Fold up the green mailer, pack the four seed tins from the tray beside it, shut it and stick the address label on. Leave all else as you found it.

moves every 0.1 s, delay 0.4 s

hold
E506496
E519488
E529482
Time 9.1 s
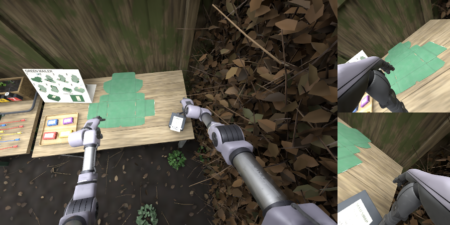C568 R528733349499600500488500599096t515488623i526605624m505606625r484606622l460602603e554626273 L393716308500600500511500401096t515512623i526395624m505394625r484394622l460398603e422648211 E493568

E527484
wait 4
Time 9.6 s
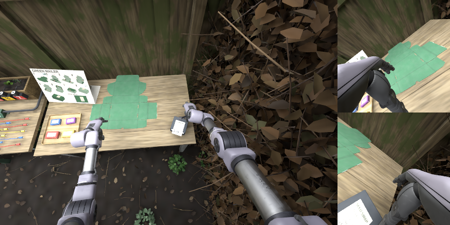C565 R536733345499600500496500600096t515488623i526605624m505606625r484606622l460602603e556627269 L398716315500600500504500400096t515512623i526395624m505394625r484394622l460398603e421649216 E498566

hold
hold
hold
B501504500
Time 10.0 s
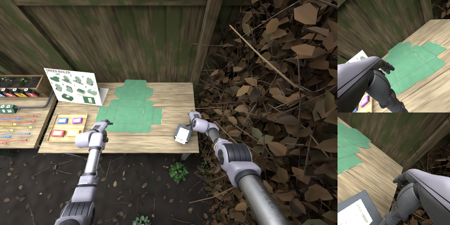C564 R541734343499600500500500600096t515488623i526605624m505606625r484606622l460602603e558627266 L402717319500600500499500400096t515512623i526395624m505394625r484394622l460398603e420649219 E500564

B502512500
B504523500
B507534500
B509543500
B510551500
B511558501
B512563501
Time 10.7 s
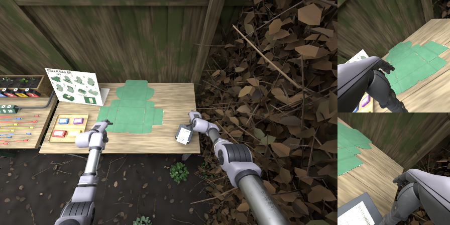C564 R541734343499600500500500600096t515488623i526605624m505606625r484606622l460602603e556627266 L402717319500600500499500400096t515512623i526395624m505394625r484394622l460398603e418649219 E500564

B513568500
B514570500
B514569500
B514570501
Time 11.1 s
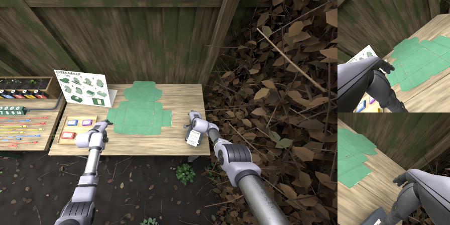C564 R541734343499600500500500600096t515488623i526605624m505606625r484606622l460602603e558627266 L402717319500600500499500400096t515512623i526395624m505394625r484394622l460398603e420649219 E500564

B513566501
B512562500
B511555500
B509548500
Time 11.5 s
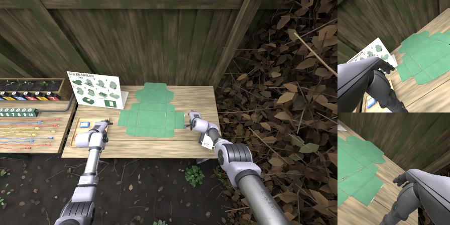C564 R541734344499600500500500600096t515488623i526605624m505606625r484606622l460602603e554627266 L402717319500600500499500400096t515512623i526395624m505394625r484394622l460398603e417649219 E500564

B508541500
B506531500
B504521500
B502511500
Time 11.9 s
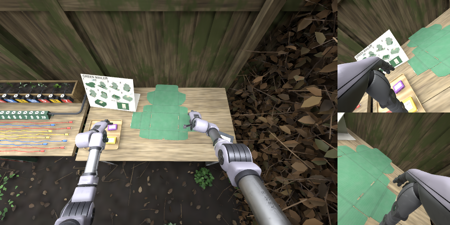C564 R541734343499600500500500600096t515488623i526605624m505606625r484606622l460602603e556627266 L402717319500600500499500400096t515512623i526395624m505394625r484394622l460398603e418649219 E500564

hold
hold
hold
hold
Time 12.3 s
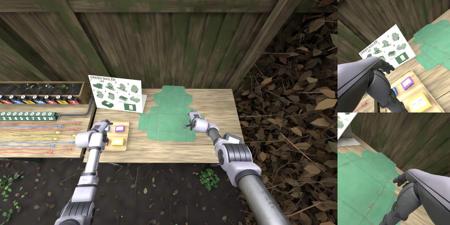C564 R541734343499600500500500600096t515488623i526605624m505606625r484606622l460602603e558627266 L402717319500600500499500400096t515512623i526395624m505394625r484394622l460398603e420649219 E500564

hold
hold
Lt501500500i500499500
Lt524485503i501491496m500495499r500499500
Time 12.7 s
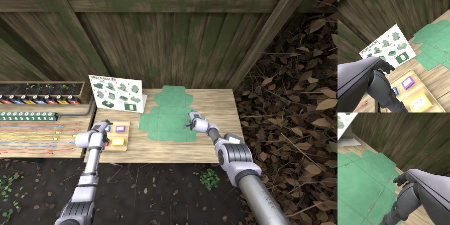C564 R541734343499600500500500600096t515488623i526605624m505606625r484606622l460602603e558627266 L402717319500600500499500400096t515512623i526395624m505394625r484394622l460398603e420649219 E500564

Lt552455494i502480490m500483497r499490497l499497498
Lt558426475i504465476m500470490r498479491l499494496
Lt530411456i504468475m500463481r497475486l497486489
Lt494426457i502482483m500476486r497474481l496480482
Lm500487490l497486486
Lt485483491i500498497m500493493r499489490
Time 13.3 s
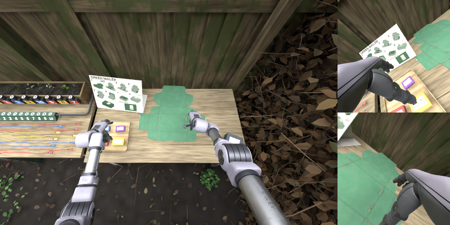C564 R541734343499600500500500600096t515488623i526605624m505606625r484606622l460602603e558627266 L402717319500600500499500400074t575458611i529368609m505370619r482379616l460395602e420649219 E500564

Lt495495497m500494494
Rt501501500i500501500 Lt494496499m500496496l500498498
Rt524515503i501509496m500505499r500501500 Lt494497499
Rt552545494i502520490m500517497r499510496l499503498
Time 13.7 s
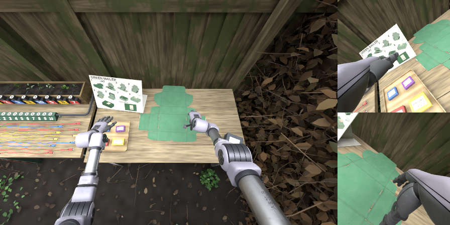C564 R541734343499600500500500600096t515488623i526605624m505606625r484606622l460602603e558627266 L402717319500600500499500400030t562400576i530360601m505351606r480357600l456380587e420649219 E500564

Rt558573475i504535476m500530490r498521491l499506496
Rt530589456i504532475m500537481r497525486l497514489
Rt494574457i502518483m500529481r497526482l496520482
Rm500515488r498514489l497514486
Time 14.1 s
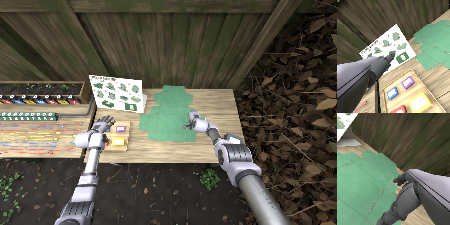C564 R541734343499600500500500600089t554514623i527618619m505618624r483612620l460603603e558627266 L402717319500600500499500400028t556397575i530360601m505347602r480355598l456378585e420649219 E500564

Rt486516492i500501499m500503497r499509492l499505495
Rt491503502i500497503m500487510r500500499l500499500
Rt491493511i499488511m500439522r504466518l503489509
Rt485486515i498481515m500398493r508413508l512446515
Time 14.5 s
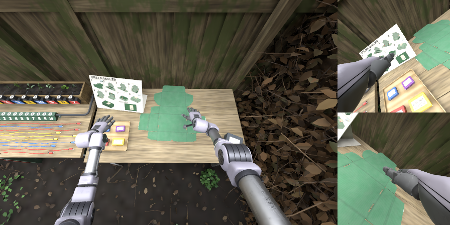C564 R541734343499600500500500600032t564599576i530640601m505651604r480640602l456620587e558627266 L402717319500600500499500400028t556397574i530360601m505347602r480355598l456378585e420649219 E500564

Rt477481514i498481513m500408450r508401465l517420488
Rt480485508i498481510r505435439l514432460
Rt488491503i499489505l506469453
Rt496496502i499492504
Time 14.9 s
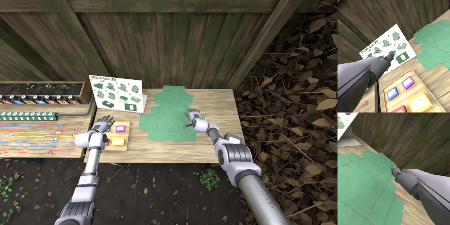C564 R541734343499600500500500600001t553594586i529630611m505589625r484602620l460603600e558627266 L402717319500600500499500400029t556397574i530360601m505347602r480355598l456378585e420649219 E500564

Rt498499501m500501494
Rt495504493i500504499l500501497
Rt495505493i502515492
Rt495504494m500500499
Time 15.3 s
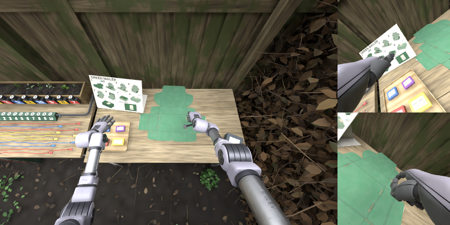C564 R541734343499600500500500600000t535579594i527612620m505539569r489537560l473535558e558627266 L402717319500600500499500400029t556397574i530360601m505347602r480355598l456378585e420649219 E500564

Rt496502498i501512492
Ri501512491
Ri501512491
Ri501511490
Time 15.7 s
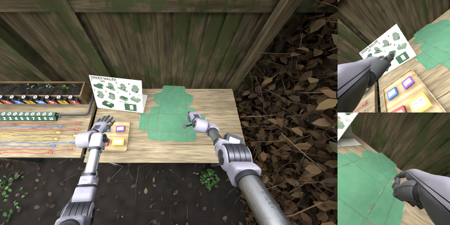C564 R541734343499600500500500600000t529583588i528623615m505541564r489537559l473536555e558627266 L402717319500600500499500400029t556397574i530360601m505347602r480355598l456378585e420649219 E500564

Ri501508492
Ri501505494
hold
Ri501505494
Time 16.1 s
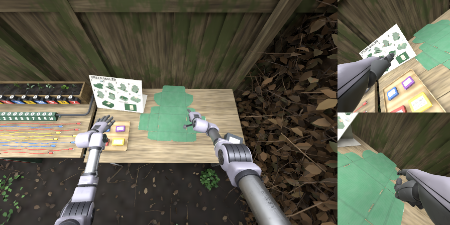C564 R541734343499600500500500600000t526584588i530638603m505541564r489537559l473536555e558627266 L402717319500600500499500400029t556397574i530360601m505347602r480355598l456378585e420649219 E500564

hold
Ri501505494
Ri501504495
R500499502
R500497505502501501500i500501499
R500494508504502501500
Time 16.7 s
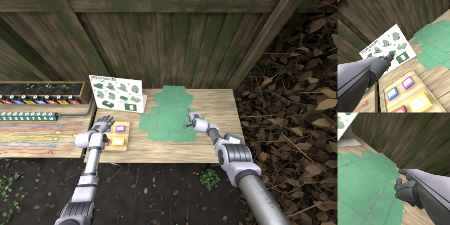C564 R541734343499600500500500600000t526584588i530643598m505541564r489537559l473536555e558627266 L402717319500600500499500400029t556397574i530359601m505347602r480355598l456378585e420649219 E500564

R500490513505503501500
R501485518507503502500
R503483521508504502500
R504481521509506503500
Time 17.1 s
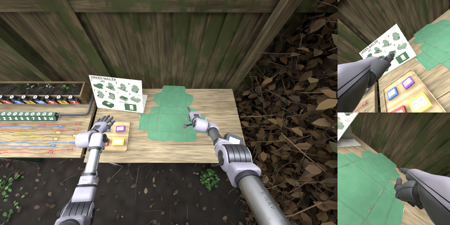C564 R541733345498600502501498600000t526584588i531645595m505541564r489537559l473536555e558628265 L402717319500600500499500400029t556397574i530359600m505347602r480355598l456378585e420649219 E500564

R506476528511507503500e497500501
R510473528512508502500e497503498
R514472527512510502500e497503498
R518468528513512502500
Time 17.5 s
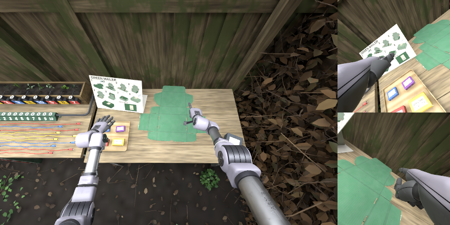C564 R541727352496599512506488599000t526584588i531645595m505541564r489537559l473536555e558627266 L402717319500600500499500400029t556397574i530359600m505347602r480355598l456378585e420649219 E500564

R523468526513514501500
R528468522512516501500
R533467519511518501500
R537470515509520501500
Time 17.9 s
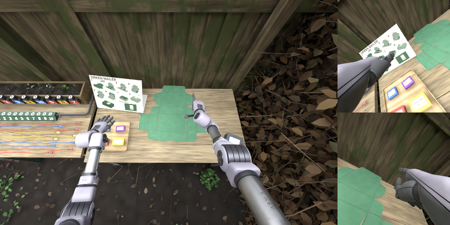C564 R547714366495595531522470593000t526584588i531645595m505541564r489537559l473536555e557628265 L402717319500600500499500400029t556397574i530359600m505347602r480355598l456378585e420649219 E500564

R539475508506521502500
R541479502504522502500
R541485494501523503500
R539493488497523505500
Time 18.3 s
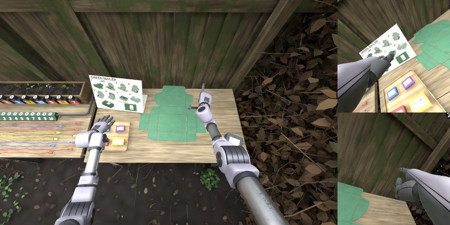C564 R559702374502590544541459582000t526584588i531645595m505541564r489537559l473536555e556629264 L402717319500600500499500400029t556397574i530359600m505347602r480355598l456378585e420649219 E500564

R535499483494522506500
R531503479490520506500
R527504477485516505500
R523501479480508504500
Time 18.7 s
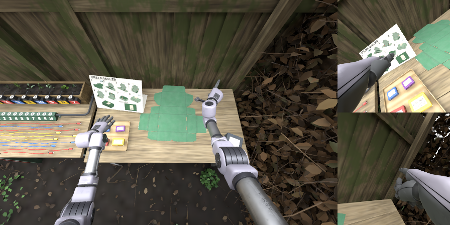C564 R578694373512589544569460561000t526584588i531645595m505541564r489537559l473536555e555630263 L402717319500600500499500400029t556397574i530359600m505347602r480355598l456378585e420649219 E500564

R517495485478500502500
R513490489478493501500
R508488492479489501500
R504488492480485502500
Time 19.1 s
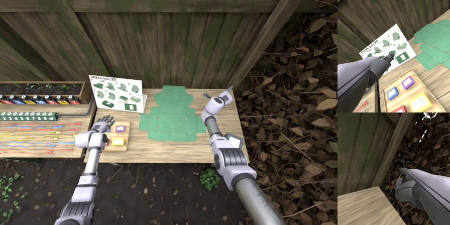C564 R588696365513595527583474550000t526584588i531645595m505541564r489537559l473536555e555630263 L402717319500600500499500400029t556397574i530359600m505347602r480355598l456378585e420649219 E500564

R500486494481482503500
R497486495482480505500
R494486496484479506500
R492485497486476507500
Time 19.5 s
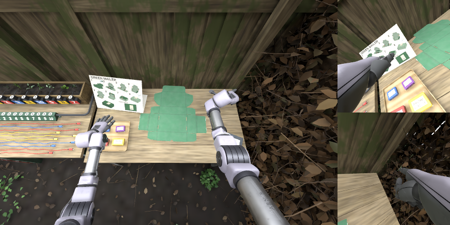C564 R593692359509600496575496566000t526584588i531645595m505541564r489537559l473536555e557627266 L402717319500600500499500400029t556397574i530359600m505347602r480355598l456378585e420649219 E500564

R490485498488476507500
R489484499490475507500
R488483500493475507500
R488484499495475506500
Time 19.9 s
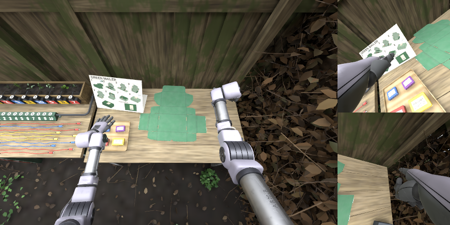C564 R590686356505597476552518584000t526584588i531645595m505541564r489537559l473536555e560624268 L402717319500600500499500400029t556397574i530359600m505347602r480355598l456378585e420649219 E500564

R488484500496475506500
R489485501497477506500
R490485501498479506500
R491486501500480505500
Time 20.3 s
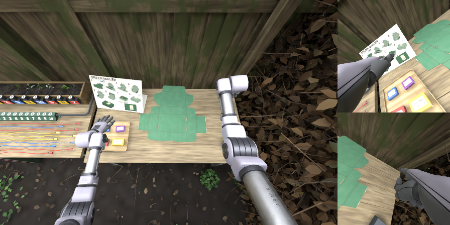C564 R586680356506594467521531593000t526584588i531645595m505541564r489537559l473536555e562622270 L402717319500600500499500400029t556397574i530359600m505347602r480355598l456378585e420649219 E500564

R492487502501482504500
R493490501501485503500
R493491501500487503500
R495493501500490502500
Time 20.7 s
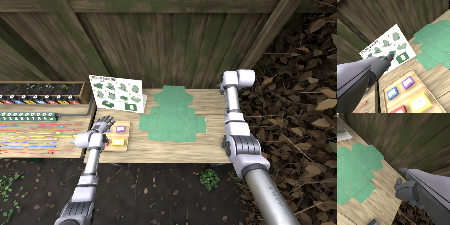C564 R581674356509594467488534593000t526584588i531645595m505541564r489537559l473536555e563619272 L402717319500600500499500400029t556397574i530359600m505347602r480355598l456378585e420649219 E500564

R497495501501493502500
R498497500501496501500
hold
hold
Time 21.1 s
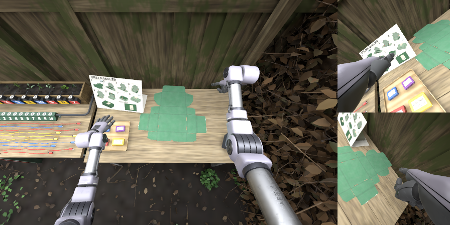C564 R579669357512595470467532589000t526584588i531645595m505541564r489537559l473536555e564618273 L402717319500600500499500400029t556397574i530359600m505347602r480355598l456378585e420649219 E500564

hold
L507497520501502504500
L513494539501504507500
L520490550502506508500
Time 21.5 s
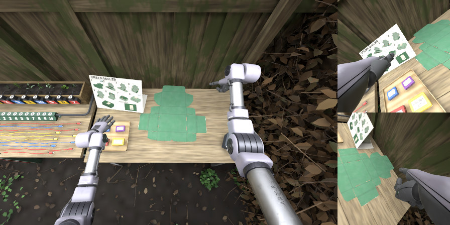C564 R578668357513595472462531587000t526584588i531645595m505541564r489537559l473536555e564618273 L402717319500600500499500400029t556397574i530359600m505347602r480355598l456378585e420649219 E500564

L521488548501507509500
L524486544501507509500i500499499
L527482544502507508500
L527481541502508508500
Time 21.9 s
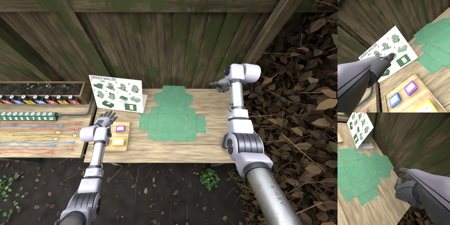C564 R578668357513595472462531587000t526584588i531645595m505541564r489537559l473536555e564618273 L406715332493600502494501400029t556397574i530359600m505347602r480355598l456378585e427648231 E500564

L528479540501509508500i500499498
L529477537501509508500
L530475534502509508500
L530473532502509508500i500500499
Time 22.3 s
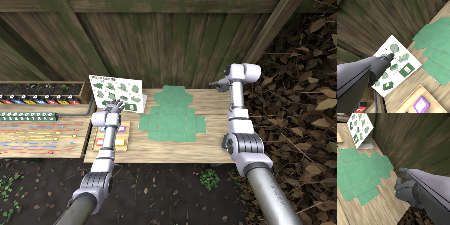C564 R578668357513595472462531587000t526584588i531645595m505541564r489537559l473536555e564618273 L416708350481598505484502401029t556397574i530358599m505347602r480355598l456378585e437642247 E500564

L531471532502510508500
R500500500500500501500 L531470531501510508500i500499499
R500500500 L532469529502510508500i501496495
L531468527502510509500
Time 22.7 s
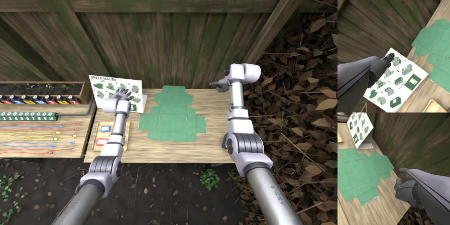C564 R578668357513595472462531587000t526584588i531645595m505541564r489537559l473536555e564618273 L428698364471595510471501404028t556397574i530360601m505347602r480355598l456378585e445633260 E500564

L531468525502510509500
L531466524502510508500
L530466521503510508500
L518480512502506505500
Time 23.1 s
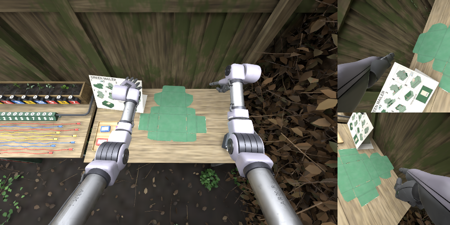C564 R578668357512595472462531587000t526584588i531645595m505541564r489537559l473536555e564618273 L441685377462591517457499410028t556397574i530360601m505347602r480355598l456378585e453623269 E500564

L507493504
hold
L500500500500500500500
hold
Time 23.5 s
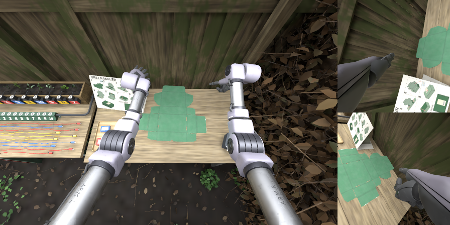C564 R578668357512595472462531587000t526584588i531645595m505541564r489537559l473536555e564618273 L452672385455586525446497416028t556397574i530360601m505347602r480355598l456378585e459614275 E500564

hold
hold
R500502500 L500502500
R500505500e500504501 L500505500e500504500
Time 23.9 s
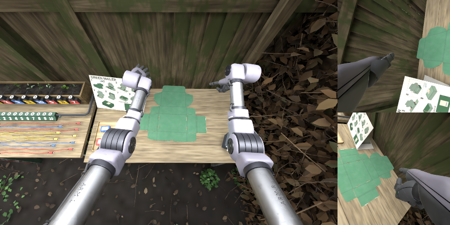C564 R578668357512595472462531587000t526584588i531645595m505541564r489537559l473536555e564618273 L452672385455586525446496416028t556397574i530360601m505347602r480355598l456378585e459613275 E500564

R500509500e500508501 L499509500e500509500
R500512500e500513501 L499513500e500514500
R500515500e500516500 L500516500e500517500
R500519500e500520500 L500519500e500520500
R500522500e500521500 L500521500e500521500
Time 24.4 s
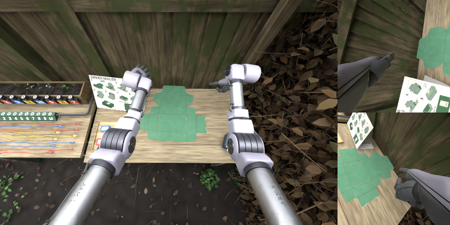C564 R578669357512595472462531587000t526584588i531645595m505541564r489537559l473536555e564618273 L452673385455586525446496416028t556397574i530360601m505347602r480355598l456378585e459613276 E500564

R500525500e499522500 L500525500e500521501
R500526500e499521500 L500526500e500519502
R500525500e499521500 L500526500e500519501
R499523499e499521500 L500523500e500520501
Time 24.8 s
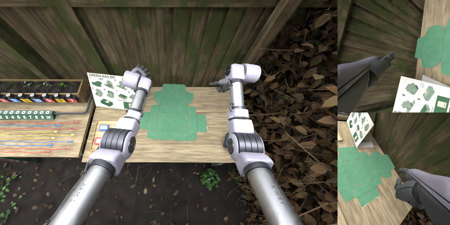C564 R578669357512595472462531587000t526584588i531645595m505541564r489537559l473536555e564617273 L452673385455586525446496416028t556397574i530360601m505347602r480355598l456378585e459612276 E500564

R499521500e499521500 L500521500e500521500
R500520500e500521500 L500519501e500521500
R500520500e500521501 L500519500e500522500
R500521500e500521500 L500521500e500521500
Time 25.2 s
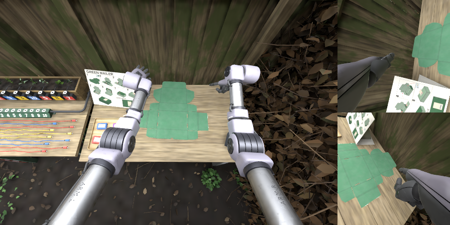C564 R578670357512595472462531587000t526584588i531645595m505541564r489537559l473536555e564618273 L452675385455586525446496416028t556397574i530360601m505347602r480355598l456378585e459612276 E500564

R500521500e500520500 L500521500e500520500
R500520500e500521500 L500521500e500521500
R500521500e500521500 L500521501e500521500
R500521500e500521500 L500521500e500521500
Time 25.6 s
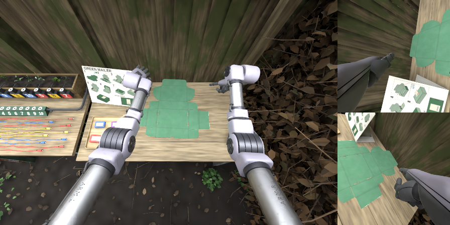C564 R578670357512595472462531587000t526584588i531645595m505541564r489537559l473536555e564617273 L452675385455586525446496416028t556397574i530360601m505347602r480355598l456378585e459612276 E500564

R500522500e500521500 L500521500e500522500
R500520500e500521500 L500520500e500522500
R500520500e500521500 L500520500e500521500
R500520500e500520500 L500520500e500521500
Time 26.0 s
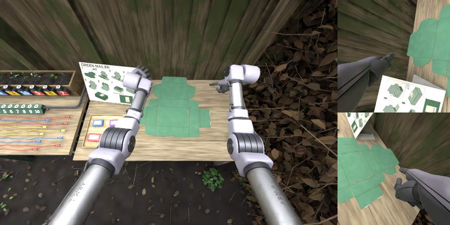C564 R578670357512595472462531587000t526584588i531645595m505541564r489537559l473536555e564618273 L452674385455586525446496416028t556397574i530360601m505347602r480355598l456378585e459612276 E500564

R500521500e500520500 L500521500e500521500
R500520500e500521500 L500521500e500521500
R500520500e500521500 L500520500e500521500
R500521500e500521500 L500520500e500521500
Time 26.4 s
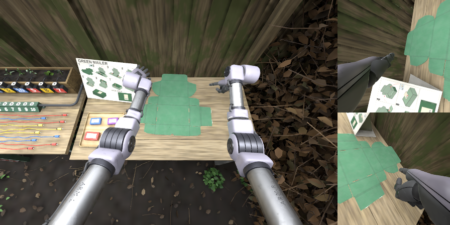C564 R578670357512595472462531587000t526584588i531645595m505541564r489537559l473536555e564617273 L452674385455586525446496416028t556397574i530360601m505347602r480355598l456378585e459611276 E500564

R500521500e500521500 L500521500e500521500
R500521500e500520500 L500522500e500520500
R500521500e500521500 L500522500e500521500
R500520500e500521500 L500520500e500521500
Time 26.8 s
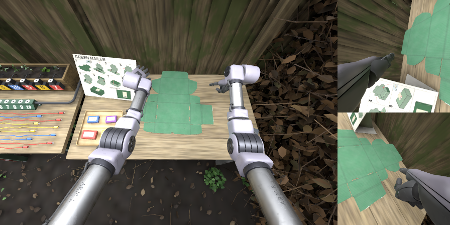C564 R578670357512595472462531587000t526584588i531645595m505541564r489537559l473536555e564618273 L452674385455586525446496416028t556397574i530360601m505347602r480355598l456378585e459613276 E500564

R500521500e500521500 L500520500e500521500
R500521500e500521500 L500520500e500521500
R500522500e500521500 L500521500e500521500
R500520500e500521500 L500520500e500522500
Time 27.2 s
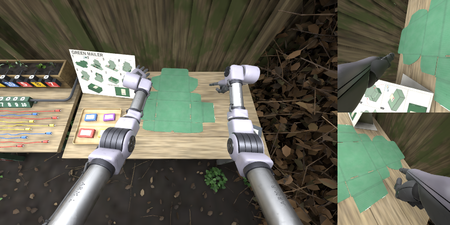C564 R578670357512595472462531587000t526584588i531645595m505541564r489537559l473536555e564617273 L452674385455586525446496416028t556397574i530360601m505347602r480355598l456378585e459611276 E500564

R500521500e500521500 L500521500e500521500
R500521500e500521500 L500522500e500521500
R500521500e500521500 L500521500e500521500
R500520500e500521500 L500520500e500522500
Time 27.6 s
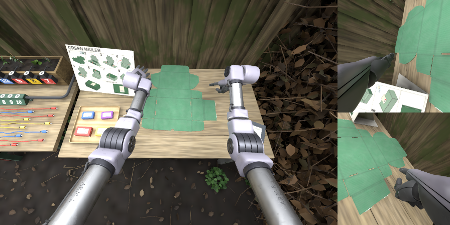C564 R578670357512595472462531587000t526584588i531645595m505541564r489537559l473536555e564618273 L452674385455586525446496416028t556397574i530360601m505347602r480355598l456378585e459613276 E500564

R500521500e500521500 L500521500e500522500
R500521500e500520500 L500521500e500520500
R500522500e500521500 L500522500i500497496e500520500
R500519500e500520500 L500520500e500521500
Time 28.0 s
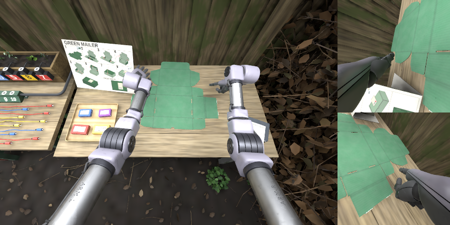C564 R578670357512595472462531587000t526584588i531645595m505541564r489537559l473536555e564618273 L452674385455586525446496416029t556397574i530360601m505347602r480355598l456378585e459613276 E500564

R500518500e500521500 L500518500e500522499
R500516500e500521500 L500515500e501523499
R500513500e500518501 L500512500e501520499
R500508500e500511501 L500509500e500513499
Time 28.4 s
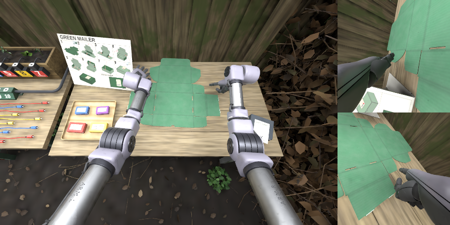C564 R578670357512595472462531587000t526584588i531645595m505541564r489537559l473536555e564618273 L452674385455586525446496416029t556397574i530360601m505347602r480355598l456378585e459613276 E500564

Re500504500 Le500505500
hold
hold
hold
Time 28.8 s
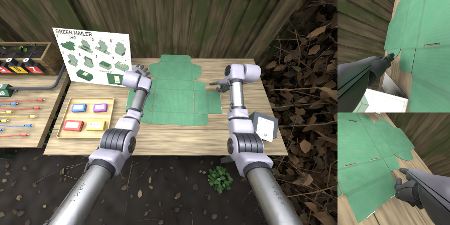C564 R578668357512595472462531587000t526584588i531645595m505541564r489537559l473536555e564618273 L452672385455586525446496416029t556397574i530359601m505347602r480355598l456378585e459613276 E500564

R499514499 L502516497501496498500
R498525498500501500500 L503530494502493496500
R498527497 L506532492502492493500
R498520498 L506522495502492491500
R499513500 L506515497501493491500
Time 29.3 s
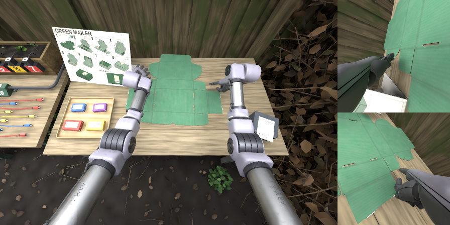C564 R578669357512595472462531587000t526584588i531645595m505541564r489537559l473536555e564618273 L452673385455586525447497415029t556397574i530359601m505347602r480355598l456378585e459613276 E500564

R500509500501499499500 L504513497501494492500
Ri500500499 L503510496
R500503498500500500500i500502496 Li500498497
Ri501504494 Lt499499500
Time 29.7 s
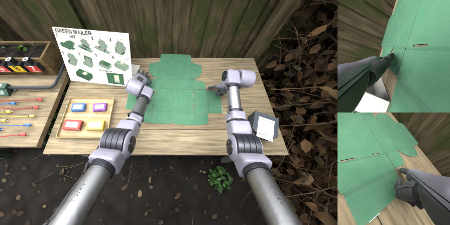C564 R577678356512595471463531588000t526584588i531645595m505541564r489537559l473536555e563619272 L454684383461589522457504410029t556397574i530359600m505347602r480355598l456378585e459611277 E500564

L500504496498500501500i500499498
Ri501504493 Li500499497
Ri500503495 Li500500497
Ri500499500 Lt501500500i500503502
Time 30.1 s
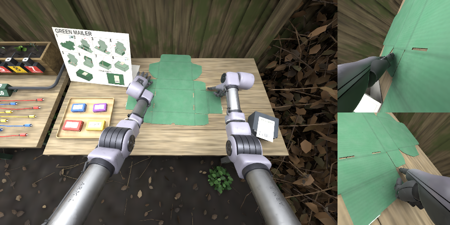C564 R577679356512596473462529588000t526584588i531646594m505541564r489537559l473536555e564620271 L455686383466591523461509408030t555396574i530357598m505347602r480355598l456378585e459612276 E500564

Ri500498503 Li500502500
R501500499i500497505 Li500499497
Lt499500500
Ri500499501 Lt502501500i500501500
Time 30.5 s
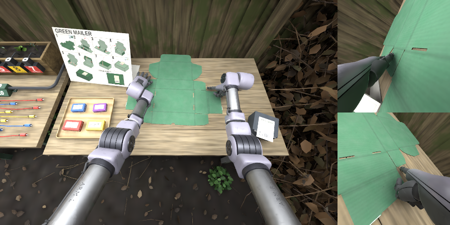C564 R577680356512595472462530588000t526584588i531650588m505541564r489537559l473536555e563619272 L455686382467591523462509408029t554395574i530356595m505347602r480355598l456378585e459612276 E500564

R501501499 Li500499500
Ri500497503 Lt504502500
Ri499494507 Li500499501
R500501498i499490511 L499500496496500504500t503501501i500501503
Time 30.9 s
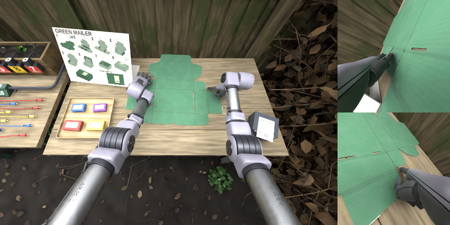C564 R577680356512595473462530588000t526584588i531648591m505541564r489537559l473536555e564619272 L456686382467592523461509408029t553395574i530356593m505347602r480355598l456378585e459612276 E500564

R498501495499499500500i499489512 L498496494493501508500i500502504
R496501492498499500500 L497493492491503511500t502501501i500502503
R495503490497499500500i499493508 L496492491491503511500t504501500i500501501
R495504490i499496505 L497494492492503509500
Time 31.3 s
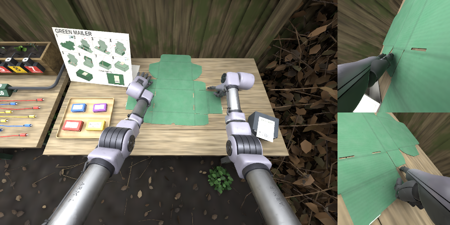C564 R577679356512596473462530588000t526584588i531646593m505541564r489537559l473536555e564620271 L456686382467592522461508408030t554396574i531355594m505347602r480355598l456378585e459611277 E500564

R496506492500501499500i500497504 Li500502502
R496507491i500500501 L499498493495501503500t502501500i500504504
R496506486499501499500i500502498 L498495487491500503500t501500500i499505505
R496504482i500503496 L497492483488499504500t498499500
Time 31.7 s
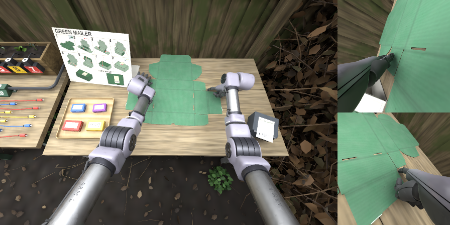C564 R576679355511596473461529587000t526584588i530641599m505541564r489537559l473536555e563622269 L454683380456589514458494409031t557397575i531354594m505347602r480355598l456378585e460610277 E500564

R496503479497499499500i501504494 L497492480487499505500
R496502477i501504494 L497494477489500505500t499500500i500502503
R497501477 L497496475491500503500
R497501475498499500500i500498502 L497498472493500502500t499500500i500503504
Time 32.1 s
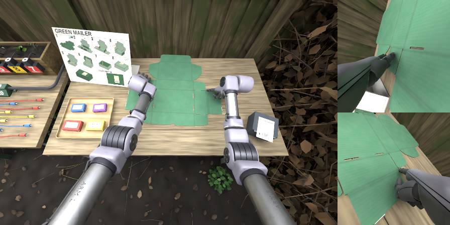C564 R575679352511596475463528589000t526584588i530644596m505541564r489537559l473536555e563628264 L453680377452588507458485411031t559397574i530356595m505347602r480355598l456378585e462611276 E500564

R497500474i499495506 L496500472i499505506
R497500473i499491511 L495503471499502500500i499505506
R497501471i499490512 L492507469501504497500i499505506
R497502469498499500500i499491510 L490509467501505495500
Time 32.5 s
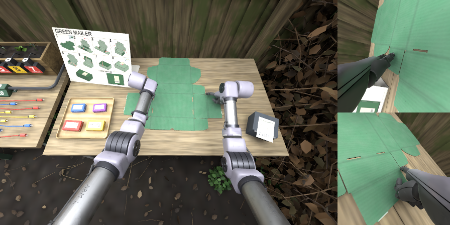C564 R573680343512596473463530588000t526584588i531649590m505541564r489537559l473536555e562635257 L452677369449586496460472413031t557397574i531355595m505347602r480355598l456378585e463619270 E500564

R497503468i499491510 L489507467499506495500
R496503467 L490506468498507496500
R496504467i499494507 L490507468498507496500
R496504466i499496504 L490508467499507495500
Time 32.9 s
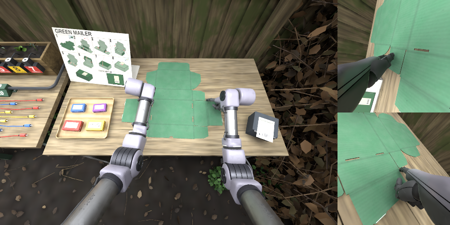C564 R572679332512596473462529588000t526584588i530643597m505541564r489537559l473536555e562642247 L450678358451587499456475414030t556396574i530357597m505347602r480355598l456378585e463633257 E500564

R497504465i500501499 L490509467500507495500
R497504465i501504494 L491509467500507495500
R497504467i501504494 L492508467500506496500i499504504
R497502469i501504494 L493506467499504498500
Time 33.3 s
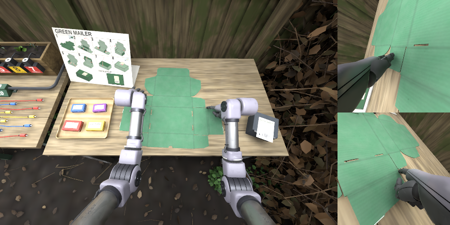C564 R570679320511596473461529588000t526584588i530641600m505541564r489537559l473536555e562647236 L446679346459591504447479418030t556396574i530357597m505347602r480355598l456378585e460641246 E500564

R497501470i500500498 L494505467499502500500
R497501471i500496504 L496505468499501500500
R497501472499499500500i499492510 L497504468
R497500474i499495507 L496504470
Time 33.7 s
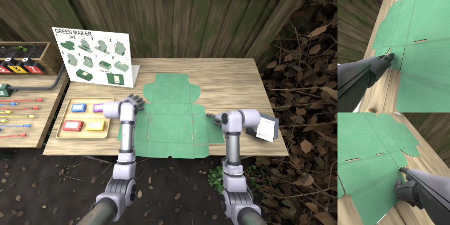C564 R569679306512595472461530587000t526584588i531647592m505541564r489537559l473536555e562651224 L443681333467594510439486422030t556396574i530357597m505346602r480355598l456378585e455648234 E500564

R498501474i499496506 L497503471
R498502476i499495506 L497503473
R498502477498499499500 L497503475
R498501480i499495506 L497503478i499505505
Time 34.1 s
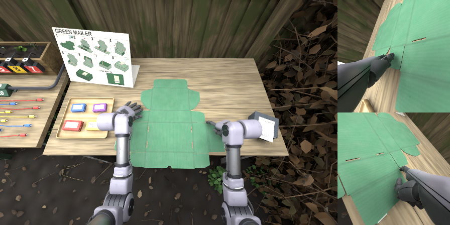C564 R568679295512595472461530587000t526584588i530644595m505541564r489537559l473536555e561653214 L441682321468594511438488422030t556396574i530357596m505346602r480355598l456378585e454651223 E500564

R499502482i499495506 L497503480
R499503486 L498503483498501501500i499505506
R500504490499500500500 L499504489
R499504495499501500500 L500504495499500501500i499505506
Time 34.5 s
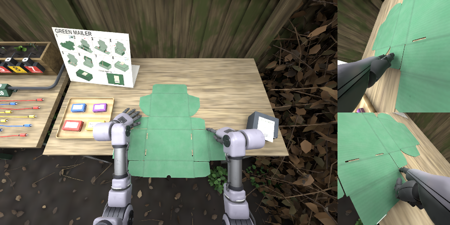C564 R567679286512595472460530587000t526584588i530643597m505541564r489537559l473536555e561654206 L440682312468594511438488422030t556396574i530357596m505346602r480355598l456378585e454653214 E500564

Ri499495506 L500504497
Ri499494506
Ri500497503
R501503498i500500499
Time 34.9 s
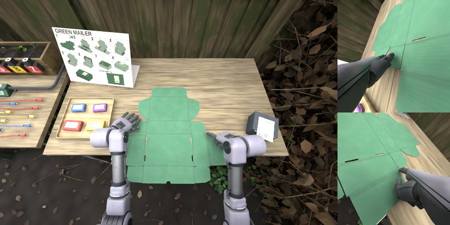C564 R566679283512596473461529587000t526584588i530643597m505541564r489537559l473536555e561654202 L440682308469594511438488422030t556396574i530356596m505346601r480355598l456378585e454653210 E500564

R505499502500496498500i500500499 L499500500498502501500
R512492510502490496500 L497493505497505499500i499506506
R516489519504485495500i500498503 L498490503497508496500
R515490526506483496500i500499501 L501490496497512494500
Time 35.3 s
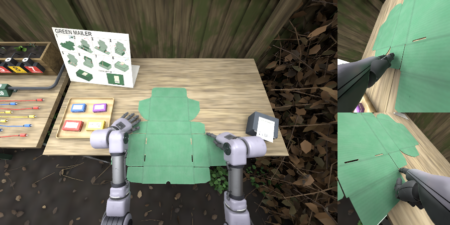C564 R566679283511596473461529587000t526584588i530643597m505541564r489537559l473536555e561654202 L440682308469594511438489422030t556396574i530356597m505346601r480355598l456378585e454653210 E500564

R511494527508483497500i500500501 L506494485498514493500i500497497
R510496526508484497500 L509498477498516493500i501495495
R508497527509484497500 L511500474498516492500
R508497529509484498500 L513499473497516492500
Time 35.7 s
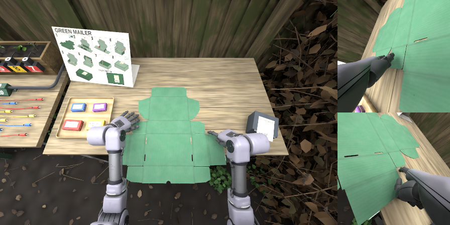C564 R571676288519596479450528582000t526584588i530643597m505541564r489537559l473536555e568653207 L440679309474596511432490427027t556396574i530362602m505346602r480355598l456378585e447654213 E500564

R507498530510484498500 L514500473498516492500i500499499
R507499529510485498500 L516501472498516492500
R506499529510485498500i500500499 L517503471498516492500
R506499528510485498500 L517504472498515491500
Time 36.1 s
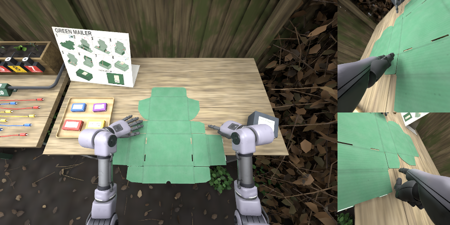C564 R575674300526596496433521571000t526584588i530643597m505541564r489537559l473536555e574651214 L444678300486598513417496444030t556396574i530357598m505346602r480355598l456378585e438654207 E500564

R506499529511485498500 L519505472498515490500
R506500529511485498500 L521507471498514489500
R505502529511486498500 L523511472499512488500
R504502529512486498500 L523514475499510488500
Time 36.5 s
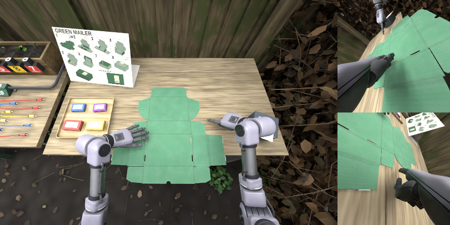C564 R578674313528595515419515557000t526584588i530643597m505541564r489537559l473536555e579649220 L451679288499599512407504465030t556396574i530357597m505346602r480355598l456378585e432653199 E500564

R503503528513486499500 L520515481499507490500
R502504528513486499500 L516516487499504491500
R500506527513487499500 L514517492499502493500
R497509525513487499500 L512517494499500494500
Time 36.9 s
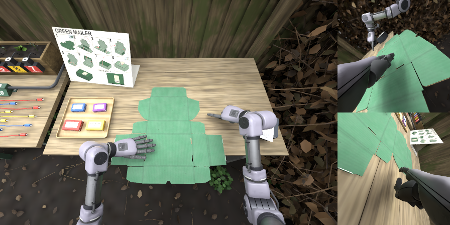C564 R580674326525590535409510541000t526584588i530643597m505541564r489537559l473536555e582647226 L460682277516598509403517482030t556396574i530357597m505346602r480355598l456378585e430652192 E500564

R493513522513487500500 L513517496499499494500
R488517516511488501500 L513517496499498495500
R488515510508491501500 L509515499503499497500
R493508504 L503511503510500499500r500500499
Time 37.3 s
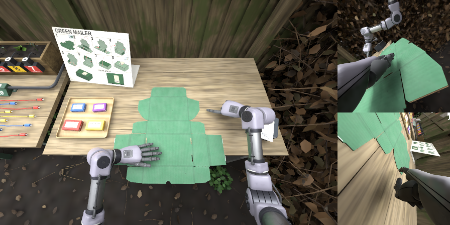C564 R580676338518582555403506524000t526584588i530643597m505541564r489537559l473536555e583645231 L467689272528596506405528488030t556396574i530357597m505346602r480355598l456378585e433652188 E500564

L500508506516502502500m500503504r500502502
Ri500500501 L500507508518502504500t499499500m500504505
Ri500499502 L499506507515501505500
R500500500 Li499504504r500503503
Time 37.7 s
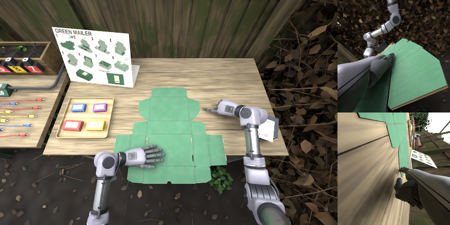C564 R576681345508573567400503509000t526584588i530643597m505541564r489537559l473536555e582644234 L472694271535593509408536487033t556396574i531354594m505344598r480354596l456378585e435652186 E500564

R494500505503498501500 L500505502502500504500i499504505m500505506r500503504
R481500513507494502500 Lt501500500i499505506m500506507
R472499518510492505500i500499501 Lm500506507r500503504
R470499519511493509500i500500499 Lt499500500i499506507m500507508r500504504
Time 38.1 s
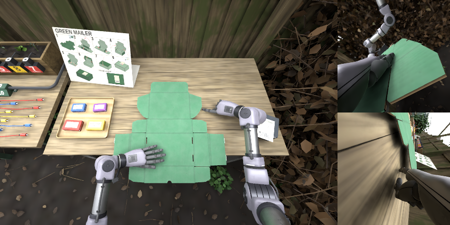C564 R576681345508573567400502509000t526584588i530643597m505541564r489537559l473536555e582644234 L472695275535589529407538497032t556396574i531354593m505343598r480353595l456378585e435651183 E500564

R477498516506492510500 L500506498495499504500i499507508m500507508
R484496514498489507500 L500507495489498503500m500508509r500504504
R489492511492486504500 L501508493483497502500i499507508m500508509
R491491505490485504500i500501500 L500508491481497503500i499507508m500509509
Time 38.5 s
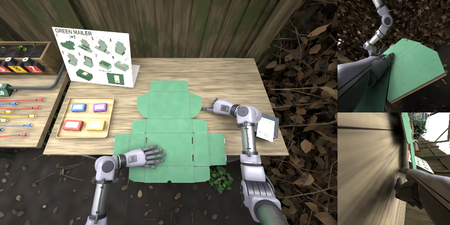C564 R566681351497565576400495500000t526584588i530642598m505541564r489537559l473536555e578644238 L472695275536588530408538498032t556396574i531354594m505344599r480354596l456378585e434651183 E500564

R489491500490485506500i500500501 L500508490480497503500t501500500i499507508m500509510l500501501
R488490498491485507500 L500509489480497504500i499507507m500510510r501505506
R489491497493488506500 L500509491483498505500r501505506
Ri500500499 Lm500510511r501507509
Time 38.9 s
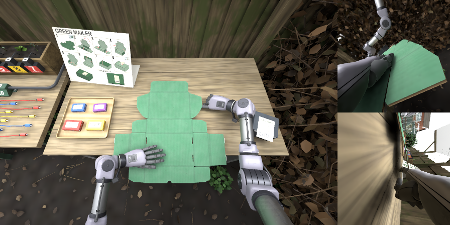C564 R559679355478569569402486483000t526584588i530643597m505541564r489537559l473536555e577637250 L472695272539591515409540489031t555396574i530356596m505345599r480353594l455376583e434652185 E500564

R498499498i500501497 L498511495493499507500r501508510l501504505
Ri500503495 L498511496m500510511r501507509l501505506
Ri501505494 Lr501510511l501505507
Ri501505494 Lm500511511r501511512l501506508
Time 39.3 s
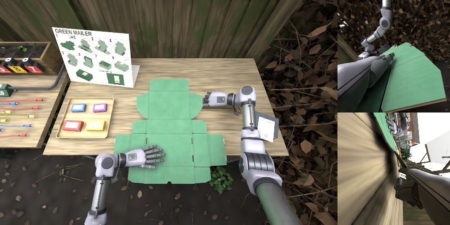C564 R554676354463572558408476470000t526584588i530642599m505541564r489537559l473536555e577629260 L473695269541591500411540480029t556396574i530359599m505345600r479352593l455374580e433652187 E500564

Ri500502499 Li499504504r501511512l502507508
R497502496498500504500i500499503 Li500503504m500511511r501511512l502507509
R490505492494500510500i499496506 Li500503503r501511512l502508509
R484507489490500515500i499494507 Li500502502m500511511r501512513l502509511
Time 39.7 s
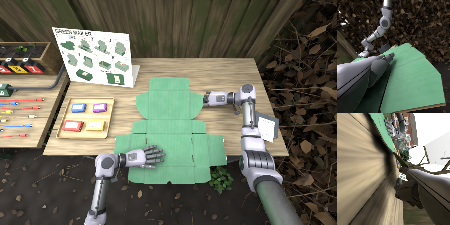C564 R554676354462572558408476470000t526584588i531645594m505541564r489537559l473536555e577629260 L473695269541591500411540479029t556396574i530359599m505345601r480352593l455374580e433652187 E500564

R481507487489500517500i500497503 Li500501501
R480505485489499516500i501504494 Ll502510510
R478504482488496513500i501505494 Li500500501l502510510
R473502478488493511500i501505493 Li500500501
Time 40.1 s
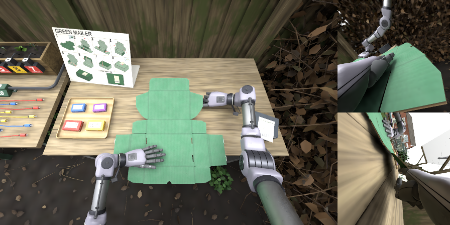C564 R550678352454571553411463472000t526584588i530641600m505541564r489537559l473536555e577628261 L473694269541591501411541480028t556396574i530359599m505346602r480353595l455376582e433652187 E500564

R467498476488490509500i501506492 Li500501501r501511511l502509509
R467497475487487505500i501506492 Li500501500
R473496477488487499500i501505493
R479495478489488493500i500502498 Lr501511511
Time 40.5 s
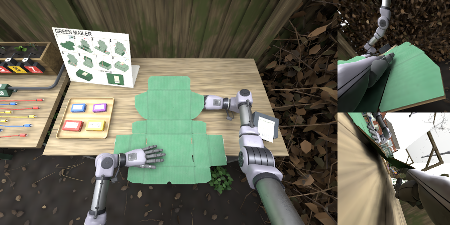C564 R540679345438568539422442476000t526584588i530642598m505541564r489537559l473536555e574626263 L473694269541591501411540480029t556396574i530357598m505347602r480354597l456378585e433652187 E500564

R483495476489489488500i500500501 Lr501512511
R487495476490491486500i499496506 Li500500499
R492497474490495485500i499494508 Li500499498
R496499470490499484500i499494507 Li500499498
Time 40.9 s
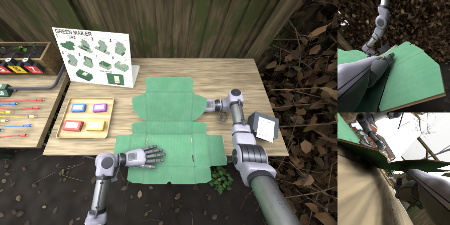C564 R528677335433572516427438473000t526584588i531646593m505541564r489537559l473536555e568628263 L473694269541591501411541480028t556396574i530358599m505347602r480355597l456378585e433652187 E500564

R498499468490503484500i500500499 Li500499498
R500501465492506486500i501505494 Li500499497
R500503460495509487500i501505494 Li500499496m500509509
R501505460501508489500i501504494 Li500498495
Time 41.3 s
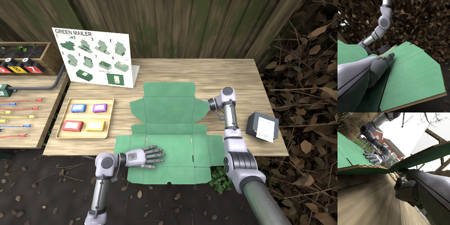C564 R525676324449586499416450476000t526584588i530639602m505541564r489537559l473536555e562636255 L473694269541591500411541480028t556396574i530358599m505347602r480355597l456378585e433652187 E500564

R502507463508504491500i501504494 Li500496493r501512512
R502507471514501493500i500503494 Li500499500
R502507480517500495500i500501498 Li500502504
R501507496511499499500i500498504 Li500503504
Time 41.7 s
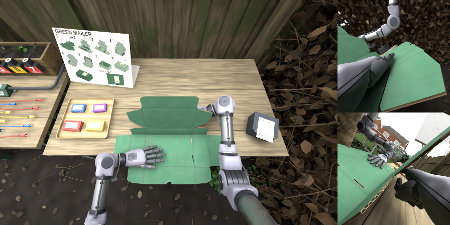C564 R526676312464593496407464489000t526584588i530643598m505541564r489537559l473536555e558647238 L473694269541591501411541480029t556396574i530357598m505347602r480355597l456378585e433652187 E500564

R499508514500499506500i499496507
R502510529490499510500i499496506
R507512534485499510500i499493509
R518514530486499506500i499492509 Lm500509509
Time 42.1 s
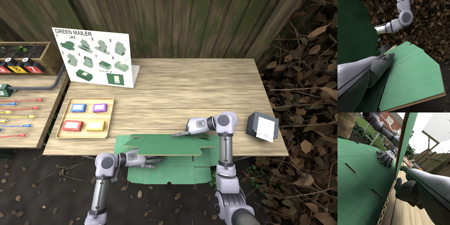C564 R527678303472595515404474487000t526584588i531647591m505541564r489537559l473536555e556651224 L473694269541591501411540480029t556396574i530357597m505347602r480355597l456378585e433652187 E500564

R531515525491501501500
R544512518495502496500i500501499
R551506510499501493500i501504495
R554498507502500492500i501505494 Lr502513513l502508509
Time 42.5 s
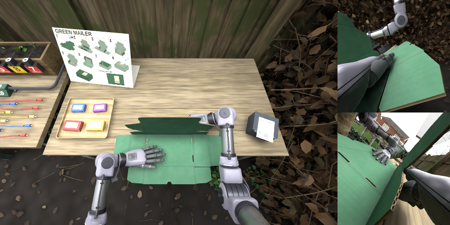C564 R528682314460592500409461491000t526584588i530642599m505541564r489537559l473536555e563644242 L473694269541591501411540480029t556396574i530357597m505347602r480355597l456378585e433652187 E500564

R552491508504501492500i501504495
R550484511506502492500
R547478513508502492500i500501499 Ll502507508
R547477509508500492500 Ll502508508
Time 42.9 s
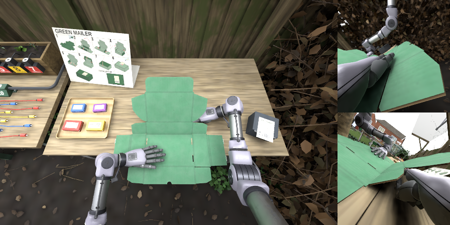C564 R546686321465594495407465494000t526584588i530640601m505541564r489537559l473536555e573638250 L473694269541591501411540480029t556396574i530357597m505347602r480355597l456378585e433652187 E500564

R549481499506497491500 Ll502507508
R541488493505496492500 L498509495
R521497493504496496500 L497503495r502513512l502507507
R507502497503497498500 L497497495l502508508
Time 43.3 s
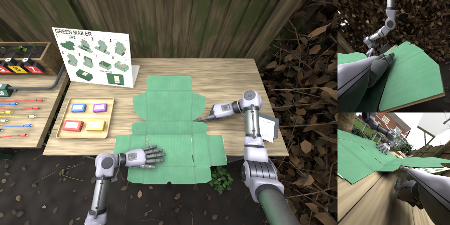C564 R569678327477597506403477493000t526584588i530643597m505541564r489537559l473536555e584633252 L473694269541591501411540480029t556396574i530357597m505347602r480355597l456378585e433652187 E500564

R501504498503498498500 L497493496m500507507
R501504498503498498500 L497490496l501504504
R501505498503498499500 L497488497m500504504r501509507l500502500
R502504500504498499500 L499489507500504503500m500496497r501508506l500499498
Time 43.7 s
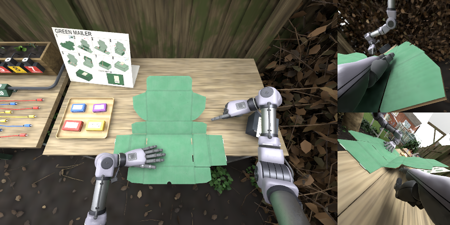C564 R581675325484598511402486487000t526584588i530643597m505541564r489537559l473536555e590632250 L473692269539592500410538479027t556396574i530357597m505350606r480359601l457382590e434652186 E500564

R503503501504498499500 L501493523504510503500m500492492r500503503l499495494
R503503501504498498500 L502497536506515503500m500494493r499492494l498493492
R503503502503498498500 L503499541507517503500m500497496r499488489
R502504500503498499500 L502503533506514503500m500498497r499488488l499494494
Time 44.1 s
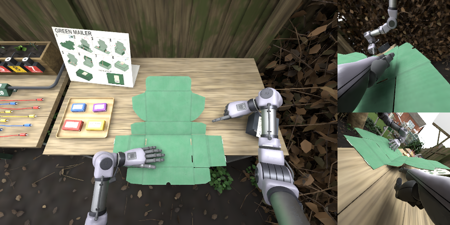C564 R581676325485598515402488484000t526584588i530643597m505541564r489537559l473536555e590632249 L472688268536593497409535478025t556396574i530357597m505356611r481368609l458388596e435652188 E500564

R501503500503497499500 L501511516
R502504499503497498500 L500517503
R502504498503498498500 L499519498l499498497
R502504499504498499500 L499519500l499498497
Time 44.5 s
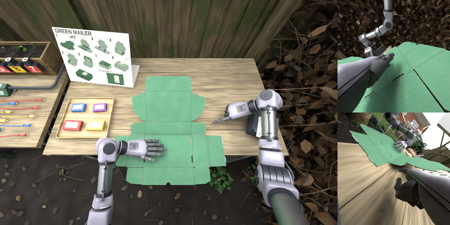C564 R583677326487597519402491480000t526584588i530643597m505541564r489537559l473536555e590633248 L473687282532595498405532501028t556396574i530357597m505348604r480361603l457383592e440654208 E500564

R503502501504498499500 L500520500i500501501r500501501
R502502500503498499500 L500519499i500501502m500501502r500501502l500499498
R502501500501499499500 L500516498i500502503r500504505l500500499
hold
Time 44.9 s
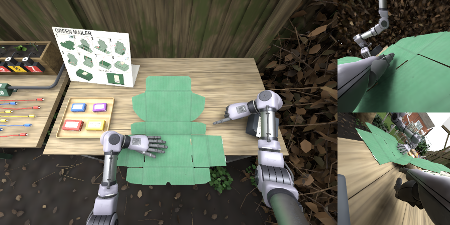C564 R583679326489597523403494477000t526584588i530643597m505541564r489537559l473536555e590634247 L473693284532595499405532505031t556396574i530356595m505345599r480355596l456380588e441654210 E500564

Li499504505m500505507
Li499505506m500507508
R489501500501500500500 Lt500501501i499505507m500508510
R468502501503499500500 Lm500509510r501505506l500501500
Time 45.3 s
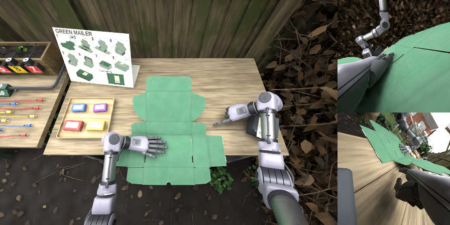C564 R584680326489596526403496474000t526584588i530643597m505541564r489537559l473536555e590634246 L474695285537593499407537505033t556395573i531353591m505342596r479352593l455377584e439654210 E500564

R458505498502501502500 Li499506508m500508510r501505507l500501499
R466507492497507505500 Lt499501502i499509510m500509510l500500499
R481508486492511506500 Lt499500502i499509511m500510511r501506508l500500498
R491506483489512506500 Li499510511m500511512r501508509l500500498
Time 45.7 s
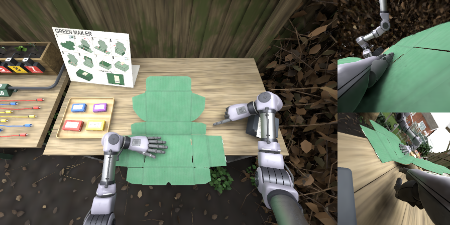C564 R581680326489596527403497474000t526584588i530643597m505541564r489537559l473536555e587636245 L474695285537593499407537506033t556396574i531353592m505343597r480352593l456377584e438654210 E500564

R497499477487510504500 Lm500511512l500498496
R498490469484507501500i500500499 Lm500511512l499498495
R492484463484502498500i500501498 Li499510510m500512513r501508508l499497494
R481483463487499496500 Lm500513513r501507508l499497494
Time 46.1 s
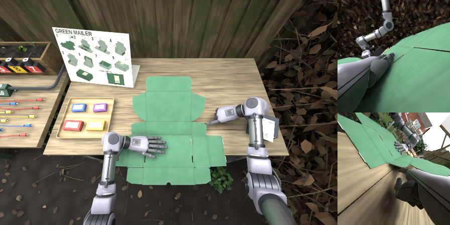C564 R568683323486596523402490484000t526584588i530643597m505541564r489537559l473536555e584641240 L474695285538593499408538505033t556396575i531354594m505344598r480353595l456377585e438654210 E500564

R469488468491500497500i500502497 Li499511511m500513514r501508509l500498498
R459497478493505501500i500502497 Lm500514514r501508509l500500499
R455506488495510503500i500502498 Ll500500501
R461514498496514504500i500499502 Lt498499500i499511512m500515515l501502503
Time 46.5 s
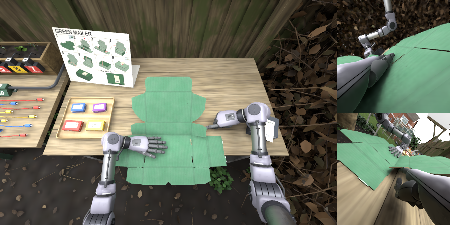C564 R565678309487599504401488495000t526584588i530643597m505541564r489537559l473536555e584644232 L474695285539592499408539506032t556396575i531355594m505344599r480354595l455376583e438654210 E500564

R469519503497516503500i499496506 Lr501509509
R478524504496517501500 Lm500516515
R487520502497513500500i499496505 L498514497499499510500i498512513m500516516r501510510l500500499
R495511500499507499500i500498502
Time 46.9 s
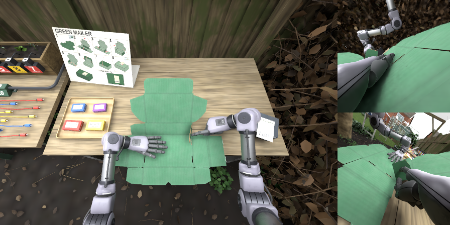C564 R547679302486599496401486508000t526584588i530644595m505541564r489537559l473536555e571649227 L474695285539592499408539506032t556396575i531355595m505345599r480354596l455376583e438654210 E500564

R505496497502499499500i500499500 Lm500517516
R516478493505491498500i500502497 L497514497t500500499i499511512m500517516r501510511l500500499
R531470491507490497500i501504494 Lm500518517
R541476491506495496500 Lt499500499i498512512
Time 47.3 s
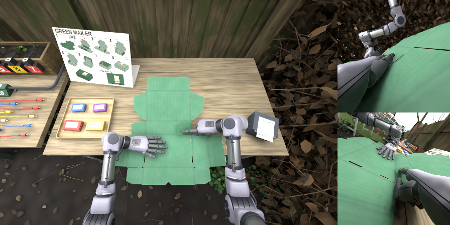C564 R541686303483598495405485527000t526584588i530641599m505541564r489537559l473536555e564651223 L474695285539592499408539506031t556396575i531355595m505345600r480354596l456378586e438654210 E500564

R548486491504499496500i500501499 Lt499500500i498513513m500518517
R550493493503502495500i500499502 Lt500500501i498513512m500519517r501510510l500499498
R550494491502501496500 Lm500519517
R546493485502498499500 Li498513512m500519518l500499497
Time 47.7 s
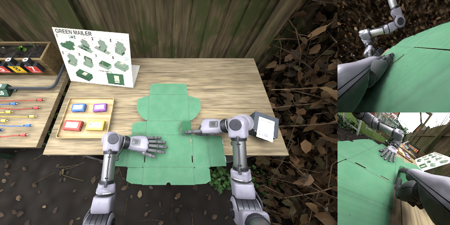C564 R549677301486599501402486516000t526584588i530644596m505541564r489537559l473536555e577649221 L474695285539592499408539506031t555396574i531355595m505345600r480354597l456379586e438654210 E500564

R538495475500496503500 Li498514513r501510510l500499497
R528501464498494506500 Lt501500500m500519517l500498496
R516510457495494507500 Ll499498495
R509520455493496507500 Lt502500499i498514513m500519517l499497494
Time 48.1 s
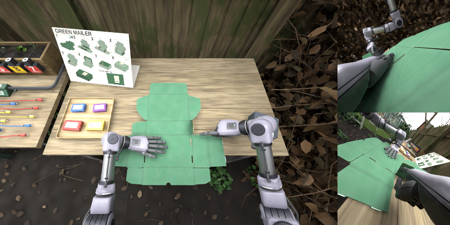C564 R569674298492600505402491516000t526584588i530643597m505541564r489537559l473536555e601640214 L474695285539592500408539506030t555396575i530356596m505346601r480355597l456379587e438654210 E500564

R503527456492498506500 Lt499499499i498515514m500520517l499497495
R500529457492500505500 Lt501500500l500500501
R500529457491501504500 Lt499500500m500520518
R500529456491501504500 Ll501503504
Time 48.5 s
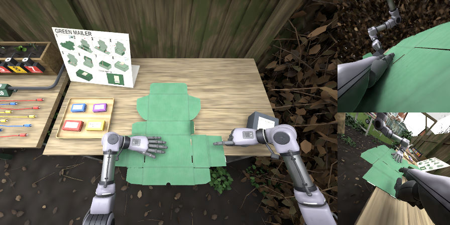C564 R579675283484599500402484509000t526584588i530643597m505541564r489537559l473536555e619627202 L474695285539592500408539506030t556396575i530356596m505346601r480355598l456377585e438654210 E500564

R498527457492501504500 Lm500520518
R495526455492502505500
R494520463494502504500 Li498515515m500521518r501510509
R496510480 Li498516515
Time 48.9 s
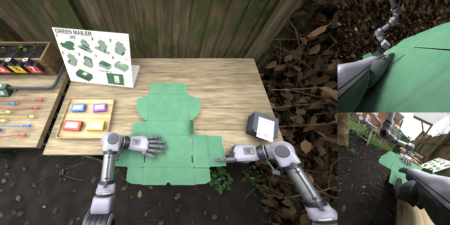C564 R579687265477597489403479512000t526584588i530643597m505541564r489537559l473536555e620624192 L474695285539592500408539506030t556396574i530356596m505346601r480355597l455377584e438654210 E500564

R499502495499501501500
Lm500521518r501511510
R500500500500500500500 Lm500521518
R495503498502502502500 Lr501511510
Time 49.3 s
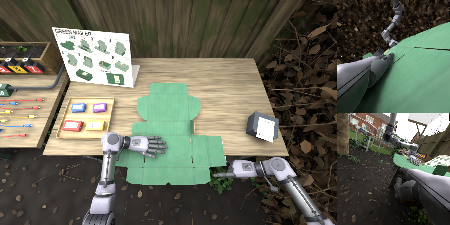C564 R577696249471594481405474516000t526584588i530643597m505541564r489537559l473536555e619623185 L474695285539592500408539506030t556396574i530356596m505346601r480355597l456378585e438654210 E500564

R488509496506506506500 Lm500521518
R484513493509511508500 Lr501511511
R484514492510513508500
R484512493510514507500
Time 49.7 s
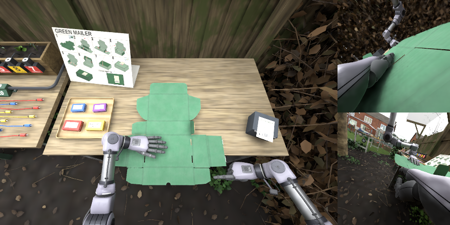C564 R577696249470594481405473517000t526584588i530643597m505541564r489537559l473536555e619623184 L474694285540592499408540506030t556396574i530357597m505347602r480356598l456378585e438654210 E500564

R484510494509514506500 Lr501510509
R483500495508513506500 Lr501509509
R480486496506511506500
R479473500504507506500
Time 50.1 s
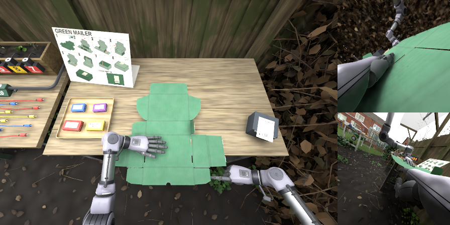C564 R571701247459591498412461527000t526584588i530643597m505541564r489537559l473536555e617623177 L474694285540592499408540506030t556396574i530357597m505347602r480356598l456378585e438654210 E500564

R478466503501502506500
R474465504499498502500i500501499
R467471501499497495500i500502497 Lr501509509
R463480496499498490500i501504495
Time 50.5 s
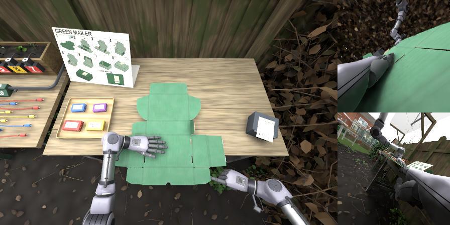C564 R562697247452586515422450537000t526584588i530643598m505541564r489537559l473536555e618618171 L474694285540592499408540506030t556396574i530357597m505346602r480356598l456378585e438654210 E500564

R466488493499500486500i501505494
R475497492497502484500i500503496
R480505492493504484500i500501499 Lr501508509
R483512491490505486500i500497504 Li498516514
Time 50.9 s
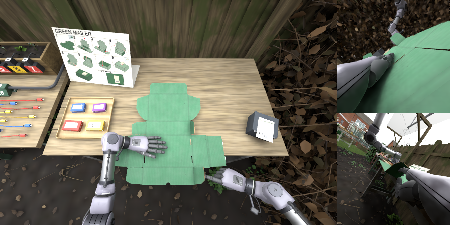C564 R551686248454588513419453535000t526584588i530642598m505541564r489537559l473536555e615618166 L474695285540592499408540507030t556396574i530357597m505347602r480356598l456378585e438654210 E500564

R485519492487505489500i499495507
R490518494489504493500i499493509 Lm500521519r501510510
R495510496i499491510 Lr501509508
R505496500499498500500i499494507 Lr501511510
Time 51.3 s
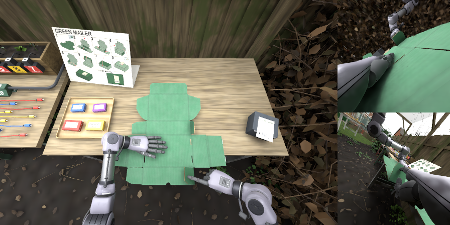C564 R542685245474596508413473541000t526584588i531646593m505541564r489537559l473536555e583633154 L474694285540592499408540506030t556396574i530357597m505347602r480356598l456378585e438654210 E500564

R515482504502494503500i500499500 Lm500520518r501509508
R526472508503490504500i501504494 Lm500520517r501508508
R536472508501488500500i501505494 Lm500519517r501508508
R541478509497487494500 Li498516515m500520517
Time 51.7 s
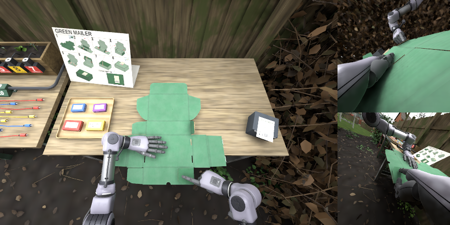C564 R539690243480598499414483548000t526584588i530643598m505541564r489537559l473536555e571638155 L474694285540592500408540506030t556396574i530357597m505346602r480356598l456378585e438654210 E500564

R542485508495487488500i501504494 Lm500521518
R539489510496489486500i500501499
R527486523502493489500
R514481537508497493500i500501499
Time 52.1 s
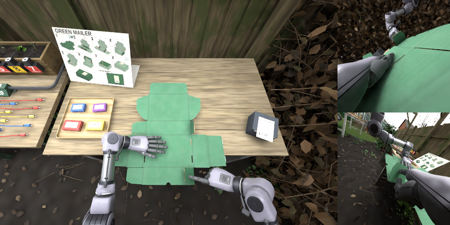C564 R552678246481598496407483533000t526584588i530645596m505541564r489537559l473536555e612623167 L474695285540592499408540506030t556396574i530357597m505346602r480356598l456378585e438654210 E500564

R499478544512501497500i500500499 Lm500521518r501507508
R490479545513503500500i500499500
R481488543512503502500i500498502
R475498540510502503500 Lr501506507
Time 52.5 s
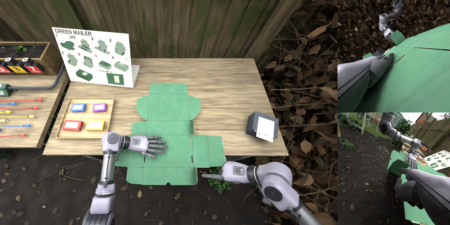C564 R564673254496600495403497523000t526584588i531645595m505541564r489537559l473536555e625614182 L474695285540592499408540506030t556396574i530357597m505346602r480356598l456378585e438654210 E500564

R464507530504499503500 Li498517515m500522518r501508508
R457513518497496502500 L497515497r501509509
R450514507492492503500 Lr501510510
R447509499489490504500 Lr501508507
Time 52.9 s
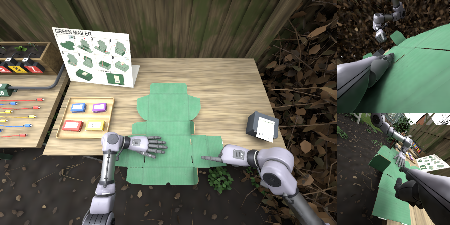C564 R560667273496599512403493525000t526584588i530644596m505541564r489537559l473536555e605637189 L474694285540592499408540506030t556396574i530357597m505346602r480355598l456378585e438654210 E500564

R458504496491491503500
R478501497495495501500 Li498516514r501506505
hold
R501500498 Lm500521518r501507507
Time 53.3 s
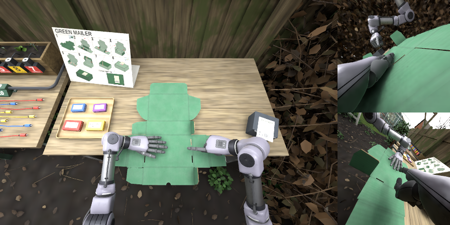C564 R539671280489599505402488517000t526584588i530643597m505541564r489537559l473536555e563654201 L474694285540592500408540506029t556396574i530357597m505347602r480356599l456378585e438654210 E500564

Lr501506506
Rt501500503m500499501
Rt509503502m500498520r500498508l500499501 Lr501506507
Rt517508500m500527556r500508541l501499519
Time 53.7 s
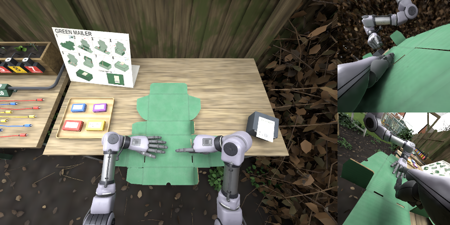C564 R534672279488599500402488513000t526584588i530643597m505541564r489537559l473536555e553654205 L474694285540592499408540506029t556396574i530357597m505347602r480356598l456378585e438654210 E500564

Rt522513494m500584555r496554561l496525547
Rt519515488m500608521r492601535l486572539
Rt512513486m500582488r491599498l483582513
Rt507508489l487561485
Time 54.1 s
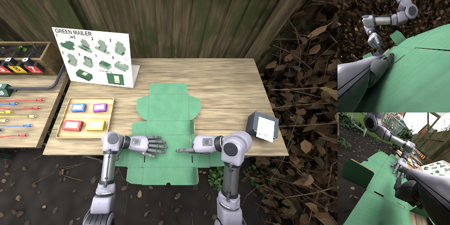C564 R534672279488599500402488513000t532585591i530643597m505537576r489535564l473536556e553654205 L474694285540592499408540506030t556396574i530357597m505347602r480356598l456378585e438654210 E500564

Rt500504495m500510491r498518485l495520488
Rt499502498m500508492r499505494l498507493
R500500500l499504496
R500500501 L497515499 B499500500
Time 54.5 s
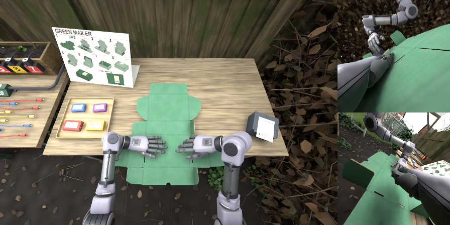C564 R534672279488599500402488513027t557602577i530643597m505645610r480640603l458613593e553654205 L474694285540592499408540506030t556396574i530357597m505347602r480355598l456378585e438654210 E500564

R500501502t501500499 L497515500 B497500500
R500501503 L497515502 B495500500
R501500505t499500500 L498515503r501506506 B494501500
R501500506t499500500 L498515504 B493501500
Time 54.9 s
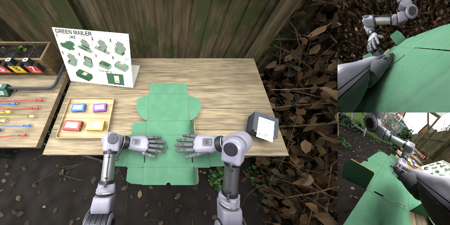C564 R534671279488599500402488513029t556604575i530643597m505653603r480645597l456622586e553654205 L474694285540592499408540506030t556396574i530357597m505347602r480355598l456378585e438654211 E500564

R501500508 L498516505m500521519 B492501500
R502500508 L498515507 B491501500
R502501510 L499515508 B489502500
R502501511 L499515509m500521518 B488502499
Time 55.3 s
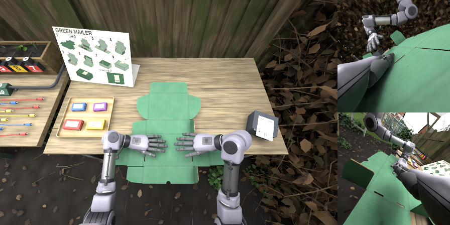C564 R534672281488599500402488513029t555604574i530643597m505653602r480645597l456622585e554654207 L475694287540592499408539506030t556396574i530357597m505347602r480356598l456378585e439653213 E500564

R501500512 L499515510m500522518 B487502499
R502500512 L499515511 B487502500
R503500514 L500516512m500521518 B486503500
R503500515 L500516513 B485503500
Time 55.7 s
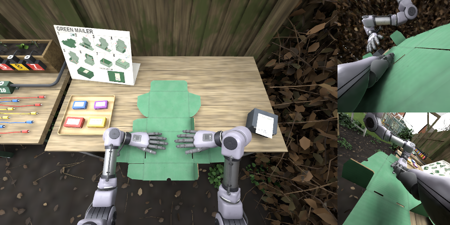C564 R534672285488599500402488513029t555604574i530643597m505653602r480645597l456622585e555654211 L475694291540592499408540507030t556396574i530357597m505346602r480356598l456378585e439653217 E500564

R502500516 L499515514r501505506 B483503499
R502500515 L499515515 B483502500
R503501515 L499516514 B483502500
R503500517 L500515515r501505505 B483503500
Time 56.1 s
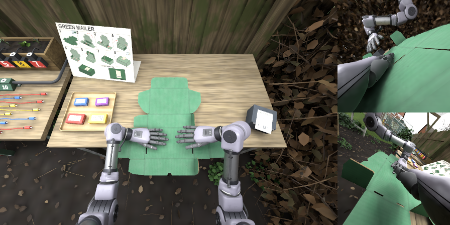C564 R535672292488599500402488513029t555604574i530643597m505653602r480645597l456622585e557653217 L476694297540592499408540507030t556396574i530357597m505347602r480356598l456378585e441652223 E500564

R503500517 L500515515 B483503499
R502500517 L500515515 B482503499
R503500517 L500515516 B482502500
R503500516 L500516515 B483503500
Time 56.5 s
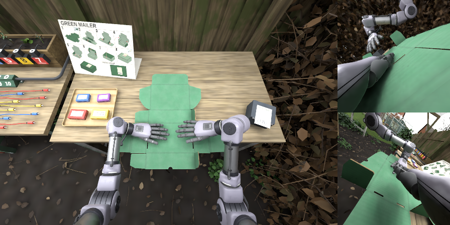C564 R536672298488599500402488513029t555604574i530643597m505653602r480645597l456622585e558652223 L477694304540592499408540507030t556396574i530357597m505346602r480355598l456378585e442650230 E500564

R503500516 L500516515 B483503500
R502501516 L500516514m500522518 B483503499
R502501515 L500515513 B484502499
R503500515 L500516513 B484502500
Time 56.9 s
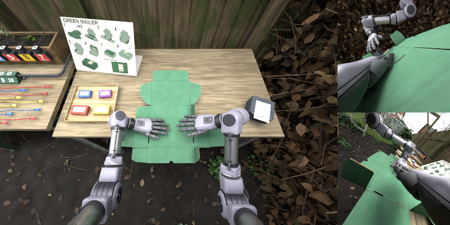C564 R538672305488599500402488513029t555604574i530643597m505653602r480645597l456622585e559650229 L478694311539592499408539507030t556396574i530357597m505346602r480356598l456378585e443647238 E500564

R503500514 L500516512 B485502500
R502500513 L500516511m500521518 B486502500
R502500512 L499516510r501504504 B487502500
R502500511 L499516509 B488502500
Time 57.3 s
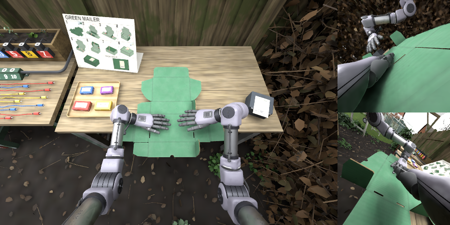C564 R538672312488599500402488513029t555604574i530643597m505653602r480645597l456622585e560647236 L479694318539592499408539507029t556396574i530357597m505347602r480356598l456378585e444643245 E500564

R502500509 L499516508 B489502499
R501501509 L499516507r501504505 B490502499
R502501507 L499516505 B492501500
R502500506 L499516504 B493501500
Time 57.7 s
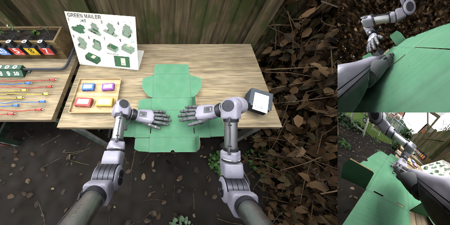C564 R539671318488599500402488513029t555604574i530643597m505653602r480645597l456622585e560645241 L480694324539592499408539507029t556396574i530357597m505347602r480356598l456378585e444639252 E500564

R502500505 L499516503r501504504 B494501500
R500500504 L499516502 B495501500
R500500502 B497501500
L498516498
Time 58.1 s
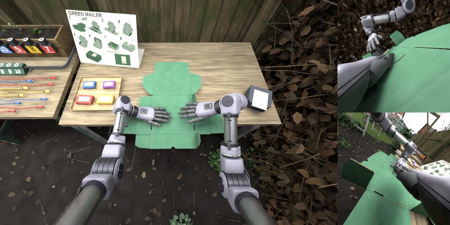C564 R540672322488599500402488513029t555604574i530643597m505653602r480645597l456622585e560643244 L481694328539592499408539507029t556396574i530357597m505347602r480356598l456378585e445636257 E500564

R501501500
Li498515514r501503504
hold
hold
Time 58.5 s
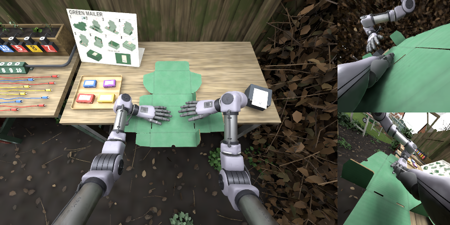C564 R540671323488599500402488513029t555604574i530643597m505653602r480645597l456622585e560643246 L481694329539592499408539507029t556396574i530357597m505347602r480356598l456378585e445634259 E500564

R500500498 L498516497r501503503
Lr501502503
hold
Li498516515
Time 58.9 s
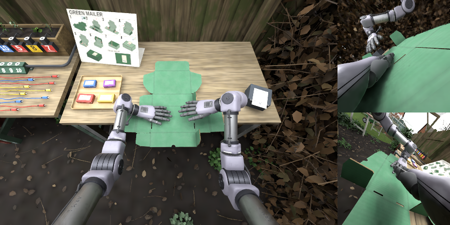C564 R540672324488599500402488513029t555604574i530643597m505653602r480645597l456622585e561642246 L481694329539592499408539507030t556396574i530357597m505347602r480355598l456378585e445634259 E500564

Lr501506506
Lr501507507
L500500499500500500500r501506506
R500500499 Lr501503502
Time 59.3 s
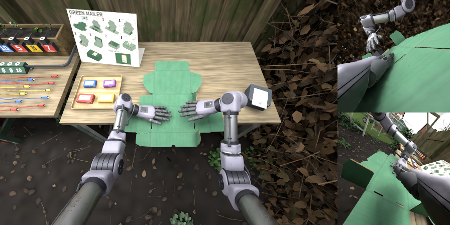C564 R540671323488599500402488513029t555604574i530643597m505653602r480645597l456622585e560643246 L481694329539592499408539507030t556396574i530357597m505346602r480355598l456378585e445634259 E500564

Re501506501 Li498512510m500518514r500498498e503511495
Re501511502 Li499507506m500515511r500495495e505519492
Re501513503 Li499506505m500513510e504521492
R500500499e501509502 L499508498i499505504m500512510e504515494
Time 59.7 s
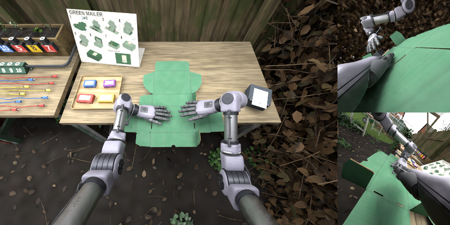C564 R540671323488599500402488513029t555604574i530643597m505653602r480645597l456622585e560643246 L481693329544590500411544508022t556396574i529364604m505354610r480360603l456378585e444633260 E500564

Re501505501 Li499504503m500511509e504509496
Li499504503m500510508
Li499503502m500509507
Li499502502m500508507
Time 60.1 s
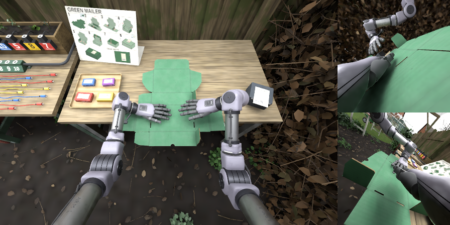C564 R540667323488599500402488513029t555604574i530643597m505653602r480645597l456622585e561642247 L481688329543590500410543508022t556396574i529364605m505354610r480356598l456378585e444636258 E500564

Li499502502m500508506
L499506498i499504503m500507506
R500502499503499496500 L500495498499500502500i499503503m500507506
R499504498507498491500 L499480498499500499500i499502502m500505505
R497507498510497488500 L485476498499498498500i500497497
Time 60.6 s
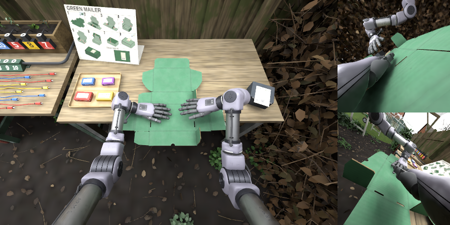C564 R540666323488599500402488513029t555604574i530643597m505653602r480645597l456622585e561642247 L481687329542591500410542508024t556396574i530362602m505352608r480356598l456378585e444635257 E500564

R496510498510498487500 L467481498499496500500i501494493m500492492
R497512499508499488500 L455487498498494501500i501494494m500490490
R498515498506499491500 L454487496498495502500i500496496m500491491
R500517499504499494500 L456487493498495502500
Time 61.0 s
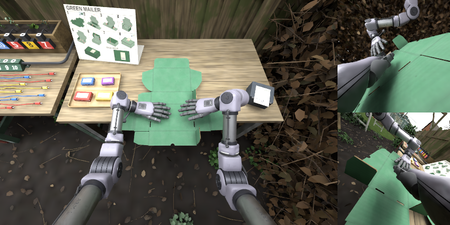C564 R540668323500600510400499510029t555604574i530643597m505653602r480645597l456622585e555643245 L478680329544590499410544506022t556396574i530362602m505357613r480356598l456378585e442637256 E500564

R501518499504500495500 L459485491498496502500
R500517500504500495500 L459485488497497502500
R499517500505500495500 L459482486497498503500
R499514500503500496500 L471487489498499503500m500500499
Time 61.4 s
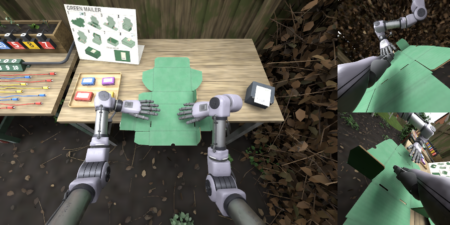C564 R540673323511598517401510509029t555604574i530643597m505653602r480645597l456622585e547645241 L461675327542591500409542499029t556396574i530357597m505347602r480356598l456378585e429638251 E500564

R500512498 L487495494
Rm500497504
Rm500496505
Rm500495506
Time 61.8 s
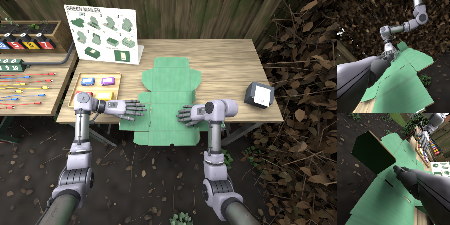C564 R540677324513596524401511510033t555604574i531647592m505657597r480645597l456622585e545646237 L445669322538592499408538494029t556396574i530357597m505347602r480356598l456378585e416638246 E500564

Ri499494507m500494507 Lm500500501
Ri499494508m500492510
Ri499493509m500492510 L498500499
Rm500491510
R500509497i499491510 L498500498m500500499
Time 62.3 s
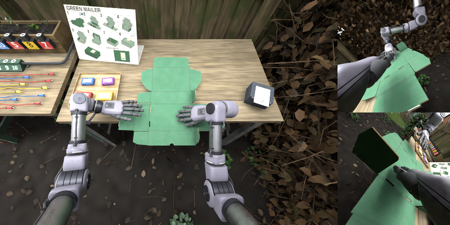C564 R540678324512596524401510510034t555604574i531648591m505658596r480645597l456622585e546646237 L445669322538592499408538494029t556396574i530357597m505346601r480356598l456378585e416638246 E500564

Ri499491511m500491510 Lm500500499
Ri499490511m500493509
Ri499489512m500493509 Lt500500501m500500501
Ri499491510m500491510 Lt500503504i499506506m500514513r500503503
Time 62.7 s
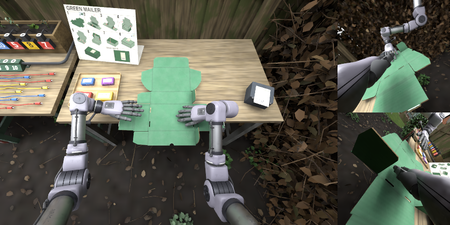C564 R540677324512596524401510509032t555604574i531646593m505656598r480645597l456622585e546647237 L445669322538592499408538494029t556396574i530357597m505346602r480356598l456378585e416638246 E500564

Ri499490511 Lt498509511i498516515m500564525r504538522l502510509
Ri499489511m500491510 Lt492516516i497523518m500605496r508589511l511553518
Lt483520516i497525517m500593451r508601467l517582492
Lt481516510m500549440r505566439l514571463
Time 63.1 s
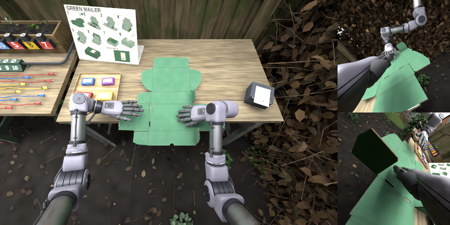C564 R540677324511596524401509509031t555604574i531645595m505655600r480645597l456622585e546647237 L445669322538592499408538494030t556396574i530357597m505346602r480356598l456378585e415638246 E500564

Ri499489511m500493508 Lt487511505i499509505l506534453
Lt493506502i500504502
Ri499489511 Lt497502500m500500496r500499495
Ri499488512m500492508 Lt495496493i501495498l500499497
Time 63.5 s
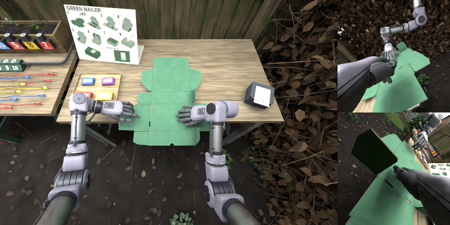C564 R539677324511596524401509509030t555604574i530644596m505654601r480645597l456622585e546647237 L445669322538592499408538494000t544414592i527383618m505458587r489457594l471448594e416638246 E500564

Lt495495493i502485492
Lt495496494i502485492
Rm500491509 Lt496498498i501487492
Rm500490509 Li501489492
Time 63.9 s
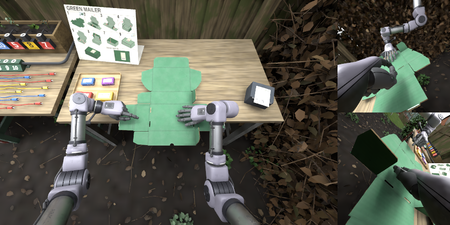C564 R539677324511596524401509509030t555604574i530644596m505654601r480645597l456622585e546647237 L445669322538592499408538494000t532420593i527388621m505460565r489463559l473464555e416638246 E500564

Ri498487512 Li501491492
Li501492493
Ri498487512m500491509 Li501493492
Ri498487513m500492508 Li501492491
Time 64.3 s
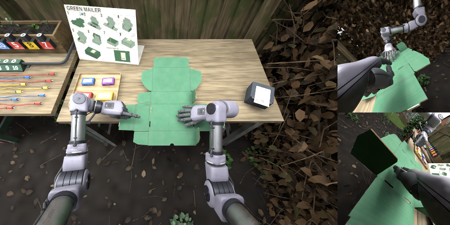C564 R539677324511596524401509509030t555604574i530644596m505654601r480645597l456622585e546647237 L445669322538592499408538494000t527416588i529370610m505460564r489463559l473464555e416638246 E500564

hold
Rm500492509
Li500499499
hold
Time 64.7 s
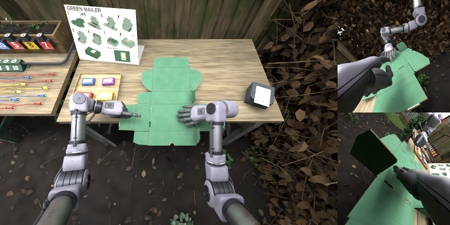C564 R539677324510597524401508509029t555604574i530643597m505653602r480645597l456622585e546647237 L445669322538592499408538494000t527416588i530361602m505460564r489463559l473464555e416638246 E500564

Rm500491510
hold
L501501499
Rm500492508
hold
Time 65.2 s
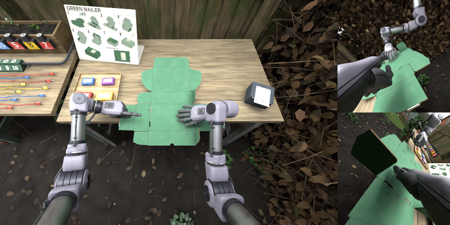C564 R539677324510597524401508509029t555604574i530643597m505653602r480645597l456622585e546647237 L445669322538592499408538494000t527416588i530357597m505460564r489463559l473464555e416638246 E500564

hold
Rm500491509 L484509487500496500500
L468518476501493501500
Rm500491509 L460524467501491501500
L465523466500492501500
L473526463499493501500
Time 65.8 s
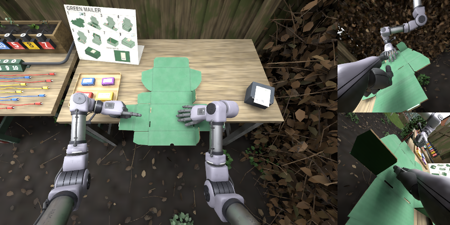C564 R539677324510597524401508509029t555604574i530643597m505653602r480645597l456622585e546647237 L445669322538592499408538494000t527416588i530357597m505460564r489463559l473464555e414638243 E500564

Ri498487512 L480529461498494501500
L492533460498493499500
Rm500492508 L503535462499491497500
L517534469501488495500
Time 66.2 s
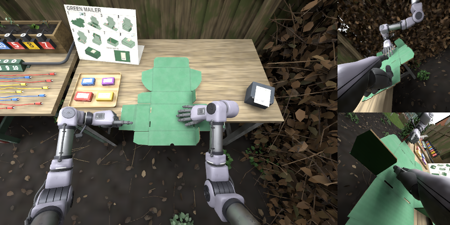C564 R539677324510597524401508509029t555604574i530643597m505653602r480645597l456622585e546647237 L430678310536593504408537484000t527416588i530357597m505460564r489463559l473464555e399638225 E500564

L527529477503486493500
L535514487504486493500
Ri498488511 L535497494504488494500
L526476500503494498500
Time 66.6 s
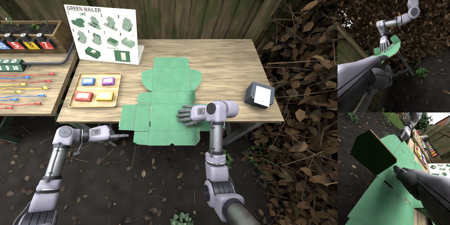C564 R539677324510597524401508509029t555604574i530643597m505653602r480645597l456622585e546647237 L428692295538592506412538472000t527416588i530357597m505460564r489463559l473464555e396639208 E500564

Rm500492508 L516462503502500501500
Rm500492508 L519460503501503503500
L529467500499503504500
L535478496497501508500i500497497
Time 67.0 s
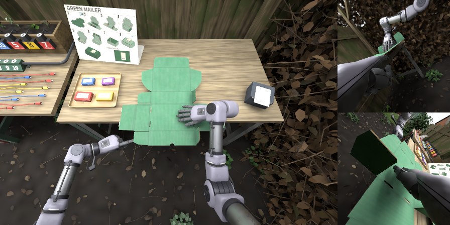C564 R539677324510597524401508509029t555604574i530643597m505653602r480645597l456622585e546647237 L441695291544588518422547459000t527416588i530357597m505460564r489463559l473464555e401642196 E500564

L535487493495500512500i500496496
L533500491492499514500i500496495
L530512491490498513500i501496494
Ri498488512 L525520492489497510500i501496494
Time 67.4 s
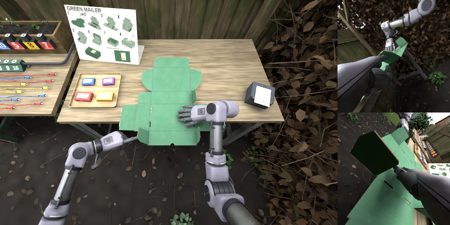C564 R539677324510597524401508509029t555604574i530643597m505653602r480645597l456622585e546647237 L450680292539590517418543462000t527416588i530358598m505460564r489463559l473464555e407645196 E500564

Rm500493508 L518523494489497506500i501496494
Rm500493508 L509517497493498503500i501496493
L501504499t500500499i501496494
L489484500501503502500t499502498
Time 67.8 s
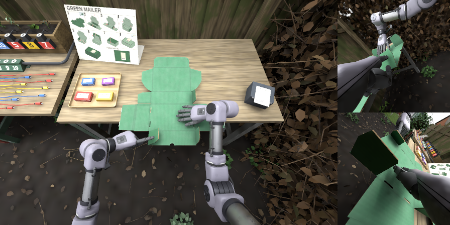C564 R539677324510597524401508509029t555604574i530643597m505653602r480645597l456622585e546647237 L462681288522597508413523456000t527416588i531354594m505460564r489463559l473464555e437654197 E500564

L478467503504506504500t499504501i500498497
Rm500493508 L464463504503507506500t499502499i500501502
L457471504500508508500t500499501i499504506
Ri498486513m500492508 L452484506496510509500i499505508
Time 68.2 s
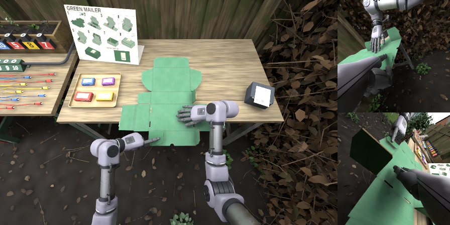C564 R539677324510597524401508509030t555604574i530644597m505654602r480645597l456622585e546647237 L465685287519598501414517452000t527416587i531350588m505460564r489463559l473464555e440654199 E500564

Rm500491509 L451492512495512508500i499505507
Rm500491508 L457497526497509504500t500499501i499504505
Rm500492507 L465498538500504500500
L473497546502501497500
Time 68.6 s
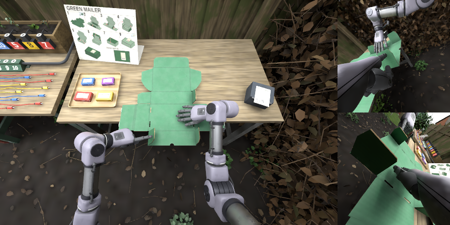C564 R539677324511597524401509509030t555604574i530644596m505654602r480645597l456622585e546647237 L450672289510599502408510462000t526417586i531352590m505460564r489463559l473464555e418650207 E500564

L476496548504500496500
Rm500493507 L478495549506500496500
Ri498487512 L481495549507500495500
L484496550507501495500
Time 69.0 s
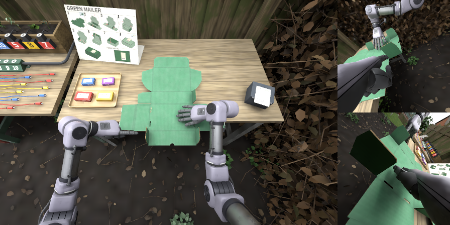C564 R539677324510597524401508509029t555604574i530643597m505653602r480645597l456622585e546647237 L432670304506600498404506472000t526416588i530356597m505459564r489463559l473464555e406643223 E500564

L488498552509502494500
L495500552511504496500
L501502551513506498500
Rm500493508 L506502547515508501500
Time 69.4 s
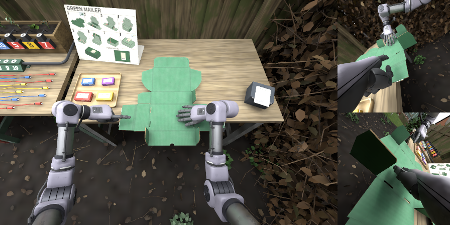C564 R539677324510597524401508509029t555604574i530643597m505653602r480645597l456622585e546647237 L424668326514599507405515474000t526416588i530356596m505459564r489463559l473464555e407636241 E500564

L508503542516509504500
Ri498487512 L508503536516508508500
L508502532516508510500
L506502526514507512500
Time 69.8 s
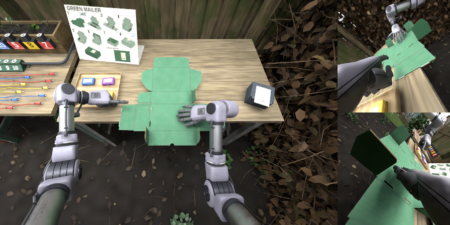C564 R539677324510597524401509509029t555604574i530643597m505653602r480645597l456622585e546647237 L424668345520596519404523483000t526416588i530356596m505459564r489463559l473464555e413626259 E500564

L505502523513507512500
L504503520513507513500
L502504519512507514500
Ri498487513m500492509 L502505517511507514500
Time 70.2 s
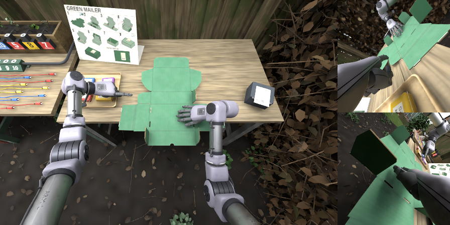C564 R539677324510597524401509509029t555604574i530643597m505653602r480645597l456622585e546647237 L426668361514591538401515499000t526416588i530356596m505459564r489463559l473464555e421618270 E500564

L502505515510508514500
L502505513509508514500
Ri498487513m500493507 L501504511508508514500
Rm500492508 L501502507506505509500
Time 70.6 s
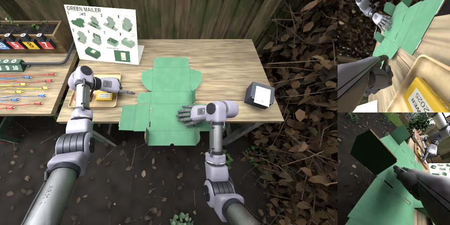C564 R539677324510597524401508509029t555604574i530643597m505653602r480645597l456622585e546647237 L427669370502585553401496510000t526416588i530356596m505459564r489463559l473464555e426613275 E500564

Ri498488512
Ri498489511
hold
L502502498499499499500
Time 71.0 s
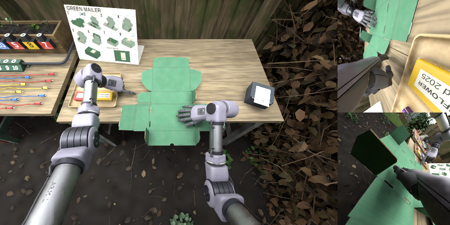C564 R539677324510597524401508509030t555604574i530643597m505654602r480645597l456622585e546647237 L428670376493577564405475520000t526416588i530356596m505459564r489463559l473464555e431611277 E500564

L511506496495496495500
L519510493491492491500
L517512491489489490500i500501501
L508512489488488492500
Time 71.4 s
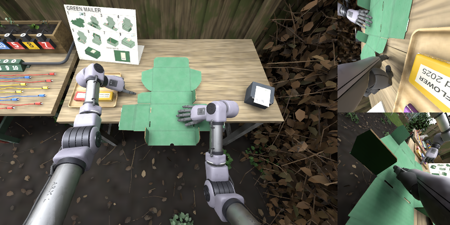C564 R539677324510597524401508509030t555604574i530644597m505654602r480645597l456622585e546647237 L428670376493576565405474519000t526416588i530356596m505459564r489463559l473464555e431611277 E500564

L502510488487488493500
L502510487487488493500i500499500
L503510486487488494500i500498498
L503508485486489494500i500496496
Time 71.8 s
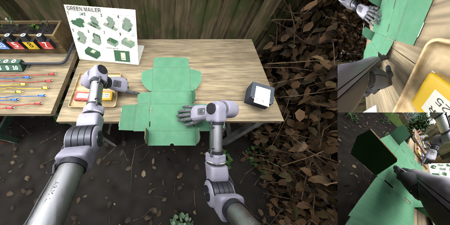C564 R539677324510597524401509509030t555604574i530644597m505654602r480645597l456622585e546647237 L434675373494585552401488508000t526416588i530357597m505459564r489463559l473464555e432610278 E500564

L505496481484494494500i501495494
Ri498489510 L507484477483501494500i501495493
L514480474483507494500
Ri498488510 L522482473483508495500i501496494
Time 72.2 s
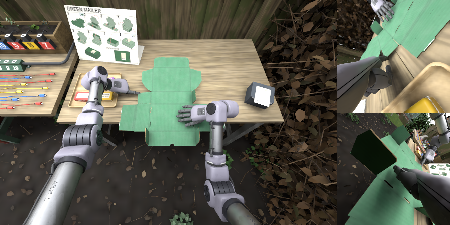C564 R539677324510597524401508509030t555604574i530644597m505654602r480645597l456622585e547647237 L434678368496594535400498492000t526416588i530358599m505459564r489463559l473464555e432609278 E500564

L533486479484506496500
Ri498487512 L542496483486502497500
Ri498489511 L548508489489498498500i501496494
L544519493493494500500i501496494
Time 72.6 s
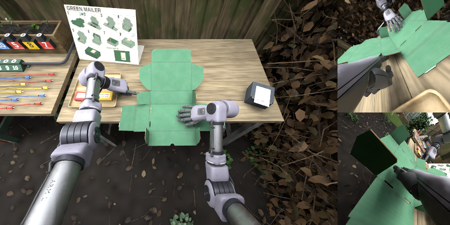C564 R539677324510597524401508509029t555604574i530643597m505654602r480645597l456622585e546647237 L441670357505599509400506496000t526416588i530356596m505459564r489463559l473464555e432606280 E500564

L534526496496492502500i501496494
Ri498488512 L521528496498491503500i501496493
L510519497i501496493
Ri498486513 L502506498
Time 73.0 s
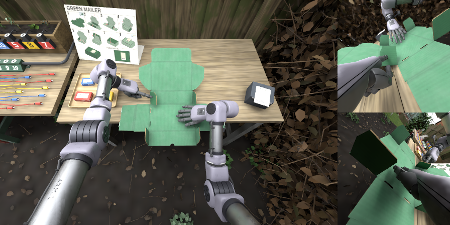C564 R539677324510596524401508509029t555604574i530643596m505653602r480645597l456622585e546647237 L457673353508600496401507492000t526416588i531353593m505459564r489463559l473464555e441607280 E500564

Ri498487512 L488485502501502498500
L475471503500504496500i500499498
Ri498487513 L461472501499502497500i500500501
Rm500491508 L454484496497498498500i500502504
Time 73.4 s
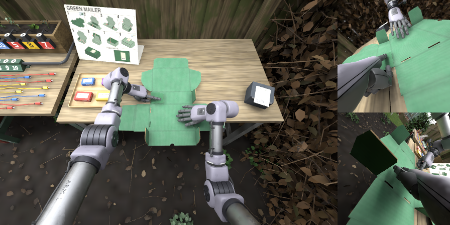C564 R539677324510597524401509509030t555604574i530643597m505654602r480645597l456622585e546647237 L463680352506600494401505484000t526416588i531350588m505459564r489463559l473464555e445611278 E500564

L456495488494495496500i499504505
L465497485492493492500i499505507
Rm500491509 L480493483491495488500i500502502
Rm500490510 L493487482491498485500i500498498
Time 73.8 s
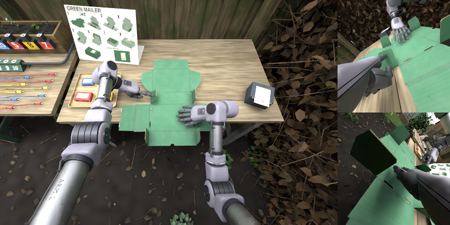C564 R539677324510597524401508509029t555604574i530643597m505653602r480645597l456622585e546647237 L449670353510599493401509486000t526416588i531351589m505459564r489463559l473464555e436608280 E500564

L501481483492500483500
Ri498487512 L502481485493501484500i500498497
Rm500491510 L502487490496502490500i500501501
L501495495498501496500i500502503
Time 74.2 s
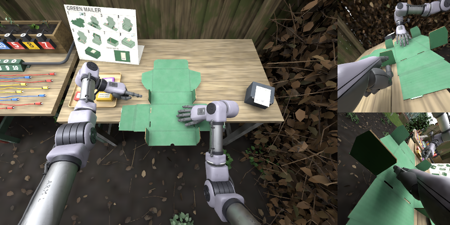C564 R539677324510597524401508509029t555604574i530643597m505653602r480645597l456622585e546647237 L440667346525595483405521478000t526416588i530356597m505459564r489463559l473464555e426607278 E500564

Ri498488511m500492509
Rm500492508
Rm500493508 Li500499499
Rm500493507 Lt503499502m500501505r500500501
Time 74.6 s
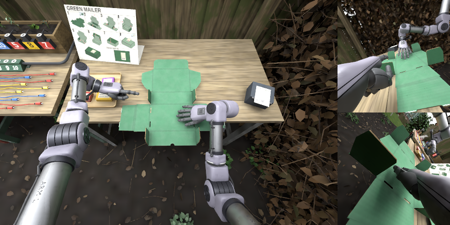C564 R539677324510597524401508509029t555604574i530643598m505653603r480645597l456622585e546647237 L441661342539589476409534478000t526416588i530356596m505459564r489463559l473464555e423606278 E500564

Ri498488511m500493507 Lt513495502m500497532r501502519l500502506
Rm500492508 Lt520490499m500457561r499478553l499494532
Rm500493507 Lt522486492m500398541r494423555l492457549
Rm500492508 Lt516484485m500392505r491392517l483418527
Lt509489487l484424502
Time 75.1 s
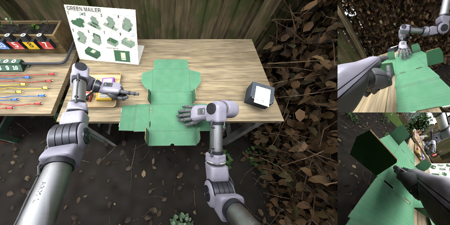C564 R539677324510597524401508509029t555604574i530643597m505654602r480645597l456622585e546647237 L441661342539589476409534478000t528416589i530355596m505460567r489463560l473464555e423606278 E500564

Ri498488512 Lr496461478l490455481
Lt499498498m500493493r499490491l497486488
L503500500499499500500t499499499l499494494
L519499505496496497500
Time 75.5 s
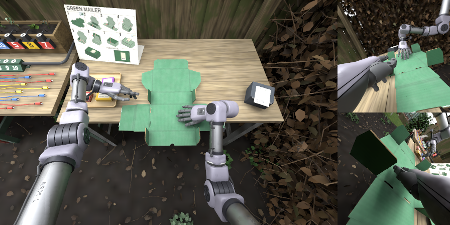C564 R539677324510597524401508509029t555604574i530643597m505653602r480645597l456622585e546647237 L441661342539589476409534478029t556399578i530355596m505353609r481366607l459393599e423606278 E500564

L537499509492492494500t500499499
L545499511490489493500
L544501509488489494500l500500499
L541501506487490494500t501500500
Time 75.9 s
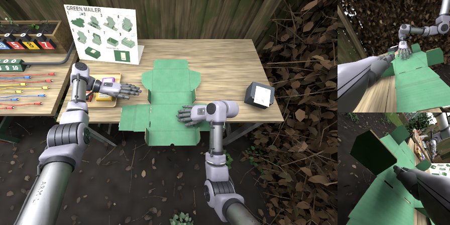C564 R539677324510597524401508509029t555604574i530643597m505653602r480645597l456622585e546647237 L442661343539589475409534476031t555396575i530355596m505347602r480356598l456378586e424606278 E500564

L540501506487490494500t499500500l500500499
L535504503487490494500t501500500
L531506501486491495500
L526508498486492496500e511503500
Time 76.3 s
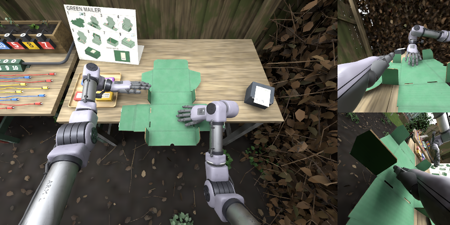C564 R539677324510597524401508509029t555604574i530643597m505653602r480645597l456622585e546646237 L461660347551580469417537458030t556396574i530355595m505347602r480356598l456378586e432606280 E500564

L523510497485492496500e510508497
L520515493484492497500t499500500e508512494
L516512492485493497500l500500501e507510496
L510500489486497494500e502508497
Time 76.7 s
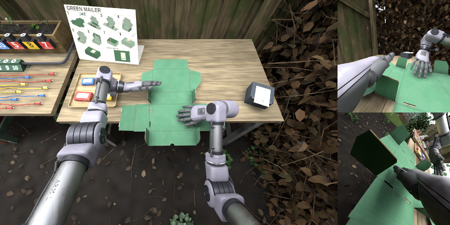C564 R539677324510597524401508509029t555604574i530643597m505653602r480645597l456622585e546646237 L475661348561569461426532441031t557396574i530355595m505347602r480356598l456378585e437607280 E500564

L503487486487502490500e497504498
L498484481492507489500
L496486479499510491500
L496494480507511494500
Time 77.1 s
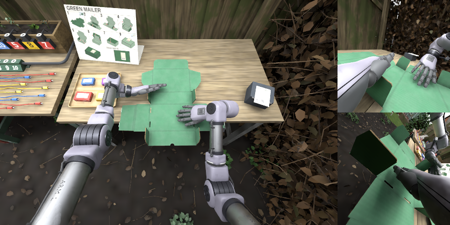C564 R539677324510597524401509509029t555604574i530643597m505653602r480645597l456622585e546647237 L483665345569557454434522428030t556396574i530355595m505347602r480356598l456378585e440611278 E500564

L496500482512511496500
L496502482513511496500
L496500479511511496500
L498497476506510495500
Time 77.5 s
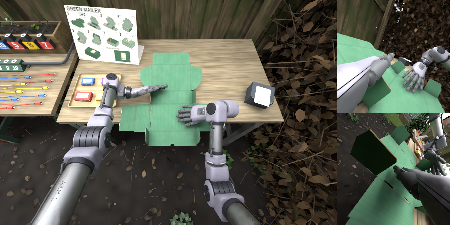C564 R539677324510597524401508509029t555604574i530643597m505653602r480645597l456622585e546647237 L483658338570544444430525433031t556396574i530355595m505347602r480356598l456378585e438613276 E500564

L501496474502508496500
L504497473l500500499
L506500472
L505507473498499500500
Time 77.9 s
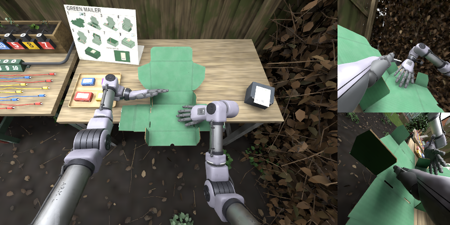C564 R539677324510597524401508509029t555604574i530643597m505653602r480645597l456622585e546647237 L481658331564551442423540450031t556396574i530355595m505347602r480356598l456378585e438619273 E500564

Ri498487512 L503514477
L500520479l500501500
L499522481
L498519486
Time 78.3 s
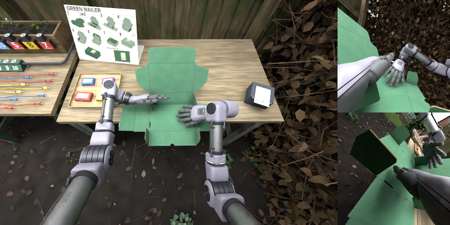C564 R539677324510597524401508509029t555604574i530643597m505653602r480645597l456622585e546647237 L483657320562550439422542454031t556396574i530355595m505347602r480356598l456378584e438632261 E500564

hold
Ll500501502
hold
R504509496499502492500m500493508 Ll500501503
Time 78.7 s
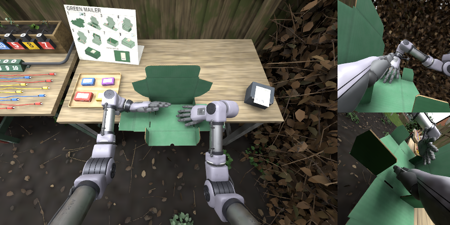C564 R539677324510597524401508509029t555604574i530643597m505653602r480645597l456622585e546647237 L483661315562553442422544456031t556396574i530355595m505347602r480356598l456378583e437638254 E500564

R504498495499503494500i498488512
R503487493498505496500
R500482489495509500500m500494506 Ll501503504
R495482485491511505500i499497502m500502498
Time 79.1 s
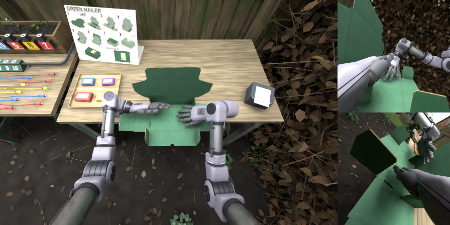C564 R539677324510597524401508508029t555604574i530643597m505653602r480645597l456622585e546647237 L483662315562555444421545458031t556396574i530355595m505347602r480356598l455377583e437638253 E500564

R492483482490512508500i501506494m500505495 Ll501503504
R492481482490512509500i501509492m500506494
R491480484490512509500i501509492m500504495
R491478488490512509500i501506494m500503496
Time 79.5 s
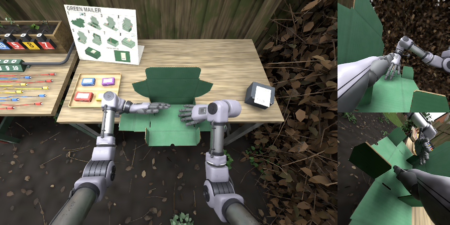C564 R539671321510598519402507516020t555604574i529631609m505646610r480645597l456622585e546647236 L483661315562555444421545458031t556396574i530355595m505347602r480356598l456377584e437638253 E500564

R490477492492513510500
R489475495494514511500m500501499
R488474499495514511500i500501499
R488472502496514511500
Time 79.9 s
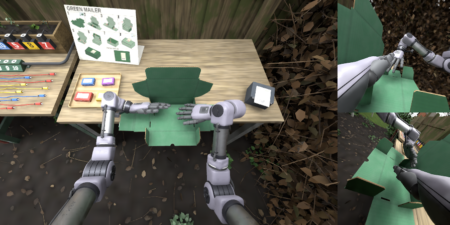C564 R535663314499600504406498533028t555604574i530641600m505652603r480645597l456622585e546647235 L483661315562555444421545457031t556396574i530355595m505347602r480356598l456378585e437638253 E500564

R487470505496514512500 Ll500501502
R489472505497513512500
R493482503498508508500 Ll501502502
Ll501505505
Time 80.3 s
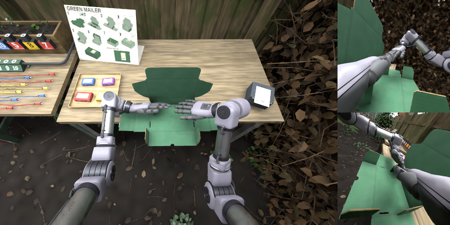C564 R529652314484599497415488551030t555604574i530643597m505654602r480645597l456622585e546647236 L483661315562555444421545457031t556396574i530355595m505347602r480356598l456378586e437638253 E500564

R500500497 Ll500501501
hold
Ll500498497
Rt502499500i500499501m500499500 Ll500499497
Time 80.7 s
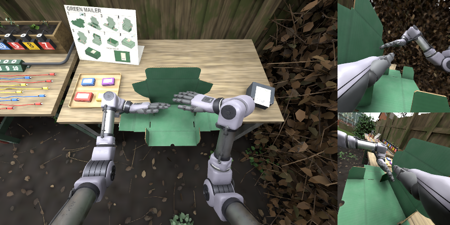C564 R525643316471596497426479564030t555604574i530643597m505654602r480645597l456622585e546646238 L483661315562555444421545457031t556396574i530355595m505347602r480356598l456379587e437638253 E500564

Rt516486509i499492508m500495505r501495505 Ll500499497
Rt523459526i498484515m500484513r504464522l503485512 Ll500499497
Rt506429543i496470523m500467520r508416512l511449518 Ll500499497
Rt466411543i497470519m500462518r508404471l516422492 Ll500499497
Rt444422526r505434450l513434464 Ll500499496
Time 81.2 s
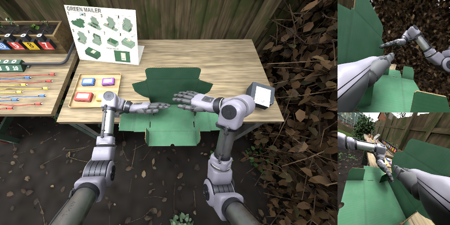C564 R525642316471596497426479563029t557603574i530643598m505653602r480645597l456622585e546646238 L483661315562555444421545457031t556396574i530355595m505347602r480356598l456379587e437638253 E500564

Rm500484503 Ll500498495
Rt476476497l501493479 Ll500499496
R500501498t487491497i500499501r500500494 Ll500498496
Rr500501496l500500496 Ll500500499
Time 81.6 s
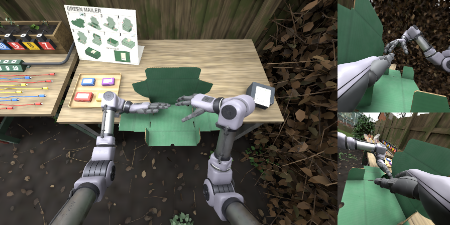C564 R525643316471596497425479563075t556523623i527611622m505616624r489548596l470554594e546646238 L483661315562555444421545457031t556396574i530355595m505347602r480356598l456378586e437638253 E500564

Rt495517501i502514494m500487501r500499492l500500493 Ll500501501
Rt498527502i501508496m500483501r500499493 Ll501502503
Rt500527501i501507496m500483500r500498494l500499495 Ll501502504
Rt500517499i501508495m500484499l500499497
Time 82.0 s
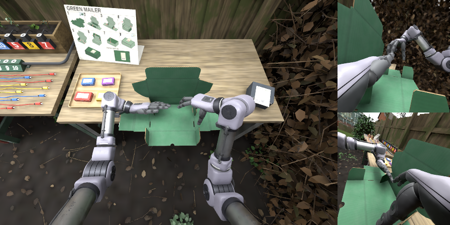C564 R525643316471596497425479563096t518489623i526606624m505606625r489539568l473537563e546646238 L483662314562555444421545457031t556396574i530355595m505347602r480356598l455375579e437638253 E500564

Rt500508499i501511493m500487499r500499498 Ll501502504
Ri501512493 Ll501502504
Ri501511492 Ll501502504
Ri501510492 Ll501502504
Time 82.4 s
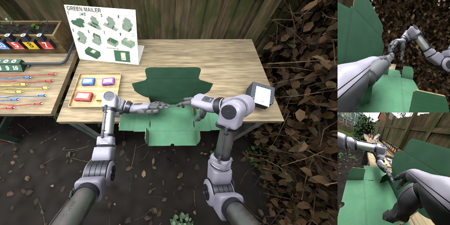C564 R525643316471596497425479563072t515514625i527615620m505589626r489538560l473537556e546646238 L483662314562555444421545457031t556396574i530355595m505347602r480356598l455376580e437638253 E500564

hold
Ri501506495 Ll501502504
Ri501506494 Ll501503504
Ll501504505
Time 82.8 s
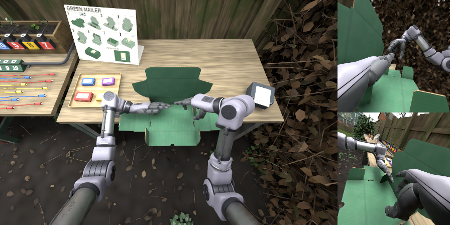C564 R525643316471596497425479563069t515519624i529630611m505578625r489537559l473536554e546646238 L483662315562555444421545457031t556396574i530355595m505347602r480356598l455376582e437638253 E500564

Ri501505494 Ll501503503
Ll501503503
Ll501502503
R500502497i501505494 Ll501502503
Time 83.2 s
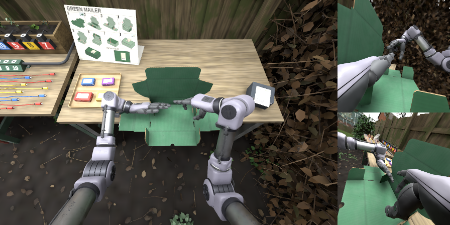C564 R525643316471596497425479563071t515519624i529634607m505578625r489537559l473536554e546646238 L483661315562555444421545457031t556396574i530355595m505347602r480356598l456378586e437638253 E500564

Ri501505494
Ri501505494 Ll501502502
Ri501505494
Ri501505494 Ll500501501
R499501498499501501500i501505494 Ll500500501
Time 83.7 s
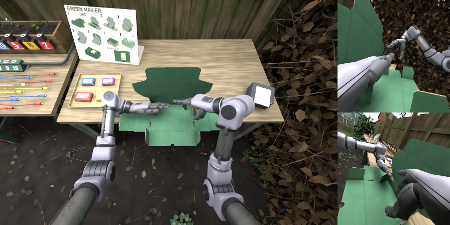C564 R525643316471596497425479563073t515520624i530638603m505578625r489537559l473536554e546646238 L483661315562555444421545457031t556396574i530355595m505347602r480356598l456379587e437638253 E500564

R492500504497503505500i501505494
R483499510494505509500i501505494 Ll500501501
R479498514492507512500 Ll501503503
R480498514491508512500 Ll501502501
R484500516491509510500i500500499
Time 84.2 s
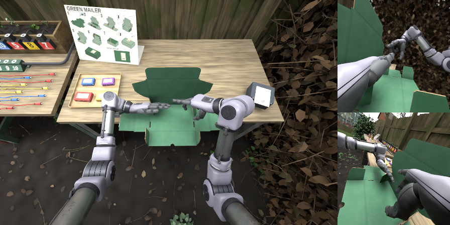C564 R523643317468595496427478565075t515520624i530642599m505578625r489537558l473536554e545646238 L483661315562555444421545457031t556396574i530355595m505347602r480356598l456377585e437638253 E500564

R487500519492510508500i500499500 Ll500499498
R489501526492512507500i500498502 Ll500499497
R490504530492513506500 Ll500499497
R490510533492514505500i500498503 Ll500499497
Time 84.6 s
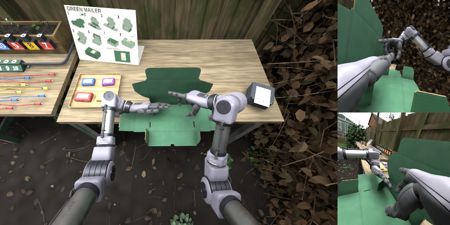C564 R516642322455589490437476574077t515520624i531646594m505578625r489537558l473536554e542644241 L483661315562555444421545458031t556396574i530355595m505347602r480356598l456380588e437638253 E500564

R491514528493512504500i500498503 Ll500499497
R496507503500504506500 Ll500499497
R502499476507496508500 Ll500499496
R506499457511493509500i500501498 Ll500499496
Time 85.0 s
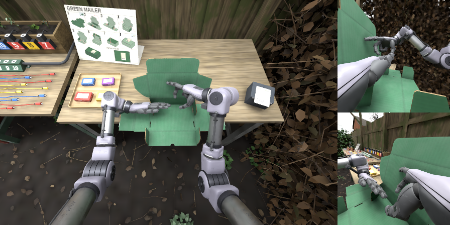C564 R510642334444582489452479585076t515520624i530643597m505578625r489537558l473536554e540640247 L483661315562555444421545458031t556396574i530355595m505347602r480356598l456379587e437638253 E500564

R509504452512494508500i500503495 Ll500501499
R516510452512495503500i500503496 Ll500498496
R525516452511496498500i500501499 Ll501500500
R527517453510497495500
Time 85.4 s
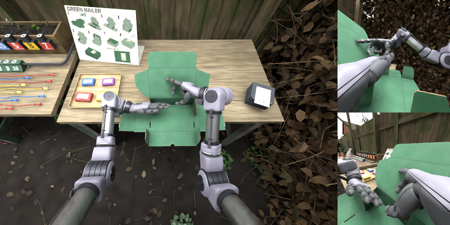C564 R509643332435576493456470585075t515520624i530642599m505578625r489537558l473536554e543645240 L483662314562555444421545457031t556396574i530355595m505347602r480356598l456377583e437638253 E500564

R525517452509496494500 Ll501502503
R518516451508494493500i500499501 Ll501502504
R513516450508492494500
R507515450508491496500 Ll501502504
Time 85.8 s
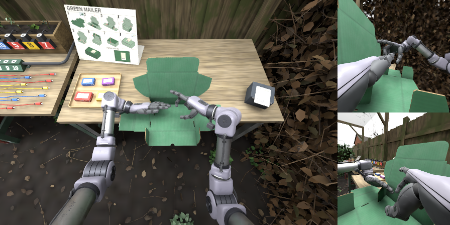C564 R516648316435576501453458578076t515519624i530644596m505578625r489537558l473536554e553652220 L483662314562555444421545457031t556396574i530355595m505347602r480356598l455376580e437638253 E500564

R502515451507490497500
R497516453505489499500 Ll501502504
R493518454504489501500
R492522456504490502500
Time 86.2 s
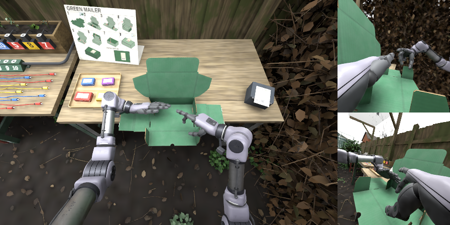C564 R523655294442581507441453566075t515520624i530643597m505578625r489537558l473536554e564654200 L483662314562555444421545457031t556396574i530355595m505347602r480356598l455377582e437638253 E500564

R493528459505492502500 Ll501503503
R497539469504496501500 Ll501503503
R500548482502501499500 Ll501502503
R499554493501505498500 Ll501503503
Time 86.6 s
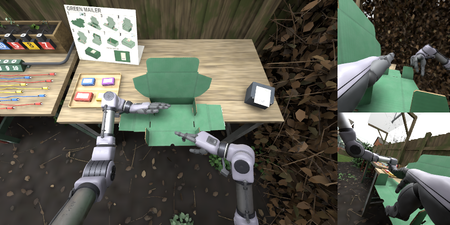C564 R521661278442581505433449554075t515520624i530643597m505578625r489537558l473536554e568651183 L483661315562555444421545457031t556396574i530355595m505347602r480356598l455377584e437638253 E500564

R495553499500506499500 Ll501502503
R487551502498507500500
R480547504497508501500 Ll500500501
R472537511497509503500
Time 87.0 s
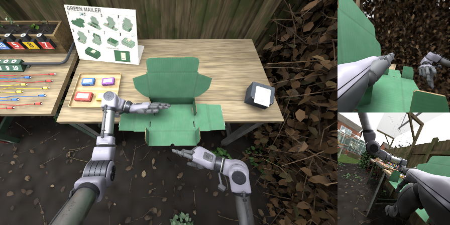C564 R520677268441581507432446549075t515520624i530643597m505578625r489537558l473536554e565649174 L483661315562555444421545457031t556396574i530355595m505347602r480356598l456378585e437638253 E500564

R469522517498509505500
R475501517498507508500
R482483513496504510500 Ll501503503
R491469508492500510500
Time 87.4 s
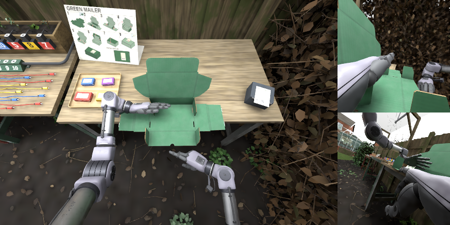C564 R512699271440579512440446559075t515520624i530643597m505578625r489537558l473536554e553650177 L483661315562555444421545457031t556396574i530355595m505347602r480356598l456378585e437638253 E500564

R495462508489497510500 Ll501502502
R498462513487496508500i500503497 Ll500500501
R499466520486496506500i501506493
R500474522488498503500i501508490 Ll500501501
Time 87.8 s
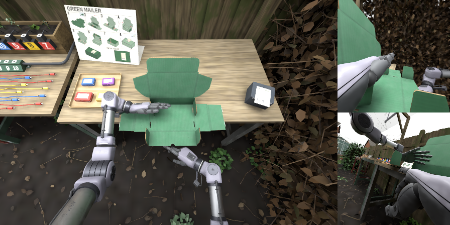C564 R504696277433573513450443565075t515520624i530642598m505578625r489537558l473536554e545651181 L483661315562555444421545457031t556396574i530355595m505347602r480356598l456379586e437638253 E500564

R501484519491499501500i501511486 Ll501501501
R501492511494500500500i501511486
Ri501510486 Ll501501501
Ri501508487 Ll501502502
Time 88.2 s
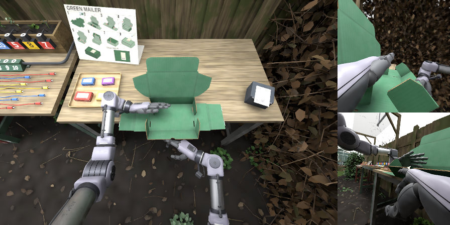C564 R502682283426567496451450572074t515519624i530640601m505578625r489537558l473536554e545653190 L483661315562555444421545457031t556396574i530355595m505347602r480356598l456377585e437638253 E500564

Ri501505492
Ri500500501 Ll501502503
Ri499496506 L501513494491500499500l501502503
Ri499496506 L501516494496500499500
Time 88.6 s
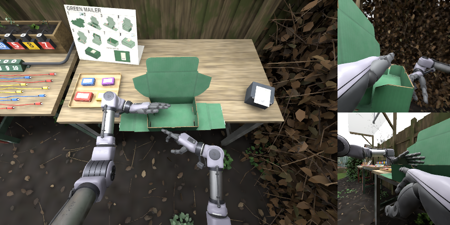C564 R502679287426566491451455574077t515519624i531646593m505578625r489537558l473536554e545653194 L483661315562555444421545457031t556396574i530355595m505347602r480356598l456377584e437638253 E500564

Ri499495506 L501519494501500499500l501502502
Ri499495506 L500521494504499499500
Ri499496505 L501521495504499499500
L501521495504499499500
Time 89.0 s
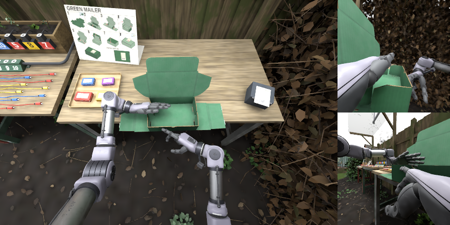C564 R502679287426566492451454574076t515520624i531645595m505578625r489537558l473536554e545653194 L483662315562556445421546458031t556396574i530355595m505347602r480356598l456378585e437638253 E500564

Ri500504496 L501521496504500499500l501501502
Ri501509489 L501521496505500499500
Ri501509490 L501521496505500499500
Ri501508490 L502520496503499499500l501502503
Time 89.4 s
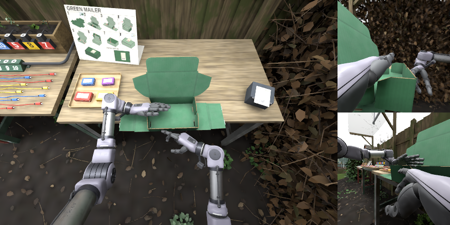C564 R502679287425566492451454574073t515519624i530638603m505578625r489537558l473536554e545653194 L483666316562566458422553468031t556396574i530355595m505347602r480356598l456378585e438640251 E500564

Ri501508489 L503520496502499499500
Ri501507491 L504520496502499499500
Ri501508489 L504521496502500500500t499500500
Ri501506492 L505522495502500499500
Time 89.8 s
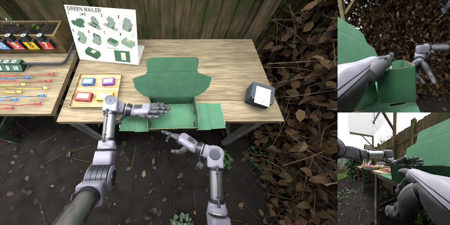C564 R502679287426566491451455574075t515519624i530641599m505578625r489537558l473536554e545653194 L483670317562572471422558478031t556396574i530355595m505347602r480356598l456377584e438641249 E500564

Ri500502496 L504522494502500499500t499499500
Ri500498503 L503520493t501500500
Ri499493509 Lt500499500
Ri499495507 Lt502501500
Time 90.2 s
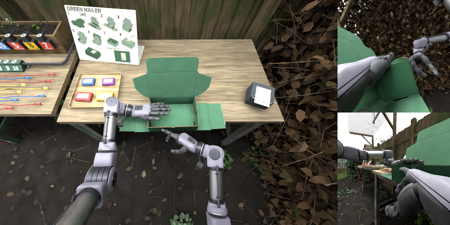C564 R502679287426566492451455574078t515520624i531648591m505578625r489537558l473536554e545653194 L484672319562576481422561486030t554396574i530355595m505347602r480356598l456377585e439642248 E500564

hold
Lt499500501l501503503
Lt499500501
R506501495501500500500 Lt500500501l501503503
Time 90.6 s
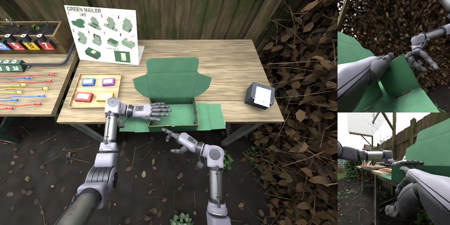C564 R502679287426566492451455575076t515520624i530644596m505578625r489537558l473536554e545653194 L484673320562577485422561489030t555396574i530355595m505347602r480356598l456377585e439642248 E500564

R523502488504503499500
R542503480508505499500 Ll501502503
R552503474509506498500
R553502476509507498500 Ll501502503
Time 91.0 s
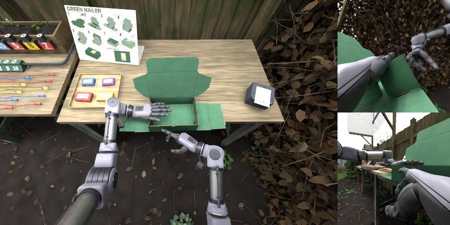C564 R503679287425566492451454574075t515519624i530643597m505578625r489537558l473536554e546653193 L484673320562577485422561489031t557396574i530355595m505347602r480356598l456379586e439642248 E500564

R552502481507509497500 Lt499500500
R553505485505510495500
R555507490503511493500 Lt499500500
R555509495503512492500
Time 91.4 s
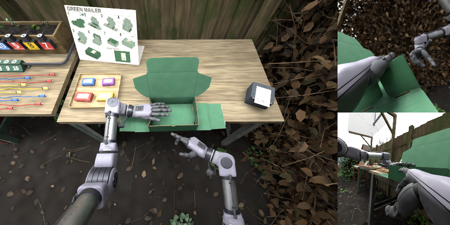C564 R521680280427568507456447572075t515519624i530643597m505578625r489537558l473536554e569650180 L485673320562577485422561489031t557396574i530355595m505347602r480356598l456378585e439642248 E500564

R554509499503512491500 Lt500500501
R553510501503512490500 Lt499500500
R553510504503511488500 Lt501500500
R551512505503510487500 Lt502501500
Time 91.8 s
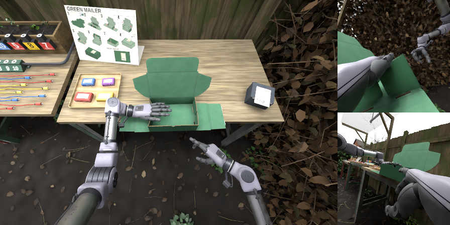C564 R541681278434573519462446575075t515519624i530643597m505578625r489537558l473536554e596638173 L485673320562577485422561489030t554396574i530355595m505347602r480356598l456378586e439642248 E500564

R549518506504508486500
R545524507505506486500 Lt502501500
R535526514506504487500 Ll501502502
R525525521506502488500
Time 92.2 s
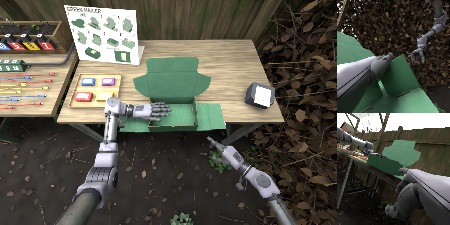C564 R563685280450580532466448578075t515519624i530643597m505578625r489537558l473536554e612627173 L484673320562577485422561489030t554395574i530355595m505347602r480356598l456378586e439642248 E500564

R512516526506500493500 Ll501502502
R504507527505498498500 Ll501502503
R503499526504495500500
R503491521502491501500
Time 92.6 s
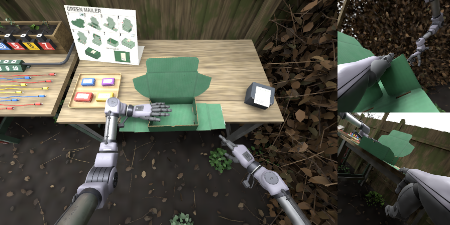C564 R581696289470585543461448576075t515519624i530643597m505578625r489537558l473536554e612629178 L485673320562577485421561488030t555396574i530355595m505347602r480356598l456378585e439642248 E500564

R502478515501488503500 Ll501502503
R500467510500485503500i500501498 Ll501502503
R495463509501483502500i500502497 L502517490l501502503
R489463513502481501500i500503496 Ll501502502
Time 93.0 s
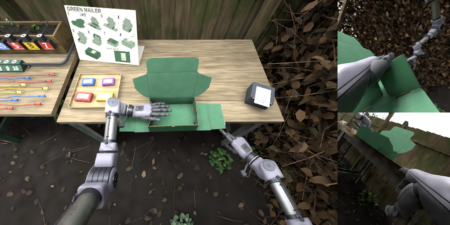C564 R582696301468583546455444570075t515519624i530642598m505578625r489537558l473536554e609634189 L484673320562577485421561489030t555396574i530355595m505347602r480356598l456378585e439642248 E500564

R484465518503481500500i500503497 Lt500500501l501503503
R481469520502481499500i500501499
R480476518500482497500i500500501 Ll501502502
R480480516498483496500i500499502 Ll501501501
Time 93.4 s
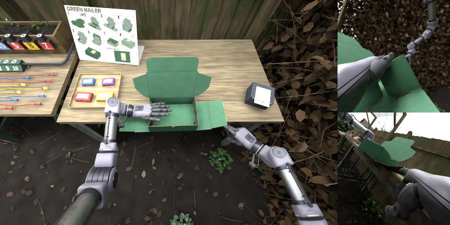C564 R580683306457581540444442559075t515519624i530642598m505578625r489537558l473536554e614631199 L484673320562577485422561489030t556396574i530355595m505347602r480356598l455377584e439642248 E500564

R477481512498485498500i500499502 Ll501501501
R475480509499488500500 Ll501501500
R474481506500491502500i500501498 Ll501501500
R474481504501492503500i501504494 Lt500500499l501501499
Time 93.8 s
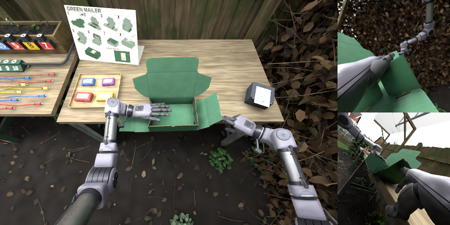C564 R572671314450582529429442540076t515519624i530643597m505578625r489537558l473536554e609635215 L484673320562577486422561489031t556396575i530355595m505347602r480356598l456379587e439642247 E500564

R474482504501491503500 Ll501500499
R473483503501491502500i501505492 Ll500500498
R472484502501491502500 Lt500499500l500499497
R471486500501491501500i500502498 Lt502500500l500498496
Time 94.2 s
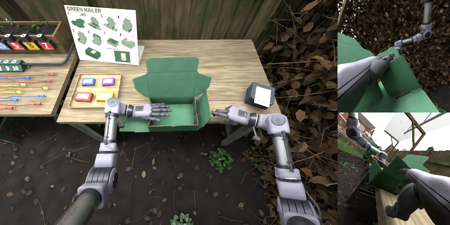C564 R561661319445581519424441527075t515519624i530642599m505578625r489537558l473536554e601638225 L484673320562577486422561489030t555396575i530355595m505347602r480356598l456379587e439642247 E500564

R470491500500490499500i499496506 Lt500500501l500498495
R469495500499489497500i499496506 Lt498500501l500498495
R468500500499489495500m500503501 Ll500498496
R470503499499489494500m500507503 Lt501501500l500500498
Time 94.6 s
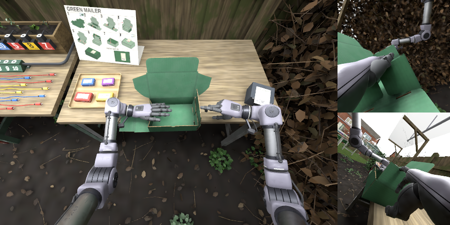C564 R550655321441579514423439518077t515519624i531646591m505578625r489537558l473536554e592640233 L485673320562577486421561489030t556396574i530355595m505347602r480356598l456378586e439642247 E500564

R479504498499493496500m500514503
Rm500516503 Ll501503503
R499504495m500516501 Lt500500501l501502504
Rm500510501 Ll501502505
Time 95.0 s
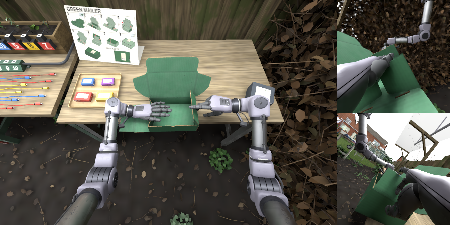C564 R538653322443582505418443506071t515520624i530643597m505570622r489537558l473536554e578641243 L485673320562577484422561488030t554396574i530355595m505347602r480356598l455374578e439642248 E500564

Rm500501501 Lt501501501l501503505
R500502497m500496501 Lt502501501l501503505
Ll501503505
R501503497500500498500t500502501i499489512m500499499r500502507l500501505 Ll501503505
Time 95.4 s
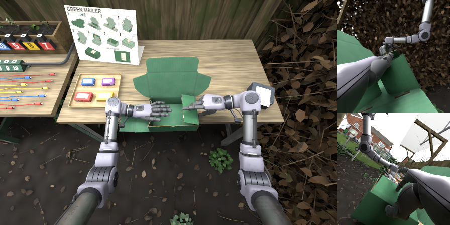C564 R534653322445583502417445503081t515519624i530643597m505588626r489537558l473536554e576641244 L485674320562577483421561488030t554396574i530355595m505347602r480356598l455375578e439642248 E500564

R497506497500499492500t500502500i494450528m500496498r500503508 Lt502501500l501503505
R493508497500498485500i494449526m500492498 Ll501503505
R492509498500499481500i496459514m500488500 Ll501503504
R494509497500500479500i498481502m500488500 Ll501503504
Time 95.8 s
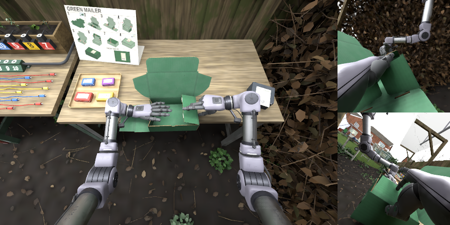C564 R534653322445583502417445503081t515520624i530643597m505589627r489537559l473536554e576641244 L485673320562577484421561488030t556396575i530355595m505347602r480356598l455376581e439642248 E500564

R495513496500501479500i499488500m500488500 Ll501504505
R495515497500502480500i499489500m500489499 Lt501500500l501504505
R500516500500500484500t500499500i499489500m500494499
R504512503500497490500t501504499i500498500m500498499r500500499
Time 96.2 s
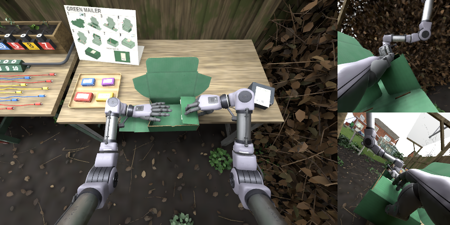C564 R533656323463593502407463501052t515520624i524590625m505585626r489540566l473537559e566641247 L485673320562577485421561488031t556396575i530355595m505347602r480356598l455377584e439642248 E500564

R506508502t501506499i500501500r500500498l500500499 Lt501500500l501503504
R504504499 Ll501503504
R503503497m500498500r500500498l500501498 Ll501503504
R502502497499500499500t500503500i500498500m500495500 Lt499500500
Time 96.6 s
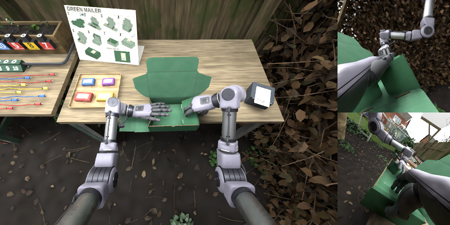C564 R533661324487599502401487500042t515520624i523576625m505577625r489540566l473537559e555640250 L484673320562577485421561489030t556396574i530355595m505347602r480356598l456378585e439642248 E500564

R502502497
Rt500503500i500497500r500500499 Ll501502503
Rt500503500i500497500m500494499 Lt501500501l501502503
Lt500500501l501503503
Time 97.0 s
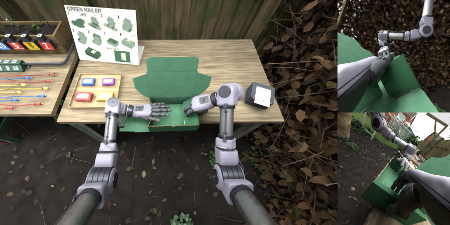C564 R533662324488599502401488499039t515524623i523579625m505579625r489540564l473538558e555640250 L484673320562577485422561489031t557396574i530355595m505347602r480356598l456378586e439642248 E500564

R501502497500500499500t500503500i500497500 Lt500500501l502505505
R502502497499499498500t500504499 Lt501501500
R502502497498498498500 Lt502501500l501501502
R503503497t500504499i500497500m500494499 Lt501500500l501501501
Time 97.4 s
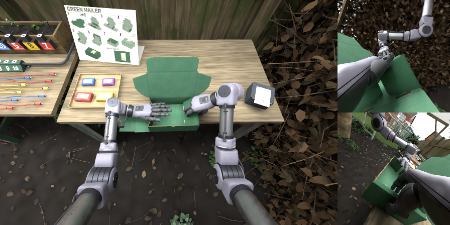C564 R534662324488599502401488499037t515526624i523577625m505577625r489540563l473538557e555640251 L485673320562577485421561489030t556396574i530355595m505347602r480356598l456377585e439642248 E500564

R504502496 Ll501500501
R504502496l500500499 Ll501502502
R504503497 Lt501501500l501501501
R504503497 Lt501500500l501501501
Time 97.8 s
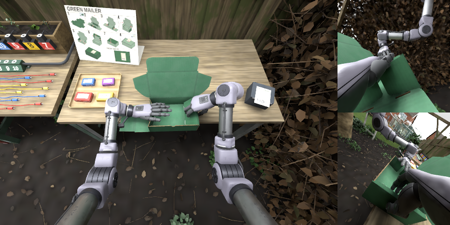C564 R534662324490599500401490498035t516527623i523577625m505577625r489540563l473538557e554639252 L485673320562577485421561489031t556396574i530355595m505347602r480356598l456378586e439642248 E500564

R504503497 Lt500501500l501502502
Rt500502500i500497499m500495499 Lt501500500l501502503
R504503496
Lt500500501l501503503
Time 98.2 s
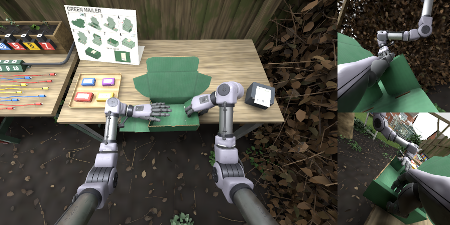C564 R535663324490599500401490498031t515529623i523576625m505575625r489540563l473538556e555639252 L484673320562577485421561489030t555396574i530355595m505347602r480356598l456378585e439642248 E500564

Lt500501500l501503504
R502503497t500501500i500497500m500495499 Lt501501500l501503503
Lt501501500l501503504
Lt500500501l501503503
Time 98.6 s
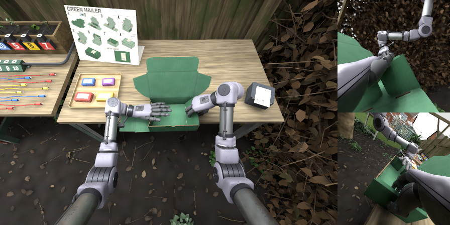C564 R535663324490599500401490497029t516531623i523575625m505574625r489540563l473538556e555639251 L484673320562577485421561489030t556396574i530355595m505347602r480356598l456378585e439642248 E500564

Rt500501500m500495499 Lt501500500l501502503
Ri500497500 Ll501502503
Lt502501500l501502503
Rt500502500
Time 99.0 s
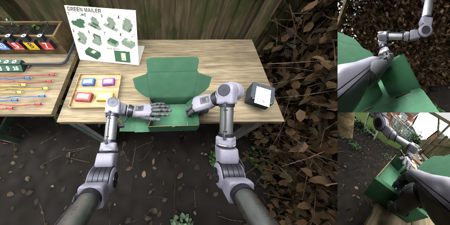C564 R535663324490600500401490497027t516531623i523574625m505573625r489541562l473538556e555639251 L485673320562577485421561489030t554396574i530355595m505347602r480356598l456379586e439642248 E500564

Rm500495499
hold
Rt500502499i500497499 Ll501502503
Rm500495499 Ll501502503
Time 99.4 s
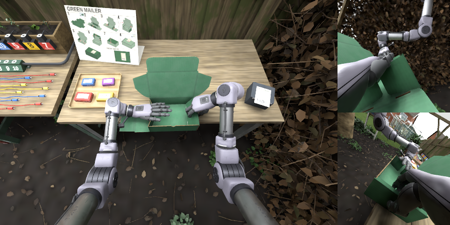C564 R535663324490600500401490497027t516531623i523573625m505573625r489541562l473538556e555639251 L485673320562577485421561489030t555396574i530355595m505347602r480356598l456378585e439642248 E500564

Ll501502502
Rt500503500i500498500l500500501 Ll502505505
Ll502506506
Lt500501500l501502502
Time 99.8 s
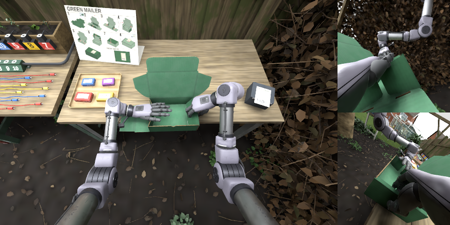C564 R535663324490600500401490497025t516532623i523572625m505572625r489541562l473538556e555639251 L485673320562577485421561489030t555396574i530355595m505347602r480356598l456377585e439642248 E500564

Rt500504499i500497500m500495499 Lt499500500l501500499
Rt500505499i500496500m500494499l500500499 Ll500499498
Rt500506498i500495499m500493498r500500499 L502518490t504501500l500499498
Rt501508498i500495499m500493498 Lt503501500l501499498
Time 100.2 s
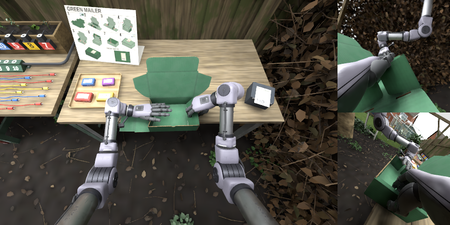C564 R535663324490600500401490497025t516532623i523572625m505572625r489541562l473538557e555639251 L485673320562577486421561489031t556396574i530355595m505347602r480356598l456381589e439642247 E500564

Rt501509497i500495499m500493498 Ll501500498
Rt501510497m500493498l500500499 Lt499500500l501500498
Rt501511497i500495499m500493498 Ll500499497
Rt501512496i500495499m500493498r500500499 Lt499500500l500499496
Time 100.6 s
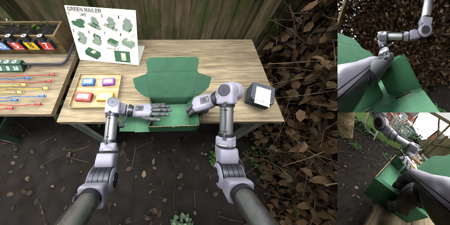C564 R535664324490600500401490497021t515533623i523570625m505570625r489541562l473538556e555639251 L485673320562577486421561489031t557397574i530355595m505347602r480356598l456379587e439642247 E500564

Rt501514496i500495499m500493498 Ll500498496
Rt501515495i500495499m500493498l500500499 Lt499499500l501500498
Rt501516495i500495499m500493498r500500499 Lt500500501l501500497
Rt502517494i500494499m500492498 Lt499500501l501501500
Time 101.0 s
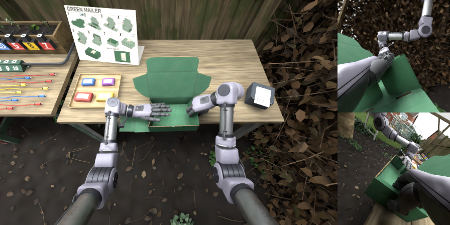C564 R535664325490600500400490497018t516534623i522568625m505567625r489541561l473538555e555639251 L485673320562577485421561489030t555396574i530355595m505347602r480356598l456378586e439642247 E500564

Rt502518493i500494499m500492497 Lt498500501l501501501
Rt502520492i500494499m500492497l500501499 Lt498500500l501501503
Rt503521492m500492497r500500499 Lt500501500l501502504
Rt503522491i500495499 Lt500501500l501502505
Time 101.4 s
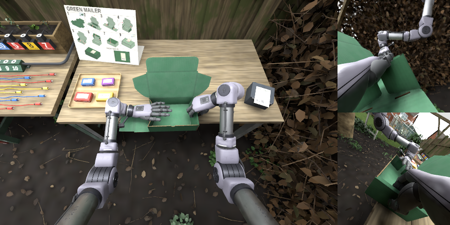C564 R536664325491600500400491497013t515536623i522564624m505564624r488542560l473538554e555639252 L485673320562577484421561488029t553395574i530355595m505347602r480356598l455376579e439642248 E500564

Rt503524490i500495499m500493498 Lt500500501l501503505
Rt503525489i500494498m500492497r500499499 Lt503501501l501503505
Rt503526488i500494498m500492497 Lt502500500l501503505
Rt504527487l500500499 Lt501500500l501503505
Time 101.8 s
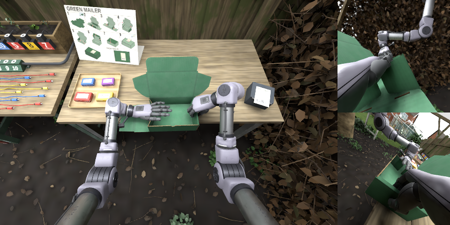C564 R536664324491600500400491497006t515538623i522560624m505560624r488543560l473539554e555639251 L485673320562577484422561488029t550395574i530355595m505347602r480356598l455375580e439642248 E500564

Rt504528486i500494498m500492496r500500499 Lt499500500l501503505
Rt504529486 Lt499500500l501502504
Rt504529485i500493498m500491496r500500498 Ll501503504
Rt505530484 Ll502505506
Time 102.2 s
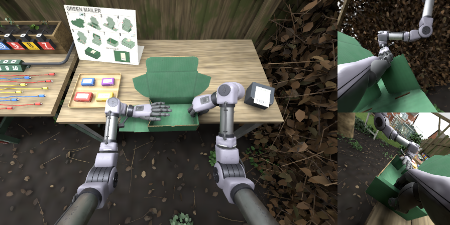C564 R536664324491600500400491497004t515539623i522559624m505558624r488542559l472539553e555639251 L485673320562577484422561488029t552395574i530355595m505347602r480356598l455376582e439642248 E500564

Rt505531483i500492497m500490495l500501499 Ll502506507
Rt505532483m500489495 Ll502504505
Rt504529485m500490495r500500499 L500509492493500498500l502503504
R497503497t504525488i500495498m500492496r500500498l500500499 L500497493494501497500l501503504
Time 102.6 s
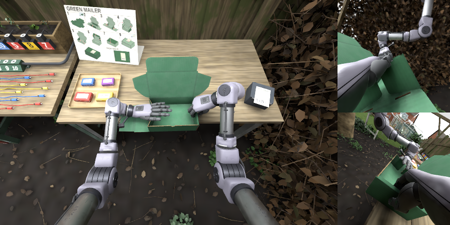C564 R536664324491600500400491497004t515540623i522559624m505558624r488543558l472539553e555639251 L485673320562577485422561489029t550395574i530355595m505347602r480356598l456378585e439642248 E500564

R497504497t503522490i500496499m500494497 L496483493494503497500l501502503
R497504497t503520491i500497499m500495498 L486470494497504498500l501502502
Rt503518492i500497499m500495498 L472466494499505501500t501500501l500498498
Rt503517493m500495498 L458475490499505504500t503500500l500497497
R499506498t502516494i500497499m500496498 L450483486499505507500t504501500l499497496
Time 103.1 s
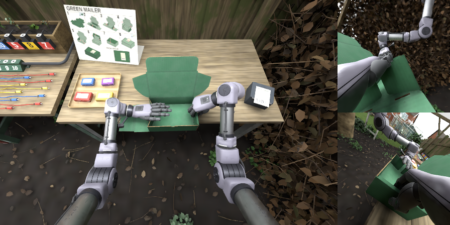C564 R536663324491600501400491497004t515540623i522559624m505559624r488544557l472540551e555639252 L484670318563575481422562488029t551395574i530355595m505347602r480356598l456381589e438642248 E500564

R499508497t502516493 L446490484499504509500l500498497
R499511497t502515494 L448494483499504510500
R499513496m500496499 L447496482499504511500
R499516495t501513495i500495499m500494498 L459497485499504509500l500498498
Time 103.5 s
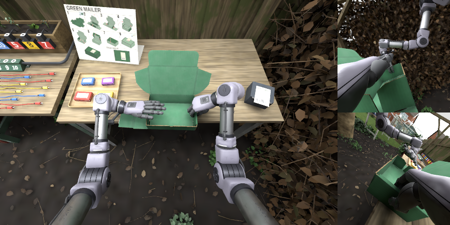C564 R536664324491600501400491497004t515541623i522560624m505559624r488543556l472540551e555639252 L472660315559577477420559492029t553395575i530355595m505347602r480356598l456379587e426640247 E500564

R499518494 L478498492
R500519494 L495500497l500498497
R500520493m500495498
Ll500499498
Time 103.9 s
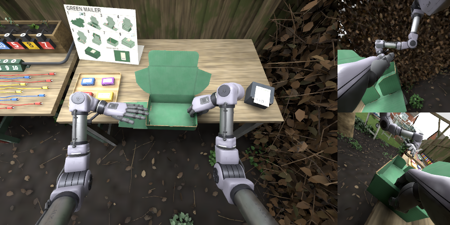C564 R536664324490600502400491497004t516540623i522560624m505559624r488544556l472540551e555640251 L450657309546585475412547497030t555396574i530355595m505347602r480356598l456380588e412637244 E500564

R499520493 Ll500498498
hold
hold
Ll500498498
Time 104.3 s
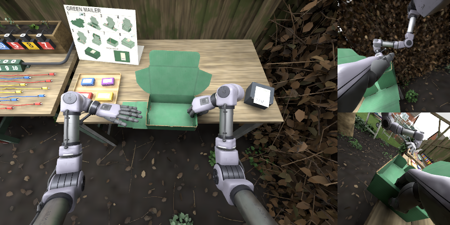C564 R536664324490599503401491497004t516540623i522560624m505558624r488543555l472540551e555640250 L447657308544586473411545498030t555396574i530355595m505347602r480356598l456379587e412637244 E500564

hold
L498501496
L497501496
hold
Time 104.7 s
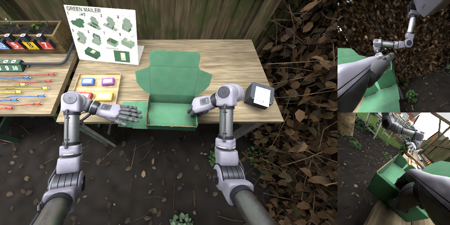C564 R536665324491599504400491497004t516539623i522559624m505558624r488543555l472540551e555640250 L447657308544586473411545498030t555396574i530355595m505347602r480356598l456377585e412637244 E500564

hold
hold
R499514494t501507498i500498499m500498499
R499509494t500499500i500499500m500499500r500500501
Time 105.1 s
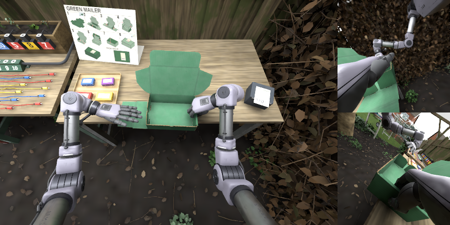C564 R536665324491599504400491497004t516539623i522559624m505558624r488543555l472540551e555640250 L447657308544586473411545498030t555396574i530355595m505347602r480356598l456377585e411637243 E500564

R499505495i500501500m500501500r500500501
R500501496r500499500
R501499497t500500499i500502500m500502500r500499500
R501497499r500500499
Rt500496500i500505500m500505500r500501500
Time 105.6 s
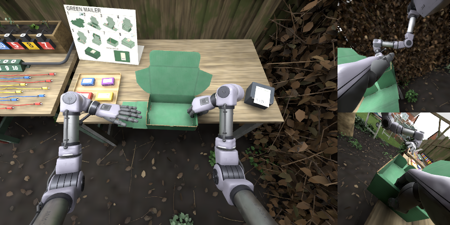C564 R535665324491600502400491497007t515537623i522560624m505559624r488544555l472540551e555640251 L447657308544586473411545498030t555396574i530355595m505347602r480356598l456377585e411637244 E500564

Rt500489501i501509501m500509501r500499505l500499504 L500500500
Rt500487502i501510501m500510501r500497508
Rt500489501m500507501r500499506l500499504
Rr500499505l500499504
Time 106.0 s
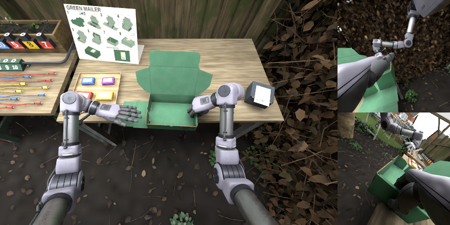C564 R536663324490600500400490498011t515536623i522562624m505561624r488543555l472540551e555639252 L447657308544586473411545498030t555396574i530355595m505347602r480356598l456377585e411637244 E500564

Rm500502500r500499504l500499504
R500500501
R499500502l500499502
Rr500500501
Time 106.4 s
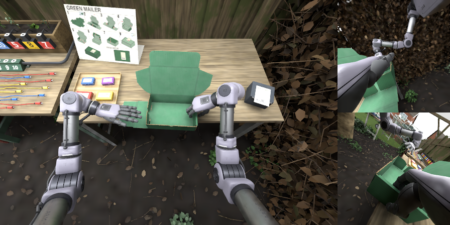C564 R536664324490600500400490498033t515523624i523572625m505571625r488541562l473539555e555639252 L447657307544586473411545498030t555396574i530355595m505347602r480356598l456377585e411637244 E500564

Rl500500501
hold
hold
R501480500502506502500
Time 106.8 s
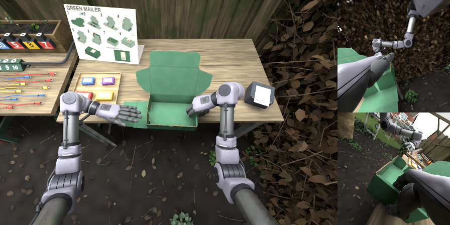C564 R536663324490600500401490498035t515522624i523572625m505572625r489540565l473537559e555639252 L447657307544586473411545498030t555396574i530355595m505347602r480356598l456377585e411637244 E500564

R499461499503512505500
R488455499504513509500
R473464501503510512500
R459485505501506512500
R456508508500504510500
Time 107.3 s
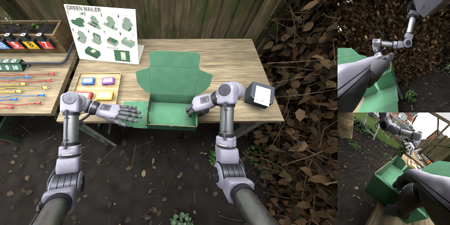C564 R535656324488599503401487505035t515522624i523572625m505572625r489540566l473538560e557640251 L447657307544586473411545498030t555396574i530355595m505347602r480356598l456377585e411637244 E500564

R466532506498502505500
R480546502496502500500
R491545500497501496500
R495537500498500495500
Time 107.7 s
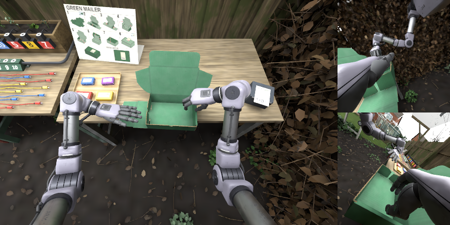C564 R521648326473596508405473515035t515522624i523572625m505572625r489540566l473538560e549640249 L447657307544586473411545498030t555396574i530355595m505347602r480356598l456377585e411637244 E500564

R497531500499499494500
R499528500500499494500
R500517499500499495500
Rt499499501
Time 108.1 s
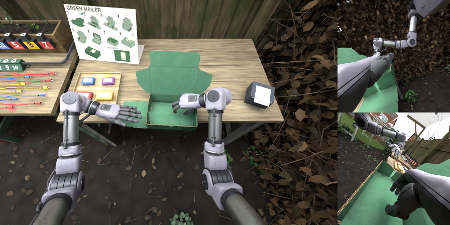C564 R515665327476597504405476518035t515522624i523572625m505572625r489540566l473538560e543641246 L447657307544586473411545498030t555396574i530355595m505347602r480356598l456377585e411637244 E500564

Rt498496501
R498508498500500501500t497495502
Rt497494502
R499508498t497494502
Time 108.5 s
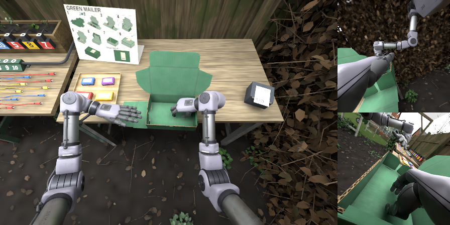C564 R515671327483599503403483516032t517525623i523572625m505572625r489540566l473538560e540641246 L447657308544586473411545498030t555396574i530355595m505347602r480356598l456377585e411637244 E500564

Rt496493501 Li500502502
Rt496492501 Lt510508504i499506507m500502502
Rt495492501 Lt523532520i498516516m500512511r501505506l500501501
Rt495491501 Lt515562538i497524520m500526518r502514513l501506507
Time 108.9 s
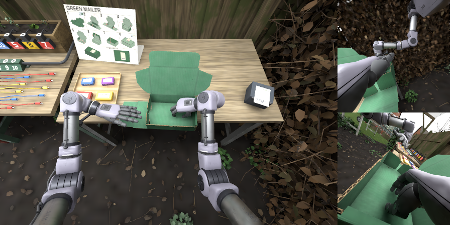C564 R515671327483599503403483517032t517525624i523572625m505572625r489540566l473538560e540641246 L447657307544586473411545498030t555396574i530355596m505347602r480356598l456377585e411637244 E500564

Lt481586546i496531521m500540520r503530520l503513513
Rt495490501 Lt442587531m500529512r503530517l503515513
Rt494490501 Li498514507m500518505r502517509
Rt494489501 Lt469530499m500509501r501511504
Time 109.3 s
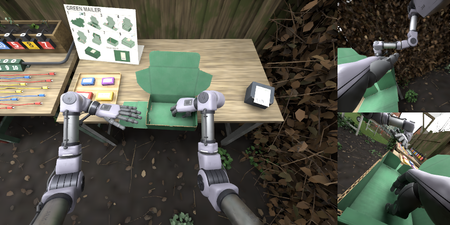C564 R515671327483599503403483517033t517524624i523572625m505572625r489540566l473538560e540641246 L447657307544586473411545498044t576424593i529370611m505359613r481361604l456380588e411637244 E500564

Lt487511497l501503502
Rt494489501 Lt494500499i500496498m500505500
Rt494488501 Lt493491501i500497499m500508501r501508502l501502502
Rt493488501 Lt496486502i500496499m500508501r501508502l501506503
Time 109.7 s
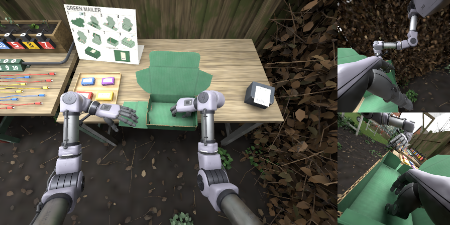C564 R515671327483599503403483517034t516524624i523572625m505572625r489540566l473538560e540641246 L447657307544586473411545498096t521508625i526394624m505391625r483389621l459394601e411637244 E500564

Lt498484502m500508501r501508502l501506503
Rt493487501 Lt500486501i500497498m500508500r501508501l501506503
Lt501488500m500508500r501508501l501503501
Lt501490499m500508500r501508501
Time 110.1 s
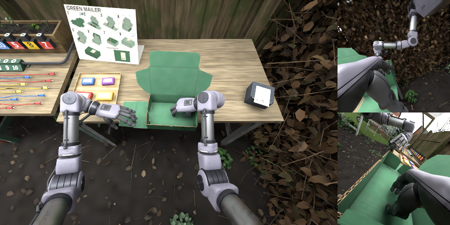C564 R515671327483599503403483517034t516523624i523572625m505572625r489540566l473538560e540641246 L447657307544586473411545498092t513503625i526393624m505399626r484399623l460398603e411637244 E500564

Rt493487501 Lt502491499m500508500r501508500
Lt501493499m500508499r501507500
Rt493486501 Lm500508499
Lm500507500r500504499l499497499
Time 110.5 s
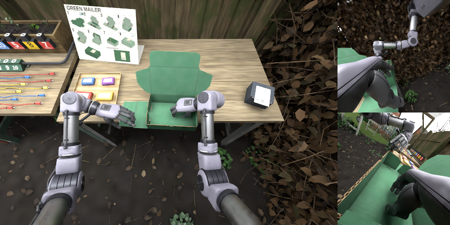C564 R515671327483599503403483517034t516523624i523572625m505572625r489540566l473538560e540641246 L447657307544586473411545498068t514485625i526394624m505410626r485410625l463409608e411637244 E500564

Lm500505500
Rt492486501 Lm500503500r500503499
Lr500503499l500499500
Rt492485501 Lr500503499l500501500
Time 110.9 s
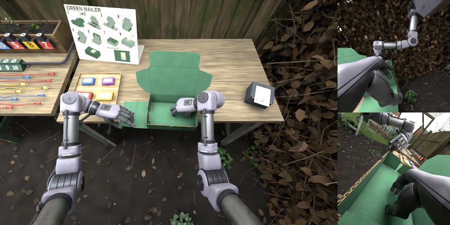C564 R515671327483599503403483517035t516522624i523572625m505572625r489540566l473538560e540641246 L447657307544586473411545498058t515480624i526394624m505420626r486417624l462408608e411637244 E500564

L501500501r500503499
Rt492485500 L502500502r500502499l501503501
Ll501505502
Ll501505502
Rt492485500 Ll501502501
Ll500499499
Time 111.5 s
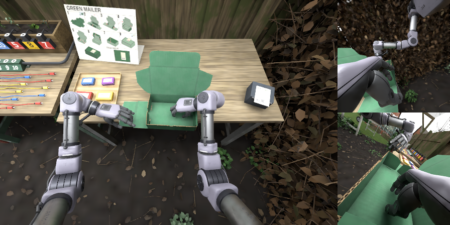C564 R515671327483599503403483517035t515522625i523572625m505572625r489540566l473538560e540641246 L447657308544586473411545498057t515480624i526394624m505422625r486421622l462408607e412637244 E500564

Ll499497499
Rt492485500
hold
Ll499497499
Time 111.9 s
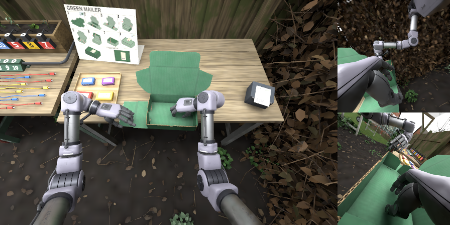C564 R515671327483599503403483517035t515522625i523572625m505572625r489540566l473538560e540641246 L447657308544586473411545498057t515480624i526394624m505422625r486422622l463412609e412637244 E500564

Ll499497499
hold
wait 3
Rt492485499
hold
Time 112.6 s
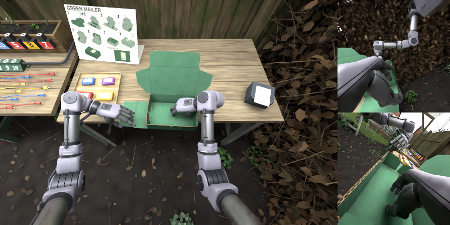C564 R515671327483599503403483517036t515522624i523572625m505572625r489540566l473538560e540641246 L447657308544586473411545498057t515480624i526394624m505422625r486422622l462407608e412637244 E500564

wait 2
Rt493486501 L487511492498496504500i501493497l501502501
L474523483496493507500
Rt493487501 L466528477495492509500i501493497
L468525477495493509500i501493497
L480516486497495506500i501493497
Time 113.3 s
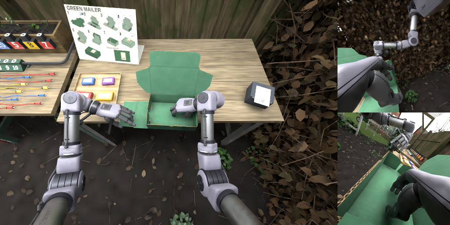C564 R515671327483599503403483517036t515521623i523572625m505572625r489540566l473538560e540641246 L447657308544586473411545497057t515480624i526394624m505422625r486422622l462407608e411637243 E500564

Rt495488502 Li501493496
Li501493496
Rt496489502 L501500500
R501509498 L500500499i501493496
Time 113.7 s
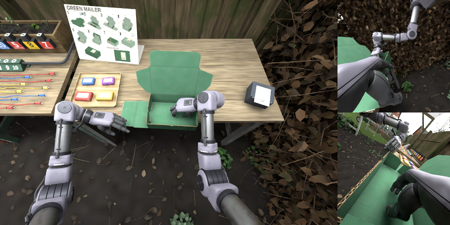C564 R515671327483599503403483517036t514521623i523572625m505572625r489540566l473538560e540641246 L433667299536589471407532485061t515480624i527386621m505422625r486422622l463409608e402637232 E500564

Li501494496
Li501494496
Li501494495
Li501494495
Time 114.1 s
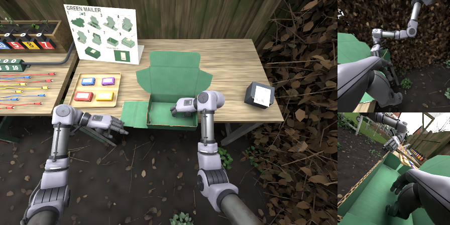C564 R515671327483599503403483517035t514522624i523572625m505572625r489540566l473538560e540641246 L433668299535589472407532484065t515480624i528378616m505422625r486422622l463409608e401637232 E500564

Rt496488501 Li501494495
hold
Li501494495
Li501494495
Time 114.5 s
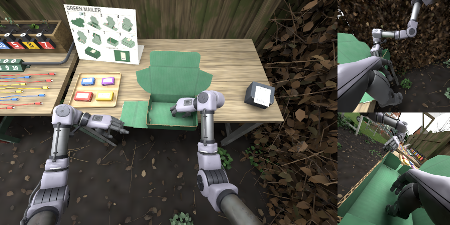C564 R515671327483599503403483517035t514522624i523572625m505572625r489540566l473538560e540641246 L433668299535589472407532484068t515480624i528373613m505422625r486422622l463409608e401637232 E500564

Li501494495
Rt496488500 Li501494495
Li501495495
Li501495494
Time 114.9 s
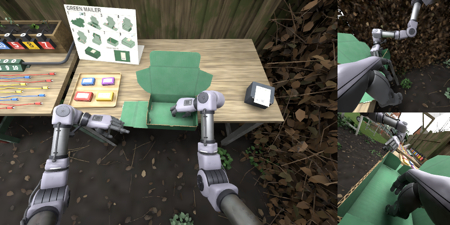C564 R515671327483599503403483517035t515522625i523572625m505572625r489540566l473538560e540641246 L433668299535589472407532484071t515480624i529367608m505422625r486422622l463409608e401637232 E500564

L499502497500499500500i501495494
Rt497488501 L494512485501493500500i501496495
L488522473502486501500
Rt496488501 L487524472504482501500
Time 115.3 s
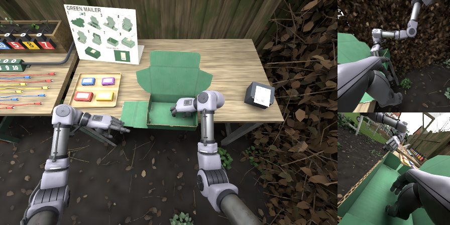C564 R515671327483599503403483517036t515521624i523572625m505572625r489540566l473538560e540641246 L433668299535589472407532484074t515480624i530361602m505422625r486422622l463409608e401637232 E500564

Rt496489501 L490518481506481501500
L493514491508482501500
L495512497509483500500
L496514500509483500500
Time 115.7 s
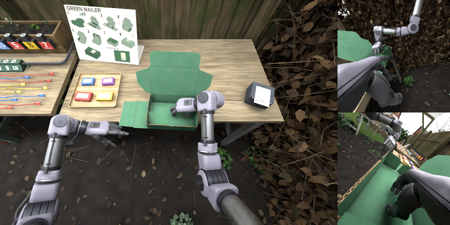C564 R515671327483599503403483517036t514521624i523572625m505572625r489540566l473538560e540641246 L429675292538590480410531470076t515480624i530357597m505422625r486422622l463409608e392636217 E500564

L497516502508482500500
Rt497490501 L496521502507482500500
L493526502506482501500
Rt497490502 L493530501505482501500
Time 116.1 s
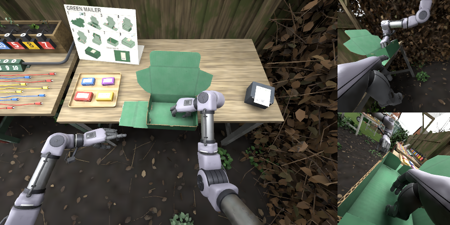C564 R515671327483599503403483517036t515521624i523572625m505572625r489540566l473538560e540641246 L427680291540592501420535452076t515480624i530357597m505422625r486422622l463409608e384630202 E500564

L496531502505481501500
L502524508507482500500
L507517516508483499500
L509510522508484498500
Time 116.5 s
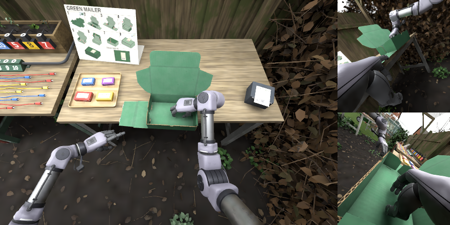C564 R515671327483599503403483517036t515521624i523572625m505572625r489540566l473538560e540641246 L424690293536591519434540436076t515480624i530357597m505422625r486422622l463409608e387632193 E500564

L510505523508485498500
L507493514507490499500
Rt497489500 L503481507507496499500
L499470503506502502500
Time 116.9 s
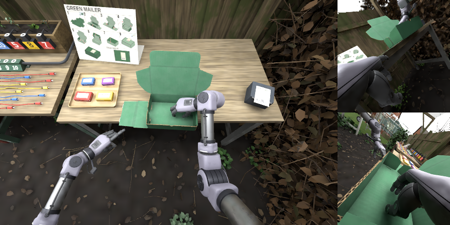C564 R515671327483599503403483517035t515522625i523572625m505572625r489540566l473538560e540641246 L426698300531588536452548426076t515480624i530357597m505422625r486422622l463409608e399640189 E500564

Rt497488500 L498467505505507505500
L499466509504512506500i500499499
L501469513502515505500i500499498
L506470519499517502500i500498497l499494498
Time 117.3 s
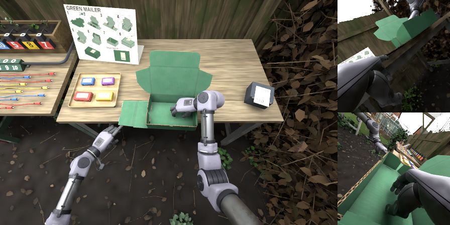C564 R515671327483599503403483517035t515522624i523572625m505572625r489540566l473538560e540641246 L427691304529584547458555428076t515480624i530357598m505422625r486422622l463409608e401641188 E500564

L513473522497518499500i500497495
Rt498490501 L517476521496519498500i500496495
L518479519497519498500
L519483518497519498500i500498498
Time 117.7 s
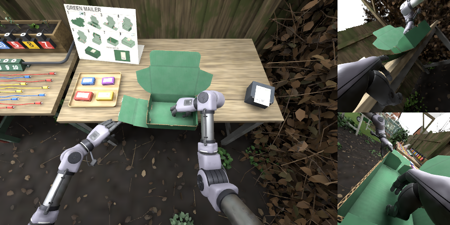C564 R515671327483599503403483517036t515521624i523572625m505572625r489540566l473538560e540641246 L428678309532584543441553439075t515480624i530358598m505422625r486422622l463409608e393637196 E500564

Rt498490502 L520485517497519499500i500501502
L523484515498517498500i499504506
L525483511500513497500i499504506
Rt497490501 L527482508501511496500i499505506
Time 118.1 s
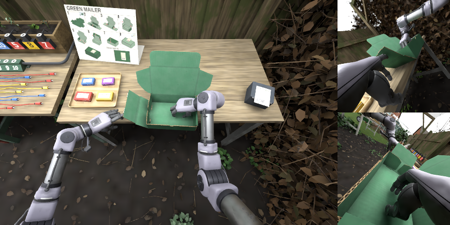C564 R515671327483599503403483517036t515521624i523572625m505572625r489540566l473538560e540641246 L436670317544585530428553455077t515480624i531355594m505422625r486422622l462407608e396639213 E500564

L527483507501509496500i500502502
Rt497490501 L527483507501509496500i501495494
L527483506502509497500i501495494
L528484505502510497500i501495494
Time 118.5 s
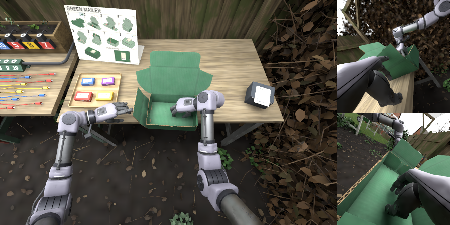C564 R515671327483599503403483517035t516522625i523572625m505572625r489540566l473538560e540641246 L446662322552583519422555470074t515480624i530360601m505422625r486422622l462407608e405641228 E500564

L529486503501510498500i501496494
L532490502501512499500i501496494
L532495501500513502500
L533499501499513505500i500502502
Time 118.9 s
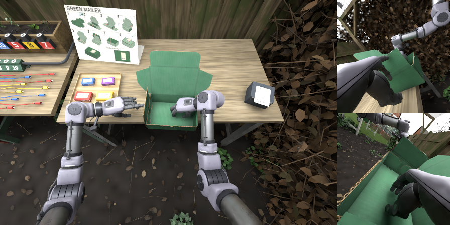C564 R515671327483599503403483517035t515522624i523572625m505572625r489540566l473538560e540641246 L459654325559580513422560484076t515480624i530356597m505422625r486422622l462407608e414641237 E500564

Rt497490500 L532502501499512506500i500503504m500497500
L522503500499508504500i500503504m500489502
Rt496491500 Li500502503m500484503
Rt496491501 Lm500484502
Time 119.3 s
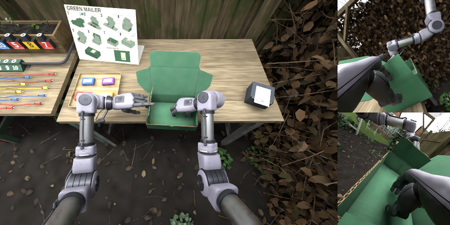C564 R515671327483599503403483517036t515521625i523572625m505572625r489540566l473538560e540641246 L470652326558581504419558496074t515480624i531353592m505428624r486422622l462407608e427640247 E500564

Lm500488502
L501503499500500502500t500503500i498515514m500503500r500502500l500501501
L504506499501500508500t500499500i494549528m500510500r500505500l501504502
L508508499501501515500t500499500i495550525m500512499l502507501
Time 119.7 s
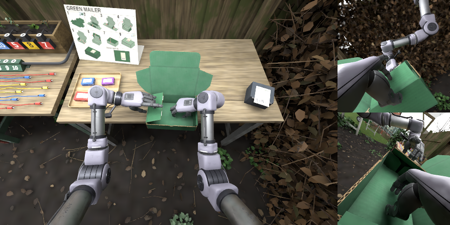C564 R515671327483599503403483517036t515522624i523572625m505572625r489540566l473538560e540641246 L475653326555583499417555502079t515480624i530357597m505416625r486422622l462407608e433639251 E500564

L508509498501500519500t500499500i496539513m500512500r500504500l502510501
L507509498501499520500t500499500i498520503m500505500l502510500
L505511498501499521500t500504500i499513501m500505500l501507499
L505513498500499520500i499512500m500505499l501506499
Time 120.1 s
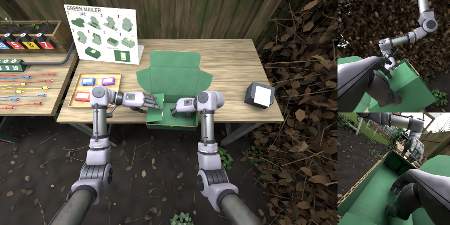C564 R515671327483599503403483517035t515522624i523572625m505572625r489540566l473538560e540641246 L477655326546589500411546503058t515480624i526397623m505418626r487426622l463412609e437639252 E500564

L503515499500500518500i499511500m500501500l501503500
Rt497491502 L501518499500501515500t501493499i500501500m500501500r500498500
L498519500500502512500l500501500
L497519500499503508500
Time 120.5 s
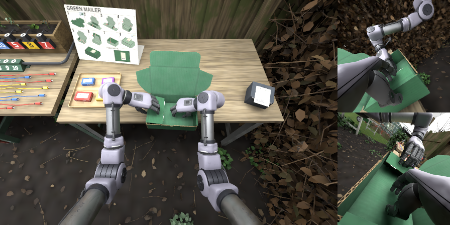C564 R515671327483599503403483517035t515522624i523572625m505572625r489540566l473538560e540641246 L478659326520598502402520502046t515483624i524420626m505425625r487428622l466423609e451639252 E500564

Rt497490501 L498519504499502504500t500494500i500501500m500505500
L500518507500500502500r500503500l501503500
Rt497489501 L501512506t500496500i500503500r500504500
Lt500494499i500504499m500505499r500505500l501504500
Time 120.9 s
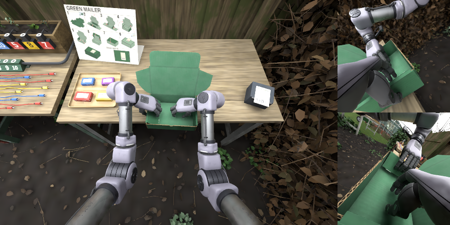C564 R515671327483599503403483517034t515523625i523572625m505572625r489540566l473538560e540641246 L477666326504600501400504505039t516477624i523421626m505425625r487426622l466426609e458637253 E500564

Lt500492498i500505499r500504500l501503500
Rt497489500 Lt500491498i500504499m500504499
Lt500490498i500503500m500504500r500501500l500502500
L500500500500499500500t500489498i500503500r500502500
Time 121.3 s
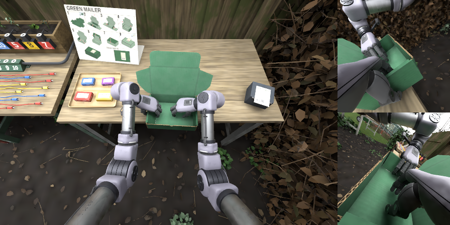C564 R515671327483599503403483517035t515522625i523572625m505572625r489540566l473538560e540641246 L477671328502600501400502505034t516475624i523424626m505428625r487429622l467429609e458636254 E500564

L500500500499497501500t500488497m500504499
L499500500499496502500t501486496i500504499m500506498r500503499l500502500
Rt498491501 L499500500t501486496i500504499m500507498
L497500500t501485496i500505499
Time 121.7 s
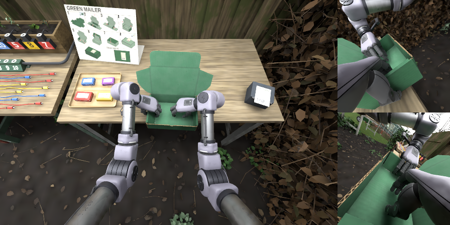C564 R515671327483599503403483517036t515521624i523572625m505572625r489540566l473538560e540641246 L477671328502600501400502504029t516473624i523429625m505430625r487430622l467431609e458636254 E500564

L496500500t502484495m500508498l500501500
L496500500t502484495i500505499l500501500
Rt498490502 L495500500t502483495i500506499m500509498l500502500
Lt502482495i500507499r500504499
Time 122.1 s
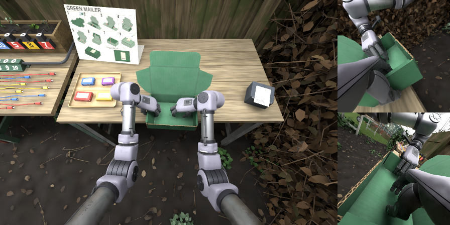C564 R515671327483599503403483517035t515522624i523572625m505572625r489540566l473538560e540641246 L476671329500600500400500501025t515471623i522431624m505430625r487430622l468433609e458636254 E500564

Lt502482494i499508498m500511497
L496500500t502481494i499509498m500512497r500505499
Lt502479493i499510498m500513497l500503499
Rt498488501
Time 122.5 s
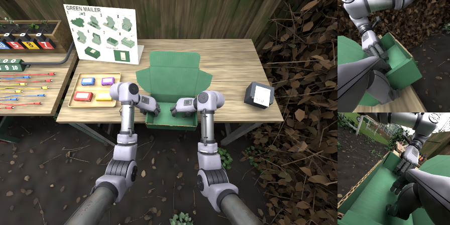C564 R515671327483599503403483517034t515523624i523572625m505572625r489540566l473538560e540641246 L476671329501600500400501501024t516469623i522431625m505430626r487430622l468433610e457636254 E500564

Lt503478491i499510497m500512496r500505499
Rt498488501 Lt503477491i499510497m500512496
hold
Lt503477490i499509497m500511496r500504499l499501500
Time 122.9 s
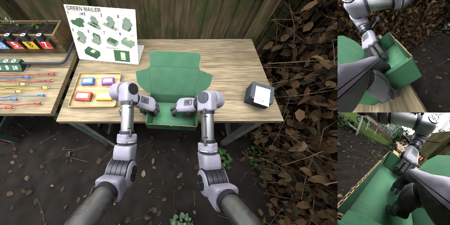C564 R515671327483599503403483517035t515523624i523572625m505572625r489540566l473538560e540641246 L475671329500600500400500501017t516466623i522434624m505433626r487432621l468434609e457636254 E500564

Lt503476489i499510497m500512496r500504499
Lt503476489r500504499
Lt503476489i499508498m500510496r500503499
Lt504475488i499508498m500510496r500501500
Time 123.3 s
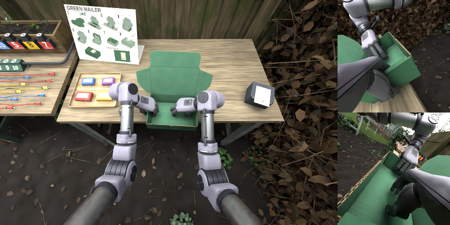C564 R515671327483599503403483517036t515521624i523572625m505572625r489540566l473538560e540641246 L474671329500600500400500501009t516462622i522438623m505438625r488436621l468435609e457636254 E500564

Lt504473487i499509497m500511496r500501500
Rt498490501 Lt505472486i499510497m500512496
Lt505471485i499511496m500513495r500502500
Rt498491501 Lt505469483i499512495m500514494
Lt505468483i499513495r500503499
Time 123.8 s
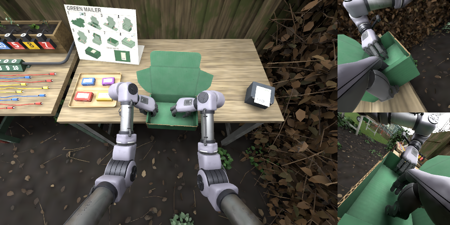C564 R515671327483599503403483517036t515521624i523572625m505572625r489540566l473538560e540641246 L474671329500600500400500501004t515460622i522441623m505441625r488438620l468435609e457636254 E500564

Li499512495r500503499
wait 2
L503501499
Rt499491500 L503502499
Rt499492500 L503504498500500501500
L503507498500500502500
L503509497500500502500
L503511496499500502500
Rt498493502 L503513496499500502500t505467482i499513495m500512495
Rt498494502 L503515495499499502500
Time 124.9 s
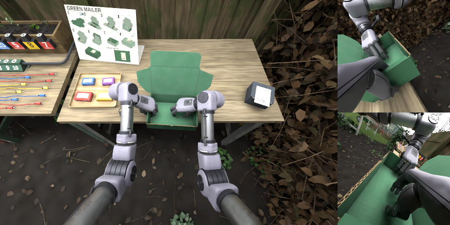C564 R515671327483599503403483517037t515521624i523572625m505572625r489540566l473538560e540641246 L474671329499600501400499501003t515460623i521442623m505441625r488439620l468435609e458636254 E500564

L503516495499499502500
Rt498494501
hold
L502515494
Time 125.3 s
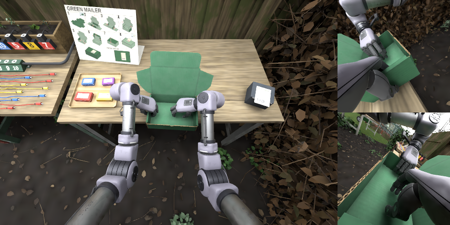C564 R515671327483599503403483517037t516521624i523572625m505572625r489540566l473538560e540641246 L474672329496600501400496501003t515460622i521442623m505441625r488439620l468435609e459637253 E500564

Rt497494501
hold
R501506496500500502500t497495501 L502514495
R502492495500502504500 L502511496
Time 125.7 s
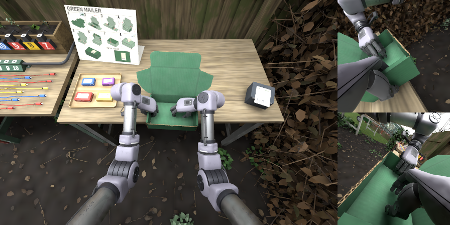C564 R515671327484599503403483517036t516521624i523572625m505572625r489540566l473538560e540641246 L474672329495600502400495501003t515460623i521442623m505441625r488439620l468435609e460637253 E500564

R505474493501505506500 L501507497
R512458489502506504500t500501500 L501503498
R519451484501506501500t501504499 L501500499
R523453479500506499500t502504499 L501499499
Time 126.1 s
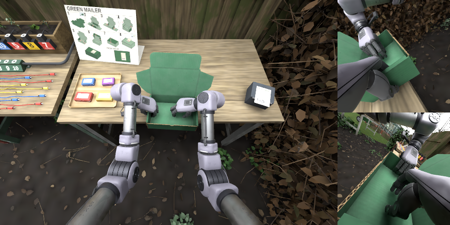C564 R515670327482598503403482518039t514518625i523572625m505572625r489540566l473538560e540641246 L474672329495600502400495501003t515460622i521442623m505441625r488439620l468435609e460636254 E500564

R522459477499505498500
R515474484499503498500t501501500
hold
R501499499
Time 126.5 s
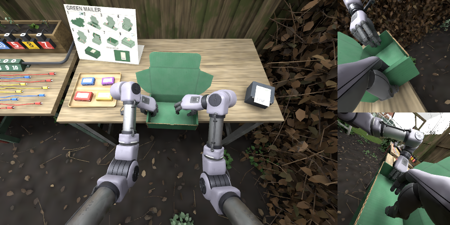C564 R521651321480598507406479526037t514520625i523572625m505572625r489540566l473538560e543643243 L474671329495600500400495501003t515459622i522441624m505441625r488439620l468435609e459636255 E500564

hold
hold
hold
B504500500
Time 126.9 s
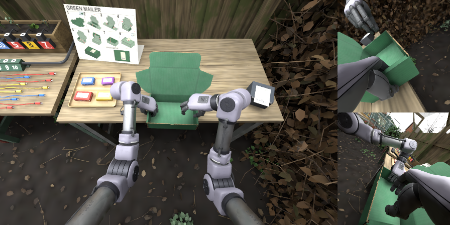C564 R525645317482598507406481529036t515521624i523572625m505572625r489540566l473538560e546644243 L474671329495600500400495501003t515459623i522441624m505441625r488439621l468435609e459636255 E500564

B516500500
B533500500
B547500500
B552500500
Lt505468482i499515494m500514494 B548500500
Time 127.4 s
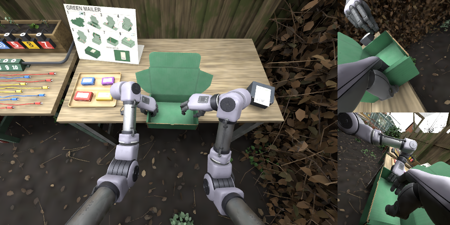C564 R525645316482598506406481529036t515521624i523572625m505572625r489540566l473538560e546644242 L474671328495600500400495501003t515459623i522441624m505441625r488439621l468435609e459636254 E500564

B536500500
B518500500
hold
hold
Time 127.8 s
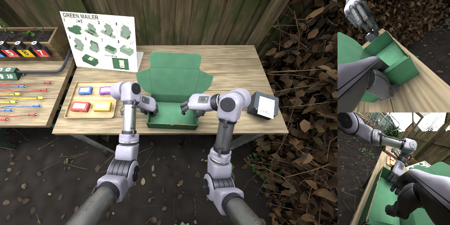C564 R525645317482598507406481529036t515521624i523572625m505572625r489540566l473538560e546644242 L474671329495600500400495501003t515459623i522441624m505441625r488439621l468435609e459636254 E500564

hold
hold
hold
hold
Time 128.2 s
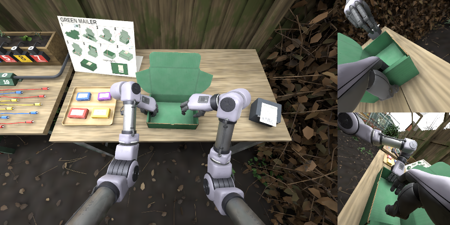C564 R525645317482598506406481529036t515521624i523572625m505572625r489540566l473538560e546644243 L474671328495600500400495501003t515459622i522441624m505441625r488439620l468435609e459636255 E500564

hold
hold
hold
Lt503480491i499509496m500508497r500501500
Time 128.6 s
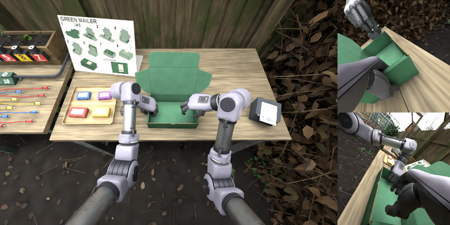C564 R525645317482598506406481529036t515521624i523572625m505572625r489540566l473538560e546644243 L474671329495600500400495501003t515459623i522441624m505441625r488440620l468435609e459636254 E500564

Lt500496499i500502500m500502500r500501500
Lt500501500i500499500m500499500r500499500
Ll500499500
Lt500500499i500499499m500499499r500498500l500498500
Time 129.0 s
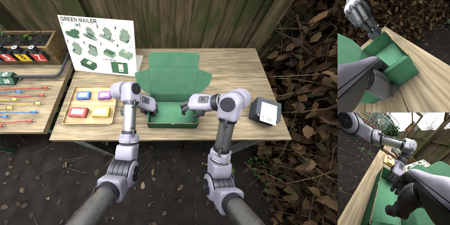C564 R525645317482598507406481529036t515521624i523572625m505572625r489540566l473538560e546644243 L474671329495600500400495501004t515460623i522441624m505441625r488439620l468435609e459636254 E500564

Li500499500m500499500r500498500
Lt500503500i500496501m500496500r500496500l499496500
Lt500511501i501490501m500492500r499492501l498492500
Lt500516501i501487501m500490500r499488501l498490501
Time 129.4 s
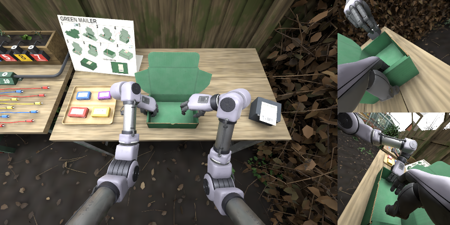C564 R525645317482598506406481529036t515521624i523572625m505572625r489540566l473538560e546644243 L474671329495600500400495501008t515462623i522439624m505439625r488438621l468434609e459636254 E500564

Lt500513501l498492501
Lm500496500r500495500l499496500
Li500499500r500499500l500500499
Li500501500r500502500l500502500
Li500502500
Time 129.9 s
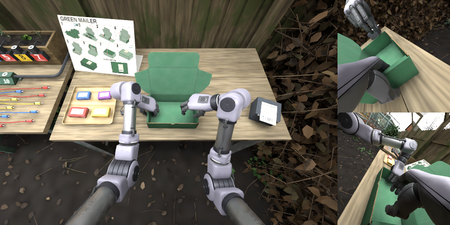C564 R525645317482598506406481529036t515521624i523572625m505572625r489540566l473538560e546644243 L474671329495600500400495501033t515476624i523427625m505429626r487427621l466424610e459636254 E500564

Ll501502500
Ll501503500
Ll500502500
R500498500 L500499500
R500493500e500493500 L500493500e500493500
R500484500e500484500 L500484500e500484500
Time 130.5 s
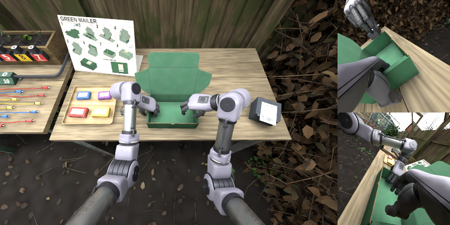C564 R525645317482598506406481529036t515521624i523572625m505572625r489540566l473538560e546644243 L474671329495600500400495501036t515479624i523427625m505428625r487427621l466426609e459636254 E500564

R500477501e500478500 L500476501e500478500
R500474501e500477501 L500474500e500477501
R500476500e500477501 L500476500e500478500
R500481499e500478499 L500481500e499478500
R500490500e500485497 L500490500e499485499
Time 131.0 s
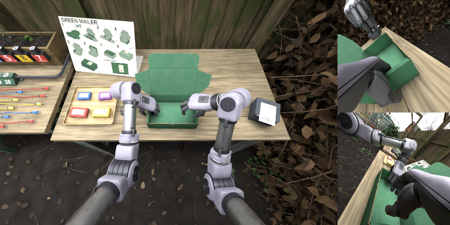C564 R525644317482598507406481529036t515521624i523572625m505572625r489540566l473538560e546644243 L474670329495600500400495501036t515479624i523427625m505428625r487427621l466427609e460636255 E500564

R500497500
hold
hold
hold
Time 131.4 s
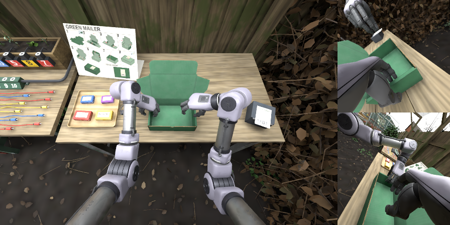C564 R525645317482598507406481529036t515521624i523572625m505572625r489540566l473538560e546643243 L474671329495600500400495501036t515479624i523427625m505428625r487427621l466427609e459635255 E500564

R505503499500503499500 L495485500501496498500
R509508498500505499500 L488472499501492496500
R511510497500507498500 L474477497499488498500
R511510497500507498500 L464491495496485501500
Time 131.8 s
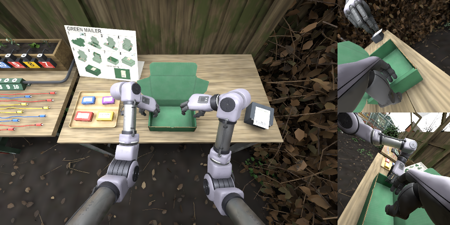C564 R525645317482598506406481529036t515521624i523572625m505572625r489540566l473538560e546644243 L474671329495600500400495501036t515479624i523427625m505428625r487427621l466427609e459636254 E500564

R511510497499507498500 L459500493495482503500
R512510497499507498500 L460503491495482503500
R513509497500507498500 L462506489495482503500
R513509497501507498500 L462507489495482503500
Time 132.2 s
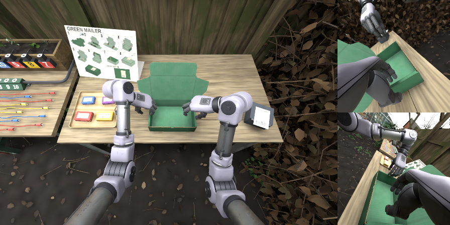C564 R529648316485599508408483536036t515521624i523572625m505572625r489540566l473538560e548646239 L467663328497600499401497488036t515479624i523427625m505428625r487427621l466427609e452638253 E500564

R512509496501506498500 L462507488494482503500
R512509496500507498500 L462507488494482503500
R513508496500507498500 L463507488495482502500
R514508496500507497500 L464507487496482503500
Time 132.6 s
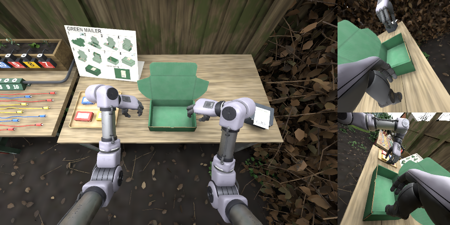C564 R534652315488599508412485545036t515521624i523572625m505572625r489540566l473538560e551648234 L451665324494599491407491463036t515479624i523427625m505428625r487427621l466427609e439642247 E500564

R514508495501506497500 L465506486496482503500
R513508495501506497500 L465506487497482503500
R514508495501506497500 L465505487497482502500
R513507495501507497500 L465504487497482502500
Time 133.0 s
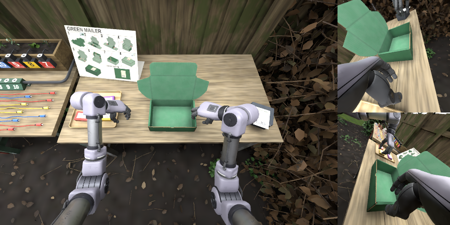C564 R539656313491599510416487553036t515521624i523572625m505572625r489540566l473538560e554650229 L435668319494598482420485442036t515479624i523427625m505428625r487427621l466427609e426644240 E500564

R514506494501507497500 L465503488498482502500
R514506494501506497500 L466502488499482502500
R515506494501506497500 L465501488499481502500
R514506493502506497500 L465501489500481502500
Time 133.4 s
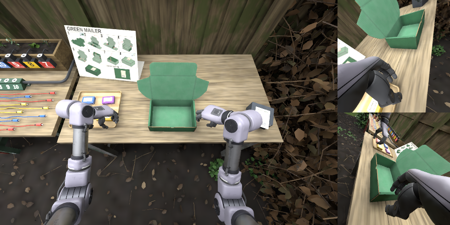C564 R545659311496599512421490560036t515521624i523572625m505572625r489540566l473538560e557652224 L421670313496597476439479424036t515479624i523427625m505428625r487427621l466427609e412643231 E500564

R514505493502506497500 L465499491501482502500
R515505493502506497500 L463498491502482502500
R514504493502506497500 L464497492502482501500
R515504493502506496500 L464496492503482501500
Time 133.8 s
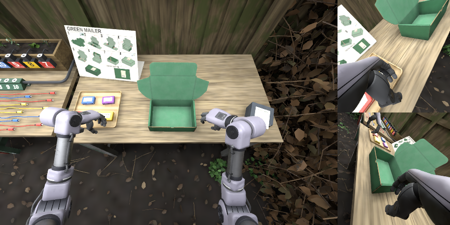C564 R551661309501599513426492567036t515521624i523572625m505572625r489540566l473538560e560653218 L407670308500596473461476411036t515479624i523427625m505428625r487427621l466427609e398639221 E500564

R515503492502506496500 L463493494503481501500
R515502492502506496500 L462491495504481500500
R514502492502505496500 L462488497504482500500
R514502493503505496500 L464486498504483500500
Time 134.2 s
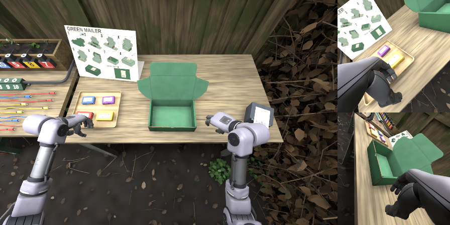C564 R558663306507598516432493573036t515521624i523572625m505572625r489540566l473538560e563653211 L392670305505597477487477403036t515479624i523427625m505428625r487427621l466427609e383628211 E500564

R509502495 L477490499502489500500
hold
hold
hold
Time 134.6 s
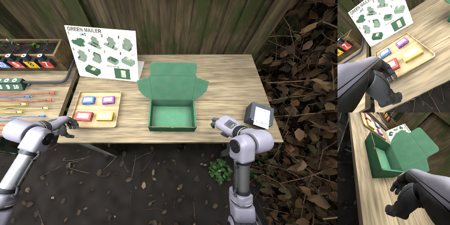C564 R564664303514597518438494578036t515521624i523572625m505572625r489540566l473538560e567653205 L376665303510598484513483402036t515479624i523427625m505428625r487427621l466427609e369611205 E500564

B499500499
B498499491
B494497476
B490494459
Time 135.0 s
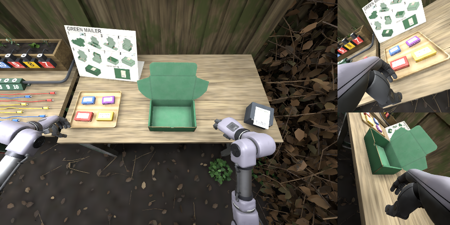C564 R566664302515597519439494579036t515521624i523572625m505572625r489540566l473538560e568653204 L373664303511598486519484403036t515479624i523427625m505428625r487427621l466427609e368608204 E500564

B487492444
B484491434
B483491429
B483491430
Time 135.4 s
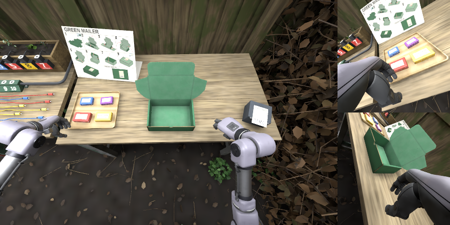C564 R565664302515597519439494579036t515521624i523572625m505572625r489540566l473538560e568653204 L372664304511598486519484403036t515479624i523427625m505428625r487427621l466427609e368608204 E500564

B485492435
B487493446
B490495458
B494497476
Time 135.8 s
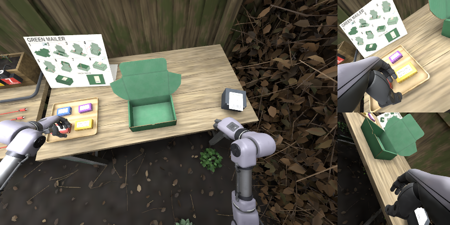C564 R566664302515597519439494579036t515521624i523572625m505572625r489540566l473538560e568653201 L373664303511598485519483403036t515479624i523427625m505428625r487427621l466427609e369609207 E500564

hold
hold
hold
hold
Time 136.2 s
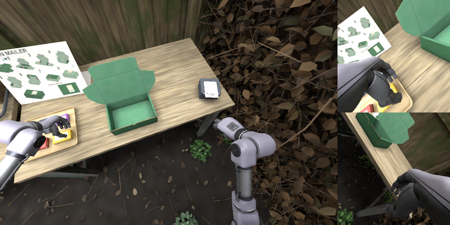C564 R566664302515597519439494579036t515521624i523572625m505572625r489540566l473538560e568653204 L373664303511598485519483403036t515479624i523427625m505428625r487427621l466427609e368609204 E500564

hold
hold
hold
E507500
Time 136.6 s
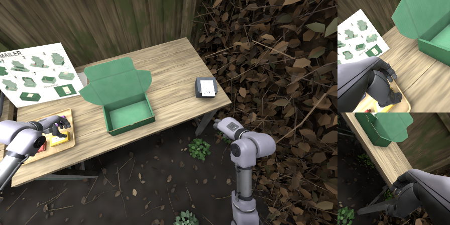C564 R566664302515597519439494579036t515521624i523572625m505572625r489540566l473538560e568653204 L373664303511598486519484403036t515479624i523427625m505428625r487427621l466427609e368608204 E500564

E529499
E562498
E594497
E613496
E612496
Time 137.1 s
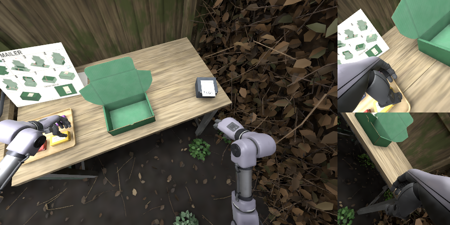C564 R569664298516597518443494582036t515521624i523572625m505572625r489540566l473538560e566653200 L377664310510598485514484402036t515479624i523427625m505428625r487427621l466427609e366608211 E503564

E590497
hold
hold
hold
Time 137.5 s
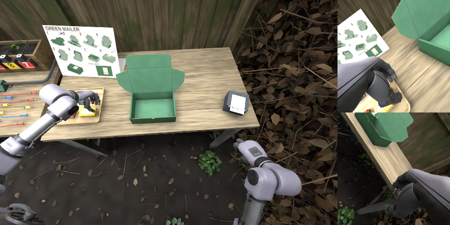C563 R590665262522597510484494598036t515521624i523572625m505572625r489540566l473538560e545654175 L421664355503598482471484406036t515479624i523427625m505428625r487427621l466427609e370609270 E528563

hold
hold
hold
hold
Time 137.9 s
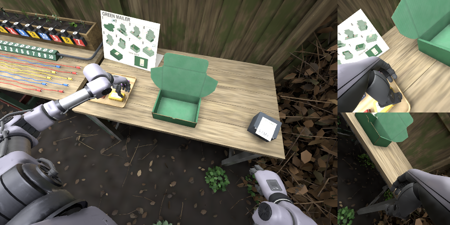C563 R593665250524597506497494600036t515521624i523572625m505572625r489540566l473538560e537654169 L438664364500598482458484411036t515479624i523427625m505428625r487427621l466427609e376609287 E536563

L483508509503495502500t500503500i500497500m500497500r500497500l499497500
L465516517507490504500t500507500i501494500m500493500r499494500l499494500
L454519521509488505500t500510500i501491500m500490500r499491500l498492500
L456516518509489505500t500511500i501490500m500489500r499489500l498493500
L472509511506493504500t500511500i501489500m500489500r499489500l498492500
L490504504t500511500i501489500m500489500r499489500l498492499
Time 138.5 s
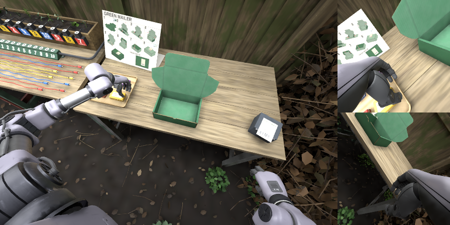C562 R594665250524597506497494600036t515521624i523572625m505572625r489540566l473538560e537654169 L434666367499599484462485409039t515480624i523426625m505426625r487426621l466425609e374607286 E536563

Lt500508500
hold
hold
L499512500502500498500
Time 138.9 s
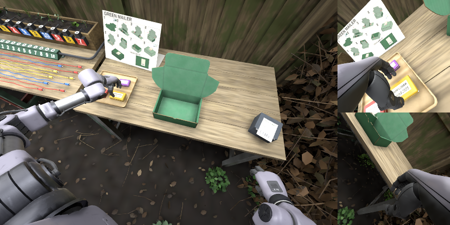C563 R593665250523597506497494600036t515521624i523572625m505572625r489540566l473538560e537654169 L420671374495600494475493403065t515493624i524413625m505413626r486413622l464414609e372605285 E536563

L499525500504501497500
L500533498504501496500
L502530497503500497500
L501519498502500498500
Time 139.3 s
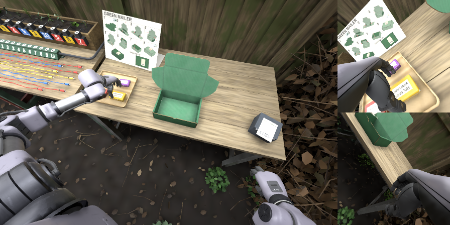C562 R593665250524597506497494600036t515521624i523572625m505572625r489540566l473538560e537654169 L420672374495600494475493403077t515499624i525408625m505407626r485407622l463411609e373607284 E536563

hold
hold
hold
hold
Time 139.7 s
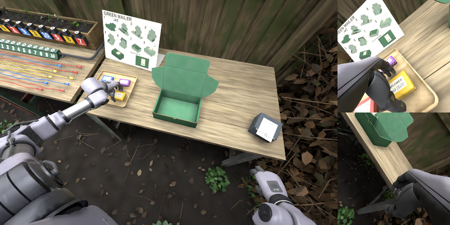C563 R594665250524597506497494600036t515521624i523572625m505572625r489540566l473538560e537654169 L420684373500600499474499403077t515499624i525408625m505407626r485407622l463411609e377618278 E536563

hold
Lt500495500i500504500m500503500r500504500l501506501
Lt500494500i499506500m500505500r500505500l502508501
Lt500494500r500505500
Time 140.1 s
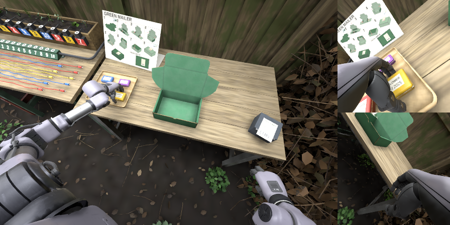C563 R593665250524597506497494600036t515521624i523572625m505572625r489540566l473538560e537654169 L420685373500600500474500403077t515499624i525408625m505407626r485407622l463411609e377618278 E536563

Lt500494500i499506500m500505500r500505500l501505500
Lt500495500i499506500m500505500r500505500l501504500
Lt500495500m500505500r500505500l501504500
Lt500495500i499505500m500505500r500505500l501505500
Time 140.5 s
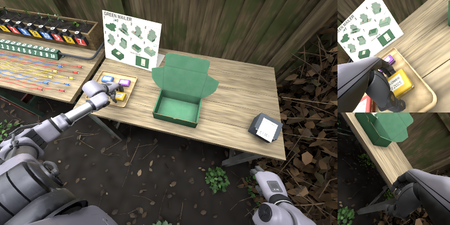C563 R593665250524597506497494600036t515521624i523572625m505572625r489540566l473538560e537654169 L420685373500600500474500403067t515494624i524413625m505411626r486412622l465418609e377618278 E536563

Lt500501500i500505500m500505500r500505500l501505500
Lt500501500i500500501m500505500r500505500l500499500
Li500499500m500505500r500505500
Lm500506500r500505500
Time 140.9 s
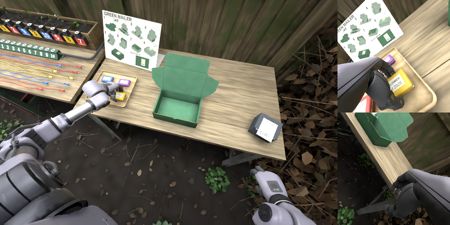C563 R593665250524597506497494600036t515521624i523572625m505572625r489540566l473538560e537654169 L420685373500600500474500403057t515489624i524418625m505417626r486418622l466422609e377618278 E536563

Lt500494500i500503499m500501499r500501500
Lt500486499i500506499m500501499r500501500
Lt501479498i499509499m500502499r500501500l500501500
Lm500505499
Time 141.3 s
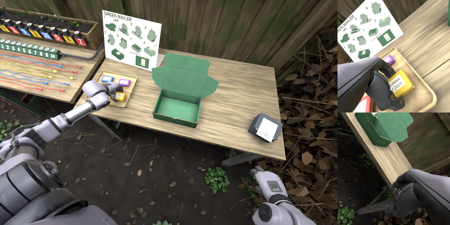C563 R593665250524597506497494600036t515521624i523572625m505572625r489540566l473538560e537654169 L420685373500600500474500403057t515492624i524418626m505422626r487423622l465422609e377618278 E536563

Lt501481498i499510499m500507499
hold
Lr500503499l500501500
hold
hold
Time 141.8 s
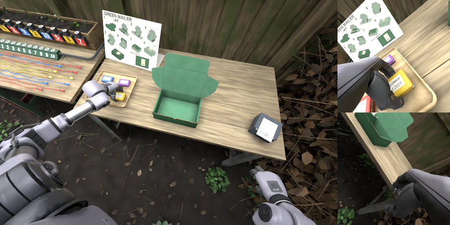C563 R593665250524597506497494600036t515521624i523572625m505572625r489540566l473538560e537654169 L420685373500600500474500403053t515489624i523421625m505421625r486422621l466423609e377618278 E536563

hold
L500500501
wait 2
L499500500
hold
L500498500500500501500
L500488502497500507500
L501477503493501512500
L508470501490504514500
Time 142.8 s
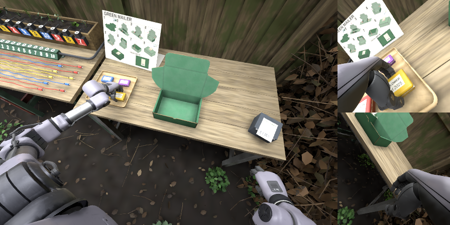C563 R593665250524597506497494600036t515521624i523572625m505572625r489540566l473538560e537654169 L420685373500600500474500403053t515489624i523421625m505421625r486422621l466423609e377618278 E536563

L516470496489507512500
L528476490490511508500
L538482486491515503500
L542486485492517499500
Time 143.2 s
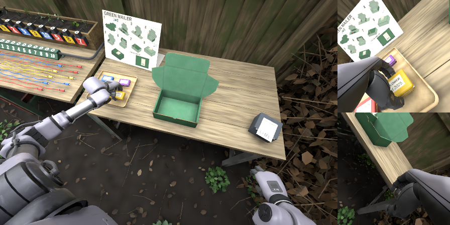C562 R593665250524597506497494600036t515521624i523572625m505572625r489540566l473538560e537654169 L420677373487599492473488404053t515489624i523421625m505422625r486422621l466423609e380618283 E536563

L542487485493517497500
L542487486494518497500
L542488487495518496500
L540489488497518495500
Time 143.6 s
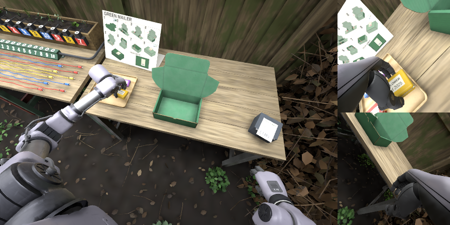C563 R594665250524597506497494600036t515521624i523572625m505572625r489540566l473538560e537654169 L432670369478596484459476412053t515489624i523421625m505421625r486422621l466423609e389624287 E536563

L539488488498518495500
L538488488498517495500
L539489489498518495500
L538490490499518494500
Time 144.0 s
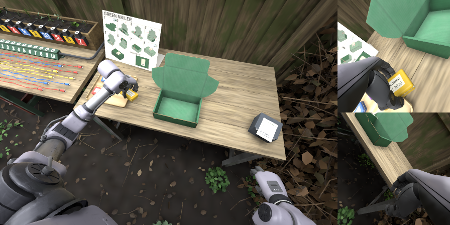C563 R594665250524597506497494600036t515521624i523572625m505572625r489540566l473538560e537654169 L449665363479596482437472427053t515489624i523421625m505421625r486422621l466423609e401631289 E536563

L538490490500518494500
L538491490500517494500
L539492490501517494500
L539494490501517494500
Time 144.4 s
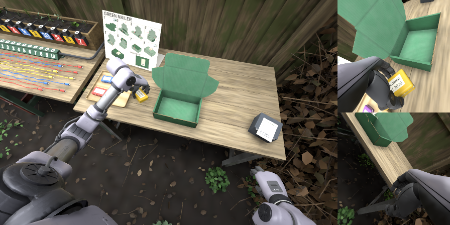C563 R593665250524597506497494600036t515521624i523572625m505572625r489540566l473538560e537654169 L465660358481597485419476447053t515489624i523421625m505421625r486422621l466423609e413635291 E536563

L540495489501518493500
L541495489501518493500
L543496489501518493500
L544497489502517493500
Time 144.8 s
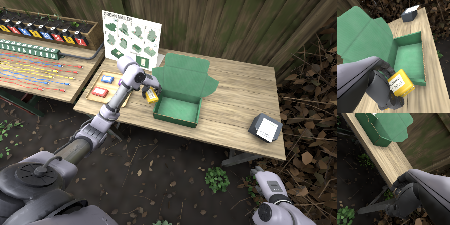C562 R593665250524597506497494600036t515521624i523572625m505572625r489540566l473538560e537654169 L481656354486599490406484469053t515489624i523421625m505421625r486422621l466423609e428639291 E536563

L543499489502517493500
L544503488502517493500
L546508488502517493500
L542518489502514495500
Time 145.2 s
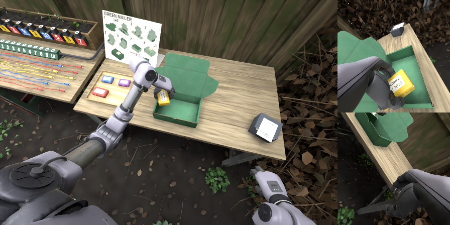C562 R594665250524597506497494600036t515521624i523572625m505572625r489540566l473538560e537654169 L501655349495600495400495497053t515489624i523421625m505421625r486422621l466423609e444640290 E536563

L534529491502511497500
L520538494502507499500
L508543498502503501500
L499544500501501503500
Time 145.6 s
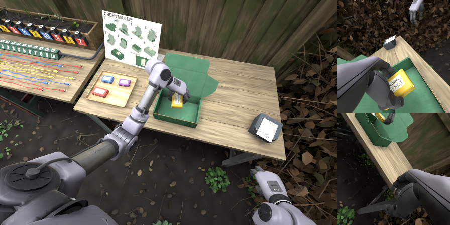C563 R594665250524597506497494600036t515521624i523572625m505572625r489540566l473538560e537654169 L517657345503600498402503518053t515489624i523421625m505421625r486422621l466423609e460638287 E536563

L496541500501500503500
L497533500
L499521499500500501500
L500509500
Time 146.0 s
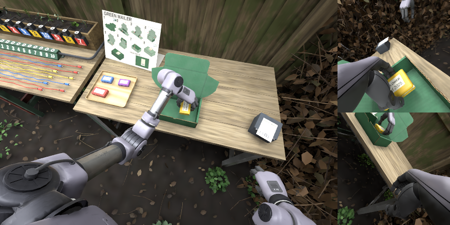C563 R593665250524597506497494600036t515521624i523572625m505572625r489540566l473538560e537654169 L525673343503600500404503527053t515489624i523421625m505422625r486422621l466423609e464639283 E536563

hold
hold
hold
L500501500t500486499i500507500m500504499r500502500
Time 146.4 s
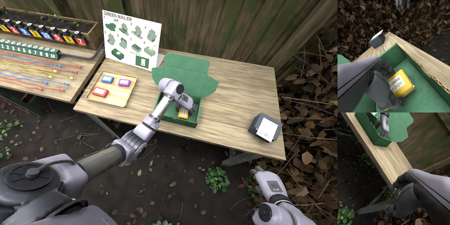C563 R593665250524597506497494600036t515521624i523572625m505572625r489540566l473538560e537654169 L524685343500600499404500527053t515489624i523421625m505422625r486422621l466423609e464640282 E536563

Lt500495500i500502500m500502500r500501500
Lt500501500i500499500m500499500r500499500
L500497500l500499500
L500478500500500498500i500499500m500499500r500499500l500498500
L500457501499499496500t500501500i500499500m500499500r500499500
L499445501498500495500t500503500i500497500m500497500r500497500l499496500
L496445502498500496500t500505500i501493500m500492500r499491500l498491500
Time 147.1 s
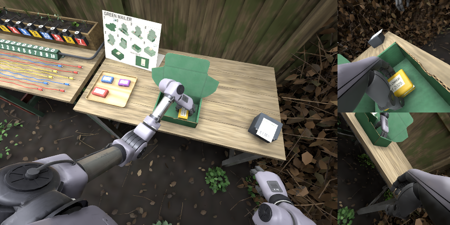C563 R593665250524597506497494600036t515521624i523572625m505572625r489540566l473538560e537654169 L524685343500600500404500527057t515491624i524419625m505420626r486421621l466423609e464640282 E536563

L484451504498498498500t500508500i501491500m500489500r499488500l498488499
L469461507498495501500i501491500m500490500r499489500l498491498
L456476511497492504500t500504500l499495499
L450489513496489506500t500501500
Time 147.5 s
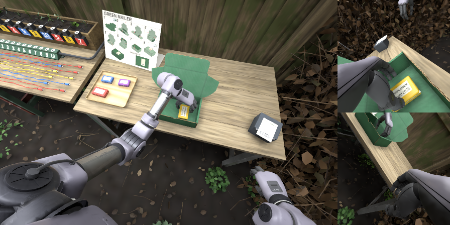C563 R593665250523597506497494600036t515521624i523572625m505572625r489540566l473538560e537654169 L524668343505600498404505527060t515493624i524417625m505418626r486419621l465420609e462639285 E536563

L448500513496487508500
L447505513496487508500
L447509513496486508500
L446512513496485508500
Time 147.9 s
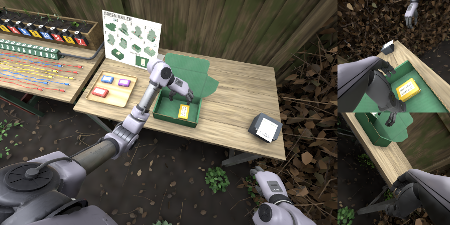C562 R593665250523597506497494600036t515521624i523572625m505572625r489540566l473538560e537654169 L510654346503600496402504518077t515500624i525408625m505407626r485407622l463409608e448638292 E536563

L447515512496484508500
L449516512496484507500
L450518512496483506500
L450520511496482505500
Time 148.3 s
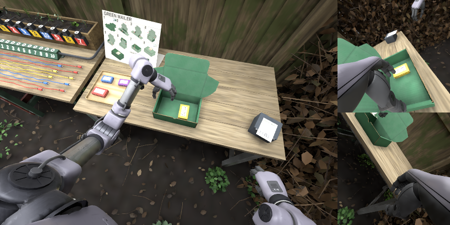C562 R593665250523597506497494600036t515521624i523572625m505572625r489540566l473538560e537654169 L488656352493599490400493498077t515500624i525407625m505407626r485407621l462408608e427636294 E536563

L452521510496482504500
L452521511497482504500
L451519511498482504500
L451518511498481503500
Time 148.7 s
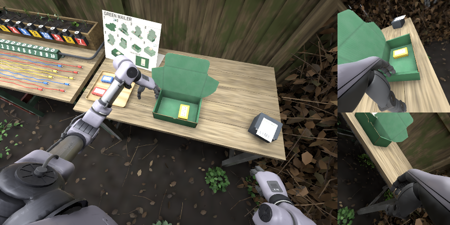C562 R593665250523597506497494600036t515521624i523572625m505572625r489540566l473538560e537654169 L467663356487597482405483476077t515500624i525407625m505407626r485407621l462408608e408631294 E536563

L449516512499481503500
L448514513500481503500
L448510514501481503500
L448508515502481502500
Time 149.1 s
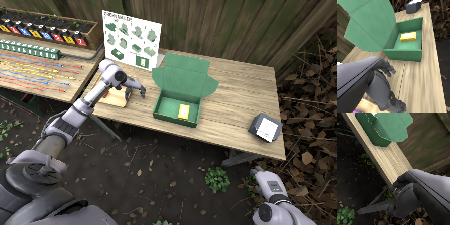C562 R594665250523597506497494600036t515521624i523572625m505572625r489540566l473538560e537654169 L447671360487596474415476453077t515500624i525407625m505407626r485407621l462408608e392622291 E536563

L447504517504482502500
L448500518505483503500
L447496520506483503500
L450493520506484502500
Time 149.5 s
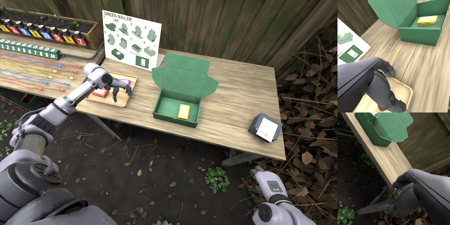C563 R594665250523597506497494600036t515521624i523572625m505572625r489540566l473538560e537654169 L423677367492595471435473429077t515500624i525407625m505407626r485407621l462408608e380611290 E536563

L452488522507485502500
L456485522508486503500
L473489515506491502500
L490496505
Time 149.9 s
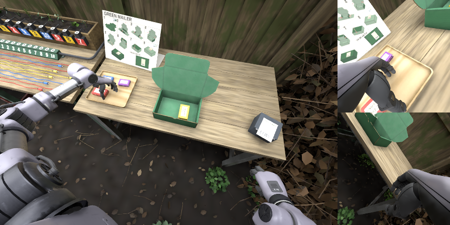C563 R593665250523597506497494600036t515521624i523572625m505572625r489540566l473538560e537654169 L404676374495597476452477415077t515500624i525407625m505407626r485407621l462408608e372598291 E536563

hold
hold
hold
hold
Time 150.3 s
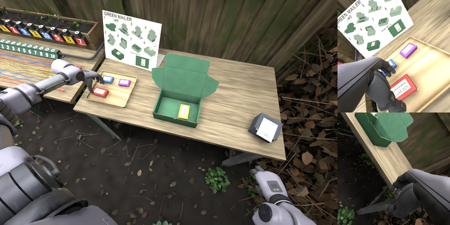C562 R593665250523597506497494600036t515521624i523572625m505572625r489540566l473538560e537654169 L389671382496599484467484407077t515500624i525407625m505407626r485407621l462408608e370589292 E536563

L500513499504500499500
L500526499509499498500
L500533496511498497500
L502530495510499497500
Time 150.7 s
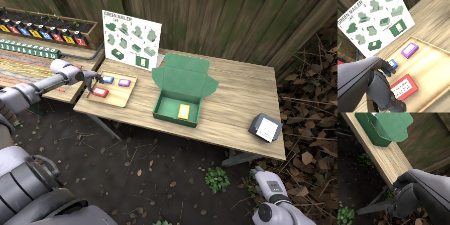C562 R593665250524597506497494600036t515521624i523572625m505572625r489540566l473538560e537654169 L389671381496599484467484407077t515500624i525407625m505407626r485407621l462408608e370589292 E536563

L502519497507500499500
L501506500503500500500
L500500501
hold
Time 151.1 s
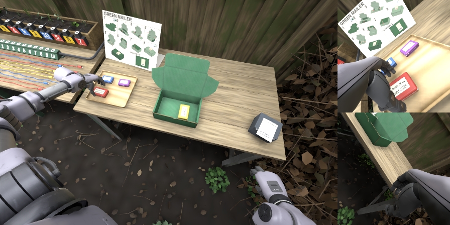C563 R593665250524597506497494600036t515521624i523572625m505572625r489540566l473538560e537654169 L390681381499600495468495405077t515500624i525407625m505407626r485407621l462408608e370599286 E536563

Lt500498500i500502500m500501500r500502500l501506502
Lt500495500i499506500m500505500r500505500l502509502
Lt500495500r500505500
Lt500495500i499505500m500505500r500505500l501505500
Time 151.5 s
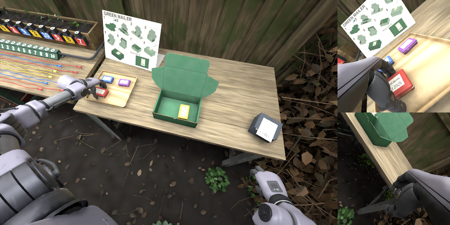C562 R593665250524597506497494600036t515521624i523572625m505572625r489540566l473538560e537654169 L390684381500600499468499405077t515500624i525407625m505407626r485407621l462408608e370602285 E536563

Lt500495500i499505500m500505500r500505500l501503499
Lt500495500i499505500m500505500r500505500l501503500
Lt500495500i499505500m500505500r500505500l501504500
Lt500495500i500505500m500505500r500505500l501505500
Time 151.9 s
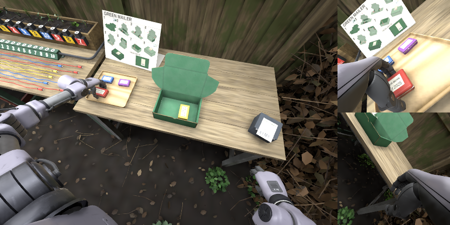C562 R593665250524597506497494600036t515521624i523572625m505572625r489540566l473538560e537654169 L390684381500600499468499405068t515495624i524413625m505411626r485411621l464417610e370602285 E536563

Lt500495500i500505500m500505500r500505500
Lt500501500i500499500m500506500r500505500l500499500
Lt500499500i500501500m500501500r500505500l500501500
Lt500492500i500503500m500501499r500501500
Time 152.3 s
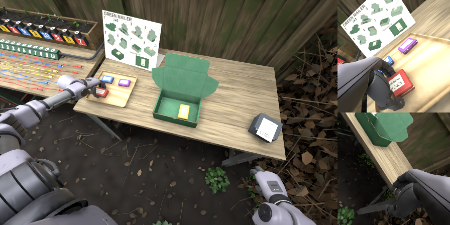C562 R593665250524597506497494600036t515521624i523572625m505572625r489540566l473538560e537654169 L390684381500600499468499405057t515490624i524418625m505417626r486417621l465421610e370602285 E536563

Lt501483499i499507500m500502499r500501500l500501500
Lt501479498i499509499m500504499l500501500
Lt501481498
Li499510499m500506499
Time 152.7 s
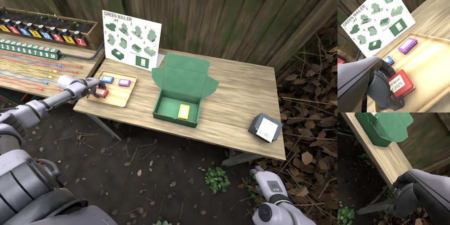C563 R593665250524597506497494600036t515521624i523572625m505572625r489540566l473538560e537654169 L390684381500600499468499405056t515491624i524420625m505420626r486422622l466423609e370602285 E536563

hold
Ll500501500
hold
L499498501499500500500
L495488504494499504500
L493477507489499508500
L502473504486502508500
L516478496484506506500
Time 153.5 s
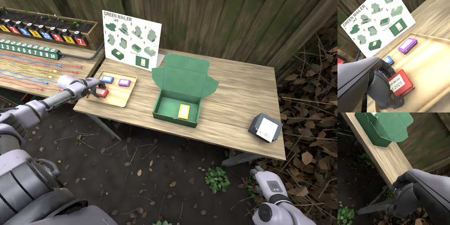C563 R593665250524597506497494600036t515521624i523572625m505572625r489540566l473538560e537654169 L390684381500600499468499405053t515488625i523420626m505420625r486421622l466424609e370601285 E536563

L533488488486510503500t500481497l500501500
L545495485489514499500
L552498483491517497500
L551497485493517496500
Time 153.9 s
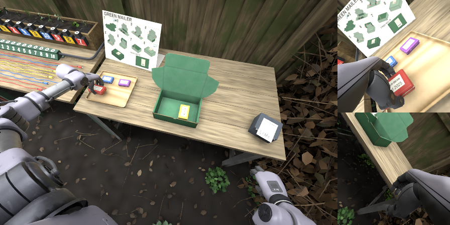C562 R593665250524597506497494600036t515521624i523572625m505572625r489540566l473538560e537654169 L391675381490598481467478408053t515488625i523420626m505420625r486421622l466424609e373600291 E536563

L551496485495518495500
L550494486496518495500
L549493486497518495500
L547491487498517495500
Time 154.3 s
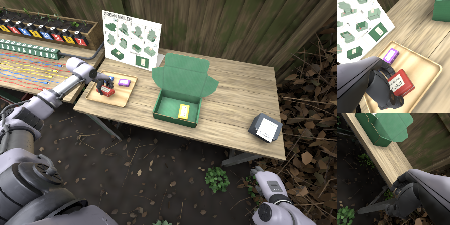C563 R593665250524597506497494600036t515521624i523572625m505572625r489540566l473538560e537654169 L412673373486595470445468423053t515488624i523420626m505420625r486420622l466424609e380608292 E536563

L545489487499517496500
L545488487500518495500
L544488487500518495500
L543487487501518495500
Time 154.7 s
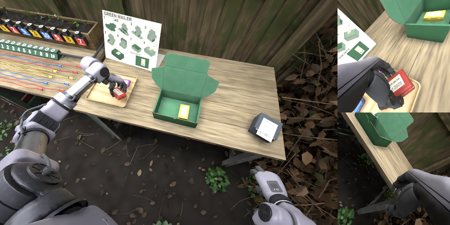C563 R594665250524597506497494600036t515521624i523572625m505572625r489540566l473538560e537654169 L432670367485594471425470441053t515488624i523420626m505420626r486420622l466424609e388616294 E536563

L542486488502518495500
L541486488502518495500
L540486488503518494500
L541486488503517494500
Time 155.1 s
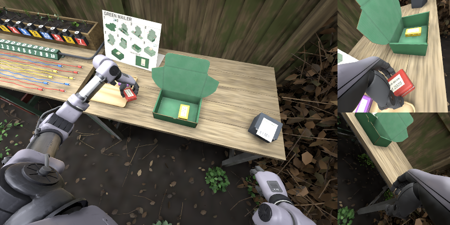C563 R593665250524597506497494600036t515521624i523572625m505572625r489540566l473538560e537654169 L448666363484596475412475460053t515488624i523420626m505420626r486420622l466424609e397623295 E536563

L541488488504517494500
L541490489504517493500
L544492488504517492500
L544494488504516492500
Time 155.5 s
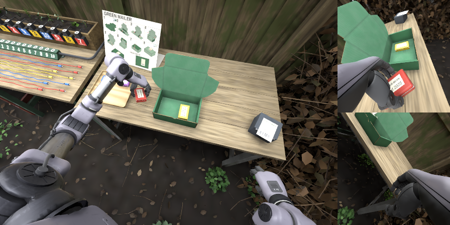C563 R593665250524597506497494600036t515521624i523572625m505572625r489540566l473538560e537654169 L465660358486598484403484483053t515488624i523420626m505420626r486420622l466424609e409629296 E536563

L546497487504516491500
L547503488505515491500
L543514490505513493500
L538527492504510494500t502482498r500503499
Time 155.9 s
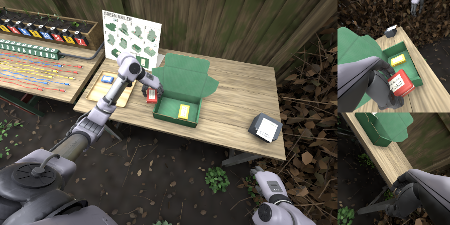C563 R593665250524597506497494600036t515521624i523572625m505572625r489540566l473538560e537654169 L483657353494599492400494506053t515488624i523420626m505420626r486420622l466424609e424634296 E536563

L524537495502506497500
L509542498501502501500
L498544500501500503500
L496541500501500503500
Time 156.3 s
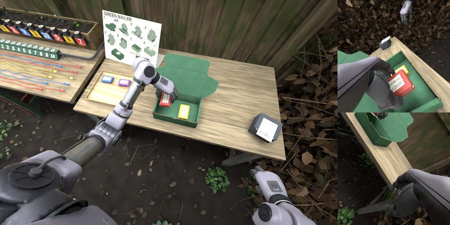C563 R594665250524597506497494600036t515521624i523572625m505572625r489540566l473538560e537654169 L501662349504600499403504525053t515488624i523420626m505420626r486421622l466424609e440639292 E536563

L497532500501500503500
L499521500
L499510500
L499503500
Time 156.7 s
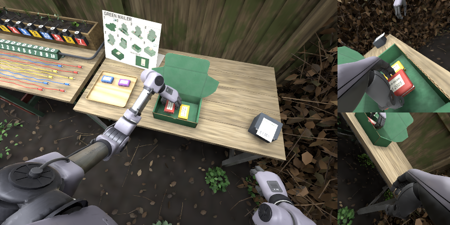C563 R593665250524597506497494600036t515521624i523572625m505572625r489540566l473538560e537654169 L503680349501600499404501527053t515488624i523420626m505420625r486421621l466424609e445641287 E536563

hold
hold
Lt500491499i500505499m500503499r500501500
Lt500499500i500500501m500501500r500500501
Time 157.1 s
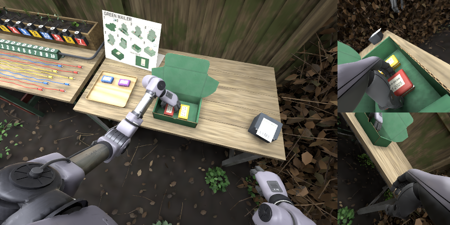C562 R593665250524597506497494600036t515521624i523572625m505572625r489540566l473538560e537654169 L503685349500600500404500527054t516489624i524420625m505420625r486421621l466424609e446642286 E536563

Lt500501500i500499500m500499500r500499500l500499500
L500497500
L500478500499500499500t500501500i500499500m500499500r500499499l500498500
L500457501498499498500i500499500m500498500r500498500l500498500
L499444502498499498500t500504500i500495500m500495500r500495500l499495500
L497446501498498499500t500507500i501493500m500492500r499491500l498489500
L486455500496494503500i501493500m500492500r499492500l498489500
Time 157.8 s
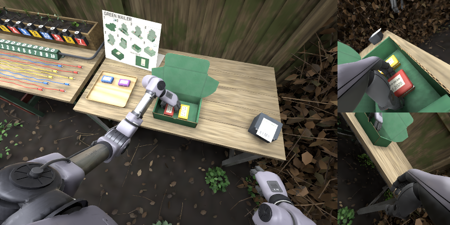C563 R594665250524597506497494600036t515521624i523572625m505572625r489540566l473538560e537654169 L503679348501600500404501527057t516491624i524418626m505419626r486420621l466423609e445642287 E536563

L474468501493490507500t500503500m500495500
L468484503491487509500l500498499
L468494505492485510500
L471501506493484509500
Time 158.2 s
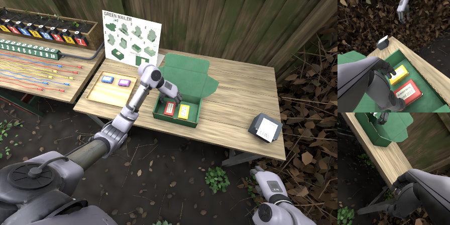C563 R594665250524597506497494600036t515521624i523572625m505572625r489540566l473538560e537654169 L499659349499600496402500521071t515497624i524411626m505410626r485411621l463411609e441638292 E536563

L473504508494483509500
L474506510495483508500
L475507512496483507500
L477508514497483506500
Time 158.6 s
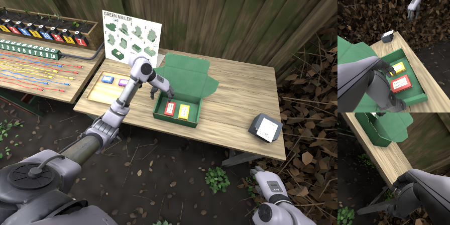C562 R594665250523597506497494600036t515521624i523572625m505572625r489540566l473538560e537654169 L487657350489598485401490503072t515497624i524410626m505410626r485410621l464413610e432636295 E536563

L478508516498482505500
L480509518499481504500
L480509520500481504500
L479510522501481503500
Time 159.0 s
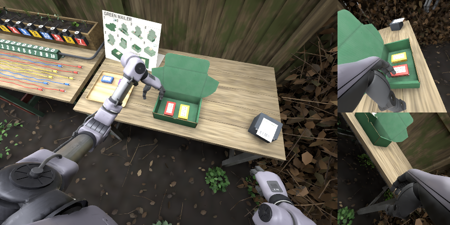C563 R593665250523597506497494600036t515521624i523572625m505572625r489540566l473538560e537654169 L477659355484596475404479479072t515497624i524410626m505410626r485410621l464414610e425634297 E536563

L479510522502482503500
L477510524503481503500
L477510525504481502500
L476509525505482502500
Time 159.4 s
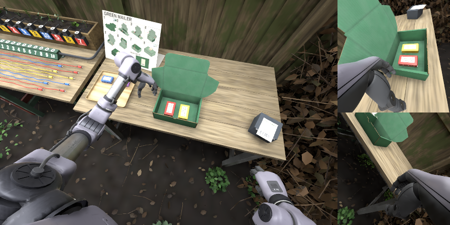C563 R593665250524597506497494600036t515521624i523572625m505572625r489540566l473538560e537654169 L468663363487595470415474455072t515497624i524410626m505410626r485410621l464414610e420632297 E536563

L474509526505482502500
L473508526506482501500
L471507527507481501500
L468507527508481502500
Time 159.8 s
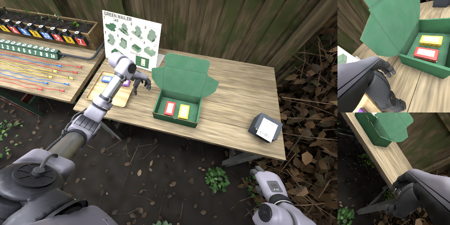C563 R593665250524597506497494600036t515521624i523572625m505572625r489540566l473538560e537654169 L459667373492596472431474433072t515497624i524410626m505410626r485410621l464414610e415630298 E536563

L467506528508482502500
L466504527509483501500
L464503528510483501500
L461502527510484501500
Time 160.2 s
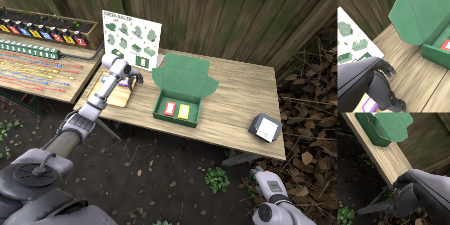C563 R593665250523597506497494600036t515521624i523572625m505572625r489540566l473538560e537654169 L445671386497598480455481413072t515497624i524410626m505409626r485410621l464414610e411628298 E536563

L463500525510485501500
L476499516507490501500
L490500506
hold
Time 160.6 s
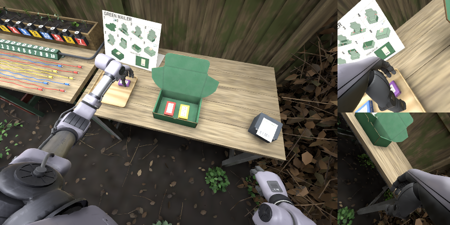C563 R593665250523597506497494600036t515521624i523572625m505572625r489540566l473538560e537654169 L432672396499600490474491404072t515497624i524410626m505409626r485410621l464414610e407626299 E536563

hold
L501513500501500500500
L501525500502500500500
L501533498502499499500
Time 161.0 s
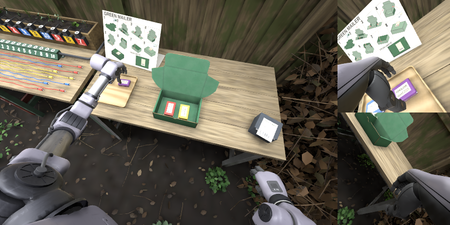C563 R594665250524597506497494600036t515521624i523572625m505572625r489540566l473538560e537654169 L426671401499600496483496402072t515497624i524410626m505409626r485410621l464414610e405625299 E536563

L501529498503499499500
L500520498
hold
L500501500
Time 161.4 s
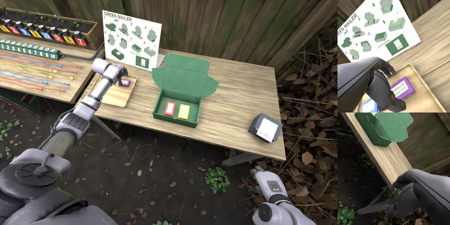C563 R594665250524597506497494600036t515521624i523572625m505572625r489540566l473538560e537654169 L426681400500600499484499401072t515497624i524410626m505409626r485410621l464414610e408628297 E536563

hold
Lt500498500m500502500r500502500l500499500
Lt500495500i500503500m500505500r501506500l501503500
hold
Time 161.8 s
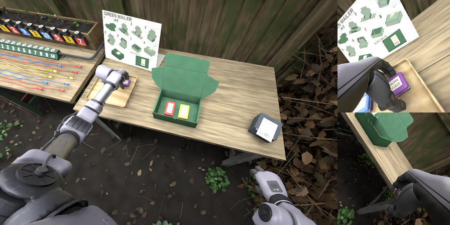C562 R593665250524597506497494600036t515521624i523572625m505572625r489540566l473538560e537654169 L427685400500600500484500401072t515497624i524410626m505409626r485410621l464414610e409629296 E536563

Lt500495500i500503500m500505500r501505500
Lt500496500i500503500m500505500r500505500l500502499
Lt500496500i500503500m500505500r500505500l501503499
Lt499496500i500503500m500505500r500505500
Lt499496500i500503500m500505500r500505500l501505500
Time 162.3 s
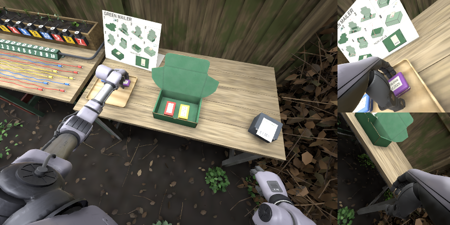C563 R593665250524597506497494600036t515521624i523572625m505572625r489540566l473538560e537654169 L427685400500600500484500401064t515492624i524413626m505414626r486416621l464417610e409629296 E536563

Lt500496500i500504500m500506500r500505500l501506500
Lt500496500i500504500m500505500r500505500l501506500
Lt500496500i500504500m500506500r500505500l501505500
Lt500501500i500505500m500500499r500499500l501505500
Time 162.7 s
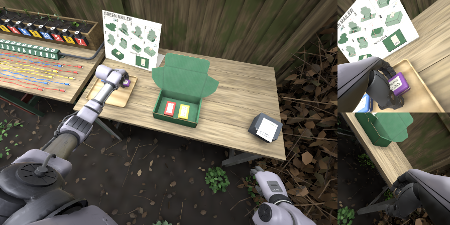C563 R593665250524597506497494600036t515521624i523572625m505572625r489540566l473538560e537654169 L427685400500600500484500401054t515487624i524416626m505421626r486422621l465421609e409629296 E536563

Li499505500l501505500
Li499506500l501505500
Li499506500l501505500
Lt500494499i500502499m500501500l500498500
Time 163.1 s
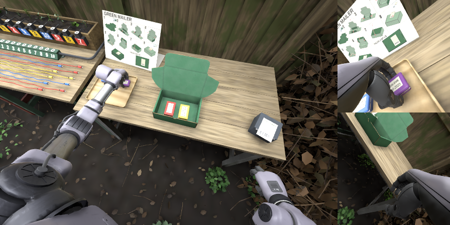C562 R593665250524597506497494600036t515521624i523572625m505572625r489540566l473538560e537654169 L427685400500600500484500401049t515487625i523421626m505425626r487426622l467428609e409629296 E536563

Lt501486499i500504499m500502500r500501500
Lt501480497i499507498m500504499r500502500
Li499510498
Lt501482497i499512498m500506499r500502500l500501500
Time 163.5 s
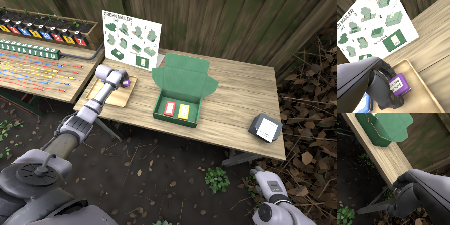C563 R593665250524597506497494600036t515521624i523572625m505572625r489540566l473538560e537654169 L427685400500600500484500401048t515487624i523425626m505424625r487424621l467432609e409629296 E536563

Lt502483497
hold
Lm500506499r500502500
L500496500499500501500
L501480500497504503500
L505463499494508505500
L515462491491512504500
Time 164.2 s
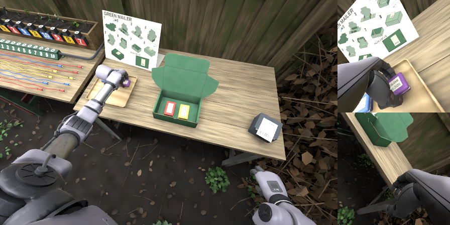C563 R593665250524597506497494600036t515521624i523572625m505572625r489540566l473538560e537654169 L427685400500600500484500401045t515485624i523425625m505424625r487424622l467430609e409629296 E536563

L526472481489514502500
L533483473488516500500
L534487471488516499500
L534489470488517499500
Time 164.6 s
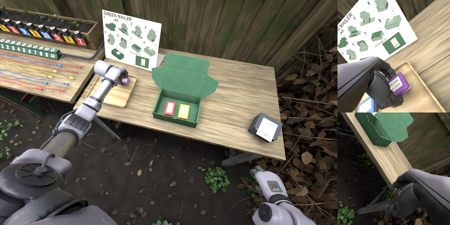C563 R593665250523597506497494600036t515521624i523572625m505572625r489540566l473538560e537654169 L428675399495600495477494403045t515485624i523425625m505425625r487425622l467430609e408626299 E536563

L534491469489517499500
L533492468489517498500
L532492468490517497500
L530492469491518497500
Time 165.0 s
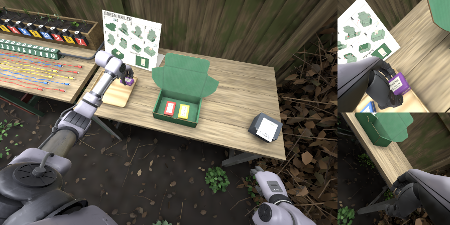C563 R593665250524597506497494600036t515521624i523572625m505572625r489540566l473538560e537654169 L440668388492598481457479412045t515485624i523425625m505425625r487425622l467431609e410626300 E536563

L529491470492518497500
L529491470493519497500
L527491471493519497500
L527492472494519497500
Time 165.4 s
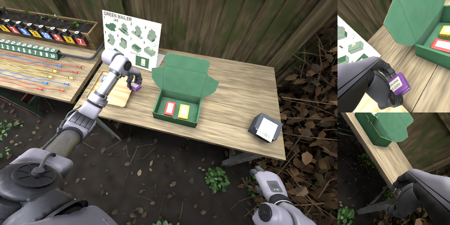C563 R594665250524597506497494600036t515521624i523572625m505572625r489540566l473538560e537654169 L453664375488595470437469429045t515485624i523425625m505425625r487425622l467431609e414628299 E536563

L527491473496519496500
L529491476498519495500
L529491478499518494500
L532491480500518493500t502482497r500503499
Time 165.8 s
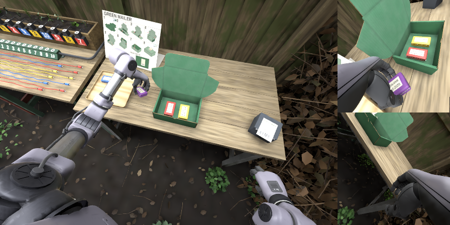C563 R593665250524597506497494600036t515521624i523572625m505572625r489540566l473538560e537654169 L464661362482592465419466451045t515485624i523425625m505425625r487425622l467431609e420631299 E536563

L533492483501518493500
L536492485503518492500
L537493487504517491500
L539493489505516490500
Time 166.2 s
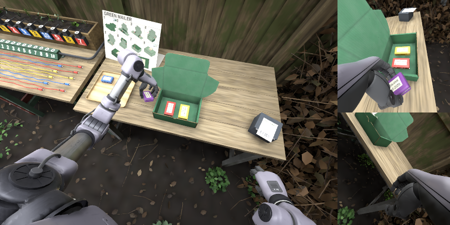C563 R593665250524597506497494600036t515521624i523572625m505572625r489540566l473538560e537654169 L475657353480593468407472475045t515485624i523425625m505425625r487425622l467431609e428634297 E536563

L541494490505515490500
L544496491506514489500
L548499492508513488500
L549507494509512489500
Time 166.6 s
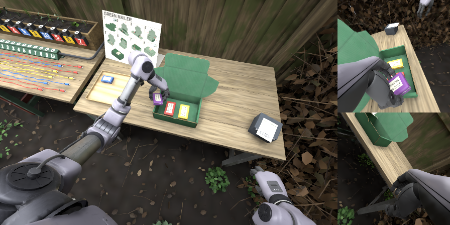C563 R593665250524597506497494600036t515521624i523572625m505572625r489540566l473538560e537654169 L491654347484596478401484499045t515485624i523425625m505425625r487425621l467430609e441636295 E536563

L549516495509510490500
L538529497507507494500
L524540499505504498500
L510547500504501501500
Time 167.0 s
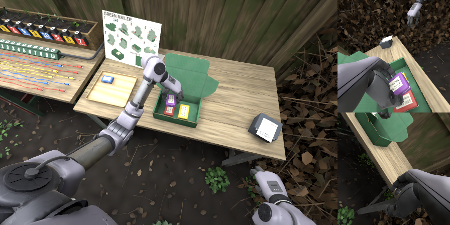C562 R593665250524597506497494600036t515521624i523572625m505572625r489540566l473538560e537654169 L510653344496599489402498518045t515485624i523425625m505425625r487425621l467430609e455637291 E536563

L502546499502499502500
L498536499501499503500
L498522500501500502500
L499510501
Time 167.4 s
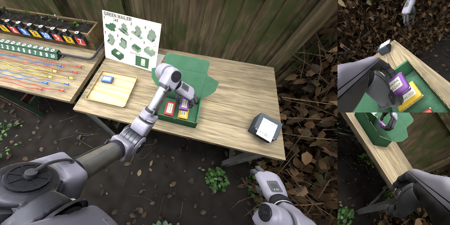C562 R593665250524597506497494600036t515521624i523572625m505572625r489540566l473538560e537654169 L524668343502600499404503527045t515485624i523425625m505425625r487425621l467430609e464638285 E536563

L500504500
hold
hold
Lt500491499i500505499m500503499r500501500
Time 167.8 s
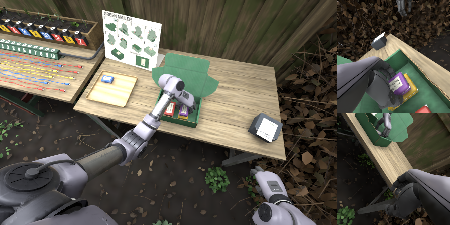C562 R594665250524597506497494600036t515521624i523572625m505572625r489540566l473538560e537654169 L524679343500600500404500527045t515485624i523425625m505425625r487425621l467431609e464640283 E536563

Lt500499500i500499500m500500501r500500501
Lt500501500m500499500r500499500l500499500
L499497500i500499500m500499500
L500478500499500499500t500501500i500499500m500499500r500499499l500498500
L499458501498500498500i500499500m500498500r500498500l500498500
L492449503496500498500t500504500i500495500m500495500r500495500l499495500
L481454505494498500500t500507500i501491500m500491500r499491500l498489500
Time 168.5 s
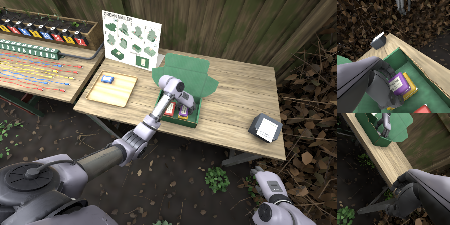C563 R593665250524597506497494600036t515521624i523572625m505572625r489540566l473538560e537654169 L524679343500600500404500527049t515487624i523423625m505424625r487425621l467430609e464640282 E536563

L466468507492495504500t500509500i501489500m500489500r499488500l497486501
L455484509492493508500i501491500m500491500r499490500l498488500
L449495511491491511500
L447500512491489512500l499497499
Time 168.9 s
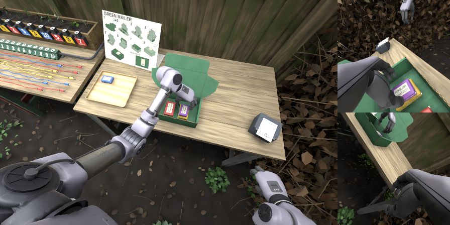C562 R594665250524597506497494600036t515521624i523572625m505572625r489540566l473538560e537654169 L520661343502600495403503526057t515490624i524418626m505419625r486419621l466424609e461637288 E536563

L447502513492488512500l499496499
L449504514493487511500
L451505516494486511500
L455507517495485509500
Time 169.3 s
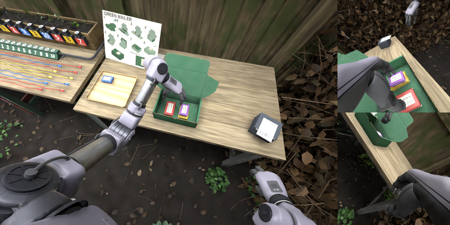C563 R593665250523597506497494600036t515521624i523572625m505572625r489540566l473538560e537654169 L500657347489598483401492514072t515497624i524410626m505410625r485410621l464414610e447636295 E536563

L461508519497483507500
L464509522498482505500
L467510524499482504500
L469511526501481503500
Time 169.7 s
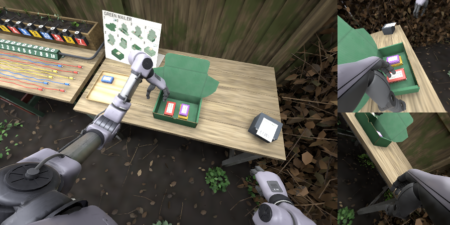C562 R593665250523597506497494600036t515521624i523572625m505572625r489540566l473538560e537654169 L480659353480594471403478495072t515497624i524410626m505410625r485410621l463410609e433632299 E536563

L470512527502481502500
L470512528503481501500
L469511528504482501500
L469511529505482501500
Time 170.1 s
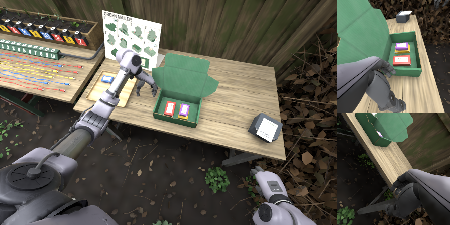C562 R593665250523597506497494600036t515521624i523572625m505572625r489540566l473538560e537654169 L464663364484592464410471467072t515497624i524410626m505410625r485410621l463410609e423629302 E536563

L467511529506482501500
L465510529507482501500
L462509529507482501500
L460508529508482502500
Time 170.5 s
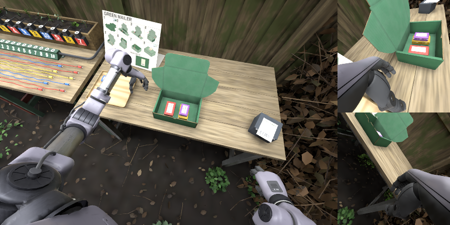C562 R593665250523597506497494600036t515521624i523572625m505572625r489540566l473538560e537654169 L453667375491593465420472447072t515497624i524410626m505410625r485410621l463410609e415625303 E536563

L458507528508483502500
L455506528509483502500
L452504527509483502500
L453502525510484502500
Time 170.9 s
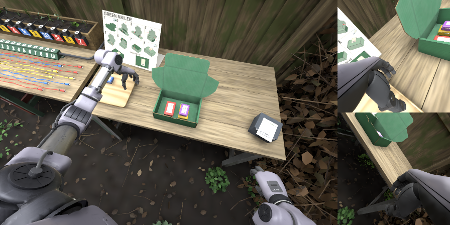C563 R593665250523597506497494600036t515521624i523572625m505572625r489540566l473538560e537654169 L439671387498596472437477426072t515497624i524410626m505410625r485410621l463410609e409622304 E536563

L451500523510485502500
L450498522510485503500
L449496520510486503500
L452495517510487503500
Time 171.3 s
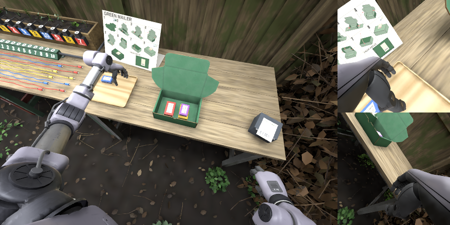C562 R593665250523597506497494600036t515521624i523572625m505572625r489540566l473538560e537654169 L420673398501599483457485411072t515497624i524410626m505410625r485410621l463410609e404618304 E536563

L469497510507492502500
hold
L500501500
hold
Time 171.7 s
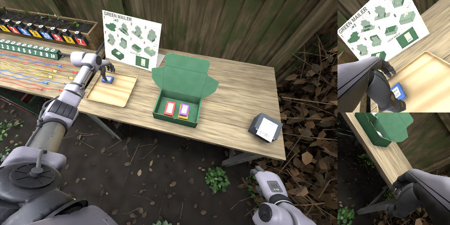C562 R593665250523597506497494600036t515521624i523572625m505572625r489540566l473538560e537654169 L399672407500600497477497403072t515497624i524410626m505410625r485410621l463410609e400614305 E536563

L500502500
L500513501
L500525500501500500500
L502531499
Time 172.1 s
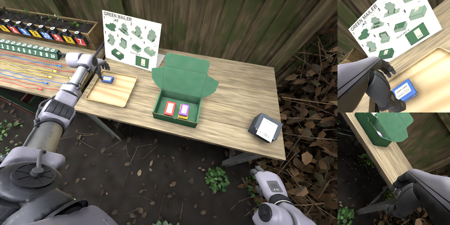C563 R594665250524597506497494600036t515521624i523572625m505572625r489540566l473538560e537654169 L396672408499600500479500402072t515497624i524410626m505410625r485410621l463410609e399614304 E536563

L502529498501500500500
L501519499
hold
L500500500
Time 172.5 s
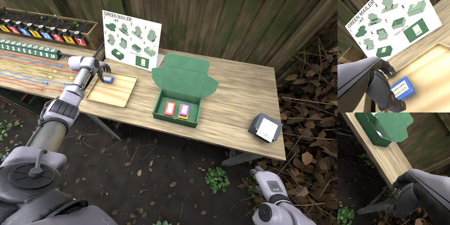C563 R594665250524597506497494600036t515521624i523572625m505572625r489540566l473538560e537654169 L396680408499600501479500402072t515497624i524410626m505410625r485410621l463410609e403615306 E536563

hold
hold
Lt500498500i500501500m500502500r500503500l500501500
Lt500494500i500504500m500505500r501506500l501504501
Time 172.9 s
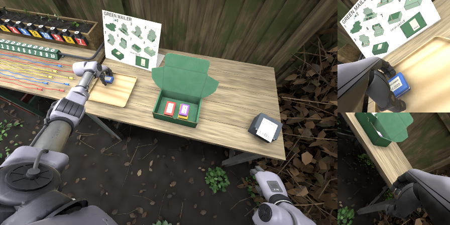C562 R593665250524597506497494600036t515521624i523572625m505572625r489540566l473538560e537654169 L397684408499600501479501402072t515497624i524410626m505410625r485410621l463410609e406616307 E536563

Ll501505501
Lt500495500i500505500m500505500r501506500l501506500
Lt500495500i500505500m500505500r500505500
Lt500495500i500505500m500505500r500505500l501504500
Lt500495500i500505500m500505500r500505500l501505500
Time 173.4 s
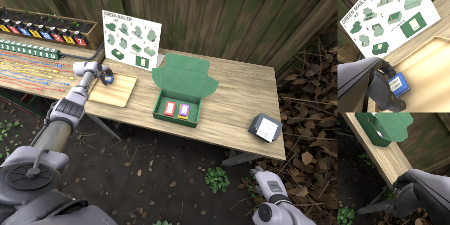C563 R593665250524597506497494600036t515521624i523572625m505572625r489540566l473538560e537654169 L397685408499600501479501402066t515494624i524412626m505413625r486414621l463412609e406616307 E536563

Lt500496500i500505500m500505500r500505500l501505500
Lt500496500i500505500m500505500r500505500l501504500
Lt500496500i500505500m500505500r500504500l501505500
Lt500501500i500505500m500505500r500499500l501505500
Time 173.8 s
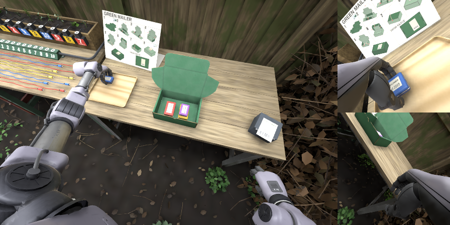C563 R593665250524597506497494600036t515521624i523572625m505572625r489540566l473538560e537654169 L397685408499600501479501402055t515488624i524418626m505419625r486420621l465419609e406616307 E536563

Lt499500500i500501500m500501500r500499500l501505500
Lt500492499i500502499m500501499r500501500
Lt501484498i500505499m500502499r500501500
Lt502480497i499508499m500504499r500502500
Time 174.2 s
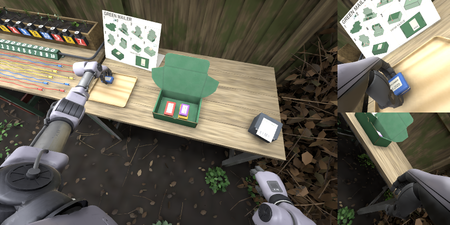C563 R593665250524597506497494600036t515521624i523572625m505572625r489540566l473538560e537654169 L397685408499600501479501402048t515486624i523423626m505424626r487424621l466425609e406616307 E536563

Lm500505499r500502500
Li499510498m500507498l500501500
hold
Lr500503500
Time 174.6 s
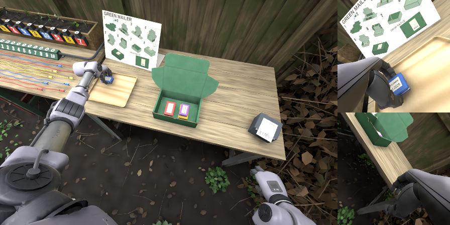C563 R593665250524597506497494600036t515521624i523572625m505572625r489540566l473538560e537654169 L397685408499600501479501402046t515484624i523424625m505424625r487424621l467429609e406616307 E536563

L500497500i499510499m500507499
L500480500498503501500
L503465499495507503500
L519466495493511502500
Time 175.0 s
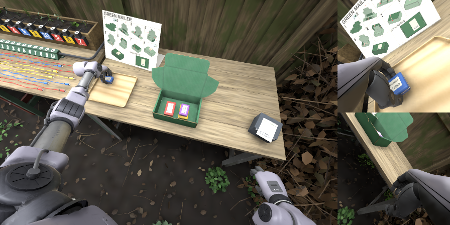C563 R593665250524597506497494600036t515521624i523572625m505572625r489540566l473538560e537654169 L397685408499600501479501402045t515484624i523424625m505424625r487424622l467429609e406616307 E536563

L539480487491514498500
L551492480489515496500
L551495477489516496500
L549494476490517496500
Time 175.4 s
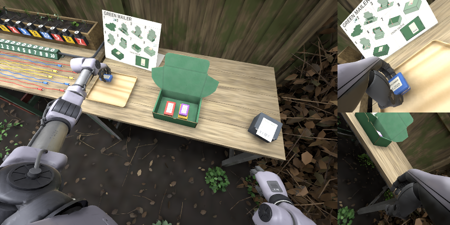C562 R593665250523597506497494600036t515521624i523572625m505572625r489540566l473538560e537654169 L399674407496600496471495404045t515484624i523424626m505424626r487424622l467430609e402614306 E536563

L546494475491517496500
L546495473491517496500
L544494472491517497500
L542493472492518497500
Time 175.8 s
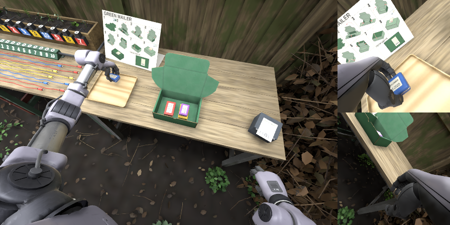C563 R594665250524597506497494600036t515521624i523572625m505572625r489540566l473538560e537654169 L417671399498599484453485413045t515484624i523424626m505424626r487424622l467430609e404616305 E536563

L540492471492518497500
L538492471493518497500
L537491470494519497500
L535490471495519497500
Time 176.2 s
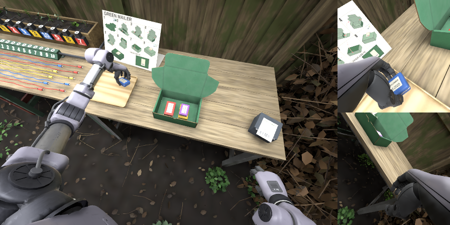C563 R594665250524597506497494600036t515521624i523572625m505572625r489540566l473538560e537654169 L437669385496596472431477432045t515484624i523424626m505424626r487424622l467430609e407620304 E536563

L532490471495518497500
L531490472496519496500
L530490472497519496500
L531490473499519496500
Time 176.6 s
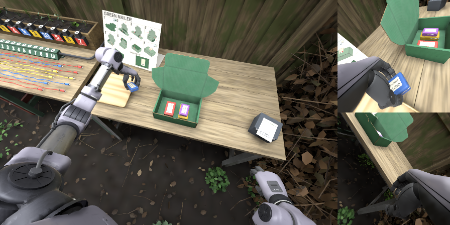C563 R594665250524597506497494600036t515521624i523572625m505572625r489540566l473538560e537654169 L450665375492594466416475451045t515484624i523424626m505424626r487424622l467430609e412623303 E536563

L530490475500519496500
L530490477502518495500
L532490480503518494500
L534491483505516493500
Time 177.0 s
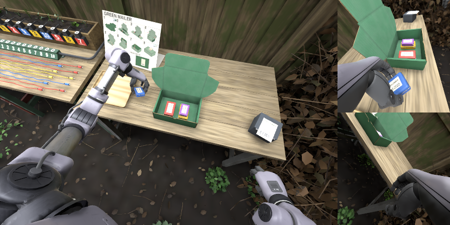C563 R593665250524597506497494600036t515521624i523572625m505572625r489540566l473538560e537654169 L462661363487593465406477476045t515484624i523424626m505424626r487424622l467430609e417627302 E536563

L537492486507515492500
L537494488508514491500
L539496489508514490500
L540502491510512490500
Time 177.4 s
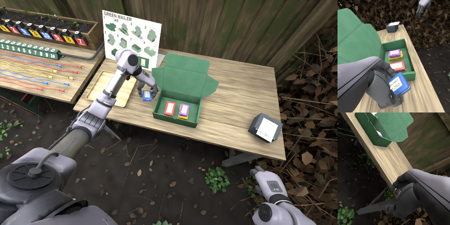C563 R593665250524597506497494600036t515521624i523572625m505572625r489540566l473538560e537654169 L477657353486596474401486503045t515484624i523424626m505424626r487424622l467430609e425631300 E536563

L540510494511510490500
L532524497509506492500
L521537499506503496500
L509544499504501499500
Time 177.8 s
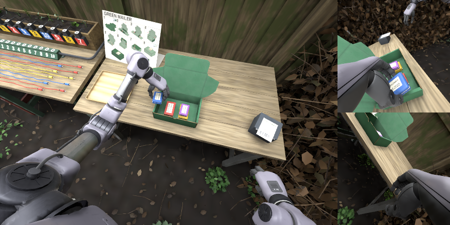C563 R593665250524597506497494600036t515521624i523572625m505572625r489540566l473538560e537654169 L491655350494599486402496520045t515484624i523424626m505424626r487424622l467430609e436635297 E536563

L502543499503499501500
L499534499502499502500t500482497r500503499
L499521500
L500510500501500501500
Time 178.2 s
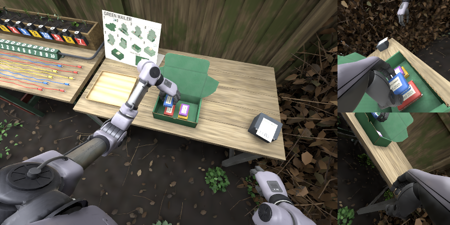C563 R594665250524597506497494600036t515521624i523572625m505572625r489540566l473538560e537654169 L503669349502600498404502527045t515484624i523424626m505424626r487424622l467430609e444640290 E536563

hold
hold
hold
Lt501491499i500505499m500503499r500501500
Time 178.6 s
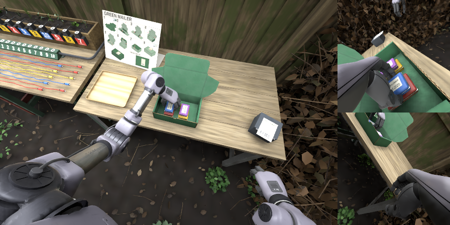C563 R594665250524597506497494600036t515521624i523572625m505572625r489540566l473538560e537654169 L503679349500600500404500527045t515484624i523424626m505424626r487425621l467430609e445641287 E536563

Lt501500500i500501500m500501500r500501500
Lt500501500i500499500m500499500r500499500l500499500
Li500499500
Lt499500500i500499500m500498500r500498500l500498500
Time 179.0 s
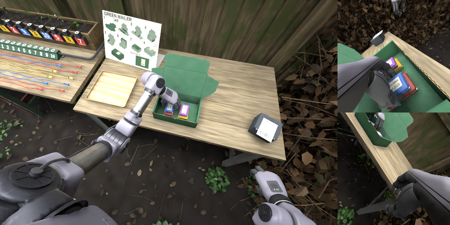C562 R593665250524597506497494600036t515521624i523572625m505572625r489540566l473538560e537654169 L503679349500600500404500527046t515485624i523424625m505424625r487424621l467430609e445641287 E536563

Lt500501500i500499500r500498500l500498500
Lt500504500i501495500m500495500r500495500l499495500
Lt500507500i501491500m500492500r499492500l498489500
Lt500508500i501490500m500490500r499490500l497485500
Lt500505500
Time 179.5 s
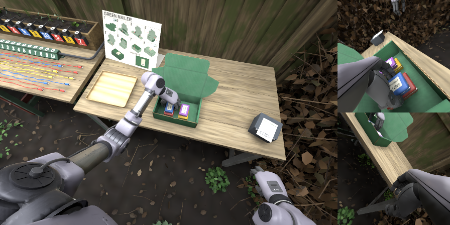C563 R593665250524597506497494600036t515521624i523572625m505572625r489540566l473538560e537654169 L503679349499600500404499527049t515487624i523422626m505422626r487423621l467428609e445642287 E536563

hold
hold
hold
hold
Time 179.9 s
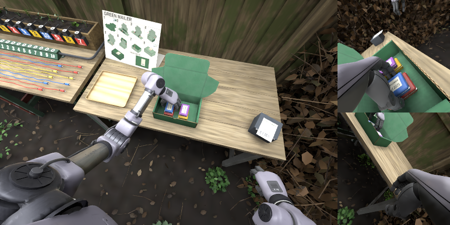C563 R593665250524597506497494600036t515521624i523572625m505572625r489540566l473538560e537654169 L503679349499600500404499527066t515494624i524413626m505413626r486414621l464414610e445642287 E536563

L500489500
L499468499
L497452497
L494447493500501501500
L494460492
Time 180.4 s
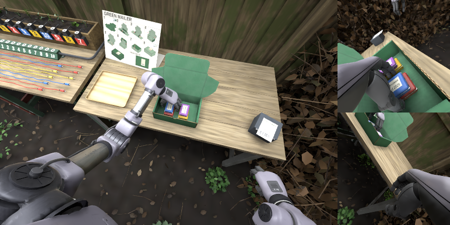C563 R593665250524597506497494600036t515521624i523572625m505572625r489540566l473538560e537654169 L503678348499600500404499527069t515495624i524411626m505411626r486412621l463412609e445641287 E536563

L496478495499501501500
hold
hold
hold
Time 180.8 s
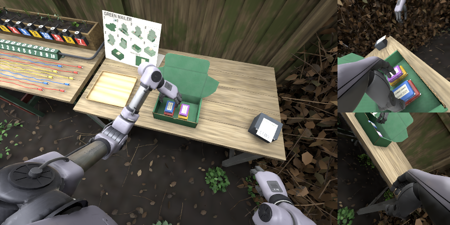C562 R593665250523597506497494600036t515521624i523572625m505572625r489540566l473538560e537654169 L500658346499600501404498527069t515495624i524411626m505411626r486412621l463412609e442639290 E536563

Lt500484500i501493500m500513500r501513500l500499500
Lt499474501m500509502r501510502l503514503
Lt500475500m500516497r501516498
Lt501481500m500516496r501516497l503514502
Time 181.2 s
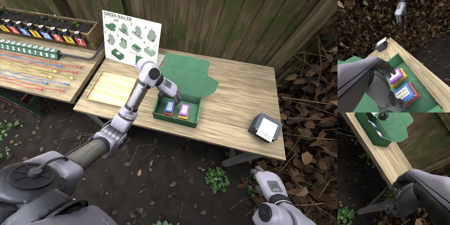C563 R593665250524597506497494600036t515521624i523572625m505572625r489540566l473538560e537654169 L500658346498600500404498528069t515495624i524411626m505411626r486412621l463412609e442639291 E536563

Lt501490499m500516495r501516496l503515501
Lm500515494r501515495l503515500
Lm500514493r501514494l503515499
Lm500514492r501514493l503514498
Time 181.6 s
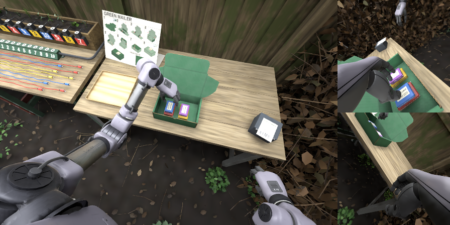C563 R593665250524597506497494600036t515521624i523572625m505572625r489540566l473538560e537654169 L500658346498600500404498528037t514469625i525405626m505429624r487429620l466426612e442639291 E536563

Lm500513491r501513492l503513497
Lm500512490r501512491
Lm500511490r501511491l501506498
Lm500510489r501511490l501506498
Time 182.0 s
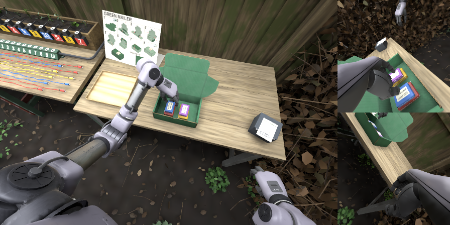C563 R593665250524597506497494600036t515521624i523572625m505572625r489540566l473538560e537654169 L500658346498600500404498528022t515463624i525405626m505448616r489448614l470445612e442639291 E536563

Rt500508500i501508500m500492500r500498494l500499495 Lm500509489r501510489l501505497
Rt500516500i502517501m500488498 Lm500508488r501509489l501503498
Rt500514500i502517500m500485494r500498494 Lm500508488r500508488l500502499
Ri501514500m500485493l500499498 Lm500507488r500507488l501504497
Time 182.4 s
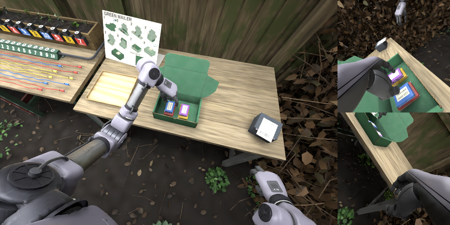C563 R593665250524597506497494600036t515521624i523572625m505572625r489540566l473538560e537654169 L500658346498600500404498528016t515464625i525405626m505462604r490463602l472456609e442639291 E536563

Ri501509499m500486492 Lm500506488r500505489
Rm500487491 Lr500502492
Rm500488491 Lm500503491r500500494l501503497
Rm500488490 Lm500501492r500499495l501504497
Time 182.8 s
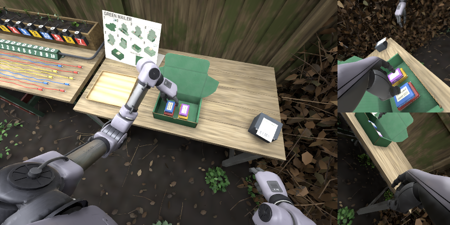C563 R593665250524597506497494600023t515536625i524591626m505556620r489538559l473537555e537654169 L500658346498600500404498528014t516465625i525405626m505468594r490474587l473460606e442639291 E536563

Rm500489489 Lr500499495l501504497
Rm500490488 Lm500500493r500498495l501503497
Rm500491488 Lm500500494r500498496l500502497
Rm500492488 Lm500499494r500498496
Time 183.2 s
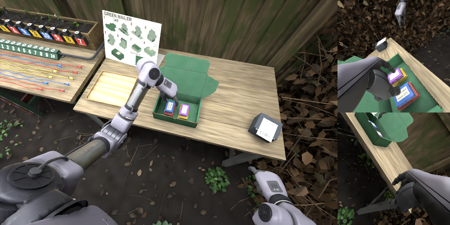C563 R593665250524597506497494600017t515536625i525596625m505541609r489538559l473536554e537654169 L500658346498600500404498528012t516465625i525405626m505471586r490476578l474466602e442639291 E536563

Rm500492487 Lm500499495r500498496l500502497
Rm500494489 L500499500m500498495r500498496l500502497
R500495500m500496490e500495500 L500495500m500498495r500498496l500502496e500494500
R500486500e500486500 L500487500m500498495r500497496l500502496e500486500
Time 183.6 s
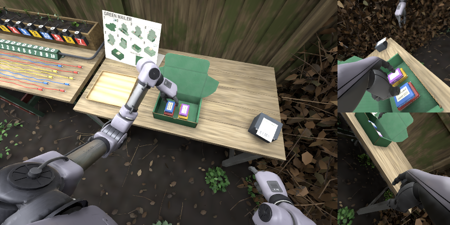C563 R593665250524597506497494600014t517535625i525596625m505532599r489538559l473536554e537654169 L500658346498600500404498528012t516464624i525405626m505470579r490473572l475469598e442639291 E536563

R500479500m500498492e500479500 L500479501m500498495r500497496l500502496e500479500
R500478500m500499492e500477500 L500478501m500497496r500497497l500502496e500477500
R500482500e500481500 L500482500m500497496r500497497l500502496e500481500
R500490500m500500493e500488500 L500490499m500497497r500497497l500501496e500489499
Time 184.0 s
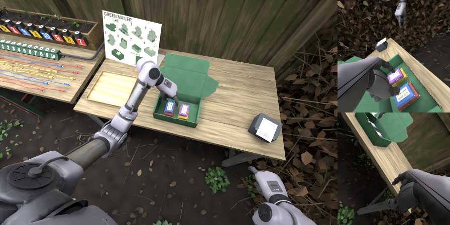C563 R593664250524597506497494600012t517535625i525596625m505528591r489538559l473536554e537654169 L500657346498600500404498528013t515464624i525405626m505468573r490471566l476471593e442639291 E536563

Rm500500493 Lm500497497r500497497l500501496
Lm500497497r500497497l500501496
Rm500501494 Lm500497497r500497498l500501496
Rm500501494 Ll500501496
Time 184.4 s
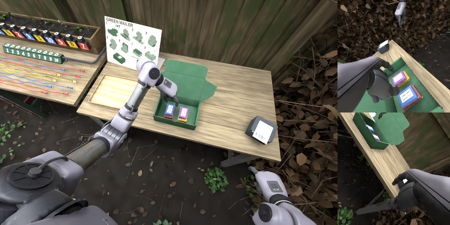C562 R594665250523597506497494600012t517536625i525596625m505529585r489538559l473536554e537654169 L500658346498600500404498528015t515464624i525405626m505464568r489466561l476474587e442639291 E536563

Rm500501494 Ll500501496
Rm500502495 Ll500500496 B501501506
Rm500502495 Ll500500496 B502502520
Rm500502495 Ll500500496 B504503537
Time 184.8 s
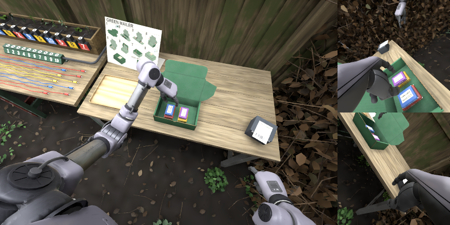C562 R593665250523597506497494600012t516536625i525596625m505530579r489538559l473536554e537654169 L500658346498600500404498528016t515464624i525405626m505460564r489463559l476475583e442639291 E536563

Rm500502495 Ll500500496 B506504553
Rm500503496 Ll500500496 B507505563
Rm500503496 Ll500499496 B507506571
Rm500503497 Ll500499496 B507506571
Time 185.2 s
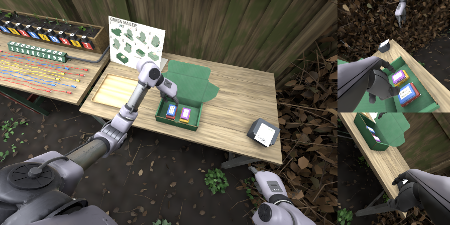C563 R594665250524597506497494600013t515536625i525596625m505532573r489538559l473536554e537654169 L500658346498600500404498528016t515464624i525405626m505460564r489463559l476475578e442639291 E536563

Rm500503497 Ll500499496 B507505567
Rm500503497 Ll500499496 B506504556
Rm500503497 L501500500l500499496 B504503541
Ll500499496 B502502523
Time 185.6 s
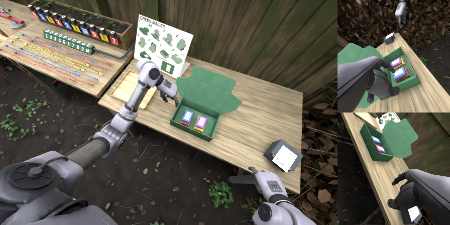C562 R593665250524597506497494600015t515536625i525596625m505536567r489538559l473536554e537654169 L500658346498600500404498528016t515464624i525405626m505460564r489463559l476474572e442639291 E536563

Ll500499496
Ll500498496
hold
Ll499498497
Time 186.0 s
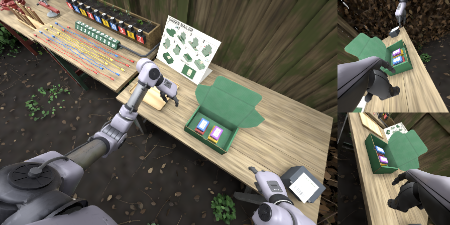C562 R593665250524597506497494600016t515536625i525596625m505540564r489538559l473536554e537654169 L500658346498600500404498528016t515464624i525405626m505460564r489463559l475473567e442639291 E536563

Ll499498497
Ll499498497
Ll499498497
Ll499498497
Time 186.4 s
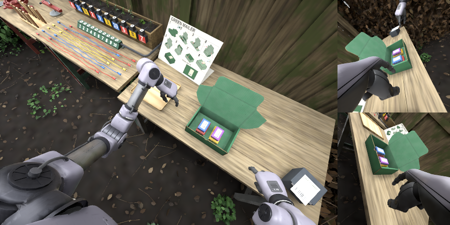C563 R593665250524597506497494600017t515536625i525596625m505540564r489538559l473536554e537654169 L500658346498600500404498528016t515464624i525405626m505460564r489463559l475471563e442639291 E536563

Ll499497497
Ll499497497
E498500
Ll499498498 E482500
E452500
E417500
E392500
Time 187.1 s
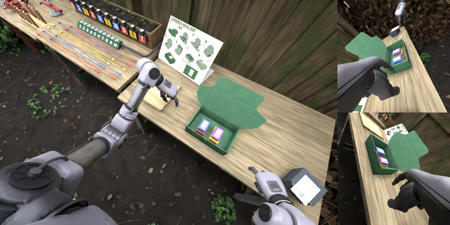C563 R593665250524597506497494600017t515536625i525596625m505540564r489538559l473536554e537654169 L500658346498600500404498528016t515464624i525405626m505460564r489463559l474466556e442639291 E536563

E385500
E400500
E431500
hold
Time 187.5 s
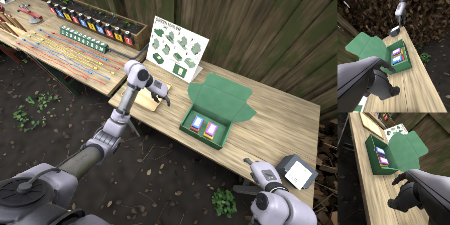C563 R588665268522597511477494597017t515536625i525596625m505540564r489538559l473536554e549654178 L477658344498600500400498508016t515464624i525405626m505460564r489463559l473464555e432639278 E524563

hold
hold
hold
hold
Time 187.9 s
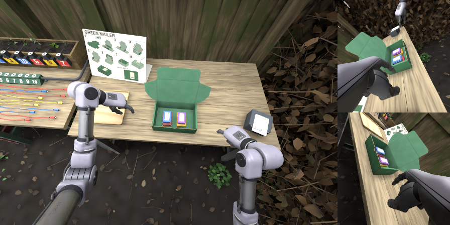C563 R567665300516597519440494580017t515536625i525596625m505540564r489538559l473536554e567654202 L435658326499600499405498467016t515464624i525405626m505460564r489463559l473464555e419639247 E501563

hold
R496504521500493500500 L504496513503503498500
R492507541500485500500 L509491526507507495500
R491503554500482500500 L512487536509508494500
R490499553501482500500 L512487535509508494500
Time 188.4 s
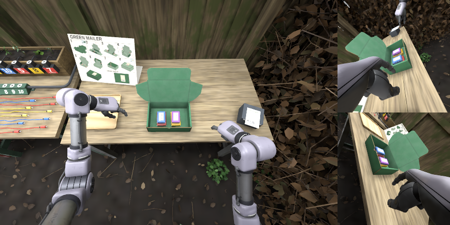C563 R566665302515597519439494579017t515536625i525596625m505540564r489538559l473536554e567654203 L434658324499600499406498466016t515464624i525405626m505460564r489463559l473464555e419639246 E500563

R489496549502482501500 L512488530509508494500
R488492548503481502500 L512486530510508493500
R489487547504482502500 L513485531510508494500
R490484545505483503500 L514485530510508494500
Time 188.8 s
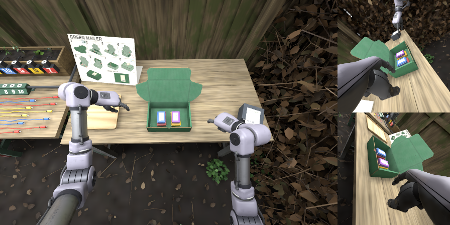C562 R563667318512597521425495566017t515536625i525596625m505540564r489538559l473536554e568651223 L437654335505600508404507474016t515464624i525405626m505460564r489463559l473464555e422634255 E500563

R488480543506483504500 L515484529510507494500
R488476540506483504500 L515484527510507494500
R487473538507483505500 L516483527511507495500
R487471536507484506500 L517484526511507495500
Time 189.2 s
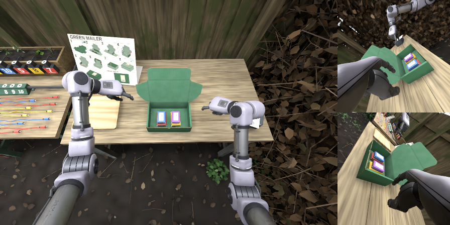C563 R557662341501596528409489540017t515536625i525596625m505540564r489538559l473536554e568642245 L444648350517596521402520490016t515464624i525405626m505460564r489463559l473464555e425626264 E500563

R487469533508485506500 L519484525510506494500
R486468530509485506500 L519488524510506494500
R485470527509486507500 L518497519509506496500
R483475524509486508500 L518509514507506497500
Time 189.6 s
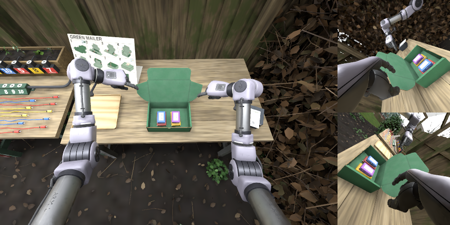C562 R552653355489593535404481519017t515536625i525596625m505540564r489538559l473536554e568629262 L450641360526591531404527501016t515464624i525405626m505460564r489463559l473464555e429617273 E500563

R483494516506488507500 L517517508504505497500
R484514508503491506500 L514521503502503498500
R486528499501494504500 L510524498501502499500
R490531493499497501500 L507525494499502501500
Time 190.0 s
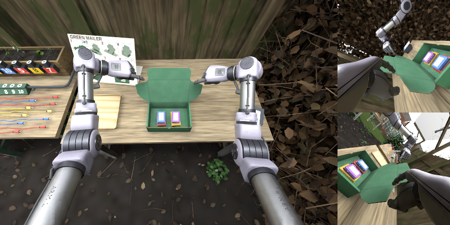C562 R545640368472587542404472495017t515536625i525596625m505540564r489538559l473536554e568613275 L458638369536584540407533514016t515464624i525405626m505460564r489463559l473464555e433609279 E500563

R494521490494503495500 L504514492495498505500
R497506490491509492500 L502502491491492509500
R499498488491513491500i500499500 L501498488491487509500t501499500
R500498487493516493500t501503498 L501498487493483507500t502496499
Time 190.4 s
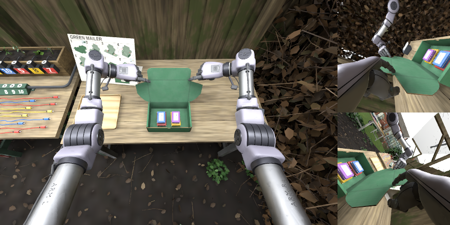C562 R539646370461582541408465483017t515536625i525596625m505540564r489538559l473536554e566607279 L464647370540582540408535519016t515464624i525405626m505460564r489463559l473464555e435607280 E500563

R500498489495518494500t501504498i500497501 L500498488495481505500t503494497
R500499491496519496500t502503498i500496502 L501497491496481504500t503496498
R499498491495519496500t503505497i499494502 L501498492496481503500t503497498i500503500
R499498490493519497500t504505497i499492502 L502497491494481503500t504497498
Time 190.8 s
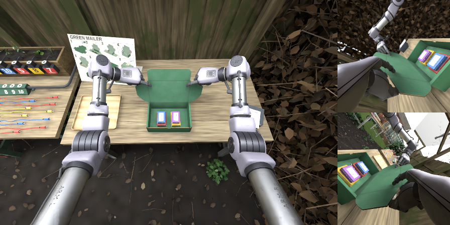C562 R538648365477590536403475502017t514536624i525597625m505540564r489538559l473536554e562619272 L464649365524591535403525501016t514463624i525404625m505460564r489463559l473464555e439619273 E500563

R498498490492519498500 L502498490493482503500
R497498490492519498500 L502498490492482502500
R497497490492518500500 L502498490491482500500
R497498490491517502500 L502498490491482498500
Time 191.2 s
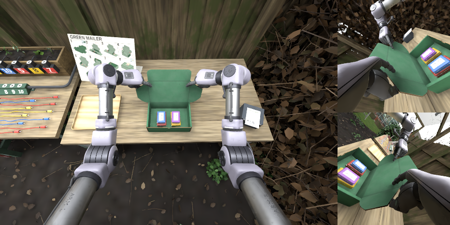C563 R538648362489593534405480525012t515540622i525595626m505540564r489538559l473536554e556628265 L464648362512593534405521477013t516459622i525403625m505460564r489463559l473464555e445628266 E500563

R497500493492517505500 L503500492492482495500
R496502494493516508500 L504502494493483492500
R496503495494515511500 L504503495494484490500
R496504496495515512500t500501499i501507497 L504504496495485489500
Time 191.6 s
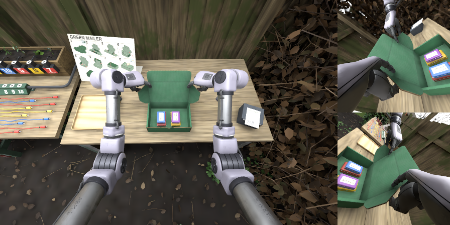C563 R538647356497597523416485553007t517542620i524590627m505540564r489538559l473536554e550631261 L464647357503597523415515449010t518458621i525405625m505460564r489463559l473464555e451631262 E500563

R496504496496514512500 L504504496495486488500
R495504495497514513500 L504504496496486487500
R495505496498514513500i501512497 L504505495498486487500t498499500i500496500
R496506496499514513500t502500501i502515497 L505506495500485487500t497499500i501494500
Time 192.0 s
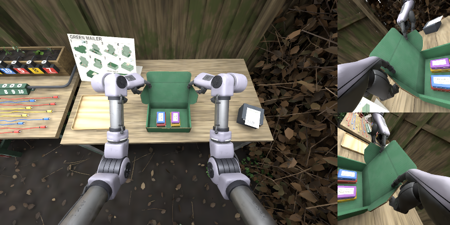C562 R536648354489598516430481569006t517543620i524589627m505540564r489538559l473536554e549635257 L466648355510598517429519432009t518457621i525407625m505460564r489463559l473464555e452635258 E500563

R495506496501514514500t503499501 L505507496501485486500t497500500i501494500
R494506496503514514500 L506506496503486486500i501494499
R493505496505513514500 L507505496504488486500t502501500i500499499
R493505496506512515500 L507506495505489485500t505501501i500502500
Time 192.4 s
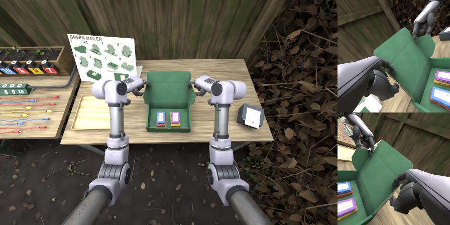C562 R534649353473595517453472584009t516544619i525597624m505540564r489538559l473536554e549639251 L468649353526595517451528417009t515456620i525404626m505460564r489463559l473464555e452639252 E500563

R494507496507511515500 L506508496506489484500t508502501i500504501
R494509497507510515500t499500500i500501500 L506510496508490484500t509502501
R494508498508509516500t498500500i500498501 L507508498509492484500t507501500i500502500
R493505499509508516500i500496501 L507506499509493484500t503501500i500503500
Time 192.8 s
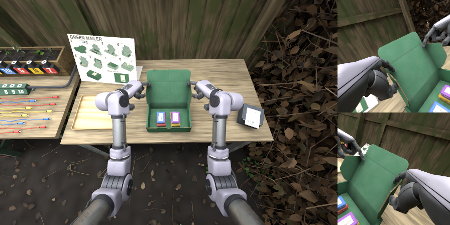C562 R531651351461588526473462588013t517544620i526604623m505540564r489538559l473536554e547645241 L471651352539588525471538412010t514455620i525401625m505460564r489463559l473464555e454645242 E500563

R492505499509508516500t499500500i500496501 L507506499508492483500t498499500i500505500
R493506500507507514500t501500500 L506507499507493486500t493498499i499507500
R498503501503501504500t503500500i500499500 L503503500504499496500t489497499i499508501
R502498503498494492500t505499501i500498501 L498499503499506507500t488497498i499508501
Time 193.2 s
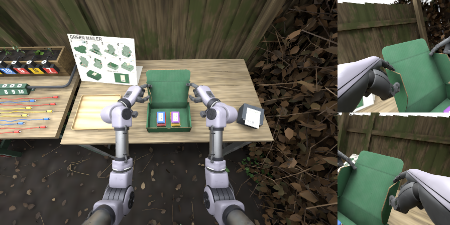C562 R529653351447574541495449586013t515544620i526605623m505540564r489538559l473536554e545649232 L474653351554574540493551414012t522458621i525402625m505460564r489463559l473464555e455649233 E500563

R505493505495490486500t506498501 L495494505496509514500i499509502
R505491505494490485500t505498502 L495492505494510515500
R506491504494490485500t502498502i500497501 L495491504494510515500t512502502i501494500
R506492505494490485500t498498502 L494492505494509515500t513504503
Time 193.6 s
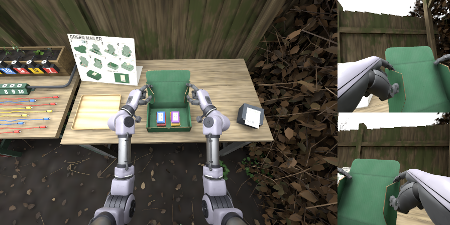C563 R527653351442566547502443582013t516543620i526604623m505540564r489538559l473536554e545649230 L475653352559566546500557418008t510456620i525407625m505460564r489463559l473464555e455649231 E500563

R506492505494490485500t493499501 L494492505494509515500t513504503i501494499
R507492504494491485500t490500500 L494492505494510515500t514504502
R507493504494491485500t490500500 L493492504494510515500t510503502
R507493504494490485500 L493492504494509515500t503503502
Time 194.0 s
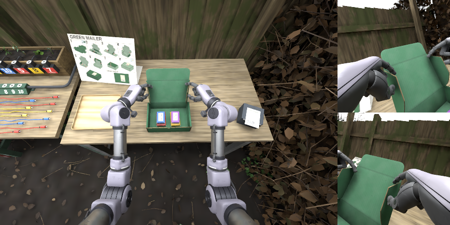C563 R529651353450579535481451585015t520540622i526601624m505540564r489538559l473536554e549646240 L473651353550579534480549415008t512457621i525408626m505460564r489463559l473464555e452646240 E500563

R507491504494490485500t501499501 L494492503494510515500t490501501
R506489503496489486500t509498502 L495490503496511515500t488500500
R504484502498488486500 L495484502498512515500
R503479501500487486500t507499501 L497478501500512514500
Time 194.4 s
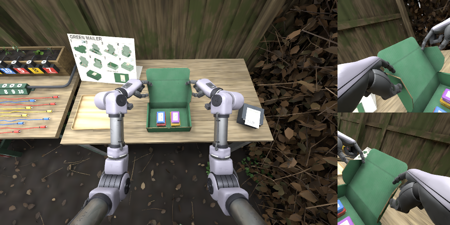C563 R532648354465591522461464585016t509539623i525600625m505540564r489538559l473536554e550640250 L470648354536591521459536416015t527463624i525405625m505460564r489463559l473464555e451640251 E500563

R502474500502487487500t505500500 L498474500502513513500t499499500
R501471499503487487500t501501500 L499472500503514513500
R501469498504486488500t498501499 L499470499504514512500
R500471498504487489500 L499471498504513510500
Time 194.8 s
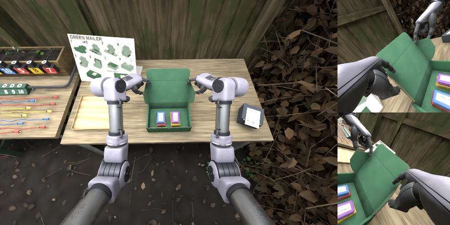C562 R536642354483598513439480577018t516536625i525600625m505540564r489538559l473536554e549633259 L467642355516598513438520424016t515463624i525405625m505460564r489463559l473464555e452633260 E500563

R501480499503491493500 L499480498502508507500
Rt499500500 L500492499
hold
hold
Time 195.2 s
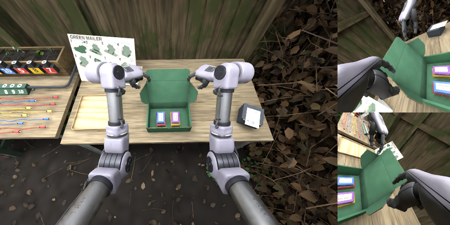C562 R537630354498599517423488563017t516537624i525600625m505540564r489538559l473536554e547626266 L466630355502599517422512438015t515463624i525405625m505460564r489463559l473464555e454626266 E500563

hold
hold
hold
L501501500
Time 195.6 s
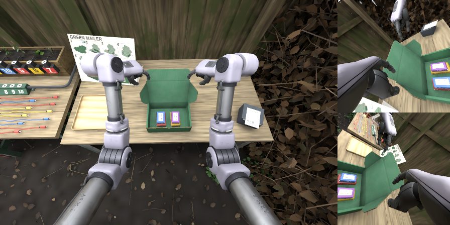C563 R537628354500598518421489560017t515537624i525600625m505540564r489538559l473536554e547625267 L465628354500599517420510440015t515463624i525405625m505460564r489463559l473464555e455625267 E500563

hold
hold
hold
R498495505500502500500 L504511498501499493500
R496490510501504501500 L509522496502497486500
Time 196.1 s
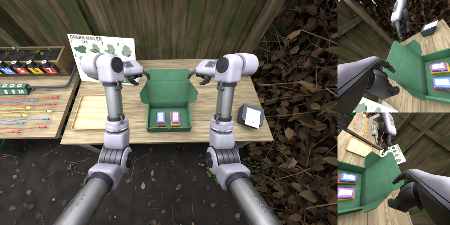C563 R537628354500598518421489560017t515537624i525600625m505540564r489538559l473536554e547625267 L466628354500599517421510440015t515463624i525405625m505460564r489463559l473464555e455625267 E500563

R494487513502504501500 L510527494502496482500
R495488513503504501500 L511524492502496482500
R494488513503505501500 L511523491501496481500
R493489513502505502500 L510521489500496481500
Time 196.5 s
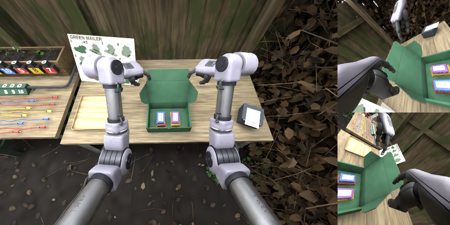C562 R536625357499598518423488563017t515537624i525600625m505540564r489538559l473536554e546624268 L469634353512598518424521438015t515463624i525405625m505460564r489463559l473464555e453629264 E500563

R492490513501505502500 L509519488499497482500
R492490513501504502500 L509516487499497482500
R490489513502504501500 L510517486498497481500
R490492512501504501500 L510517485497497481500
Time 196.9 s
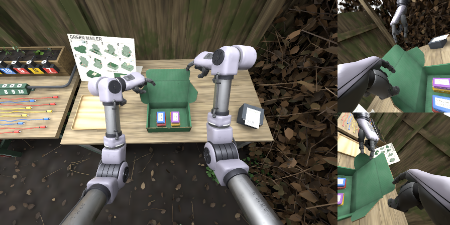C563 R534621362499598521427485567017t515537624i525600625m505540564r489538559l473536554e543620271 L473642350533592520434538435015t515463624i525405625m505460564r489463559l473464555e449638253 E500563

R488498509499504501500 L509516486497497482500
R487506505498503502500 L510514488497496482500
R484510503497502502500 L512514490497496482500
R485511502497501501500 L513514492497496483500
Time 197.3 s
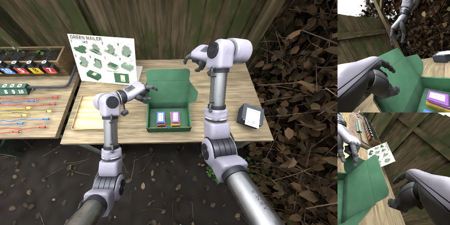C563 R530617367498597522431482571017t515537624i525600625m505540564r489538559l473536554e540615273 L478648344555581519448551431015t515463624i525405625m505460564r489463559l473464555e445645243 E500563

R485510503497501501500 L514509499498495482500
R486511501496500501500 L516504507500494482500
R487513499496500501500 L520502512500494483500
R488514497496500501500 L525502514500493483500
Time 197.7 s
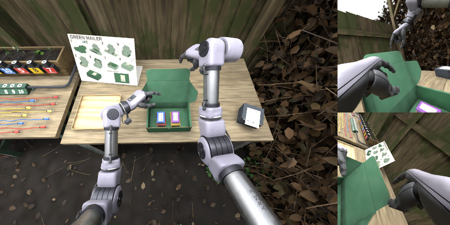C563 R524621369497598518434484574017t515537624i525600625m505540564r489538559l473536554e537614273 L483653340572566520466559426015t515463624i525405625m505460564r489463559l473464555e444649234 E500563

R488515496496500501500 L528500516500492484500
R491513495496500501500 L528499517500491485500
R502503490495503503500 L519500514500493488500
R512494482495505505500 L510504509499495490500
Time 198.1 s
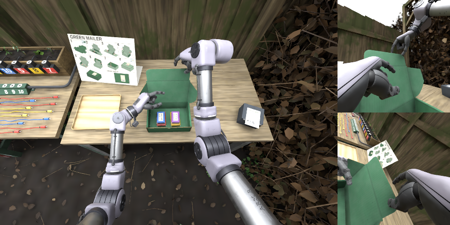C562 R518626368495599513435487575017t515537624i525600625m505540564r489538559l473536554e534613273 L492654344585546526489564424015t515463624i525405625m505460564r489463559l473464555e449649233 E500563

R512491475496500506500 L503507505499495493500
R504496473498493505500 L503509504500495495500
R497501475501487503500 L502511505500496498500
R493505477503483502500i500498500 L501512506499496500500
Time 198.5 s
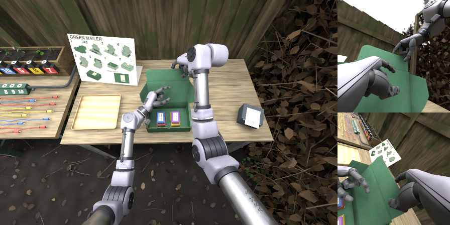C562 R519627362490599506438489578017t515537624i525600625m505540564r489538559l473536554e534616271 L501654350589530535509563423015t515463624i525405625m505460564r489463559l473464555e455648235 E500563

R494512481505482503500 L500513506499496502500i500497500
R497520485507484504500 L500514504499497503500i501493500
R500530492508490506500 L500514502500498505500i501490499
R500538498508494508500 L499513500501499506500i501488497
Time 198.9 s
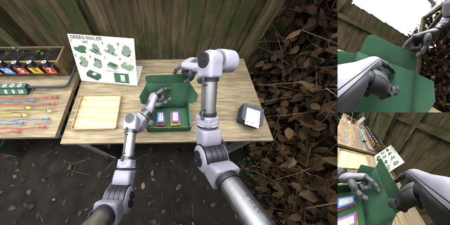C562 R518627353486599506428485567018t515537624i526601624m505540564r489538559l473536554e536622267 L501658352588527540516563424014t515463624i525408626m505460564r489463559l473464555e455647236 E500563

R501542500505498508500 L499510499501499505500
R501541500503500507500 L499505500i501493497
R500529500m500500503 L499502500i500498498
R501517499500500501500 L497502497i500503500
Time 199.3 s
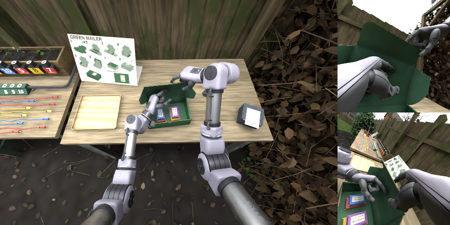C563 R517637350476596515420472553018t515537624i526602624m505540563r489538559l473536554e541631260 L501663353585531543515565425017t515463624i525402626m505460564r489463559l473464555e455647236 E500563

R503504500i499490503 L490504482498503499500i499508502
R507496500500499497500t499501500m500500499 L483507465498506498500
R510490500i499491503 L480509454497508497500
R512487501501499497500 L482508454496509497500i500501501
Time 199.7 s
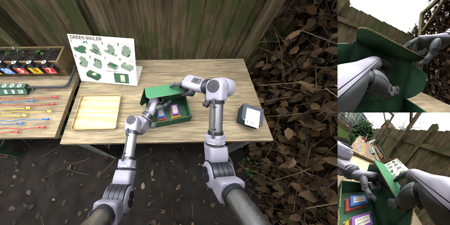C562 R517645350467593519423462551022t515537624i526607622m505540565r489538559l473536554e545636255 L501665352584532544514565426019t515463624i526398623m505460564r489463559l473464555e454647236 E500563

R514486503502500497500 L483508454494510497500
R513487503i500496501 L481508456493510498500
R513488504501501498500t501500500i500496501 L475508459491509499500
R514488505502502498500i500495501 L469506467491507500500
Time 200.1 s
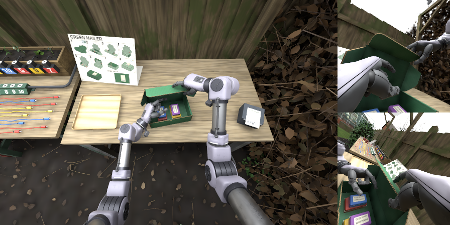C563 R520641351469593520421463550018t515538624i526601624m505540564r489538559l473536554e548634257 L494668336589532534508562422015t515463624i525405625m505460564r489463559l473464555e448652222 E500563

R515488506503502498500i499495501 L461502479491505502500
R515489506502502498500i500495501 L454497492492502504500
R515491507502502498500i500496501 L452492503493499505500
R515492508502503497500i500496501 L453489509495498505500
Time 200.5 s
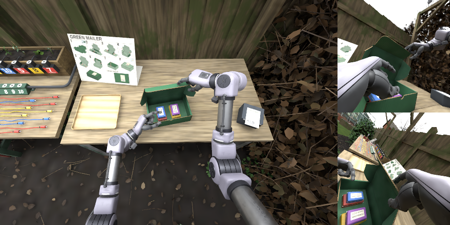C563 R526636352472593522421464550016t515538624i525598625m505540564r489538559l473536554e551633259 L484671319592534520499552414015t515463624i525405626m505460564r489463559l473464555e437654210 E500563

R516492508502503497500 L454486512497497505500
R515493507501503498500 L458484513498496505500
R510496504501502499500 L473488509
L491496504499499501500
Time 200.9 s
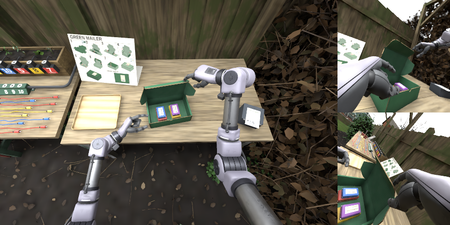C562 R533632355476593526422465551014t516538624i525593626m505540564r489538559l473536554e555631261 L465669318590541515496543410015t515463624i525405626m505460564r489463559l473464555e419651209 E500563

R501500500
hold
R500501502499501500500 L500500501
R501509507494503503500 L500500507497500499500
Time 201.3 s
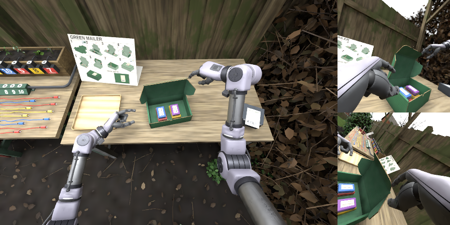C562 R537630357478593528423466553013t516538624i525591627m505540564r489538559l473536554e557630262 L453664322587546517497540409015t515463624i525405626m505460564r489463559l473464555e410647211 E500563

R503517514488504506500 L500499513493500499500
R505521517485505507500 L500498518491500499500
R505521516484506507500 L499497518491500499500
R505522512484507507500 L499498517491500498500
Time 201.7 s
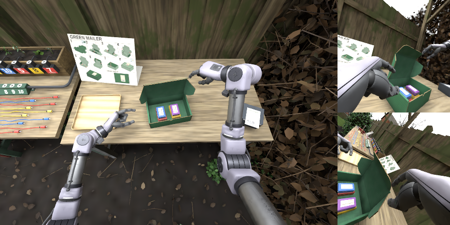C563 R537632358477594525424467556013t516538624i525591627m505540564r489538559l473536554e558629263 L453664323587546517497539408015t515463624i525405626m505460564r489463559l473464555e410647212 E500563

R505520510485507507500 L500498516491500498500
R505519509486508507500 L500497516491500499500
R504517508486508507500 L500497516492499499500
R503516505486508507500 L500496515492499499500
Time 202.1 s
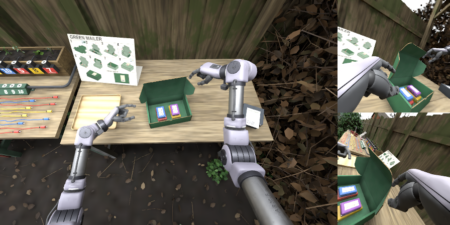C563 R538641364468595506432473568013t516538624i525591627m505540564r489538559l473536554e560623269 L453663330588545511498527404015t515463624i525405626m505460564r489463559l473464555e413647220 E500563

R503516504486509508500 L500497515491499499500
R503514504486509508500 L500496515491499499500
R503513503486509508500 L500496514491498499500
R503510503487510507500 L500495514491498499500
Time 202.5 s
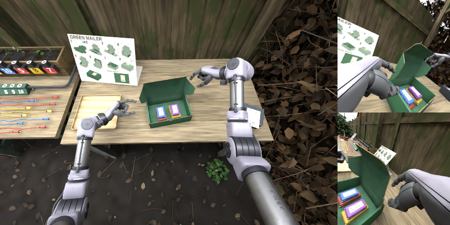C562 R540648366458590490443482580013t516538624i525591627m505540564r489538559l473536554e562617274 L453662336589544506499515401015t515463624i525405626m505460564r489463559l473464555e416646228 E500563

R502509503488511507500 L501495513491499500500
R502507503488511508500 L500495513491498500500
R502506504488511508500 L501495513492498500500
R503504505489511507500 L501495512492498499500
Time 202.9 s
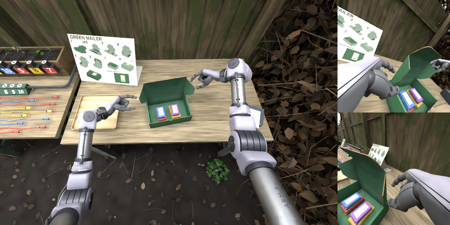C563 R541653367445581479457495590013t516538624i524591627m505540564r489538559l473536554e564612277 L453660343590543501501500400015t515463624i525405626m505460564r489463559l473464555e419644235 E500563

R502503505489512508500 L501495512491498499500
R502501505489512508500 L501494512491497500500
R503501505489512508500 L501494512492497500500
R503500506489512508500 L502494511492497500500
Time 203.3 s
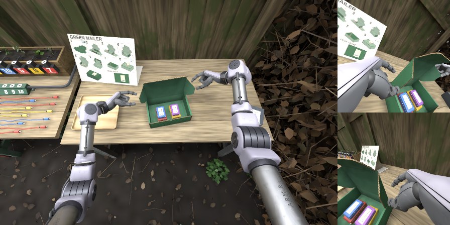C563 R541655368434571476470505595013t516538624i524591627m505540564r489538559l473536554e565608279 L453658347590543499503489401015t515463624i525405626m505460564r489463559l473464555e422642242 E500563

R500500505489511508500 L503494510492498500500
R489501497491504507500 L513496506493499499500
R478503489493497506500 L524500501494501499500
R474504483494492505500 L530503495496502500500
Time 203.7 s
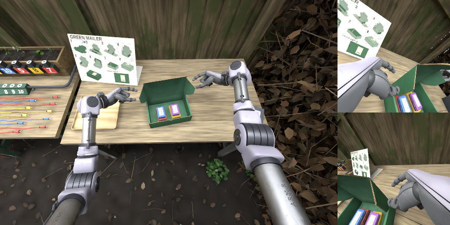C563 R541655371422559478486518597013t516538624i524591627m505540564r489538559l473536554e567605280 L454656352591542497507477403015t515463624i525405626m505460564r489463559l473464555e424639248 E500563

R476505481494491504500 L530502494497502502500
R476503483495492504500t499500500 L528503494498502501500
R477504484497493504500 L526503495500501500500
R486507484504492504500 L516505490506501501500
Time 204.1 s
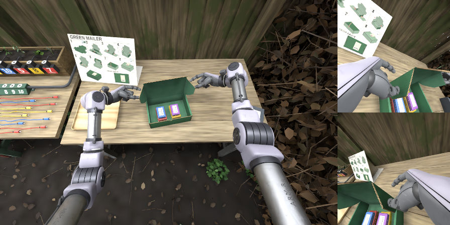C563 R534655367418549471483527595013t516538624i524591627m505540564r489538559l473536554e564605280 L462655352591541493507469405015t514463624i525405626m505460564r489463559l473464555e431639251 E500563

R495509483511491505500t501499500 L508507485513501502500
R502511482514495505500t502500500 L504510481516500503500
R504512482513499504500t503500500 L504511482516500502500
R504515481512499504500 L503515483514501501500
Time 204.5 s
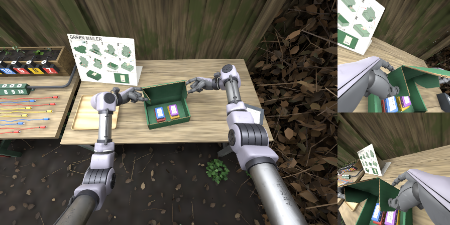C562 R526657360419544461472528592014t514538624i525593626m505540564r489538559l473536554e562608279 L471657350590542492505470405015t514463624i525405626m505460564r489463559l473464555e439641249 E500563

R503518483511497504500t502501500 L502519484512503501500i500500499
R504519485513495504500 L502519486512506503500
R505518488513494504500t498502499 L502516488513508504500
R506520490511493501500t497502499 L500519489510509504500i500503500
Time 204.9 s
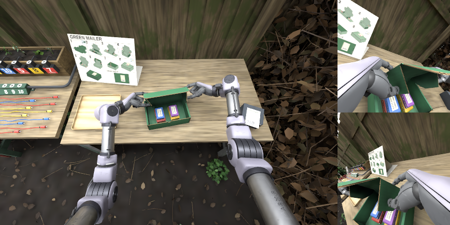C562 R527662353418546467465506594015t516537624i525594626m505540564r489538559l473536554e565623269 L473662342589546502505495400016t514463624i525404626m505460564r489463559l473464555e439648237 E500563

R506521492508492496500t496502499 L497522490504509504500i500505501
R507518492502491491500t499501500 L496518491498511504500i499507502
R507511492497490489500 L496510492494513504500
R506505495496493492500t502500500 L497504495494510503500
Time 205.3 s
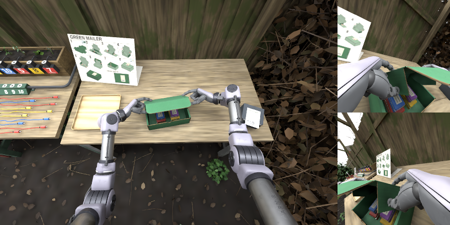C562 R529668349419548468458490590014t514538624i525595626m505540564r489538559l473536554e567624267 L473669338587550501495510401018t514464625i525402624m505460564r489463559l473464555e437649232 E500563

R503502498498497496500t502500500
hold
hold
R501501499 L501500499
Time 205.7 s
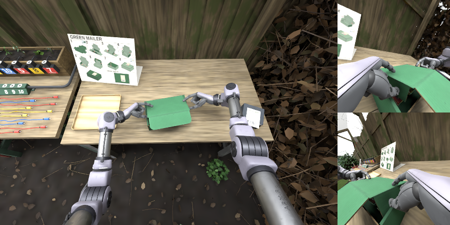C562 R532674346429557458447496585013t514539624i525594626m505540564r489538559l473536554e567615274 L471674334583554485479505402018t513465625i525405626m505460564r489463559l473464555e433647236 E500563

hold
hold
hold
hold
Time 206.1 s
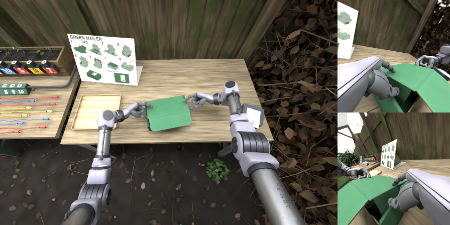C562 R532674346429557458447496584013t515539624i525594626m505540564r489538559l473536554e566614275 L471674334583554484479504402017t513465625i525405626m505460564r489463559l473464555e433647237 E500563

hold
L501500499
hold
L501501499
L501501499
hold
R506492504500501500500 L494492501
R516477512500502500500 L481477505500500499500
R527465518501503499500 L468465507i500498500
R534462519501503498500 L460463505500501501500i501495499
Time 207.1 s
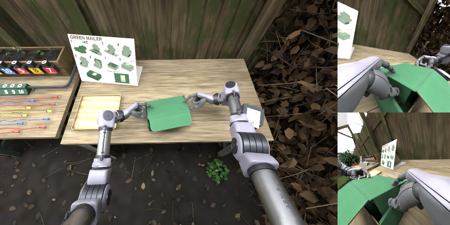C562 R532674346430557458447496584013t515539624i525594626m505540564r489538559l473536554e567614275 L471674334583554484479504402017t513465625i525406626m505460564r489463559l473464555e434647237 E500563

R528473512501502498500 L467473501500501502500
R515487505 L483488499i500499500
hold
Li500501500
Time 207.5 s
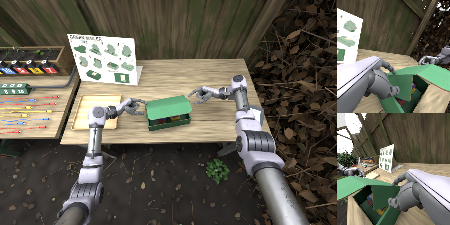C562 R543660352429559461450496586012t515539624i525591627m505540564r489538559l473536554e571611276 L458660336582555484478504402016t514463624i525404626m505460564r489463559l473464555e423644239 E500563

hold
hold
R500500500 L500500500
L500500500499500500500
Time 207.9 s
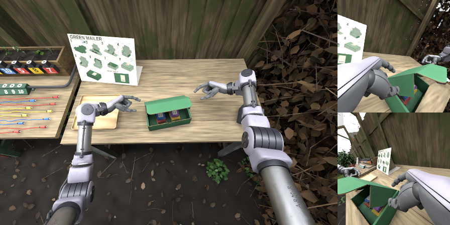C563 R545659353429559462450496587012t515539624i525591627m505540564r489538559l473536554e573608277 L456659336582555484478504403016t514463624i525404626m505460564r489463559l473464555e419643239 E500563

hold
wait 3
L499499501
hold
hold
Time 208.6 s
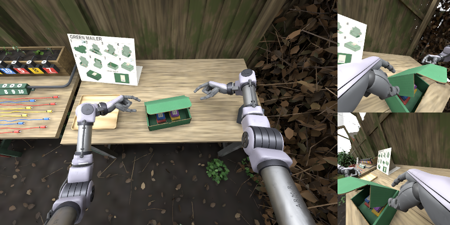C563 R545659353429559462450496587012t515539624i525591627m505540564r489538559l473536554e573608277 L456659336582555483478503402016t514463624i525404625m505460564r489463559l473464555e419643239 E500563

hold
B501499502
B508492509
B518481522
R502498503 B530469535
L503499503 B538462544
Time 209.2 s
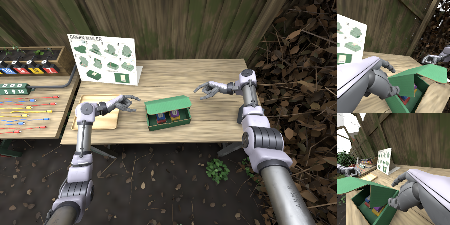C563 R545659353429559462450496587012t515539624i524591627m505540564r489538559l473536554e573608277 L456659336582555483478503402016t514463624i525404625m505460564r489463559l473464555e419642240 E500563

B542458548
B539460546
B534466540
B525475529
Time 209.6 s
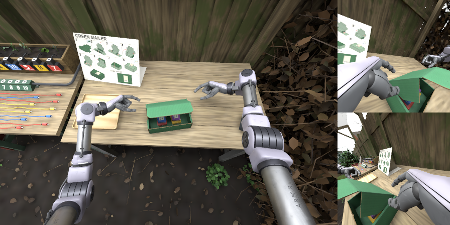C563 R546659353429559462450496587012t515539624i524591627m505540564r489538559l473536554e573607278 L456659336582555484478503402016t514463624i525404625m505460564r489463559l473464555e419642240 E500563

B513487515
hold
hold
hold
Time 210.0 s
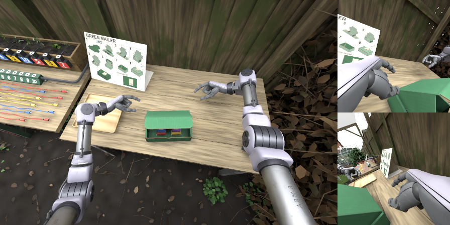C562 R546658353429559462450496586012t515539624i524591627m505540564r489538559l473536554e573607276 L456659336582555484478504402016t514463624i525404625m505460564r489463559l473464555e418643239 E500563

hold
hold
hold
Rt500501500i500505499
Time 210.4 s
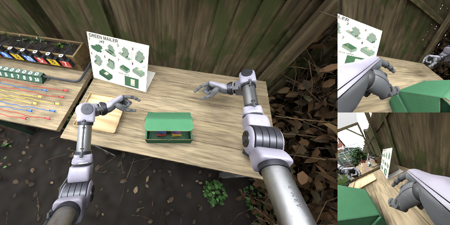C563 R545659353429559462450496587012t515539624i524591627m505540564r489538559l473536554e573607278 L455659336582555483478503402016t514463624i525404625m505460564r489463559l473464555e419642240 E500563

Rt505524489i501512498
Rt508535479i502517496
Rt508533477i502517495
Rt507525474i501513495
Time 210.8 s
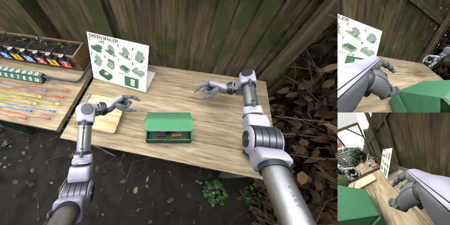C563 R545659353429559462450496587012t515539624i525592627m505540564r489538559l473536554e573607278 L456659336582555483478503402016t514463624i525404625m505460564r489463559l473464555e419642239 E500563

Rt505515480i501511494
Ri501509495
Rt501503494i501510494
Ri501512492
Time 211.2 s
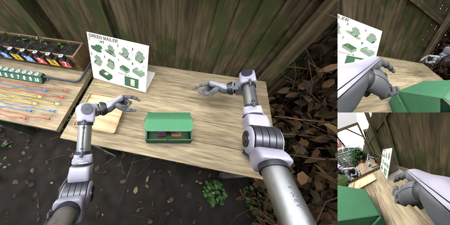C563 R545659353429559462450496587000t524575601i527612621m505540564r489538559l473536554e573607278 L456659336582555483478503402016t514463624i525404625m505460564r489463559l473464555e419642239 E500563

Ri501511492
Ri501510492
Ri501510491
Ri501509491 Lt501508500i499507500m500502506r500502506l500501505
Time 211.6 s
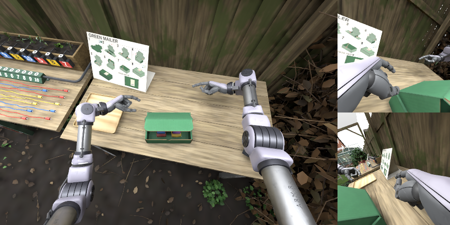C563 R545659353429559462450496587000t527583588i528625614m505540564r489538559l473536554e573607278 L456659336582555483478503402016t514463624i525404625m505460564r489463559l473464555e419642239 E500563

Ri501509491 Lt501518500i498517501m500499509r500500509l500500507
Lt500518500i498517501m500499509r500500509l500500507
Lt500512500i499513500m500498510r500499509l500499508
Ri500501498 Lm500497510r500498509l500498508
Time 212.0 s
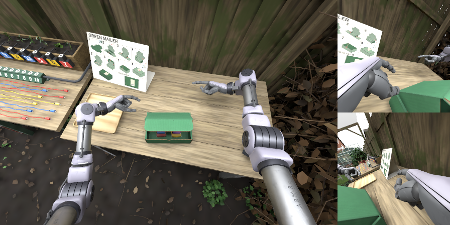C563 R545659353429559462450496587000t527583588i530638603m505541564r489538559l473536554e573607278 L456659336582555483478503402016t515464624i525406626m505461565r489463560l473464555e419642239 E500563

Ri500501498 Li500503499m500497510r500497510l500498508
Ri500502497 Lm500496510r500496510l500497508
Ri500504495 Lm500495510r500496510l499496508
Lm500494510r500495509l499496508
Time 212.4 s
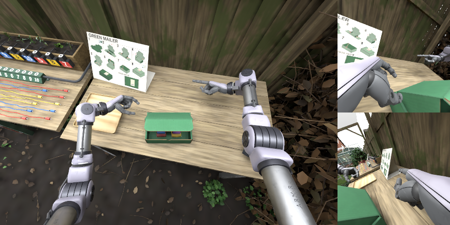C563 R545659353429559462450496587000t527583588i530643597m505541564r489538559l473536554e573607278 L456659336582555483478503402025t515481625i523424626m505459579r489463573l473464566e419642239 E500563

Lm500493509r500494509l499495508
Ri500499500 Lm500492509r500493509l499494507
Ri500499501 Lm500491509r499492509l499493507
Lm500490508r499491508l499493507
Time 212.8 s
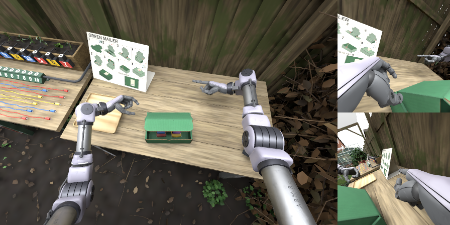C563 R545659353429559462450496587000t527583588i531645595m505541564r489538559l473536554e573607278 L456659336582555483478503402027t515481625i523425625m505453591r489458585l473460576e419642239 E500563

R500500500501500500500i500503496 Lm500490508r499491508l498492506
R501502501507497498500i500503496 L501502503498500501500m500491507r499490507l498492506
R503504501514495497500 L501504505497499501500m500494506r499489507l498491505
R504504502518494496500 L502505508496499501500m500496505r499488506l498491505
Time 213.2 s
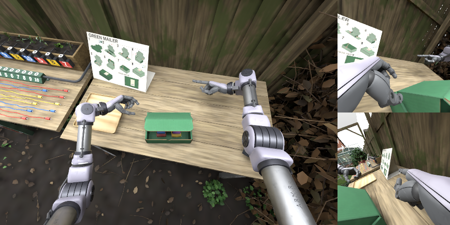C563 R545659353429559462450496587000t527583588i530643598m505541564r489538559l473536554e573607278 L456659336582555483478503402033t515481625i523425625m505443603r488449597l471452586e419642239 E500563

R504505501518494496500 L502506508496499502500m500497505r499490505l498491504
R503505501518494496500 L502506507495499502500m500497504r499493504l499493504
R503504502518493496500 L501505508496499502500m500496504r500495504l499495503
R503504501518493496500 L501505507496499502500m500496504r500496504l499497503
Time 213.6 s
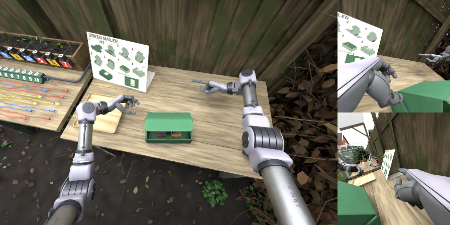C562 R547660354434568468445485582000t527583588i530644596m505541564r489538559l473536554e574610276 L456660338582555482479500402037t515481625i523425625m505434611r487435606l469441593e421642242 E500563

R503503501518494496500 L502505507496499502500m500496504r500496503l499497503
R503503500518494496500 L503505506495499502500m500497504r500496503l499497503
R503502500518494496500 L503505505495500502500m500496504r500496503l499496502
R503501501518494496500 L503504505496500502500m500496504r500496503l499496502
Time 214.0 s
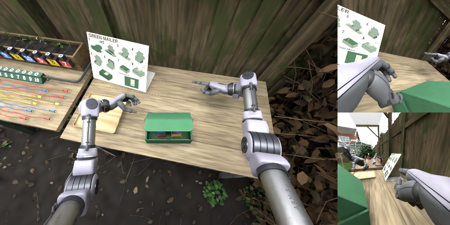C562 R548662355440578481436469570000t527583588i530644596m505541564r489538559l473536554e574613274 L456662341580556480480493402040t515482625i523425625m505429617r487427611l468433597e424640246 E500563

R503501501518494496500 L503503506496499502500m500496503r500496503l499496502
R503501500518493496500 L504504506496499502500m500496503r500496503l499497502
R502500499518494496500 L504504505496500502500m500497502r500496503l499497502
R502499499518494496500 L504504505496500502500r500496502l499497502
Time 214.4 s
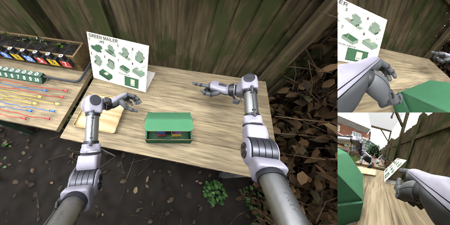C562 R550663356447585499428455553000t527583588i530644596m505541564r489538559l473536554e575618270 L458665343579557476481485403043t515482625i523425625m505423623r486421616l467428601e426639250 E500563

R502499498517494496500 L503503505496499502500r500495502l499496502
R502497497517493496500 L504503504496499502500r500495502l499496501
R501496496517493497500 L505503504496500502500r500495502l499496501
R500495494518493497500 L505502504496500502500r500496501l499496501
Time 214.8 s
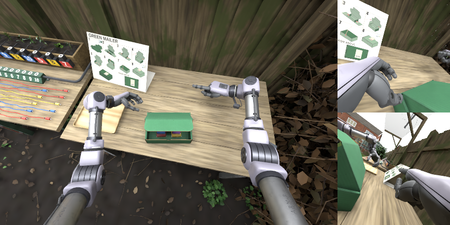C562 R551663356451586515421449536000t527583588i530644596m505541564r489538559l473536554e577623266 L459666345578557474482480404044t515482625i523425625m505420625r486416619l466424603e429637253 E500563

R499494492518493497500 L504502504495500502500l499496501
R497492488517492498500 L504502503495500502500l499496501
R496490484516491498500 L505502503496500502500l499496500
R493488474513489499500 L506503503496500502500l499496500
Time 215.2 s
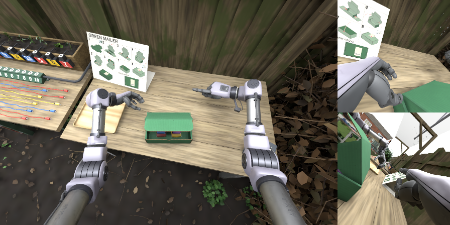C562 R551662355454583532416447514000t527583588i530645596m505541564r489538559l473536554e578627262 L461667347576557471483474405044t515482625i523425625m505420625r485410621l465419605e432635257 E500563

R489486464510487500500 L505502503496500502500l499495500
R487489456504487500500 L505502503496500503500
R486492452497488499500 L505501502496500503500l499496500
R486496450490490498500 L506500502496501502500l499496500
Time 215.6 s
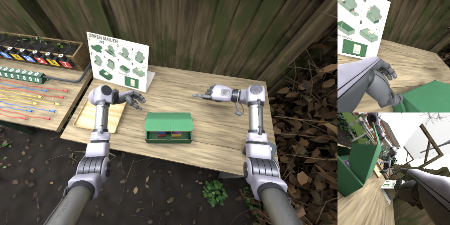C562 R550657349451575544414450491000t527583588i530645596m505541564r489538559l473536554e581633254 L463668348575557467484467407044t515482625i523425625m505420625r485409621l464414606e435633260 E500563

R486497449485492497500i500501499 L506501502496501502500l499496499
R488500453482495495500 L506501502496500502500l499496499
R491503459481498494500 L506501502496500503500l499495499
R493505462480500494500 L506501502496500503500l499497499
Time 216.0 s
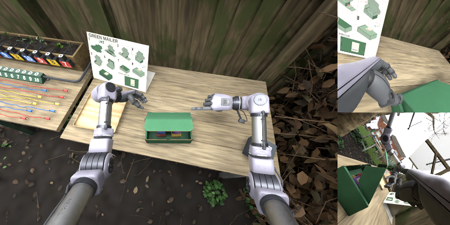C563 R544654330446577535416451478000t527583588i530645596m505541564r489538559l473536554e584639243 L465669349573558463485461409044t515482625i523425625m505420625r485409621l462408606e437630263 E500563

R495505466481501493500i500499500 L506500502496500503500l499496499
R495505468481503492500 L506500501496501502500l499496498
R496506471482504492500i500498502 L506499501496501502500
R496506473483505493500 L506499501497501503500l499496498
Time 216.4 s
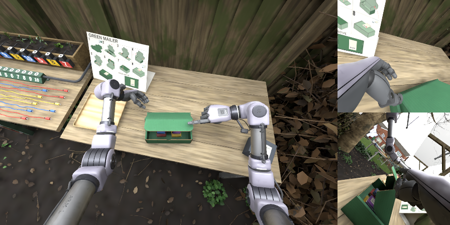C563 R540655311452587512413453487000t527583588i531645595m505541564r489538559l473536554e583644234 L467669349571558459486455412044t515482625i523425625m505420625r485409621l461402605e440627266 E500563

R497506476483506493500 L506499501497500503500l499498499
R496504478483508492500 L507499501496500503500l500498499
R494502480484509493500 L506499501496501503500l500498499
R493501482485510493500 L506499501496501503500
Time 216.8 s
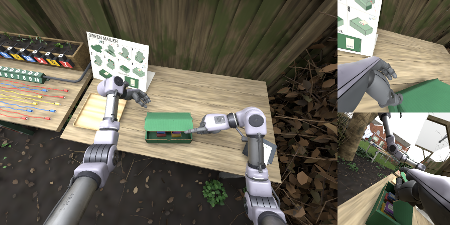C562 R538658296462592490407463505000t527583588i530643597m505541564r489538559l473536554e580647228 L470669349568558455487450415044t515482625i523425625m505420625r485409621l460397602e443624269 E500563

R493500483485511494500 L506499500496501503500
R492499485486512495500 L506499499497501503500
R491498487486512495500 L506498499497501503500
R490497488486513496500 L507498500497501503500
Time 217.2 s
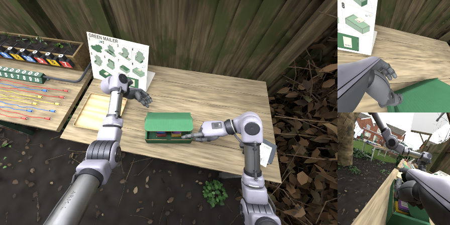C562 R536659289469592475406474522000t527583588i530643597m505541564r489538559l473536554e576650223 L472669350566558452488445417044t515482625i523425625m505420625r485409621l459394601e446621271 E500563

R489495491487514497500 L506498500496501503500
R488492494488514499500 L506498500496501503500
R486491495488515500500 L506498499497501503500
R484489497488515501500 L506498499497501503500
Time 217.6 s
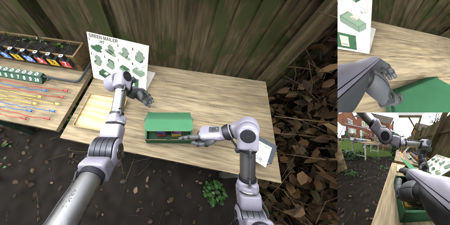C562 R532657282469587461412488545000t527583588i530643597m505541564r489538559l473536554e571652219 L475668349562558448490440421044t515482625i523425625m505420625r485409621l459394601e448618274 E500563

R483488498488515502500 L506497499497501503500
R483488499489515503500 L505497499497501504500
R483487500489515504500 L505497499497501504500
R483486500489515504500 L506498498497501503500
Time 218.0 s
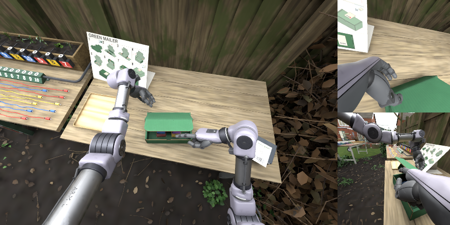C563 R527654280461580455422497562000t527583588i530643597m505541564r489538559l473536554e564653216 L477667349559558444491436424044t515482625i523425625m505420625r485409621l459394601e451615276 E500563

R482484501489515505500 L506497499497501503500
R482484502489514506500 L505497499497501504500
R483486501489512507500 L505498498497501504500
R482501496491505509500 L506504496498501503500
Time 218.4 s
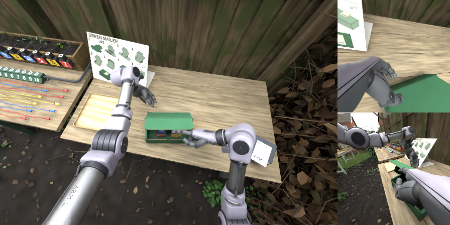C563 R519648280447570453437505578000t527583588i530643597m505541564r489538559l473536554e554654214 L479666348556559441494432427044t515482625i523425625m505420625r485409621l459394601e453611278 E500563

R481518492495498512500 L506510494498501503500
R481525493499497515500 L507514493498501503500
R482521499502498515500 L507513494498501503500
R483516506505501515500 L506513495499501503500
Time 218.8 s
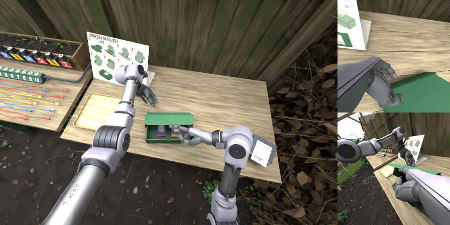C562 R510644279432555452448511585000t527583588i530643597m505541564r489538559l473536554e545653212 L481666347551559438496429429044t515482625i523425625m505420625r485409621l459394601e456609279 E500563

R485512510507503514500 L505512495499501502500
R491513505509503508500 L504510494499501502500
R496515500510502503500 L502505495499501501500
R499516496511502500500 L501503496
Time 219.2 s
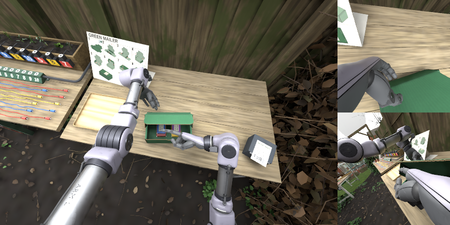C562 R503651279424543451445499584000t527583588i530643597m505541564r489538559l473536554e545654205 L484671344548559436498427431044t515482625i523425625m505420625r485409621l459394601e458608279 E500563

R500517495511501499500 L500503496498501500500
R500520494512501499500 L500504495
R500523495512502499500 L500504495498500500500t499501499
R500523497507502498500 Lt498501499
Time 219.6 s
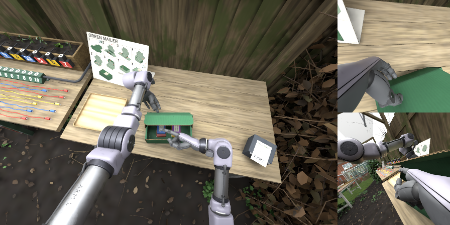C562 R500657280419543459448483584000t527583588i530643597m505541564r489538559l473536554e545654200 L485674343547559434498426432044t516481625i523425625m505420625r485409621l459394601e459609278 E500563

R500521498502501497500 L500503497500501500500t497501499
R500519500499500497500 L500501499t497499500
R500519500497500498500 L501501499501502501500t497497500
R499520500493502500500 L501502498501504501500t499495500
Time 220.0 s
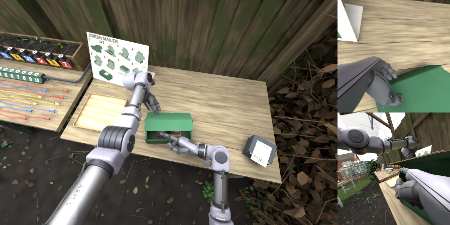C563 R500666279420550468450472582000t527583588i530643597m505541564r489538559l473536554e545653195 L485675341546557433498425434044t516482624i523425625m505420625r485409621l459394601e459608278 E500563

R497519501490504502500 L501503497502505501500t500494500
R497511501493504503500 L501502498t501494500
Lt502495500
Lt502497500
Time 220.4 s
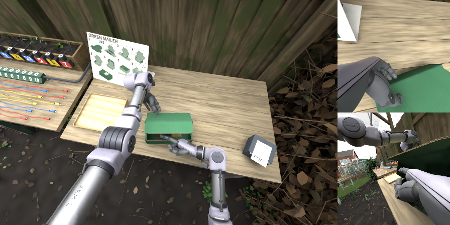C562 R500674279420550466450477583000t527583588i530643597m505541564r489538559l473536554e545654195 L485675340544558432496425434044t514481624i523425625m505420625r485409621l459394601e460608278 E500563

R500500500 Lt502500500
R502500497501499499500 Lt501504499
R514496485505497494500 Lt499507499
R526491473510495490500 Lt498509499
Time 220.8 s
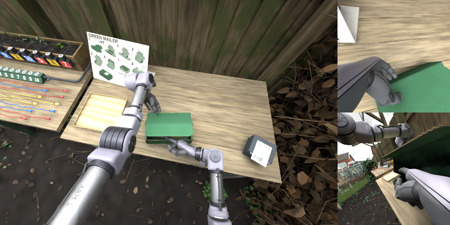C562 R499677279418546466454481586000t527583588i530643597m505541564r489538559l473536554e545654195 L485676340542560431495426433039t516477624i523425625m505420625r485409621l459394601e460609278 E500563

R527483470513495490500 Lt498506501
R519474477515497493500 Lt499500501
R505467494513502499500 Lt499496502
R494466509509507505500 Lt499492502
R488474523503511509500 Lt499490501
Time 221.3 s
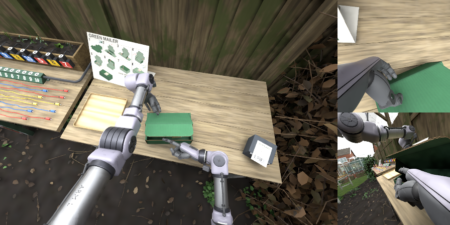C563 R506675272424556467448478582000t527583588i530643597m505541564r489538559l473536554e551653187 L485676340542560431495426433046t516484623i523425625m505420625r485409621l459394601e460609278 E500563

R487485528499513510500 Lt499489500
R490503524497507505500 Lt499492498
R493515515497500500500 Lt499502498
R497519506496498498500 Lt498511498
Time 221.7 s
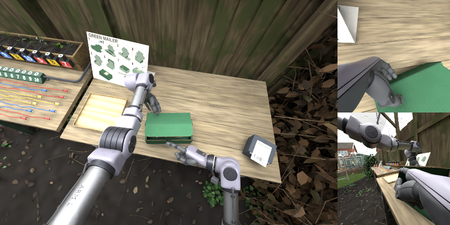C562 R508662272423561481452464580000t527583588i530643597m505541564r489538559l473536554e549652183 L485676340542560431495426433044t515482626i523425625m505420625r485409621l459394601e460609278 E500563

R500518498494499499500 Lt500509498
R501517496492500499500 Lt501504498
R501517499490500498500i500498502 Lt502501499
R500514504489500499500i500497503m500499501 Lt500502501
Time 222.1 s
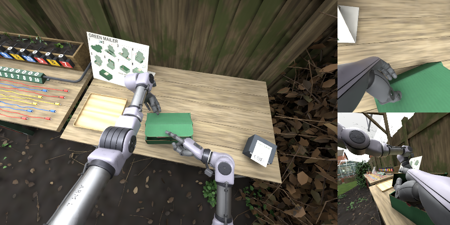C562 R504664280419556484460466585000t527583588i530643597m505541564r489538559l473536554e545653188 L485676340542560431495426433041t514478624i523425625m505420625r485409621l459394601e461609278 E500563

R499511507489501501500i500497503 Lt500500502
R499508505491501500500i500497504 Lt500498502m500502500
Lt500497501m500505500
Lm500507500
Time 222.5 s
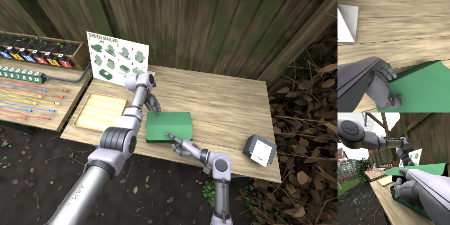C563 R504670279419555478459475588000t527583588i530644596m505540564r489538559l473536554e546653189 L485676340542560431495426433046t515483622i523425625m505419625r485409621l459394601e460609278 E500563

Ri501505495m500500499 Lm500509499
Ri501508491m500500499 L501501498499501500500m500510499
R499504503498500500500i501509488m500501500 Lm500512498
R499506507497500501500i501505493m500500501 Lm500513498
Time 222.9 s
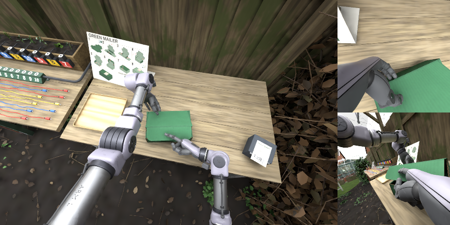C562 R504672280418552475460481590000t527583588i530639601m505540564r489538559l473536554e546653191 L485676340542560432495427432046t515482624i523425625m505418626r485409621l459394601e460609278 E500563

R499507509496501502500i501504494 Lm500513497
R497508511495502502500i501504494m500499500 Lm500514496
R495508512495503502500 Lm500515496
R495507512495503502500 L501500497
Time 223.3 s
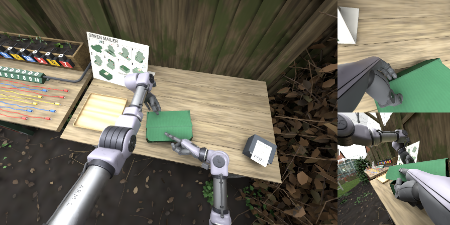C562 R503673281418551474460481590000t527583588i530644596m505541564r489538559l473536554e546653192 L485676341541561432495427432045t515482624i523425625m505418626r485409621l459394601e461608278 E500563

R497505508
R499502504
Lt500499500m500505500
Ri501504494 Lm500499502
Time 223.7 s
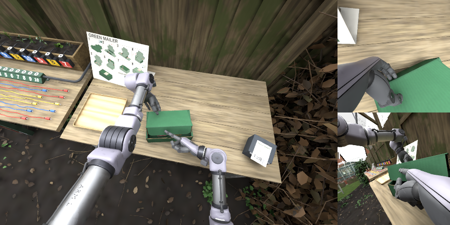C562 R502675285415547475463481591000t527583588i530644596m505540564r489538559l473536554e546654195 L485676341541561432495427432044t515482624i523425625m505420625r485409621l459394601e460608278 E500563

Ri501504494 Lt500498499m500493503
R501502501 L501502498500499500500t500499500m500488503
R504507499499498500500i501504493 L502504496502496501500m500486502
R506513497499496500500 L502506494506495502500t499500500m500497499
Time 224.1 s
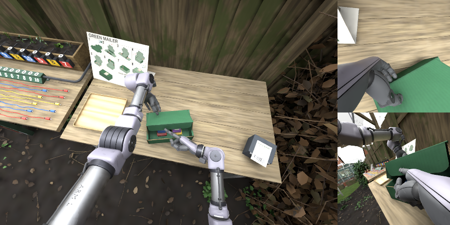C562 R502676286415546475464483592000t527583588i530645595m505540564r489538559l473536554e546654196 L485676340541560431495427432041t515482625i523425625m505426624r485409621l459394601e461608278 E500563

R507518493499496500500 L505507492510497502500m500504498
R506520491499497500500 L506507492512499502500t500499500
R505519490499498499500 L507507492512500502500t502496500m500504499
R504515492499498499500 L506507493511500501500t503492500
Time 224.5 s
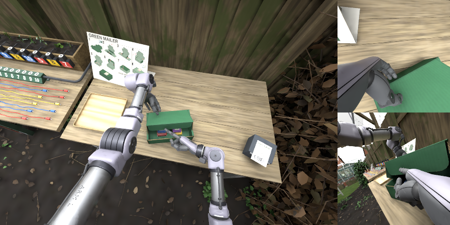C562 R502678286415546473462483591000t527583588i531645595m505540564r489538559l473536554e548654197 L485676340542562434498428431048t515482624i523425625m505413627r485409621l459394601e462616273 E500563

R502508496 L505506494507500500500t505489499m500501500
Lt505486498
R501499500 Lt505485498
Lt503485497
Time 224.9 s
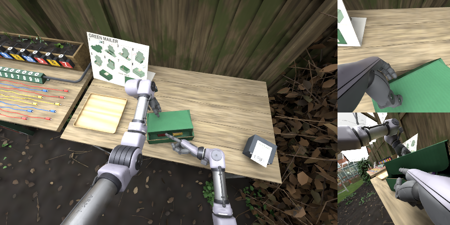C562 R504686282417546469458484589000t527583588i531645595m505540564r489538559l473536554e551654196 L486677339541573446500440420047t514484624i523425625m505419625r485409621l459394601e465626263 E500563

R502497498501500501500 L503506498501500499500t500486497
R504492490501499502500 L504506499503500498500t496488498
R510489482501498502500 L504507499505500497500t493490498
R522492477501497499500 L503509497507500495500t490493499
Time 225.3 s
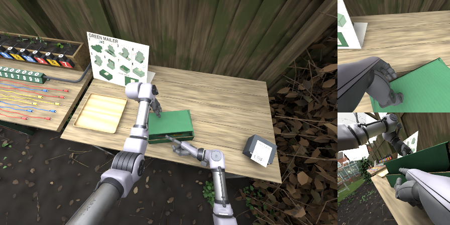C562 R504687281417546468457485589000t527583588i531645595m505540564r489538559l473536554e552654196 L486678338541575448500443418042t518479624i523425625m505420625r485409621l459394601e466628262 E500563

R533497475502496497500i501504493 L501510497509500494500t490496499
R536497474502495496500i500501499 L499509497510500493500t492500500
R531496476501495496500i500500501 L498508497509500494500t495504500
R517497485i500498502 L497507497506500496500t500508501
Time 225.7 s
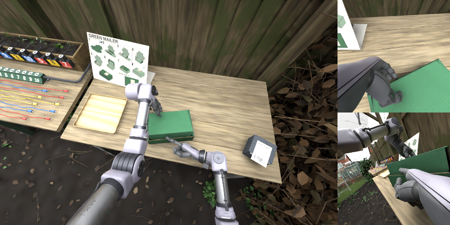C562 R507684276417545467456483588000t527583588i531647593m505540564r489538559l473536554e557654191 L488679339544575451498446416039t515477623i523425625m505420625r485409621l459394601e465630260 E500563

Ri500497503 L498507496t503509501
Ri500497504 Lt506509500
Lt506505500
Lt504499499
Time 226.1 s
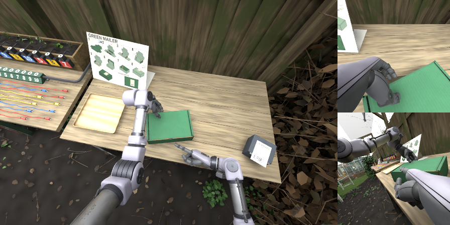C562 R521683266422551463449484585000t527583588i531647592m505540564r489538559l473536554e572651184 L488680339551576460494457410041t512479624i523425625m505420625r485409621l459394601e464635254 E500563

Rt498495507i499493508m500498506r500501504l500501503 Lt500497500
R500500500t491456533i495453528m500509544r500502507l500501504 Lt497497499
Rt489431535i494445527m500537559l500501504 Lt493498499
Rt491437525i496460516m500542550l500501503 Lt490498499
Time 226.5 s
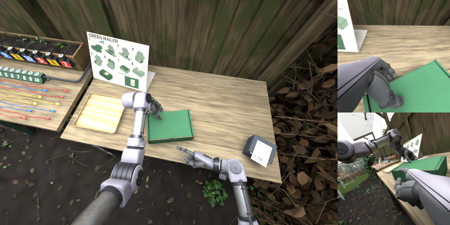C563 R521683266422551463449484585000t527583588i530644596m505540564r489538559l473536554e572651184 L488682338551576461493458409051t519488624i523425625m505420625r485409621l459394601e464635254 E500563

Rt496460507i498484503m500544521 Lt488497499
Rt498475501i500500501 Lt488496499
Rt499483500i500505500m500518501
Rt500484500i501509500m500514500 Lt495496499
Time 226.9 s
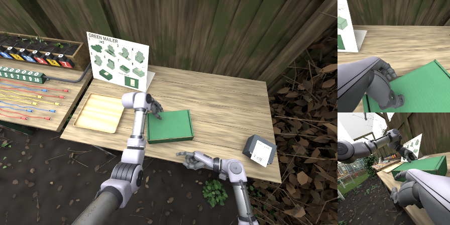C562 R521683266422551463449484585026t518536622i525597624m505557615r489539565l473537558e572651184 L488681338551576461493458409049t517486623i523425625m505420625r485409621l459394601e464635254 E500563

Rt500487500i501510500m500514500 Lt499496499
Rt500489499m500511500 Lt503497500
Lt506498500
Ri500502499 L498496499502503498500t508498500
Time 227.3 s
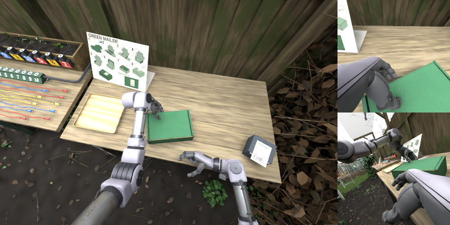C562 R521683266422551463449484585077t515501624i525594625m505593625r489540566l473538559e572651184 L488681339552576461493458409050t510487623i523425625m505420625r485409621l459394601e464635254 E500563

L499484499506506494500t508498500
L494476498510510492500t502499500
L486478495511513493500t497499500
L480485491511515496500t495499500
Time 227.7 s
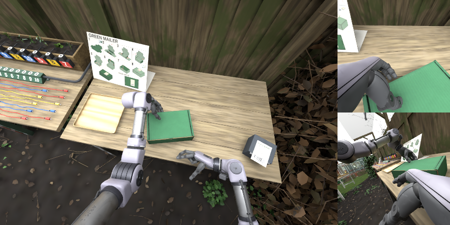C562 R521683266422551463449484585096t515489623i526603625m505606625r489540566l473538559e572651184 L488681338551576461493458409050t514487623i523425625m505420625r485409621l459394601e463635254 E500563

L477489489511515498500
L477493487511515499500
L476495486511516500500
L476496486510516501500
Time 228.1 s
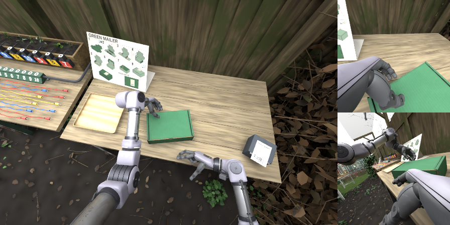C562 R521683266422551463449484585096t515488623i525601626m505606625r489540566l473538559e572651184 L484673337552577463476472407048t517485623i523425625m505420625r485409621l459394601e457639252 E500563

L476497485510516502500
L477497485510516502500
L478498485510516502500
L478498485511516503500
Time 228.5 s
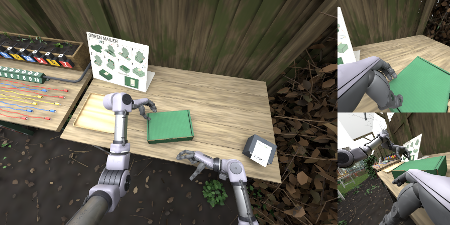C563 R521683266422551463449484585096t515488623i525601626m505606625r489540566l473538559e572651184 L473670331543583465453488413047t515484623i523425625m505420625r485409621l459394601e448642248 E500563

L480498485510515503500
L480498484510516503500
L480498484510516503500
L480498484510516503500
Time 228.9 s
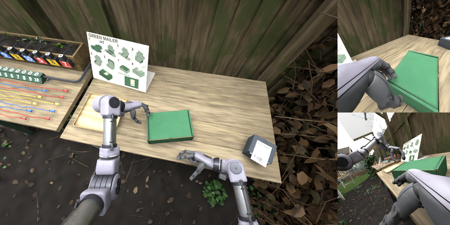C563 R521683266422551463449484585096t515488623i525601626m505606625r489540566l473538559e572651184 L464669326534589469436498423047t515484623i523425625m505420625r485409621l459394601e439644245 E500563

L482498484509516503500
L483497485509516503500
L484497485509516503500
L484496484509517503500
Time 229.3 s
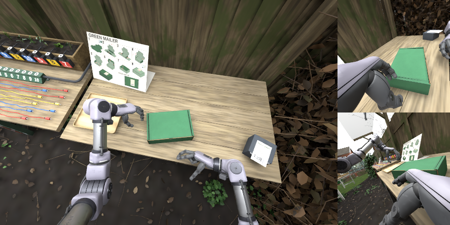C562 R521683266422551463449484585096t515488623i525601626m505606625r489540566l473538559e572651184 L455668319523595478419506442047t515484623i523425625m505420625r485409621l459394601e431645240 E500563

L484497484509517503500
L488498488507513502500
L494499494504507501500
hold
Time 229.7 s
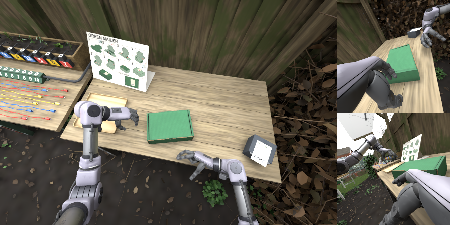C562 R521683266422551463449484585096t515488623i525601626m505606625r489540566l473538559e572651184 L448667313515598485408508460047t515484623i523425625m505420625r485409621l459394601e424645236 E500563

hold
hold
B496501498
B485503493
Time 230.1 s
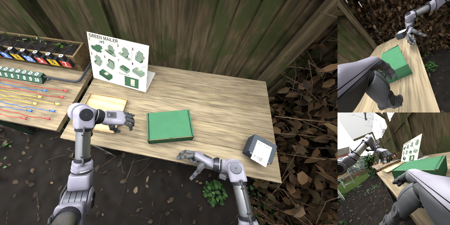C563 R521683266422551463449484585096t515488623i525601626m505606625r489540566l473538559e572651184 L444667310511599492403508476047t515484623i523425625m505420625r485409621l459394601e420645234 E500563

L500500498 B469506486
B454509480
B446511476
B444512476
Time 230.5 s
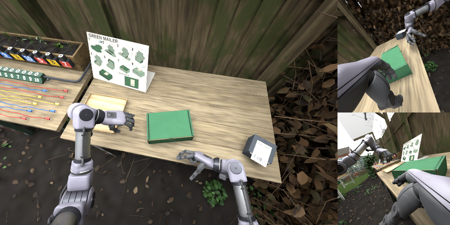C562 R521683266422551463449484585096t515488623i525601626m505606625r489540566l473538559e572651183 L444667310511599492403508476047t515484623i523425625m505420625r485409621l459394601e420645233 E500563

B450510478
B459508482
B475505489
hold
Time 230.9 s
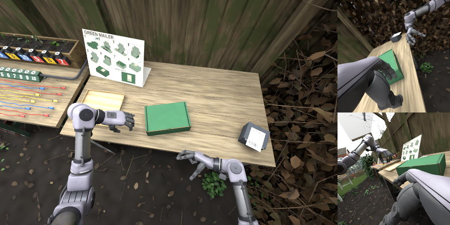C563 R521683265422551463449484585096t515488623i525601626m505606625r489540566l473538559e571651181 L444667309511599492403508476047t515484623i523425625m505420625r485409621l459394601e420645232 E500563

hold
hold
hold
hold
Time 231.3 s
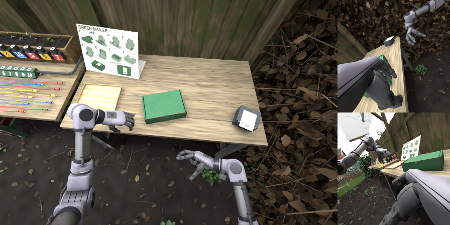C563 R521683265422551463449484585096t515488623i525601626m505606625r489540566l473538559e572651185 L444667309511599492403508475047t515484623i523425625m505420625r485409621l459394601e420645235 E500563

hold
hold
R510503499492502500500t500507502i500500499m500498500
R519507498485504501500t500510502i500497500m500494500
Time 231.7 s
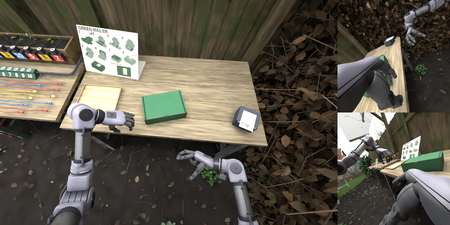C563 R521683266422551463449484585096t515488623i525601626m505606625r489540566l473538559e572651184 L444667310511599492403508475047t515484623i523425625m505420625r485409621l459394601e420645234 E500563

R525508499482506501500t500513501i499494499m500491500
R526508500481506500500t500511500i500495499m500489500
R526507500481507500500t500509499m500489500
R526506500482507501500t500508500i500495499m500489500
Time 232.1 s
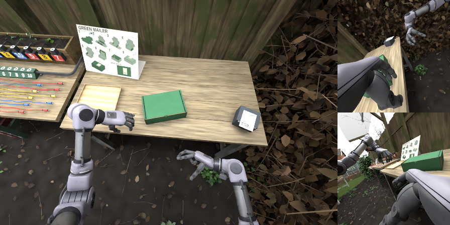C563 R523684265421548461451490586095t515491624i525599626m505605625r489540566l473538559e576650184 L444667310511599492403508475047t515484623i523425625m505420625r485409621l459394601e420645234 E500563

R527505501482507500500t500509500i499493500m500489500
R527505502482508500500t500510500i499490500m500489500
R527504503482508500500t500510500i499490500m500489500
R528503503482508500500t500509500i499490500m500489500
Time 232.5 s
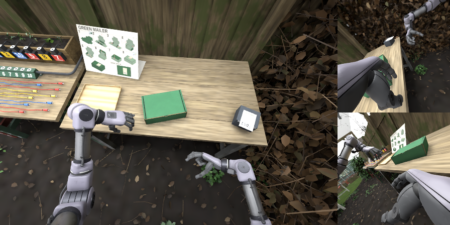C562 R533687265417536457459513590071t515505624i525592626m505592625r489540566l473538559e587647185 L444667310511599492403508475047t515484623i523425625m505420625r485409621l459394601e420645234 E500563

R529502504483509500500t500503500i499490500m500495500
R529502505483510500500t500502500i500495500m500495500
R530502505483510500500t500499500m500499500
R530500506483510500500t500507499i500496499m500495499l500500499
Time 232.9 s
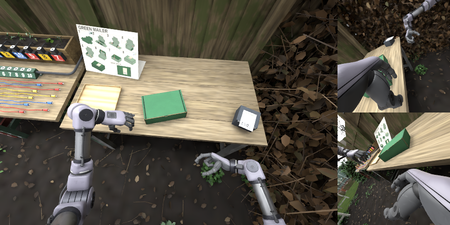C563 R545688266412524459469537588047t515517625i524580626m505578626r489540566l473538559e597642187 L444667310511599492403508475047t515484623i523425625m505420625r485409621l459394601e420645234 E500563

R531500508483511499500t500501500i500498500m500499500l500500501
R531499508484511499500t500502500i500498500m500499500l500500501
R531498508484511500500m500501500
R531497508485512500500
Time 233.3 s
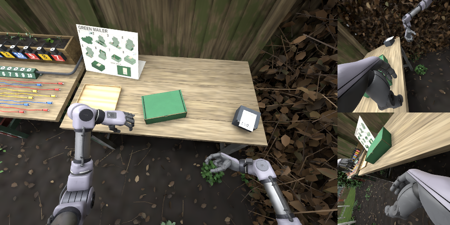C563 R556688268407515466480557580039t515519625i523574626m505572625r489540566l473538559e606637188 L444667310511599492403508475047t515484623i523425625m505420625r485409621l459394601e420645234 E500563

R533497509485512500500l500500499
R533497509485512500500
R533496511485513500500
R532494511486514500500
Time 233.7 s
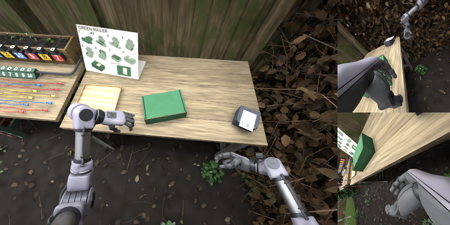C563 R569687272403509479492574566034t515522625i523571626m505571625r489540566l473538560e614630190 L444667310511599492403508475047t515484623i523425625m505420625r485409621l459394601e420645234 E500563

R533494511486514500500
R532493511487514500500
R533493512487515500500
R532492512488515500500
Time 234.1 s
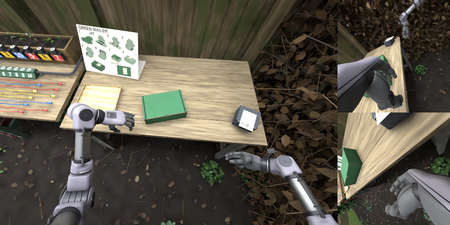C562 R583686277400506495503587549034t515522625i523571626m505571625r489540566l473538559e621623193 L444667310511599492403508475047t515484623i523425625m505420625r485409621l459394601e420645234 E500563

R533492513488516500500
R532491513488516501500
R531491513489516501500
R531491513490517501500
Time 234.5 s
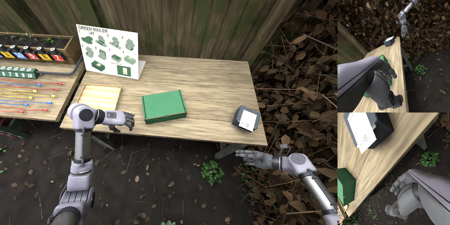C562 R596683282401507515511595531034t515522625i523571626m505571625r489540566l473538559e627616195 L444667310511599492403508475047t515484623i523425625m505420625r485409621l459394601e420645234 E500563

R530491514491517501500
R528493514491517501500
R524495514492518502500
R519497514494519502500
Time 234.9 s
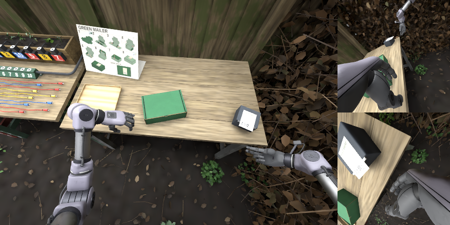C562 R611679289408510538515598510034t515522625i523571626m505571625r489540566l473538559e631609197 L444667310511599492403508475047t515484623i523425625m505420625r485409621l459394601e420645234 E500563

R511502514496519503500
R504507515498519503500
R493512517501519504500
R483513517504518505500
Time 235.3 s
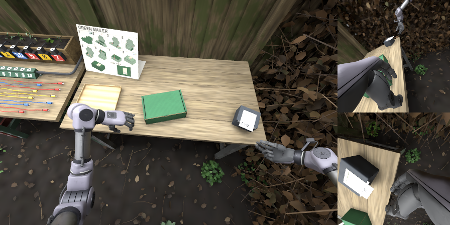C562 R622677296421514559513599495034t515522625i523571626m505571625r489540566l473538559e633605198 L444667310511599492403508475047t515484623i523425625m505420625r485409621l459394601e420645234 E500563

R475510518507517506500
R473507517508516506500
R482503510506509504500
hold
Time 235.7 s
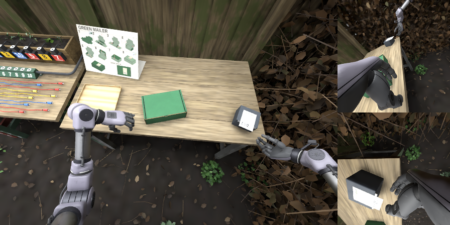C562 R622680302436511576507599492034t515522625i523571626m505571625r489540566l473538559e629612196 L444667310511599492403508475047t515484623i523425625m505420625r485409621l459394601e420645234 E500563

R501499501
R501500500500500500500
R498500501
R495500508500501500500
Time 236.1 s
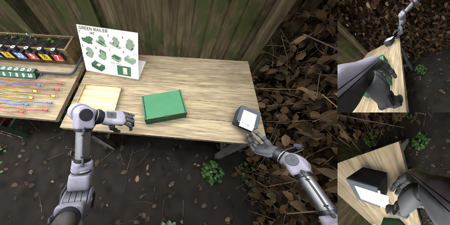C563 R614682308449499586499600500034t515522625i523571626m505571625r489540566l473538559e623621193 L444667310510599492403508475047t515484623i523425625m505420625r485409621l459394601e420645234 E500563

R491500516
R489500521500501499500
R489500520
R493500513
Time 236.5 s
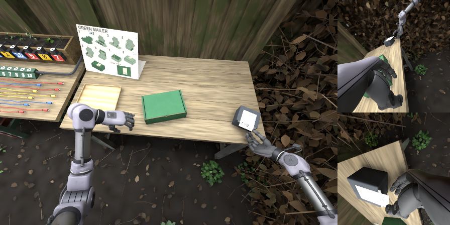C563 R614682309450499586499600500034t515522625i523571626m505571625r489540566l473538559e622622193 L444667310511599492403508475047t515484623i523425625m505420625r485409621l459394601e420645234 E500563

hold
hold
hold
Rt500502500i500497500m500499500
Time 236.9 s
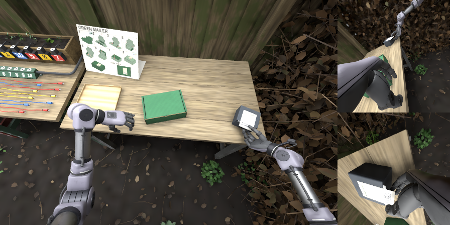C562 R610682317451500587500600500034t515522625i523571626m505571625r489540566l473538559e616630198 L444667310511599492403508475047t515484623i523425625m505420625r485409621l459394601e420645234 E500563

Rt500506500i499494500m500496500
hold
Rt500505500i499494500m500495500
Rt500505500i499494500m500495500
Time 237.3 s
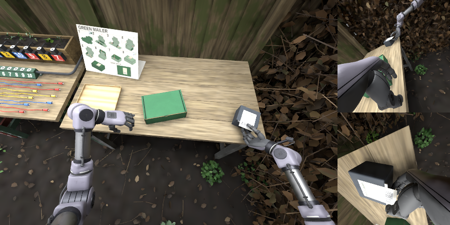C563 R610682317451500587500600500034t515522625i523571626m505571625r489540566l473538559e616630198 L444667310511599492403508475047t515484623i523425625m505420625r485409621l459394601e420645234 E500563

Rt500505500i499494500
Rt500504500i499494500m500495500
Rt500505500i499494500m500495500
Rt500505500i499493500m500495500
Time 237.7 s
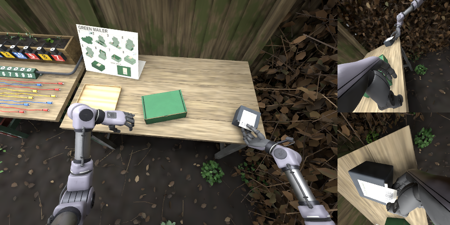C563 R610682317451500587500600500022t515528625i522564626m505566625r489540566l473538559e616630198 L444667310511599492403508475047t515484623i523425625m505420625r485409621l459394601e420645234 E500563

Rt500505500i499493499m500495500
Rt500505500m500495500
Rt500505500m500495500
Rm500495500
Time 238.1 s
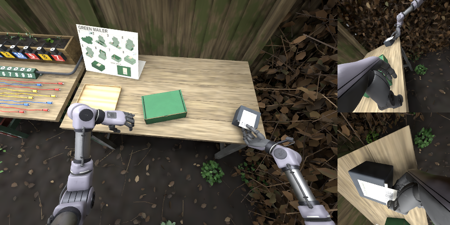C563 R610682317451500587500600500008t515535625i521556626m505559625r489540566l473538559e616630198 L444667310511599492403508475047t515484623i523425625m505420625r485409621l459394601e420645234 E500563

Rm500499500
Rt501506498i500496499m500499499
Rt501510496i500494498m500498498r500500498l500500498
Rt501512495i499493497m500496497r500500497
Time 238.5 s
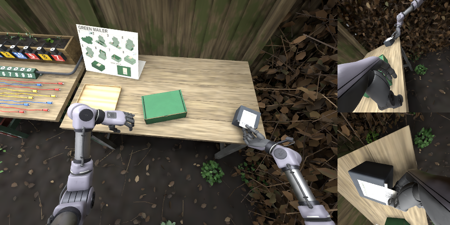C563 R610682317451500587500600500000t515539625i521552626m505554625r489540566l473538559e616630198 L444667310511599492403508475047t515484623i523425625m505420625r485409621l459394601e420645234 E500563

R500499500i499492497m500496498l500500497
R501494499r500500497
R502488497t501511497r500500497l500500498
R504481496500501500500l500500498
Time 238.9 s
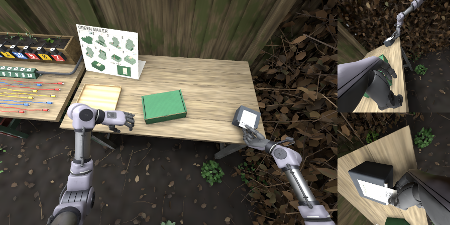C563 R610682317451500587500600500000t515541624i521552626m505553625r489540565l473538558e616630198 L444667310511599492403508475047t515484623i523425625m505420625r485409621l459394601e420645234 E500563

R506473496t501507498r500500497l500500498
R505467496501500499500t501507497l500501498
R502466497r500501497l500501498
R499482497500499500500i499494498l500501498
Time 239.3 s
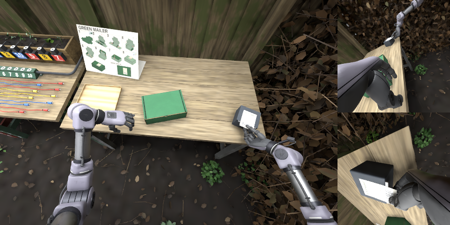C562 R610679316451500587500600500000t515544623i521558628m505554625r489540561l473538555e619626196 L444667310511599492403508475047t515484623i523425625m505420625r485409621l459394601e420645234 E500563

Rm500494497l500501498
Rr500501499
Rt501510496l500501499
Li500499500
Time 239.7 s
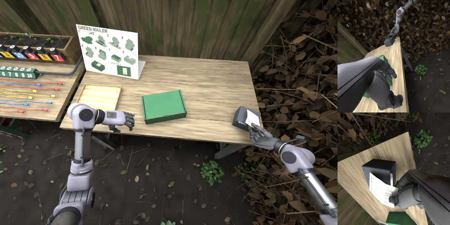C562 R611667315451500587501600500000t516544623i521555627m505553625r488540558l473539553e627615194 L444667310511599492403509475047t515484623i523425625m505420625r485409621l459394601e420645234 E500563

Rt500509497r500502499 Lt513493501i501489500m500496501r500499500
Lt539474495i503468496m500480502r499491500l500498499
Lt552453480i506447483m500457497r497471494l499497497
Lt539436463i505450477m500440482r496462488l497489490
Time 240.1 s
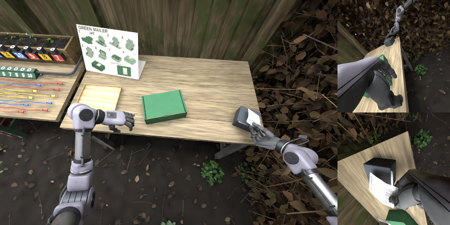C562 R611667314451500587500600500000t516544623i521556627m505553625r488541556l472540551e628615194 L444667310511599492403508475047t515484623i523425625m505420625r485409621l459394601e420645234 E500563

Lt502434456m500454480r496460479l497486487
Lt489457469r497475482
Lt486480486i501492492m500490491r499487489l498493493
Lt496496497i501494494m500494494r499495494
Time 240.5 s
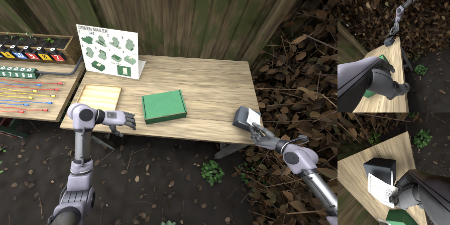C563 R611667314451500587500600500000t515544623i521556627m505553625r488543555l472540551e628615194 L444667310511599492403508475052t563452613i527383617m505388626r483390619l459393600e420645234 E500563

R498502501499499500500i500495498 L500500501t495497499m500495496l499496495
R483511508495496501500 L502502507501499499500t496497499m500497497
R466519516491491503500 L503503515501498498500
R454520523489488503500 L502504519501497498500l500501500
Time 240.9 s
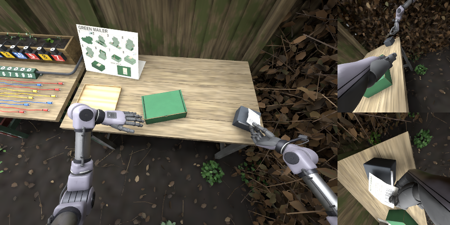C563 R611667315451500587500600500000t515544623i521556627m505553625r488543555l472540551e628615194 L444667310511599492403508475029t560399575i530360600m505351606r480357599l456381589e420645234 E500563

R450515527490487502500 L503503521502497498500r500500501
R452509528492487500500 L505504519502497498500t501500500
R452505529493487498500 L506504518502498498500l499496495
R452500532493486497500 L505505519502498498500l499496495
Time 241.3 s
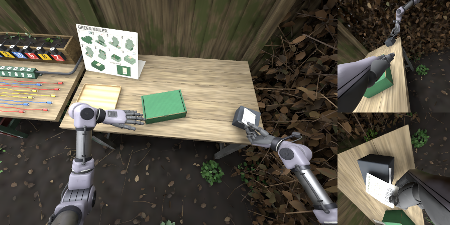C563 R599673320441507581498599490000t515545623i521557627m505553625r488543555l472540551e616630202 L445668314513599493404511473029t556396574i530357597m505347602r480356597l456380588e422644238 E500563

R451496533494487496500 L505504520502497498500
R452492530495487495500t500510496i500494498m500493496 L506504519502497498500t499500500r500500499
R451490527496487495500 L507504518502498498500
R450487525497487495500 L506505518502498499500
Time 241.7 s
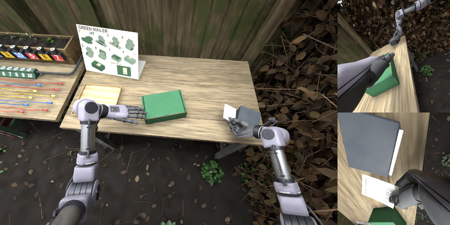C563 R579676331427516567502598479000t515545623i521557627m505553625r488543555l472540551e595642223 L447670322516599496406514470029t557396574i530357597m505347602r480356598l456381589e425643243 E500563

R449485523497488496500 L506504518502498499500r500499500
R449484519497488496500 L508504518502498498500
R448483516497488496500 L508504518502498499500
R446484513497488497500 L508504518502498499500
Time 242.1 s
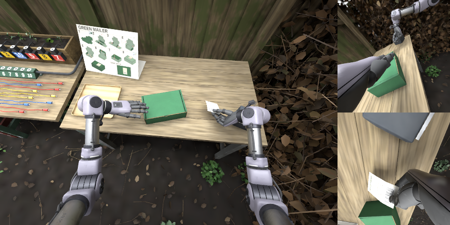C562 R558672343418524551513596475000t515545623i521557627m505553625r488543555l472540551e576642243 L450671330519598499407517467029t556396574i530357597m505347602r480356597l456381589e428641248 E500563

R446486510497490497500 L509504517502498499500
R447490506497492498500 L509505517502498499500
R450494503497494499500 L510505516
R451498499496495500500 L511505516502499500500
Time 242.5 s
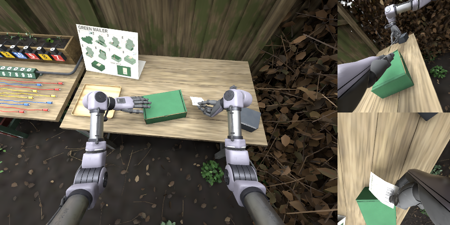C562 R536666349411530535522594475000t515545623i521557627m505553625r488543555l472540551e558635257 L453673338520598502408520465029t556396574i530357597m505347602r480355598l456381589e432638253 E500563

R453501497495495500500 L511504516502499500500
R458506495495496500500 L511504516502499500500
R465511494495498499500 L513504515502499500500
R479516493496499498500 L514504515502499500500
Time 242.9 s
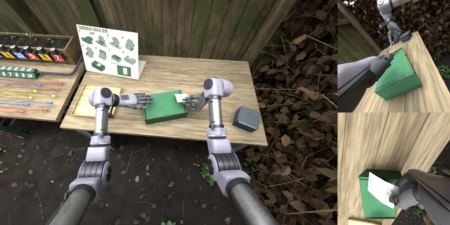C562 R515663350409533525526593472000t515545623i521557627m505553625r488543555l472540551e543629263 L458675345521598504409521464029t556396574i530357597m505347602r480355598l456380589e436635258 E500563

R493517494497499497500 L515506513501499500500
R501512497 L522517508498498499500
R501504500 L529526502496497497500
L524528498496498498500
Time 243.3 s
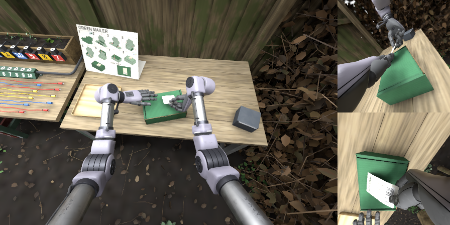C562 R501666348408535519528590468000t515545623i521557627m505553625r488543555l472540551e535625264 L462677351521598506410522463029t556396574i530357597m505347602r480355598l456380589e440630263 E500563

L513523499498499500500
Ri499493498m500492495 L503519500500500502500
L500516501
L499512499r500499499
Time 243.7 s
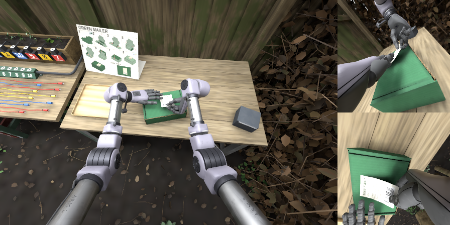C562 R501670347409538518530589466000t515545623i521557627m505553625r488543555l472540551e534625264 L472685353524597503411523460029t556396574i530357597m505347602r480355598l456380588e446627267 E500563

L499509498499500502500m500502503l500498497
L499507497m500502503
Li500503504m500503504r500502502l500499497
Lm500505506r500503503l500499497
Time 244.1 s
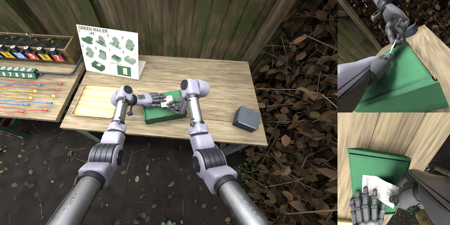C562 R501670347409538518530589466000t515545623i521557627m505553624r488543555l472540551e535625264 L474691354524597504411524460032t556396574i531355595m505344598r480353595l456379587e446624269 E500563

Rt501507497i500494498m500494497 Li499504505m500505507l500499497
Rt500503499i500498499m500498499 Lm500506507r501505505l500499497
Rt500499500i500501500m500501500 Lm500507508l500499496
Li499505505m500508509
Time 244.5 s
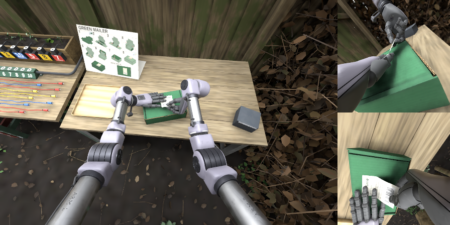C562 R500670347409538518530589466000t515545623i521557627m505553624r488543555l472540551e535625264 L474691354524597506411525461033t556396574i531354594m505343597r480352593l456379586e446624269 E500563

Rt500499500i500501500m500501500 Li499505506m500508509r501506507l500499497
Rt500499500i500501500m500501500 Lm500508509r501507508l500500501
Rt500497500i500503500m500504500 Li499505505m500509510
Rt500492500i501507499m500509500r500499503l500499502 Lr501505506
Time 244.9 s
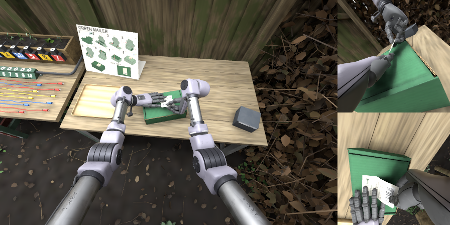C562 R500670347409538518530589466000t515544623i521558627m505554625r488543555l472540551e534625264 L474691354525597505412525461032t556396574i530355595m505344598r480353594l456378585e446624269 E500563

Rt500488501i501508498m500514500r500497506l500499504 Lm500509510
Ri500504499m500513500r500497506l500499504 Li499504505r501505506
Rt500493501m500509500r500498506l500499505 Li499503504m500509510
Ri500498500m500505500r500500505l500499504 Li499504505m500510510r501506507
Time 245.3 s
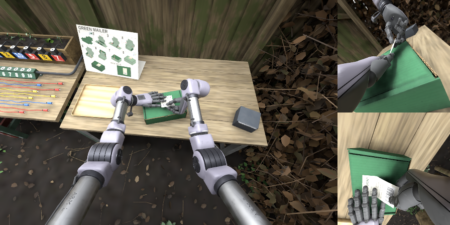C562 R500670347409538518530589466002t515542623i522561627m505556624r488543556l472540551e534625264 L474691354525597506412525461030t556396574i530357597m505345600r480355596l456378585e446624269 E500563

Ri500497499m500500501l500499504 Li500503504m500510511
Rm500495501r500500502
Rm500493501 Li500503503m500510510
Rm500494500 Li499506506m500509510
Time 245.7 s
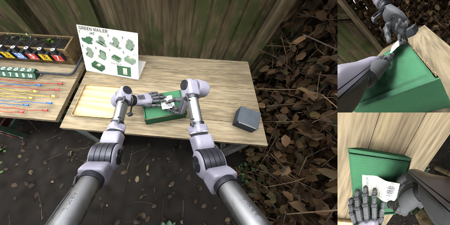C562 R500670347409538518530589466023t515530624i522566626m505571625r489540563l473538557e535625264 L474691354525597506412525461030t556396574i530357598m505345600r480355596l456378585e446624269 E500563

Li500502502
Li500502502m500510510
R501500498 Lm500508509r501506506
R504499495 Li500502501
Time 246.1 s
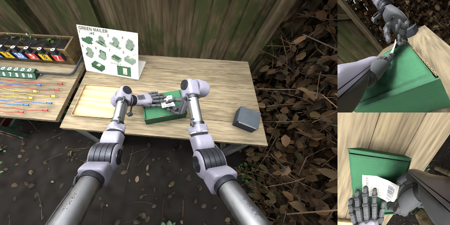C562 R500670347409538518530589466020t515529625i522564625m505566626r489540566l473538559e535625264 L474690354525597506412526461029t556396574i530358599m505346601r480355597l456378585e446624269 E500563

R508499491i500500501 Lm500509509
R511499487i500498500 Li500501501m500510510r501506507
R510498487 Li500501501
R505499491 Lm500511510
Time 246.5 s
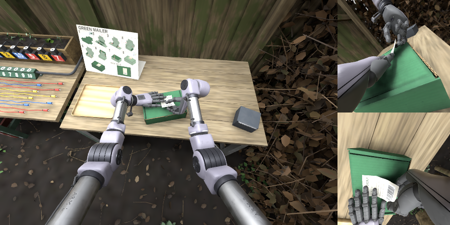C562 R501670347409538518530589466020t515529625i522565625m505564626r489540566l473538560e535626263 L474690354525597506412526461030t556396574i530358598m505345601r480355597l456378585e446624269 E500563

Ri500501500
R500501499i500501500 Li500500501m500512511
Lm500512511
Lm500511511
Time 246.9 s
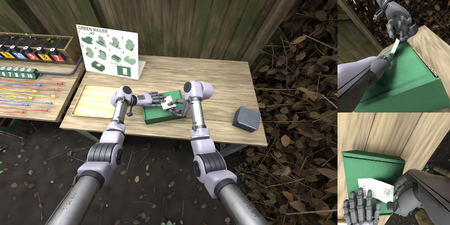C562 R504669343409538518530589466019t515529625i522564625m505564626r489540566l473538560e536630260 L474691354525597506412526461029t556396574i530358598m505346601r480355597l456378585e446624269 E500563

Li500501500
Li500502501
R500500498 Li500501500
Lm500513512
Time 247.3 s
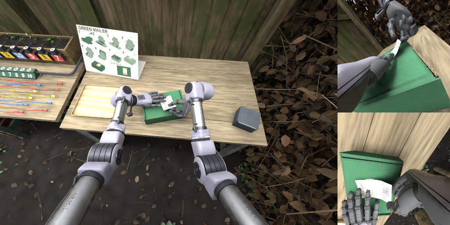C562 R505669343409538518530589466020t515529625i522565625m505564626r489540566l473538560e536630260 L474690354525597506412526461029t556396574i530358598m505346601r480355597l456378585e446624269 E500563

R499501498 Li500499499
Lm500512512
Lr501506506
R508501499499501502500
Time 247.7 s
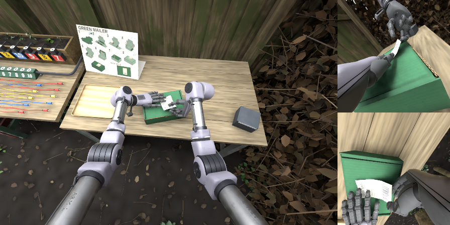C562 R505669343409538518530589466020t515529625i522565625m505564626r489540566l473538560e536630259 L474690354525597506412526461029t556396574i530358598m505346601r480355597l456378585e446624269 E500563

R523501500498503505500 Lm500513513
R529502506498506508500 Lr501507507
R519502514500510509500
R506506516501512510500 Lm500513513
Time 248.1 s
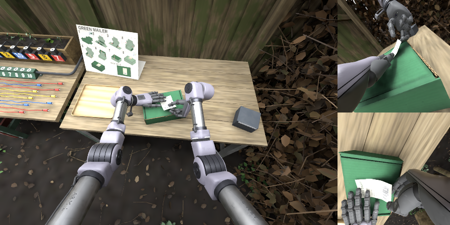C562 R504669343409537518530589466020t515529625i522565625m505564626r489540566l473538560e536630259 L474690354525597506412526461030t556396574i530357597m505346601r480355597l456378585e446624269 E500563

R502514509499511509500
R502515501498507506500 L496509491498500504500
R501509499 L493509484500502505500r501506506
R499507498500501501500m500505501 L492510475501503505500
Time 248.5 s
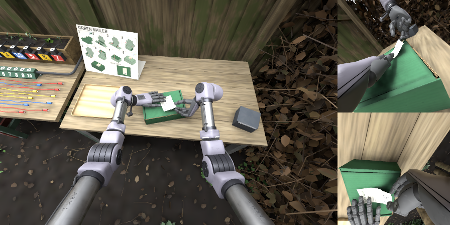C562 R513670348408526529514592463020t515529625i522565625m505564626r489540566l473538560e545632260 L474690354525597506412526461029t556396574i530357597m505347602r480356598l456378585e446624269 E500563

Rm500507501 L495510469
Rm500508501 L498510467497503503500
Rm500509501 L500509469495505503500r501504504
Rm500510502 L504509473496506503500i500501501
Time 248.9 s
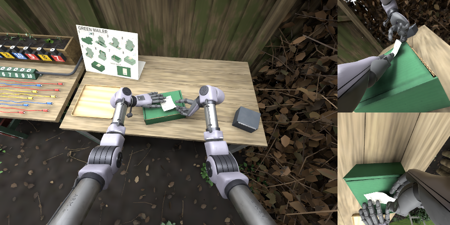C562 R514672349409522534507591460017t515529625i522565625m505559624r489540566l473538560e547632260 L473691352524597509411526463029t556396574i530357597m505347602r480357599l456378585e445631262 E500563

Rm500511502 L512511479496504503500i500500501
Rm500510502 L520511485496502502500i500501501m500512511r500503504
Rm500509501 L525510492497501502500i500499500
Rm500509501 L522509500498500504500m500511511r500503504
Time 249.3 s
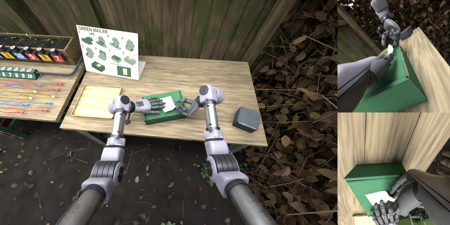C562 R514672350409522535507591460018t515529625i522565625m505560624r489540566l473538560e547632260 L473691343525596509410526466029t556396574i530357597m505347602r480357599l456378585e445638253 E500563

L512508508498499506500m500510510r500503503
Rm500510502 L502507515497498507500i500499499m500510510
L497506520497497507500i500499498r500503503
L494505521497496507500m500511511
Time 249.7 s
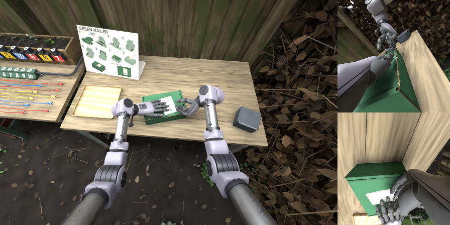C562 R514672350409522535507592460019t515530625i522565625m505563625r489540566l473538560e547632260 L480691341528596509410529467029t556396574i530357597m505348604r480357599l456378585e450639252 E500563

Rm500510501 L493506520497496506500r500503503
L494506515497496506500i500501500r500502503
L495507506i500499499m500511511
Rm500510501 Lr500502502
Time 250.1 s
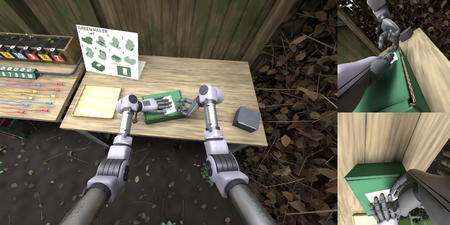C562 R513672350409521535506592460019t515530625i522565625m505564625r489540566l473538560e547632260 L482691348525596511410527465030t556396574i530357597m505347602r480356598l456378585e451632260 E500563

Li500499498m500511510r501506505
Li500499498r501506506
R504501493501499501500t500497500i500503500m500513501 L494498497496499503500i500498497m500511511r500501500
R509491491502497503500t500493500i501506500m500518501 L488481497495502500500i500499498r500500499
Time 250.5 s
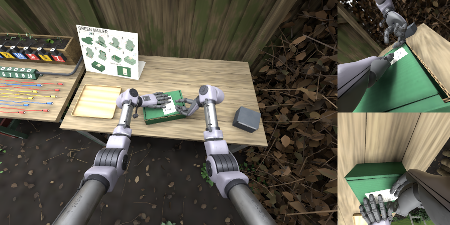C562 R513672350409521535506592460020t515529625i522565625m505564625r489540566l473538560e547632260 L480691354523597512410526464030t556396574i530357598m505346602r480356599l456378585e450628265 E500563

R516485488502496504500t500490500i501509500m500521500 L478469494494506498500m500509509r500499497
R520483488502496503500t500489500i501511500m500518498 L470467490495508498500m500500499r500496495
R525487488502496501500t500491500i501509500m500506499 L461473485495509498500i500497496m500493493r500496494
R529493485501496500500m500495500 L456480478495510499500m500491491
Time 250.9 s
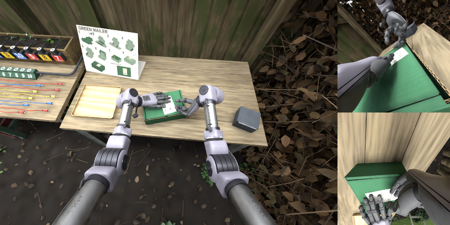C562 R515670349408520534505592461028t515527625i522567625m505573626r489540566l473538560e549633259 L478687354524597510410526465026t556396574i530358598m505354609r480360603l456378585e449628266 E500563

R532498482500496499500m500491501 L455484475495510499500m500493493
R532500482500496498500 L458487474495510500500
R532501481500496497500m500497500 L458487474496510500500m500498498
R531501480499496497500 L458487472496511500500
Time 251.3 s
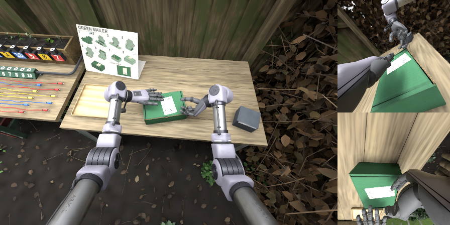C562 R525665343406517529506593463052t515516625i523579625m505586625r489540566l473538560e557636256 L464676348527596501407526475027t556396574i530358599m505350606r480359602l456378585e438628266 E500563

R530501479499495497500 L458488470496511501500
R529501480499495497500 L460488471496511502500
R524501484499496497500 L468490477497509501500
R512500491 L483495488
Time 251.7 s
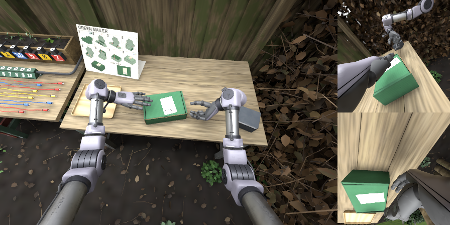C562 R538665335405521524511592463050t515515625i523579625m505580625r489540566l473538560e566639251 L447670337527596492404525487029t556396574i530358599m505346602r480359602l456378585e426628263 E500563

R502500498500499500500 L496499496
L500500500499500500500
hold
L500500500
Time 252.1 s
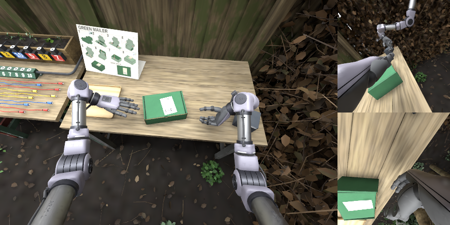C563 R547665328405525519516591463050t515515625i523579625m505580625r489540566l473538560e573640247 L435666328524596486403524497029t556396574i530358599m505346602r480359602l456378585e418628260 E500563

hold
hold
R500500501
hold
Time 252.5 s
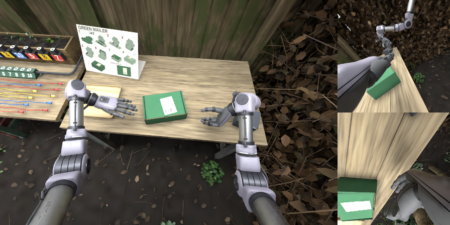C562 R547665328405524519516592463050t515515625i523579625m505580625r489540566l473538560e573640247 L434666328524596485403524497029t556396574i530358599m505346602r480358602l456378585e418628260 E500563

hold
hold
L520509504501498501500
L540517508502495501500
R502500500 L553521509502493500500
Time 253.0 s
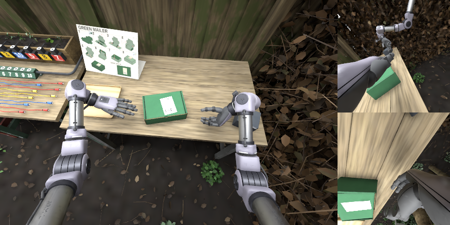C562 R547665329405525519516592463050t515515625i523579625m505580625r489540566l473538560e573640248 L434666328524596485403524497029t556396574i530358599m505346602r480358602l456378585e418628260 E500563

L552519509503493499500
L551517508503493499500i500498497
L552516507503492500500i500498498
L553516505504491500500i500497497
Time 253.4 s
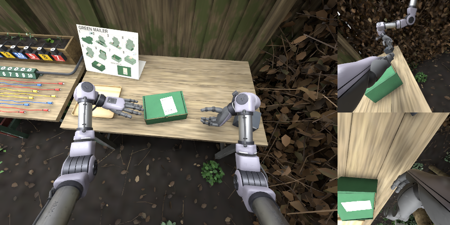C563 R547665329405525519516591463050t515515625i523579625m505580625r489540566l473538560e573640248 L447672330524596488403523492029t556396574i530358599m505346602r480358602l456378585e426632259 E500563

L551516504504490499500i500498498
L547519502504489500500i500498497
L541522499503489501500i500498497
L528523496502491502500i500499499
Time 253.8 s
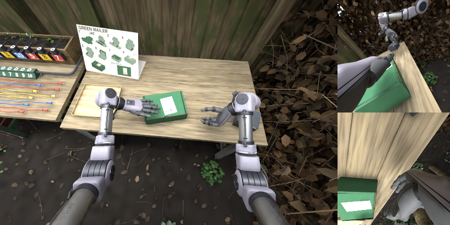C562 R547665329405525519516591463050t515515625i523579625m505580625r489540566l473538560e573640248 L471679334526597496405524480030t556396574i530357597m505346602r480358602l456378585e441637255 E500563

L514523495501493503500i500501501
L504519496502496504500
L501514498502497503500
L500511498r500504504
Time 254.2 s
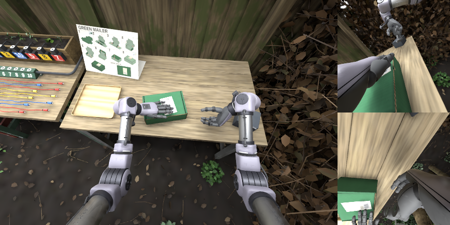C563 R547665329405525519516591463050t515515625i523579625m505580625r489540566l473538560e573640248 L486687333525597502408524469031t556396574i531355595m505346602r480358602l456378585e454641248 E500563

Lm500503504r500504504
Li500501501m500504505r500501501
Lr500504504
Lr500502500
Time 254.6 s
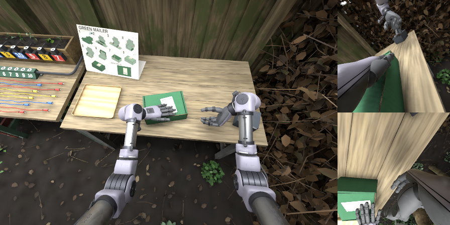C562 R547665329405524519516592463050t515515625i523579625m505580625r489540566l473538560e573640248 L487692333523597507409524465031t556396574i530356596m505344599r480354596l456378585e457643244 E500563

Li500501501m500504505r501505503
L499505498m500505505r500504502
L495499498497501502500i500502502m500505506r500502500
L490493496498502501500m500506507r500502502
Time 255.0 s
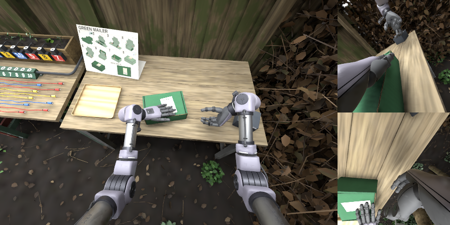C562 R547665329405524519516592463050t515515625i523579625m505580625r489540566l473538560e573640248 L487692333524597508410525466031t556396574i530356596m505344599r480354596l456378585e456643244 E500563

L482493495498502502500i500501502m500506507r500502502
L477496495498502502500i500500501m500505505r500501502
L479501496498501502500i500499500m500503503r500501503
L485506495m500502502
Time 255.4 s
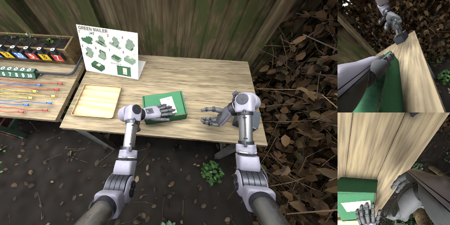C562 R547665329405525519516592463050t515515625i523579625m505580625r489540566l473538560e573640248 L485690332524597506409525466029t556396574i530357597m505346602r480356595l456378585e455643244 E500563

L493510496i500499498m500502502
L497512497499499501500i500500499
Li500501501r500501502
L498508497498499502500i500501500r500501502
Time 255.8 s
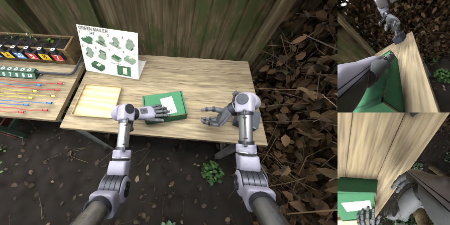C562 R547665329405524519516592463050t515515625i523579625m505580625r489540566l473538560e573640248 L478690331523597505408523467029t556396574i530357597m505347602r480356598l456378585e450644244 E500563

Li500502502
Li500501500m500506507
Li500502501r500503504
Li500501500m500507508
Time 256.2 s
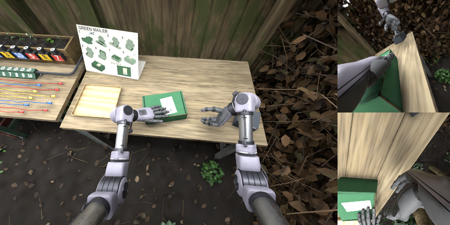C562 R547665329405525519516592463050t515515625i523579625m505580625r489540566l473538560e573640248 L477691330525597506409525467031t556396574i530356596m505345599r480353595l456378585e449645243 E500563

L498504498498500503500i500502501m500508509r500504504
L494489499498502501500i500501499r501505505
L487473500498504500500i500501500m500508509
L475465500499505501500i500497496r500501501
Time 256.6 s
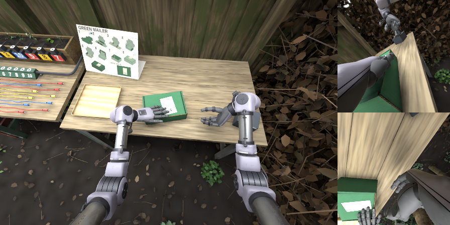C562 R547665329405524519516592463050t515515625i523579625m505580625r489540566l473538560e573640248 L477692330525597505409525467031t556396574i530356596m505345599r480353596l456378585e449645243 E500563

L465468498499505503500i500497496m500497497r500498498
L459476494498505504500i500497496m500495494
L456479492498506505500m500495494r500498498
L456480491499505505500
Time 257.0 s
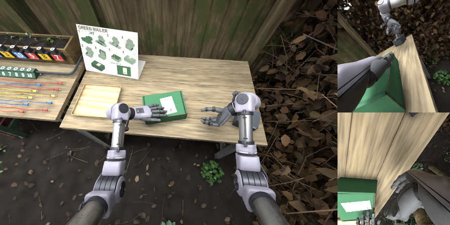C563 R547665329405524519516592463050t515515625i523579625m505580625r489540566l473538560e573640248 L472683330526597504408526471026t556396574i530359600m505353609r480358600l456378585e444644245 E500563

L455479491499505506500
L455480489498505506500
L457481488498505506500
L458480487498505507500
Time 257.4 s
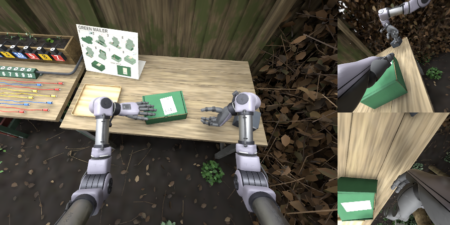C562 R547665329405524519516592463050t515515625i523579625m505580625r489540566l473538560e573640248 L454673327519598501404519477028t556396574i530358599m505347602r480355597l456378585e431642246 E500563

L462482487498505507500
L475487491498503505500
hold
L500500500
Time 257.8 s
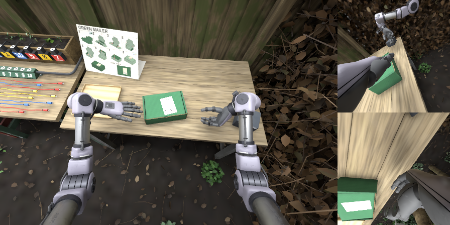C562 R547665329405524519516592463050t515515625i523579625m505580625r489540566l473538560e573640248 L436665322510599498402510484029t556396574i530358599m505347602r480355597l456378585e417638246 E500563

hold
hold
L500500500
hold
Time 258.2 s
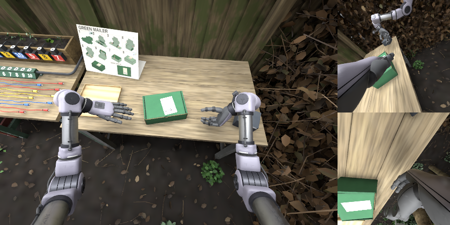C563 R547665329405525519516591463050t515515625i523579625m505580625r489540566l473538560e573640248 L429662320506600496401505486029t556396574i530358599m505347602r480355597l456378585e412636246 E500563

hold
hold
hold
hold
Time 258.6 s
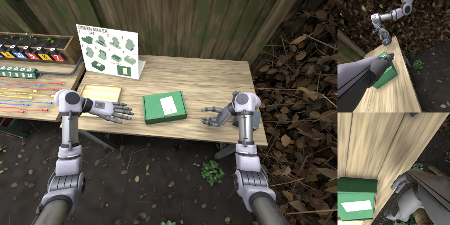C563 R547665329405525519516592463050t515515625i523579625m505580625r489540566l473538560e573640248 L429662320506600496401505486029t556396574i530358599m505347602r480355597l456378585e413636246 E500563

hold
hold
hold
hold
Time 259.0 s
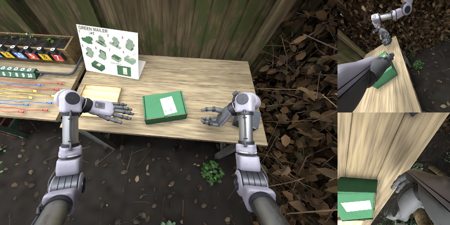C563 R547665329405525519516592463050t515515625i523579625m505580625r489540566l473538560e573640248 L429662320506600496401505486029t556396574i530358599m505347602r480355597l456378585e413636246 E500563

hold
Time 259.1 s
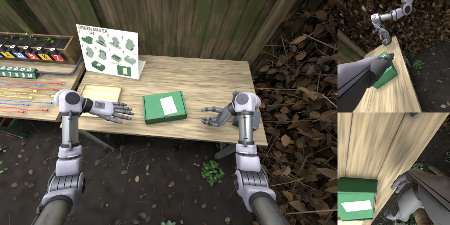C563 R547665329405525519516592463050t515515625i523579625m505580625r489540566l473538560e573640248 L429662320506600496401505486029t556396574i530358599m505347602r480355597l456378585e413636246 E500563

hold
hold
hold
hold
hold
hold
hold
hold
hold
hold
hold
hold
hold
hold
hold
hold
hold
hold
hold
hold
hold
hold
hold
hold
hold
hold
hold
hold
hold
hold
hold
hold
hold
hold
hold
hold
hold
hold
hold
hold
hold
Li500498498
Li500497497
Li500498498
Li500498497
hold
Li500500499
Li500501501
hold
Li500501501
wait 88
done
